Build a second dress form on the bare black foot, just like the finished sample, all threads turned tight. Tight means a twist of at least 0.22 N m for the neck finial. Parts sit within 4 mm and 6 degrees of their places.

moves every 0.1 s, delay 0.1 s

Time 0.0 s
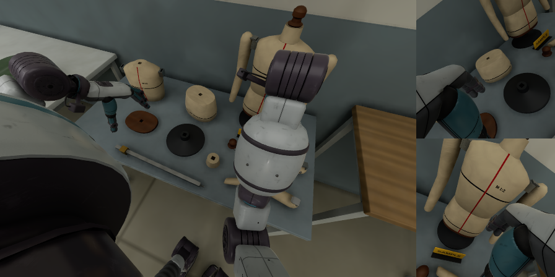C557 R553602338500600499561501579119t521486652i530630654m506630655e526637250 L429611347500600500439500420119t521513652i530370654m506370654e343590244 E537557

hold
B499501501
B497504502
B494508504
B491513507
B488517509
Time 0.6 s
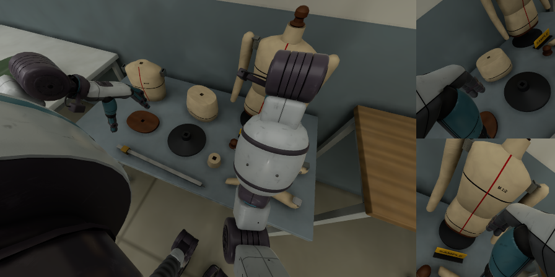C557 R553602338500600499561501579119t521486652i530630654m506630655e526637250 L429611347500600500439500420119t521513652i530370654m506370654e342590244 E537557

B486521511
B483525513
B481528515
B478530517
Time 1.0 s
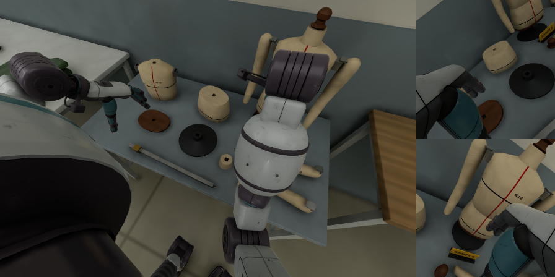C557 R553602338500600499561501579119t521486652i530630654m506630655e526637250 L429611347500600500439500420119t521513652i530370654m506370654e342590244 E537557

B477532518
B475535519
B474537520
B473538521
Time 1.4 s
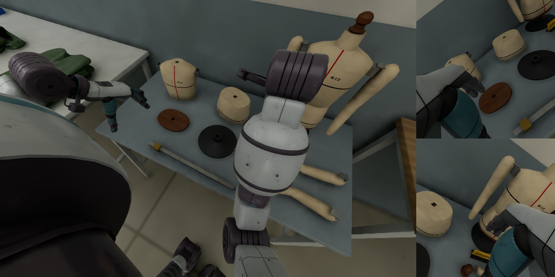C557 R553602338500600499561501579119t521486652i530630654m506630655e526637250 L429611347500600500439500420119t521513652i530370654m506370654e342590244 E537557

B473538521
B472538521
B473538521
B473537520
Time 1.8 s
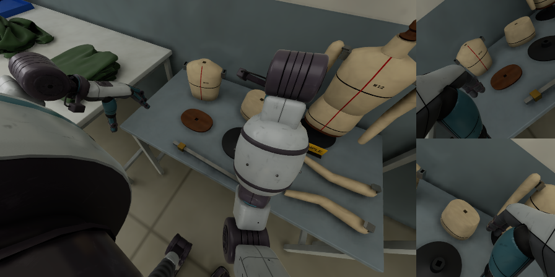C558 R553602338500600499561501579119t521486652i530630654m506630655e527637250 L429612347500600500439500420119t521513652i530370654m506370654e343590243 E537557

B474536520
B475535519
B477533518
B479530516
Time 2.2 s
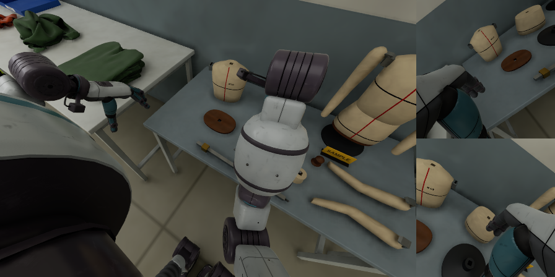C557 R553602338500600499561501579119t521486652i530630654m506630655e527637250 L429612347500600500439500420119t521513652i530370654m506370654e343590243 E537557

B481527515
B483524513
B486520511
B489517509
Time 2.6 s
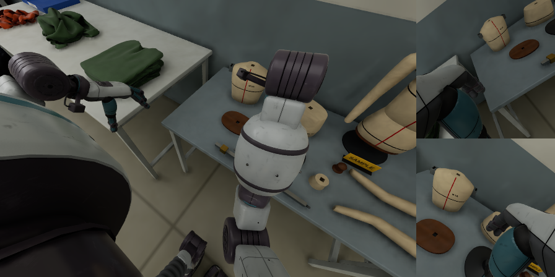C557 R553602338500600499561501579119t521486652i530630654m506630655e527637250 L429612347500600500439500420119t521513652i530370654m506370654e343590243 E537557

B491513507
B494508504
B497504502
hold
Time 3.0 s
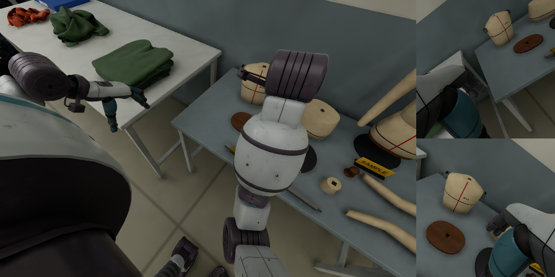C558 R553602338500600499561501579119t521486652i530630654m506630655e527637250 L430612347500600500439500420119t521513652i530370654m506370654e343590243 E537557

hold
hold
hold
hold
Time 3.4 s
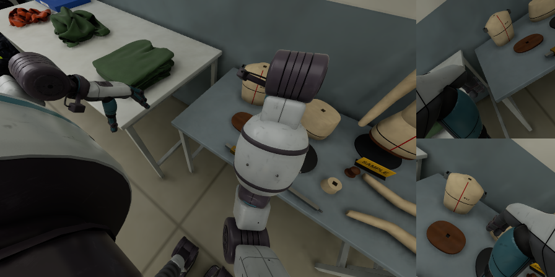C557 R553602338500600499561501579119t521486652i530630654m506630655e526637250 L429611347500600500439500420119t521513652i530370654m506370654e342590243 E537557

E496499
E478492
E447482
E412469
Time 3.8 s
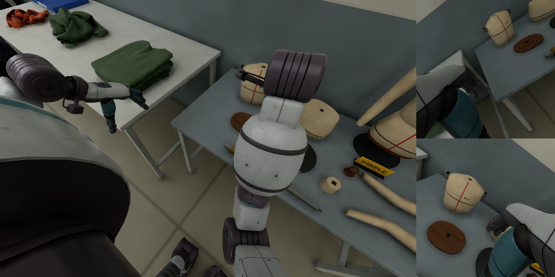C557 R550602339500600499559501581119t521486652i530630654m506630655e526637250 L427612345500600500441500419119t521513652i530370654m506370654e342590240 E536557

E383460
E368454
E370455
E387461
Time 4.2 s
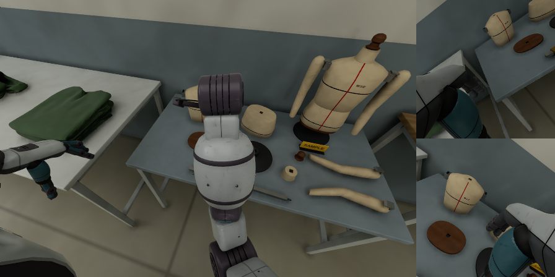C549 R502605348500600499521501598119t521486652i530630654m506630655e516640257 L386615303500600500480500402119t521513652i530370654m506370654e353593172 E511548

E419472
hold
hold
hold
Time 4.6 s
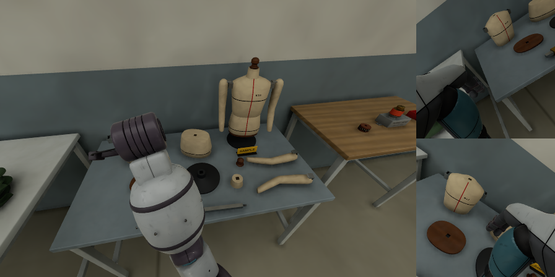C541 R455608337501600499481501598119t521486652i530630654m506630655e504643259 L367618250500600500520500402119t521513652i530370654m506370654e387596117 E488540

hold
hold
hold
hold
R508503505502498501500e516505508 L500505509t500497501i500503501m500503500
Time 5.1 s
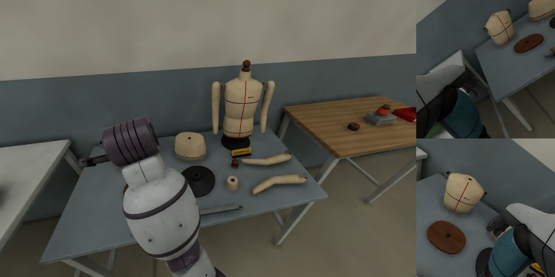C540 R453608336501600499478501598119t521486652i530630654m506630655e503643259 L366618247500600500522500402119t521513652i530370654m506370654e390596114 E487540

R518506511504495502500e536511517 L500510519t500494501i500506501m500507500
R530510520505492504500e560515525 L501516531t500491501i500509501m500510500
R537512525506489506500e578515528 L501520539t500489501i500510500m500511500
R541513527507488506500e589513525 L502523542500501500500t500489500i500510500m500511500
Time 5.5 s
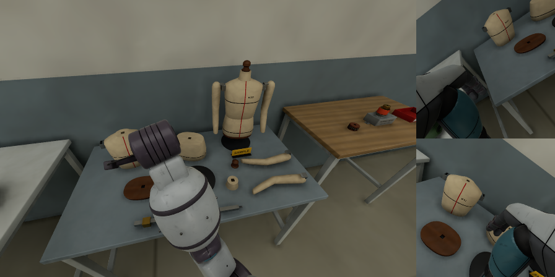C540 R461611342497600506470494595119t521486652i530630654m506630655e517647266 L366623257500600500522500402108t522506653i530379655m506378654e384597120 E487540

R541513526507488507500e582510511 L501523542t500489500i500510500m500511500
R543513527508487507500 L502523544t500490500i500511500m500511500
R545515528508487507500 L504525546501501501500t500490500i500511500m500511500
R546516530509487508500 L510525547t500489500i500511500m500511500
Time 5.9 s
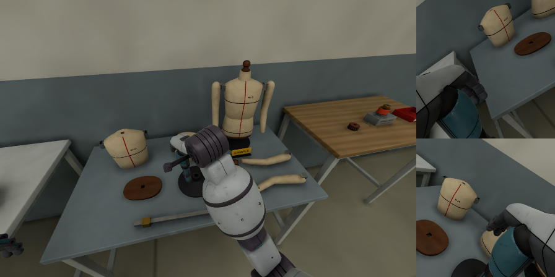C540 R478617354487598515454481587119t521486652i530630654m506630655e550651271 L367633275500600500521500402081t522493653i530392655m506392654e369597135 E487540

R547517531509486508500 L517524547t500490500i500510500m500511500
R548517532509486507500 L526521544500501500500t500491500i500511500m500511500
R548516532509487507500e554496486 L535517540t500491500i500505500m500505500e479504547
R548516531509487508500e550493487 L542513534501501500500t500498500i500505500m500504500e485507544
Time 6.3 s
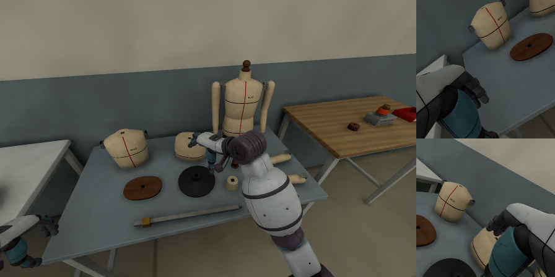C540 R497623367474594523440466572119t521486652i530630654m506630654e575652265 L375643294499600499520499402056t522481654i530405655m506405654e357598154 E487540

R548516531509486508500e547490491 L547510528t500498500m500502500e496519540
R547516531509487507500e541488496 L552507522t500501500m500501500
R544515529508488507500e532488500 L554505518501501500500t500495499i500504499m500502499
R536512524506490506500e522491502 L555503516t500499500i500500499m500501500
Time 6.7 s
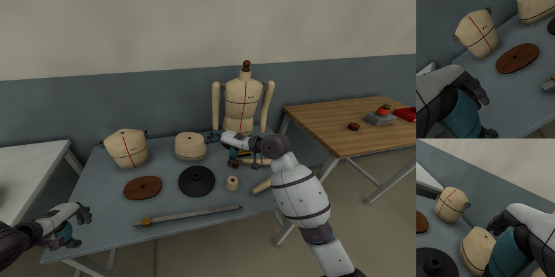C540 R516629379460587528432451554119t521486652i530630654m506630654e595648261 L395647305499600500520500402051t522479654i530408655m506407654e355605172 E487540

R526508518505493504500 L554503515t500498500i500501500
R514505510503496502500 L554503515i500498500
R505502504 L553503515500501500500
R501501500 L554503515i500499500
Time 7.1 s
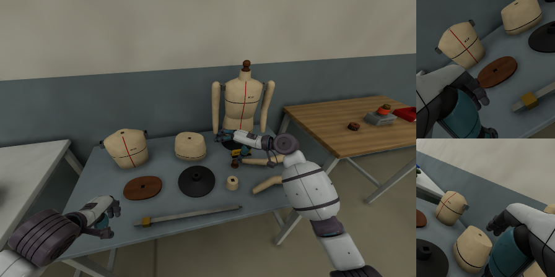C540 R526632386452583529430444544119t521486652i530630654m506630654e602645263 L418648311499600500519500402048t522477653i530409654m506408654e365623188 E487540

L554503514
L554503514500501500500
L554503515
L554503515e538523537
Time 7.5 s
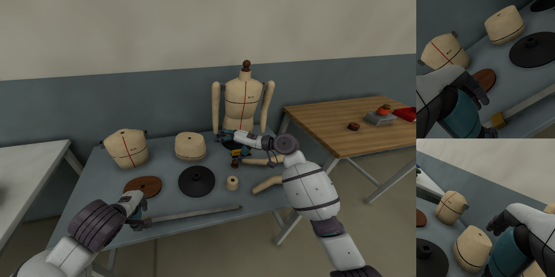C540 R526632386452583529430444545119t521486652i530630654m506630654e602645263 L441650317498600500518500402048t522476653i530408654m506408654e381637204 E487540

L554503515e538519536
L552503514
L549503513500501500500
L540502511
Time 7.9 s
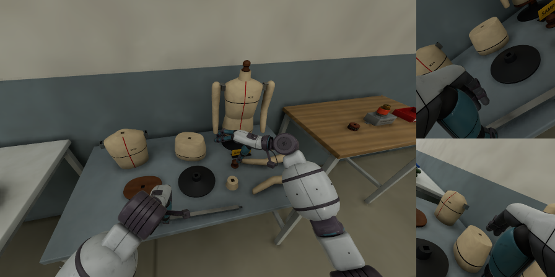C540 R526632386452583529430444545119t521486652i530630654m506630654e602645263 L464651324498600500518500402048t522476653i530408654m506408654e398646219 E487540

L528501508
L516501504
hold
L501500500
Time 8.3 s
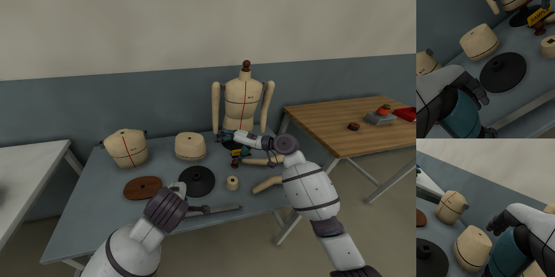C540 R526632386452583529430444545119t521486652i530630654m506630654e602645263 L474652326498600499517500401048t522476653i530408654m506408654e408650227 E487540

hold
Lt500499500
L499506500t500496500i500503500m500504500
L498515500t500495500i500504500m500505500
L497523500t500495500i500504500m500505500e493500489
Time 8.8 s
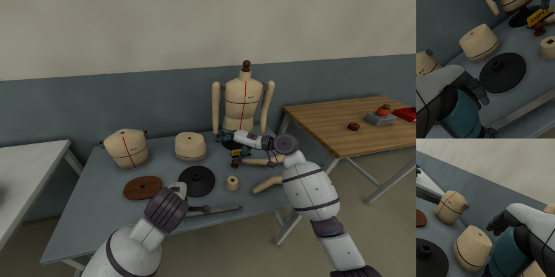C540 R526632386452583529430444545119t521486652i530630654m506630654e602645263 L474653327498600500517500401047t522476653i530408654m506409654e408650226 E487540

L497527500t500495500i500504500m500505500
L498526500i500504500m500503500
L499522500t500498499i500501500m500501500
L499518500t500491498i500505499m500503499
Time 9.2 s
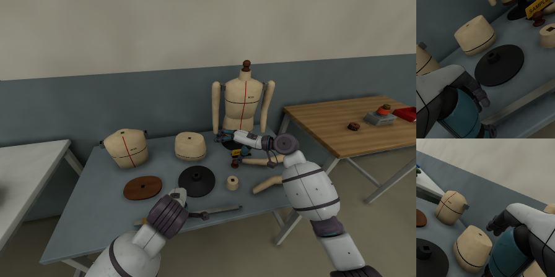C540 R526632386452583529430444545119t521486652i530630654m506630654e602645263 L473663327498600500517500401035t522470653i530413654m506415654e407650221 E487540

L499513500t499500500i500499500m499500500
L499508500500500501500t500496500i500503500m500502500
L500504500t500504501i500499501m500499501
Li500501500
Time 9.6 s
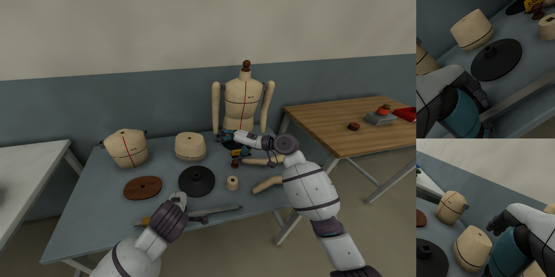C540 R526632386452583529430444545119t521486652i530630654m506630654e602645263 L473669327498600499517500401030t522466653i530415654m505416654e406651218 E487540

Lm500499500
Lt500501500m500501500
Lt500497500i500503500m500505500
Lt500496500i500504500
Lm500506500
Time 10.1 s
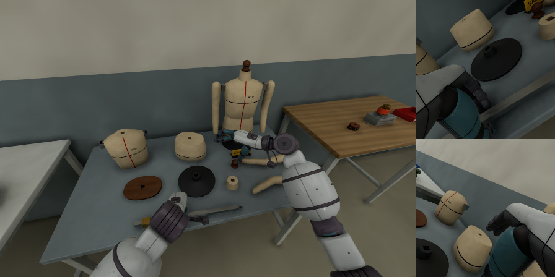C540 R526632386452583529430444545119t521486652i530630654m506630654e602645263 L473669327497600500517500401029t522467653i529417654m506419655e406651218 E487540

Lt500496500i500504500m500506500
Lt500496500i500504500m500506500
Lt500496500i500504500m500506500
Lt500495500i500505500m500506500
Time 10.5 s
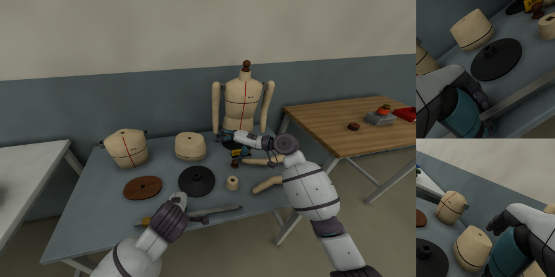C540 R526632386452583529430444545119t521486652i530630654m506630654e602645263 L473669327497600500517500401020t522463653i529421654m506425655e406651218 E487540

Lt500495500i500505500m500501499
Lt500495500i500505500
L500501500t500499499i500505500m500499499
Li500505500
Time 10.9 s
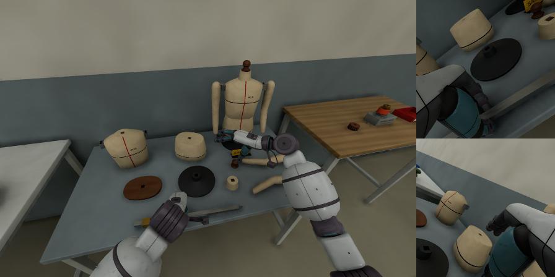C540 R526632386452583529430444545119t521486652i530630654m506630654e602645263 L473669327498600499517500401014t522461654i529427655m506426655e406651218 E487540

Lt500491498i500503499m500503499
Lt501480495i500508497m500506498
Lt503471491i500514494m500508497
Lt503472490i500516493m501509496
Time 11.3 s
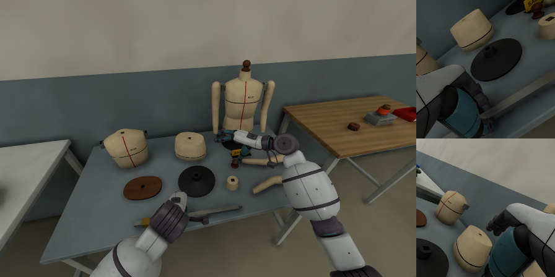C540 R526632386452583529430444545119t521486652i530630654m506630654e602645263 L473669327497600500517500401011t521459653i530428655m506427654e406651218 E487540

Lt503472490i500517493m501510496
Li499517493
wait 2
L500496500
L500487500
L502476502501500496500e498498506
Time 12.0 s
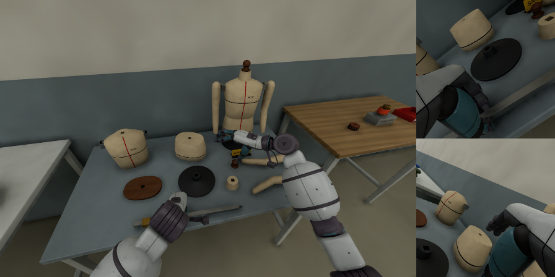C540 R526632386452583529430444545119t521486652i530630654m506630654e602645263 L473668326497600499517500401010t522458653i529428654m506428654e406651218 E487540

L505469504502500490500e498498505
L507461507503500484500e501500503
L509457511504499479500e504502501
L508454516505499476500
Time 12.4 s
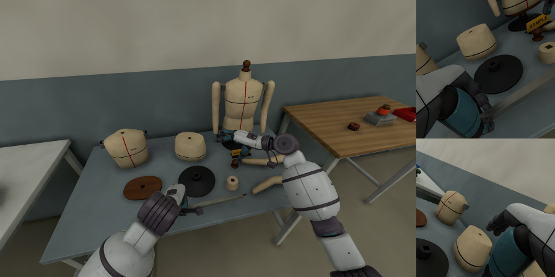C540 R526632386452583529430444545119t521486652i530630654m506630654e602645263 L476654329514599503517500401010t522458653i529428654m506428654e406650220 E487540

L505454520505499475500
L501455525505499475500
L498459529505499475500
L494463531506499474500
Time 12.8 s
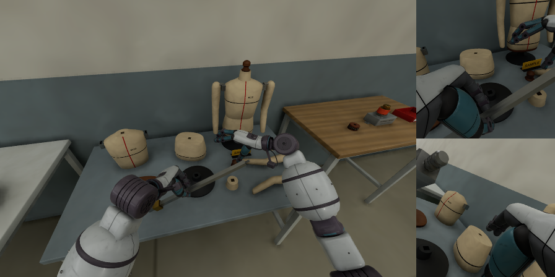C540 R526632386452583529430444545119t521486652i530630654m506630654e602645263 L479635338548587509518501402010t522458653i529428654m506428655e409651222 E487540

L492466532506499474500
L491470532505499474500
L491473532505499474500
L493478531506499474500
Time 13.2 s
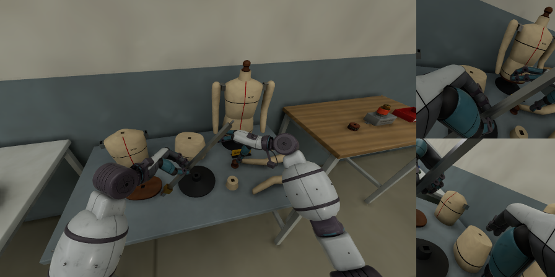C540 R526632386452583529430444545119t521486652i530630654m506630654e602645263 L478620352577562515519500402010t521458653i529428654m506428655e414652226 E487540

L496482529506498474500
L501487527505498475500e515504503
L507491526505498476500e508502503
L511496522504499478500e507502502
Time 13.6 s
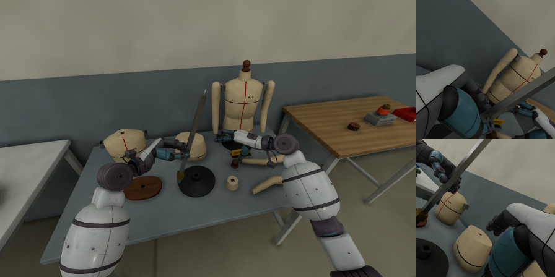C540 R526632386452583529430444545119t521486652i530630654m506630654e601645263 L477612365594529520520501402010t521458653i529428654m506428655e420654228 E487540

L514500517504499481500e507502501
L515501512503499485500e503500500
L512501508502499490500e501500500
L507500504501499495500
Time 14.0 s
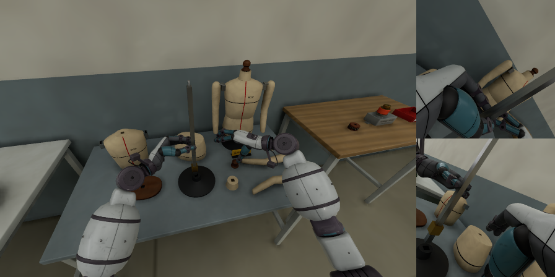C540 R526632386452583529430444545119t521486652i530630654m506630654e602645263 L483610372598503521521500402010t521458653i529428654m506427655e422654229 E487540

hold
hold
L500499499500500500500t504473490m500511495
hold
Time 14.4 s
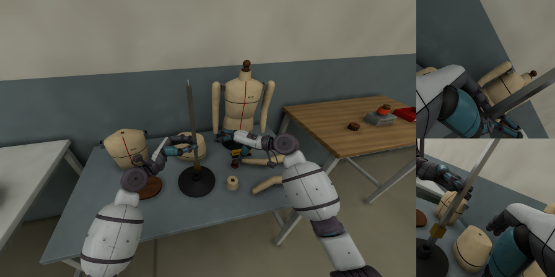C540 R526632386452583529430444545119t521486652i530630654m506630654e602645263 L484610373598500522522500402010t521458653i529428654m506428655e423654229 E487540

L499501500500500501500
L497503500500500502500
L497506500500500502500
L499508500
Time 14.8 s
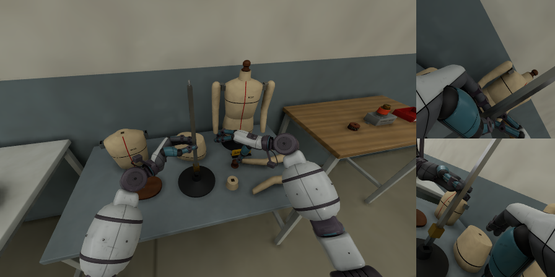C540 R526632386452583529430444545119t521486652i530630654m506630654e602645263 L483612373598502522522500402010t521458653i529428654m505428654e422654229 E487540

L500508500
L501507500
L500507500
L500506500
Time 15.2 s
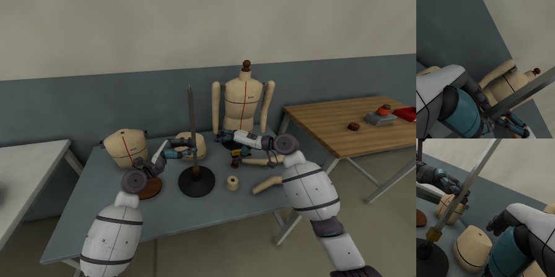C540 R526632386452583529430444545119t521486652i530630654m506630654e602645263 L483615373598502522522501402010t521458653i529428654m505428654e422654228 E487540

L500506499
L501506500499500501500
hold
hold
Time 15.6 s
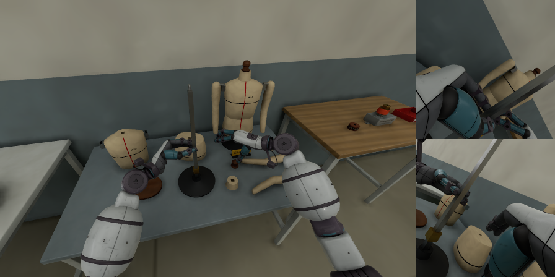C540 R526632386452583529430444545119t521486652i530630654m506630654e602645263 L483615373597502522522501402010t523458653i529428654m505428654e422654228 E487540

R500500501 L500505500
L500500500
L500494500t501474490
L500489500
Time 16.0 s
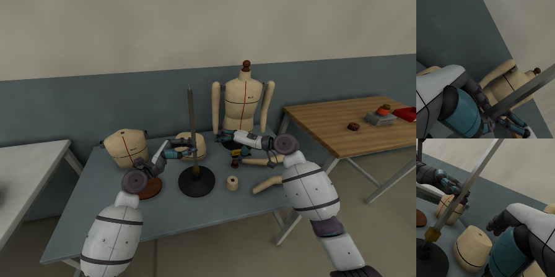C540 R526632386452583529430444545119t521486652i530630654m506630654e602645263 L483615373597503522522500402010t522458653i529428654m505428654e422654228 E487540

L500486500
L500494499
L500502499
L500505500
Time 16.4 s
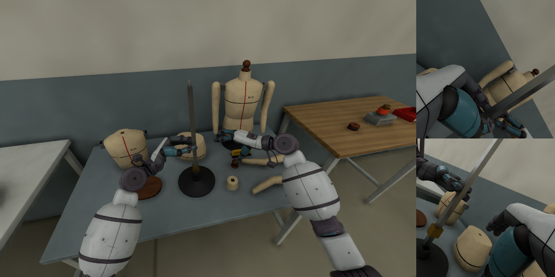C540 R526632386452583529430444545119t521486652i530630654m506630654e602645263 L483612373597503522522500402010t521458653i529428654m505428654e421653229 E487540

hold
hold
hold
hold
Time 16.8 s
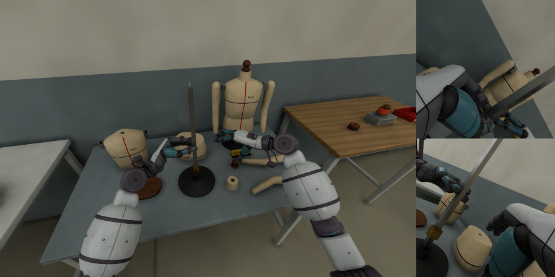C540 R526632386452583529430444545119t521486652i530630654m506630654e602645263 L483613373597503522522500402010t521458653i529428654m505428654e421654229 E487540

L500501500502500500500
L500503500503500500500
L500505500
L500505500
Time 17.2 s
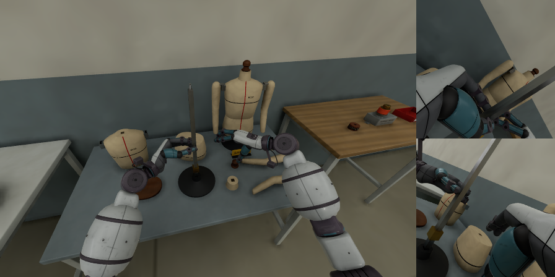C540 R526632386452583529430444545119t521486652i530630654m506630654e602645263 L483614373597503522522503402010t521458653i529428654m505428654e422654228 E487540

L500506499
L500506499
hold
hold
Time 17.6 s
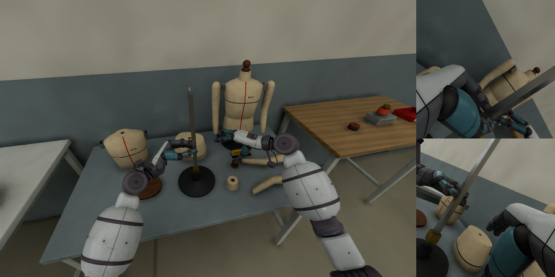C540 R526632386452583529430444545119t521486652i530630654m506630654e602645263 L483617373597503522522503403010t521458653i529428654m505428654e422654228 E487540

hold
L500505500
L500511500
L500513500
L500511500
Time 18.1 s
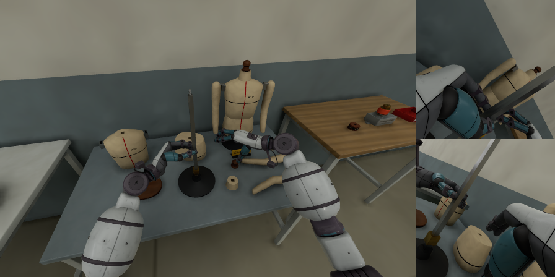C540 R526632386452583529430444545119t521486652i530630654m506630654e602645263 L483619373597503522522503402010t521458653i529428654m505428654e422654227 E487540

L500509499
L500507499
L500503500
Lt502474491m502511494
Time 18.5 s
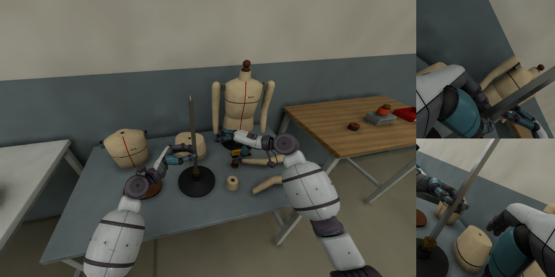C540 R526632386452583529430444545119t521486652i530630654m506630654e602645263 L483623373597502522522503402010t521458653i529428654m505428654e423655226 E487540

L500501500
hold
Lt497499499i500496500m500493500
Lt495514500i499494500m500493499
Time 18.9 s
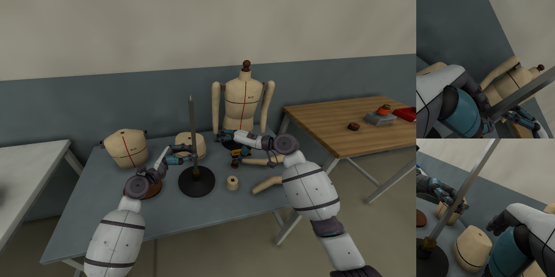C540 R526632386452583529430444545119t521486652i530630654m506630654e602645263 L483623373598502522522503402010t522458653i529428654m507428654e423655226 E487540

Lt496516500i499486503m500493499
Lt497518501i498486503m500493499
Lt497517499i500486502m500492500
L500500500t498509499i500485501m500490501
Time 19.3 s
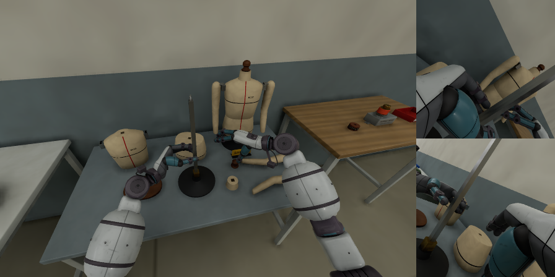C540 R526632386452583529430444545119t521486652i530630654m506630654e602645263 L483624373597503522522503402038t517475654i528413657m506419653e423655226 E487540

Lt499503499i501485501m499489502
Li501485500m499489501
Lt500498500i501485499
Li501485498m500496500
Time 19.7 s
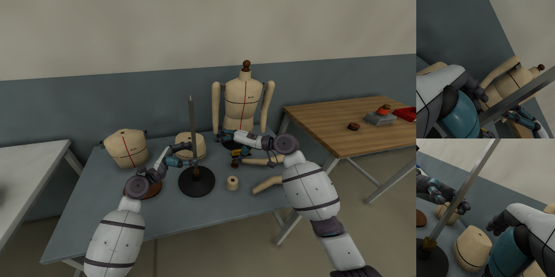C540 R526632386452583529430444545119t521486652i530630654m506630654e602645263 L483624373597503522522503402060t516480653i529395658m506406654e423655226 E487540

Li501487498
Li500491499
hold
Li500496499
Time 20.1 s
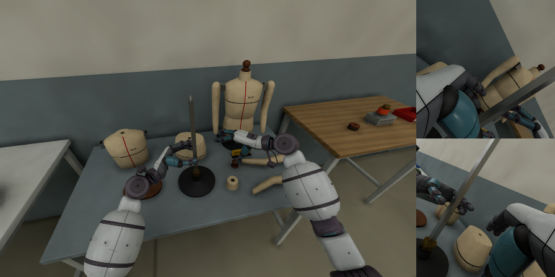C540 R526632386452583529430444545119t521486652i530630654m506630654e602645263 L483624373597503522522503402068t516480653i530379656m506404654e423655226 E487540

Li500493498
hold
Li500497499
Li500499500
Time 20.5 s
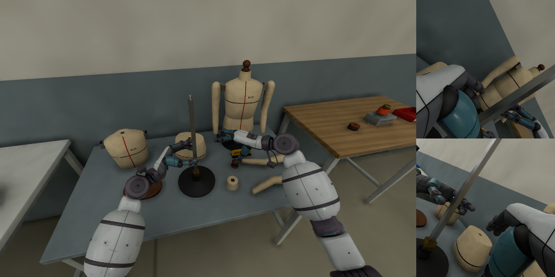C540 R526632386452583529430444545119t521486652i530630654m506630654e602645263 L483624373597503522522503402071t516480653i529373654m506404654e423655226 E487540

hold
hold
Li500498499
hold
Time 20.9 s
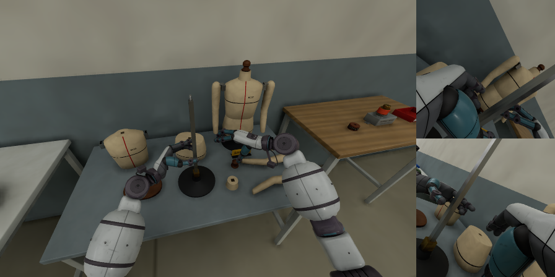C540 R526632386452583529430444545119t521486652i530630654m506630654e602645263 L483624373597503522522503402072t516480653i530372654m506404654e423655226 E487540

hold
hold
hold
hold
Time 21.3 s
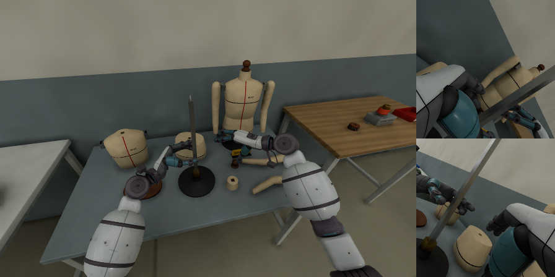C540 R526632386452583529430444545119t521486652i530630654m506630654e602645263 L483624373597503522522503402070t516480653i529375655m506404654e423655226 E487540

hold
hold
hold
hold
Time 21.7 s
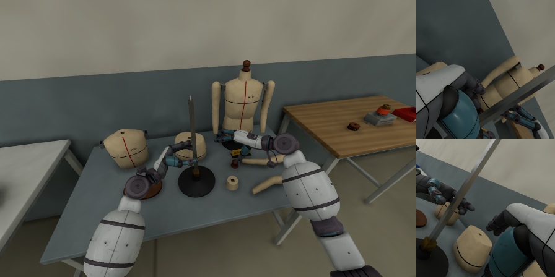C540 R526632386452583529430444545119t521486652i530630654m506630654e602645263 L483624373597503522522503402070t516480653i529375655m506404654e423655226 E487540

hold
hold
hold
hold
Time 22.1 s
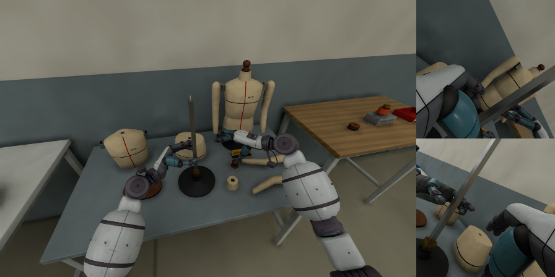C540 R526632386452583529430444545119t521486652i530630654m506630654e602645263 L483624373597503522522503402070t516480653i529375655m506404654e423655226 E487540

hold
L490500498
L480500496
L469500493500501500500
L465500492498502499500
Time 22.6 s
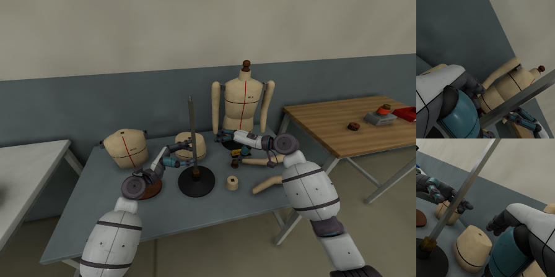C540 R526632386452583529430444545119t521486652i530630654m506630654e601645263 L479624372597503522522503403070t516480653i529375655m506404654e421654225 E487540

L468503494492506498500
L475507496486511497500
L477509499479513498500
L477511500474514499500
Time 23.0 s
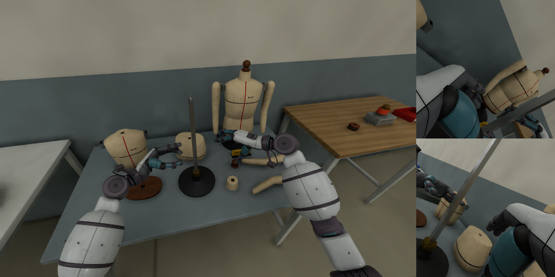C540 R526632386452583529430444545119t521486652i530630654m506630654e602645263 L467625369599502513514492401070t516480653i529375655m506404654e410651225 E487540

L475511500469512501500
L474513499465509504500
L472512498463505508500
L472511498463500511500
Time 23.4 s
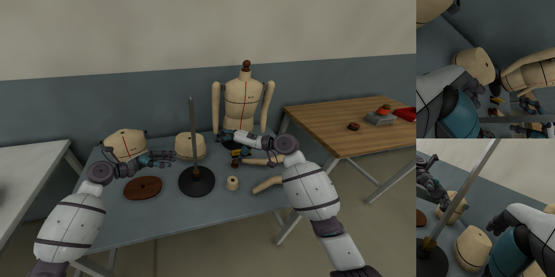C540 R526632386452583529430444545119t521486652i530630654m506630654e602645263 L457630368600503495498450414070t516480653i529375655m506404654e392639234 E487540

L473510497464495513500
L474510497465492514500
L474509496467488516500
L475508496469485517500
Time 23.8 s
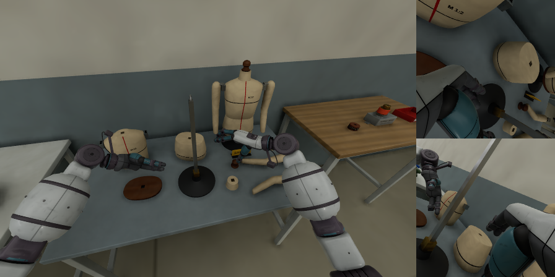C540 R526632386452583529430444545119t521486652i530630654m506630654e602645263 L445635367599516496512413452070t516479653i529375655m506404654e377625243 E487540

L477509495472482518500
L480510496475481518500
L482510496479481517500
L485510497482482515500
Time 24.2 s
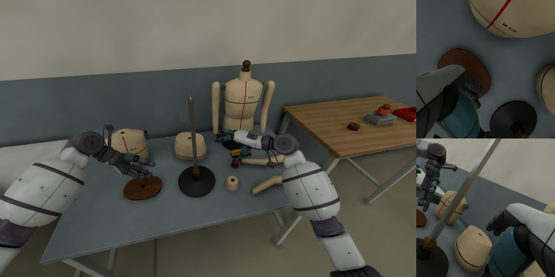C540 R526632386452583529430444545119t521486652i530630654m506630654e602645263 L434640365591540510541409498070t516479653i529375655m506404654e371615249 E487540

L489510498486485513500
L492509499490488511500
L495506499493491508500e500494508
L497504499495494505500
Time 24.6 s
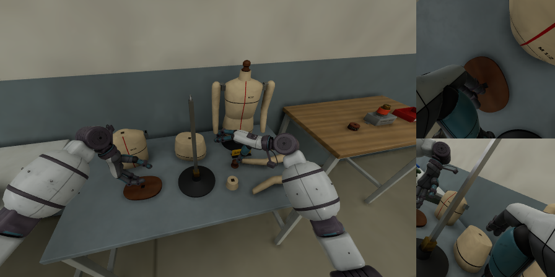C540 R526632386452583529430444545119t521486652i530630654m506630654e602645263 L428645364578559519554420528070t516479653i529375655m506404654e370611253 E487540

hold
L500501500
hold
hold
L503508502
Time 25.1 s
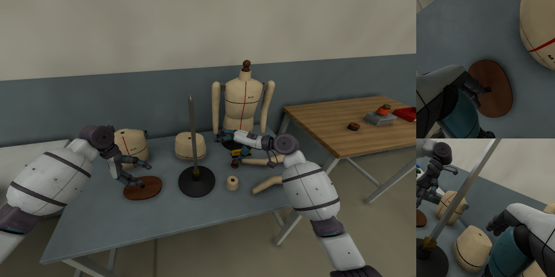C540 R526632386452583529430444545119t521486652i530630654m506630654e602645263 L426646364574564520556424534070t516479653i529375655m506404654e370610255 E487540

L506516503
L507519503
L505516502
L503513501
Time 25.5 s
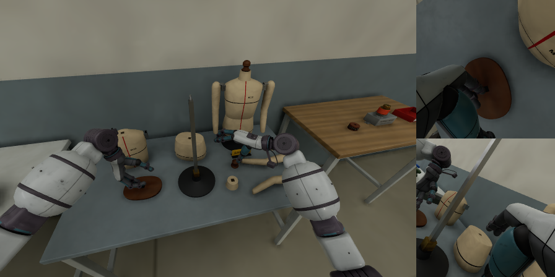C540 R526632386452583529430444545119t521486652i530630654m506630654e602645263 L428651365575564520556424534070t516479653i529375655m506404654e372612255 E487540

L501511499
L500508497
L501506494i501494498
L503504487i501494498
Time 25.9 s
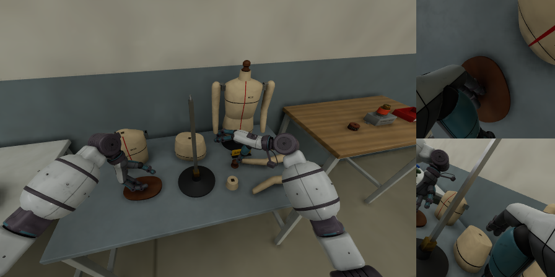C540 R526632386452583529430444545119t521486652i530630654m506630654e602645263 L429656365574564520556424534069t516479653i530376655m506404654e373614254 E487540

L505503479
L507502472i499494498
L507502468i498494498
L508502466i497494498
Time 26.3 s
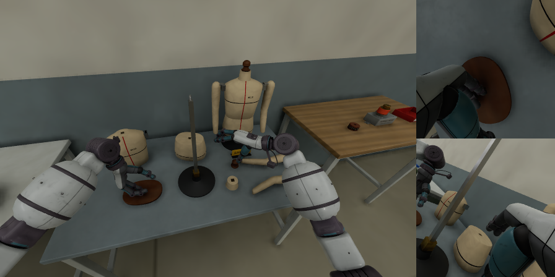C540 R526632386452583529430444545119t521486652i530630654m506630654e602645263 L431656358574564521556424534069t516480653i531378656m506404654e371615248 E487540

L508502465e488501473
L508502465e488499473
L507503465i499494498e489500473
L508503465i501494498e490501474
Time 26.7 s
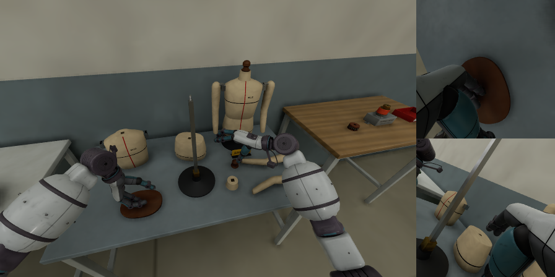C540 R526632386452583529430444545119t521486652i530630654m506630654e601645263 L434656344574564521556425533069t516479653i528377656m506404654e366616238 E487540

L508503465i502494498
L508502465i503494498
L508502466i503494498
L508502467i501494498
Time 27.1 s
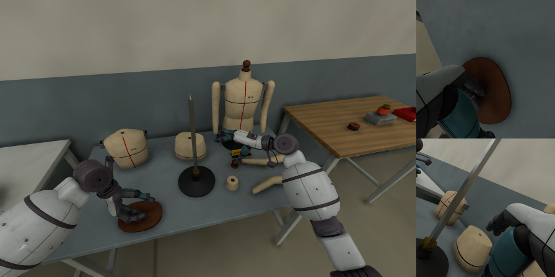C540 R526632386452583529430444545119t521486652i530630654m506630654e602645263 L437656329574564521557425533068t516479653i530379656m506404654e362615227 E487540

L507501469i499494498
L505500476i497493498
L503499485i495493498
L502496493i495494498
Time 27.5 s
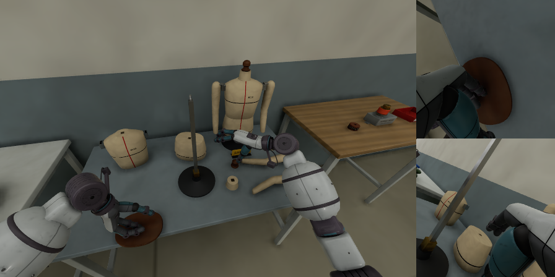C540 R526632386452583529430444545119t521486652i530630654m506630654e602645263 L439657317574564521556424534067t516479653i530380657m506404654e359614218 E487540

L501493497i496493497
L500489500i499492497
L500487500i503493498
L500491500i504494498
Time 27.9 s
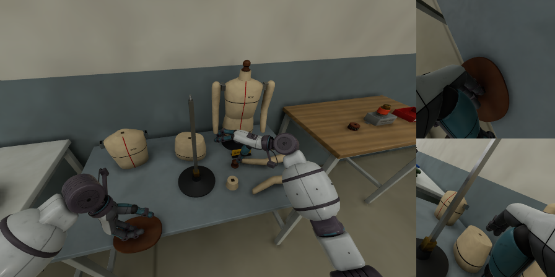C540 R526632386452583529430444545119t521486652i530630654m506630654e602645263 L440654315574564521556424534070t516479653i526375655m506404654e358613217 E487540

Li503497499
hold
Li501498499
Li501497499
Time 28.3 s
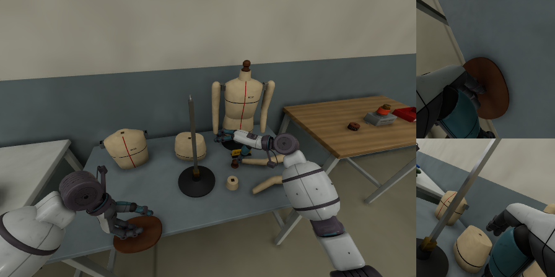C540 R526632386452583529430444545119t521486652i530630654m506630654e602645263 L440651315574564520556424534071t516479653i529374655m506404654e358613218 E487540

hold
L500495500t506500501i500501500m500502500
L500485500t506499501i500505500
L500480500501504501500i500508500
L500484500502510503500i500505498
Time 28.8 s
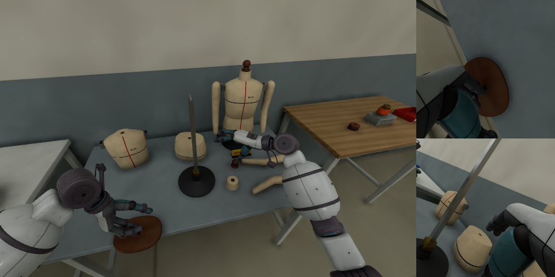C540 R526632386452583529430444545119t521486652i530630654m506630654e602645263 L440647315574564520556424533066t521479653i530381657m506405654e357612218 E487540

L502491500504517504500i500503498
L503496499506524506500i500503499
L504499499506529507500i500506500e497490515
L505500498506533508500i500510500e497490518
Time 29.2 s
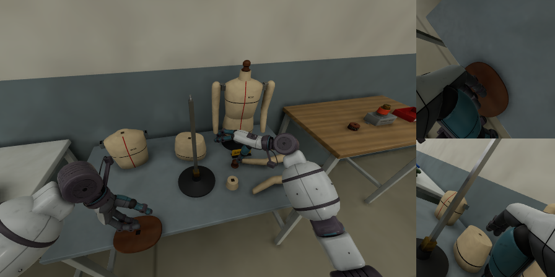C540 R526632386452583529430444545119t521486652i530630654m506630654e602645263 L441644314573568503568427510063t522479654i530385655m506406654e356609223 E487540

L507501497506535509500i500511500e499491519
L509501495506536510500i500511500
L510500495505537510500i500511500
L511501493503537510500i501500500m500501500
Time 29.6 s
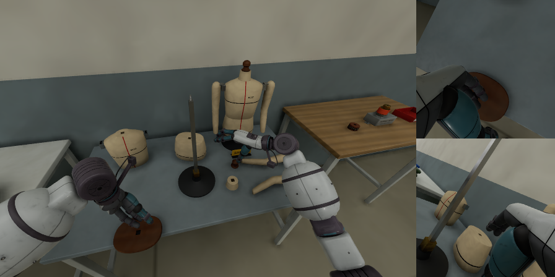C540 R526632386452583529430444545119t521486652i530630654m506630654e602645263 L443645312557579475572438468056t522479654i530399655m506406654e356606231 E487540

L512501493502537510500t500492499i500502500m500503500
L512501492502537510500t499500500i500502500m500500501
L513501492501537510500i500505500m500499500
L514502491500537510500t500502500i500501500m500499500e507493526
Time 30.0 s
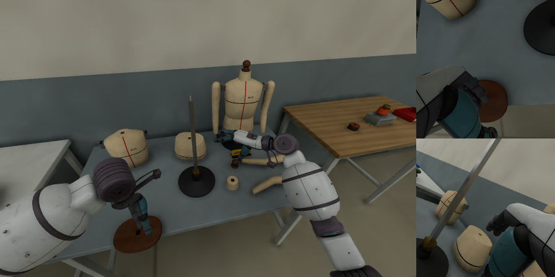C540 R526632386452583529430444545119t521486652i530630654m506630654e602645263 L447646307524586455552449431051t521475653i530402655m506407655e358604241 E487540

L515503490499537511500t500502500i500503500m500499500e508493527
L514503489499537511500e510494527
L515504488498537511500e512495526
L514505487497536512500e513495526
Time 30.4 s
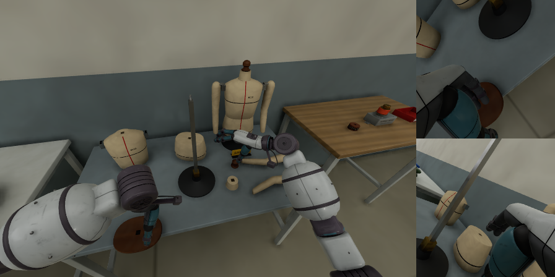C540 R526632386452583529430444545119t521486652i530630654m506630654e602645263 L451647303483586452515454413052t521478653i530405655m506406655e362601252 E487540

L513505487497536513500e515495527
L513507486496536513500e515496526
L512508486496536514500e516495526
L511508486495535514500e517494526
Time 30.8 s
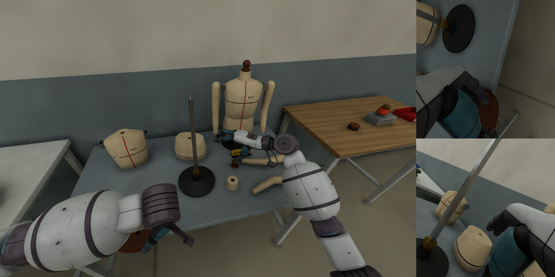C540 R526632386452583529430444545119t521486652i530630654m506630654e602645263 L455649298444577468478449417052t521478653i530406655m506406655e368599263 E487540

L510509485495535515500e517494525
L508510485495535515500e517493524
L506512485495534516500e517493523
L504513486494533517500e517493523
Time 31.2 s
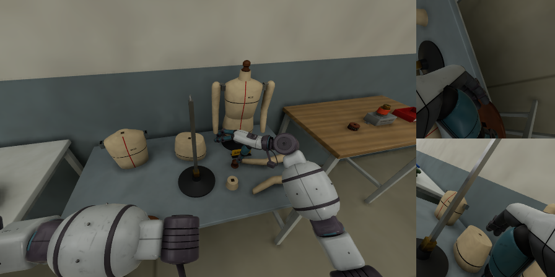C540 R526632386452583529430444545119t521486652i530630654m506630654e602645263 L458653293419559500453436439052t521478653i530406655m506406655e375597274 E487540

L501514487494533517500e517491522
L498515487494533518500e515490520
L494516487494533518500e515489519
L491517489494532519500e514487519
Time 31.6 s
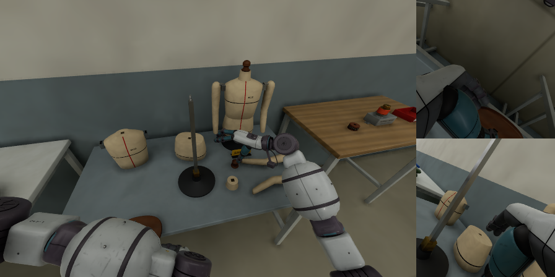C540 R526632386452583529430444545119t521486652i530630654m506630654e602645263 L457658289416538538450419470052t521478653i530406655m506406655e383593284 E487540

L487519490494531520500e514487518
L483520492495531520500e513486517
L481520493495529519500e510489513
L480518494496525518500e497499499
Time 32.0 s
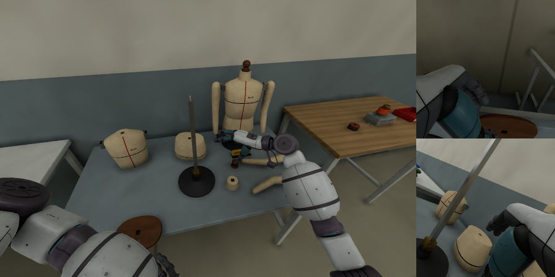C540 R526632386452583529430444545119t521486652i530630654m506630654e601645263 L452665287434519572469405496052t521478653i530406655m506406655e389587292 E487540

L481515496496520515500e485507486
L482513496497516513500e481507483
L486510498498513510500e485504487
L491507500499509507500e488502490
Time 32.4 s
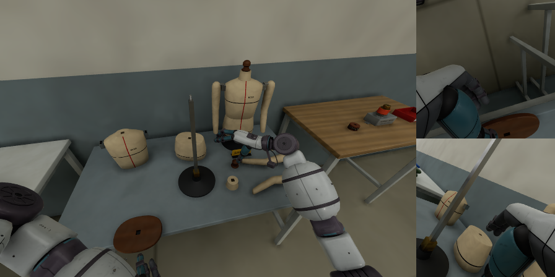C540 R526632386452583529430444545119t521486652i530630654m506630654e602645263 L445671286454510588491401506052t521478653i530406655m506406655e386589289 E487540

L495505499499505504500e493502493
Le497500497
hold
hold
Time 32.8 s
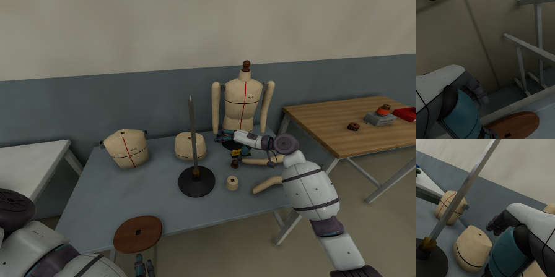C540 R526632386452583529430444545119t521486652i530630654m506630654e602645263 L444673286460508591497400508052t521478653i530406655m506406655e383589286 E487540

L497500508t500496500i500504500m500504500e489498493
L493500516t500495500i500506500m500505500e480497485
L491500520t500495500i500506500m500505500e476497480
L490500521t500495500i500506500m500505500e476496480
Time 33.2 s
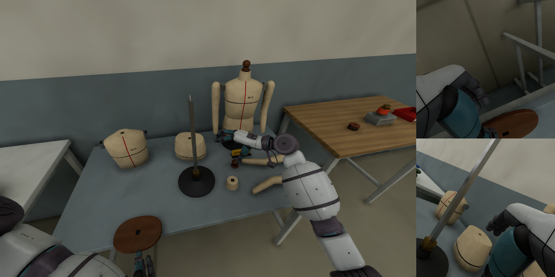C540 R526632386452583529430444545119t521486652i530630654m506630654e602645263 L442673290459508591497400508045t521475653i530410655m506409655e378589283 E487540

L491500520500501500500t500496500i500505500m500505500e478497480
L492501518t500496500e481499480
L494501514i500503499m500501499e486500483
L495500510t500493499i500505499m500503499e490500488
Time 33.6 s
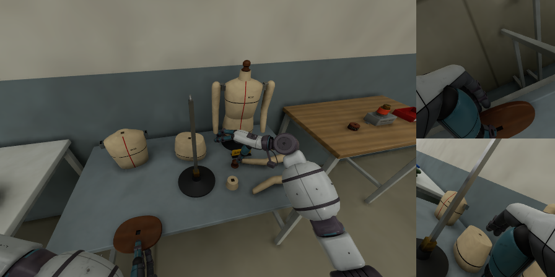C540 R526632386452583529430444545119t521486652i530630654m506630654e602645263 L438673298459508591497400508035t521470653i530416655m506415655e370588274 E487540

L498500505t500499500i500500499m500501500e494500494
L499500502i500498501
Lt500502500
hold
Lt500498500i500502500m500502500
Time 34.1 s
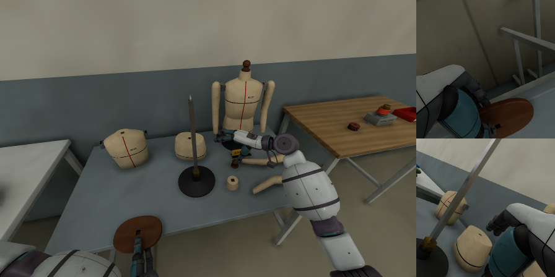C540 R526632386452583529430444545119t521486652i530630654m506630654e602645263 L437673300460508591497400508033t521468653i530415655m506416654e367588271 E487540

Lt500495500i500506499m500505500
Li500507499m500505500
Lt500496500i500506500m500505500
Lt500496500i500504500m500505500
Li500504500m500505500
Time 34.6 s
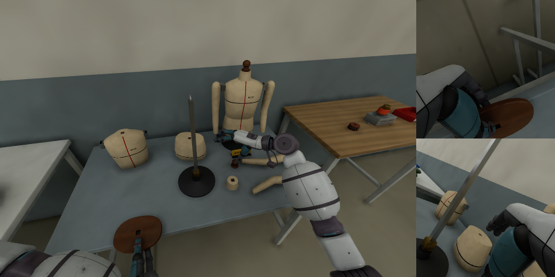C540 R526632386452583529430444545119t521486652i530630654m506630654e602645263 L437673300460508591497400508022t522464653i530422654m506421655e367588271 E487540

Lt500496500i500505500m500505500
Lt500496500i500505500m500505500
Lt500496500i500505500m500505500
Lt500496500i500505500m500505500
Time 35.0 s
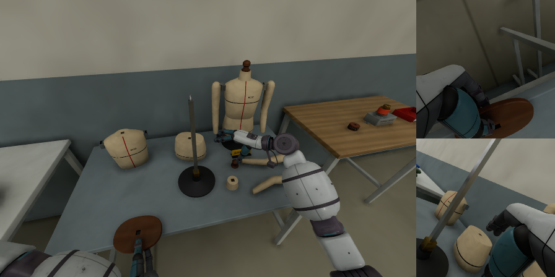C540 R526632386452583529430444545119t521486652i530630654m506630654e602645263 L437673300460508591497400508012t522459653i530427655m506427655e367588271 E487540

Lt500499500i500501500m500501500
Lt501490497i500506497m500503498
Lt502480493i500512495m500506497
Lt503473490i499517493m500509496
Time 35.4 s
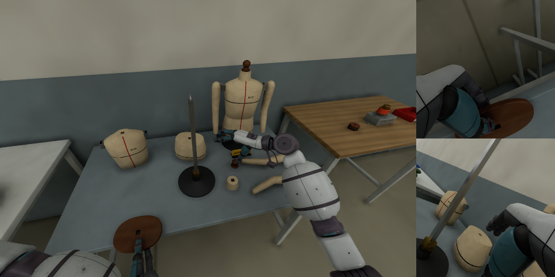C540 R526632386452583529430444545119t521486652i530630654m506630654e602645263 L437673300460508591497400508008t522458653i530429654m506429655e367588271 E487540

Lt502475490
Lt502474490i499517493m501509495
hold
hold
R501493500499500503500 L500492500e494500492
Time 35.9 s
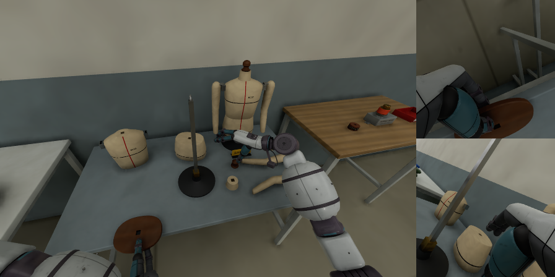C540 R526632386452583529430444545119t521486652i530630654m506630654e602645263 L437673300460508591497400508006t521456653i529430654m506430654e367588271 E487540

R502484499498501507500 L501482501e492497492
R503471499498501511500 L508472507e498492503
R504464498497501515500 L516465514e505489514
R506456499496502518500 L522460522e511487521
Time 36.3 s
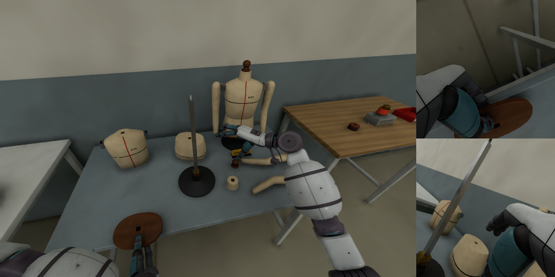C540 R526623386443577528438437547119t521486652i530630654m506630654e601645263 L440664302460509591497400508006t521456653i529430654m506430654e365586270 E487540

R506453498495502520500 L525458527501499500500e515487525
R506450498496502521500 L525457531e517485526
R505449498496502521500 L522458533e516482524
R505450498496502521500 L519458534500499500500e514479522
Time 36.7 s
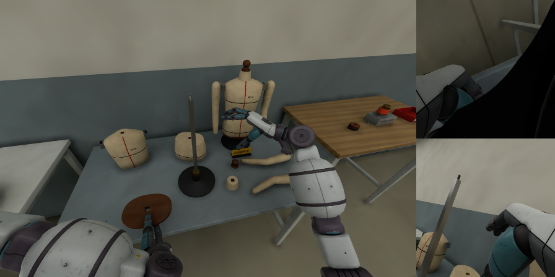C540 R528602385424560526459426553119t521486652i530630654m506630654e595647264 L449646314459509591496400508006t521456653i529430654m506430654e370580279 E487540

R504451497496502520500 L517458535e513477521
R504457497496502518500 L514458537e512475518
R503462498497502516500 L512457537501499501500e509473517
R502470499498501513500 L508456537
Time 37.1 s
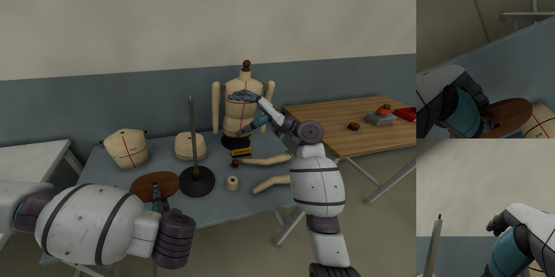C540 R529581384411538525482421558119t521486652i530630654m506630654e588649266 L456628329458509590496400508006t521456653i529430654m506430654e375570288 E487540

R501482499498501509500 L506456536
R500491500 L502454535501500500500
L500452533
L498450529501499500500
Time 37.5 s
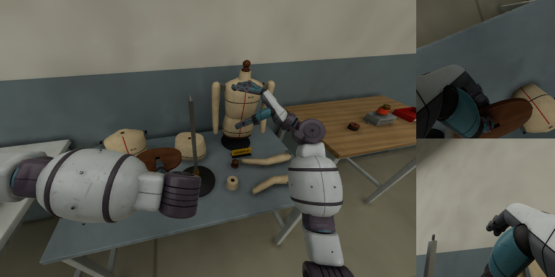C540 R529574384408529526492421560119t521486652i530630654m506630654e584650267 L458609344457509590496400508006t521456653i529430654m506430654e377558292 E487540

L497449525e498466502
L496447519
L497444515
R500500499 L499443509501499500500
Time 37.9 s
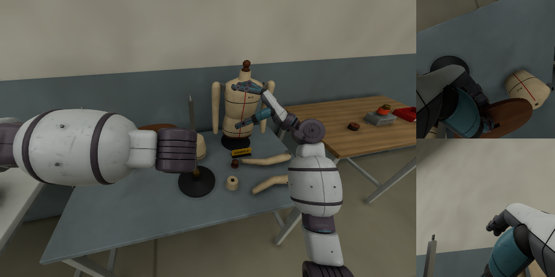C540 R529574384408529526492421560119t521486652i530630654m506630654e584650267 L457587353457509590496400508006t521456653i529430654m506430654e376544293 E487540

L501443505e502464500
L506444500500499501500e509445501
L512444497500499501500e516426500
L523448496e527420500
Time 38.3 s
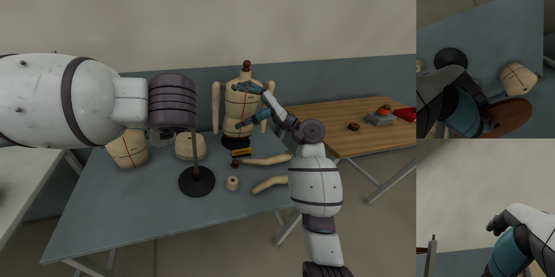C540 R529574383408529526492421560119t521486652i530630654m506630654e584650267 L458563355456509589496400508006t521456653i529430654m506430654e377527293 E487540

L533456497500498500500e536431504
L544470503e547448512
L550486510500499500500e553463517
L550499517e553481521
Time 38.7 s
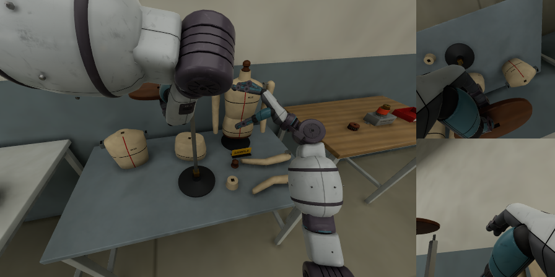C540 R529574383408529526492421560119t521486652i530630654m506630654e584650267 L474547355454509589496400508006t521456653i529430654m506430654e391499295 E487540

L545509518500499500500e548498523
R500500500 L533512515
L521508511
L509504505
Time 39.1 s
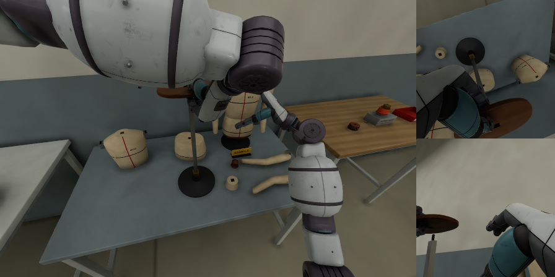C540 R529574383408529526492421560119t521486652i530630654m506630654e584650267 L490550361453509588496400508006t521456653i529430654m506430654e411495303 E487540

hold
L500500499
L500500500
hold
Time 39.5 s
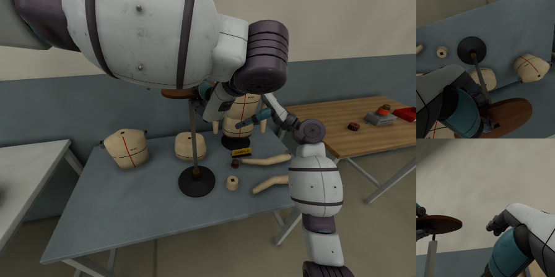C540 R530574383408529526492421560119t521486652i530630654m506630654e584650267 L492551362453509588496400508006t521456653i529430654m506430654e414496305 E487540

hold
L500500500t503474490m500508497
R500500500 L500500500
hold
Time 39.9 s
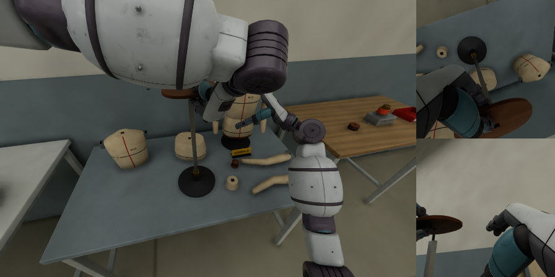C540 R529574383408529526492421560119t521486652i530630654m506630654e584650267 L492551362453509588496400508006t521456653i529430654m506429654e414496305 E487540

hold
L500505501502499501500
L500511502504499502500
L500514502504499502500
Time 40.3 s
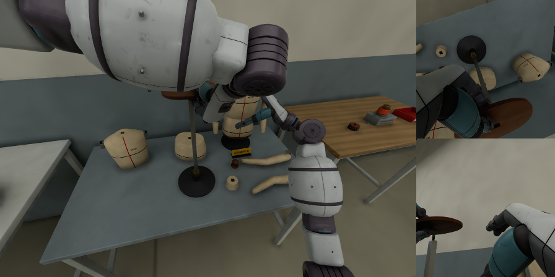C540 R530574384408529526492421560119t521486652i530630654m506630654e584650267 L492552363453507588497400506006t521456653i529430654m505429654e414496305 E487540

L500512501503499501500
L499511500
L500509499
L500505499
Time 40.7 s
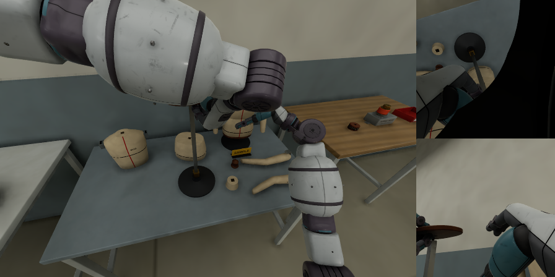C540 R530574383408529526492421560119t521486652i530630654m506630654e584650267 L492557363452503587498400502006t521456653i529430654m505429654e416499307 E487540

hold
L500500500
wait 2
L500502500499500500500
L500504500
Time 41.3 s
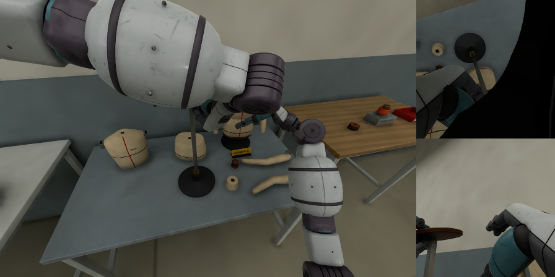C540 R530574383408529526492421560119t521486652i530630654m506630654e584650267 L492558363452503587498400503006t521456653i529430654m505429654e416500307 E487540

L499506500
L500506500
L500506500
L500506500
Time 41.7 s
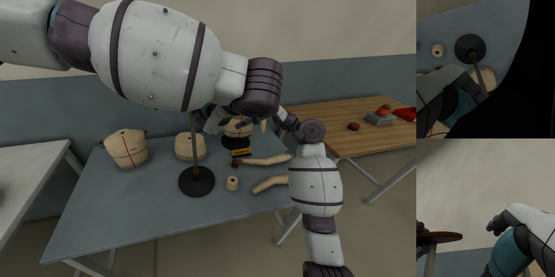C540 R530574383408529526492421560119t521486652i530630654m506630654e584650267 L492561363452504587498400503006t521456653i529430654m505429654e416501308 E487540

hold
hold
hold
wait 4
L500505499t501487496i500509497m501504498
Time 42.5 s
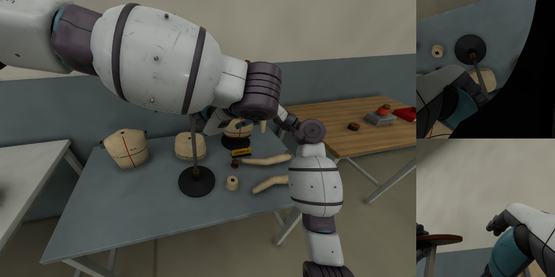C540 R530574383408529526492421560119t521486652i530630654m506630654e584650267 L492562363452504587498400504006t521456653i529430654m505429654e417502308 E487540

L500511499t500499500i500501500m500501500
L500515500t500501500i500499500m500499500
L500516501e503506503
L500522500t500500499i500499500m500499500e505508504
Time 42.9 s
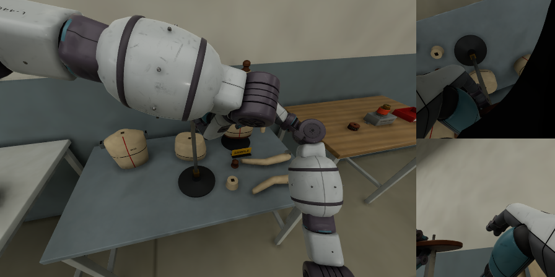C540 R530574383408529526492421560119t521486652i530630654m506630654e584650267 L492567363452504587498400503010t521459653i530429655m505429654e417504309 E487540

L500529499i500499500m500498500
L500539499t500504500i500495500m500494500
L500547500t500509500i500490499m500490500
L500551500i500490499
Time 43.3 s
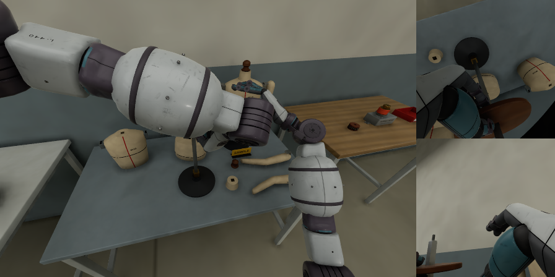C540 R530574383408529526492421560119t521486652i530630654m506630654e584650267 L492581363451504587498400503015t521460653i530425655m505425654e419510312 E487540

L500551500t500504500i500493500e507528508
L500551499i500498500
L500550499i500500501
L500553499i500501500
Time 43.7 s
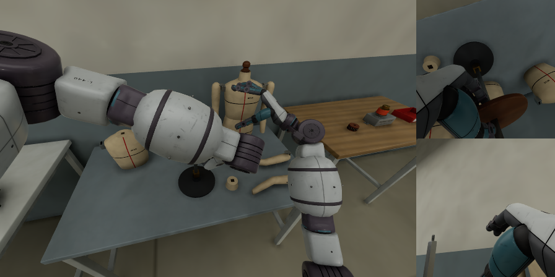C540 R529575384408529526492421560119t521486652i530630654m506630654e584650267 L492603363451503587498400503029t521466653i530417654m505417655e422524316 E487540

L500551500
L500551500i500501500e510530505
L500551499499501500500e507534503
L500550499e499548499
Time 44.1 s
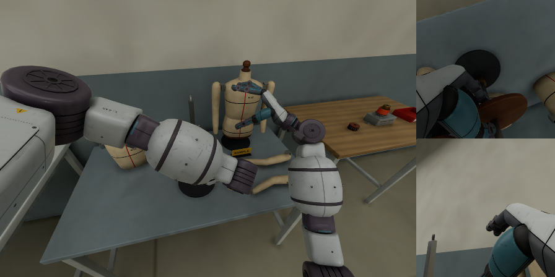C540 R530574383408529525491421560119t521486652i530630654m506630654e584649267 L492624363451504587498400503029t521466653i530417655m505417655e427537318 E487540

L500548500e497551496
L499545499e495551494
L500536499e495542493
L500527499500501500500
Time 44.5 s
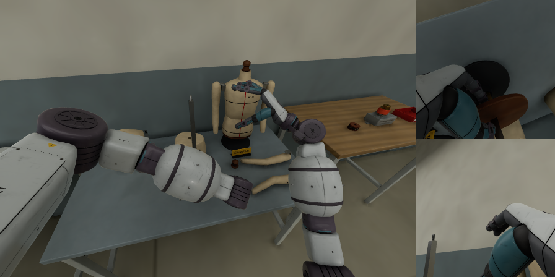C540 R530574383408529526491421560119t521486652i530630654m506630654e584649267 L492644363451504587498400504029t521466653i530417655m505417655e426558316 E487540

L501518500
L501514500e499513497
L500512499e497516496
L499507499e497511497
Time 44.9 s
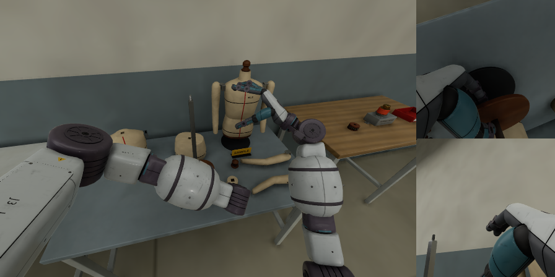C540 R530574383408529526492421560119t521486652i530630654m506630654e584650267 L492652363452504588498400504029t521466653i530417655m505417655e426567315 E487540

L499502500
L500500500
hold
L501500499
L504500493
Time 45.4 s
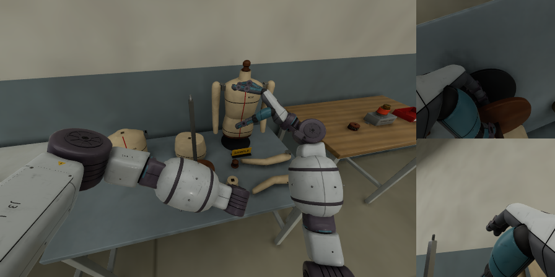C540 R530574383408529526492421560119t521486652i530630654m506630654e584650267 L492653363452504588498400504029t521466653i530418655m505417655e425570314 E487540

L508499485
L513497477
L516491472
L515478474
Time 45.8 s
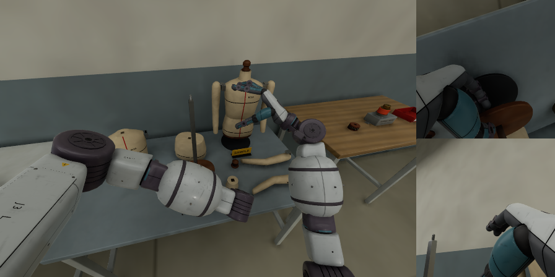C540 R530574383408529526492421560119t521486652i530630654m506630654e584650267 L495653357452504588498400504029t521466653i530418655m505417655e427571314 E487540

L512466479e506485505
L509461484
L507462486
L505470490
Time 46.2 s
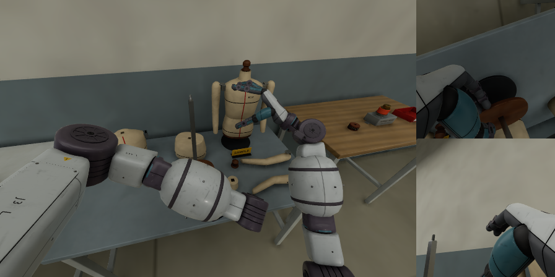C540 R530574383408529526492421560119t521486652i530630654m506630654e584650267 L500640347453504588498400504028t521466653i530418655m505417655e430567316 E487540

L504480494
L502491497
L501496499
hold
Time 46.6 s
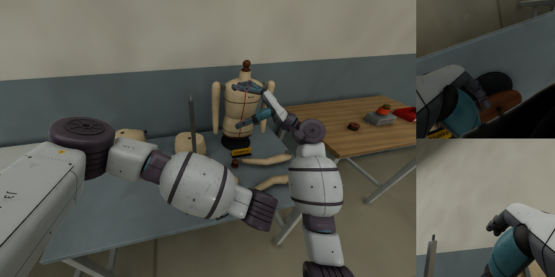C540 R530574383408529526492421560119t521486652i530630654m506630654e584650267 L502631344452504588498400504028t521466653i530418655m505417655e430563316 E487540

L500500501
hold
hold
Lt500503501i500496500m500499500
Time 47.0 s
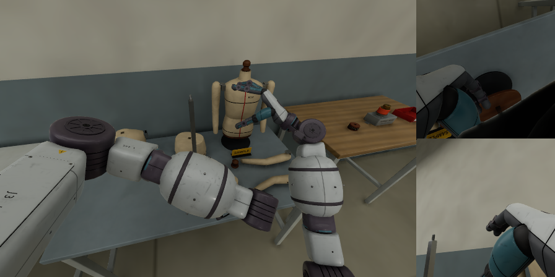C540 R530574383408529526492421560119t521486652i530630654m506630654e584650267 L502631344452504588498400504028t521466653i530418655m505417655e430563317 E487540

Lt500520503i500475500m500486501
Lt498546498i500453494m500459497
Lt499564484i500437481m500437485
Lt499558476i500447477m501443480
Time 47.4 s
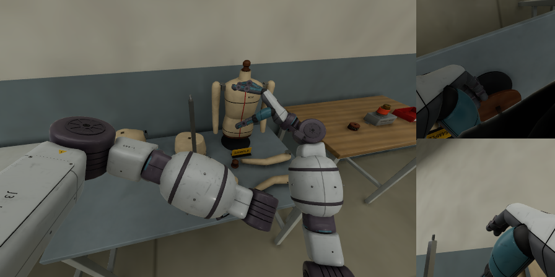C540 R530574383408529526492421560119t521486652i530630654m506630654e584650267 L502631344452504588498400504086t520495655i530385653m505392655e430563317 E487540

Lt501535480m501459479
Lt501515488i500486490
Lt501506494i500495496
hold
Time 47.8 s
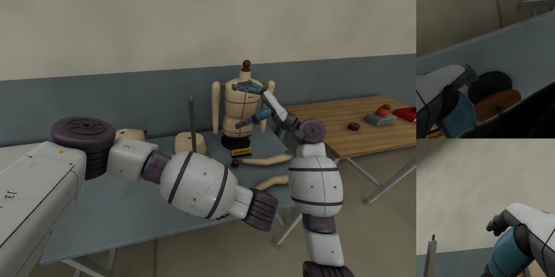C540 R530574383408529526492421560119t521486652i530630654m506630654e584650267 L502631344452504588498400504119t521542633i530342631m506341632e430563316 E487540

hold
L495498500500498497500t500493507i500503503m500504503
L490496500499495495500t500488511i500507507m500507507
L482494500498492491500i500510510m500510510
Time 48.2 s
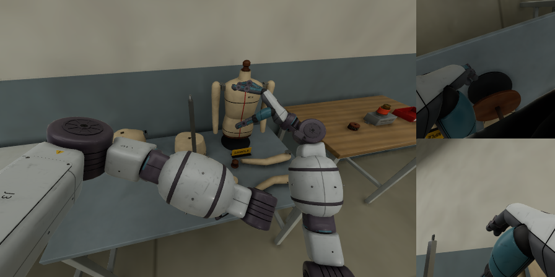C540 R530574383408529526492421560119t521486652i530630654m506630654e584650267 L501631344450505587495400504119t521542633i530342632m506341633e429563316 E487540

L476493501498489488500t500491506i500511510m500511510
L468491501498485484500t500491505i500511509m500512509
L462490501497482481500t500497502i500502500m500501499e448506480
L456490501496479477500t500495503i500504501m500501499e439505473
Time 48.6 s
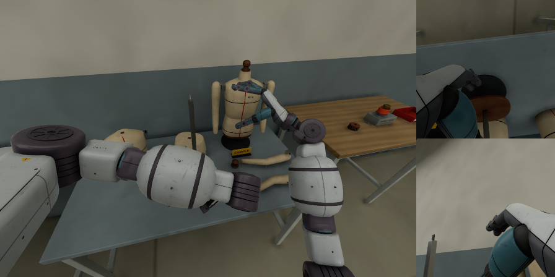C540 R530574383408529526492421560119t521486652i530630654m506630654e584650267 L489628344438520576475403505119t521529643i530355644m506355645e415565312 E487540

L451491503496477475500t500507496i500503502m500502502
L448495504496475474500t500503498i500502503m500503504
L447498507496475473500t500501498i500502502m500503503
L450501511495475473500t500497501i500502502m500502502
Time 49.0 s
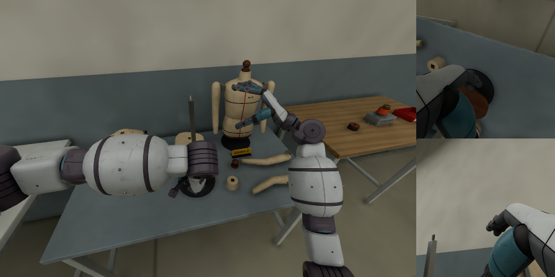C540 R530574383408529526492421560119t521486652i530630654m506630654e584650267 L468626344429549550441419496119t521531642i530357645m506356646e388569298 E487540

L453504516495475473500t500496502i500502501
L459507523496475473500t500495503i500503501m500502501e462509458
L465509531496475473500t500488504i500509503m500506501e472509465
L474507541496475473500t500499501i500499500m499500500e485512477
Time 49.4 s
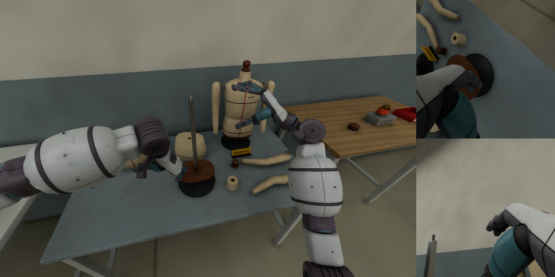C540 R530574384408529526492421560119t521486652i530630654m506630654e584650267 L450629351442579521419447474119t521526644i530360646m506358647e367574279 E487540

L482506548496475473500t500498501i500500501m500501501e495515488
L491504554496475473500t500496502i500502501m500501501e505517498
L497503557496475473500t500503499i500498499m500499500e511518504
L503502557497476473500m500498499e517519509
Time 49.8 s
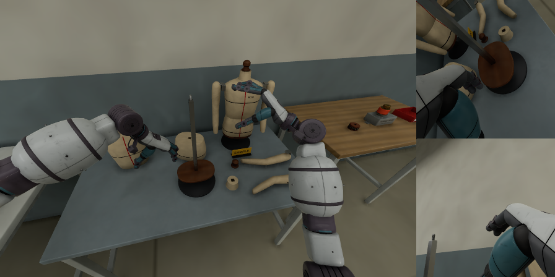C540 R530574383408529526492421560119t521486652i530630654m506630654e584650267 L444631370475597498419477445119t521520647i530363648m506360648e364579273 E487540

L507502555497476473500e520521511
L512502554497476474500e523522512
L515505552497475474500e525523512
L518507550497475474500
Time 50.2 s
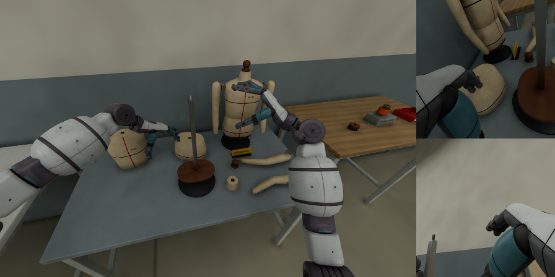C540 R530574383408529526491421560119t521486652i530630654m506630654e584650267 L449632393516598489440501420119t521526645i530359646m506358647e372587277 E487540

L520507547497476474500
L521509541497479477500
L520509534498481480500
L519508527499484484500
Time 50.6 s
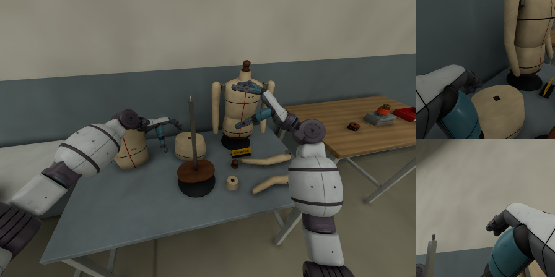C540 R530574383408529526492421560119t521486652i530630654m506630654e584650267 L457634412553585495472511405119t521526645i530359646m506358647e384597282 E487540

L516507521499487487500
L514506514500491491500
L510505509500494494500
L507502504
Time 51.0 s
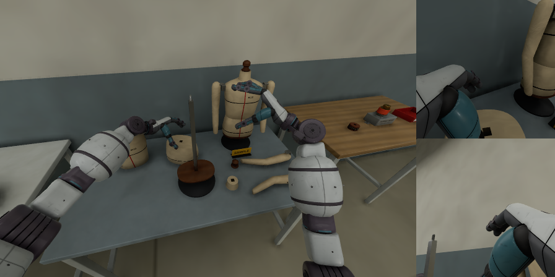C540 R530574383408529526492421560119t521486652i530630654m506630654e584650267 L462636420567574504491513401119t521526645i530359646m506358647e391603283 E487540

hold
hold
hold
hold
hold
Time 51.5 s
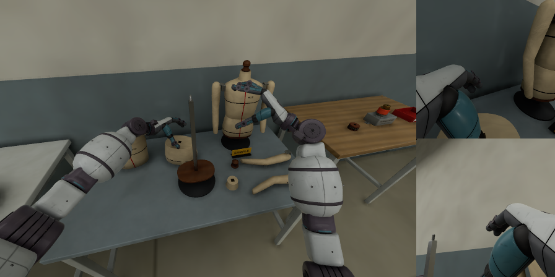C540 R530574384408529526492421560119t521486652i530630654m506630654e584650267 L464636421568573505493513401119t521526645i530359646m506358647e393604283 E487540

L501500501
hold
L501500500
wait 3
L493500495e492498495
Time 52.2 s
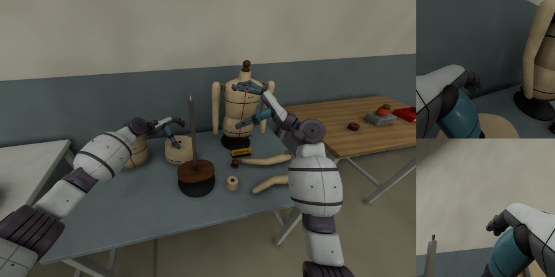C540 R530574384408529526492421560119t521486652i530630654m506630654e584650267 L464636421568573505493513401119t521526645i530359646m506358647e393604284 E487540

L486500490e485499490
L477499486
L474500484
L476499487
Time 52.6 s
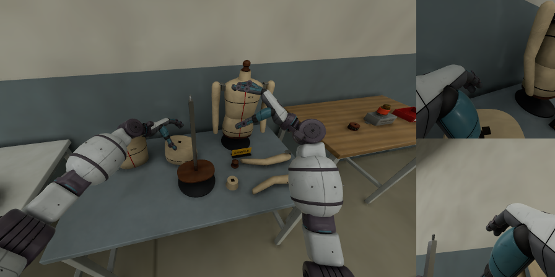C540 R530574383408529525492421560119t521486652i530630654m506630654e584650267 L459636417568574505493513401119t521526645i530359646m506358647e388604280 E487540

L483501492
L492501497
hold
L500500500
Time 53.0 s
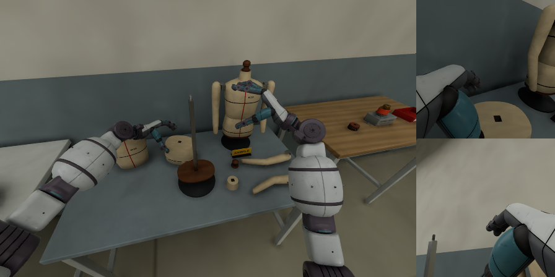C540 R530574383408529526492421560119t521486652i530630654m506630654e584650267 L451636414568573505493513401119t521526645i530359646m506358647e383605275 E487540

hold
hold
hold
L505506501
L511513502
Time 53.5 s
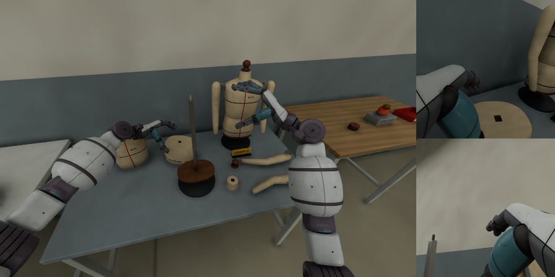C540 R530574383408529526492421560119t521486652i530630654m506630654e584650267 L451636414568573505493513401119t521526645i530359646m506358647e383605275 E487540

L517519502
L518519502
L516517501
L512515501
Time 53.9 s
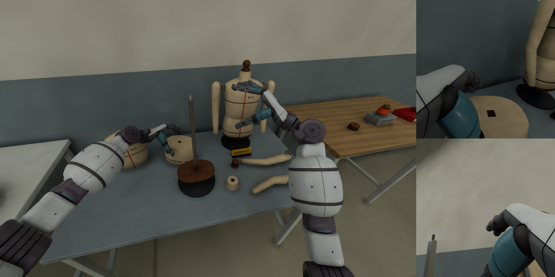C540 R530574383408529526492421560119t521486652i530630654m506630654e584650267 L458644414568573504492513401119t521526645i530359646m506358647e388608276 E487540

L510511501
L508508500e503501501
L504504500
hold
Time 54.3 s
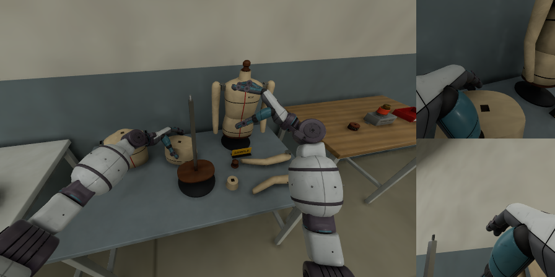C540 R530574383408529526492421560119t521486652i530630654m506630654e584650267 L462648414568573504493513401119t521526645i530359646m506358647e391610277 E487540

R500500500
L499500500
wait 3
L499500500
hold
hold
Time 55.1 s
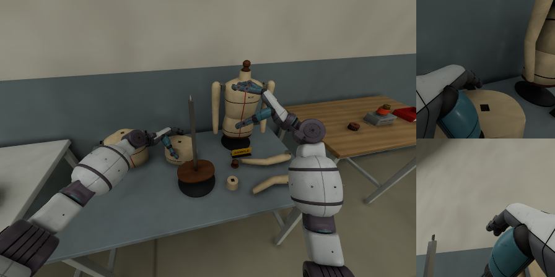C540 R530574384408529526492421560119t521486652i530630654m506630654e584650267 L462648415568573505493513401119t521526645i530359646m506358647e390610277 E487540

hold
Lt493496502i501510504m500510504
Lt494485506i501514505m500512504
Lt496488506i501514505m500512504
Lt499494503i500513504m500512503
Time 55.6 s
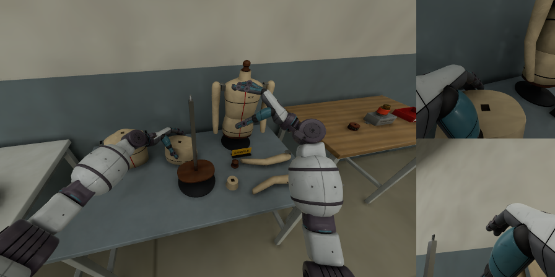C540 R530574384408529526492421560119t521486652i530630654m506630654e584650267 L461648415568573505493513401119t516518648i530369650m506367651e390610277 E487540

Lt501499501i499512503m500512503
Lt501498501i499512503m500512503
Lt501497500i499513502m500513501
Lt502492502i499514502m499514501
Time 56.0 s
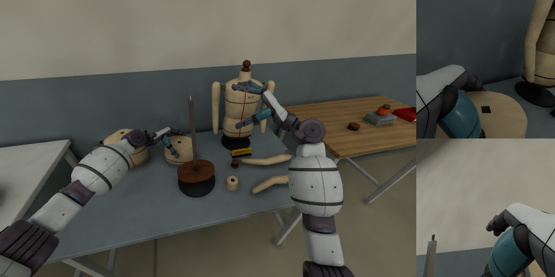C540 R530574384408529526492421560119t521486652i530630654m506630654e584650267 L461648415568573505493513401119t516517650i530379653m506377654e390610277 E487540

Lt505488503i499515502m499515500
Lt505488503m499515500
Li499515501m499515499
hold
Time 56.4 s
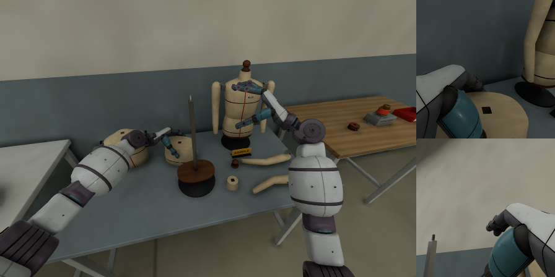C540 R530574384408529526492421560119t521486652i530630654m506630654e584650267 L461648415568573505493514401117t520517650i530381654m505380654e390610277 E487540

L500500500
L500493500
L500485500
L500479501
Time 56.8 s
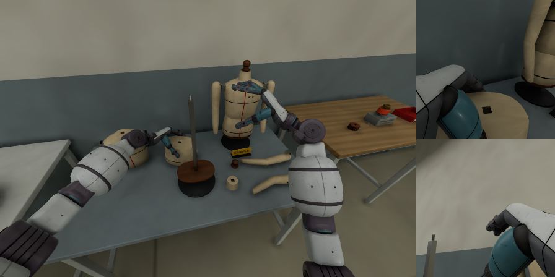C540 R530574383408529526492421560119t521486652i530630654m506630654e584649267 L461647414568573505493514401116t522517650i529382654m504380654e390610277 E487540

L500479500
L500487500
hold
hold
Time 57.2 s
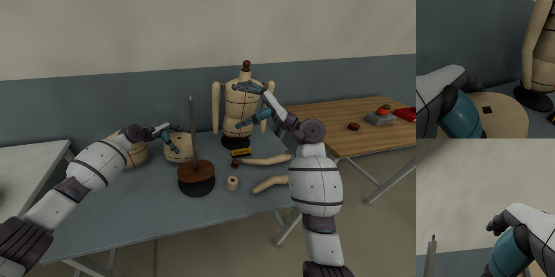C540 R530574384408529526492421560119t521486652i530630654m506630654e584650267 L461641415568573505493513401116t522517650i529381654m504381654e388607278 E487540

hold
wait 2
L500498499
hold
hold
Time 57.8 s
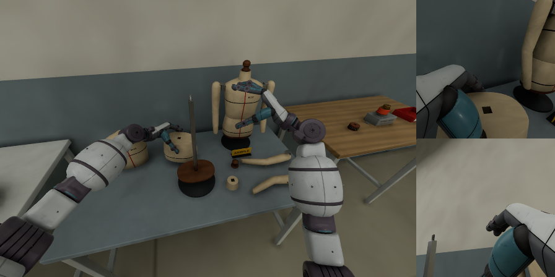C540 R530574383408529526492421560119t521486652i530630654m506630654e584650267 L462640415568573505493513401116t522517650i529382654m504381654e388607278 E487540

hold
L498495498500496501500
L496491495500492501500
L493486491500487500500
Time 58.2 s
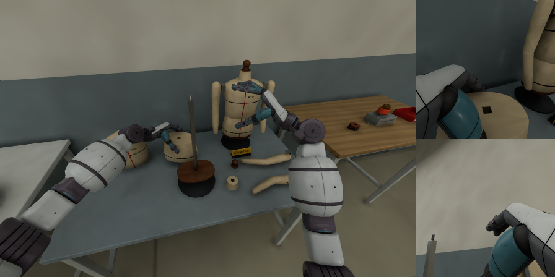C540 R530574383408529526492421560119t521486652i530630654m506630654e584649267 L461639414567574507496513401116t522517650i529381654m504381654e387607277 E487540

L492484488500483500500e479499481
L491481486500481500500
L490480484500481499500
L489481482500481499500
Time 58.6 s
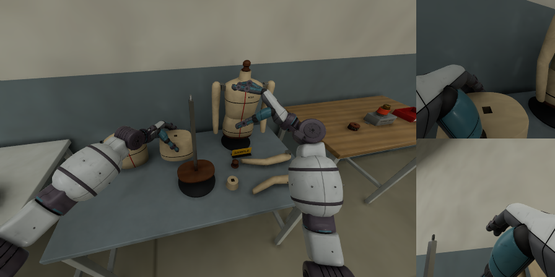C540 R530574383408529526492421560119t521486652i530630654m506630654e584650267 L457632410563574524521513403116t522517650i529381654m504381654e379607269 E487540

L487481479500480500500
L486482476500480500500
L484483473500480500500
L482486470499480500500
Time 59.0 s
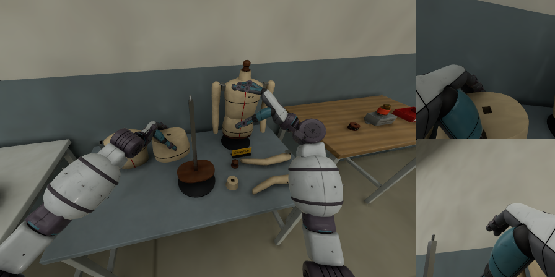C540 R530574383408529525492421560119t521486652i530630654m506630654e584649267 L451625401554573541548513413116t522518650i529381654m504381654e379616259 E487540

L480487467499480500500e500514478
L478490464499481501500e498512477
L477493462499481501500e499512477
L476498461499480500500e500513477
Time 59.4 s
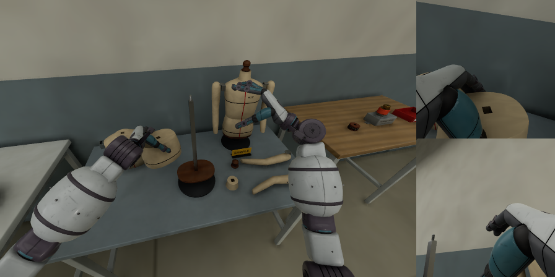C540 R530574384408529526492421560119t521486652i530630654m506630654e584650267 L441620388540573555571514431116t522518650i529382654m504381654e379623249 E487540

L475499461499480500500e501513478
L475503461499480500500e502513478
L475506461498480501500e504512479
L476510462498480501500e506512480
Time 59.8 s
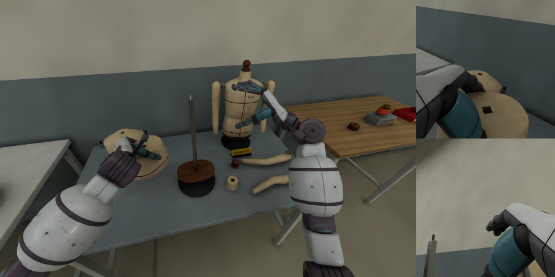C540 R530574383408529526492421560119t521486652i530630654m506630654e584650267 L430619371523572565588513454116t522518650i529382654m504381654e379628239 E487540

L477512463498480500500e507512481
L479516463498480500500e508513481
L480518463498480500500e510513481
L481522463498480500500e511514481
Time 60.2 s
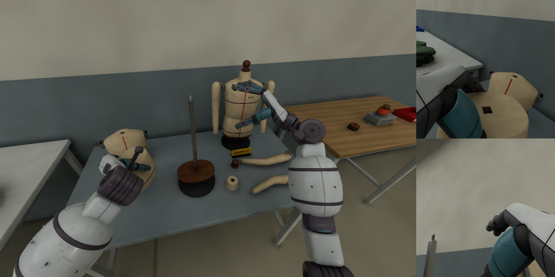C540 R530574384408529526492421560119t521486652i530630654m506630654e584650267 L420624356504573569597513481116t522518650i529382654m504381654e381634230 E487540

L481524463499480501500e512514481
L483528463498480501500e516516479
L485529465498480500500e531524474
L489531472498484500500e543530471
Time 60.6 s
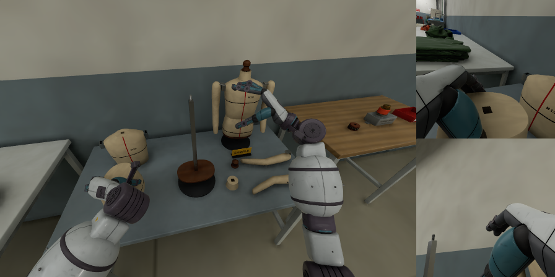C540 R530574384408529526492421560119t521486652i530630654m506630654e584650267 L411634340484573567599513509116t522518650i529382654m504381654e386640220 E487540

L494532481498490500500e546529471
L498527490499495500500e540522477
L500520496e532516484
L500515499e524511489
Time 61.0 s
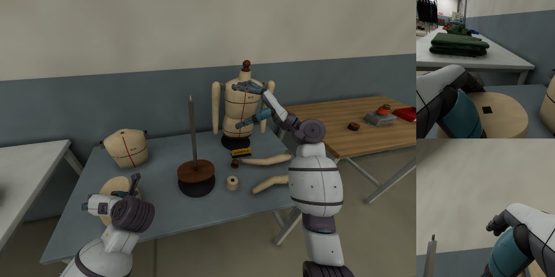C540 R530574384408529526492421560119t521486652i530630654m506630654e584650267 L408645334476573564597513522116t522518650i529382654m504381654e403650208 E487540

L501511500e518507492
L501505500e510503496
L501503499
hold
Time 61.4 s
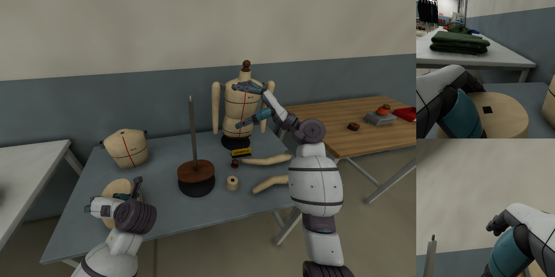C540 R530574384408529526492421560119t521486652i530630654m506630654e584650267 L408648334476573564597513522116t523518650i529382654m505381653e410654205 E487540

hold
L499503500t498491502i500503501m501503501
Lt499497500i500501500m500501500
Lt500501500i500499500m499500500
Lm499501500
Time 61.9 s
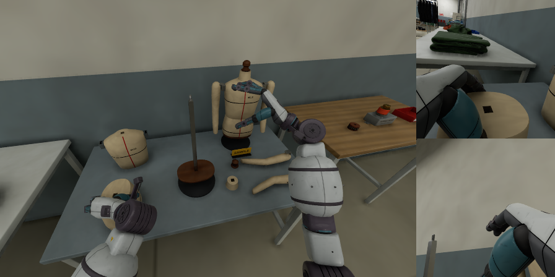C540 R530574384408529526492421560119t521486652i530630654m506630654e584650267 L408648334476573564597513522118t524517650i530380654m505380654e410654205 E487540

Lt500501500m499500500
Lt500499499i500499500m500499500
Lt499502498i500497500m500497500
Lt498506495i500492500m501491500
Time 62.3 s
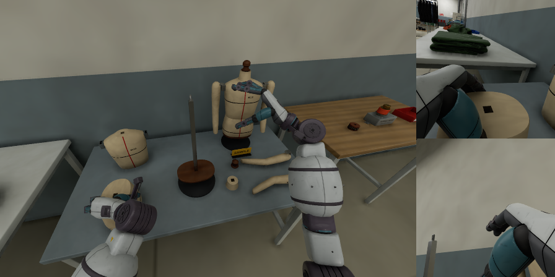C540 R530574384408529526492421560119t521486652i530630654m506630654e584650267 L408649334476573564597513522119t525521649i530379654m504379653e410654205 E487540

Lt498509493i500488498m501483497
Lt495511491i500485494m501483494
Lt497514490i500486492m501486493
Lt499507496
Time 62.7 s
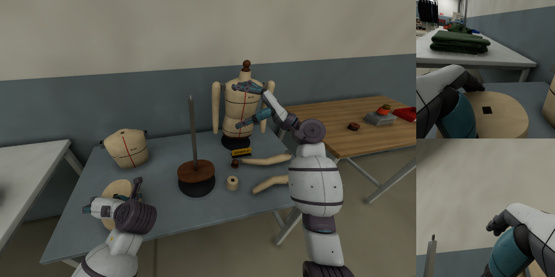C540 R530574384408529526492421560119t521486652i530630654m506630654e584650267 L408649334476573563597513522119t522530642i530367652m505364651e411654205 E487540

Lt504501500
hold
L500499500
Lt500498501
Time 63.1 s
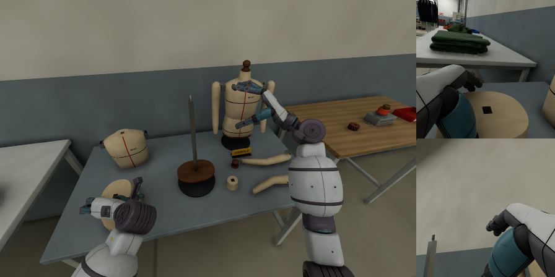C540 R530574384408529526492421560119t521486652i530630654m506630654e584650267 L408649334476573564597513522119t521536639i530357645m506356646e411654205 E487540

Lt500497501
Lt500496502
hold
Lt500497501
Lt500497501
L500499499t500498501i500501501m500501501
L502493494t500497503
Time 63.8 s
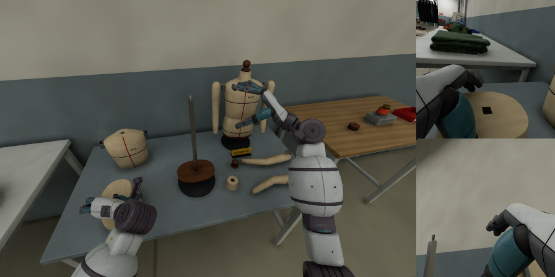C540 R530574384408529526492421560119t521486652i530630654m506630654e584650267 L408649333476573564597513522119t522529642i530357645m506356646e411654205 E487540

L505485487t500497502i500502501m500502501e512504494
L508478481t500499501i500501500m500501500e528509489
L509474478499500501500t500499500i500501500m500501500e526508489
L508475481498504502500i500499500
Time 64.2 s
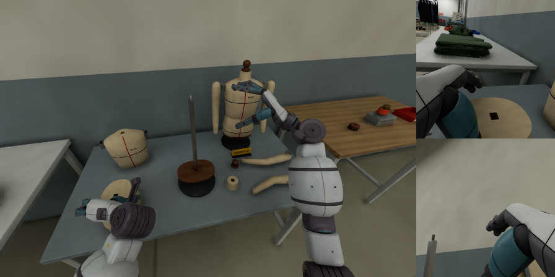C540 R530574384408529526492421560119t521486652i530630654m506630654e584650267 L410642327476574563597513522119t521526644i530359646m506358647e416656202 E487540

L504478488496510504500
L500485499492516506500
L497490508490522508500e458485498
L496493513488526509500e447478498
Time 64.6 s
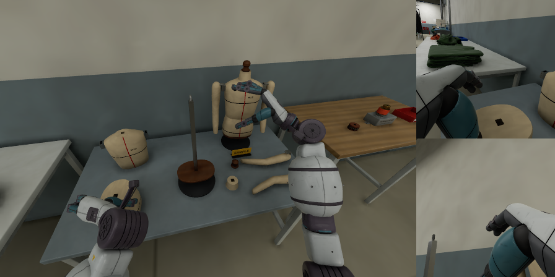C540 R530574384408529526492421560119t521486652i530630654m506630654e584650267 L412634324482577561598521503119t521526644i530358646m506358647e412654199 E487540

L496492514487530510500e441472499
L496490515487531510500e440467502
L496492515486532510500e441463504
L496491516486532510500e442458507
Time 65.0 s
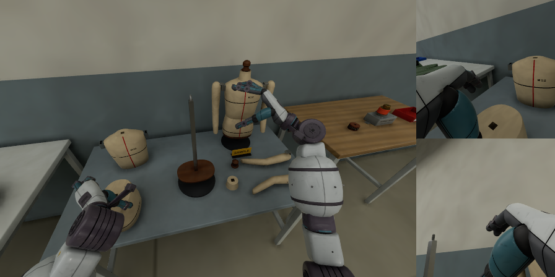C540 R530574384408529526492421560119t521486652i530630654m506630654e584650267 L411631330493586550585531458119t521526644i530358646m506358647e389643200 E487540

L496491517486532510500e445454510
L496491517486532510500e449453513
L497492516486532509500e455453515
L497494515487533507500e459452513
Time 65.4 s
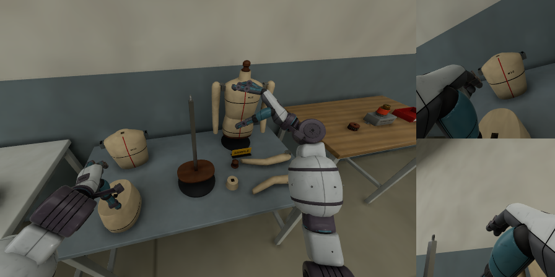C540 R530574384408529526492421560119t521486652i530630654m506630654e584649267 L410627336497595532551529419119t521526644i530358646m506358647e367625205 E487540

L496495514488533504500
L495499511489533497500
L494503508490532491500
L493505506491531487500
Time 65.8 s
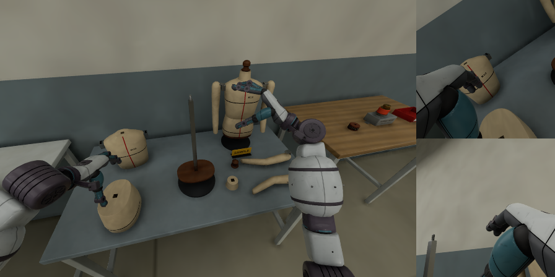C540 R530574383408529526492421560119t521486652i530630654m506630654e584650267 L409627340504599514506514401119t521526644i530358646m506358647e352606210 E487540

L493506506491529486500
L494507507490529485500
L494508508490531485500
L495508508490532485500
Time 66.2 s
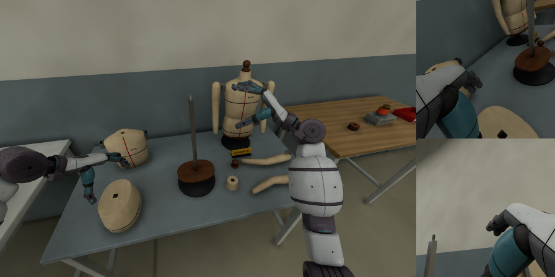C540 R530574384408529526492421560119t521486652i530630654m506630654e584650267 L407630342524597493464503407119t521526644i530358646m506358647e347597214 E487540

L496508508490532485500
L498508508489532485500
L499509507489532486500
L499509507490530488500
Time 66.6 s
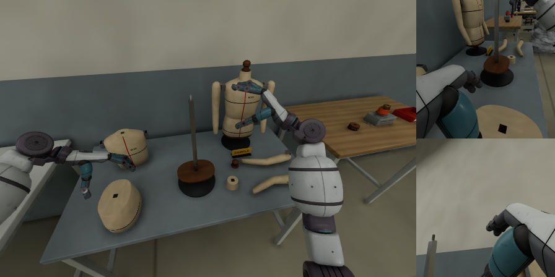C540 R530574384408529526491421560119t521486652i530630654m506630654e584650267 L406633343534588466426503433119t521526644i530358646m506358647e354602234 E487540

L499508506490527489500
L500506505491523491500e525495550
L500505504493519493500e518488541
L500503503495514495500e512486531
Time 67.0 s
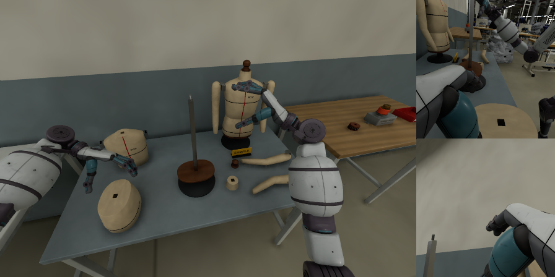C540 R530574383408529526492421560119t521486652i530630654m506630654e584649267 L405635344531577444408510463119t521526644i530358646m506358647e366603256 E487540

L500502502497510497500
L500501501498505499500e504494512
L500501500499502500500
hold
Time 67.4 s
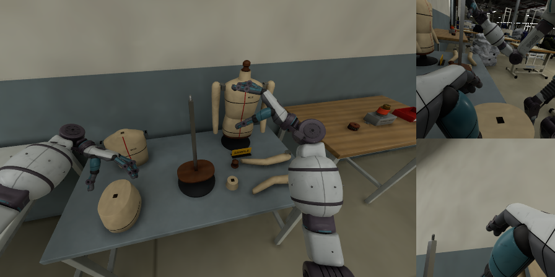C540 R530574383408529526492421560119t521486652i530630654m506630654e584650267 L405636345527573437404513474119t521526644i530358646m506358647e369599265 E487540

hold
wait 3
L500501501
hold
hold
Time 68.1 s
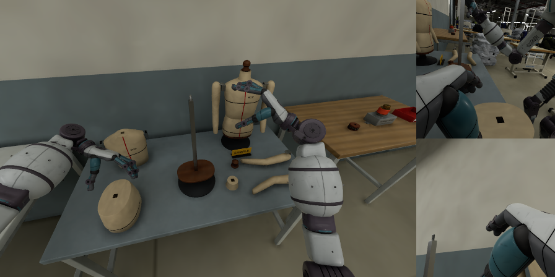C540 R530574384408529526492421560119t521486652i530630654m506630654e584650267 L405636345527573437404513475119t521526644i530358646m506358647e370599266 E487540

L502506494e494498494
L504513488e489497488
L505519483e490502484
L506520482
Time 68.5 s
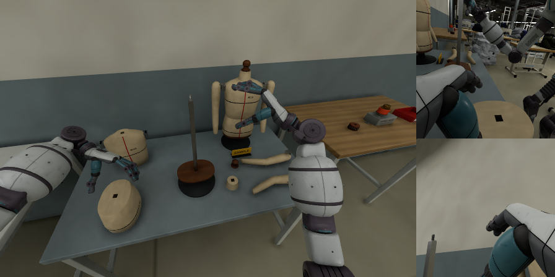C540 R530574383408529526492421560119t521486652i530630654m506630654e584650267 L406639342526573437404513475119t521526644i530358646m506358647e367598264 E487540

L505518484
L505514488
L504510491
L503509493
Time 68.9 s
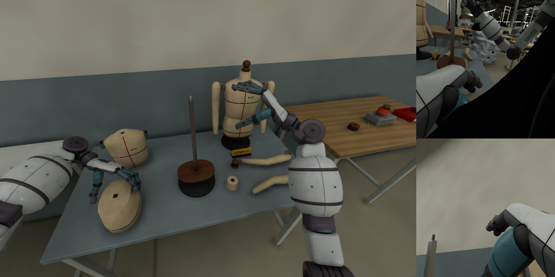C540 R530574384408529526492421560119t521486652i530630654m506630654e584650267 L408647336526573437404513475119t521526644i530358646m506358647e365601257 E487540

L501505496
hold
hold
hold
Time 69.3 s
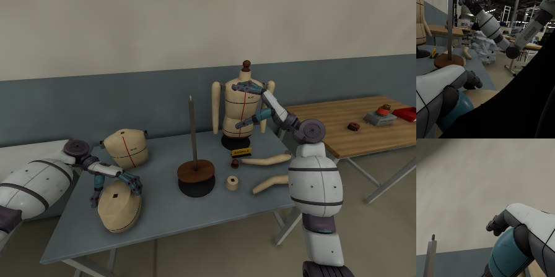C540 R530574384408529526492421560119t521486652i530630654m506630654e584650267 L409649334527573437404513475119t521526644i530358646m506358647e365603256 E487540

Lt496497503i501511505m500510504
Lt497486507i501515505m500512504
Lt496488506i500515505m500512504
Lt498492503i499515504m500512503
Lt498497501i499512503m500512503
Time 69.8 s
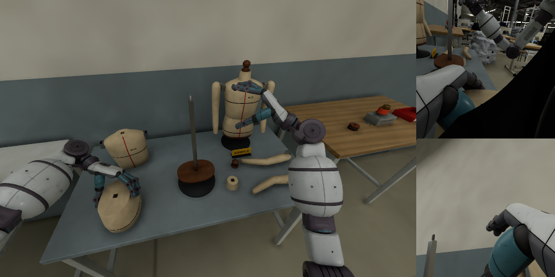C540 R530574384408529526492421560119t521486652i530630654m506630654e584650267 L409649334527573437404513475119t517515650i530373652m506370651e365603256 E487540

L500500500i500513503m500512502
Li500515502m499513501
Lt501492502i500515502m499514501
Lt504487502i499515501m499515500
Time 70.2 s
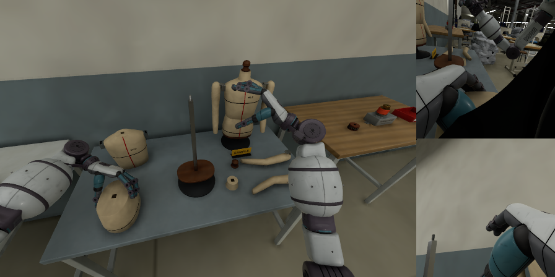C540 R530574384408529526492421560119t521486652i530630654m506630654e584650267 L409649334527573438404514475119t516518649i530381654m506378653e365603256 E487540

Li499515501m499515500
Lt503488502i498515501
hold
L500499500
L500493500
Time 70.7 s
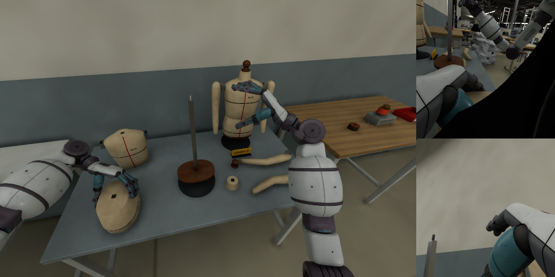C540 R530574384408529526492421560119t521486652i530630654m506630654e584650267 L409649334527573438404514475117t520517650i530381654m505379654e365603256 E487540

L500485500
L500480501
L500480501
L500487500
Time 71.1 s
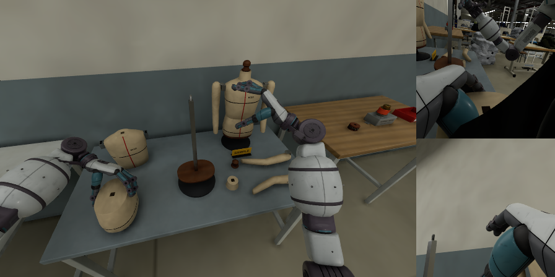C540 R530574384408529526492421560119t521486652i530630654m506630654e584650267 L409644334527573438404513475117t521518650i529381654m504380654e364601255 E487540

hold
hold
hold
L503489502500497500500
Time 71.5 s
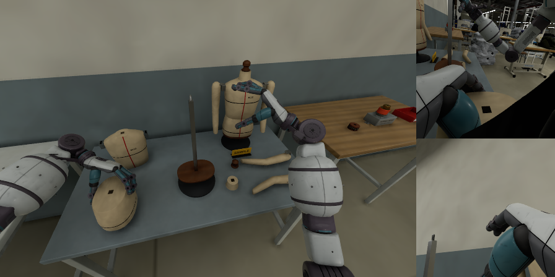C540 R530574384408529526492421560119t521486652i530630654m506630654e584650267 L409641334527573437404513475117t521518650i529381654m504380654e363600255 E487540

L506478504500493500500e491493493
L510465505500488500500e486489487
L513457505500484500500e484489483
L516451505500483500500e483489481
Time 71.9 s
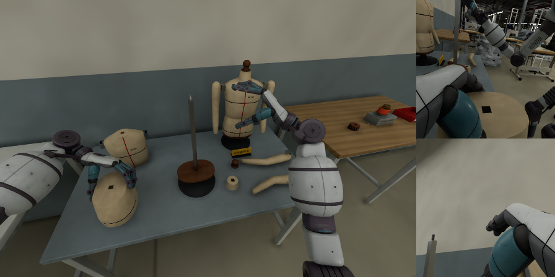C540 R530574383408529526492421560119t521486652i530630654m506630654e584650267 L412633335532573440407513466117t521518650i529381654m504380654e360598252 E487540

L519450505500482500500e484488481
L521449505500482499500e485488481
L523449504500483499500e486487483
L524451502500483499500e487487485
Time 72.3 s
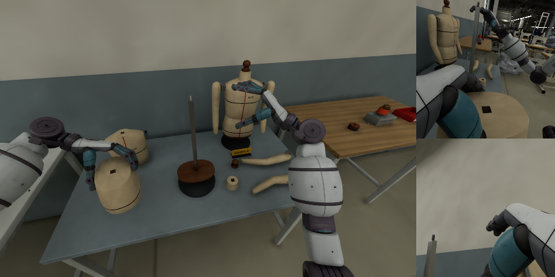C540 R530574384408529526492421560119t521486652i530630654m506630654e584650267 L420612338546574450418512444117t521518650i529381654m504380654e353593245 E487540

L525450502500483499500e487485485
L525450502500484499500
L526451502500485499500
L526451502500484499500
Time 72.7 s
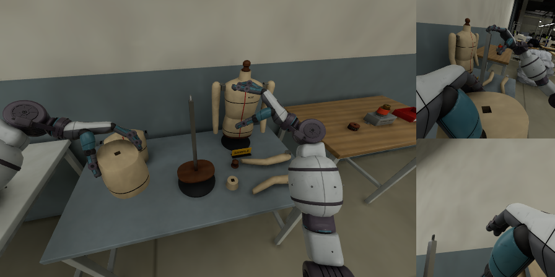C540 R530574384408529526492421560119t521486652i530630654m506630654e584650267 L431592340556574462434512426117t521518650i529381654m504380654e348587240 E487540

L526451502500484500500
L526451502501485500500e493479502
L526451504501485499500e494477505
L525451506500484499500
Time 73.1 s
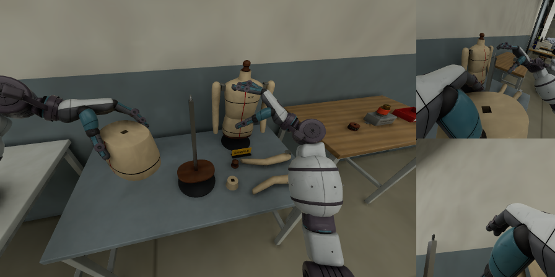C540 R530574384408529526492421560119t521486652i530630654m506630654e584650267 L442572341563574475452512413117t521518650i529381654m504380654e345579240 E487540

L525452507500484499500
L525451508501484500500
L525452510501484500500
L526452513500483500500
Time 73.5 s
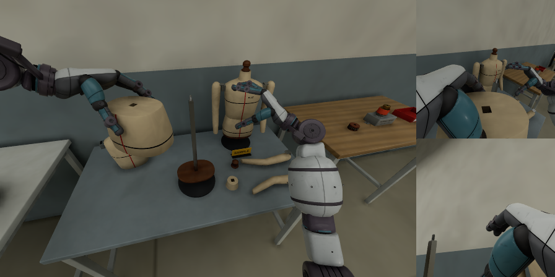C540 R530574384408529526492421560119t521486652i530630654m506630654e584650267 L453552345567573490473512405117t521518650i529381654m504380654e345570246 E487540

L526454515500482500500
L527457519501482500500
L529462523501482500500
L533470528500481500500e528472548
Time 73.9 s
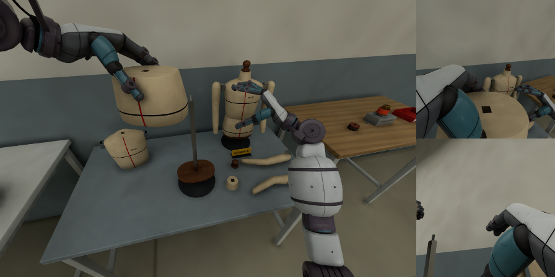C540 R530574384408529526492421560119t521486652i530630654m506630654e584650267 L464533352568573508498512401117t521518650i528381654m504380654e350559261 E487540

L536479531500481501500e531474548
L537492532501483501500e534482545
L536502530501486501500e534491540
L528508523500490500500e528497530
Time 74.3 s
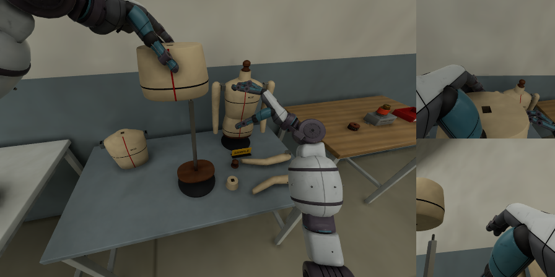C540 R529574384408529526492421560119t521486652i530630654m506630654e584650267 L478524365563573525523513404117t521518650i529381654m504380654e362549280 E487540

L518508516500494500500e518499518
L508505507
L502501501501499500500
hold
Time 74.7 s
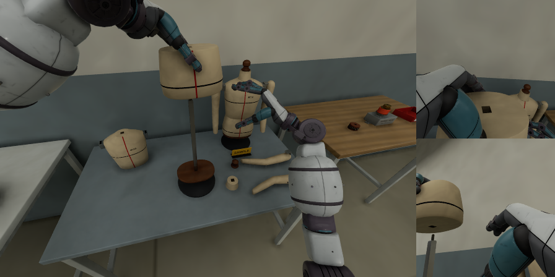C540 R530574383408529526492421560119t521486652i530630654m506630654e584649267 L487527372561573531533513406117t522518650i529381654m504380654e371548289 E487540

hold
L498504502501501502500
L495509503502501503500
L494512503502501502500
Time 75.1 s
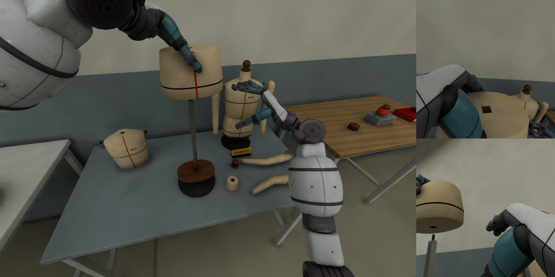C540 R530574384408529526492421560119t521486652i530630654m506630654e584650267 L487527373560573532533514407117t522518650i529381654m504380654e371548289 E487540

L495512502502501501500
L498512501501501501500
L500511500
L500509499
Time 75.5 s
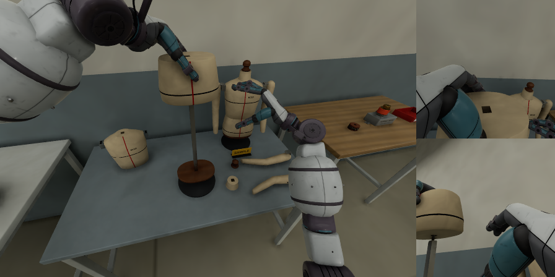C540 R530574383408529526492421560119t521486652i530630654m506630654e584650267 L485533374559574533531517406117t521518650i528381654m504380654e369552287 E487540

L500508499
L500507500
L500506500
hold
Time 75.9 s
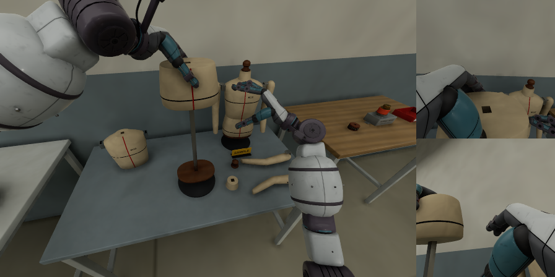C540 R530574384408529526492421560119t521486652i530630654m506630654e584650267 L485537374558574533531517406117t522518650i529381654m504380654e369555286 E487540

hold
hold
L499499499
hold
L499499499
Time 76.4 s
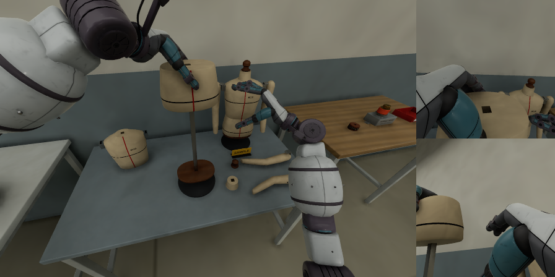C540 R530574384408529526492421560119t521486652i530630654m506630654e584650267 L485538374558574533531517406117t522518650i529381654m504380654e369555286 E487540

hold
hold
L500509499
L500521499e496510494
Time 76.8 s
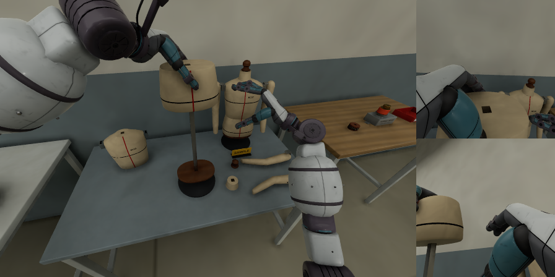C540 R530574384408529526492421560119t521486652i530630654m506630654e584650267 L485538374558574533531517406117t522518650i529381654m504380654e369555285 E487540

L499536500e495518491
L499544500e495525489
L500552499e496531488
L500552499e496530487
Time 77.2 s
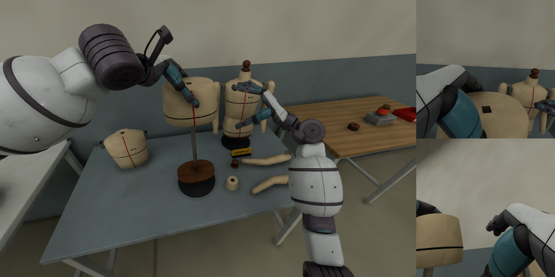C540 R530574384408529526492421560119t521486652i530630654m506630654e584650267 L485554374558574533531517407117t522518650i529381654m504380654e367563282 E487540

L500553499e497530486
L500552500e498529486
L500552499e499528485
L500553499e500529485
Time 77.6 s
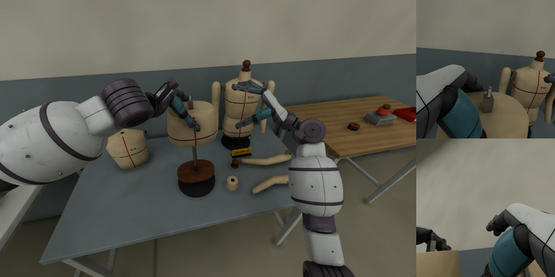C540 R530574383408529526492421560119t521486652i530630654m506630654e584649267 L485577374558574533531518406117t522518650i529381654m504380654e366575276 E487540

L500553500e501528485
L500553500e502528485
L500552499e502526485
L500552499e503526485
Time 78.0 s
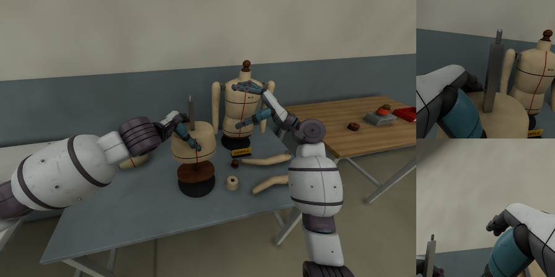C540 R530574384408529526492421560119t521486652i530630654m506630654e584650267 L485600374558574533531517406117t522518650i529381654m504380654e366588270 E487540

L499549499e504524486
L500543499e504521488
L500532499e503516491
L500521500e502510494
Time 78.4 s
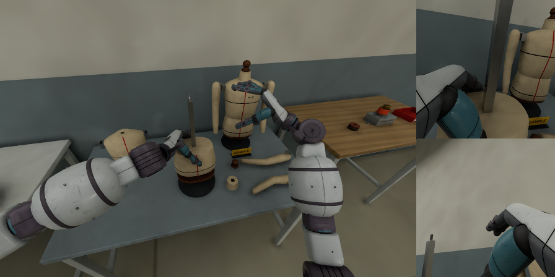C540 R530574384408529526492421560119t521486652i530630654m506630654e584649267 L485619374558574533531517406117t522518650i529381654m504380654e368598264 E487540

L500512500e501506496
L500510499e501505497
L500509499e501504498
L500507500e501503498
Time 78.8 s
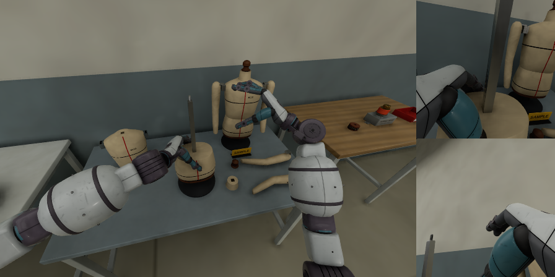C540 R530574383408529526492421560119t521486652i530630654m506630654e584649267 L485625374558574533531518407117t522518650i529381654m504380654e369601262 E487540

L500504500e500501499
hold
hold
Lt499494501i501502500m501503500
Lt500501500i499500500m500501500
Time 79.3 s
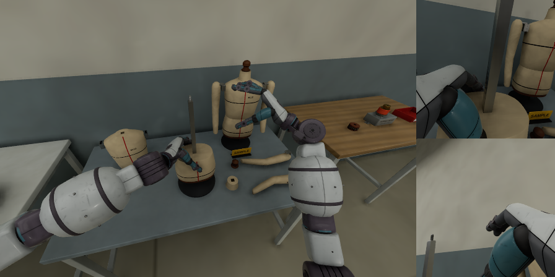C540 R530574384408529526492421560119t521486652i530630654m506630654e584650267 L485627374558574533531518407117t522518650i529381654m504380654e369602262 E487540

Li499500500m499500500
Lt500501499i499501500m499500500
Lt500501499i500500501
Li500499500m500499500
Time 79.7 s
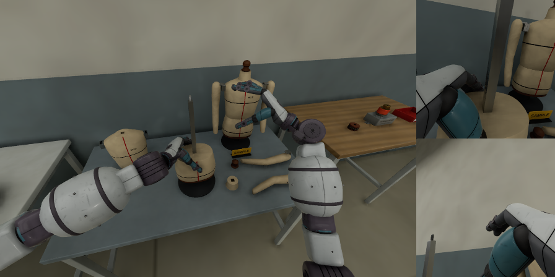C540 R530574384408529526492421560119t521486652i530630654m506630654e584650267 L485627374558574533531517406119t523519649i528379653m504378654e369602262 E487540

Lt500505496i500496500m500495500
Lt499508495i501494500m501487499
Lt499510493i501484496m502483495
Lt498511494i501483493m502485494
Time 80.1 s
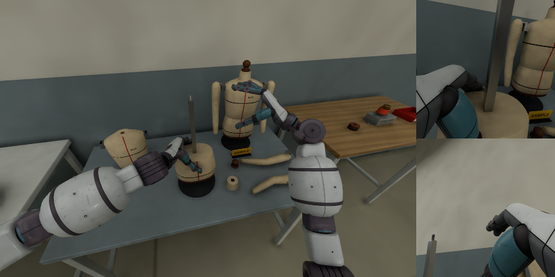C540 R530574384408529526492421560119t521486652i530630654m506630654e584650267 L485627374558574533531517406119t523524646i529375653m504372654e369602262 E487540

Lt499508496i501486493m501490494
Lt500504498i500493495
Lt501500500
Lt500498500
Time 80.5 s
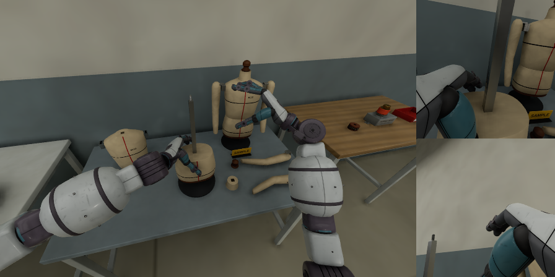C540 R530574384408529526492421560119t521486652i530630654m506630654e584650267 L485627374558574533531517406119t521534640i530358646m506357647e369602262 E487540

L500499500t500497501
Lt500498501
Lt500499500
Lt500498501
Lt500497502
Lt502498502
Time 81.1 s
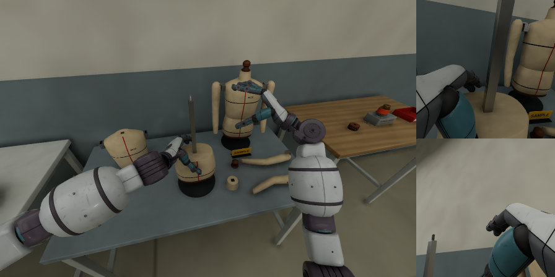C540 R530574384408529526492421560119t521486652i530630654m506630654e584650267 L485627374558574533531517406119t522529642i530357645m506356646e369602262 E487540

hold
Lt499499501
hold
L501500500
hold
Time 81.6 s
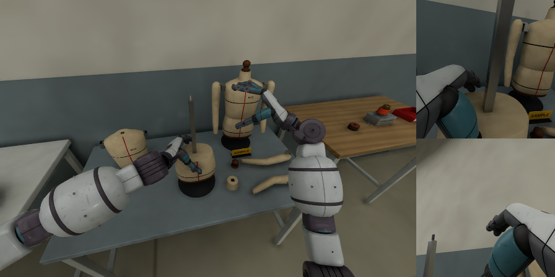C540 R530574384408529526492421560119t521486652i530630654m506630654e584650267 L485627374558574533531517406119t522527644i530357645m506356646e369602262 E487540

hold
hold
L494493497t501501499
L488485494
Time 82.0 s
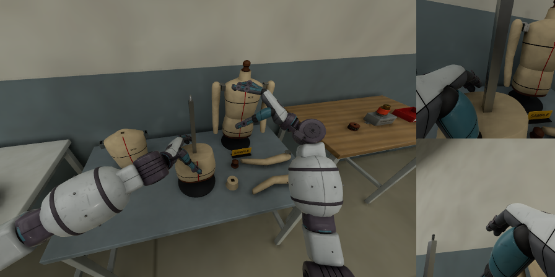C540 R530574384408529526492421560119t521486652i530630654m506630654e584650267 L485627374558574533531517406119t521527644i530357645m506356646e369602262 E487540

L482477491
L479475489e480480489
L475474490e478476488
L470477494499499501500e478476487
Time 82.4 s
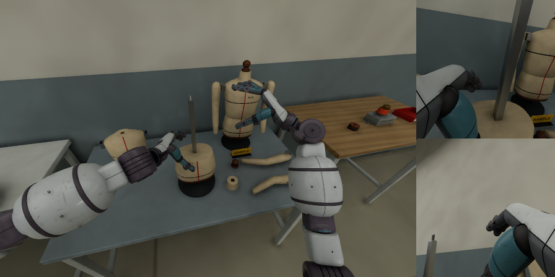C540 R530574384408529526492421560119t521486652i530630654m506630654e584650267 L477617370558574533531518407119t522528643i530357645m506356646e363597259 E487540

L461484504498498501500e479476487
L453490513497498501500e480475486
L449494518497498502500e482475487
L448494519497497502500e485476488
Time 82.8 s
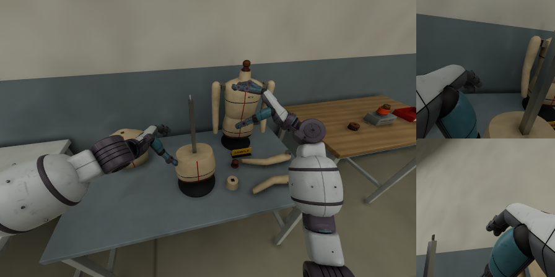C540 R530574383408529526492421560119t521486652i530630654m506630654e584650267 L460611372556576533533515407119t522528643i530357645m506356646e354586253 E487540

L449495519497497502500e487479489
L449494519498498502500e488481490
L449496519498498502500e490483491
L449497520498498501500m500500499e491484492
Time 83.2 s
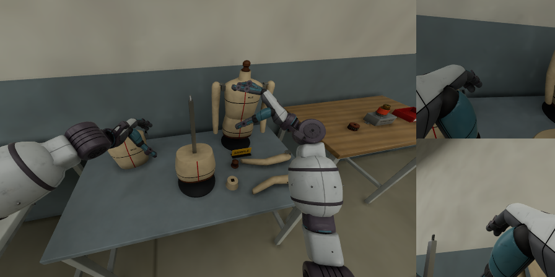C540 R530574384408529526492421560119t521486652i530630654m506630654e584649267 L438609380553579531536513408119t522528643i530357645m506356646e348577248 E487540

L449497520498497501500e493485495
L449500520498497502500e494487496
L449501520499498502500e496489498
L450504519499498502500e498491500
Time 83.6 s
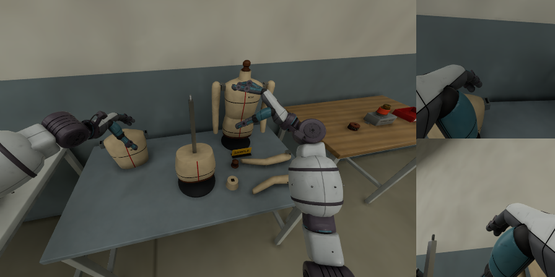C540 R530574383408529526492421560119t521486652i530630654m506630654e584650267 L416608389550581531539511408119t522528643i530357645m506356646e345571246 E487540

L450509519498497502500
L451512519498497502500
L456520516497497502500
L464524514498497502500
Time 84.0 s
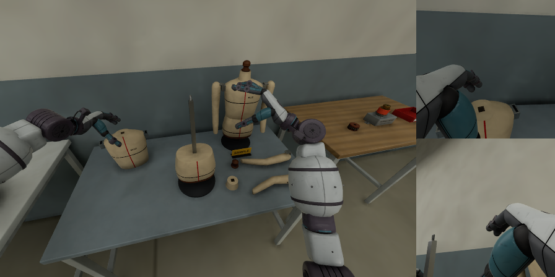C540 R530574384408529526492421560119t521486652i530630654m506630654e584650267 L395613397548583530541509409119t522528643i530357645m506356645e345568247 E487540

L475522510499497502500
L485518506499498502500
L493509502
hold
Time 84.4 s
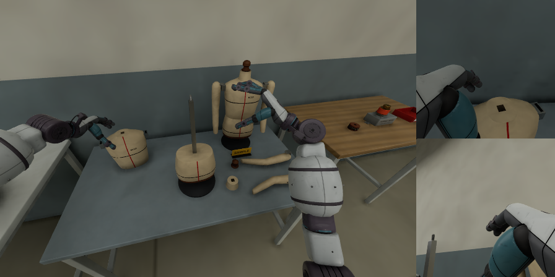C540 R530574384408529526492421560119t521486652i530630654m506630654e584650267 L385621401545584529544507410119t522528643i530357645m506356645e346570249 E487540

L500500500500499500500
hold
hold
L504507503e502500505
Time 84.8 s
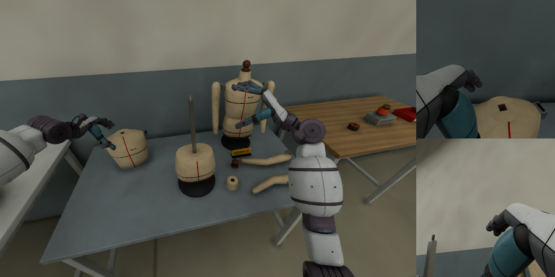C540 R530574384408529526492421560119t521486652i530630654m506630654e584650267 L385621401545584529544507411119t522528643i530357645m506356645e346571249 E487540

L507514506e504503508
L509520508
L510522509
L510522508
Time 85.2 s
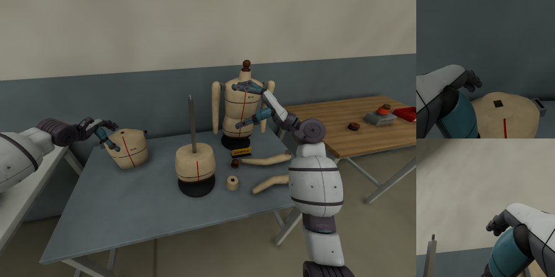C540 R530574383408529526492421560119t521486652i530630654m506630654e584649267 L388627403545584529544507411119t522528643i530357645m506356645e348572251 E487540

L511520507
L508517505
L507513505
L505510504
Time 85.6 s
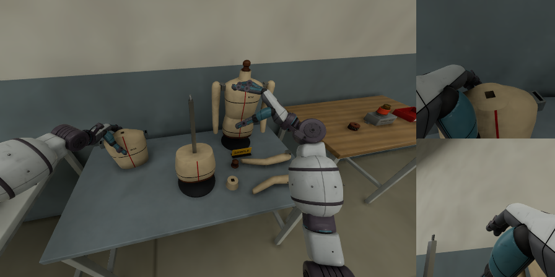C540 R530574383408529526492421560119t521486652i530630654m506630654e584649267 L392635406545584529544507411119t522528643i530357645m506356645e352577255 E487540

L504508503
L502505501
hold
hold
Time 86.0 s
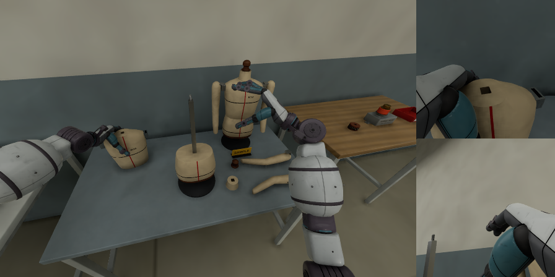C540 R530574383408529526492421560119t521486652i530630654m506630654e584649267 L393638407545584529544507411119t522528643i530357645m506356645e353579257 E487540

hold
Lt490496503i501507504m500508505
Lt492485507i501513505m500511504
Lt491487506i501514505m500511504
Lt491488503i500514504m500512503
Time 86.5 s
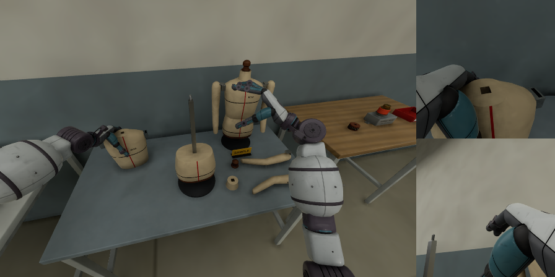C540 R530574383408529526492421560119t521486652i530630654m506630654e584649267 L393638407545584529544507411119t514520648i530366649m506364649e353579257 E487540

Li500512503m500511503
Lt496495500i499511503m500511503
Lt498498500i499511503m500511503
Lt502493502i499510503m499512502
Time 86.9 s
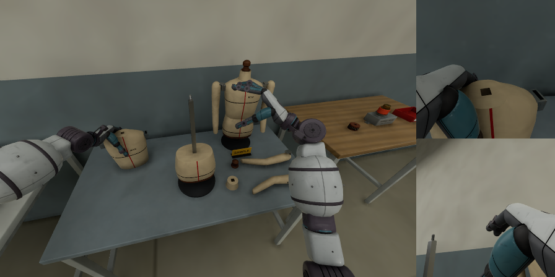C540 R530574383408529526492421560119t521486652i530630654m506630654e584649267 L393638407545584529544507411119t507516648i530376652m506373652e353579257 E487540

Lt504488503i499511503m499513502
Lt504483504i499511502
Lt503484503m499513501
Lt499486502
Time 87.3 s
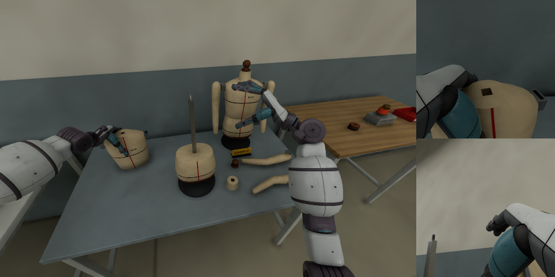C540 R530574383408529526492421560119t521486652i530630654m506630654e584650267 L393638407545584530544508411119t510515649i530376653m506374653e353579257 E487540

L500500501
L500493501
L499486501e497490501
L499479501
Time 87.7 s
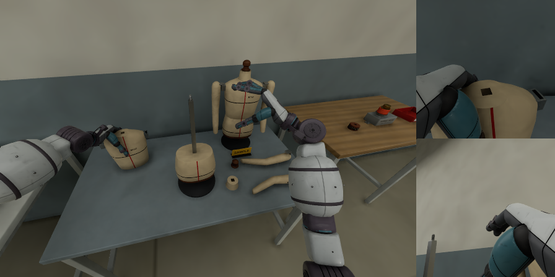C540 R530574383408529526492421560119t521486652i530630654m506630654e584649267 L393637407545585529544507411119t509514649i530376653m505374654e353579256 E487540

L500478500
L501484499
L500492499
hold
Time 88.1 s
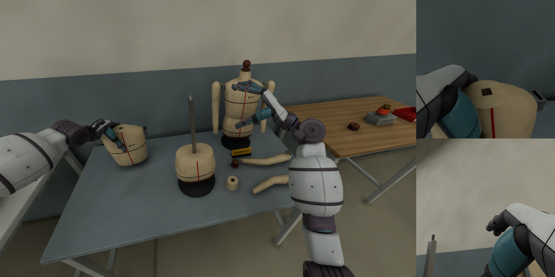C540 R530574383408529526492421560119t521486652i530630654m506630654e584650267 L394630407545584529544507411119t508514649i530376653m505373654e352575257 E487540

hold
L505489498
L513479496
L522465494500501500500
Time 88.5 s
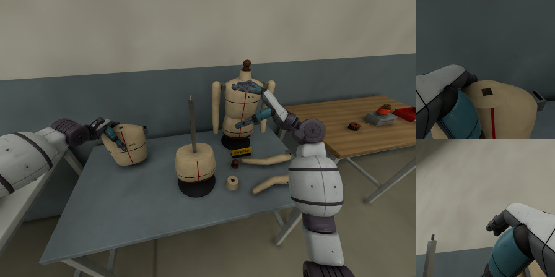C540 R530574383408529526492421560119t521486652i530630654m506630654e585649267 L395628406545584529545507411119t508513649i530376653m505373653e352575256 E487540

L527458493500502500500e497485502
L529451493e497482503
L529451492500502500500e498483505
L529450493e499484507
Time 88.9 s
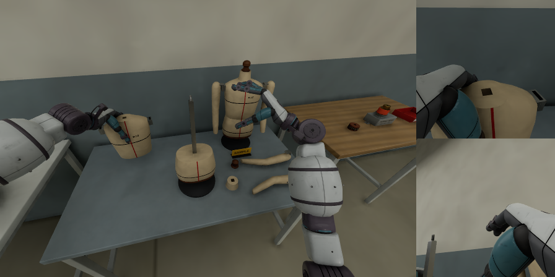C540 R530574384408529526492421560119t521486652i530630654m506630654e584650267 L406611404545584529543508410119t508513649i530376653m505373653e350570257 E487540

L528449493499502500500e500482508
L527448494e501481510
L527448494500502500500e502481510
L527449493e503482511
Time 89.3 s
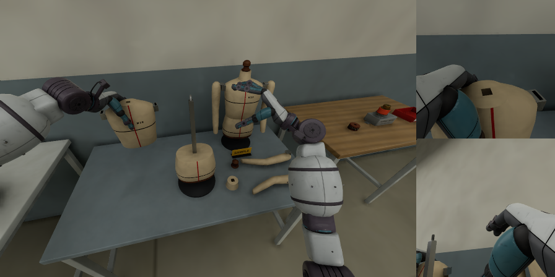C540 R530574383408529526492421560119t521486652i530630654m506630654e584649267 L418590401546585527541507409119t508513649i530376653m505373653e350563260 E487540

L526447493500502500500e504480512
L525450493e505480513
L526448493500502500500e506479514
L526448493e506478513
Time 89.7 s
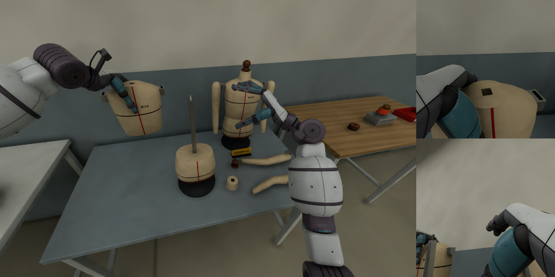C540 R530574384408529526492421560119t521486652i530630654m506630654e584650267 L429569398546585526539507408119t508513649i530376653m505373654e352555265 E487540

L526449492500501500500e508477515
L527449492500502500500e509477515
L527449491500502500500e510477515
L527449491500502500500e511475515
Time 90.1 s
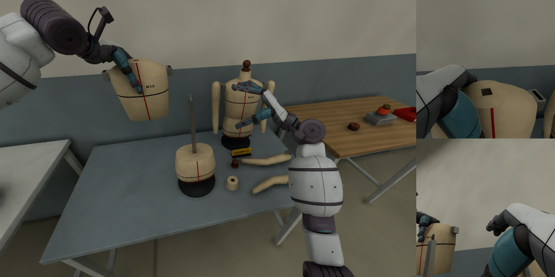C540 R530574383408529526492421560119t521486652i530630654m506630654e584650267 L440548395547585525537507407119t508513649i530376653m505373653e355546271 E487540

L528451490500502500500e512474515
L530452488500502500500e513474515
L531452487500502500500e514475515
L534456484500502500500e516477516
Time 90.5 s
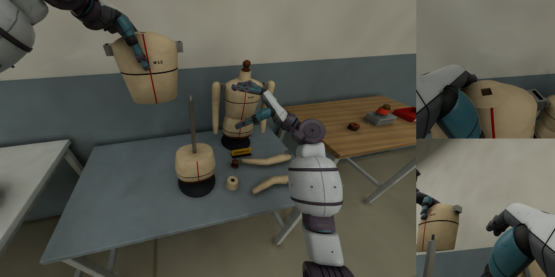C540 R530574384408529526492421560119t521486652i530630654m506630654e584649267 L453528390548585524535507406119t508513649i530376653m505373654e360535277 E487540

L536460482500503500500e516476514
L541469479500504500500e516478513
L544478476500503500500e516482513
L545494474500503500500e514493513
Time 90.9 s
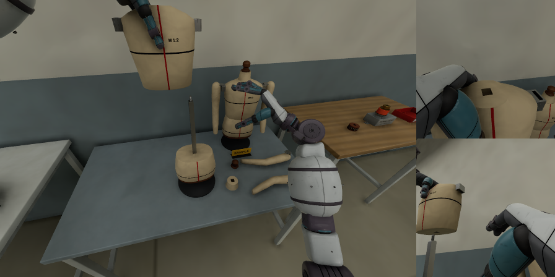C540 R530575384408529526492421560119t521486652i530630654m506630654e584650267 L469514383548585522531507405119t508513649i530376653m505373654e367526284 E487540

L542504476500504500500e512497511
L532508482
L521506488500502499500
L509505493
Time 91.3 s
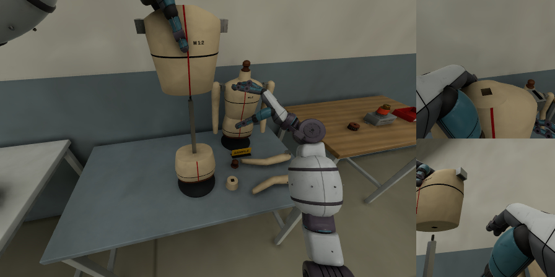C540 R530574384408529526492421560119t521486652i530630654m506630654e584650267 L485516373549585521527508404119t508513649i530376653m505373654e372523288 E487540

L502501497
hold
hold
L497503500
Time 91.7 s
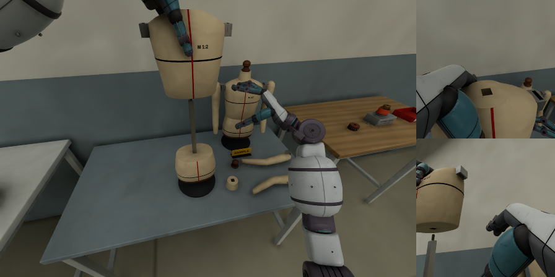C540 R530574384408529526492421560119t521486652i530630654m506630654e584650267 L486517372550584520526507404119t508513649i530376653m505373654e373524289 E487540

L495508500501499499500
L495511500
L497511500
L499509500
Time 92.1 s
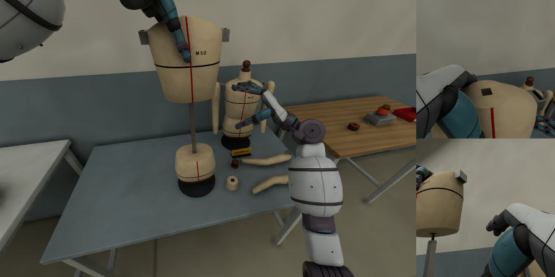C540 R530574384408529526492421560119t521486652i530630654m506630654e584650267 L485521373550584521527508404119t508513649i530376653m505373654e372527288 E487540

L500509499
L500508499
L500507499e497502498
L499505499e496501497
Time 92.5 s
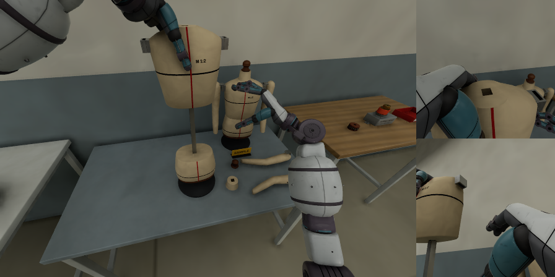C540 R530574384408529526492421560119t521486652i530630654m506630654e584650267 L485525373550584521527508404119t508513649i530376653m505373654e370530288 E487540

L500503499
L500501499
hold
hold
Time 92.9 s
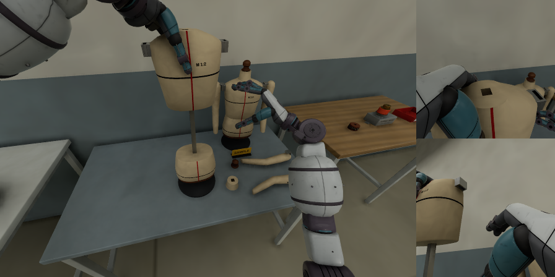C540 R530574383408529526492421560119t521486652i530630654m506630654e584649267 L485527373550584521527508404119t508513649i530376653m505373654e370530287 E487540

hold
hold
hold
L500497499
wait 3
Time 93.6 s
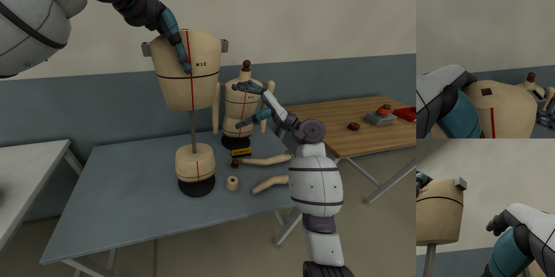C540 R530574383408529526492421560119t521486652i530630654m506630654e584649267 L485527373550584521527508404119t508513649i530376653m505373654e370530287 E487540

L499507499
L499518499
L499531499
L499540499e493522495
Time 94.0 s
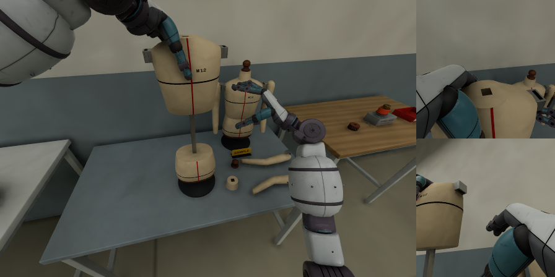C540 R530574383408529526492421560119t521486652i530630654m506630654e584650267 L485532373550584522527508404119t508513649i530376653m505373654e369533287 E487540

L500546499e491525493
L500547499e492526493
L500548499e495526494
L499548499e495527493
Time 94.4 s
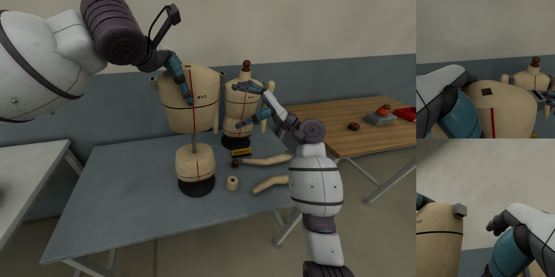C540 R530574383408529526492421560119t521486652i530630654m506630654e584650267 L485552373551584522527508404119t509513649i530376653m505373654e367543285 E487540

L500548499e495527493
L500546499e496526493
L500542499e497522494
L500534499e497519494
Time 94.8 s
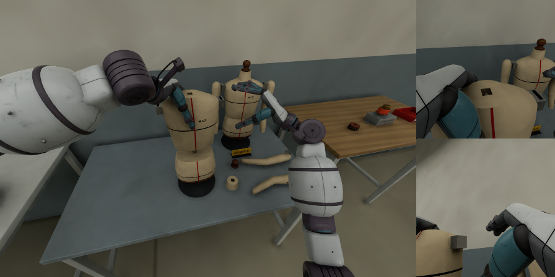C540 R530574384408529526492421560119t521486652i530630654m506630654e584650267 L485573373550584522527508404119t509513650i530376653m505373654e365555282 E487540

L500524499e497514495
L500514499500500500500e499508497
L500508499e499504498
L500508499e499504498
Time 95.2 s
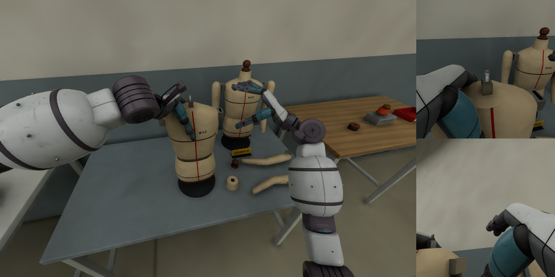C540 R530574384408529526492421560119t521486652i530630654m506630654e584650267 L485583373550584522527509404119t508513650i530376653m505373654e365561280 E487540

L499507499e499504498
L499506499e498503498
L499503499e499502499
hold
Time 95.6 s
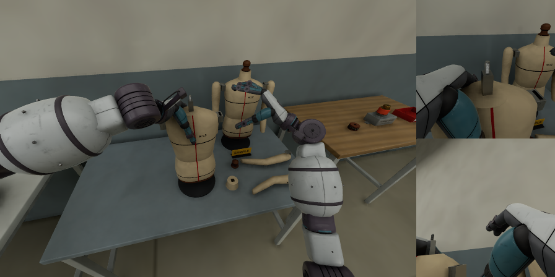C540 R530574383408529526492421560119t521486652i530630654m506630654e584649267 L485586372551583522527509404119t509513650i530376653m505373654e365563279 E487540

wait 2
L501501500t500494501i500506501m500507501
Lt499500500i500501500m500501500
L500500500t500501500i500499500m500499500
hold
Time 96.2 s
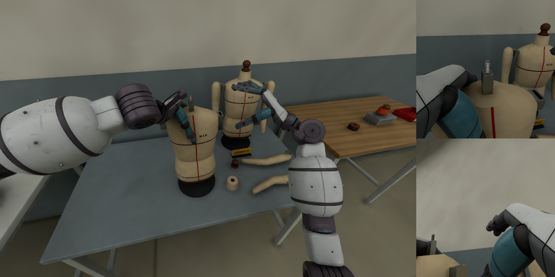C540 R530574384408529526492421560119t521486652i530630654m506630654e584650267 L485586373550584522527509404119t509515649i530375653m505372653e365563280 E487540

Lt500500501i500499500m500499500
Li500499500m500499500
Lt500503499i500496500m500495500
Lt506504499i499494499m500492498
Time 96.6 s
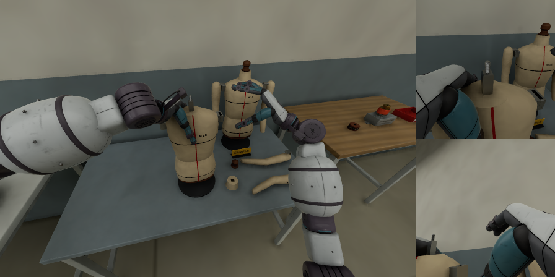C540 R530574384408529526492421560119t521486652i530630654m506630654e584650267 L485586373550584522527508404119t509517649i530372653m505370653e365563280 E487540

Lt511506498i500491497m501490496
Lt510507497i500491495m501491494
Lt505507496i500490494m501491493
Lt503507496i500491494m500492494
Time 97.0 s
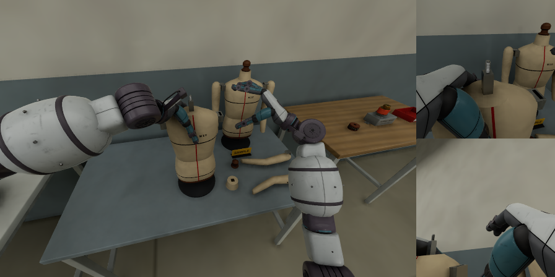C540 R530574384408529526492421560119t521486652i530630654m506630654e584650267 L485586373550584522527508404119t519524646i530362649m506359649e365563280 E487540

Lt502505496m500495497
Lt499502497m500499499
Lt500500498
Lm500502501
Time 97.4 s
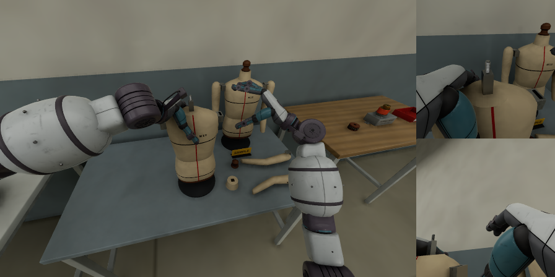C540 R530574384408529526492421560119t521486652i530630654m506630654e584650267 L485586373550584522527508404119t520529643i530355644m506353644e365563280 E487540

hold
L500499500t501500500
hold
hold
hold
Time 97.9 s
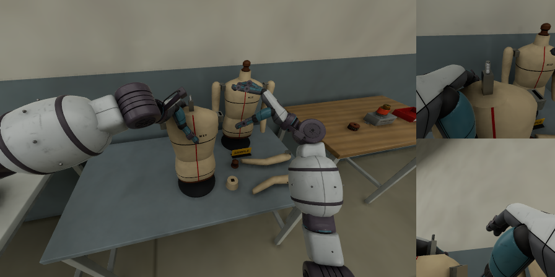C540 R530574384408529526492421560119t521486652i530630654m506630654e584650267 L485586373550584522527508404119t522528642i530355644m506355645e365563280 E487540

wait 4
L495492498
L489482496
L483473493e487482489
L481470492e485480487
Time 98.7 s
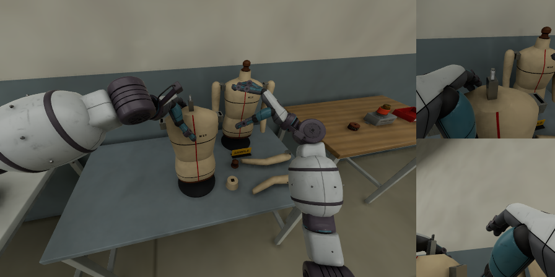C540 R530574384408529526492421560119t521486652i530630654m506630654e584650267 L482581371550584522527508404119t522528642i530355644m506355645e363562278 E487540

L483472493e486483488
L488480494e490489491
L494489498
L498495500
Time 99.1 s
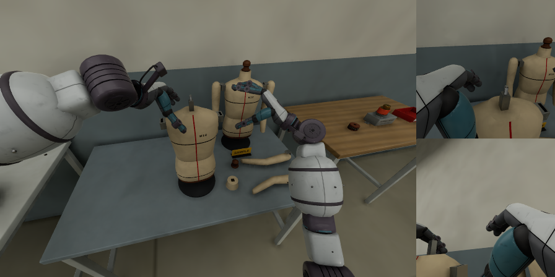C540 R530574384408529526492421560119t521486652i530630654m506630654e584650267 L475571369550584522527509404119t522528642i530355644m506355645e358555274 E487540

hold
hold
R500499500 L500499500
R500493500e506493500 L501493500e505513501
R500483500501500500500e513482499 L501484500501500500500e511523501
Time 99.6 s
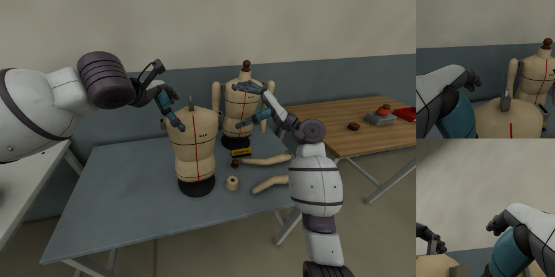C540 R530574384408529526492421560119t521486652i530630654m506630654e584649267 L475570369550584522527508404119t522528642i530355644m506355645e358554274 E487540

R500474499e516473499 L501475500e515520499
R501469499501500501500e515469499 L500469499501500500500e517513499
R501469499e512469499 L501470499501500500500e517507498
R500474499e508471498 L501474499e515501497
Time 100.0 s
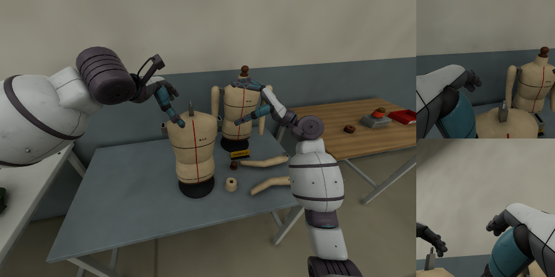C540 R529571387408528526492420559119t521486652i530630654m506630654e589648270 L474568372551583523527510404119t522528642i530355644m506355645e363569277 E487540

R500477500500500500500e505472497 L500478500e514497495
R500480500e504472496 L500480500e515497494
R500482500e503473495 L500482500e516499492
R500489501e501475492 L501488501e518503490
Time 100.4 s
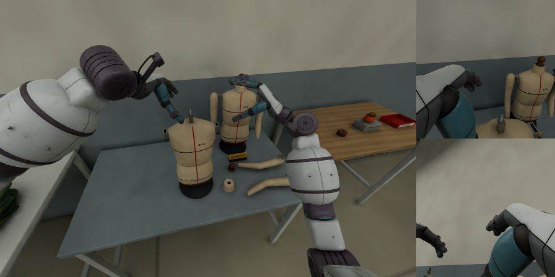C540 R528572393408528526492419559119t521486652i530630654m506630654e591647276 L473568378551583523527510404119t522528642i530355644m506355645e368580282 E487540

R500498501499500499500e500479490 L500498501499500500500e519508488
R499506501498500499500e501490492 L500507501498500500500e516515492
R499508501 Le509513498
hold
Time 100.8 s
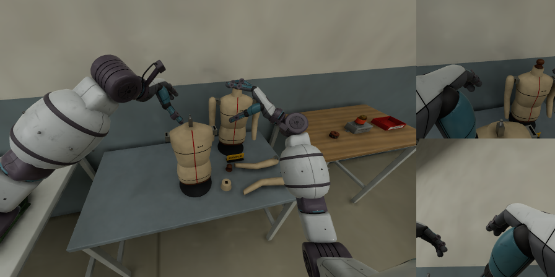C540 R526579401408529526492420559119t521486652i530630654m506630654e589648280 L471575386551583522527509404119t522528642i530355644m506355645e373592285 E487540

L500494501
hold
R500503498499500499500t500502501i500498501m500497500
R501510496499500496500t500506501i500494501m500494500
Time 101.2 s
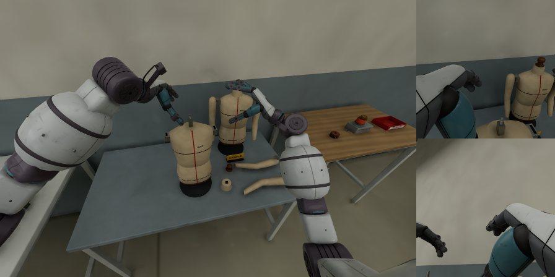C540 R526580400408529525491421560119t521486652i530630654m506630654e589648279 L471576385551584521527508404119t522528642i530355644m506355645e374593285 E487540

R503522494498501492500t500509501i500491501m500491500
R505535492496501488500t500510501i500490500m500489500
R506544490494502485500t500511500i500490500m500489500
R506549490494502483500t500502500i500501500m500499500
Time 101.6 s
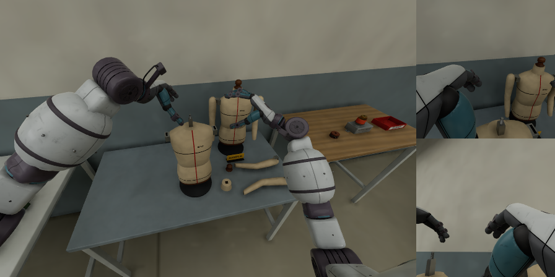C540 R527590398412540525484424563105t522495653i530620655m506621654e596648274 L471576385551584521527508404119t522528642i530355644m506355645e374593285 E487540

R506551491494502483500t500510501i500495501m500497500
R506552493494502482500t500501500i500498500m500498500
R505553494494502482500t500504500i500497500m500495500
R504553494494502481500i500498499m500495500e518493492
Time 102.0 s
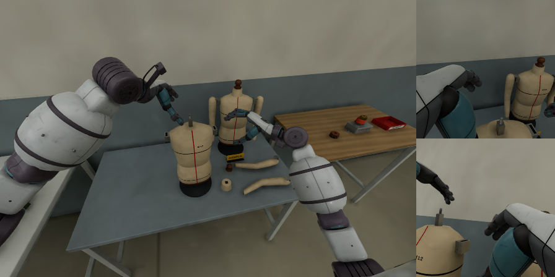C540 R530613394425562523468436570091t522504654i530614655m506616654e607645267 L471576385551584521527508404119t522528642i530355644m506355645e374593285 E487540

R503553494493502481500i500500499m500499500e514494494
R502553494493502481500t500512500i500492500m500496500e511495497
R500552494493502480500t500501500i500499500m500499500e507496500
R497554494493502480500t500499500i500499500e502498502
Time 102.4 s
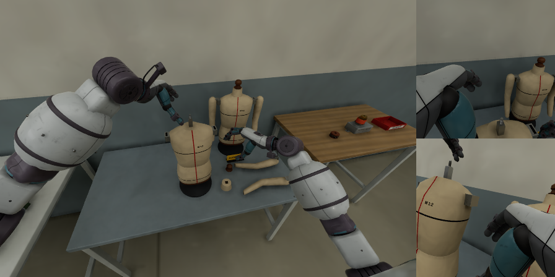C540 R532636391446582517456454577086t522506654i530612654m506612654e613643264 L471576385551584522527508404119t522528642i530355644m506355645e374593285 E487540

R495552494493502479500e497500505
R492553492493502478500
R489551492493503479500
R487544491494503480500
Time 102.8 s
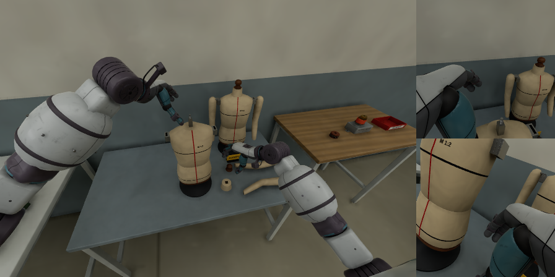C540 R532660388473596509447478582085t522505654i530611654m506611654e612643265 L471576385550584521527508404119t522528642i530355644m506355645e374593285 E487540

R487535492495502483500
R489523494496501488500
R493514496497501493500
R497505498499500497500
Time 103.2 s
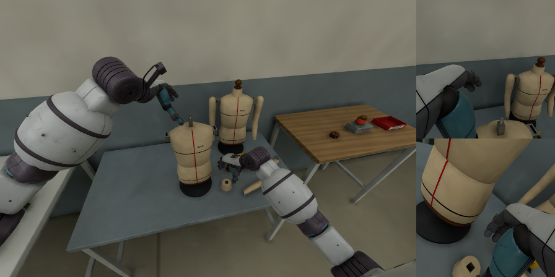C540 R528676384497600501447497585085t522505654i530611654m506611654e606645269 L471576385551584521527508404119t522528642i530355644m506355645e374593285 E487540

R499501499
hold
R500500500500500500500
R500504500t500501500i500496500m500497500
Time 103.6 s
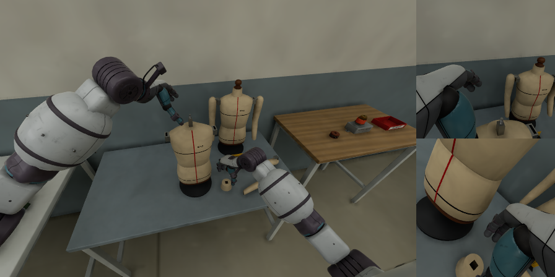C540 R527678383500600500447500585085t522505654i530611654m506611654e605645270 L471576385551584522527508404119t522528642i530355644m506355645e374593285 E487540

R501512500t500503500i500494500m500495500
R502521500
R503527500t500503500m500497500
R502528500500500500500t500503500
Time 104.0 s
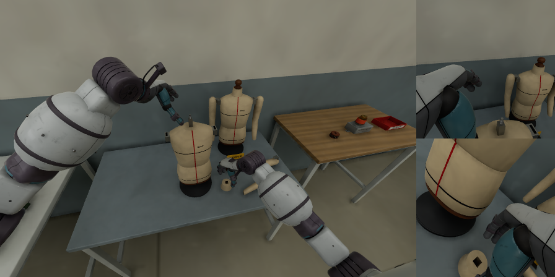C540 R528684383500600500447500585078t522508654i530606654m506607654e605646269 L471576385551584521527508404119t522528642i530355644m506355645e374593285 E487540

R501525500t500501500i500498500
R500521500t500505500i500496500m500497500
R500516500t500501500i500500501m500499500
R500511500i500502500
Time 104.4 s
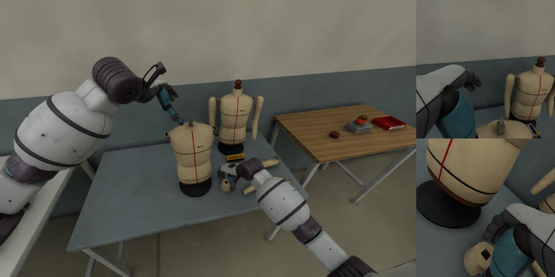C540 R528694383500600500447500585073t522511654i530603654m506605655e603647266 L471576385551584522527508404119t522528642i530355644m506355645e374593285 E487540

R500505500i500502500
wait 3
Ri500499500m500499500
Rt500503500i500496500m500495500
Rt500504500i500495500
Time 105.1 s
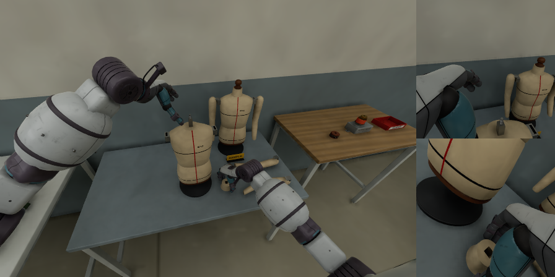C540 R528696383500600500447500585074t522510654i530605655m506605655e603648266 L471576385551584521527508404119t522528642i530355644m506355645e374593285 E487540

Ri500495500m500495500
Rt500504500i500495500m500495500
Rt500504500i500495500m500495500
Ri500495500m500495500
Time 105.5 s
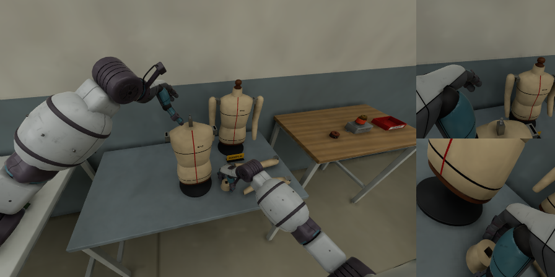C540 R528696383500600500447500585064t522514654i530599655m506599655e603648266 L471576385551584521527508404119t522528642i530355644m506355645e374593285 E487540

Rt499504500i500495500m500495500
Rt499504500i500495500m500495500
Rt500504500i500495500m500495500
Rt500500499i500499500m500495500
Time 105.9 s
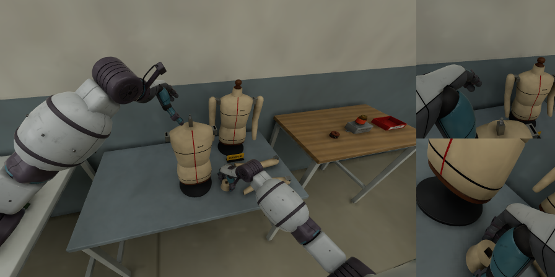C540 R528696383500600500447500585054t521518654i530593655m506592655e603648266 L471576385551584521527508404119t522528642i530355644m506355645e374593285 E487540

Rm500495500
Rt500505499i500497499m500499499
Rt501516498i500490498m500497498
Rt502526496i500485497m500495498
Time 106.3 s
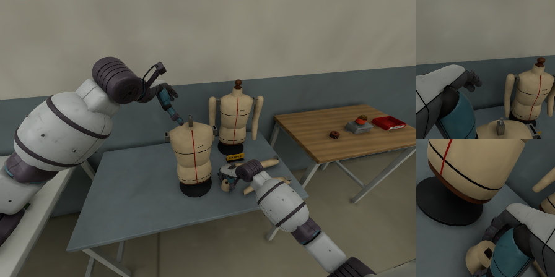C540 R528696383500600500447500585052t521518653i530592655m506589655e603648266 L471576385551584522527508404119t522528642i530355644m506355645e374593285 E487540

Rt502529495i500483497m500492498
Ri500482496m500491498
Ri499481496m500490498
hold
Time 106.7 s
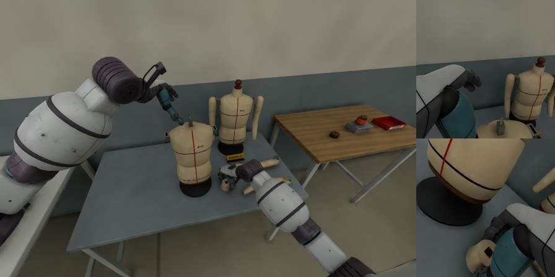C540 R528696383500600500447500585048t521521653i530591654m506589654e603648266 L471576385551584522527508404119t522528642i530355644m506355645e374593285 E487540

Rt502528494
hold
hold
R500493500 L499501501500502500500
R500485500 L497503502499506500500
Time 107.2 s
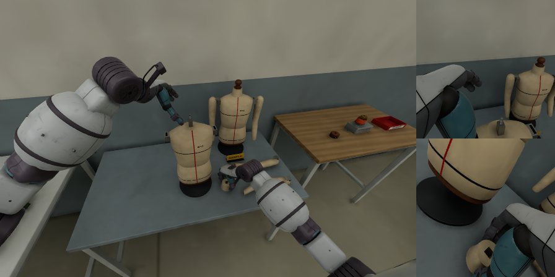C540 R528696383500600500447500585048t521521653i529591654m505589655e603648266 L471576385551584521527508404119t522528642i530355644m506355645e374593285 E487540

R502477498 L493505502499511499500
R504472495 L489508504499515498500
R510465487 L486511505500520497500
R516458479e521492491 L483513506502524495500
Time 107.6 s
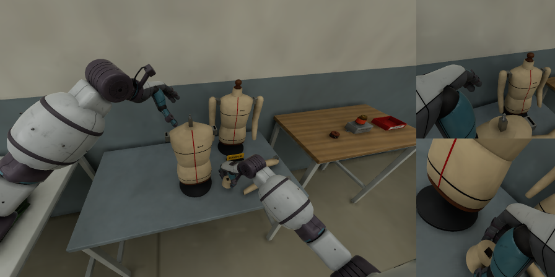C540 R529685382500600500447500585048t521521653i529591654m505589655e605646266 L469578386555583511509507401119t522528642i530355644m506355645e372593282 E487540

R518455476 L480516506506526491500
R514454477 L477518506510527488500
R510453481 L474521506515524485500
R505452484499499499500 L472523506520518481500
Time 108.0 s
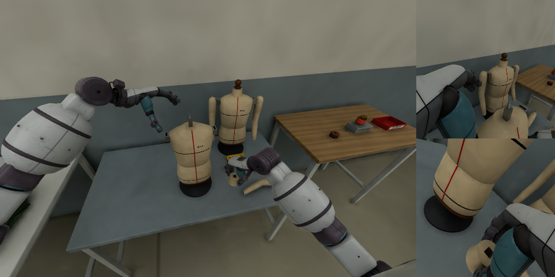C540 R536666372500600501447499585048t521521653i529591654m505589655e615642263 L460585388565576496473519406119t522528642i530355644m506355645e369598276 E487540

R501450486 L472525505523511479500e529560473
R497446488499499500500 L472526504526503478500
R493444491 L474526503526496480500e547566469
R489445494499499500500 L477524501522490484500e549559469
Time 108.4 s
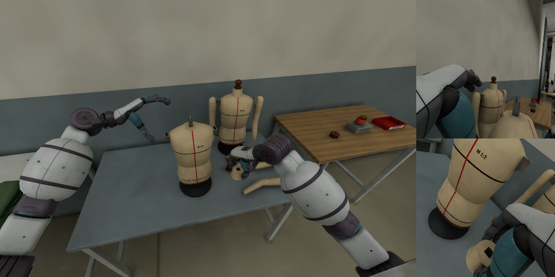C540 R536644367500600501446500584048t521521653i529591654m505589655e620637267 L449594390584553510473558424119t522528642i530355644m506355645e379620265 E487540

R485445497 L482520500517487487500e544547472
R481445500499499500500 L486515500512486491500
R477447501499499500500 L490513500508488494500
R475448504e472486549 L493508500506491496500
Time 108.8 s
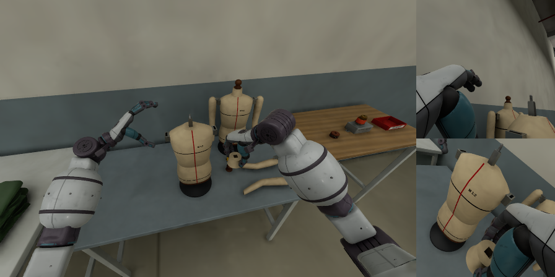C540 R529621365500600500445500584048t521521653i529591654m505589655e616633282 L442600392587534536496577437119t522528642i530355644m506355645e396640253 E487540

R474449506499499500500e477477551 L496506500503494497500
R472450507500498500500e492459553
R472451509e496452552
R470453511500499500500e489455548
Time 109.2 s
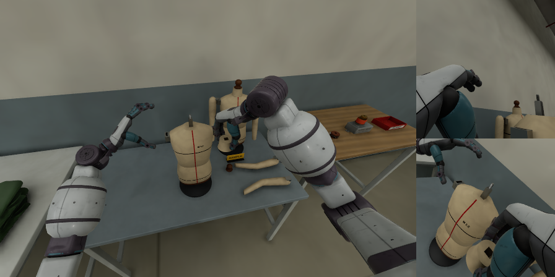C540 R517599368501600500444500583048t521521653i529591654m505589655e608622304 L440602392585529544504580440119t522528642i530355644m506355645e402645249 E487540

R468455512499498501500e483456545
R465456514500498501500e486450542
R464460518500498501500e489445539 L499500500
R463463522500498501500e479454534
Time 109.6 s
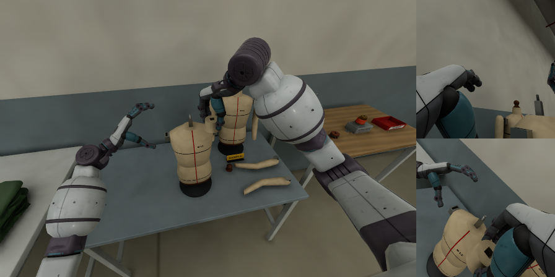C540 R503580374501600500442501581048t521521653i529591654m505589655e602602324 L440602392585529543504580440119t522528642i530355644m506355645e402645249 E487540

R462472526500498501500
R461486529501498501500
R466499529501498501500
R477507523501498501500
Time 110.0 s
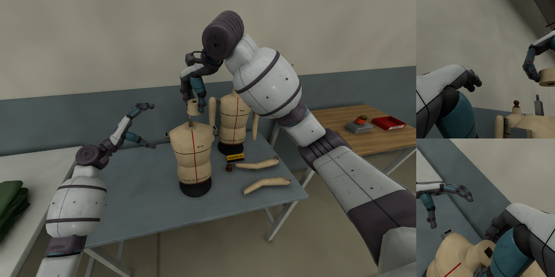C540 R488571385501600499440501580048t521521653i529591654m505589655e590587337 L440602392585529543503580440119t522528642i530355644m506355645e402645249 E487540

R488508514
hold
R500501501
hold
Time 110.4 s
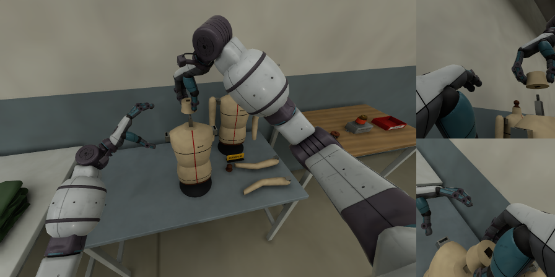C540 R483573390500600500439500579048t521521653i529591654m505589655e584587338 L440602392585529543503580440119t522528642i530355644m506355645e402645249 E487540

hold
hold
hold
L500500501
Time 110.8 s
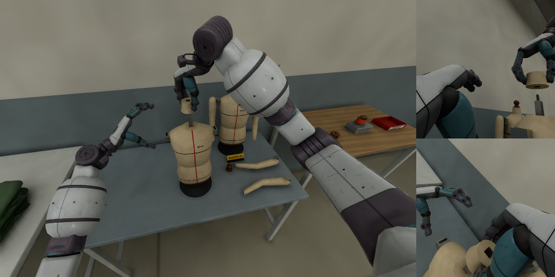C540 R483573390500600500439500579048t521521653i529591654m505589655e584587338 L440602392585529543503580440119t522528642i530355644m506355645e402645249 E487540

hold
hold
hold
R500505501
R501510501500500501500
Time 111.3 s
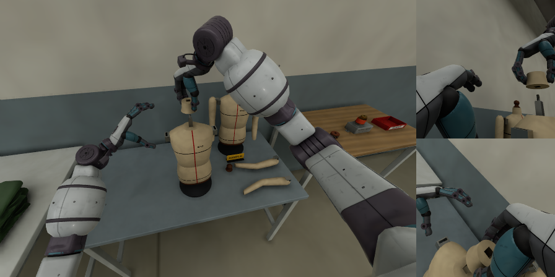C540 R483573390500600500439500579048t521521653i529591654m505589655e584587338 L440602392585529543503580440119t522528642i530355644m506355645e402645249 E487540

R501513501
R501512501 L500500500
R501512501
R500511500
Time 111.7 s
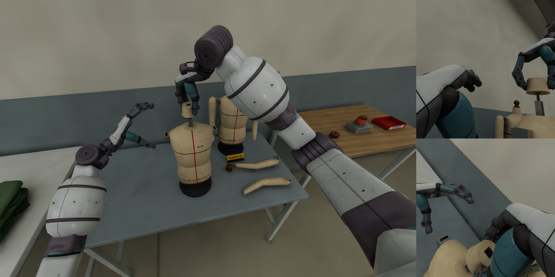C540 R483578391499600500439499579048t521521653i529591654m505589655e585590336 L440602392585529543503580440119t522528642i530355644m506355645e402645249 E487540

R500509500
R500509500
R500508500
R500507500
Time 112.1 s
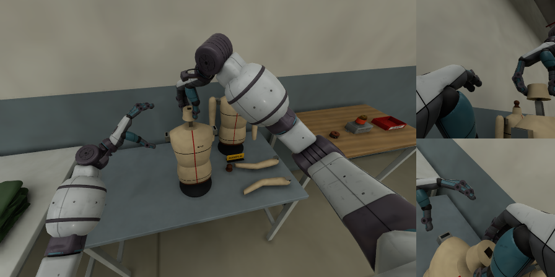C540 R483583391499600500439499579048t521521653i529591654m505589655e587593335 L440602392585529543503580440119t522528642i530355644m506355645e402645249 E487540

R500506500m501490497
R500506500
hold
R500501500
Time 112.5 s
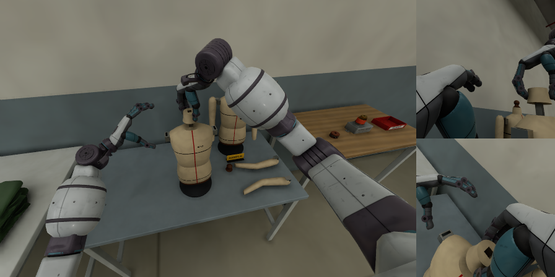C540 R483585391499600500439499579048t521521653i529591654m506589655e587594334 L440602392585529543503580440119t522528642i530355644m506355645e402645249 E487540

hold
hold
R500505500
R500510500500501500500
R500512500
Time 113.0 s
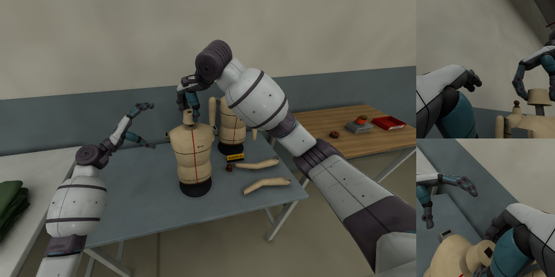C540 R483587391499600500439499579048t521521653i529591654m506589655e588595334 L440602392585529543503580440119t522528642i530355644m506355645e402645250 E487540

R500510500
R500509500
R500509500
R499508500
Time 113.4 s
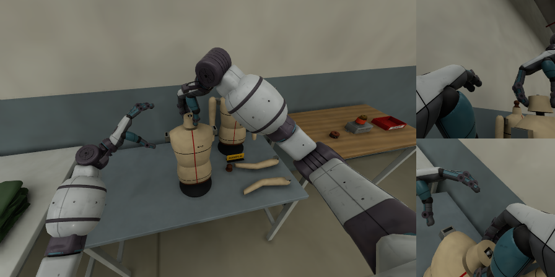C540 R483591391499600500439499580048t521521653i529591654m506589655e588597332 L440602392585529543503580440119t522528642i530355644m506355645e402645249 E487540

R499507500
R500504500
hold
hold
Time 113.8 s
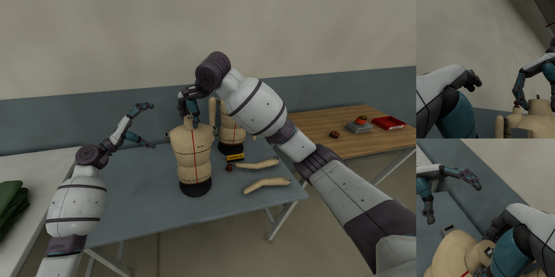C540 R483593391499600500439499580048t521521653i529591654m506589655e589598332 L440602392585529543503580440119t522528642i530355644m506355645e402645250 E487540

Rt501521496i500486497m500492497
Rt500507499i500495499m500497499
Rt500499500i500501500m500501500
R500501500
Ri500501500m500501500
Rt500499500i500501500m500501500 L500500500
Rt500498500i500503500m500503500
Rt500494500i500507500m500510500
Rt501491500i500510500m500514500
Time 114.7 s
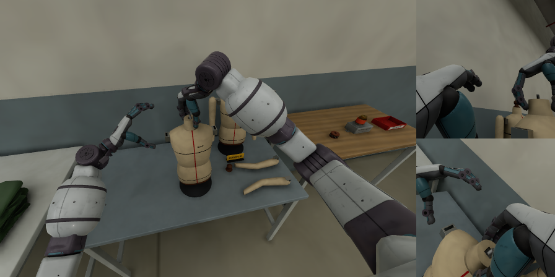C540 R483593391499600500439499580054t521518653i530593654m506591654e589599331 L440602392585529543503580440119t522528642i530355644m506355645e402645249 E487540

Rt501490500i500511500m500513500
Rt500494500i500508500m500508500
Rt500498500
Ri500502500
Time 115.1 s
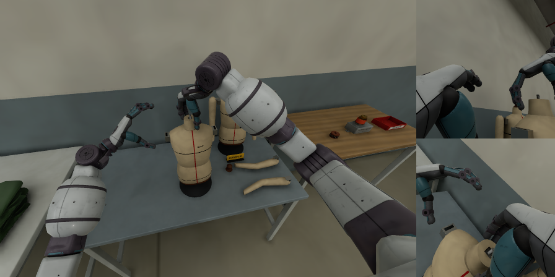C540 R483593391499600500439499580077t521508653i530605655m506606654e589599331 L440602392585529543503580440119t522528642i530355644m506355645e402645249 E487540

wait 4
R500499500
hold
hold
hold
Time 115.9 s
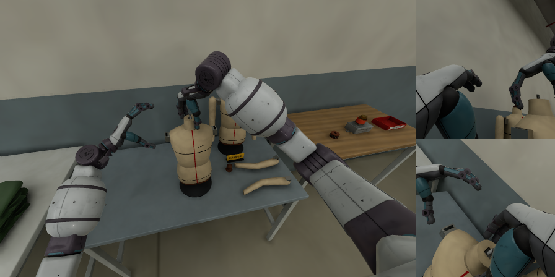C540 R483593391499600500439499580078t521508653i530607655m506607655e589598331 L440602392585529543503580440119t522528642i530355644m506355645e402645249 E487540

R500490500t500503500i500498500m500498500
R500479500t500506500i500495500m500495500
R501469501t500509500i500491500m500491500
R504468503t500505500i500495500m500495500
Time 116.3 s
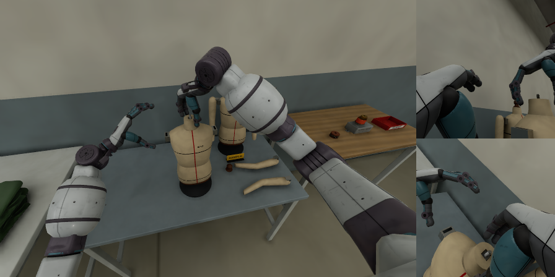C540 R483588391499600501439499580074t521511653i530605655m506605655e588596333 L440602392585529543503580440119t522528642i530355644m506355645e402645249 E487540

R517477515499496498500t500504500i500495500m500495500
R530492528498491496500t500503500i500496500m500497500
R538511534497489495500t500504500i500497500
R538524532498489496500t500502500i500498500
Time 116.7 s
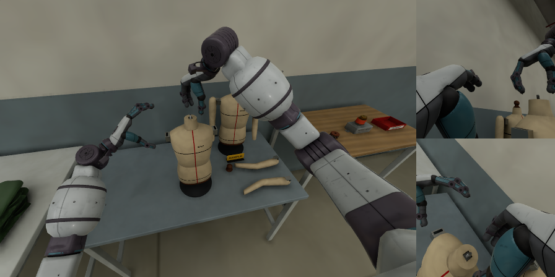C540 R490579397502600499435502576061t522517653i530598655m506598655e589589336 L440602392585529543504580440119t522528642i530355644m506355645e403645250 E487540

R534536526498489496500t500508499i500495499m500497499
R531541521498489495500t500499500i500499500m500499500 L500499500501500500500
R527545516498490495500t500500501i500501500
R526547514499490495500t500497500
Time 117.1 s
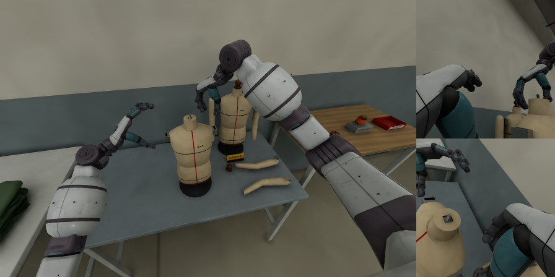C540 R505593408509600496423509563052t522522653i530594654m506595654e597591332 L440602392585529544503580440119t522528642i530355644m506355645e402645249 E487540

R524550511499489495500
R523551509498489495500
R522551506497488495500
R522551505498487495500
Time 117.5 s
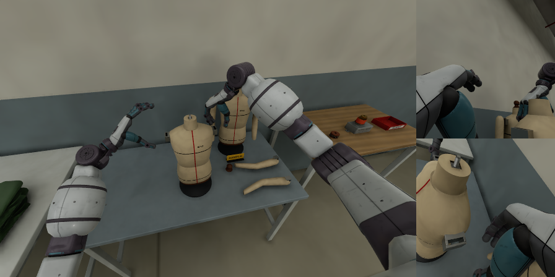C540 R516614413517598495415517550056t521519653i530596654m506596655e601595328 L440602392585529544503580440119t522528642i530355644m506355645e402645250 E487540

R521552503498486494500e505506494
R520553501497485493500
R519552500497484493500
R517554499497483493500
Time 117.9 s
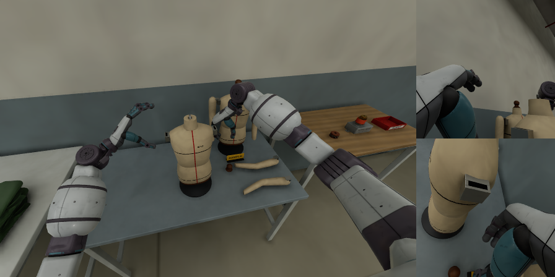C540 R526636414526596496409526531056t521519653i530596654m506596655e603599325 L440602392585529544503580440119t522528642i530355644m506355645e403645250 E487540

R514555499497484493500
R511553500498485493500
R507552500498488494500
R503549500499491496500
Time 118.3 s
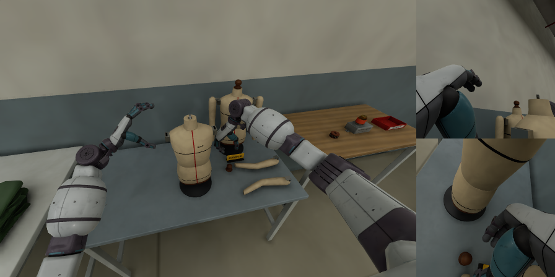C540 R533659414536593499407536507056t521519653i530596654m506596655e599603325 L440602392585529544503580440119t522528642i530355644m506355645e403645250 E487540

R501538499499494497500
R500525499500496498500
R499511500
R500504500
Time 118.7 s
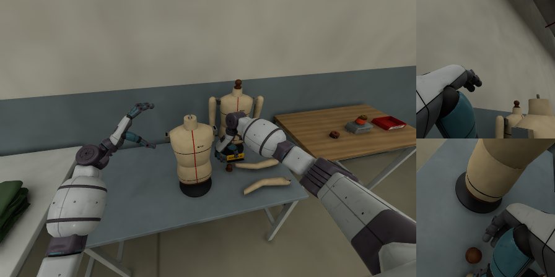C540 R534675413541591501409541497056t521519653i530596654m506596655e594607324 L440602392585529544503580440119t522528642i530355644m506355645e403645249 E487540

hold
hold
R502509500t500502500i500499500m500498500
R504519500500501500500m500499500
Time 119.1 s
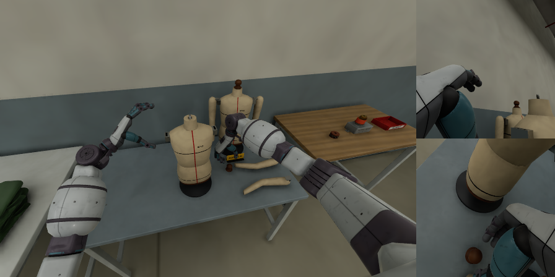C540 R534677414541591502409541497056t521519653i530596654m506596655e594607324 L440602392585529544503580440119t522528642i530355644m506355645e403645250 E487540

R504527499t500508500i500496500m500498500
R503527500500501500500t500502500i500498500 L500500500
R501525500t500504500i500497500m500497500
R500521500t500498500i500499500m500499500
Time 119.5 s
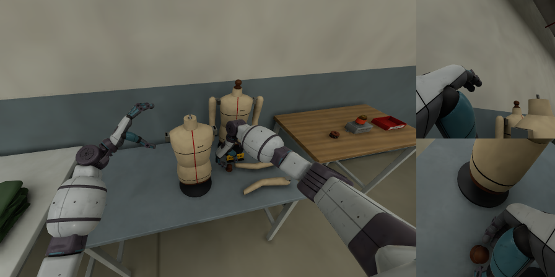C540 R536687413541591500409541498049t522524653i530594654m506594654e592610323 L440602392585529544503580440119t522528642i530355644m506355645e403645250 E487540

R500516500
R501512500
R500507500
hold
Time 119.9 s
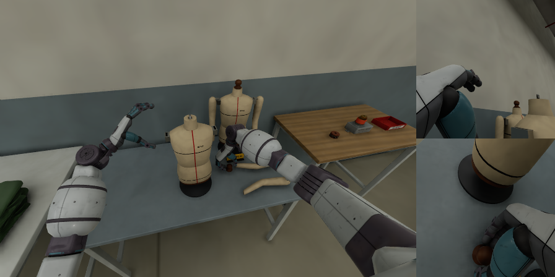C540 R536694413541591501409541498050t521523653i530593654m506593655e590612322 L440602392585529544503580440119t522528642i530355644m506355645e403645250 E487540

hold
hold
Rt500503500i500497500m500496500
Rt500504500i500496500m500495500
Ri500496500m500495500
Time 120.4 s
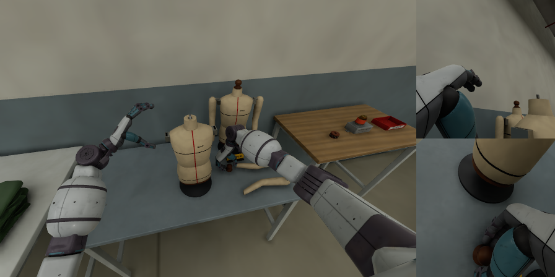C540 R536694413541591501409541498047t521524653i530591654m506591655e589613322 L440602392585529544503580440119t522528642i530355644m506355645e403645250 E487540

Rt500504500i500496500m500495500
Ri500496500m500495500
Rt500503500i500496500m500495500
Rt500503500i500496500m500495500
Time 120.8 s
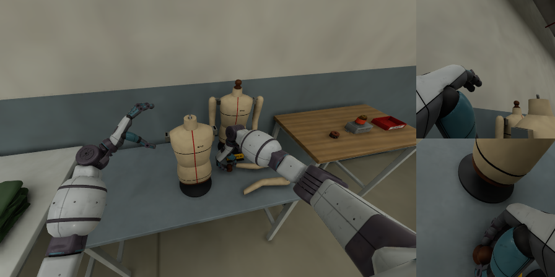C540 R536694413541591501409541498037t522528653i530586654m506585655e589613322 L440602392585529544503580440119t522528642i530355644m506355645e403645250 E487540

Rt500503500i500496500m500495500
Rt500504500i500496500m500495500
Rt500499500i500496500m500500499
Ri500498500m500501499
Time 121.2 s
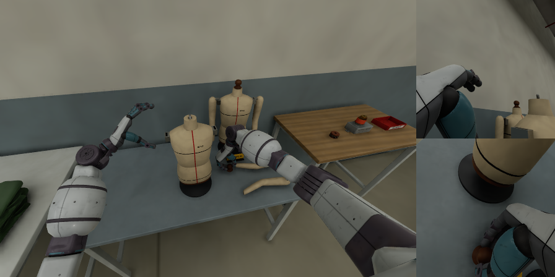C540 R536694413541591501409541498031t522529653i530582655m506580655e589613322 L440602392585529544503580440119t522528642i530355644m506355645e403645250 E487540

Rt500510498i500495498m500496498
Rt501521495i500490497m500492498
Rt501518497i500492498m500493499
Rt501517497i500491498
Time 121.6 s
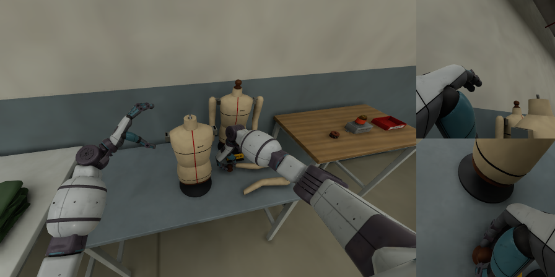C540 R536694413541591501409541498029t522531653i530580654m505580654e589613322 L440602392585529544503580440119t522528642i530355644m506355645e403645250 E487540

Rt501518496i500490497m501493498
hold
Rt501519495
Ri499490497
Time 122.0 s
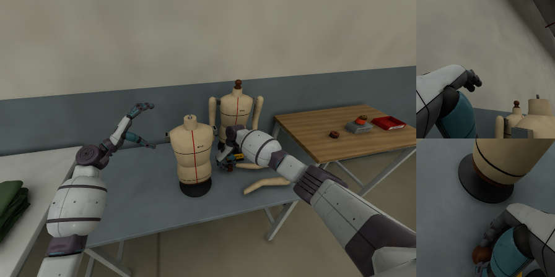C540 R536694413541591501409541498028t522531653i530580654m506580654e589613322 L440602392585529544503580440119t522528642i530355644m506355645e403645250 E487540

R500495500t502521495i499489497e503496502
R500487500t502521494m500492497e506493503
R500475502500499500500e508491504
R499465503500498500500t501522494i500488496e507488506
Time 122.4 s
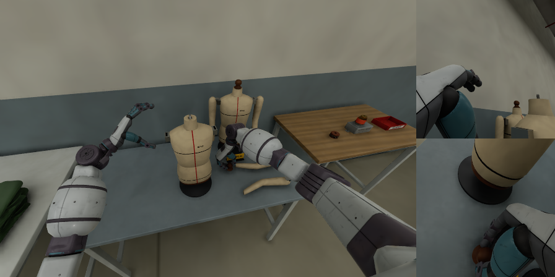C540 R536690413541591501409541498028t522531653i530580654m506580654e591611323 L440602392585529544503580440119t522528642i530355644m506355645e403645249 E487540

R497456506500496500500t501523494i500487496m501491497
R496449508499494500500i500486496
R495448509499493500500t502525492i499485495m501490496
R495448510499491500500
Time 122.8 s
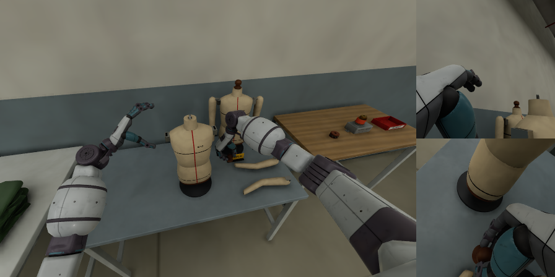C540 R534671416541591504409541492028t522532653i530580654m506579654e593605326 L440602392585529544503580440119t522528642i530355644m506355645e403645250 E487540

R494446511500489500500
R493446510500488499500i500486496
R492446509500487499500
R490447509499485500500
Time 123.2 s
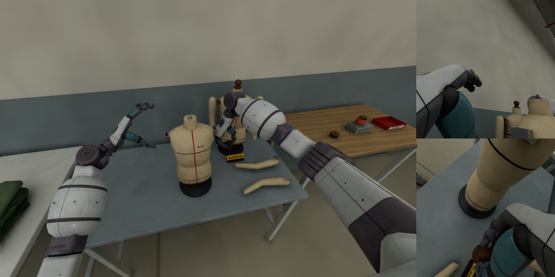C540 R531649421540591511412541477027t522532653i530580654m506579654e591596332 L440602392585529544503580440119t522528642i530355644m506355645e403645250 E487540

R489447509499482500500
R487448507500479499500e486470517
R486448505500477499500e486469516
R485449503499474499500
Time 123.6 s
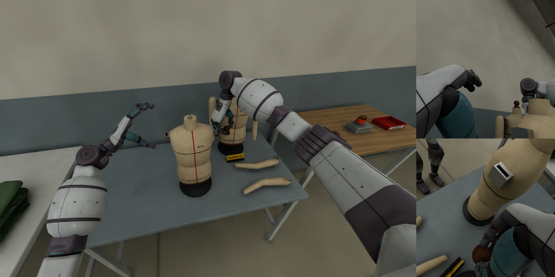C540 R526626424535591522422541453027t522532653i530580654m506579654e586584338 L440602392585529544503580440119t522528642i530355644m506355645e403645249 E487540

R482449500499472500500e485465514
R480450496500469500500e492455513
R479451492500467499500e496448511
R478452488500466499500e496446509
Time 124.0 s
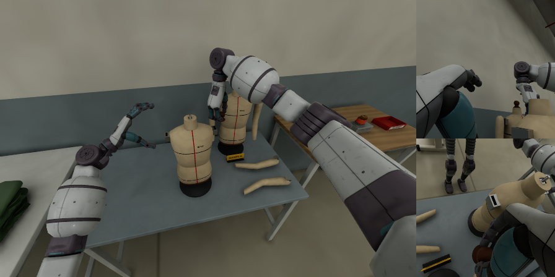C540 R518604424523591534449541424027t522532653i530580654m506579654e582569344 L440602392585529544503580440119t522528642i530355644m506355645e403645249 E487540

R476456484499466500500e497447507
R475457481499466500500e497447504
R475460477499466500500e497449502
R474462473499466500500e497448499
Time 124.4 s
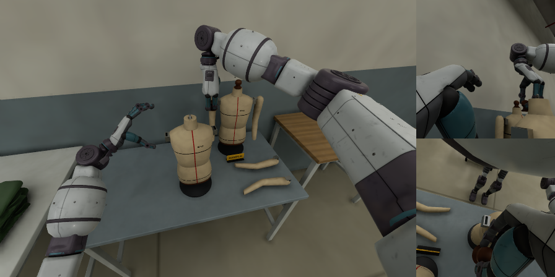C540 R507585418504591541493541409027t522532653i530580654m506579654e580547347 L440602392585529544503580440119t522528642i530355644m506355645e403645249 E487540

R473468469499466500500e497449497
R472471466499466500500e496450494
R474478465499468500500e496460494
R476487467499471500500e496478497
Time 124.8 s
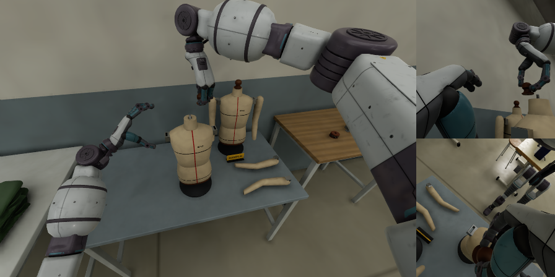C540 R494572405484591538537541417027t522532653i530580654m506579654e579525346 L440602392585529544503580440119t522528642i530355644m506355645e403646250 E487540

R480499472499475500500e497495500
R484505478499479500500e498502501
R488505485500484500500e499501500
R493508489499489500500
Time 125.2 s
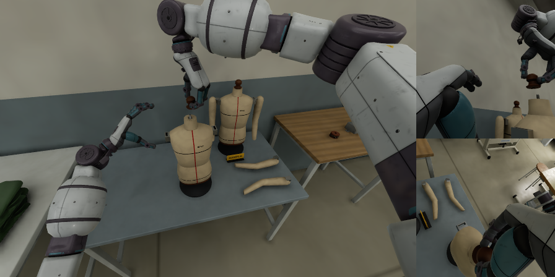C540 R486570393472591530564541435027t522532653i530580654m506579654e578520345 L440602392585529544503580440119t522528642i530355644m506355645e403645249 E487540

R496507493499494500500
hold
hold
R500500500
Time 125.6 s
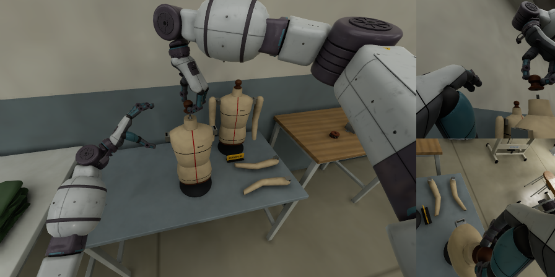C540 R484573391470591527569540440027t522532653i530580654m506579654e578521346 L440602392585529544503580440119t522528642i530355644m506355645e403645250 E487540

hold
hold
R502502499501500503500
R504504498502499504500
R504507498502499503500
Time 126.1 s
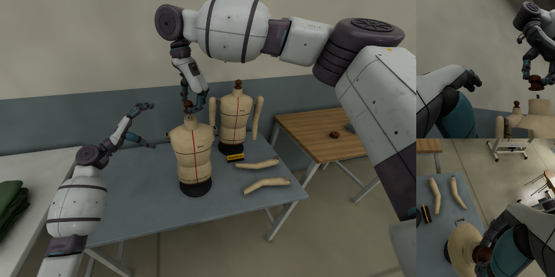C540 R484573390468590528568543440027t522532653i530580654m506579654e579521345 L440602392585529544503580440119t522528642i530355644m506355645e403645249 E487540

R502508499501500502500
R500509500
R499508500
R499507500
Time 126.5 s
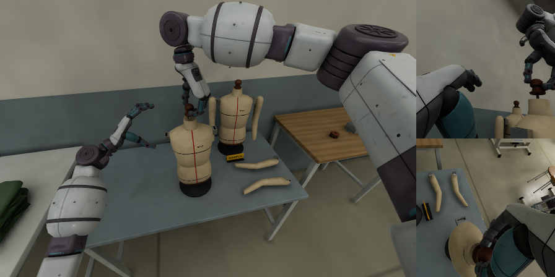C540 R485577390465589529567545441027t522532653i530580654m506579654e582523345 L440602392585529544503580440119t522528642i530355644m506355645e403645249 E487540

R500506500
hold
Rt501525493m501490496
R500500500
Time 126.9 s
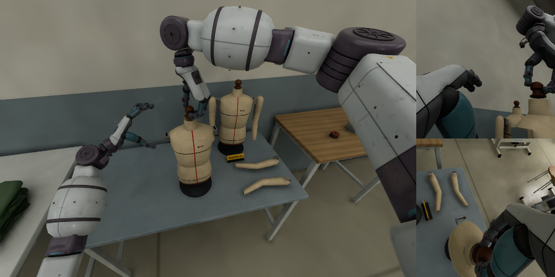C540 R485579390466589529567545441027t522532653i530580654m506579654e582525345 L440602392585529544503580440119t522528642i530355644m506355645e403645249 E487540

hold
hold
R500501500t501527492i499485495m500489495
R500502500500501500500
R500502499500507500500e500498500
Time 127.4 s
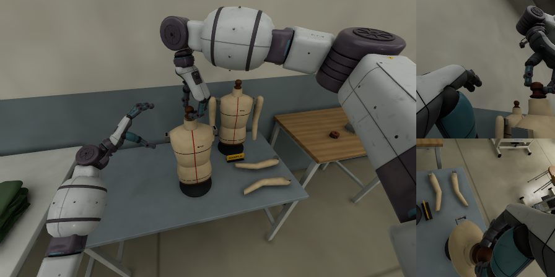C540 R485579390466589529567545441027t522532653i530579654m506579654e583525345 L440602392585529544503580440119t522528642i530355644m506355645e403645249 E487540

R499501498500517500500t501528492e498492499
R497501496500535500500e497482497
R496500496500550500500e494483498
R495500496500557500500e494491500
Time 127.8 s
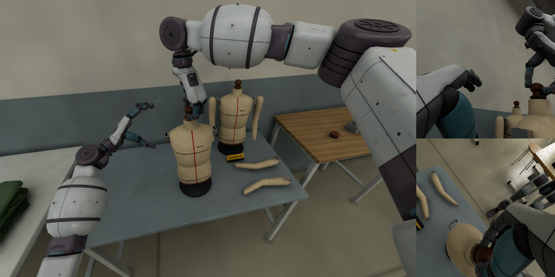C540 R484579390478589540541546421027t522531653i530579654m506579654e582521345 L440602392585529544503580440119t522528642i530355644m506355645e402645250 E487540

R494500497500558500500
R494500499499556500500
R495500500499554501500
R495501501500555501500e501497499
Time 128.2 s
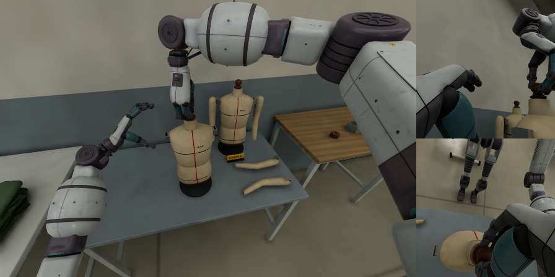C540 R484579389515589543469546417027t521531653i530579654m506579654e579519345 L440602392585529544503580440119t522528642i530355644m506355645e403645249 E487540

R495501502500557501500e502492498
R495500503500558501500e503490497
R496501504500558501500e504489496
R497501506500557501500e505487495
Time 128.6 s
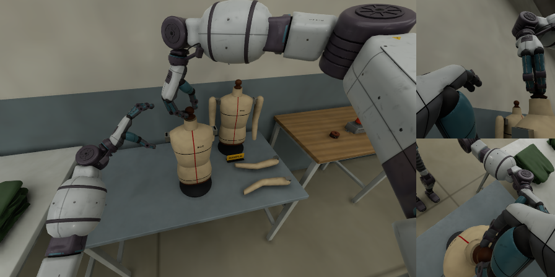C540 R482579389542589518417546467027t521531653i530579654m506579653e579516344 L440602392585529544503580440119t522528642i530355644m506355645e403645249 E487540

R499501506501556501500e506486495
R500501506501556501500e507486495
R501501506501555500500e506484494
R502501506501555500500e505483493
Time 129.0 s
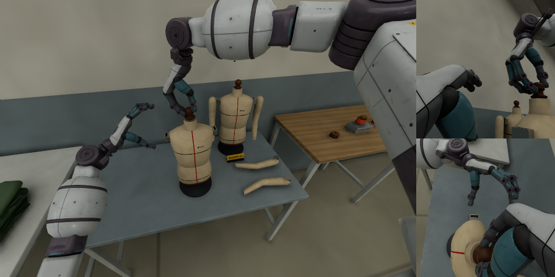C540 R482579390541589481420546539027t521531653i530579654m506579653e581510342 L440602392585529544503580440119t522528642i530355644m506355645e403645249 E487540

R504501505501556500500e505482492
R505501505501556501500e504481492
R506501504501555500500e504482492
R506501502501555499500t503528491i499486496e499482493
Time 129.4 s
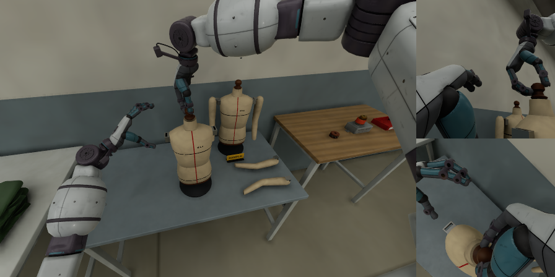C540 R482579391514589456474546585027t521531653i530579654m506579653e582502339 L440602392585529544503580440119t522528642i530355644m506355645e403645250 E487540

R506501501501556499500e498482493
R506501501501556499500e496482493
R507501499501555499500e494484494
R507501497501556498500e492484494
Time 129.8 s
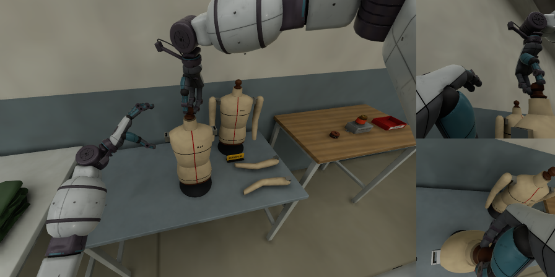C540 R483579392478589460544546577027t521532653i530579654m505579653e582495336 L440602392585529544503580440119t522528642i530355644m506355645e403645249 E487540

R506501496501557498500e489483494
R505502495500558499500e487486496
R503502494500558499500e487487496
R502501494499551498500e484488497
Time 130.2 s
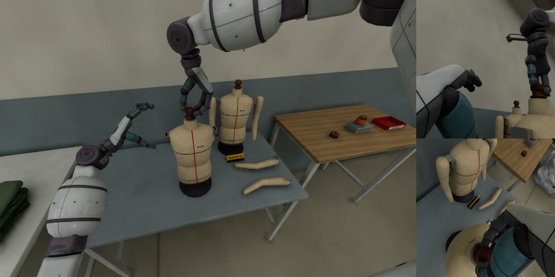C540 R484579392455589490587546519027t521532653i530579654m505579653e578489334 L440602392585529544503580440119t522528642i530355644m506355645e403645250 E487540

R501501496499530498500e489494499
hold
hold
hold
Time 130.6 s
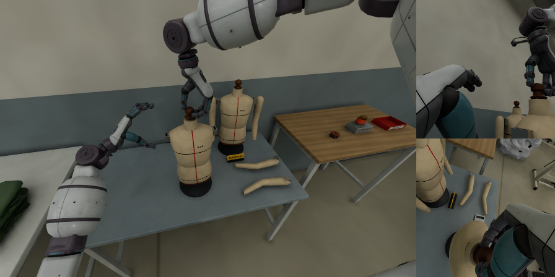C540 R484579391455589507588546485027t521532653i530579654m505579653e575486333 L440602392585529544503580440119t522528642i530355644m506355645e403645249 E487540

hold
hold
R500502500500498499500t502518495i500490497m501493497
R500502500500495499500t500504499i500498499m500498499
R500502500500492500500t499500500i500501500m500501500
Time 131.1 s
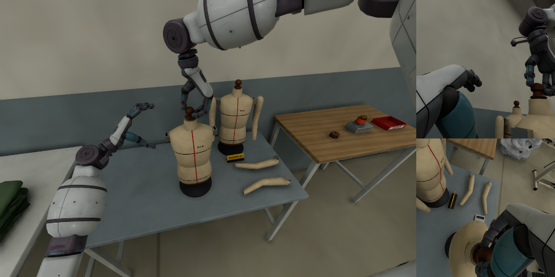C540 R484579391455589506588546486027t522532653i530579654m506579653e575486333 L440602392585529544503580440119t522528642i530355644m506355645e403645250 E487540

R500501501499488500500t499500500
R499501502499480499500t499500500i500501500m500501500
R498501503500471499500t499500500i500501500m500501500e505506502
R497501504500459500500t499497500i500504500m500504500e506506502
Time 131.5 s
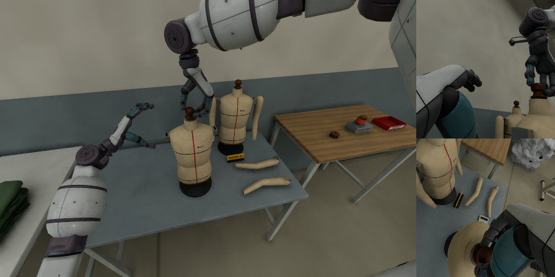C540 R484579391455589497589545502031t522529653i530581654m505581654e576488334 L440602392585529544503580440119t522528642i530355644m506355645e402645249 E487540

R496500504500449501500t499494500i500510500m500510500e510510503
R496501504500445501500i500510500e510514505
R495500503500444501500t500498500i500509500e510515505
R494500502500444501500i500503500e510516505
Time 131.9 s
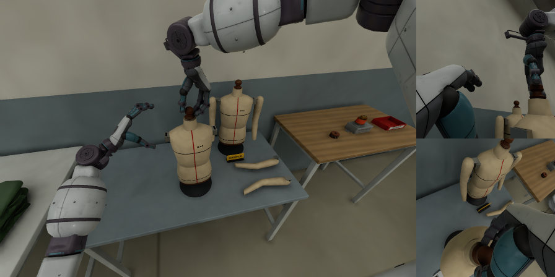C540 R483580392467589469567545559044t521524653i530589654m505589654e579492335 L440602392585529544503580440119t522528642i530355644m506355645e403645250 E487540

R494500501500444501500i500499500m500500501e508517506
R493499500500445501500e506517506
R494500498500446501500e504519507
R494500497500447501500e503518506
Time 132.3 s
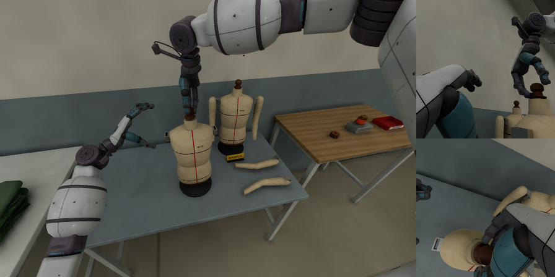C540 R482580391500589455503545589046t521525653i530591654m505591654e582498338 L440602392585529544503580440119t522528642i530355644m506355645e403645249 E487540

R496500496500447501500m501500500e502517506
R497501496499447501500e500519507
R498501495499447500500e498519507
R498500494499446500500m500501500e497517506
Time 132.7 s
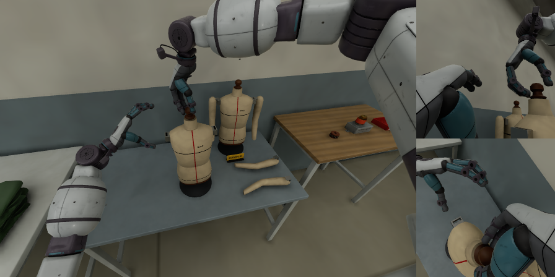C540 R482580390532589468439545565045t521525653i530591654m506590654e582506341 L440602392585529544503580440119t522528642i530355644m506355645e403645249 E487540

R499500494499445500500e496517506
R501501494499444500500e496517506
R502499495499444500500e496515505
R503499495499444500500e496513504
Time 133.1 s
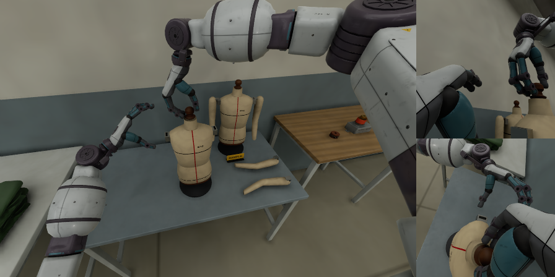C540 R482580389545589501411545501046t521525653i530591654m506591654e581513343 L440602392585529544503580440119t522528642i530355644m506355645e403645249 E487540

R505501495499444500500e496512504
R506500496500444499500e497510503
R506500497500444499500e497509503
R506500499499444499500e498508502
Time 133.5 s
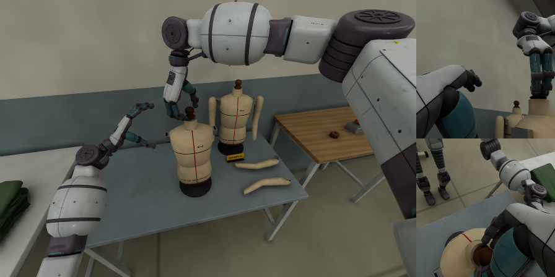C540 R483580389529589534439545435046t521525653i530591654m506591654e580518344 L440602392585529544503580440119t522528642i530355644m506355645e403645249 E487540

R506501500499444499500e499506502
R506499502500444499500e501504501
R506500503500444499500e502504500
R506499504500444499500e503502499
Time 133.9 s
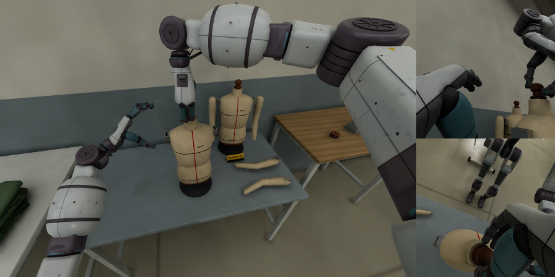C540 R484580389494589545507545411046t521525653i530591654m506591654e581521345 L440602392585529544503580440119t522528642i530355644m506355645e403645249 E487540

R505499504500445499500e504501499
R503502503500461499500e503501500
R501501501501482499500
hold
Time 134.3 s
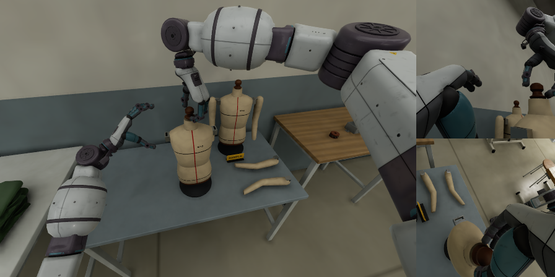C540 R485580390466589529565545438046t521525653i530591654m506591654e583523345 L440602392585529544503580440119t522528642i530355644m506355645e403645249 E487540

hold
Ri500501500m500499500
R500500501t500504500i500497500m500496500
Ri500496500m500495500
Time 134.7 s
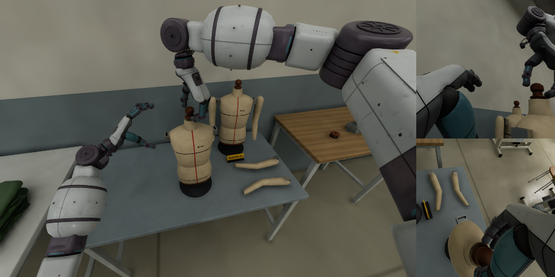C540 R485580390465589529567545441046t521525653i530591654m506591654e583522345 L440602392585529544503580440119t522528642i530355644m506355645e403645249 E487540

Rt500504500m500495500
Rt500503500i500496500m500495500
Rt500503500i500497500m500495500
Rt500503500i500497500m500495500
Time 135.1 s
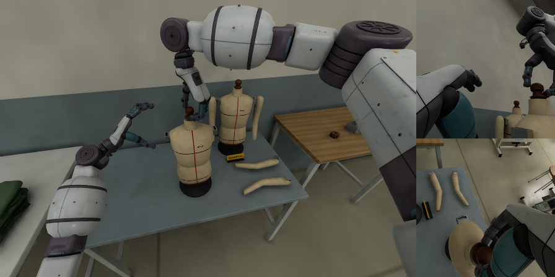C540 R485580390465589529567545441037t521529653i530587654m506585654e583522345 L440602392585529544503580440119t522528642i530355644m506355645e403645249 E487540

Rt500498500i500497500m500495500
Ri500497500m500495500
Ri500497500m499500500
Ri500497500
Ri500497500
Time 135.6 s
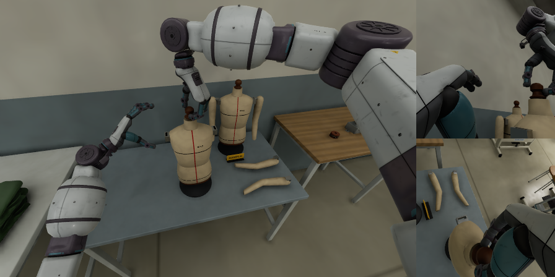C540 R485580390465589529567545441033t521527653i530582654m506579655e583522345 L440602392585529544503580440119t522528642i530355644m506355645e403645249 E487540

Rt500502500i500501500m501498500
Rt501513498i500495498m501495498
Rt501517497i500492498m501494498
R500500499500506500500
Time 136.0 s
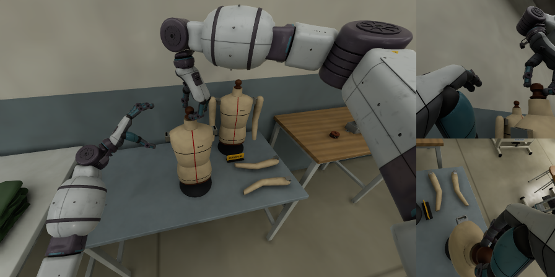C540 R485580390465589529567545441030t521530653i530581654m506579654e583522345 L440602392585529544503580440119t522528642i530355644m506355645e403645249 E487540

R499500498500514500500t501516497i500490498m500494498
R498500497500528500500t502519495i499489496m500493497
R497500497500544500500e494497501
R495500496500554500500t503522494i499487496m500492497
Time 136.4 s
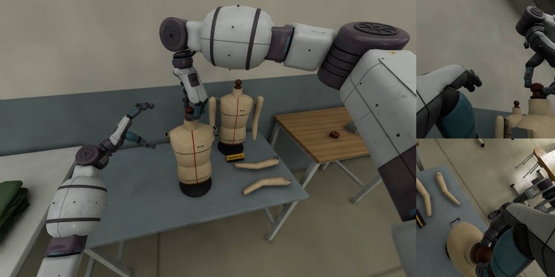C540 R484580390475589538546546424028t521531653i530580654m506579654e582523345 L440602392585529544503580440119t522528642i530355644m506355645e402645249 E487540

R494500497499557500500t504524493i500485496m501491497e494495500
R494500498499558500500t504526492i500483495m501490496e496493499
R494500499500558500500e498494499
R494500500500558501500e500494499
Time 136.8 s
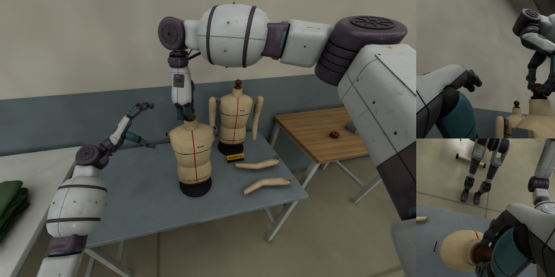C540 R484580389513589544475546415027t521532653i530580654m506579654e579520345 L440602392585529544503580440119t522528642i530355644m506355645e403645250 E487540

R495500502500558501500e502492498
R496500504500559501500e504490497
R496500505500559501500e505489496
R497500505501557501500e507488495
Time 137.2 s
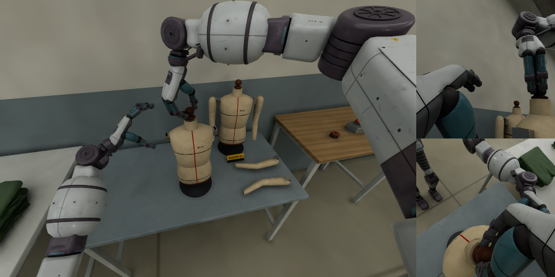C540 R483580389542589519419546464027t521532653i530580654m506579654e579516344 L440602392585529544503580440119t522528642i530355644m506355645e403645249 E487540

R498500506501556501500e507485494
R499500506501556501500e507485494
R501500506501556501500e507484494
R502500506501555501500e507483493
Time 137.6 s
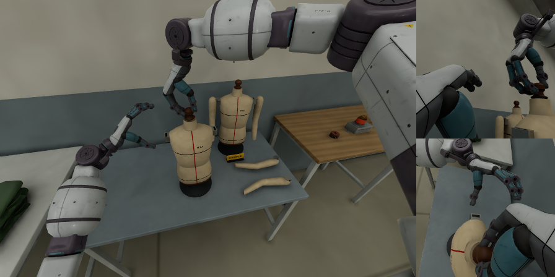C540 R482580390543589482419546536027t521532653i530580654m506579654e580511342 L440602392585529544503580440119t522528642i530355644m506355645e403645249 E487540

R504501506501555500500e506482492
R505501505501556500500e504481492
R506501504501556500500e503481492
R506501502501556500500e500482493
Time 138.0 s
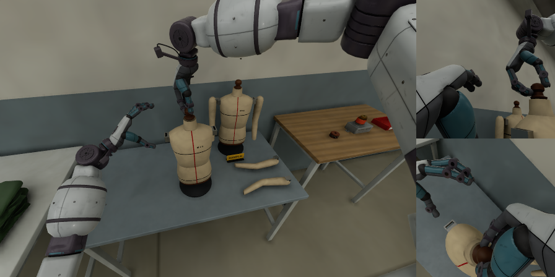C540 R482580391516589457470546584027t521531653i530579654m506578654e582503340 L440602392585529544503580440119t522528642i530355644m506355645e403645250 E487540

R506501501501556499500e498482493
R506501500501555499500e495483494
R506501499501555499500e494483494
R506501498501556499500e492483494
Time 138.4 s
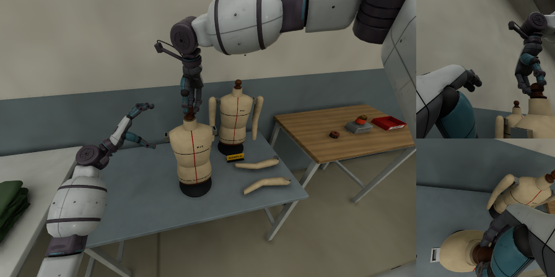C540 R483580392479589459540546579027t521532653i530579654m506579654e582496337 L440602392585529544503580440119t522528642i530355644m506355645e403645249 E487540

R505501497500557499500e490485495
R505501495500558498500e487486496
R504501494500558498500e485486496
R502501494500554498500e484488497
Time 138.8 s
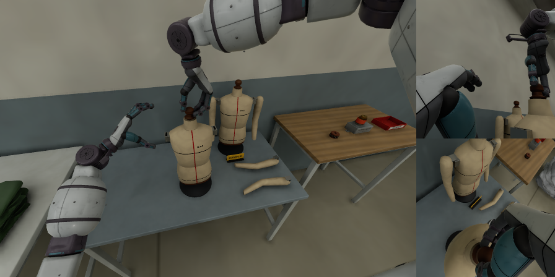C540 R484580391455589488586546522027t521531653i530579654m506578654e579490334 L440602392585529544503580440119t522528642i530355644m506355645e403645249 E487540

R501501496500534498500e489492498
R500501499499513499500
hold
Rt505527492m500491497
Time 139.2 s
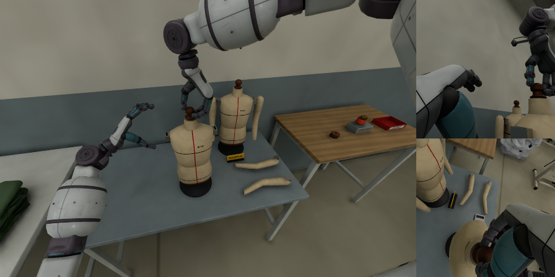C540 R485579391455589507588546485027t521532653i530579654m506579654e576486333 L440602392585529544503580440119t522528642i530355644m506355645e403645249 E487540

hold
hold
R500501500500498499500t502514497i499492498m500496499
R500501501500495499500t499500500i500499500m501500500
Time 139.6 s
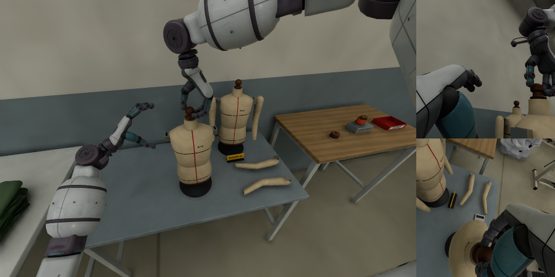C540 R484579391455589506588546486027t522531653i530580654m505578654e576486333 L440602392585529544503580440119t522528642i530355644m506355645e403645249 E487540

R500501501500492499500t499499500i500501500m500501500
R500501501500488499500
R499501502500480500500t499500500i500501500m500501500
R498500503499472500500i500501500m500502500e505506502
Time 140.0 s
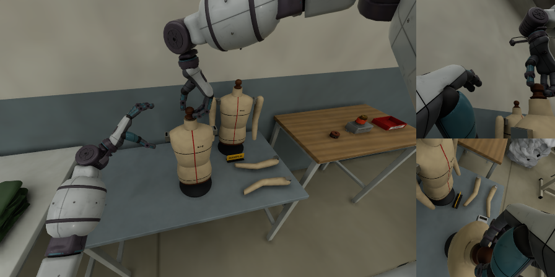C540 R484580391455589500589545499031t521529653i530581654m505580654e576487334 L440602392585529544503580440119t522528642i530355644m506355645e402645249 E487540

R498500505500460500500t500496500i500505500m500506500e507507502
R496500505500449500500t500494500i500510500m500510500e509510503
R495501504500445500500t500495500i500509500m500509500e509514505
R494500503500444501500t500499500i500505500e510515505
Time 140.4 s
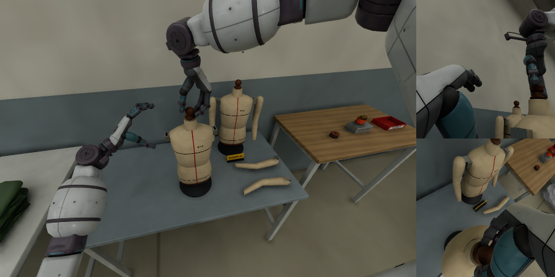C540 R484580392464589473573545551042t521525653i530588654m506587654e579491335 L440602392585529544503580440119t522528642i530355644m506355645e403645250 E487540

R494499502500444501500e509515505
R494501501500444501500e507515505
R494500499500445501500e507516505
R493499498500446501500e505518506
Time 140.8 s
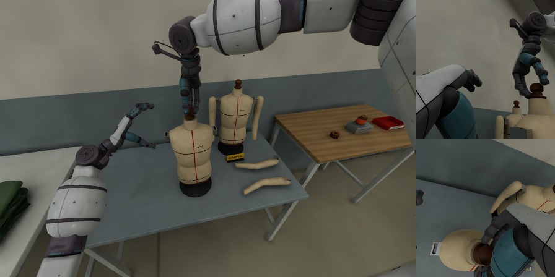C540 R482580391496589455512545588046t521525653i530591654m506591654e581497337 L440602392585529544503580440119t522528642i530355644m506355645e402645249 E487540

R495502497499447501500e503519507
R496501496499447501500e501519507
R497500495499447501500e500518506
R497500494499447501500e499517506
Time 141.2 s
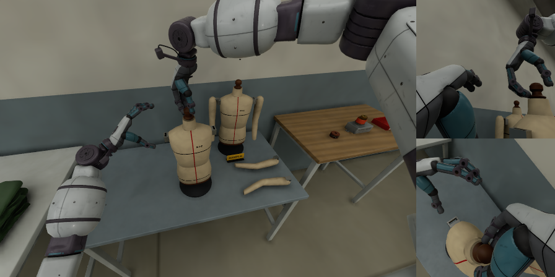C540 R482580390529589465446545571046t521525653i530591654m506590654e582504340 L440602392585529544503580440119t522528642i530355644m506355645e403645249 E487540

R498500494499446500500i499499500e498518506
R500501494500444500500e497519507
R501498495500444500500e497515505
R503500495499444500500e496515505
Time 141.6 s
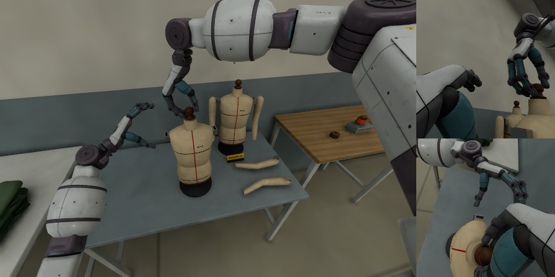C540 R482580389545589497411545510045t521525653i530591654m506591654e581512342 L440601392585529544503580440119t522528642i530355644m506355645e403645249 E487540

R504501495499444500500e495514505
R504499496499444499500e496511503
R505500496499444499500e496510503
R506500497499444499500e497509503
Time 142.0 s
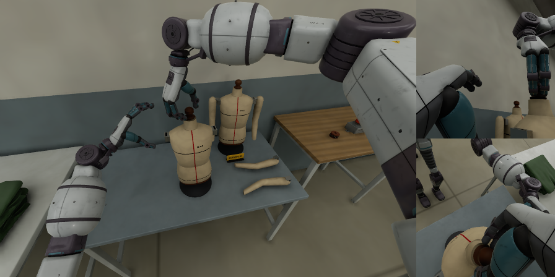C540 R483580389533589531433545441045t521525653i529590654m506591654e580517344 L440602392585529544503580440119t522528642i530355644m506355645e402645250 E487540

R507500499499444499500e499508502
R507500501500444499500e500505501
R506499502500444499500e501504500
R506501502500444499500e502504500
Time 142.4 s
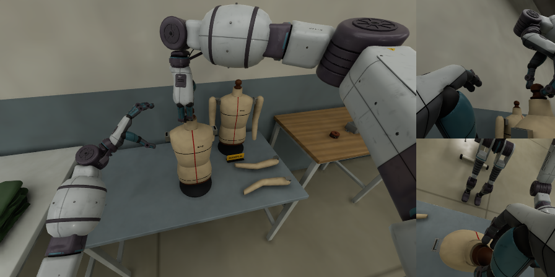C540 R484580389499589545497545411045t521525653i529590654m506591654e581521345 L440602392585529544503580440119t522528642i530355644m506355645e403645249 E487540

R505500503500444499500e503502500
R505500505500445499500e504501500
R503500504500461499500
R501499502501483499500
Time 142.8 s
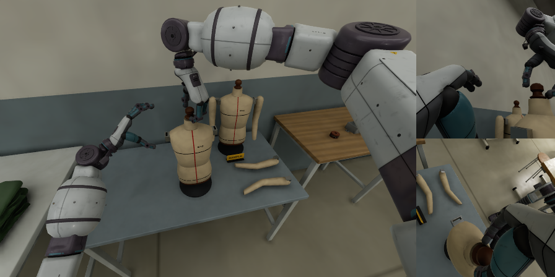C540 R485580390467589531562545436045t521525653i529590654m506591654e583522345 L440602392585529544503580440119t522528642i530355644m506355645e403645249 E487540

hold
hold
Rm500499500
Rt500504500i500497500m500496500
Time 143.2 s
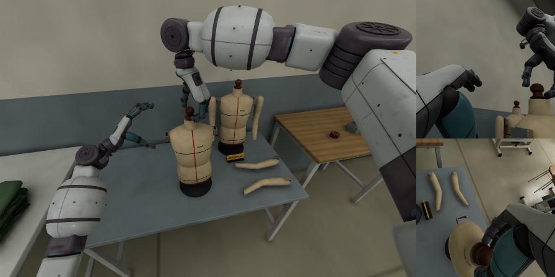C540 R485580390465589529567545441045t521525653i529590654m506591654e583522345 L440602392585529544503580440119t522528642i530355644m506355645e403645249 E487540

Ri500496500m500495500
R500500500t500504500m500495500
Rt500504500i500496500m500495500
Ri500496500m500495500
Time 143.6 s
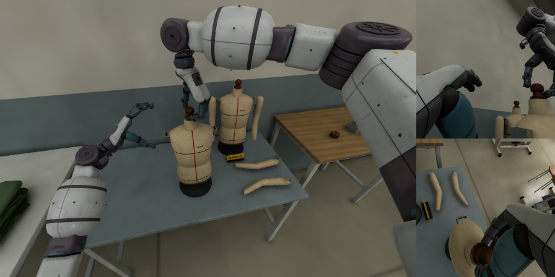C540 R485580390465589529567545441037t521529653i529587654m506586654e583522345 L440602392585529544503580440119t522528642i530355644m506355645e402645249 E487540

Rt500499500m500495500
Ri500496500m500495500
Ri500496500m500495500
Rm500499500
Ri500499500
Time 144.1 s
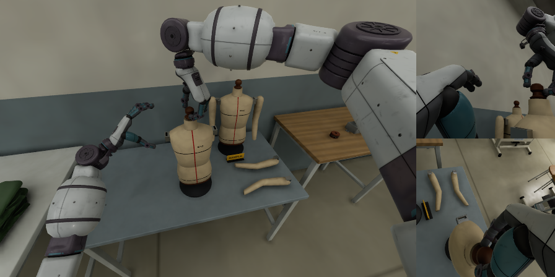C540 R485580390465589529567545441032t521528653i529581654m506579655e583522345 L440602392585529544503580440119t522528642i530355644m506355645e402645249 E487540

Rt501509499i500497499m500497499
Rt502520496i500489497m501493497
Rt503529492i500483494m501489496
Rt502528492i500482494
R500500499500505500500t502528492i500481494m500488496
R500500498500513500500
R498500497500528499500e495491499
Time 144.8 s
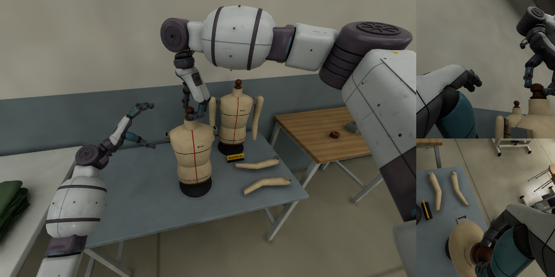C540 R485580390466589530565546439027t521532653i530580654m506578654e583522345 L440602392585529544503580440119t522528642i530355644m506355645e403645249 E487540

R497500496499544499500e492488499
R495500496499554500500e493491499
R494500497500557500500e495495500
R494500498500558500500e496495500
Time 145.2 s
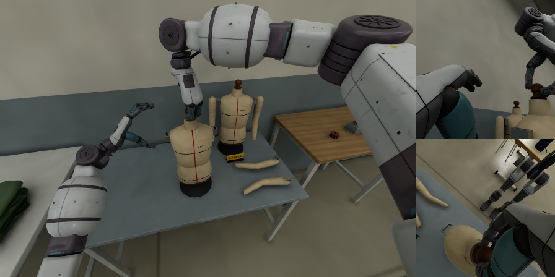C540 R484580390488589544522546414027t521531653i531579654m505578655e581520345 L440602392585529544503580440119t522528642i530355644m506355645e403645250 E487540

R494500499499559500500e498494499
R494500500499559501500e500493498
R494500502500558501500e501492498
R495500503500558501500e503490497
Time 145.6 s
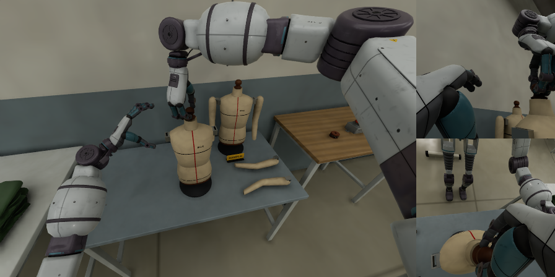C540 R483580389526589538449546428026t520531653i531579654m505577655e579516344 L440602392585529544503580440119t522528642i530355644m506355645e403645249 E487540

R496500504500558501500t505529491e504488496
R497500505500558501500e505487495
R498500506500557502500e507486494
R499500506501556502500e506484494
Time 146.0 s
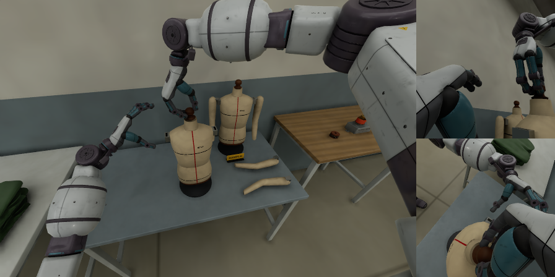C540 R482580389546588505412547491026t521531653i531579654m505577655e579511343 L440602392585529544503580440119t522528642i530355644m506355645e403645249 E487540

R500501506501555501500e505482493
R501501506501555501500e504482493
R503501506501555500500e504481492
R504501505501556500500e502481492
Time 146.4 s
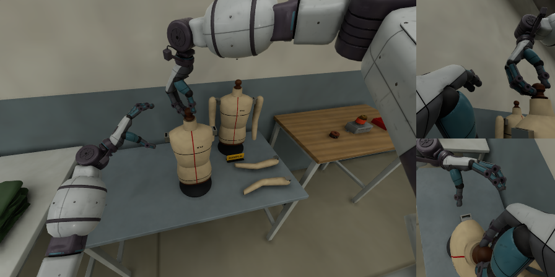C540 R482580390535589470433546558026t521531653i531579654m505577655e580504340 L440602392585529544503580440119t522528642i530355644m506355645e403645250 E487540

R505501504501556500500e502480491
R506501503502555500500e499479491
R507501502501555499500e497481492
R506501500501556499500e495481492
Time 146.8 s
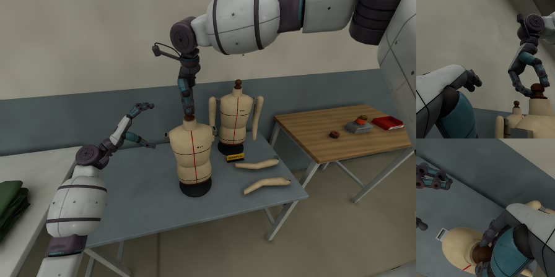C540 R482580391502589454497546589026t521531653i531579654m505577655e581496337 L440602392585529544503580440119t522528642i530355644m506355645e403645249 E487540

R506501499501556499500e493481492
R506501498501556499500e490482493
R506501497501556498500e486483494
R505501495500557498500e486484494
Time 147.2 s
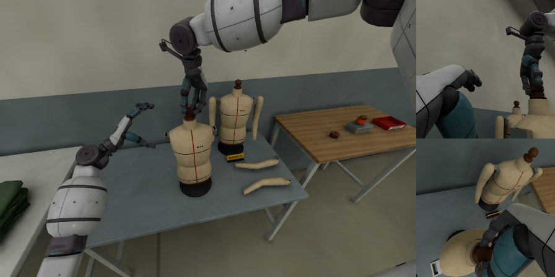C540 R483580392468589467563546563026t521531653i531579654m505577655e578488334 L440602392585529544503580440119t522528642i530355644m506355645e403645250 E487540

R504501494500558498500e483484494
R502501494500555498500e482486495
R501501496500535498500
hold
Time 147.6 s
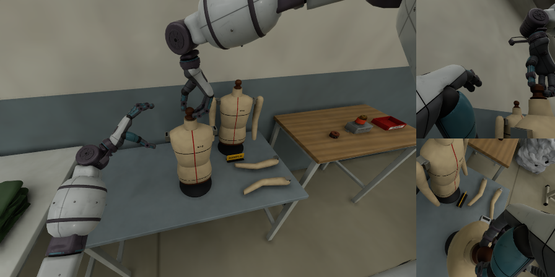C540 R484580391454589501589546496026t521531653i531579654m505577655e573482331 L440602392585529544503580441119t522528642i530355644m506355645e403645250 E487540

hold
hold
hold
hold
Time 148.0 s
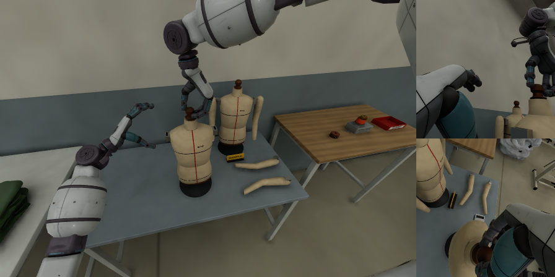C540 R485580391455589507588546485026t521531653i531579654m505577655e572481331 L440602392585529544503580440119t522528642i530355644m506355645e403645249 E487540

R499501500500498499500t503522495i498487496m501492497
R500501501500495499500t501507499i499495499m500497499
R500501501499492499500t500499500i501500500m500501500
R499501502499488499500i501500500
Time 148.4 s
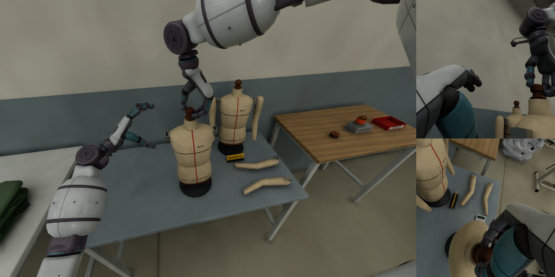C540 R485580391455589505588546489028t522530653i530580655m505578655e572481331 L440602392585529544503580440119t522528642i530355644m506355645e403645250 E487540

R499501503500480500500i501501500m500501500
R498501503500471500500t500500499i500501500m500501500e512514506
R497501503500459500500t499498500i500503500m500503500
R496501504500449500500t499494500i499507500m500509499
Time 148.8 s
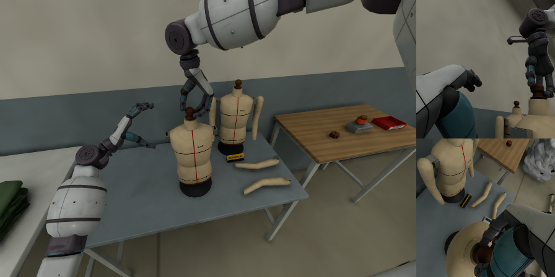C540 R484580391456589489587545519031t522529653i531581655m505579655e575485332 L440602392585529544503580440119t522528642i530355644m506355645e403645249 E487540

R494500504500444500500t499492500i499512499m501512499
R493500503500443501500t500495500i499512499m501509499e512518506
R493500502500444501500t501500500e509517506
R493499501500444501500t500503501i500500501e508516505
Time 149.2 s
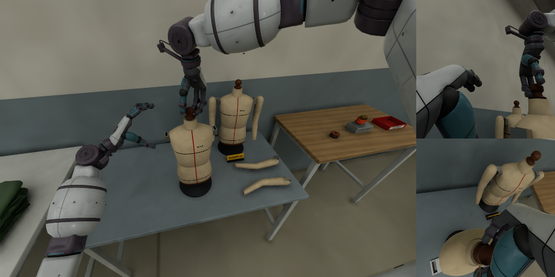C540 R483580391478589460546545576049t521522653i530593654m506591654e580493336 L440602392585529544503580440119t522528642i530355644m506355645e402645249 E487540

R494501499500445501500t500503500i500497501e505518507
R495500498500446501500t500502500e505517506
R495501497499447501500e503519507
R495500496499447501500e502519507
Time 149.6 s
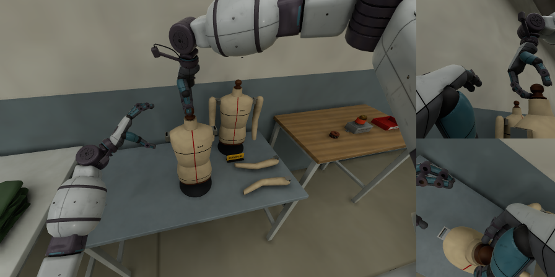C540 R482580391514589457477545586046t521525653i530591655m506591654e581500338 L440602392585529544503580440119t522528642i530355644m506355645e403645250 E487540

R496500495499447501500e501519507
R498500494499447501500e500518506
R499500494500446500500e498518506
R500500494500445500500e497517506
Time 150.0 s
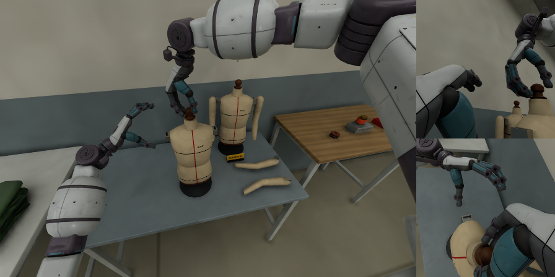C540 R482580390540589479423545544045t521525653i530591655m506591654e582507341 L440602392585529544503580440119t522528642i530355644m506355645e403645249 E487540

R501501494499444500500e496517506
R503501495499444500500e497515505
R503499496499444500500e496513504
R505501496499444499500e495513504
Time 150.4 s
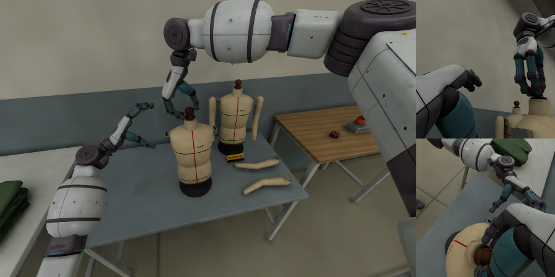C540 R482580389542589515415545474045t521525653i530591655m506591654e581514343 L440602392585529544503580440119t522528642i530355644m506355645e403645249 E487540

R505500497499444499500e495511504
R506499497499444499500e498507502
R506501498499445499500e499508502
R506499501500446499500e500499500
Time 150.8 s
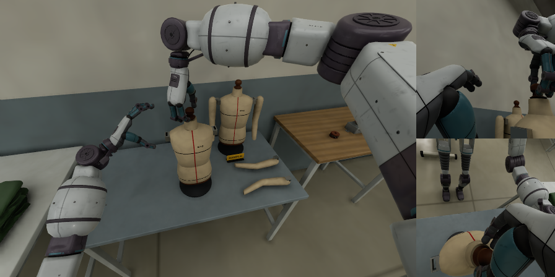C540 R484580388517589541462545419045t521525653i530591655m506591654e580519345 L440602392585529544503580440119t522528642i530355644m506355645e403645249 E487540

R507500502500446499500e500497499
R506500503500445499500e502500499
R505500504500444499500e503502500
R505501505500444499500e504503500
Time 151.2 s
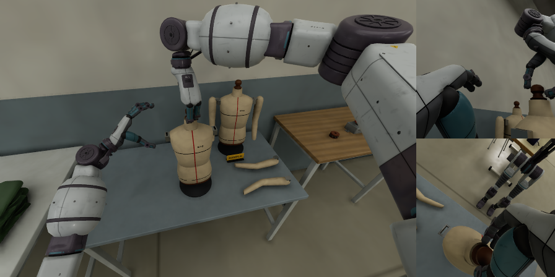C540 R484580390482589542532546417045t521525653i530591655m506591654e581520345 L440602393585529544503580441119t522528642i530355644m506355645e403645250 E487540

R503501504500458499500e504502500
R501497502501481499500
hold
R500499499501500499500
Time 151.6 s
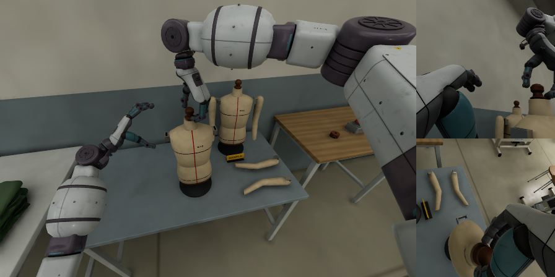C540 R485580390465589528567545441045t521525653i530591655m506591654e583520344 L440602392585529544503580440119t522528642i530355644m506355645e402645249 E487540

Rt500499500
Rt500503500i500496500m500497500
R500501501t500504500i500495500m500496500
Ri500495500
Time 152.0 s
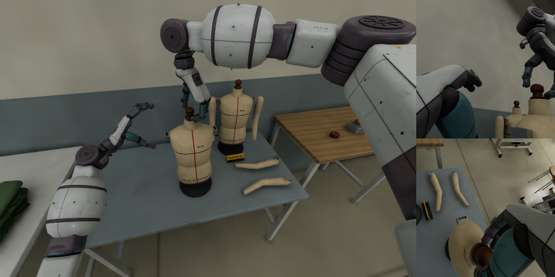C540 R485580390466589529567545441043t521526653i530589655m506590654e583520344 L440602392585529544503580440119t522528642i530355644m506355645e402645249 E487540

Rt500504500i500495500m500496500
Rt500504500i500495500m500496500
Ri500495500m500496501
Rt500498500i500495500m500496501
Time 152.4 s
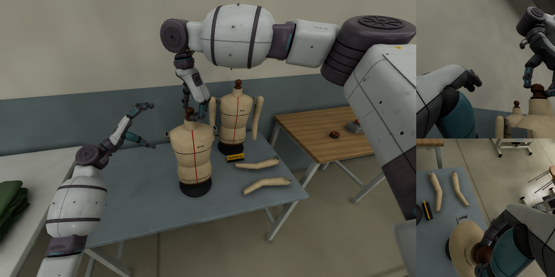C540 R485580390466589529567545441034t522530653i530583655m506585654e583520344 L440602392585529544503580440119t522528642i530355644m506355645e403645249 E487540

Ri500499500m500496500
Rm500494500
Ri500501500m500494500
Rm500498500
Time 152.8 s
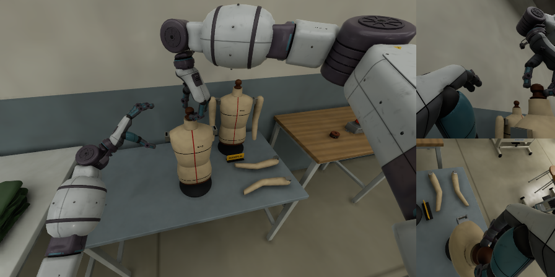C540 R485580390466589529567545441033t521528653i530582655m506580655e583520344 L440602392585529544503580440119t522528642i530355644m506355645e402645249 E487540

Rt501512498i500492498m500498498
Rt501519496i499488497m500496497
Rt501514498i500491498m500496498
R500500499500505500500t501515497i499490497m500495498
R500500498500512500500t501517496i500488497m500494498
R498500497500527500500t502519495i499487496m500493497
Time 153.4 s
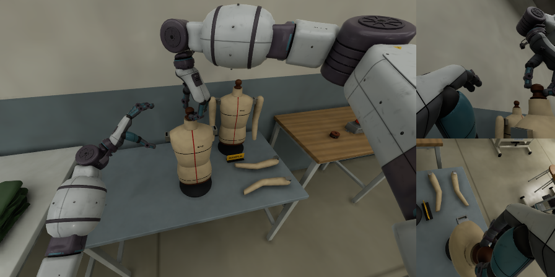C540 R485580390466589530566545440028t521531653i530580655m506579654e583520344 L440602392585529544503580440119t522528642i530355644m506355645e403645249 E487540

R496500496500543500500t503521495i500486496m501492497e494497500
R495500496500553500500t503523494i499484495m501491497e494494500
R495500496499557500500t504526493i499482494m501490497e495494500
R495500497499558501500t504529491i499480493m500489496e497496500
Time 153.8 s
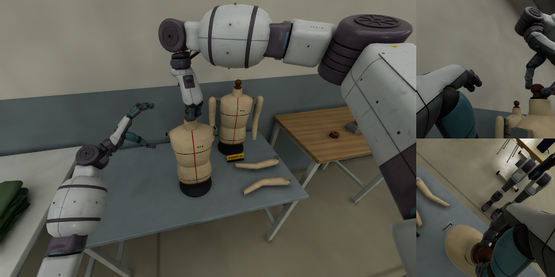C540 R484580389487589544524546414027t521531653i530580655m506579654e580519345 L440602392585529544503580441119t522528642i530355644m506355645e403645250 E487540

R494500499500558501500e498494499
R494500501500558501500e499493498
R494500502499558501500e500492498
R495500503500558501500e502490497
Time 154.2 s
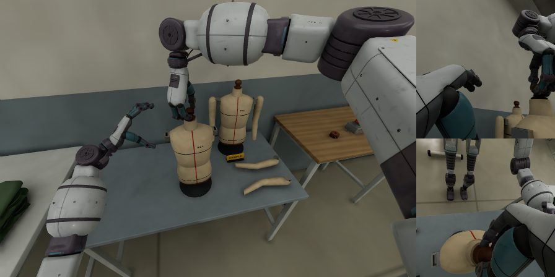C540 R483580389525589539451546426027t521531653i530579654m505578654e579516344 L440602392585529544503580440119t522528642i530355644m506355645e403645249 E487540

R496500504500558501500e504488496
R496500505500558501500e505487495
R498500506501557501500e506486495
R499500506501556501500e506484494
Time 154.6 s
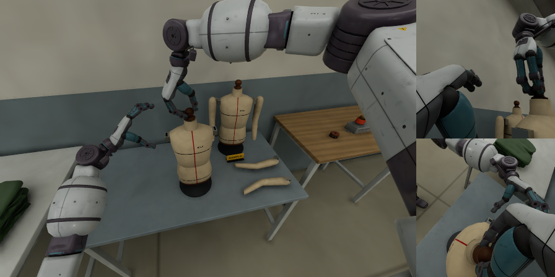C540 R482581389546589506412546489027t521531653i530579654m505578654e579511343 L440602392585529544503580440119t522528642i530355644m506355645e403645250 E487540

R501500506501555501500e506482493
R502500505501555501500e505481492
R503501505501556500500e503481492
R504501505501556500500e501480492
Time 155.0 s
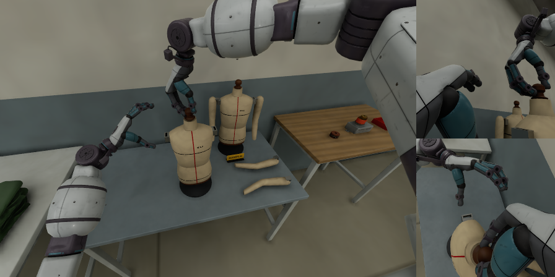C540 R482580390536589471432546557027t521531653i530579654m505578654e581504340 L440602392585529544503580440119t522528642i530355644m506355645e403645249 E487540

R505501504501556500500e500480492
R506501503501555500500e498480492
R506501502501555499500e496479491
R507501501501556499500e495481492
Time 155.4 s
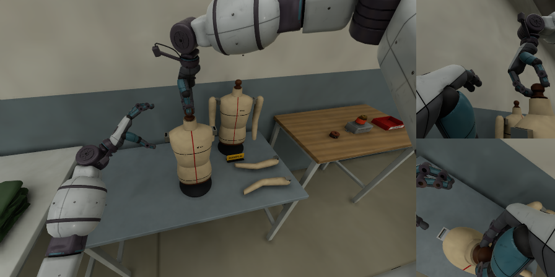C540 R482580391503589454495546589027t521531653i530579654m505578654e581496337 L440602392585529544503580440119t522528642i530355644m506355645e403645250 E487540

R507501500501556499500e492482493
R507501498501556499500e490482493
R506501497501556498500e487482493
R505501495500557498500e485484494
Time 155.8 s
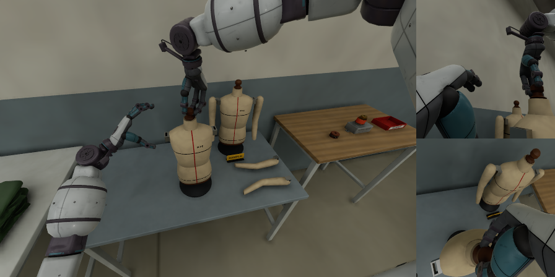C540 R483580392468589467561546564026t521531653i530579654m505578654e578488334 L440602392585529544503580440119t522528642i530355644m506355645e403645249 E487540

R504501495500558498500e484486495
R503501494500556498500e482486495
R502501496500537498500e486491497
hold
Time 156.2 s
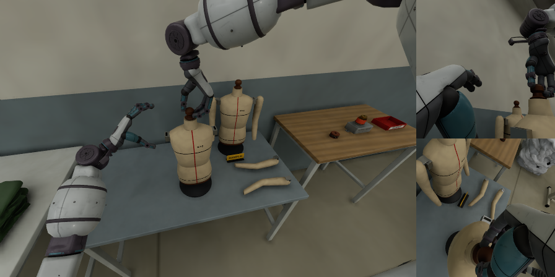C540 R484580391454589501589546497027t521531653i530579654m505578654e573482331 L440602392585529543503580440119t522528642i530355644m506355645e403645249 E487540

R500501500499502499500
R501501500
Rt503524493i499485495m501492497
R500501500500498499500t501509498i500494498m500497499
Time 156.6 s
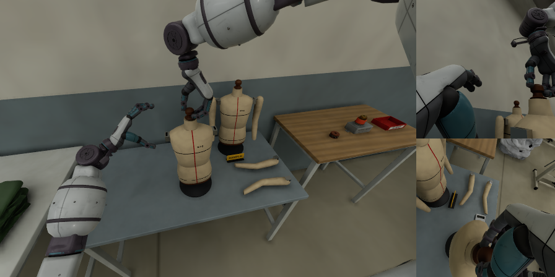C540 R484580391454589507588546486026t521531653i530579654m505578654e572481331 L440602392585529544503580440119t522528642i530355644m506355645e403645250 E487540

R500501500500496499500t500499500i500501500m500501500
R500501500499493499500
R500501501499489499500i500501500m500501500
R499501502500481499500t499500500m500501500
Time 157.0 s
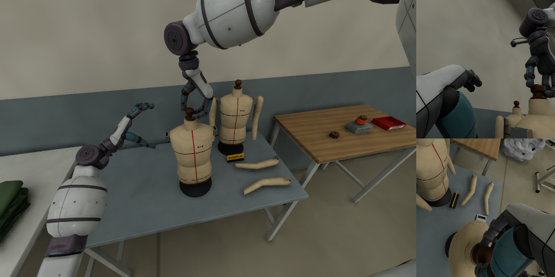C540 R485580391455589504588546490030t521529653i530580655m505579654e572482331 L440602392585529544503580440119t522528642i530355644m506355645e403645250 E487540

R498500503500472500500t499499500i500502500m500503500e513516507
R497500504500460500500t500495500i500508500m500509500
R497501505500450501500t500493500i500511500m500510500
R494500504500445501500t501494500i500512500m501508500e511516506
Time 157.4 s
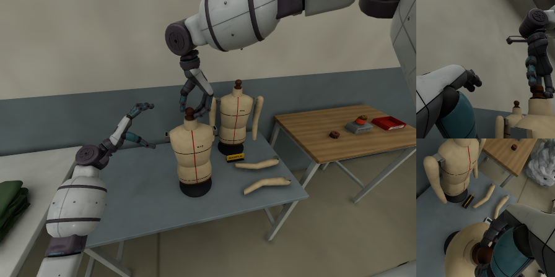C540 R484580391458589485586545526035t521527653i530582654m505583654e576487334 L440602392585529544503580440119t522528642i530355644m506355645e403645249 E487540

R493500503500444501500t500499500i499509500e510515505
R493499501500444501500t500502500i500501500e509515505
R493500500500444501500t500503500i500497500e508517506
R494500500500445501500e507517506
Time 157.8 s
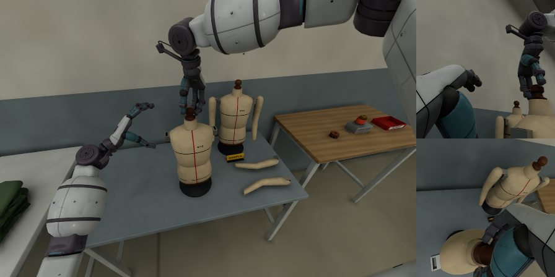C540 R483581392482589458540545580049t521523653i530595654m506590654e580494336 L440602392585529544503580440119t522528642i530355644m506355645e403645250 E487540

R494501499500446501500e504518507
R494500497500447501500e504517506
R495500496499447501500e503518506
R497500495499447501500e501519507
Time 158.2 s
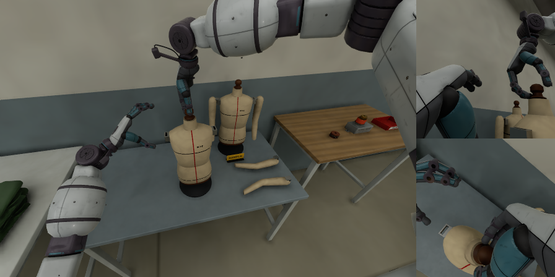C540 R482580391517589458470545584045t521525653i530591654m506590654e581501339 L440602392585529544503580440119t522528642i530355644m506355645e402645249 E487540

R498500494499447501500e500519507
R499500494500446500500e498519507
R500500494499445500500e497518506
R501500495499444500500e496517506
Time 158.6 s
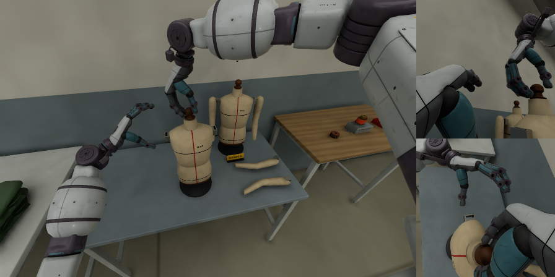C540 R482580389542589482419545538045t521525653i530591654m506591654e581509342 L440602392585529544503580440119t522528642i530355644m506355645e402645249 E487540

R502501495499444500500e496516505
R503501495499444500500e496515505
R504499495499444500500e496512504
R506501496499444499500e498511503
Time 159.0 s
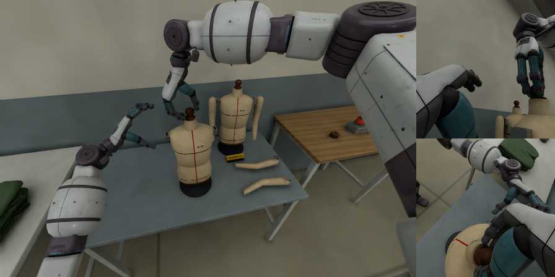C540 R483580389541589519417545467045t521525653i530591654m506591654e581515344 L440602392585529544503580440119t522528642i530355644m506355645e403645250 E487540

R506501498500444499500e497509503
R506499499500445499500e498507502
R506500500499446499500e499500500
R506500502500446499500e500497499
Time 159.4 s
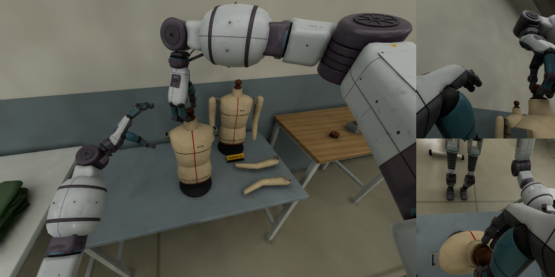C540 R484580389514589543468545417045t521525653i530591654m506591654e580520345 L440602392585529544503580440119t522528642i530355644m506355645e403645249 E487540

R506500503500445499500e500499500
R506501503500444499500e503502500
R505501505500444499500e504502500
R503499505500457499500e503500499
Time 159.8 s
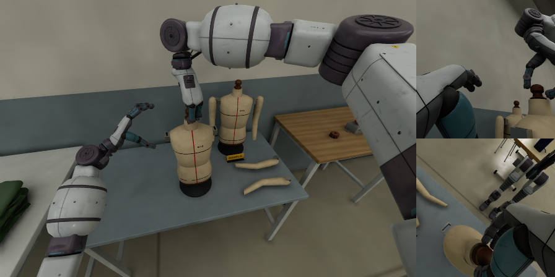C540 R485581390478589540539545420045t521525653i530591654m506591654e582520345 L440602392585529544503580440119t522528642i530355644m506355645e403645250 E487540

R501500502501479499500
R500500500501494499500
hold
hold
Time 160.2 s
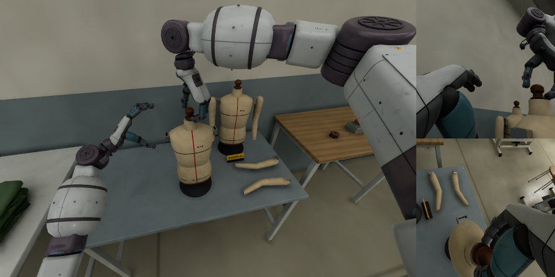C540 R485581390465589529567545441045t521525653i530591654m506591654e583520344 L440602392585529544503580440119t522528642i530355644m506355645e403645250 E487540

Rt500503500i500497500m500497500
Rt500504500i500496500m500495500
Rt500504500i500496500
Rt500504500i500496500m500495500
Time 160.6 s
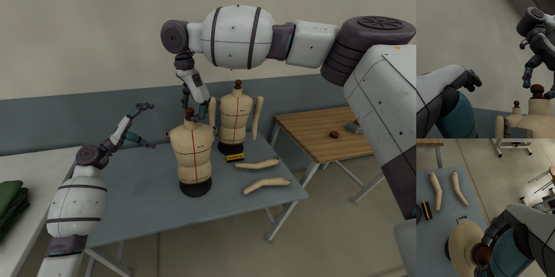C540 R485581390465589529567545441041t521527653i530589654m506588654e583520344 L440602392585529544503580440119t522528642i530355644m506355645e403645250 E487540

Rt500499500i500496500m500495500
Rt500499500i500496500m500495500
Ri500496500m500495500
Ri500496500m500495500
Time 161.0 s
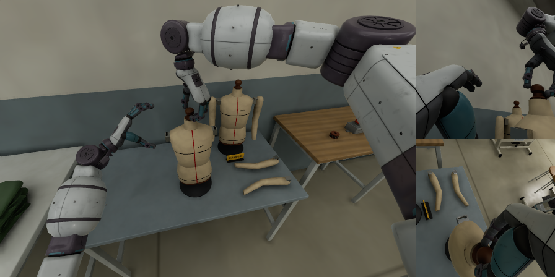C540 R485581390465589529567545441035t521528653i530584654m506582654e583520344 L440602392585529544503580440119t522528642i530355644m506355645e403645250 E487540

Ri500496500m500495500
Ri500495500m500499500
Rt500502500i499500500m500499500
Rt501513498i500495498m500496498
Rt502523495i500489496m500493497
Ri500487496m500492497
R500500500500504500500t501521495i500486496m500491497
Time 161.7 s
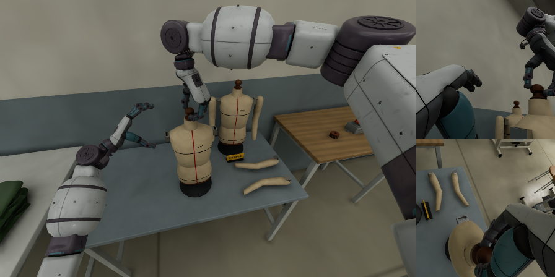C540 R485581390465589529567545441029t522530653i530580654m506578655e583520344 L440602392585529544503580440119t522528642i530355644m506355645e403645250 E487540

R499500499500512500500
R498499497500526500500
R497499496500542500500t503521495m501492497e495497501
R496500496500552500500t503523494i499485496m501491497e494494500
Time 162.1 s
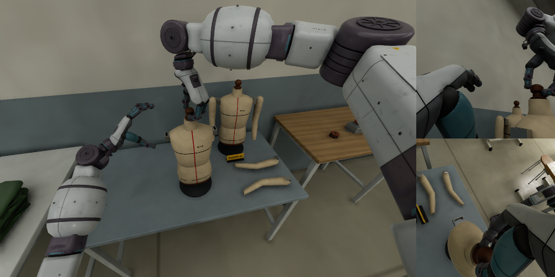C540 R485581390471589535554546430027t520530653i531579654m505578655e582521345 L440602392585529544503580440119t522528642i530355644m506355645e403645250 E487540

R495499496500556500500t504526493i499484495m501490496e494494500
R494499497499557500500t504529492i499482494m501489496e495495500
R494500499499557500500t504529491m501489495e498494499
R494500500500557501500e499493499
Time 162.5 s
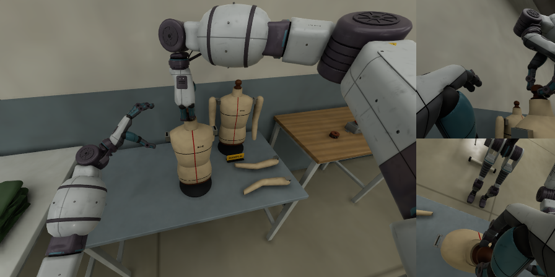C540 R484581389506589545488546412027t521531653i531578655m506577655e580518345 L440602392585529544503580440119t522528642i530355644m506355645e403645250 E487540

R495500502500557501500e501491498
R495500503500557501500e502490497
R496500504500557501500e503489496
R497500503500544501500e504490496
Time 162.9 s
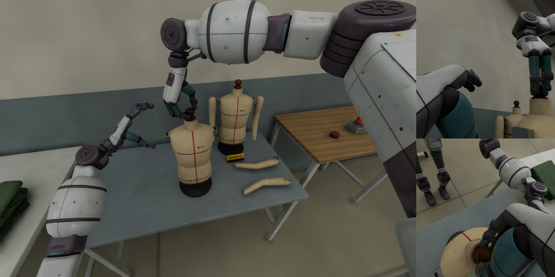C540 R483581389538589526426546450027t521531653i531578654m506578655e579514344 L440602392585529544503580440119t522528642i530355644m506355645e403645249 E487540

R499500502500522501500
hold
Rt504523494i498486495m501491497
Rt504520495i498487496m500492497
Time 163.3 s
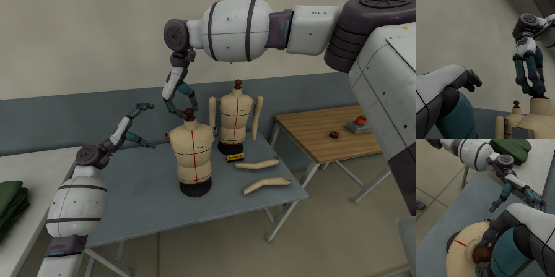C540 R482581389544589509412545483027t521531653i531578654m506578654e579512343 L440602392585529544503580440119t522528642i530355644m506355645e403645250 E487540

R499500501500512500500
R499500503500533500500
R499500505500548500500t503522495m501492497e503485495
R500500506501553500500t503525493i499484494m501491496e503480493
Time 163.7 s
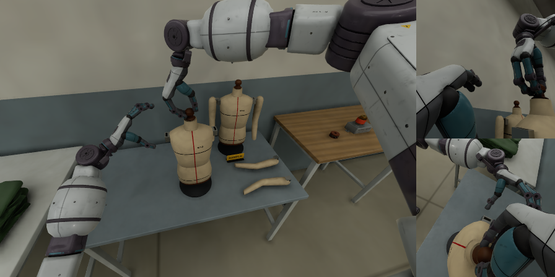C540 R482581389546589499411546502027t521530653i530579654m505577655e580510343 L440602392585529544503580440119t522528642i530355644m506355645e403645249 E487540

R500500504501541501500t504528492i499483494m501490496e503485494
R500500502501521501500t504530491i499482494
Rt504527493i500484495
Rt505528492i500483494
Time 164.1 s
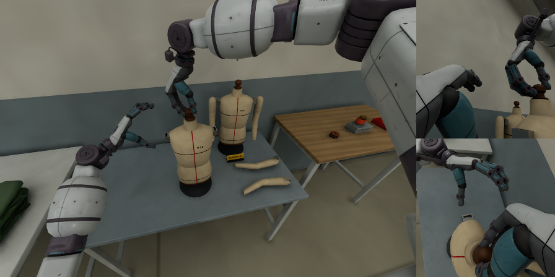C540 R482581390538589475426545550027t520530653i530578654m505577654e581505341 L440602393585529544503580441119t522528642i530355644m506355645e403645250 E487540

Rt505529491i500482494
R500500501500511500500t505527492i499484494
R502500503500532500500t504521495i499488496m501492497e500488496
R503500504501548500500
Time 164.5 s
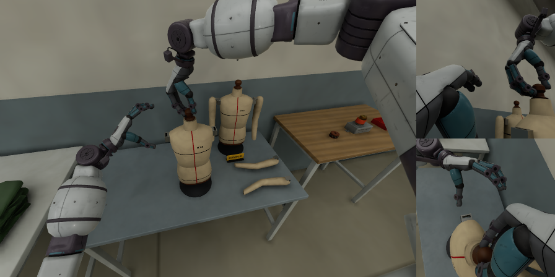C540 R482581390537589473430546554027t521531653i531578654m505577654e581504340 L440602392585529544503580440119t522528642i530355644m506355645e403645250 E487540

R504500504501553500500e500480492
R503500503501542500500t505524494i499486496e499483493
R502500501501522500500t507527492i499485494m501490496
R500500500t508530491i499483494m501489496
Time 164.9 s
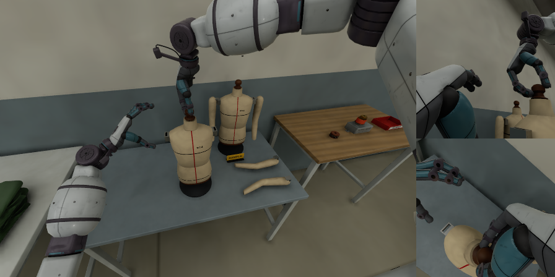C540 R482581391512589456478546586027t518530653i530578654m506578654e580497337 L440602392585529544503580440119t522528642i530355644m506355645e402645250 E487540

hold
Rt510530491
hold
R501500500500511500500
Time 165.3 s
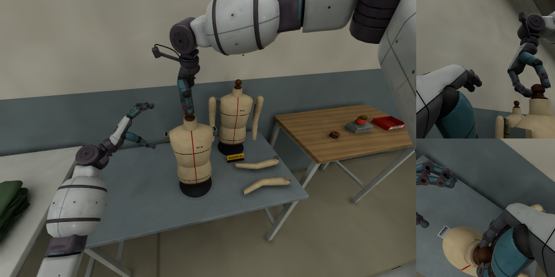C540 R482580391510589456483545588027t518531653i531578654m506578654e580496337 L440602392585529544503580440119t522528642i530355644m506355645e403645249 E487540

R503500501500528500500
R503500501500531500500e498489495
R502500500500518500500
Rt512529492i498483494
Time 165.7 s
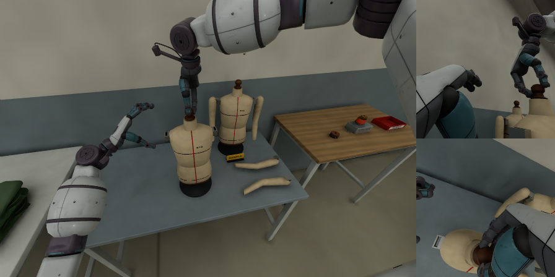C540 R482581392496589455511545589027t517531653i531578654m506579655e580494336 L440602392585529544503580440119t522528642i530355644m506355645e403645250 E487540

hold
Rt514529491m500487495
R501501500500511500500
R503501500500529500500e496490496
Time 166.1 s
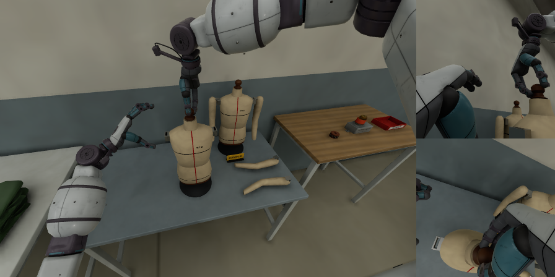C540 R482581392495589455513545588027t517531653i530578654m506579655e580493336 L440602392585529544503580440119t522528642i530355644m506355645e403645249 E487540

R503500499501532500500
R502500499501519499500t515529491
hold
hold
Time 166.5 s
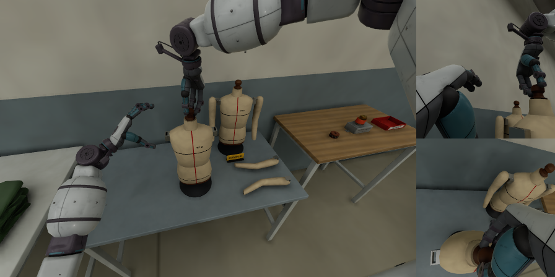C540 R483581392481589459540545580026t518532652i531578654m505579655e579490335 L440602392585529544503580440119t522528642i530355644m506355645e403645250 E487540

hold
R501501499500515500500
R502501499500527500500
R502501499500521500500t514529492i498482493e500500500
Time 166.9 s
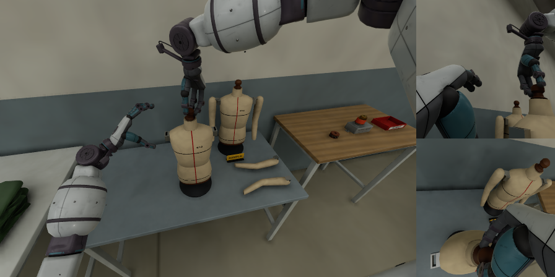C540 R483581392476589462549545574027t520532652i530578655m505579655e578490334 L440602392585529544503580440119t522528642i530355644m506355645e403645249 E487540

R501501499500509499500
hold
Rt507528492
Rt505521494i499486495m501490496
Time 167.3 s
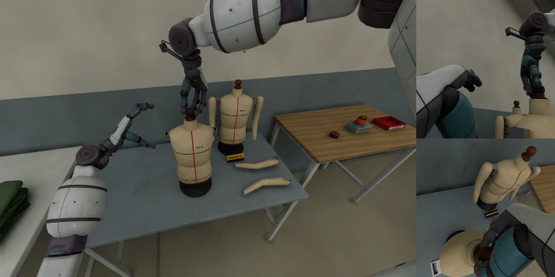C540 R483581392471589465558546567026t524532653i530578654m505579655e578490334 L440602392585529544503580440119t522528642i530355644m506355645e403645249 E487540

R500500499t502507499i500495499m501497499
Rt500499500i500501500m500501500
hold
Rt500499500i500501500m500501500
Ri500501500m500501500
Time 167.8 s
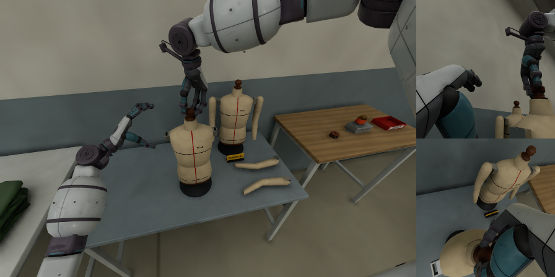C540 R483581392471589465559545567030t524530653i530580655m505580655e578490334 L440602392585529544503580440119t522528642i530355644m506355645e403645249 E487540

Rt501498500i500503500m500503500
Rt500494500i500509500m500509500
Rt499491500i500513499m501511499
Rt498490500i500517499m501512499
Ri500514499m501508500
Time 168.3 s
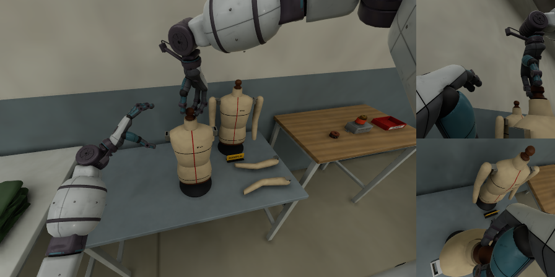C540 R483581392471589465559545567043t524525653i530588655m505588655e578489334 L440602392585529544503580440119t522528642i530355644m506355645e403645250 E487540

Rt499498500i500505500
Rt499500500i500499500
Rt499501500i500496501
hold
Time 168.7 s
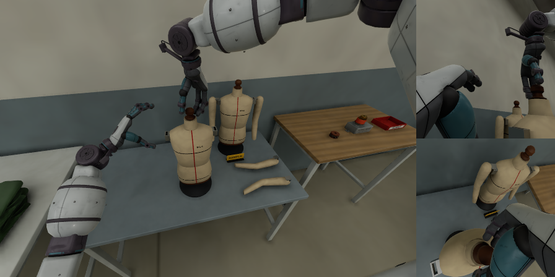C540 R483581392471589465559545567058t522519653i530599654m506596655e578489334 L440602392585529544503580440119t522528642i530355644m506355645e403645250 E487540

hold
hold
R500499500
hold
hold
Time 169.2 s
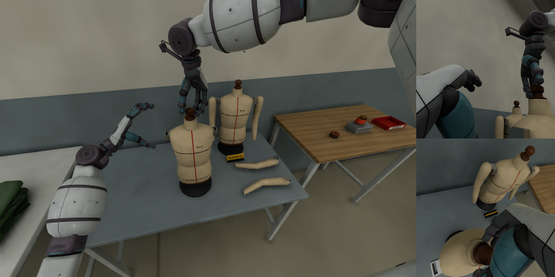C540 R483581392471589465559545567056t521519653i530596655m506596655e578489334 L440602392585529544503580440119t522528642i530355644m506355645e403645250 E487540

hold
R500492500 L498500508
R500483500 L496500517
R500474501 L494499528
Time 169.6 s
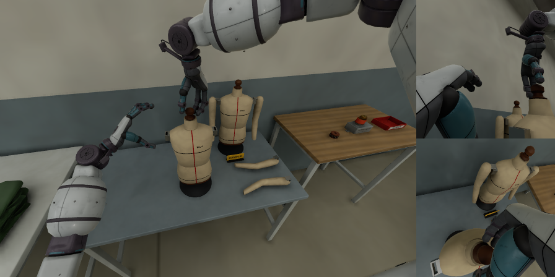C540 R483579392471589465559545567056t521519653i530596655m506596655e578489334 L440602393585529544503580440119t522528642i530355644m506355645e403645251 E487540

R500471500e501488493 L492501536
R504468494e506485490 L491501540
R508471486e512485488 L491500538
R511481472e519486486 L494500529
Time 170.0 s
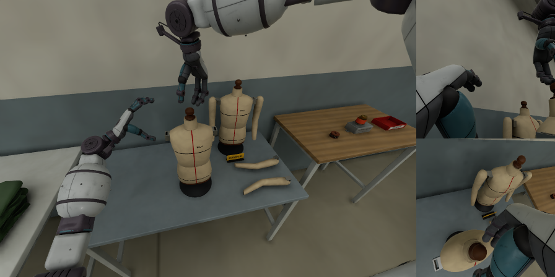C540 R484567390471589465559545567056t521519653i530596655m506596655e580484331 L437602407586528543503580441119t522528642i530355644m506355645e405639264 E487540

R511490461e522486484 L496498519
R508501457 L498498509
R505508460
R503510471 L500502500
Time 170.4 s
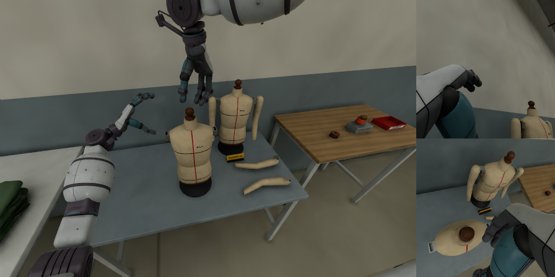C540 R487562377471589466559545567056t521519653i530596655m506596655e588479325 L434601417586528543503580441119t522528642i530355644m506355645e406634273 E487540

R502506483
R501504492
hold
hold
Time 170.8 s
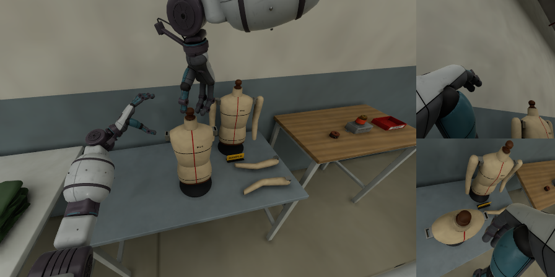C540 R489565367471589466559545567056t521519653i530596655m506596655e592478323 L435602417585529544504580440119t522528642i530355644m506355645e407634272 E487540

R500500500
hold
hold
B501498500
B504493499
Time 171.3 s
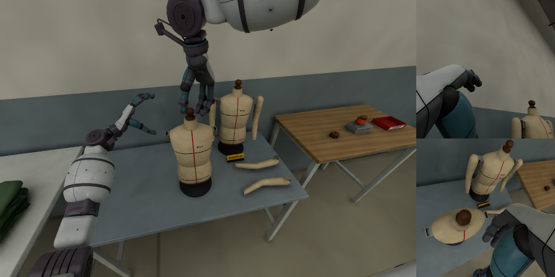C540 R489565367471589465559545567056t521519653i530596655m506596655e592479324 L435602417585529544504580440119t522528642i530355644m506355645e407634272 E487540

B509486499
B513479499
B517473498
B519468498
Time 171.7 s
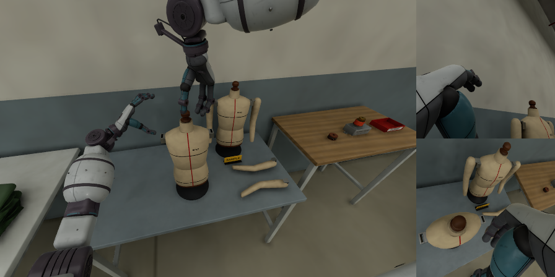C540 R489565367472589465559545567056t521519653i530596655m506596655e591479323 L435602417585528544504580441119t522528642i530355644m506355645e406634272 E487540

B521466498
B521466498
B520468498
B517472498
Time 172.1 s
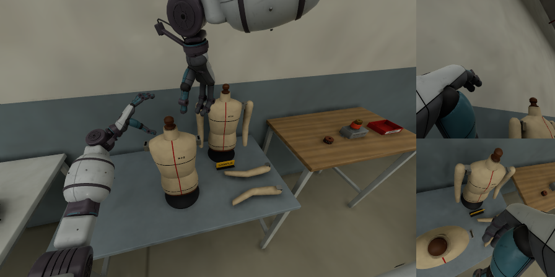C540 R489565367471589465559545567056t521519653i530596655m506596655e590479322 L435602417585529544503580440119t522528642i530355644m506355645e405634271 E487540

B514477498
B511483499
L498499498500500500500 B506490500
hold
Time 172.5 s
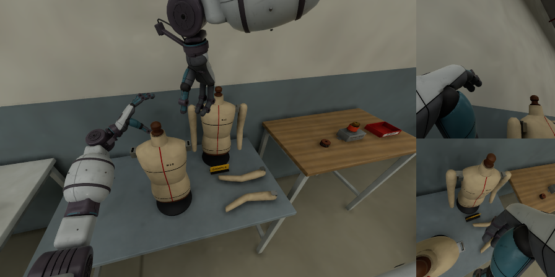C540 R488565367471589465559546567056t521519653i530596655m506596655e590479323 L434602416585529544503580440119t522528642i530355644m506355645e405634271 E487540

hold
hold
hold
hold
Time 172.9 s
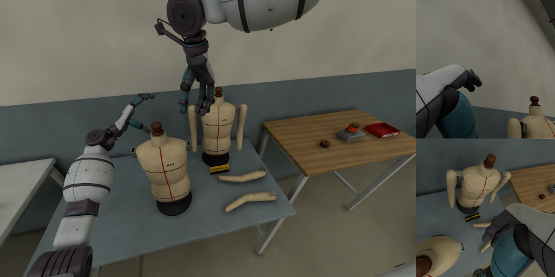C540 R489565367471589465559545567056t521519653i530596655m506596655e592479324 L435602417585529544503580440119t522528642i530355644m506355645e407634273 E487540

hold
hold
hold
L499499499
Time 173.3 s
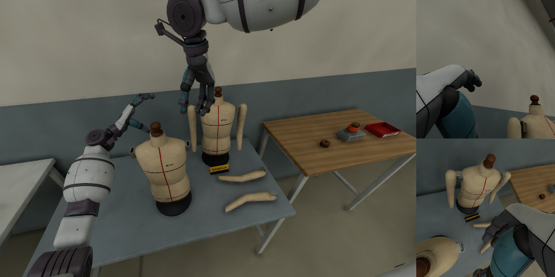C540 R489565367471589465559545567056t521519653i530596655m506596655e591479323 L435602416585529543503580440119t522528642i530355644m506355645e406634272 E487540

hold
hold
E514507
E540519
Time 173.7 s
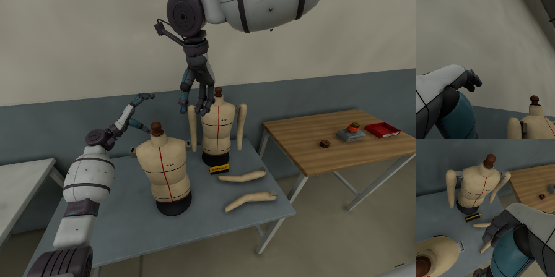C540 R489565367471589465559545567056t521519653i530596655m506596655e592479324 L435602417585529543503580440119t522528642i530355644m506355645e407634273 E487540

E568533
E582540
E573536
E547523
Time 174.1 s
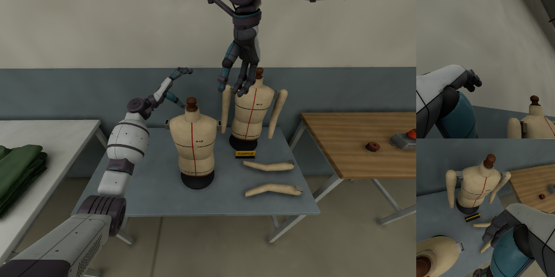C548 R526562367463589474574545549056t521519653i530596655m506596655e614476298 L486599429594529520488580441119t522528642i530355644m506355645e422631297 E502547

hold
hold
hold
hold
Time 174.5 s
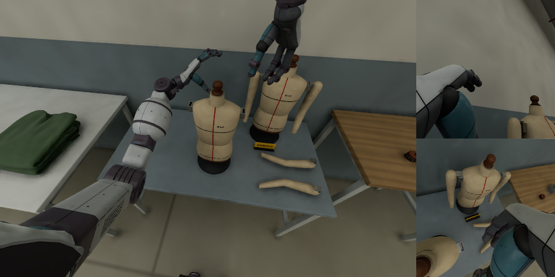C551 R542561364460589478580545540056t521519653i530596655m506596655e621475285 L510598430595529508481580443119t522528642i530355644m506355645e430630306 E509551

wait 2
R503504500499498502500t500498500i500503500m500503500
R507509501499495505500t500494500i500506500m500506500
R512516502498491509500t500492500i500508500m500508500
R517522502497487512500
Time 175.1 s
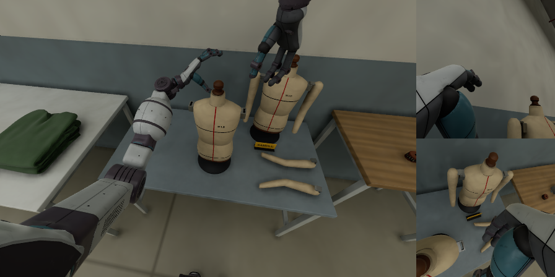C551 R543563364458588476577548542060t521518653i530598655m506599655e624477285 L510598430595529508481580443119t522528642i530355644m506355645e431630307 E509551

R522530502496484517500
R526537502497482520500t500499500e540551489
R531543503499480524500e541558485
R533546502501480526500
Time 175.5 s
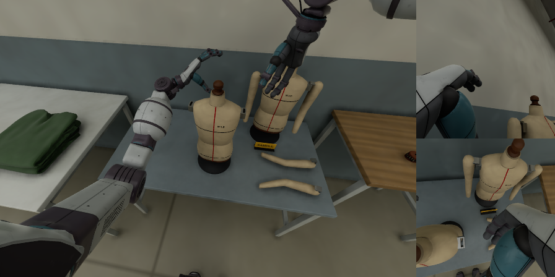C551 R551575364447576461553565555072t521512653i530604655m506604655e638495282 L510598430595529508481580443119t522528642i530355644m506355645e430630306 E509551

R534548502504482526500
R534548501507485526500
R533548501509488525500e524558478
R533548501510491524500e518553479
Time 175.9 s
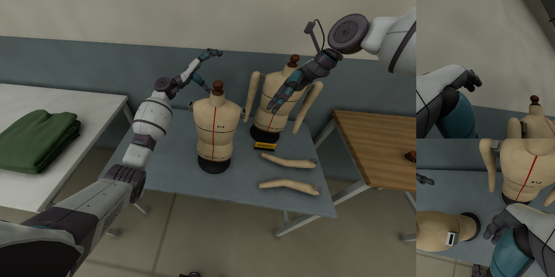C551 R564594364436557448510573567072t521512653i530604655m506604655e652522274 L510598430595529508481580443119t522528642i530355644m506355645e430630306 E509551

R533548500512494522500e515551478
R534548500514497520500e513549477
R533548499515500517500e510545477
R533547499516502514500e508542476
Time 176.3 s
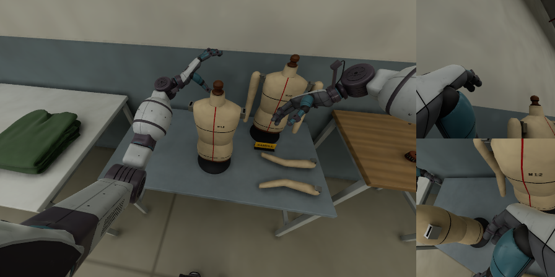C551 R578613364426544449481559579072t521512653i530604655m506604655e658543266 L510598430595529508481580443119t522528642i530355644m506355645e430630306 E509551

R533545499517504511500e506537476
R532548497517506508500e505535476
R532546498518508505500e505531475
R532546498517510501500e504528475
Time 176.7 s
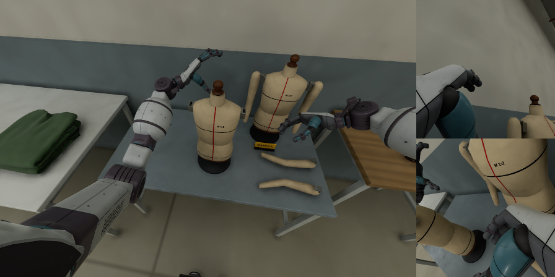C551 R592633364417543463477534591072t521512653i530604655m506604655e661559257 L510598430595529508481580443119t522528642i530355644m506355645e430630306 E509551

R532546497516511497500e503525475
R530544497516511494500e502522475
R530545497515511491500e502520477
R529545497514511488500
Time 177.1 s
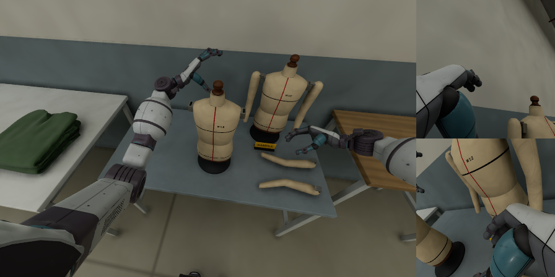C551 R606653364416552487491511599072t521512653i530604655m506604655e662570247 L510598430595529508481580443119t522528642i530355644m506355645e430630307 E509551

R525539498512510486500e500520478
R521532499509508486500e498520479
R515524499506506489500e497517484
R510517499504504493500e498514489
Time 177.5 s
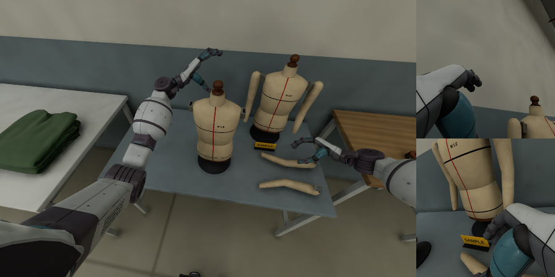C551 R618670363427568507505494600072t521512653i530604655m506604655e662578237 L510597430595529508481580444119t522528642i530355644m506355645e430630307 E509551

R504507501502502496500e499507494
hold
R500499501
hold
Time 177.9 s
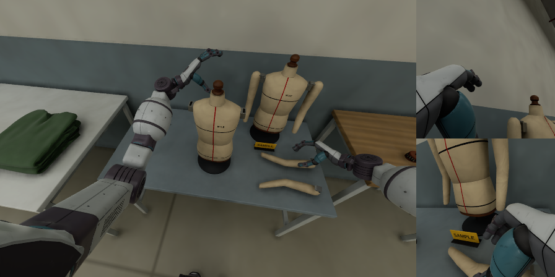C551 R620675363432572512507491599072t521512653i530604655m506604655e661582234 L510598430595529508481580443119t522528642i530355644m506355645e430630306 E509551

R500502500t500503500i500499500m500498500
R502508501500501500500m500499500
R504517501t500507500i500496500m500498500e493518498
R504524500500501500500t500501500i500498500e490526498
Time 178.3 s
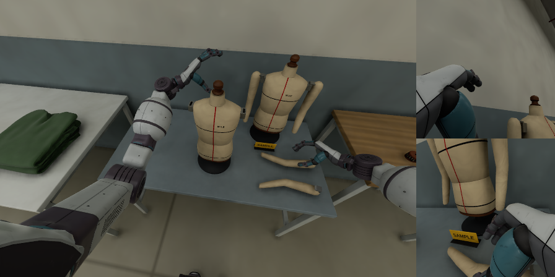C551 R621676363432572512508491599070t521513653i530604655m506603655e661583235 L510598430595529508481580443119t522528642i530355644m506355645e430630307 E509551

R502528500t500504500i500498500m500498500e488527499
R502524501t500498500e488524500
R501520501e489522499
R500516500e491517498
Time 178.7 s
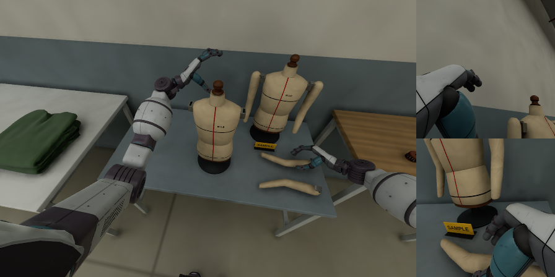C551 R622686363432572513509491599064t521517653i530601655m506602655e656593234 L510598430595529508481580443119t522528642i530355644m506355645e430630306 E509551

R500512499e493513498
R500505500e496506499
R500502500
hold
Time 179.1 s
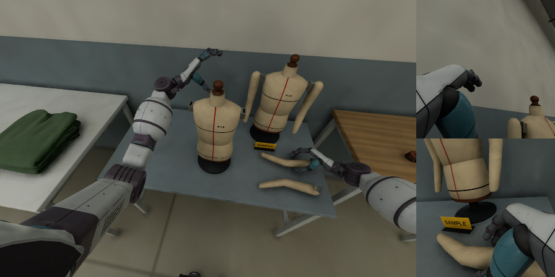C551 R623691363432572513509491599066t521515653i530601655m506602655e653599234 L510597430595529508481580443119t522528642i530355644m506355645e430630307 E509551

hold
hold
hold
Rt500504500i500497500m500496500
Rt500505500i500495500m500495500
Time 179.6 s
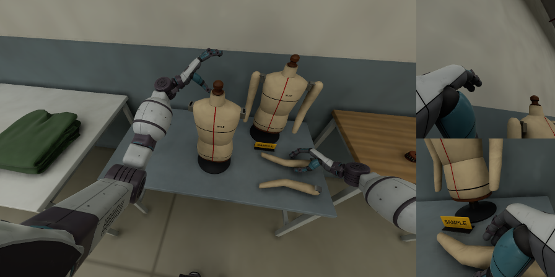C551 R622692363432572513509491599066t521515653i530601655m506602655e653599234 L510598430595529508481580443119t522528642i530355644m506355645e430630306 E509551

Rt500505500i500495500m500495500
Rt500504500i500495500m500494500
Rt500504500i500495500m500494500
Ri500495500m500494500
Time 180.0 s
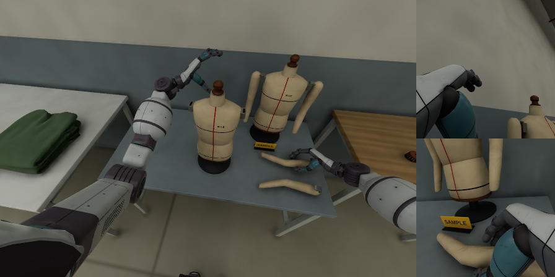C551 R622692363432572513509491599054t521520653i530595655m506595655e653599234 L510598430595529508481580443119t522528642i530355644m506355645e430630306 E509551

Rt500504500i500494500m500494500
Rt500504500i500494500m500494500
Rt500504500i500494500m500494500
Rt500504500i500494500m500494500
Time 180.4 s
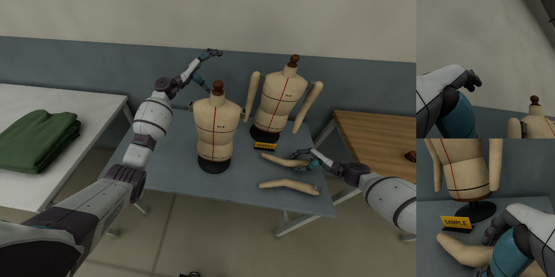C551 R622692363432572513509491599043t522524653i530588655m506587655e653599234 L510598430595529508481580443119t522528642i530355644m506355645e430630306 E509551

Rt500504500i500494500m500494500
Rt500499500i500494500m500499500
Rt500505499i500497499m500498499
Rt501516497i500492497m500495498
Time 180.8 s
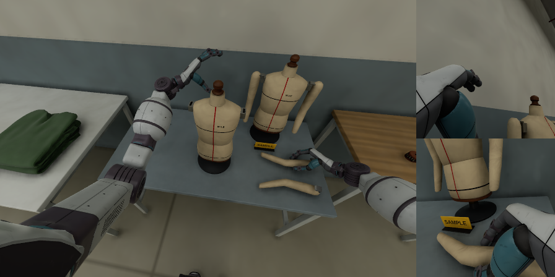C551 R622692363432572513509491599038t522525653i530583655m506583655e653599234 L510598430595529508481580443119t522528642i530355644m506355645e430630307 E509551

Rt502527494i500487496m500492497
Rt502528493i500484495m500491497
Rt502528493i499482495m501490496
Rt502527493i499482495m501489496
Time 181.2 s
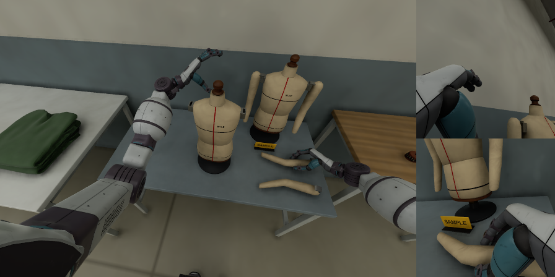C551 R622692363432572513509491599034t521528653i530583654m505583655e653599234 L510598430595529508481580443119t522528642i530355644m506355645e430630306 E509551

hold
hold
R496494500
R491489500e502499493
R479491501e499505491
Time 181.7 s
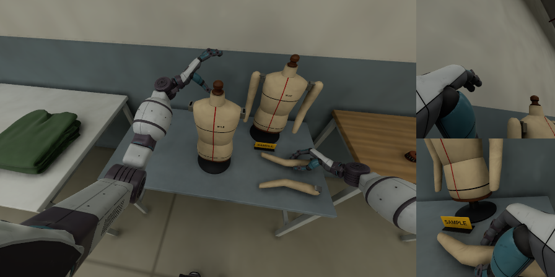C551 R622691363432572513509491599034t521528653i530582654m506582654e653599234 L510598430595529508481580443119t522528642i530355644m506355645e430630306 E509551

R467497501e497507495
R460499502
R462498503
R469502501
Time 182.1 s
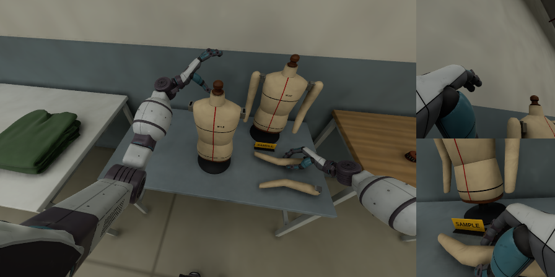C551 R610689364432573513509491599034t521528653i530582654m506582654e653600232 L510598430595529508481580443119t522528642i530355644m506355645e430630306 E509551

R479505500
R489506500
R497507500
R500506500
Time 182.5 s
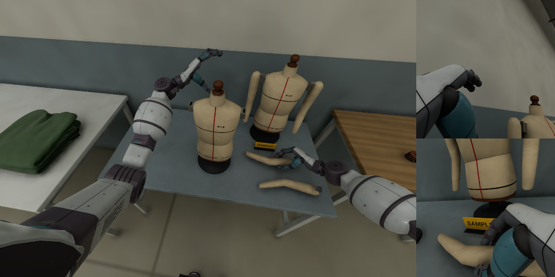C551 R600690364432572513509491599034t521528653i530582654m506582654e652602233 L510598430595529508481580443119t522528642i530355644m506355645e430630306 E509551

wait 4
Rt502521495i500487496m500493497
Rt501507499i500496499m500497499
Rt500499500i500501500m500501500
hold
Ri500501500m500501500
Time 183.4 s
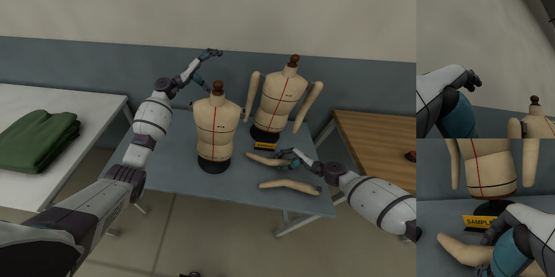C551 R600692364432572513509491599036t521526653i530583655m506583655e651603233 L510598430595529508481580443119t522528642i530355644m506355645e430630306 E509551

Rt500499500i500501500m500501500
Rt500498500i500503500m500503500
Rt500494500i500509500m500509500
Rt500492500i500512500m500512500
Rt500490500i500512500m500513500
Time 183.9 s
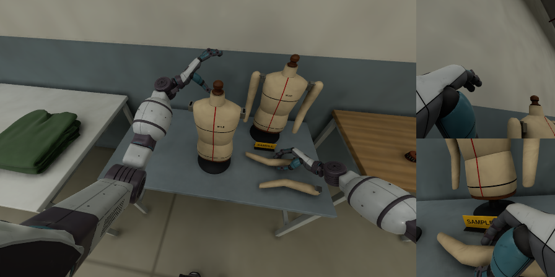C551 R600692364432572513509491599043t521524653i530587655m506587655e651603233 L510598430595529508481580443119t522528642i530355644m506355645e430630306 E509551

Rt500493500i500508500
Rt500497500
Rt500501500
hold
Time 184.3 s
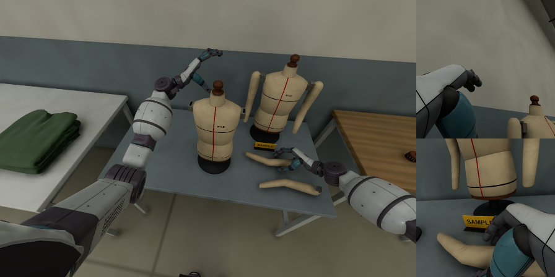C551 R600692364432572513509491599064t521515653i530600655m506600655e651603233 L510598430595529508481580443119t522528642i530355644m506355645e430630306 E509551

R501500500
R506500500500500502500
R512500499501500503500
R515501498501500504500
R516501498500500505500e496507497
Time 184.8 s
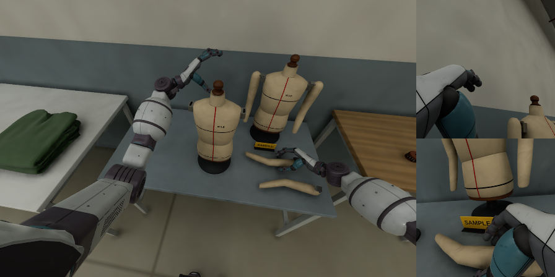C551 R603692364430570513509490599063t521516653i530600655m506600655e650605232 L510598430595529508481580443119t522528642i530355644m506355645e430630306 E509551

R517500499500500505500e496506499
R517500500501499505500e493510498
R516501499501499505500e491514497
R516501499500500505500e491513499
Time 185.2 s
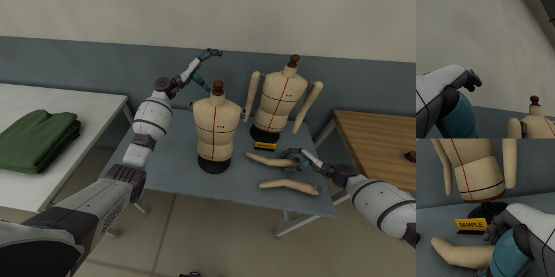C551 R610692364425565513509490599063t521516653i530600655m506600655e648608231 L510598430595529508481580443119t522528642i530355644m506355645e430630306 E509551

R517500499500500505500e491512499
R516500499501500505500e490512501
R514503497500499505500e492510502
R513500499500500504500
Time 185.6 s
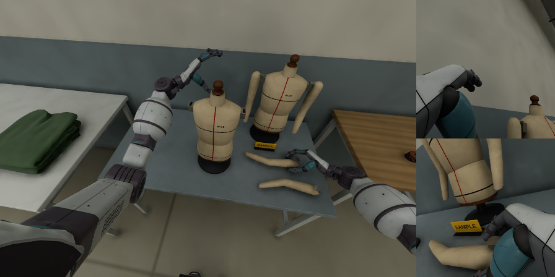C551 R616692363420559513509491599063t521516653i530600655m506600655e644614231 L510598430595529508481580443119t522528642i530355644m506355645e430630307 E509551

R508499501500500502500
hold
R500500500
R500501499500500500500
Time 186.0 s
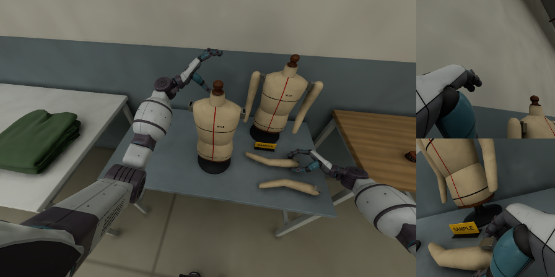C551 R619691363419557513509491599063t521516653i530600655m506600655e643615232 L510598430595529508481580443119t522528642i530355644m506355645e430630306 E509551

Rt500502500i500498500m500498500
Rt500505500i500495500m500495500
Rm500495500
Rt500505500i500495500m500494500
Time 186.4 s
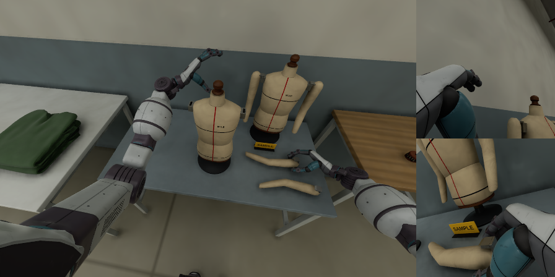C551 R619691362419557513509491599058t521519653i530597655m506597655e643615232 L510598430595529508481580443119t522528642i530355644m506355645e430630306 E509551

Rt500504500i500495500m500494500
Rt500504500i500495500m500494500
Rt500504500i500495500m500494500
Rt500504500i500495500m500494500
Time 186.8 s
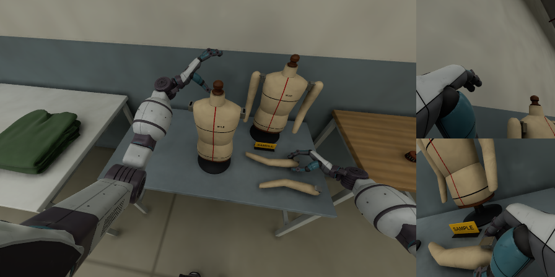C551 R619691362419557513509491599047t521523653i530591655m506590655e643615232 L510598430595529508481580443119t522528642i530355644m506355645e430630306 E509551

Rt500504500i500494500m500494500
Rt500499500i500494500m500499500
Rt500499500i500494500
Rt500506499i500497499m500497499
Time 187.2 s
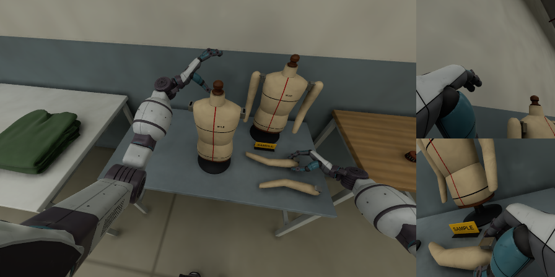C551 R619691362419557513509491599041t521524654i530585655m506586655e643615232 L510598430595529508481580443119t522528642i530355644m506355645e430630306 E509551

Rt501518497i500493498m500493498
Rt501519496i500492497
Rt501520496i500490497m501493498
Ri500489497
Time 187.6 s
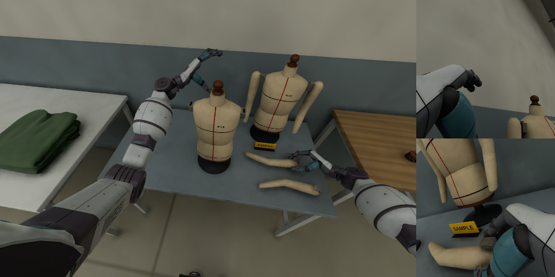C551 R619691362419557513509491599038t522527653i530585654m505586655e643615232 L510598430595529508481580443119t522528642i530355644m506355645e430630306 E509551

Rt501519496
hold
hold
R500491500 L492502494500499500500
R498480499500499500500 L482504487500498501500
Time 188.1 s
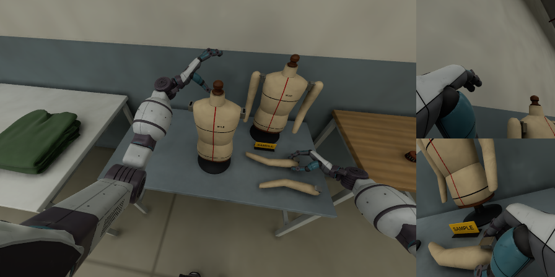C551 R619691362419557513509491599038t522527653i531584654m506586655e643615232 L510598430595529508481580443119t522528642i530355644m506355645e430630306 E509551

R493469496503495499500 L470505478499496501500
R485462492507491498500t502520495i499488497m500492497 L462503470499495501500
R477457487511486497500t502523495i499487497m500491497e512486491 L457504465499495501500
R470456484513481496500t502526494i499485496m500490497 L457503463500495501500
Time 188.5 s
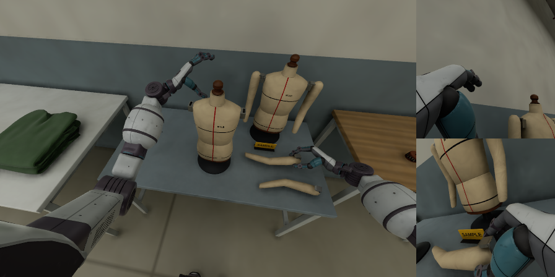C551 R616680361419558510502486599037t522527653i530584654m506586655e647611228 L499600421594531513482579441119t522528642i530355644m506355645e420636296 E509551

R467455484515479496500t502527493i499484495 L458503462500495501500e461511456
R465457484516479496500 L459503460499495501500e461509454
R463457484516480496500 L460501459499496501500e464506453
R460459483516480497500 L461500458500496501500
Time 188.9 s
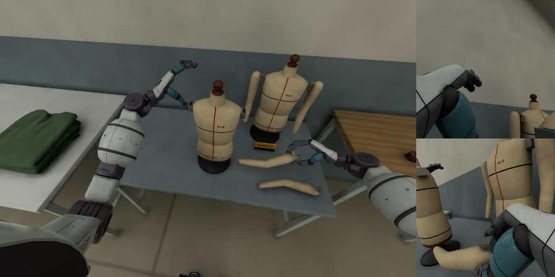C551 R602662354422563501474467590037t522527653i530584654m505585654e651605225 L481601405592533521486578440119t522528642i530355644m506355645e403641277 E509551

R459461483516481498500 L462499457500496502500
R458463482515482498500e502497503 L464499456499496502500
R457464481514484498500e503495503 L466495458499496501500
R457465481513485498500 L468493462499496500500
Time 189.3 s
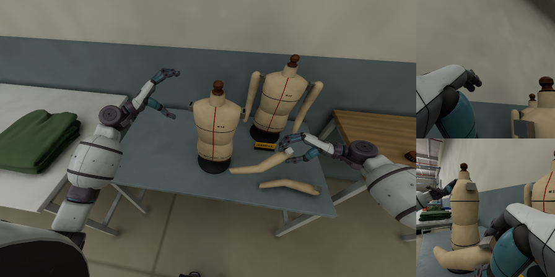C551 R585645347427568495449450570037t522527653i530584654m505585654e652603225 L465600388589536527488578438119t522528642i530355644m506355645e389642256 E509551

R456466481512486498500 L476493471
R455466481512486499500 L484495481500499500500
R455467481511487499500e499500508 L492497492
R455469481510488499500e499499510
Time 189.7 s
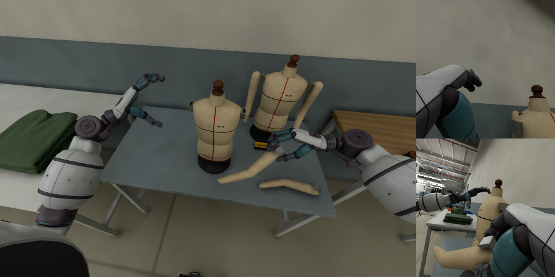C551 R567631339431572494434442548037t522527653i530584654m505585654e653602227 L454597375588536531490577437119t522528642i530355644m506355645e382641241 E509551

R455468481510489500500e497501512
R454468481511488500500e494504516
R454467482511488499500
R454467484511488499500
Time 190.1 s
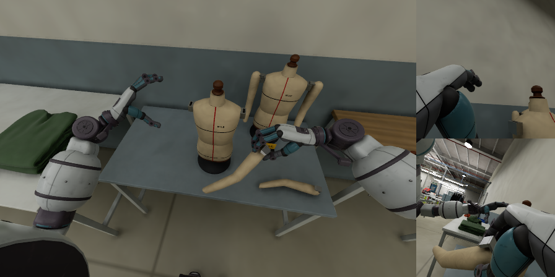C551 R547618331434575494426437526037t522527653i530584654m505585654e652602232 L454597374588536531490577437119t522528642i530355644m506355645e382641240 E509551

R453468486511488500500
R452469487512487500500
R452469490513486499500e480507545
R451469494514485499500e475505552
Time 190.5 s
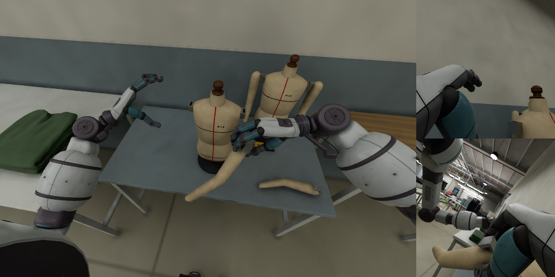C551 R527604325437577495423437501037t522527653i530584654m505585654e646606245 L454597375588536531490577437119t522528642i530355644m506355645e382641240 E509551

R450471499516483499500e466505559
R450473505517481499500e459503564
R453478512518480499500e454499565
R457481519518480499500e451494563
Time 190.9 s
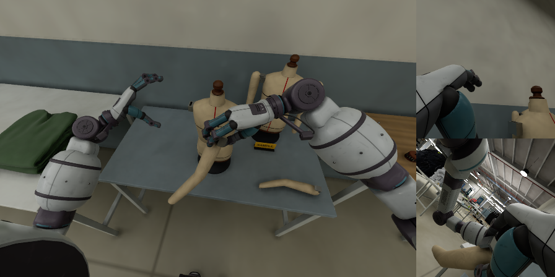C551 R506592324440580498425442468037t522527653i530584654m505585654e633607269 L454597374588536531490577437119t522528642i530355644m506355645e382641241 E509551

R462486526518479499500e450489559
R466491531518479499500e450485555
R471497537518478499500e451481550
R475501542517478499500e451477545
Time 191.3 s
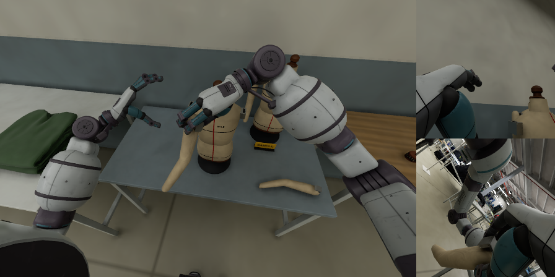C551 R489586335441581501440457433037t522527653i530584654m505585655e612603295 L454597374588536531490577437119t522528642i530355644m506355645e382641240 E509551

R478504548517478499500t501526494i500484496e452473541
R482508552517479498500
R486513554516479498500e460462536
R489514554514480498500e469446534
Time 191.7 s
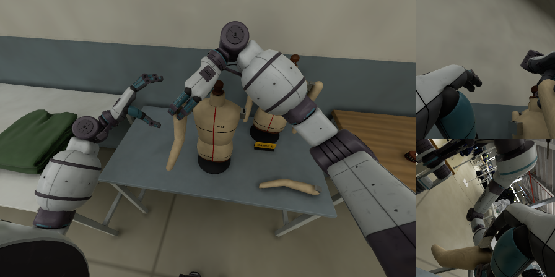C551 R480588354441581501467477408037t522527653i530584654m505586655e591593313 L454597374588536531490577437119t522528642i530355644m506355645e382641240 E509551

R492515551512482497500e475438530
R496513546511485497500e477439525
R499513535509489498500e481455517
R500508525506493499500e484474510
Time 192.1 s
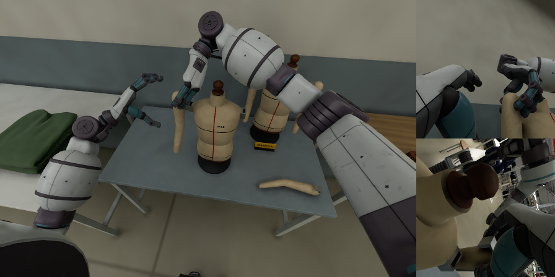C551 R476594375443582498494494400037t522527653i530584654m505586655e578570325 L454597374588536531490577437119t522528642i530355644m506355645e382641240 E509551

R500503512504497499500
R501502504
hold
hold
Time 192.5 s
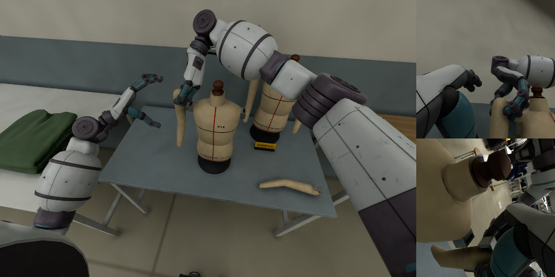C551 R476596382444583499501500400037t522527653i530584654m505586655e573563328 L454597374588536531490577437119t522528642i530355644m506355645e382641240 E509551

hold
hold
L499500500
R499500500 L499500499
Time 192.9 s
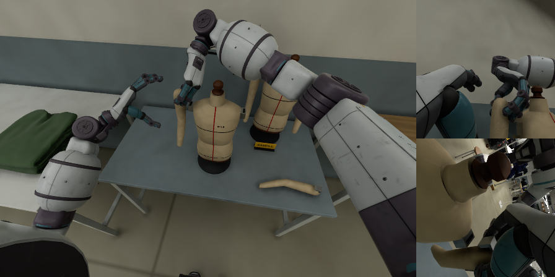C551 R476596382444583500501500400037t522527653i530584654m505586655e574563328 L454597374588536531490577437119t522528642i530355644m506355645e382641240 E509551

hold
Rt501526493m501489496
hold
hold
Re501493501
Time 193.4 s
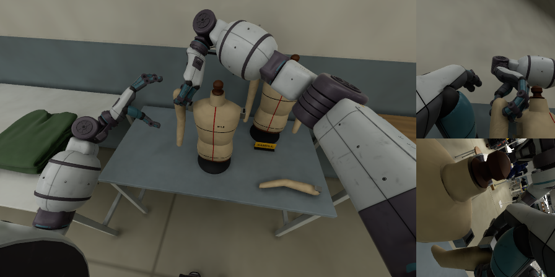C551 R476597382444583500501500400037t522527653i530584654m506586655e573563328 L453597374588536531490577437119t522528642i530355644m506355645e382641240 E509551

Re505481502
Re507471503 L500500500
Re507468503
R501500500499500500500e505468503
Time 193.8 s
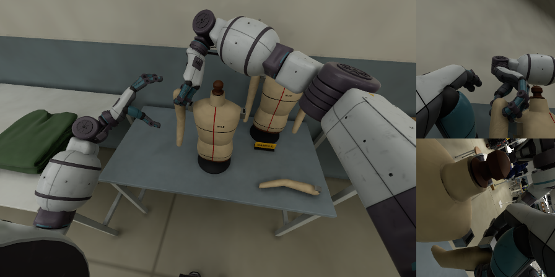C551 R476597382444583500501500400037t521527653i531584654m506586655e575556329 L453597374588536531490577437119t522528642i530355644m506355645e382641240 E509551

Re502468503
R500500500e500469502
R500500499e499468501
Re497468500
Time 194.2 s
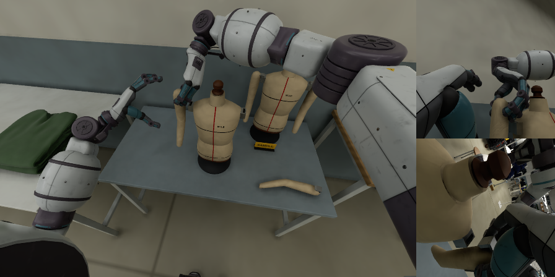C551 R476596382444583500501500400037t521527653i531584654m506586655e576543329 L453597374588536531490577437119t522528642i530355644m506355645e382641240 E509551

Re495469500
Re493469499
Re491471499
Re493479499
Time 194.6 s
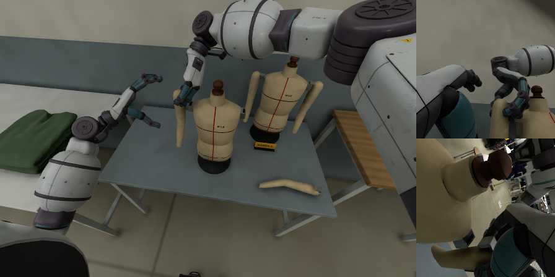C551 R476597382444583500501500400037t521527653i531584654m506586655e574530330 L453597374588536531490577437119t522528642i530355644m506355645e382641240 E509551

R501500500
hold
hold
hold
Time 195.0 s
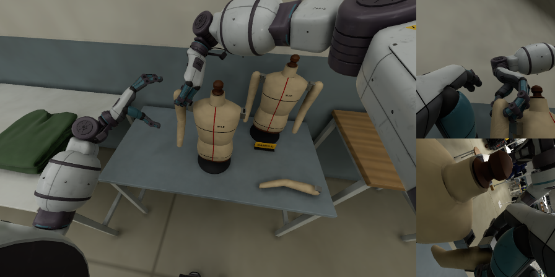C551 R476597382444583500501500400037t521527653i531584654m506586655e573524329 L453597374588536531490577437119t522528642i530355644m506355645e382641240 E509551

R502500500500498497500
R504501500499497495500e492502502
R504503500499497496500e494507502
R504508500500498497500e498511502
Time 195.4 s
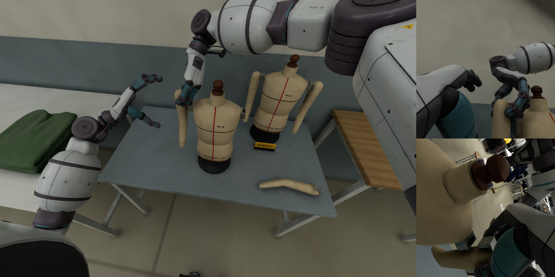C551 R477597382447585498504499400037t521527653i531584654m506585655e571524330 L453597374588536531490577437119t522528642i530355644m506355645e382641240 E509551

R504509500500499498500e501511501
R503510499e502513501
R501511499e503514501
R500510500e502514501
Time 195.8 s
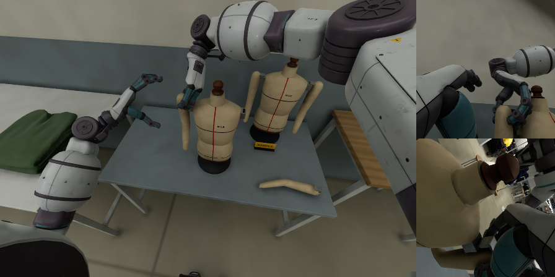C551 R478601382449586496505499400037t521527653i531584654m506586655e571529330 L453597374588536531490577437119t522528642i530355644m506355645e382641240 E509551

R500511501e502514501
R500510500e502513500
R500508500e501513500
R500506500e501512500
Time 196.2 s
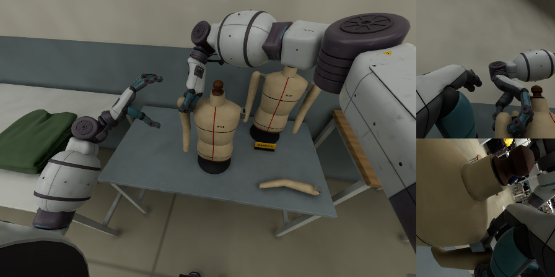C551 R478605382450586496505499400037t521527653i531584654m506586655e572535330 L453597374588536531490577437119t522528642i530355644m506355645e382641240 E509551

R499505499500498500500e500511500
R499503497500497500500e500509501
R498500496500496500500e500507499
R499499496500497500500e499507500
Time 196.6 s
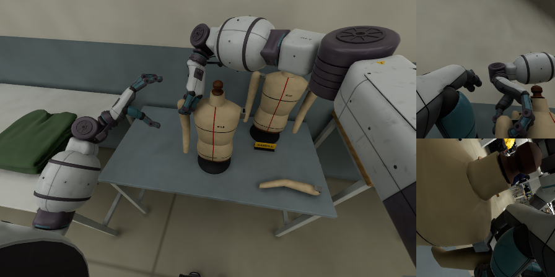C551 R478607381450586495508499400037t522527653i531584654m506585655e572540330 L453597374588536531490577437119t522528642i530355644m506355645e382640240 E509551

R499499496500497500500e499508500
R499500497500497500500e499508500
Re499505500
hold
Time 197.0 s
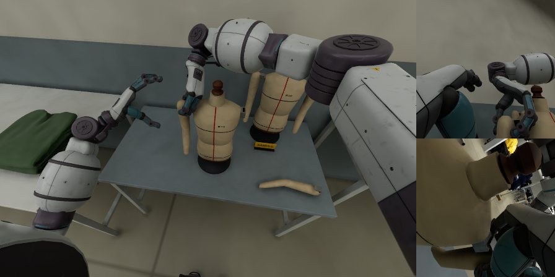C551 R478607379450586493512499401037t521527653i531584654m506585654e571543330 L453597374588536531490577437119t522528642i530355644m506355645e382640240 E509551

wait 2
Rt501514497i499492498m500494498
Rt501500500i500499500m500499500
Rt500499500i500501500m500501500
hold
Rt499500500i500501500m500502500
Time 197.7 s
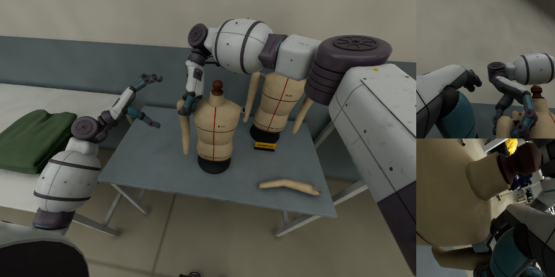C551 R478607379450586493512499401040t522525653i531584655m506586655e571543330 L453597374588536531490577437119t522528642i530355644m506355645e382640240 E509551

Ri500501500
Rt499496500i500506500m500506500
Rt499493500i500512500m500508500
Rt499490500i499514500m500511500
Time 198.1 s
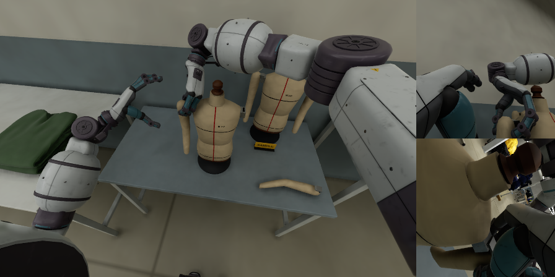C551 R478607379450586493512499401044t522524653i531587655m506589655e571543330 L453597374588536531490577437119t522528642i530355644m506355645e382641240 E509551

Rt500492500i499511500m500509500
Rt500496500i499505500
hold
hold
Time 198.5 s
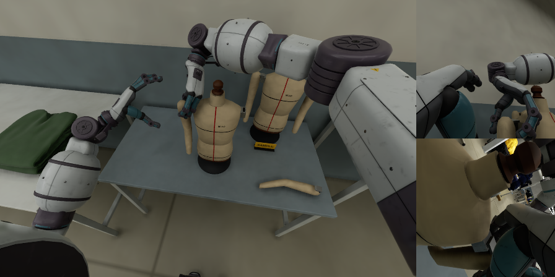C551 R478607379450586493512499401066t521514653i530601655m505600655e571543330 L453597374588536531490577437119t522528642i530355644m506355645e382641240 E509551

hold
R500499500
hold
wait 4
R500490500t500498500i500503500m500503500
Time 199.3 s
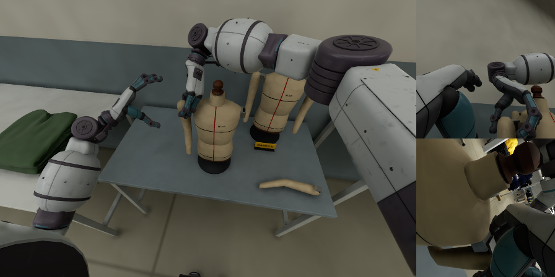C551 R478607379450586493512499401066t521514653i530601655m505601655e571543330 L453597374588536531490577437119t522528642i530355644m506355645e382641240 E509551

R500479500m500504500
R501468500e502483499
R502464499e503480499
R510459499497503501500e511480497
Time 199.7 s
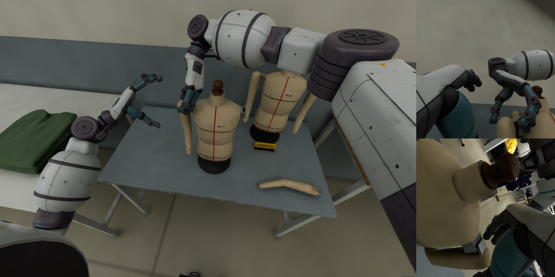C551 R478599379450586493512499401071t521513653i530604655m505604655e572540330 L453597374588536531490577437119t522528642i530355644m506355645e382641240 E509551

R519459498494506501500e519484496
R529457498492509502500e528487494
R535457497490510502500e533489491
R539459497488512502500e536492489
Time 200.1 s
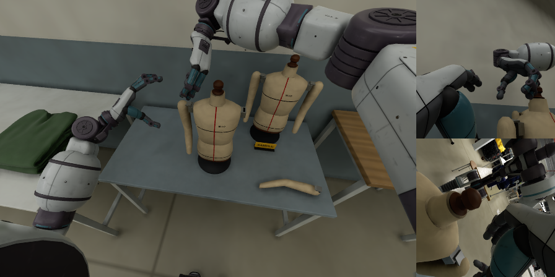C551 R485581379448585491504493400071t521512653i530604655m505605655e580532328 L453597374588536531490577437119t522528642i530355644m506355645e383641240 E509551

R540461495487513502500e539502488
R543467493486514502500e544515485
R547475491484516503500e548529482
R551487488482518503500e553544476
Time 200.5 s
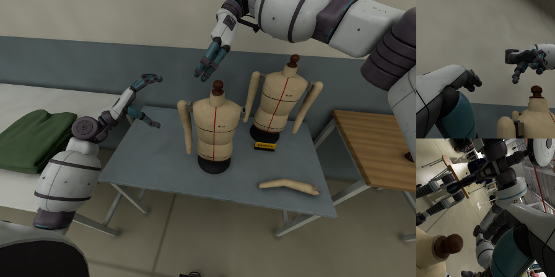C551 R502565376444582487486475404071t521512653i530604655m505605655e597532323 L453597374588536531490577437119t522528642i530355644m506355645e382641240 E509551

R553501484480520504500e554556469
R551517482480520504500e552566463
R546526481481520504500e546568458
R541538481481519504500e539569454
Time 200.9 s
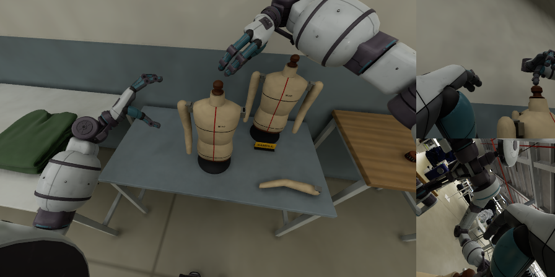C551 R522563370436575484462451421071t521512653i530604655m505605655e619553310 L453597374588536531490577438119t522528642i530355644m506355645e382641240 E509551

R537540481482518504500e537554451
R535542481483517503500e537537449
R534544481483517503500e536527449
R533544482484517503500e533522448
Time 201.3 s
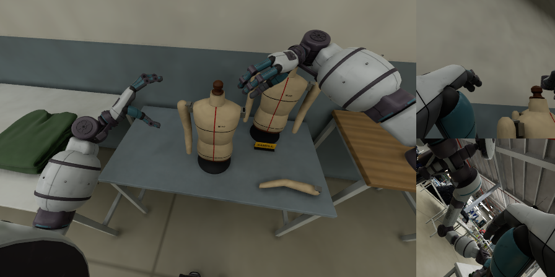C551 R538579362428568484447432449071t521512653i530604655m505605655e636575290 L453597374588536531490577437119t522528642i530355644m506355645e382641240 E509551

R533544482484517503500e530518448
R532544482484517503500e527514448
R532544482484517503500e524511449
R533543483484517503500e521508450
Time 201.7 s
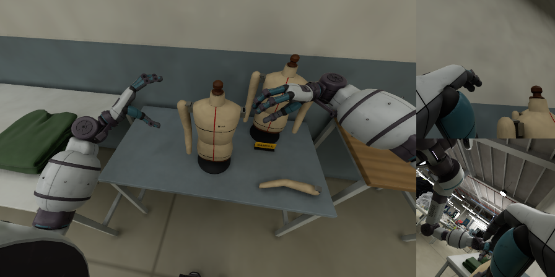C551 R552597354422561487441421482071t521512653i530604655m505605655e649583268 L453597374588536531490577437119t522528642i530355644m506355645e382641240 E509551

R533543483484517503500e518508451
R532542484484517502500e512513452
R530539485485516502500e507518453
R529535486486516502500e504518453
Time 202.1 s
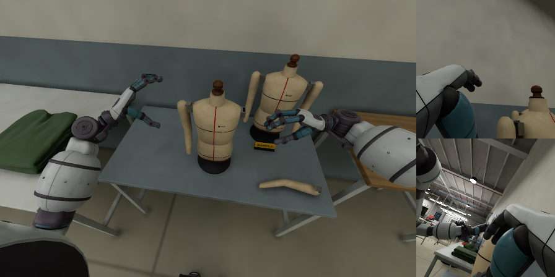C551 R566616347417556494444419516071t521512653i530604655m505605655e656587247 L453597374588536531490577437119t522528642i530355644m506355645e382641240 E509551

R530537485485516502500e502518454
R531536486485516502500e501515455
R531536486485516503500e499514456
R531535486485517503500e498512457
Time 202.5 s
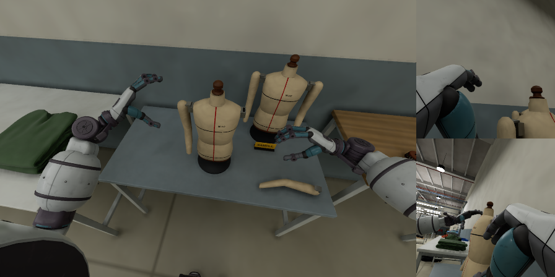C551 R579631341415553502454424545071t521512653i530604655m505605655e657594227 L453597374588536531490577437119t522528642i530355644m506355645e382641240 E509551

R534536486484518502500e498509457
R536536486483519502500e497507458
R537537486482520503500e496505459
R538536486482520503500e495503461
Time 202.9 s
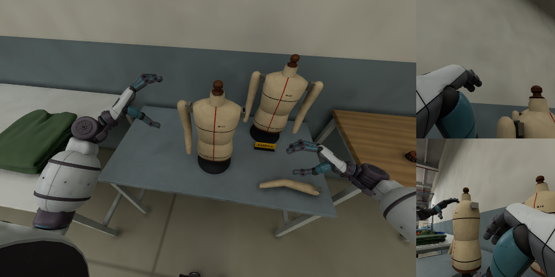C551 R593646335415551512472436572071t521512653i530604655m505605655e656598209 L453597374588536531490577437119t522528642i530355644m506355645e382640240 E509551

R540537486481520502500e493504462
R540536487480521502500e491506464
R540534488481521502500e490506467
R538531489482520502500e491505472
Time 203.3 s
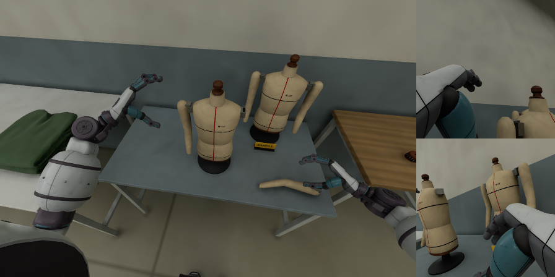C551 R610661330417552522499459591071t521512653i530604655m505605655e653600193 L453597374588536531490577437119t522528642i530355644m506355645e382641240 E509551

R533525492484517502500e493503479
R527520494487514502500e495502485
R519513497491510501500e498499491
R512510498494507500500e500498495
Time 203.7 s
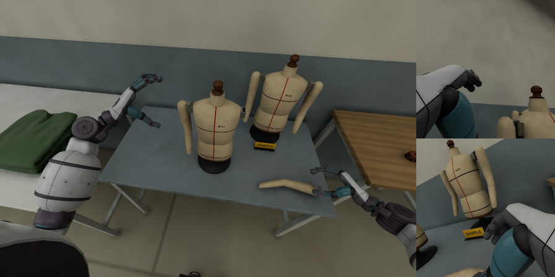C551 R625672326422555530524482595071t521512653i530604655m505605655e650602184 L453597374588536531490577437119t522528642i530355644m506355645e382641240 E509551

R506504500e500498497
hold
hold
hold
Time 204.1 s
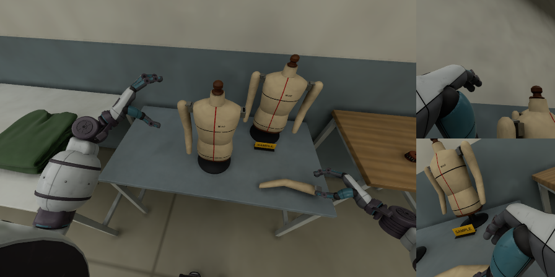C551 R629675325424556532530487594071t521512653i530604655m505605655e650601183 L453597374588536531490577437119t522528642i530355644m506355645e382641240 E509551

R501509500499500500500t500502500i500498500m500498500e494510500
R502518499t500503500m500499500e486521500
R502526499t501507500i500496500m500497500e479531500
R503527500t501500500i501500500m500499500e479529503
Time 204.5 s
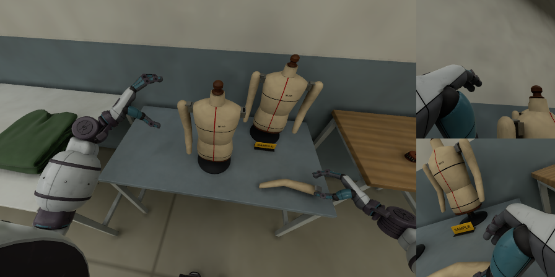C551 R629679325424556532530488595069t521514653i530602655m505604655e647605183 L453598374588536531490577437119t522528642i530355644m506355645e382641240 E509551

R502527499t500499500i501500500m500498500
R501519501i500501500
R500518500
R500512500
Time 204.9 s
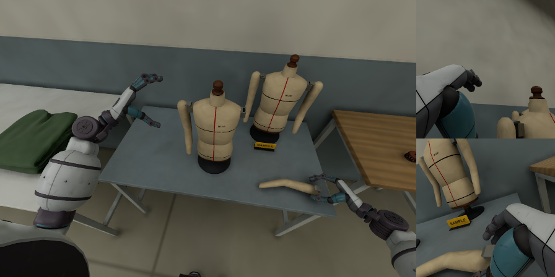C551 R630689325424556532530488595067t522515654i530602655m505602655e640616185 L453597374588536531490577437119t522528642i530355644m506355645e382641240 E509551

R499506500
hold
hold
hold
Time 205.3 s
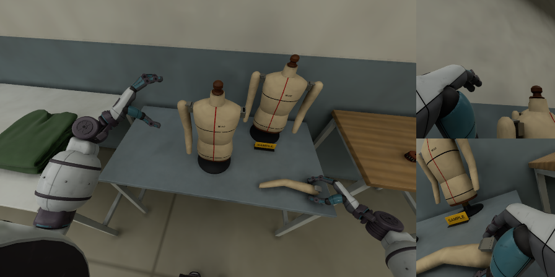C551 R630692325424556532530488595067t521514654i530602655m505602655e638618186 L453597374588536531490577437119t522528642i530355644m506355645e382641240 E509551

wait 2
R501500499
hold
R501500500
hold
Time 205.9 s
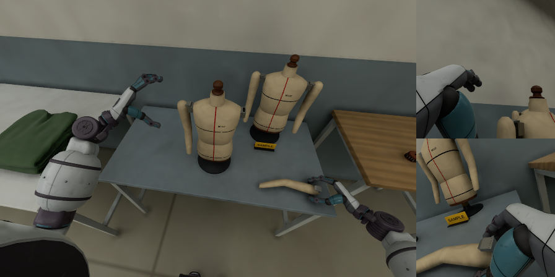C551 R630692325424556532530488595067t521514654i530602655m505602655e639618186 L453597374588536531490577437119t522528642i530355644m506355645e382641240 E509551

hold
Rt500502500i500498500m500498500
Rt500505500i500495500m500494500
hold
Rt500504500i500495500m500494500
Rt500504500i500495500m500494500
Rt500504500i500495500m500494500
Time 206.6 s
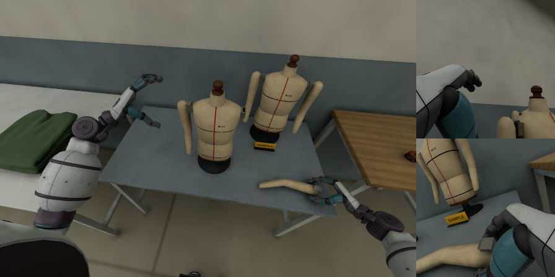C551 R630692325424556532530488595057t522519654i530597655m506596655e639618186 L453597374588536531490577437119t522528642i530355644m506355645e382641240 E509551

Rt500504500i500495500m500494500
Rt500504500i500495500m500494500
Rt500504500i500495500m500494500
Rt500505500i500495500m500494500
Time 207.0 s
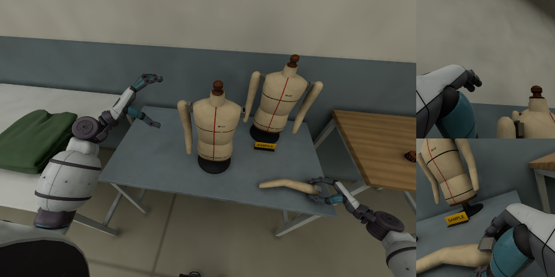C551 R630692325424556532530488595046t522523654i530591655m506588655e639618186 L453597374588536531490577437119t522528642i530355644m506355645e382641240 E509551

Rt500505500i500494500m500494500
Rt499500500i500494500m500499500
Rt500507498i500497499m500497498
Rt501518496i500491497m500494497
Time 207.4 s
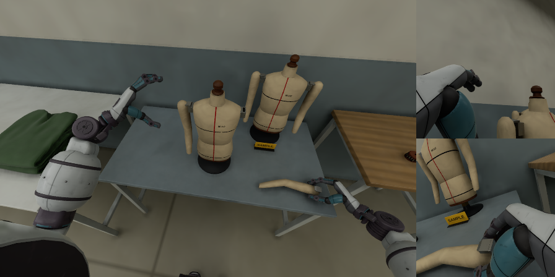C551 R630692325424556532530488595040t522524654i530586655m506584656e639618186 L453597374588536531490577437119t522528642i530355644m506355645e382641240 E509551

Rt502527494i500487496m501492497
Rt501521496i500489497m501493498
hold
Rm500492498
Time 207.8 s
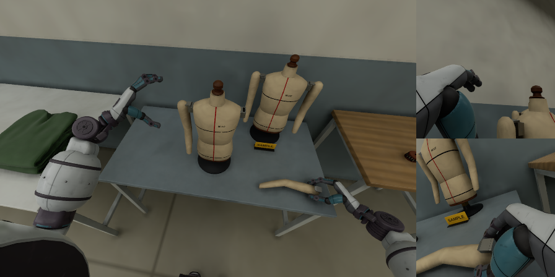C551 R630692325424556532530488595038t522527653i530585654m506584655e639618186 L453597374588536531490577437119t522528642i530355644m506355645e382641240 E509551

hold
hold
R500491500
R499481500500499500500
R494474504500495503500
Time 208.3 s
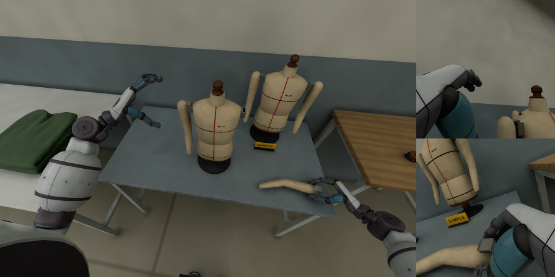C551 R630690325424557532530488595038t521527653i530585654m506584655e639617185 L453597374588536531490577437119t522528642i530355644m506355645e382641240 E509551

R488473508499490507500t502521495i499488497e515488516
R481472515498483509500t502524495i499486497m501491497e516491532
R475472518497478510500t503527493i500484496m501490496
R472470521496476509500t503528493e502507550
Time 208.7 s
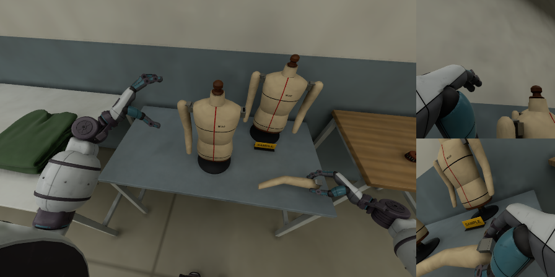C551 R623678328415549516514491599037t521527653i529585655m506584655e645612191 L453597374588536531490577437119t522528642i530355644m506355645e382640240 E509551

R471468521495475507500e497510553
R469466521494474503500e500503557
R469465521493474499500
R469463522492474495500
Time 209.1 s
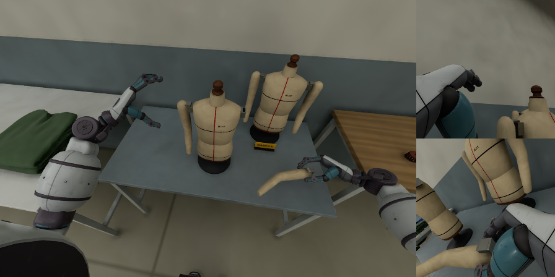C551 R610665335412542481478499598037t521527653i531585655m506584654e646614212 L453597374588536531490577437119t522528642i530355644m506355645e382641240 E509551

R468462522492475490500
R467461521493477485500
R466461520493480482500
R467462518495483479500
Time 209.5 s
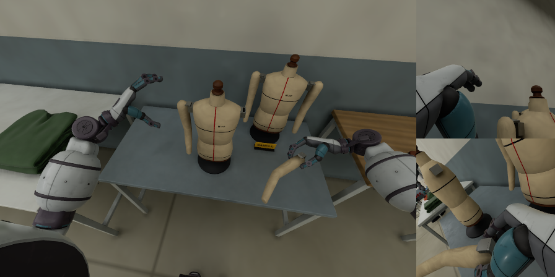C551 R598649343432551448448516584037t521527653i531585655m506584654e647608236 L453597374588536531490577437119t522528642i530355644m506355645e382641240 E509551

R468464517497486476500
R469465515499490474500
R469466514501493473500
R470467513503496473500
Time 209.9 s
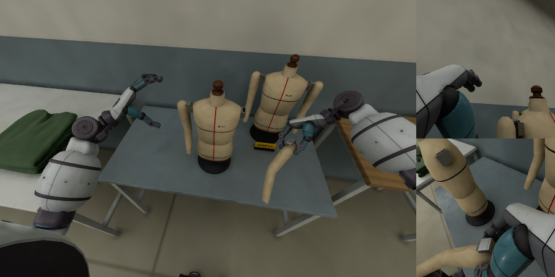C551 R586635349464566435443540572037t522527653i531585655m506584654e647598255 L453597374588536531490577437119t522528642i530355644m506355645e382641240 E509551

R471469512505498473500
R471471511507500474500
R472472510509502474500
R472473509511504475500
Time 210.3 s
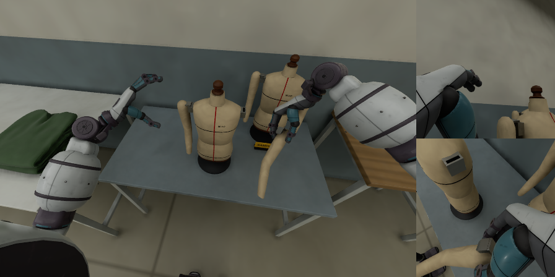C551 R575623355494580440461554575037t522527653i531585655m506584654e644589270 L453597374588536531490577437119t522528642i530355644m506355645e382641240 E509551

R473474509512505476500e488479531
R472475509514506477500t504528493i499484495m500490497e489471532
R472476508515507478500e487468533
R472477507516508480500e485466534
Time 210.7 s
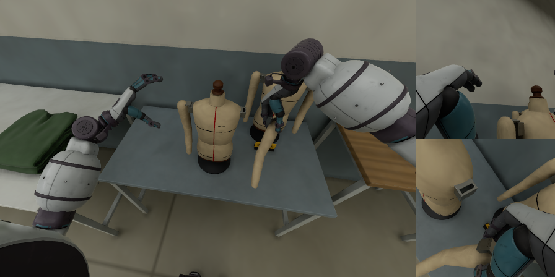C551 R564612359520587455487548587037t522527653i530585654m506584654e639580284 L453597374588536531490577437119t522528642i530355644m506355645e382641240 E509551

R472478507517508481500e482461535
R471478508518508481500e478455536
R471478508519508483500e473453535
R473482507518507485500e472458531
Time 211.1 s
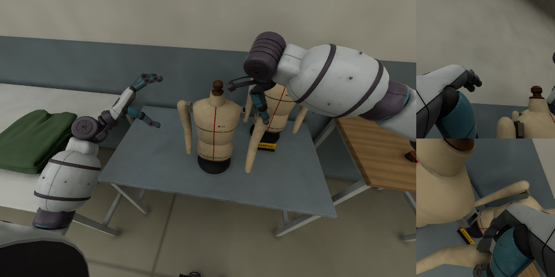C551 R553603363541587473510525596037t523527653i530585654m506583654e631563298 L453597374588536531490577438119t522528642i530355644m506355645e382641240 E509551

R477485505515505488500e473465527
R483488504511504492500e477472520
R489492503507503495500e483479514
R494495503504501497500e490487508
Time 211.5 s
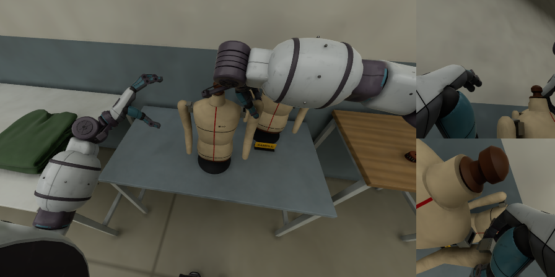C551 R545597366553584487520503598037t523527653i530585654m506583654e621548310 L453597374588536531490577437119t522528642i530355644m506355645e383641240 E509551

Re496496503
hold
Rt501528492
hold
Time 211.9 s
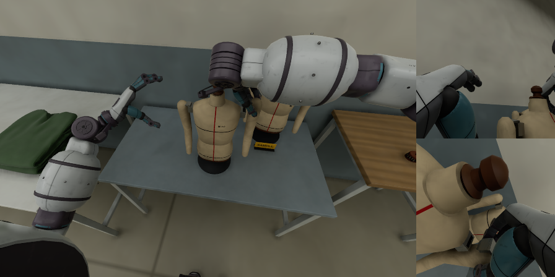C551 R544596367555583489520500598037t523527653i530585654m506583654e618544312 L453597374588536531490577437119t522528642i530355644m506355645e382641240 E509551

R501502503499499501500e502497499
R502503507498498502500e504492497
R501506507499498502500e503492498
R499510504499498502500e501493499
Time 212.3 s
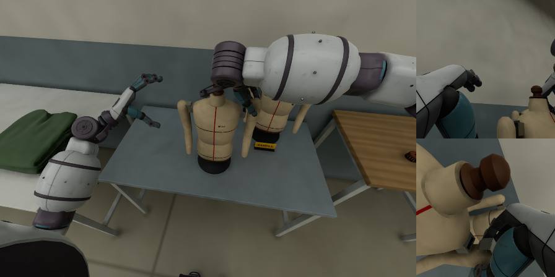C551 R545597369553584488518502598037t523527653i530585654m506584655e619543311 L453597374588536531490577437119t522528642i530355644m506355645e382641240 E509551

R498513501e499495501
R498510501e499493501
R499510500e498494501
R500510500e498494501
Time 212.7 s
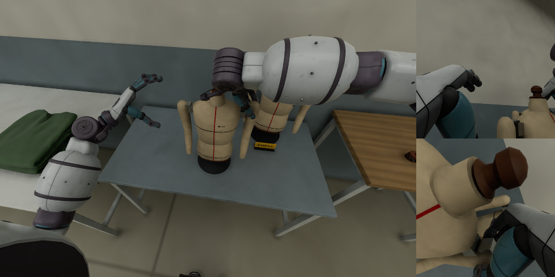C551 R544602369552584488517503599037t523527653i530585654m506584655e619540311 L453597374588536531490577437119t522528642i530355644m506355645e382641240 E509551

R500509500e498493501
R500509500e498492501
R500508500e498492501
R500507500e498492501
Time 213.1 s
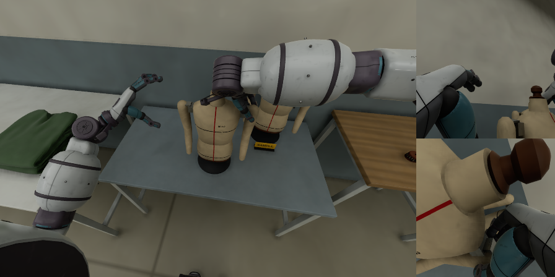C551 R544606370552584489517503599037t523527653i530585654m506584655e618538312 L453597374588536531490577437119t522528642i530355644m506355645e382641240 E509551

R500505500e498495501
R500501500
hold
hold
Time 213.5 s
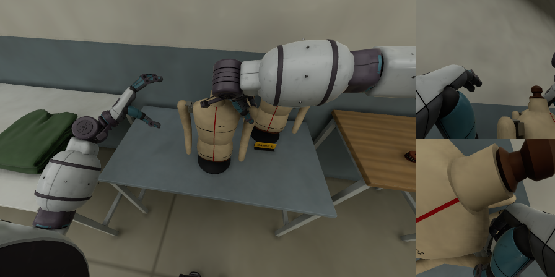C551 R544608370552584489517503599037t523527653i530585654m506584655e617535312 L453597374588536531490577437119t522528642i530355644m506355645e382641240 E509551

hold
Rt500527493
hold
Rt500517497i499490498m500494499
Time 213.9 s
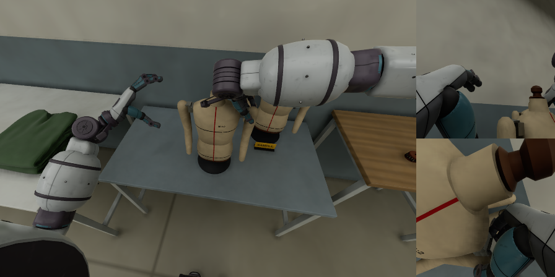C551 R544608370552584489517503599037t523527653i530585654m506584655e617535312 L453597374588536531490577437119t522528642i530355644m506355645e382641240 E509551

Rt501503500i500498500m500499500
Rt501500500i500501500m500501500
Rt501500500
Rt500500499i500501500m500501500
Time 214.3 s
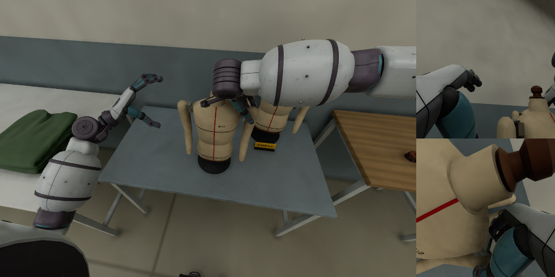C551 R544608370552584489517503599040t523525654i530587655m506585655e617535312 L453597374588536531490577437119t522528642i530355644m506355645e382641240 E509551

Rt500499500i500501500m500501500
Rt499496500i500504500m500504500
Rt499493500i500509500m500511500
Rt498491500i500511500m500512500
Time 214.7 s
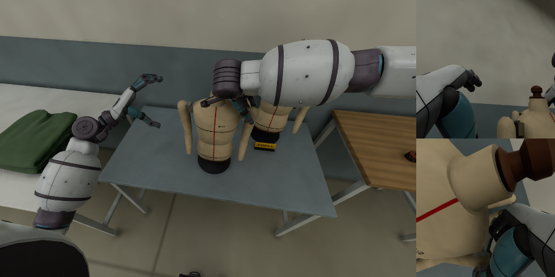C551 R544608370552584489517503599045t523523653i530590655m506588655e617535312 L453597374588536531490577437119t522528642i530355644m506355645e382641240 E509551

Rt499492500i500510500m500512500
Rt499496500m500507499
hold
hold
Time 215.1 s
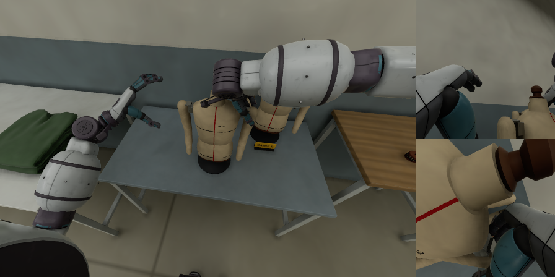C551 R544608370552584489517503599066t522515653i530601655m506601655e617535312 L453597374588536531490577437119t522528642i530355644m506355645e382641240 E509551

hold
hold
hold
R500499500
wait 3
R500492500
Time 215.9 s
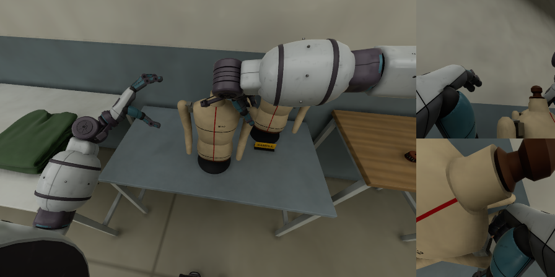C551 R544608370552584489517503599066t522515653i530601655m505602654e617535312 L453597374588536531490577437119t522528642i530355644m506355645e382641240 E509551

R500484500e500488499
R500475500e498471499
R500471500e498466498
R500467500e498466496
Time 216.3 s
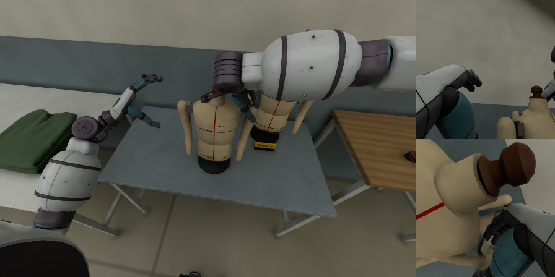C551 R544602369552585489517503599066t522515653i530601655m506602654e617529312 L453597374588536531490577437119t522528642i530355644m506355645e382641240 E509551

R500467500e496462495
R500465500e497465494
R500467499e499476494
R500472500e500483495
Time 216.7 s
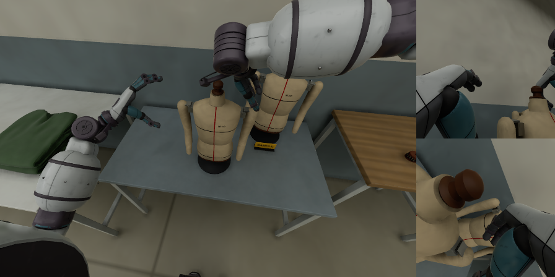C551 R544587369552585489517503599066t522515653i530601655m505602654e616514310 L453597374588536531490577437119t522528642i530355644m506355645e382641240 E509551

R501481501e497483496
R500492500e497488498
hold
hold
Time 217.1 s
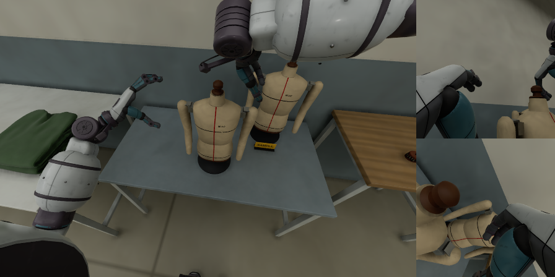C551 R544579370552585489517503599066t522515653i530601655m505602654e616507308 L453597374588536531490577437119t522528642i530355644m506355645e382641240 E509551

hold
hold
hold
hold
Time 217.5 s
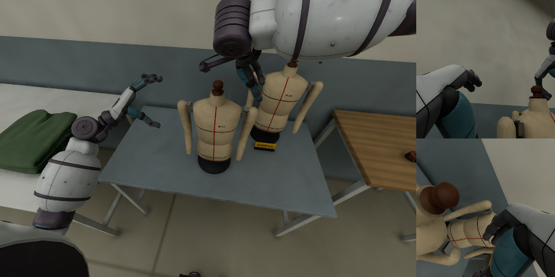C551 R544579369552585489517503599066t522515653i530601655m505602654e616507308 L453597374588536531490577437119t522528642i530355644m506355645e382641240 E509551

hold
hold
hold
hold
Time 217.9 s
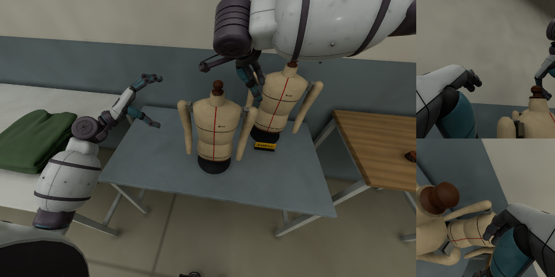C551 R544579369552585489517503599066t522515653i530601655m505602654e616507308 L453597374588536531490577437119t522528642i530355644m506355645e382641240 E509551

hold
hold
hold
hold
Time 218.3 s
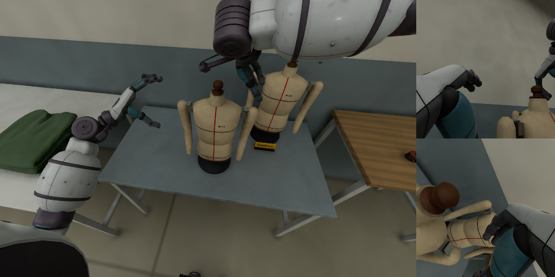C551 R544579369552585489517503599066t522515653i530601655m505602654e616507308 L453597374588536531490577437119t522528642i530355644m506355645e382641240 E509551

done
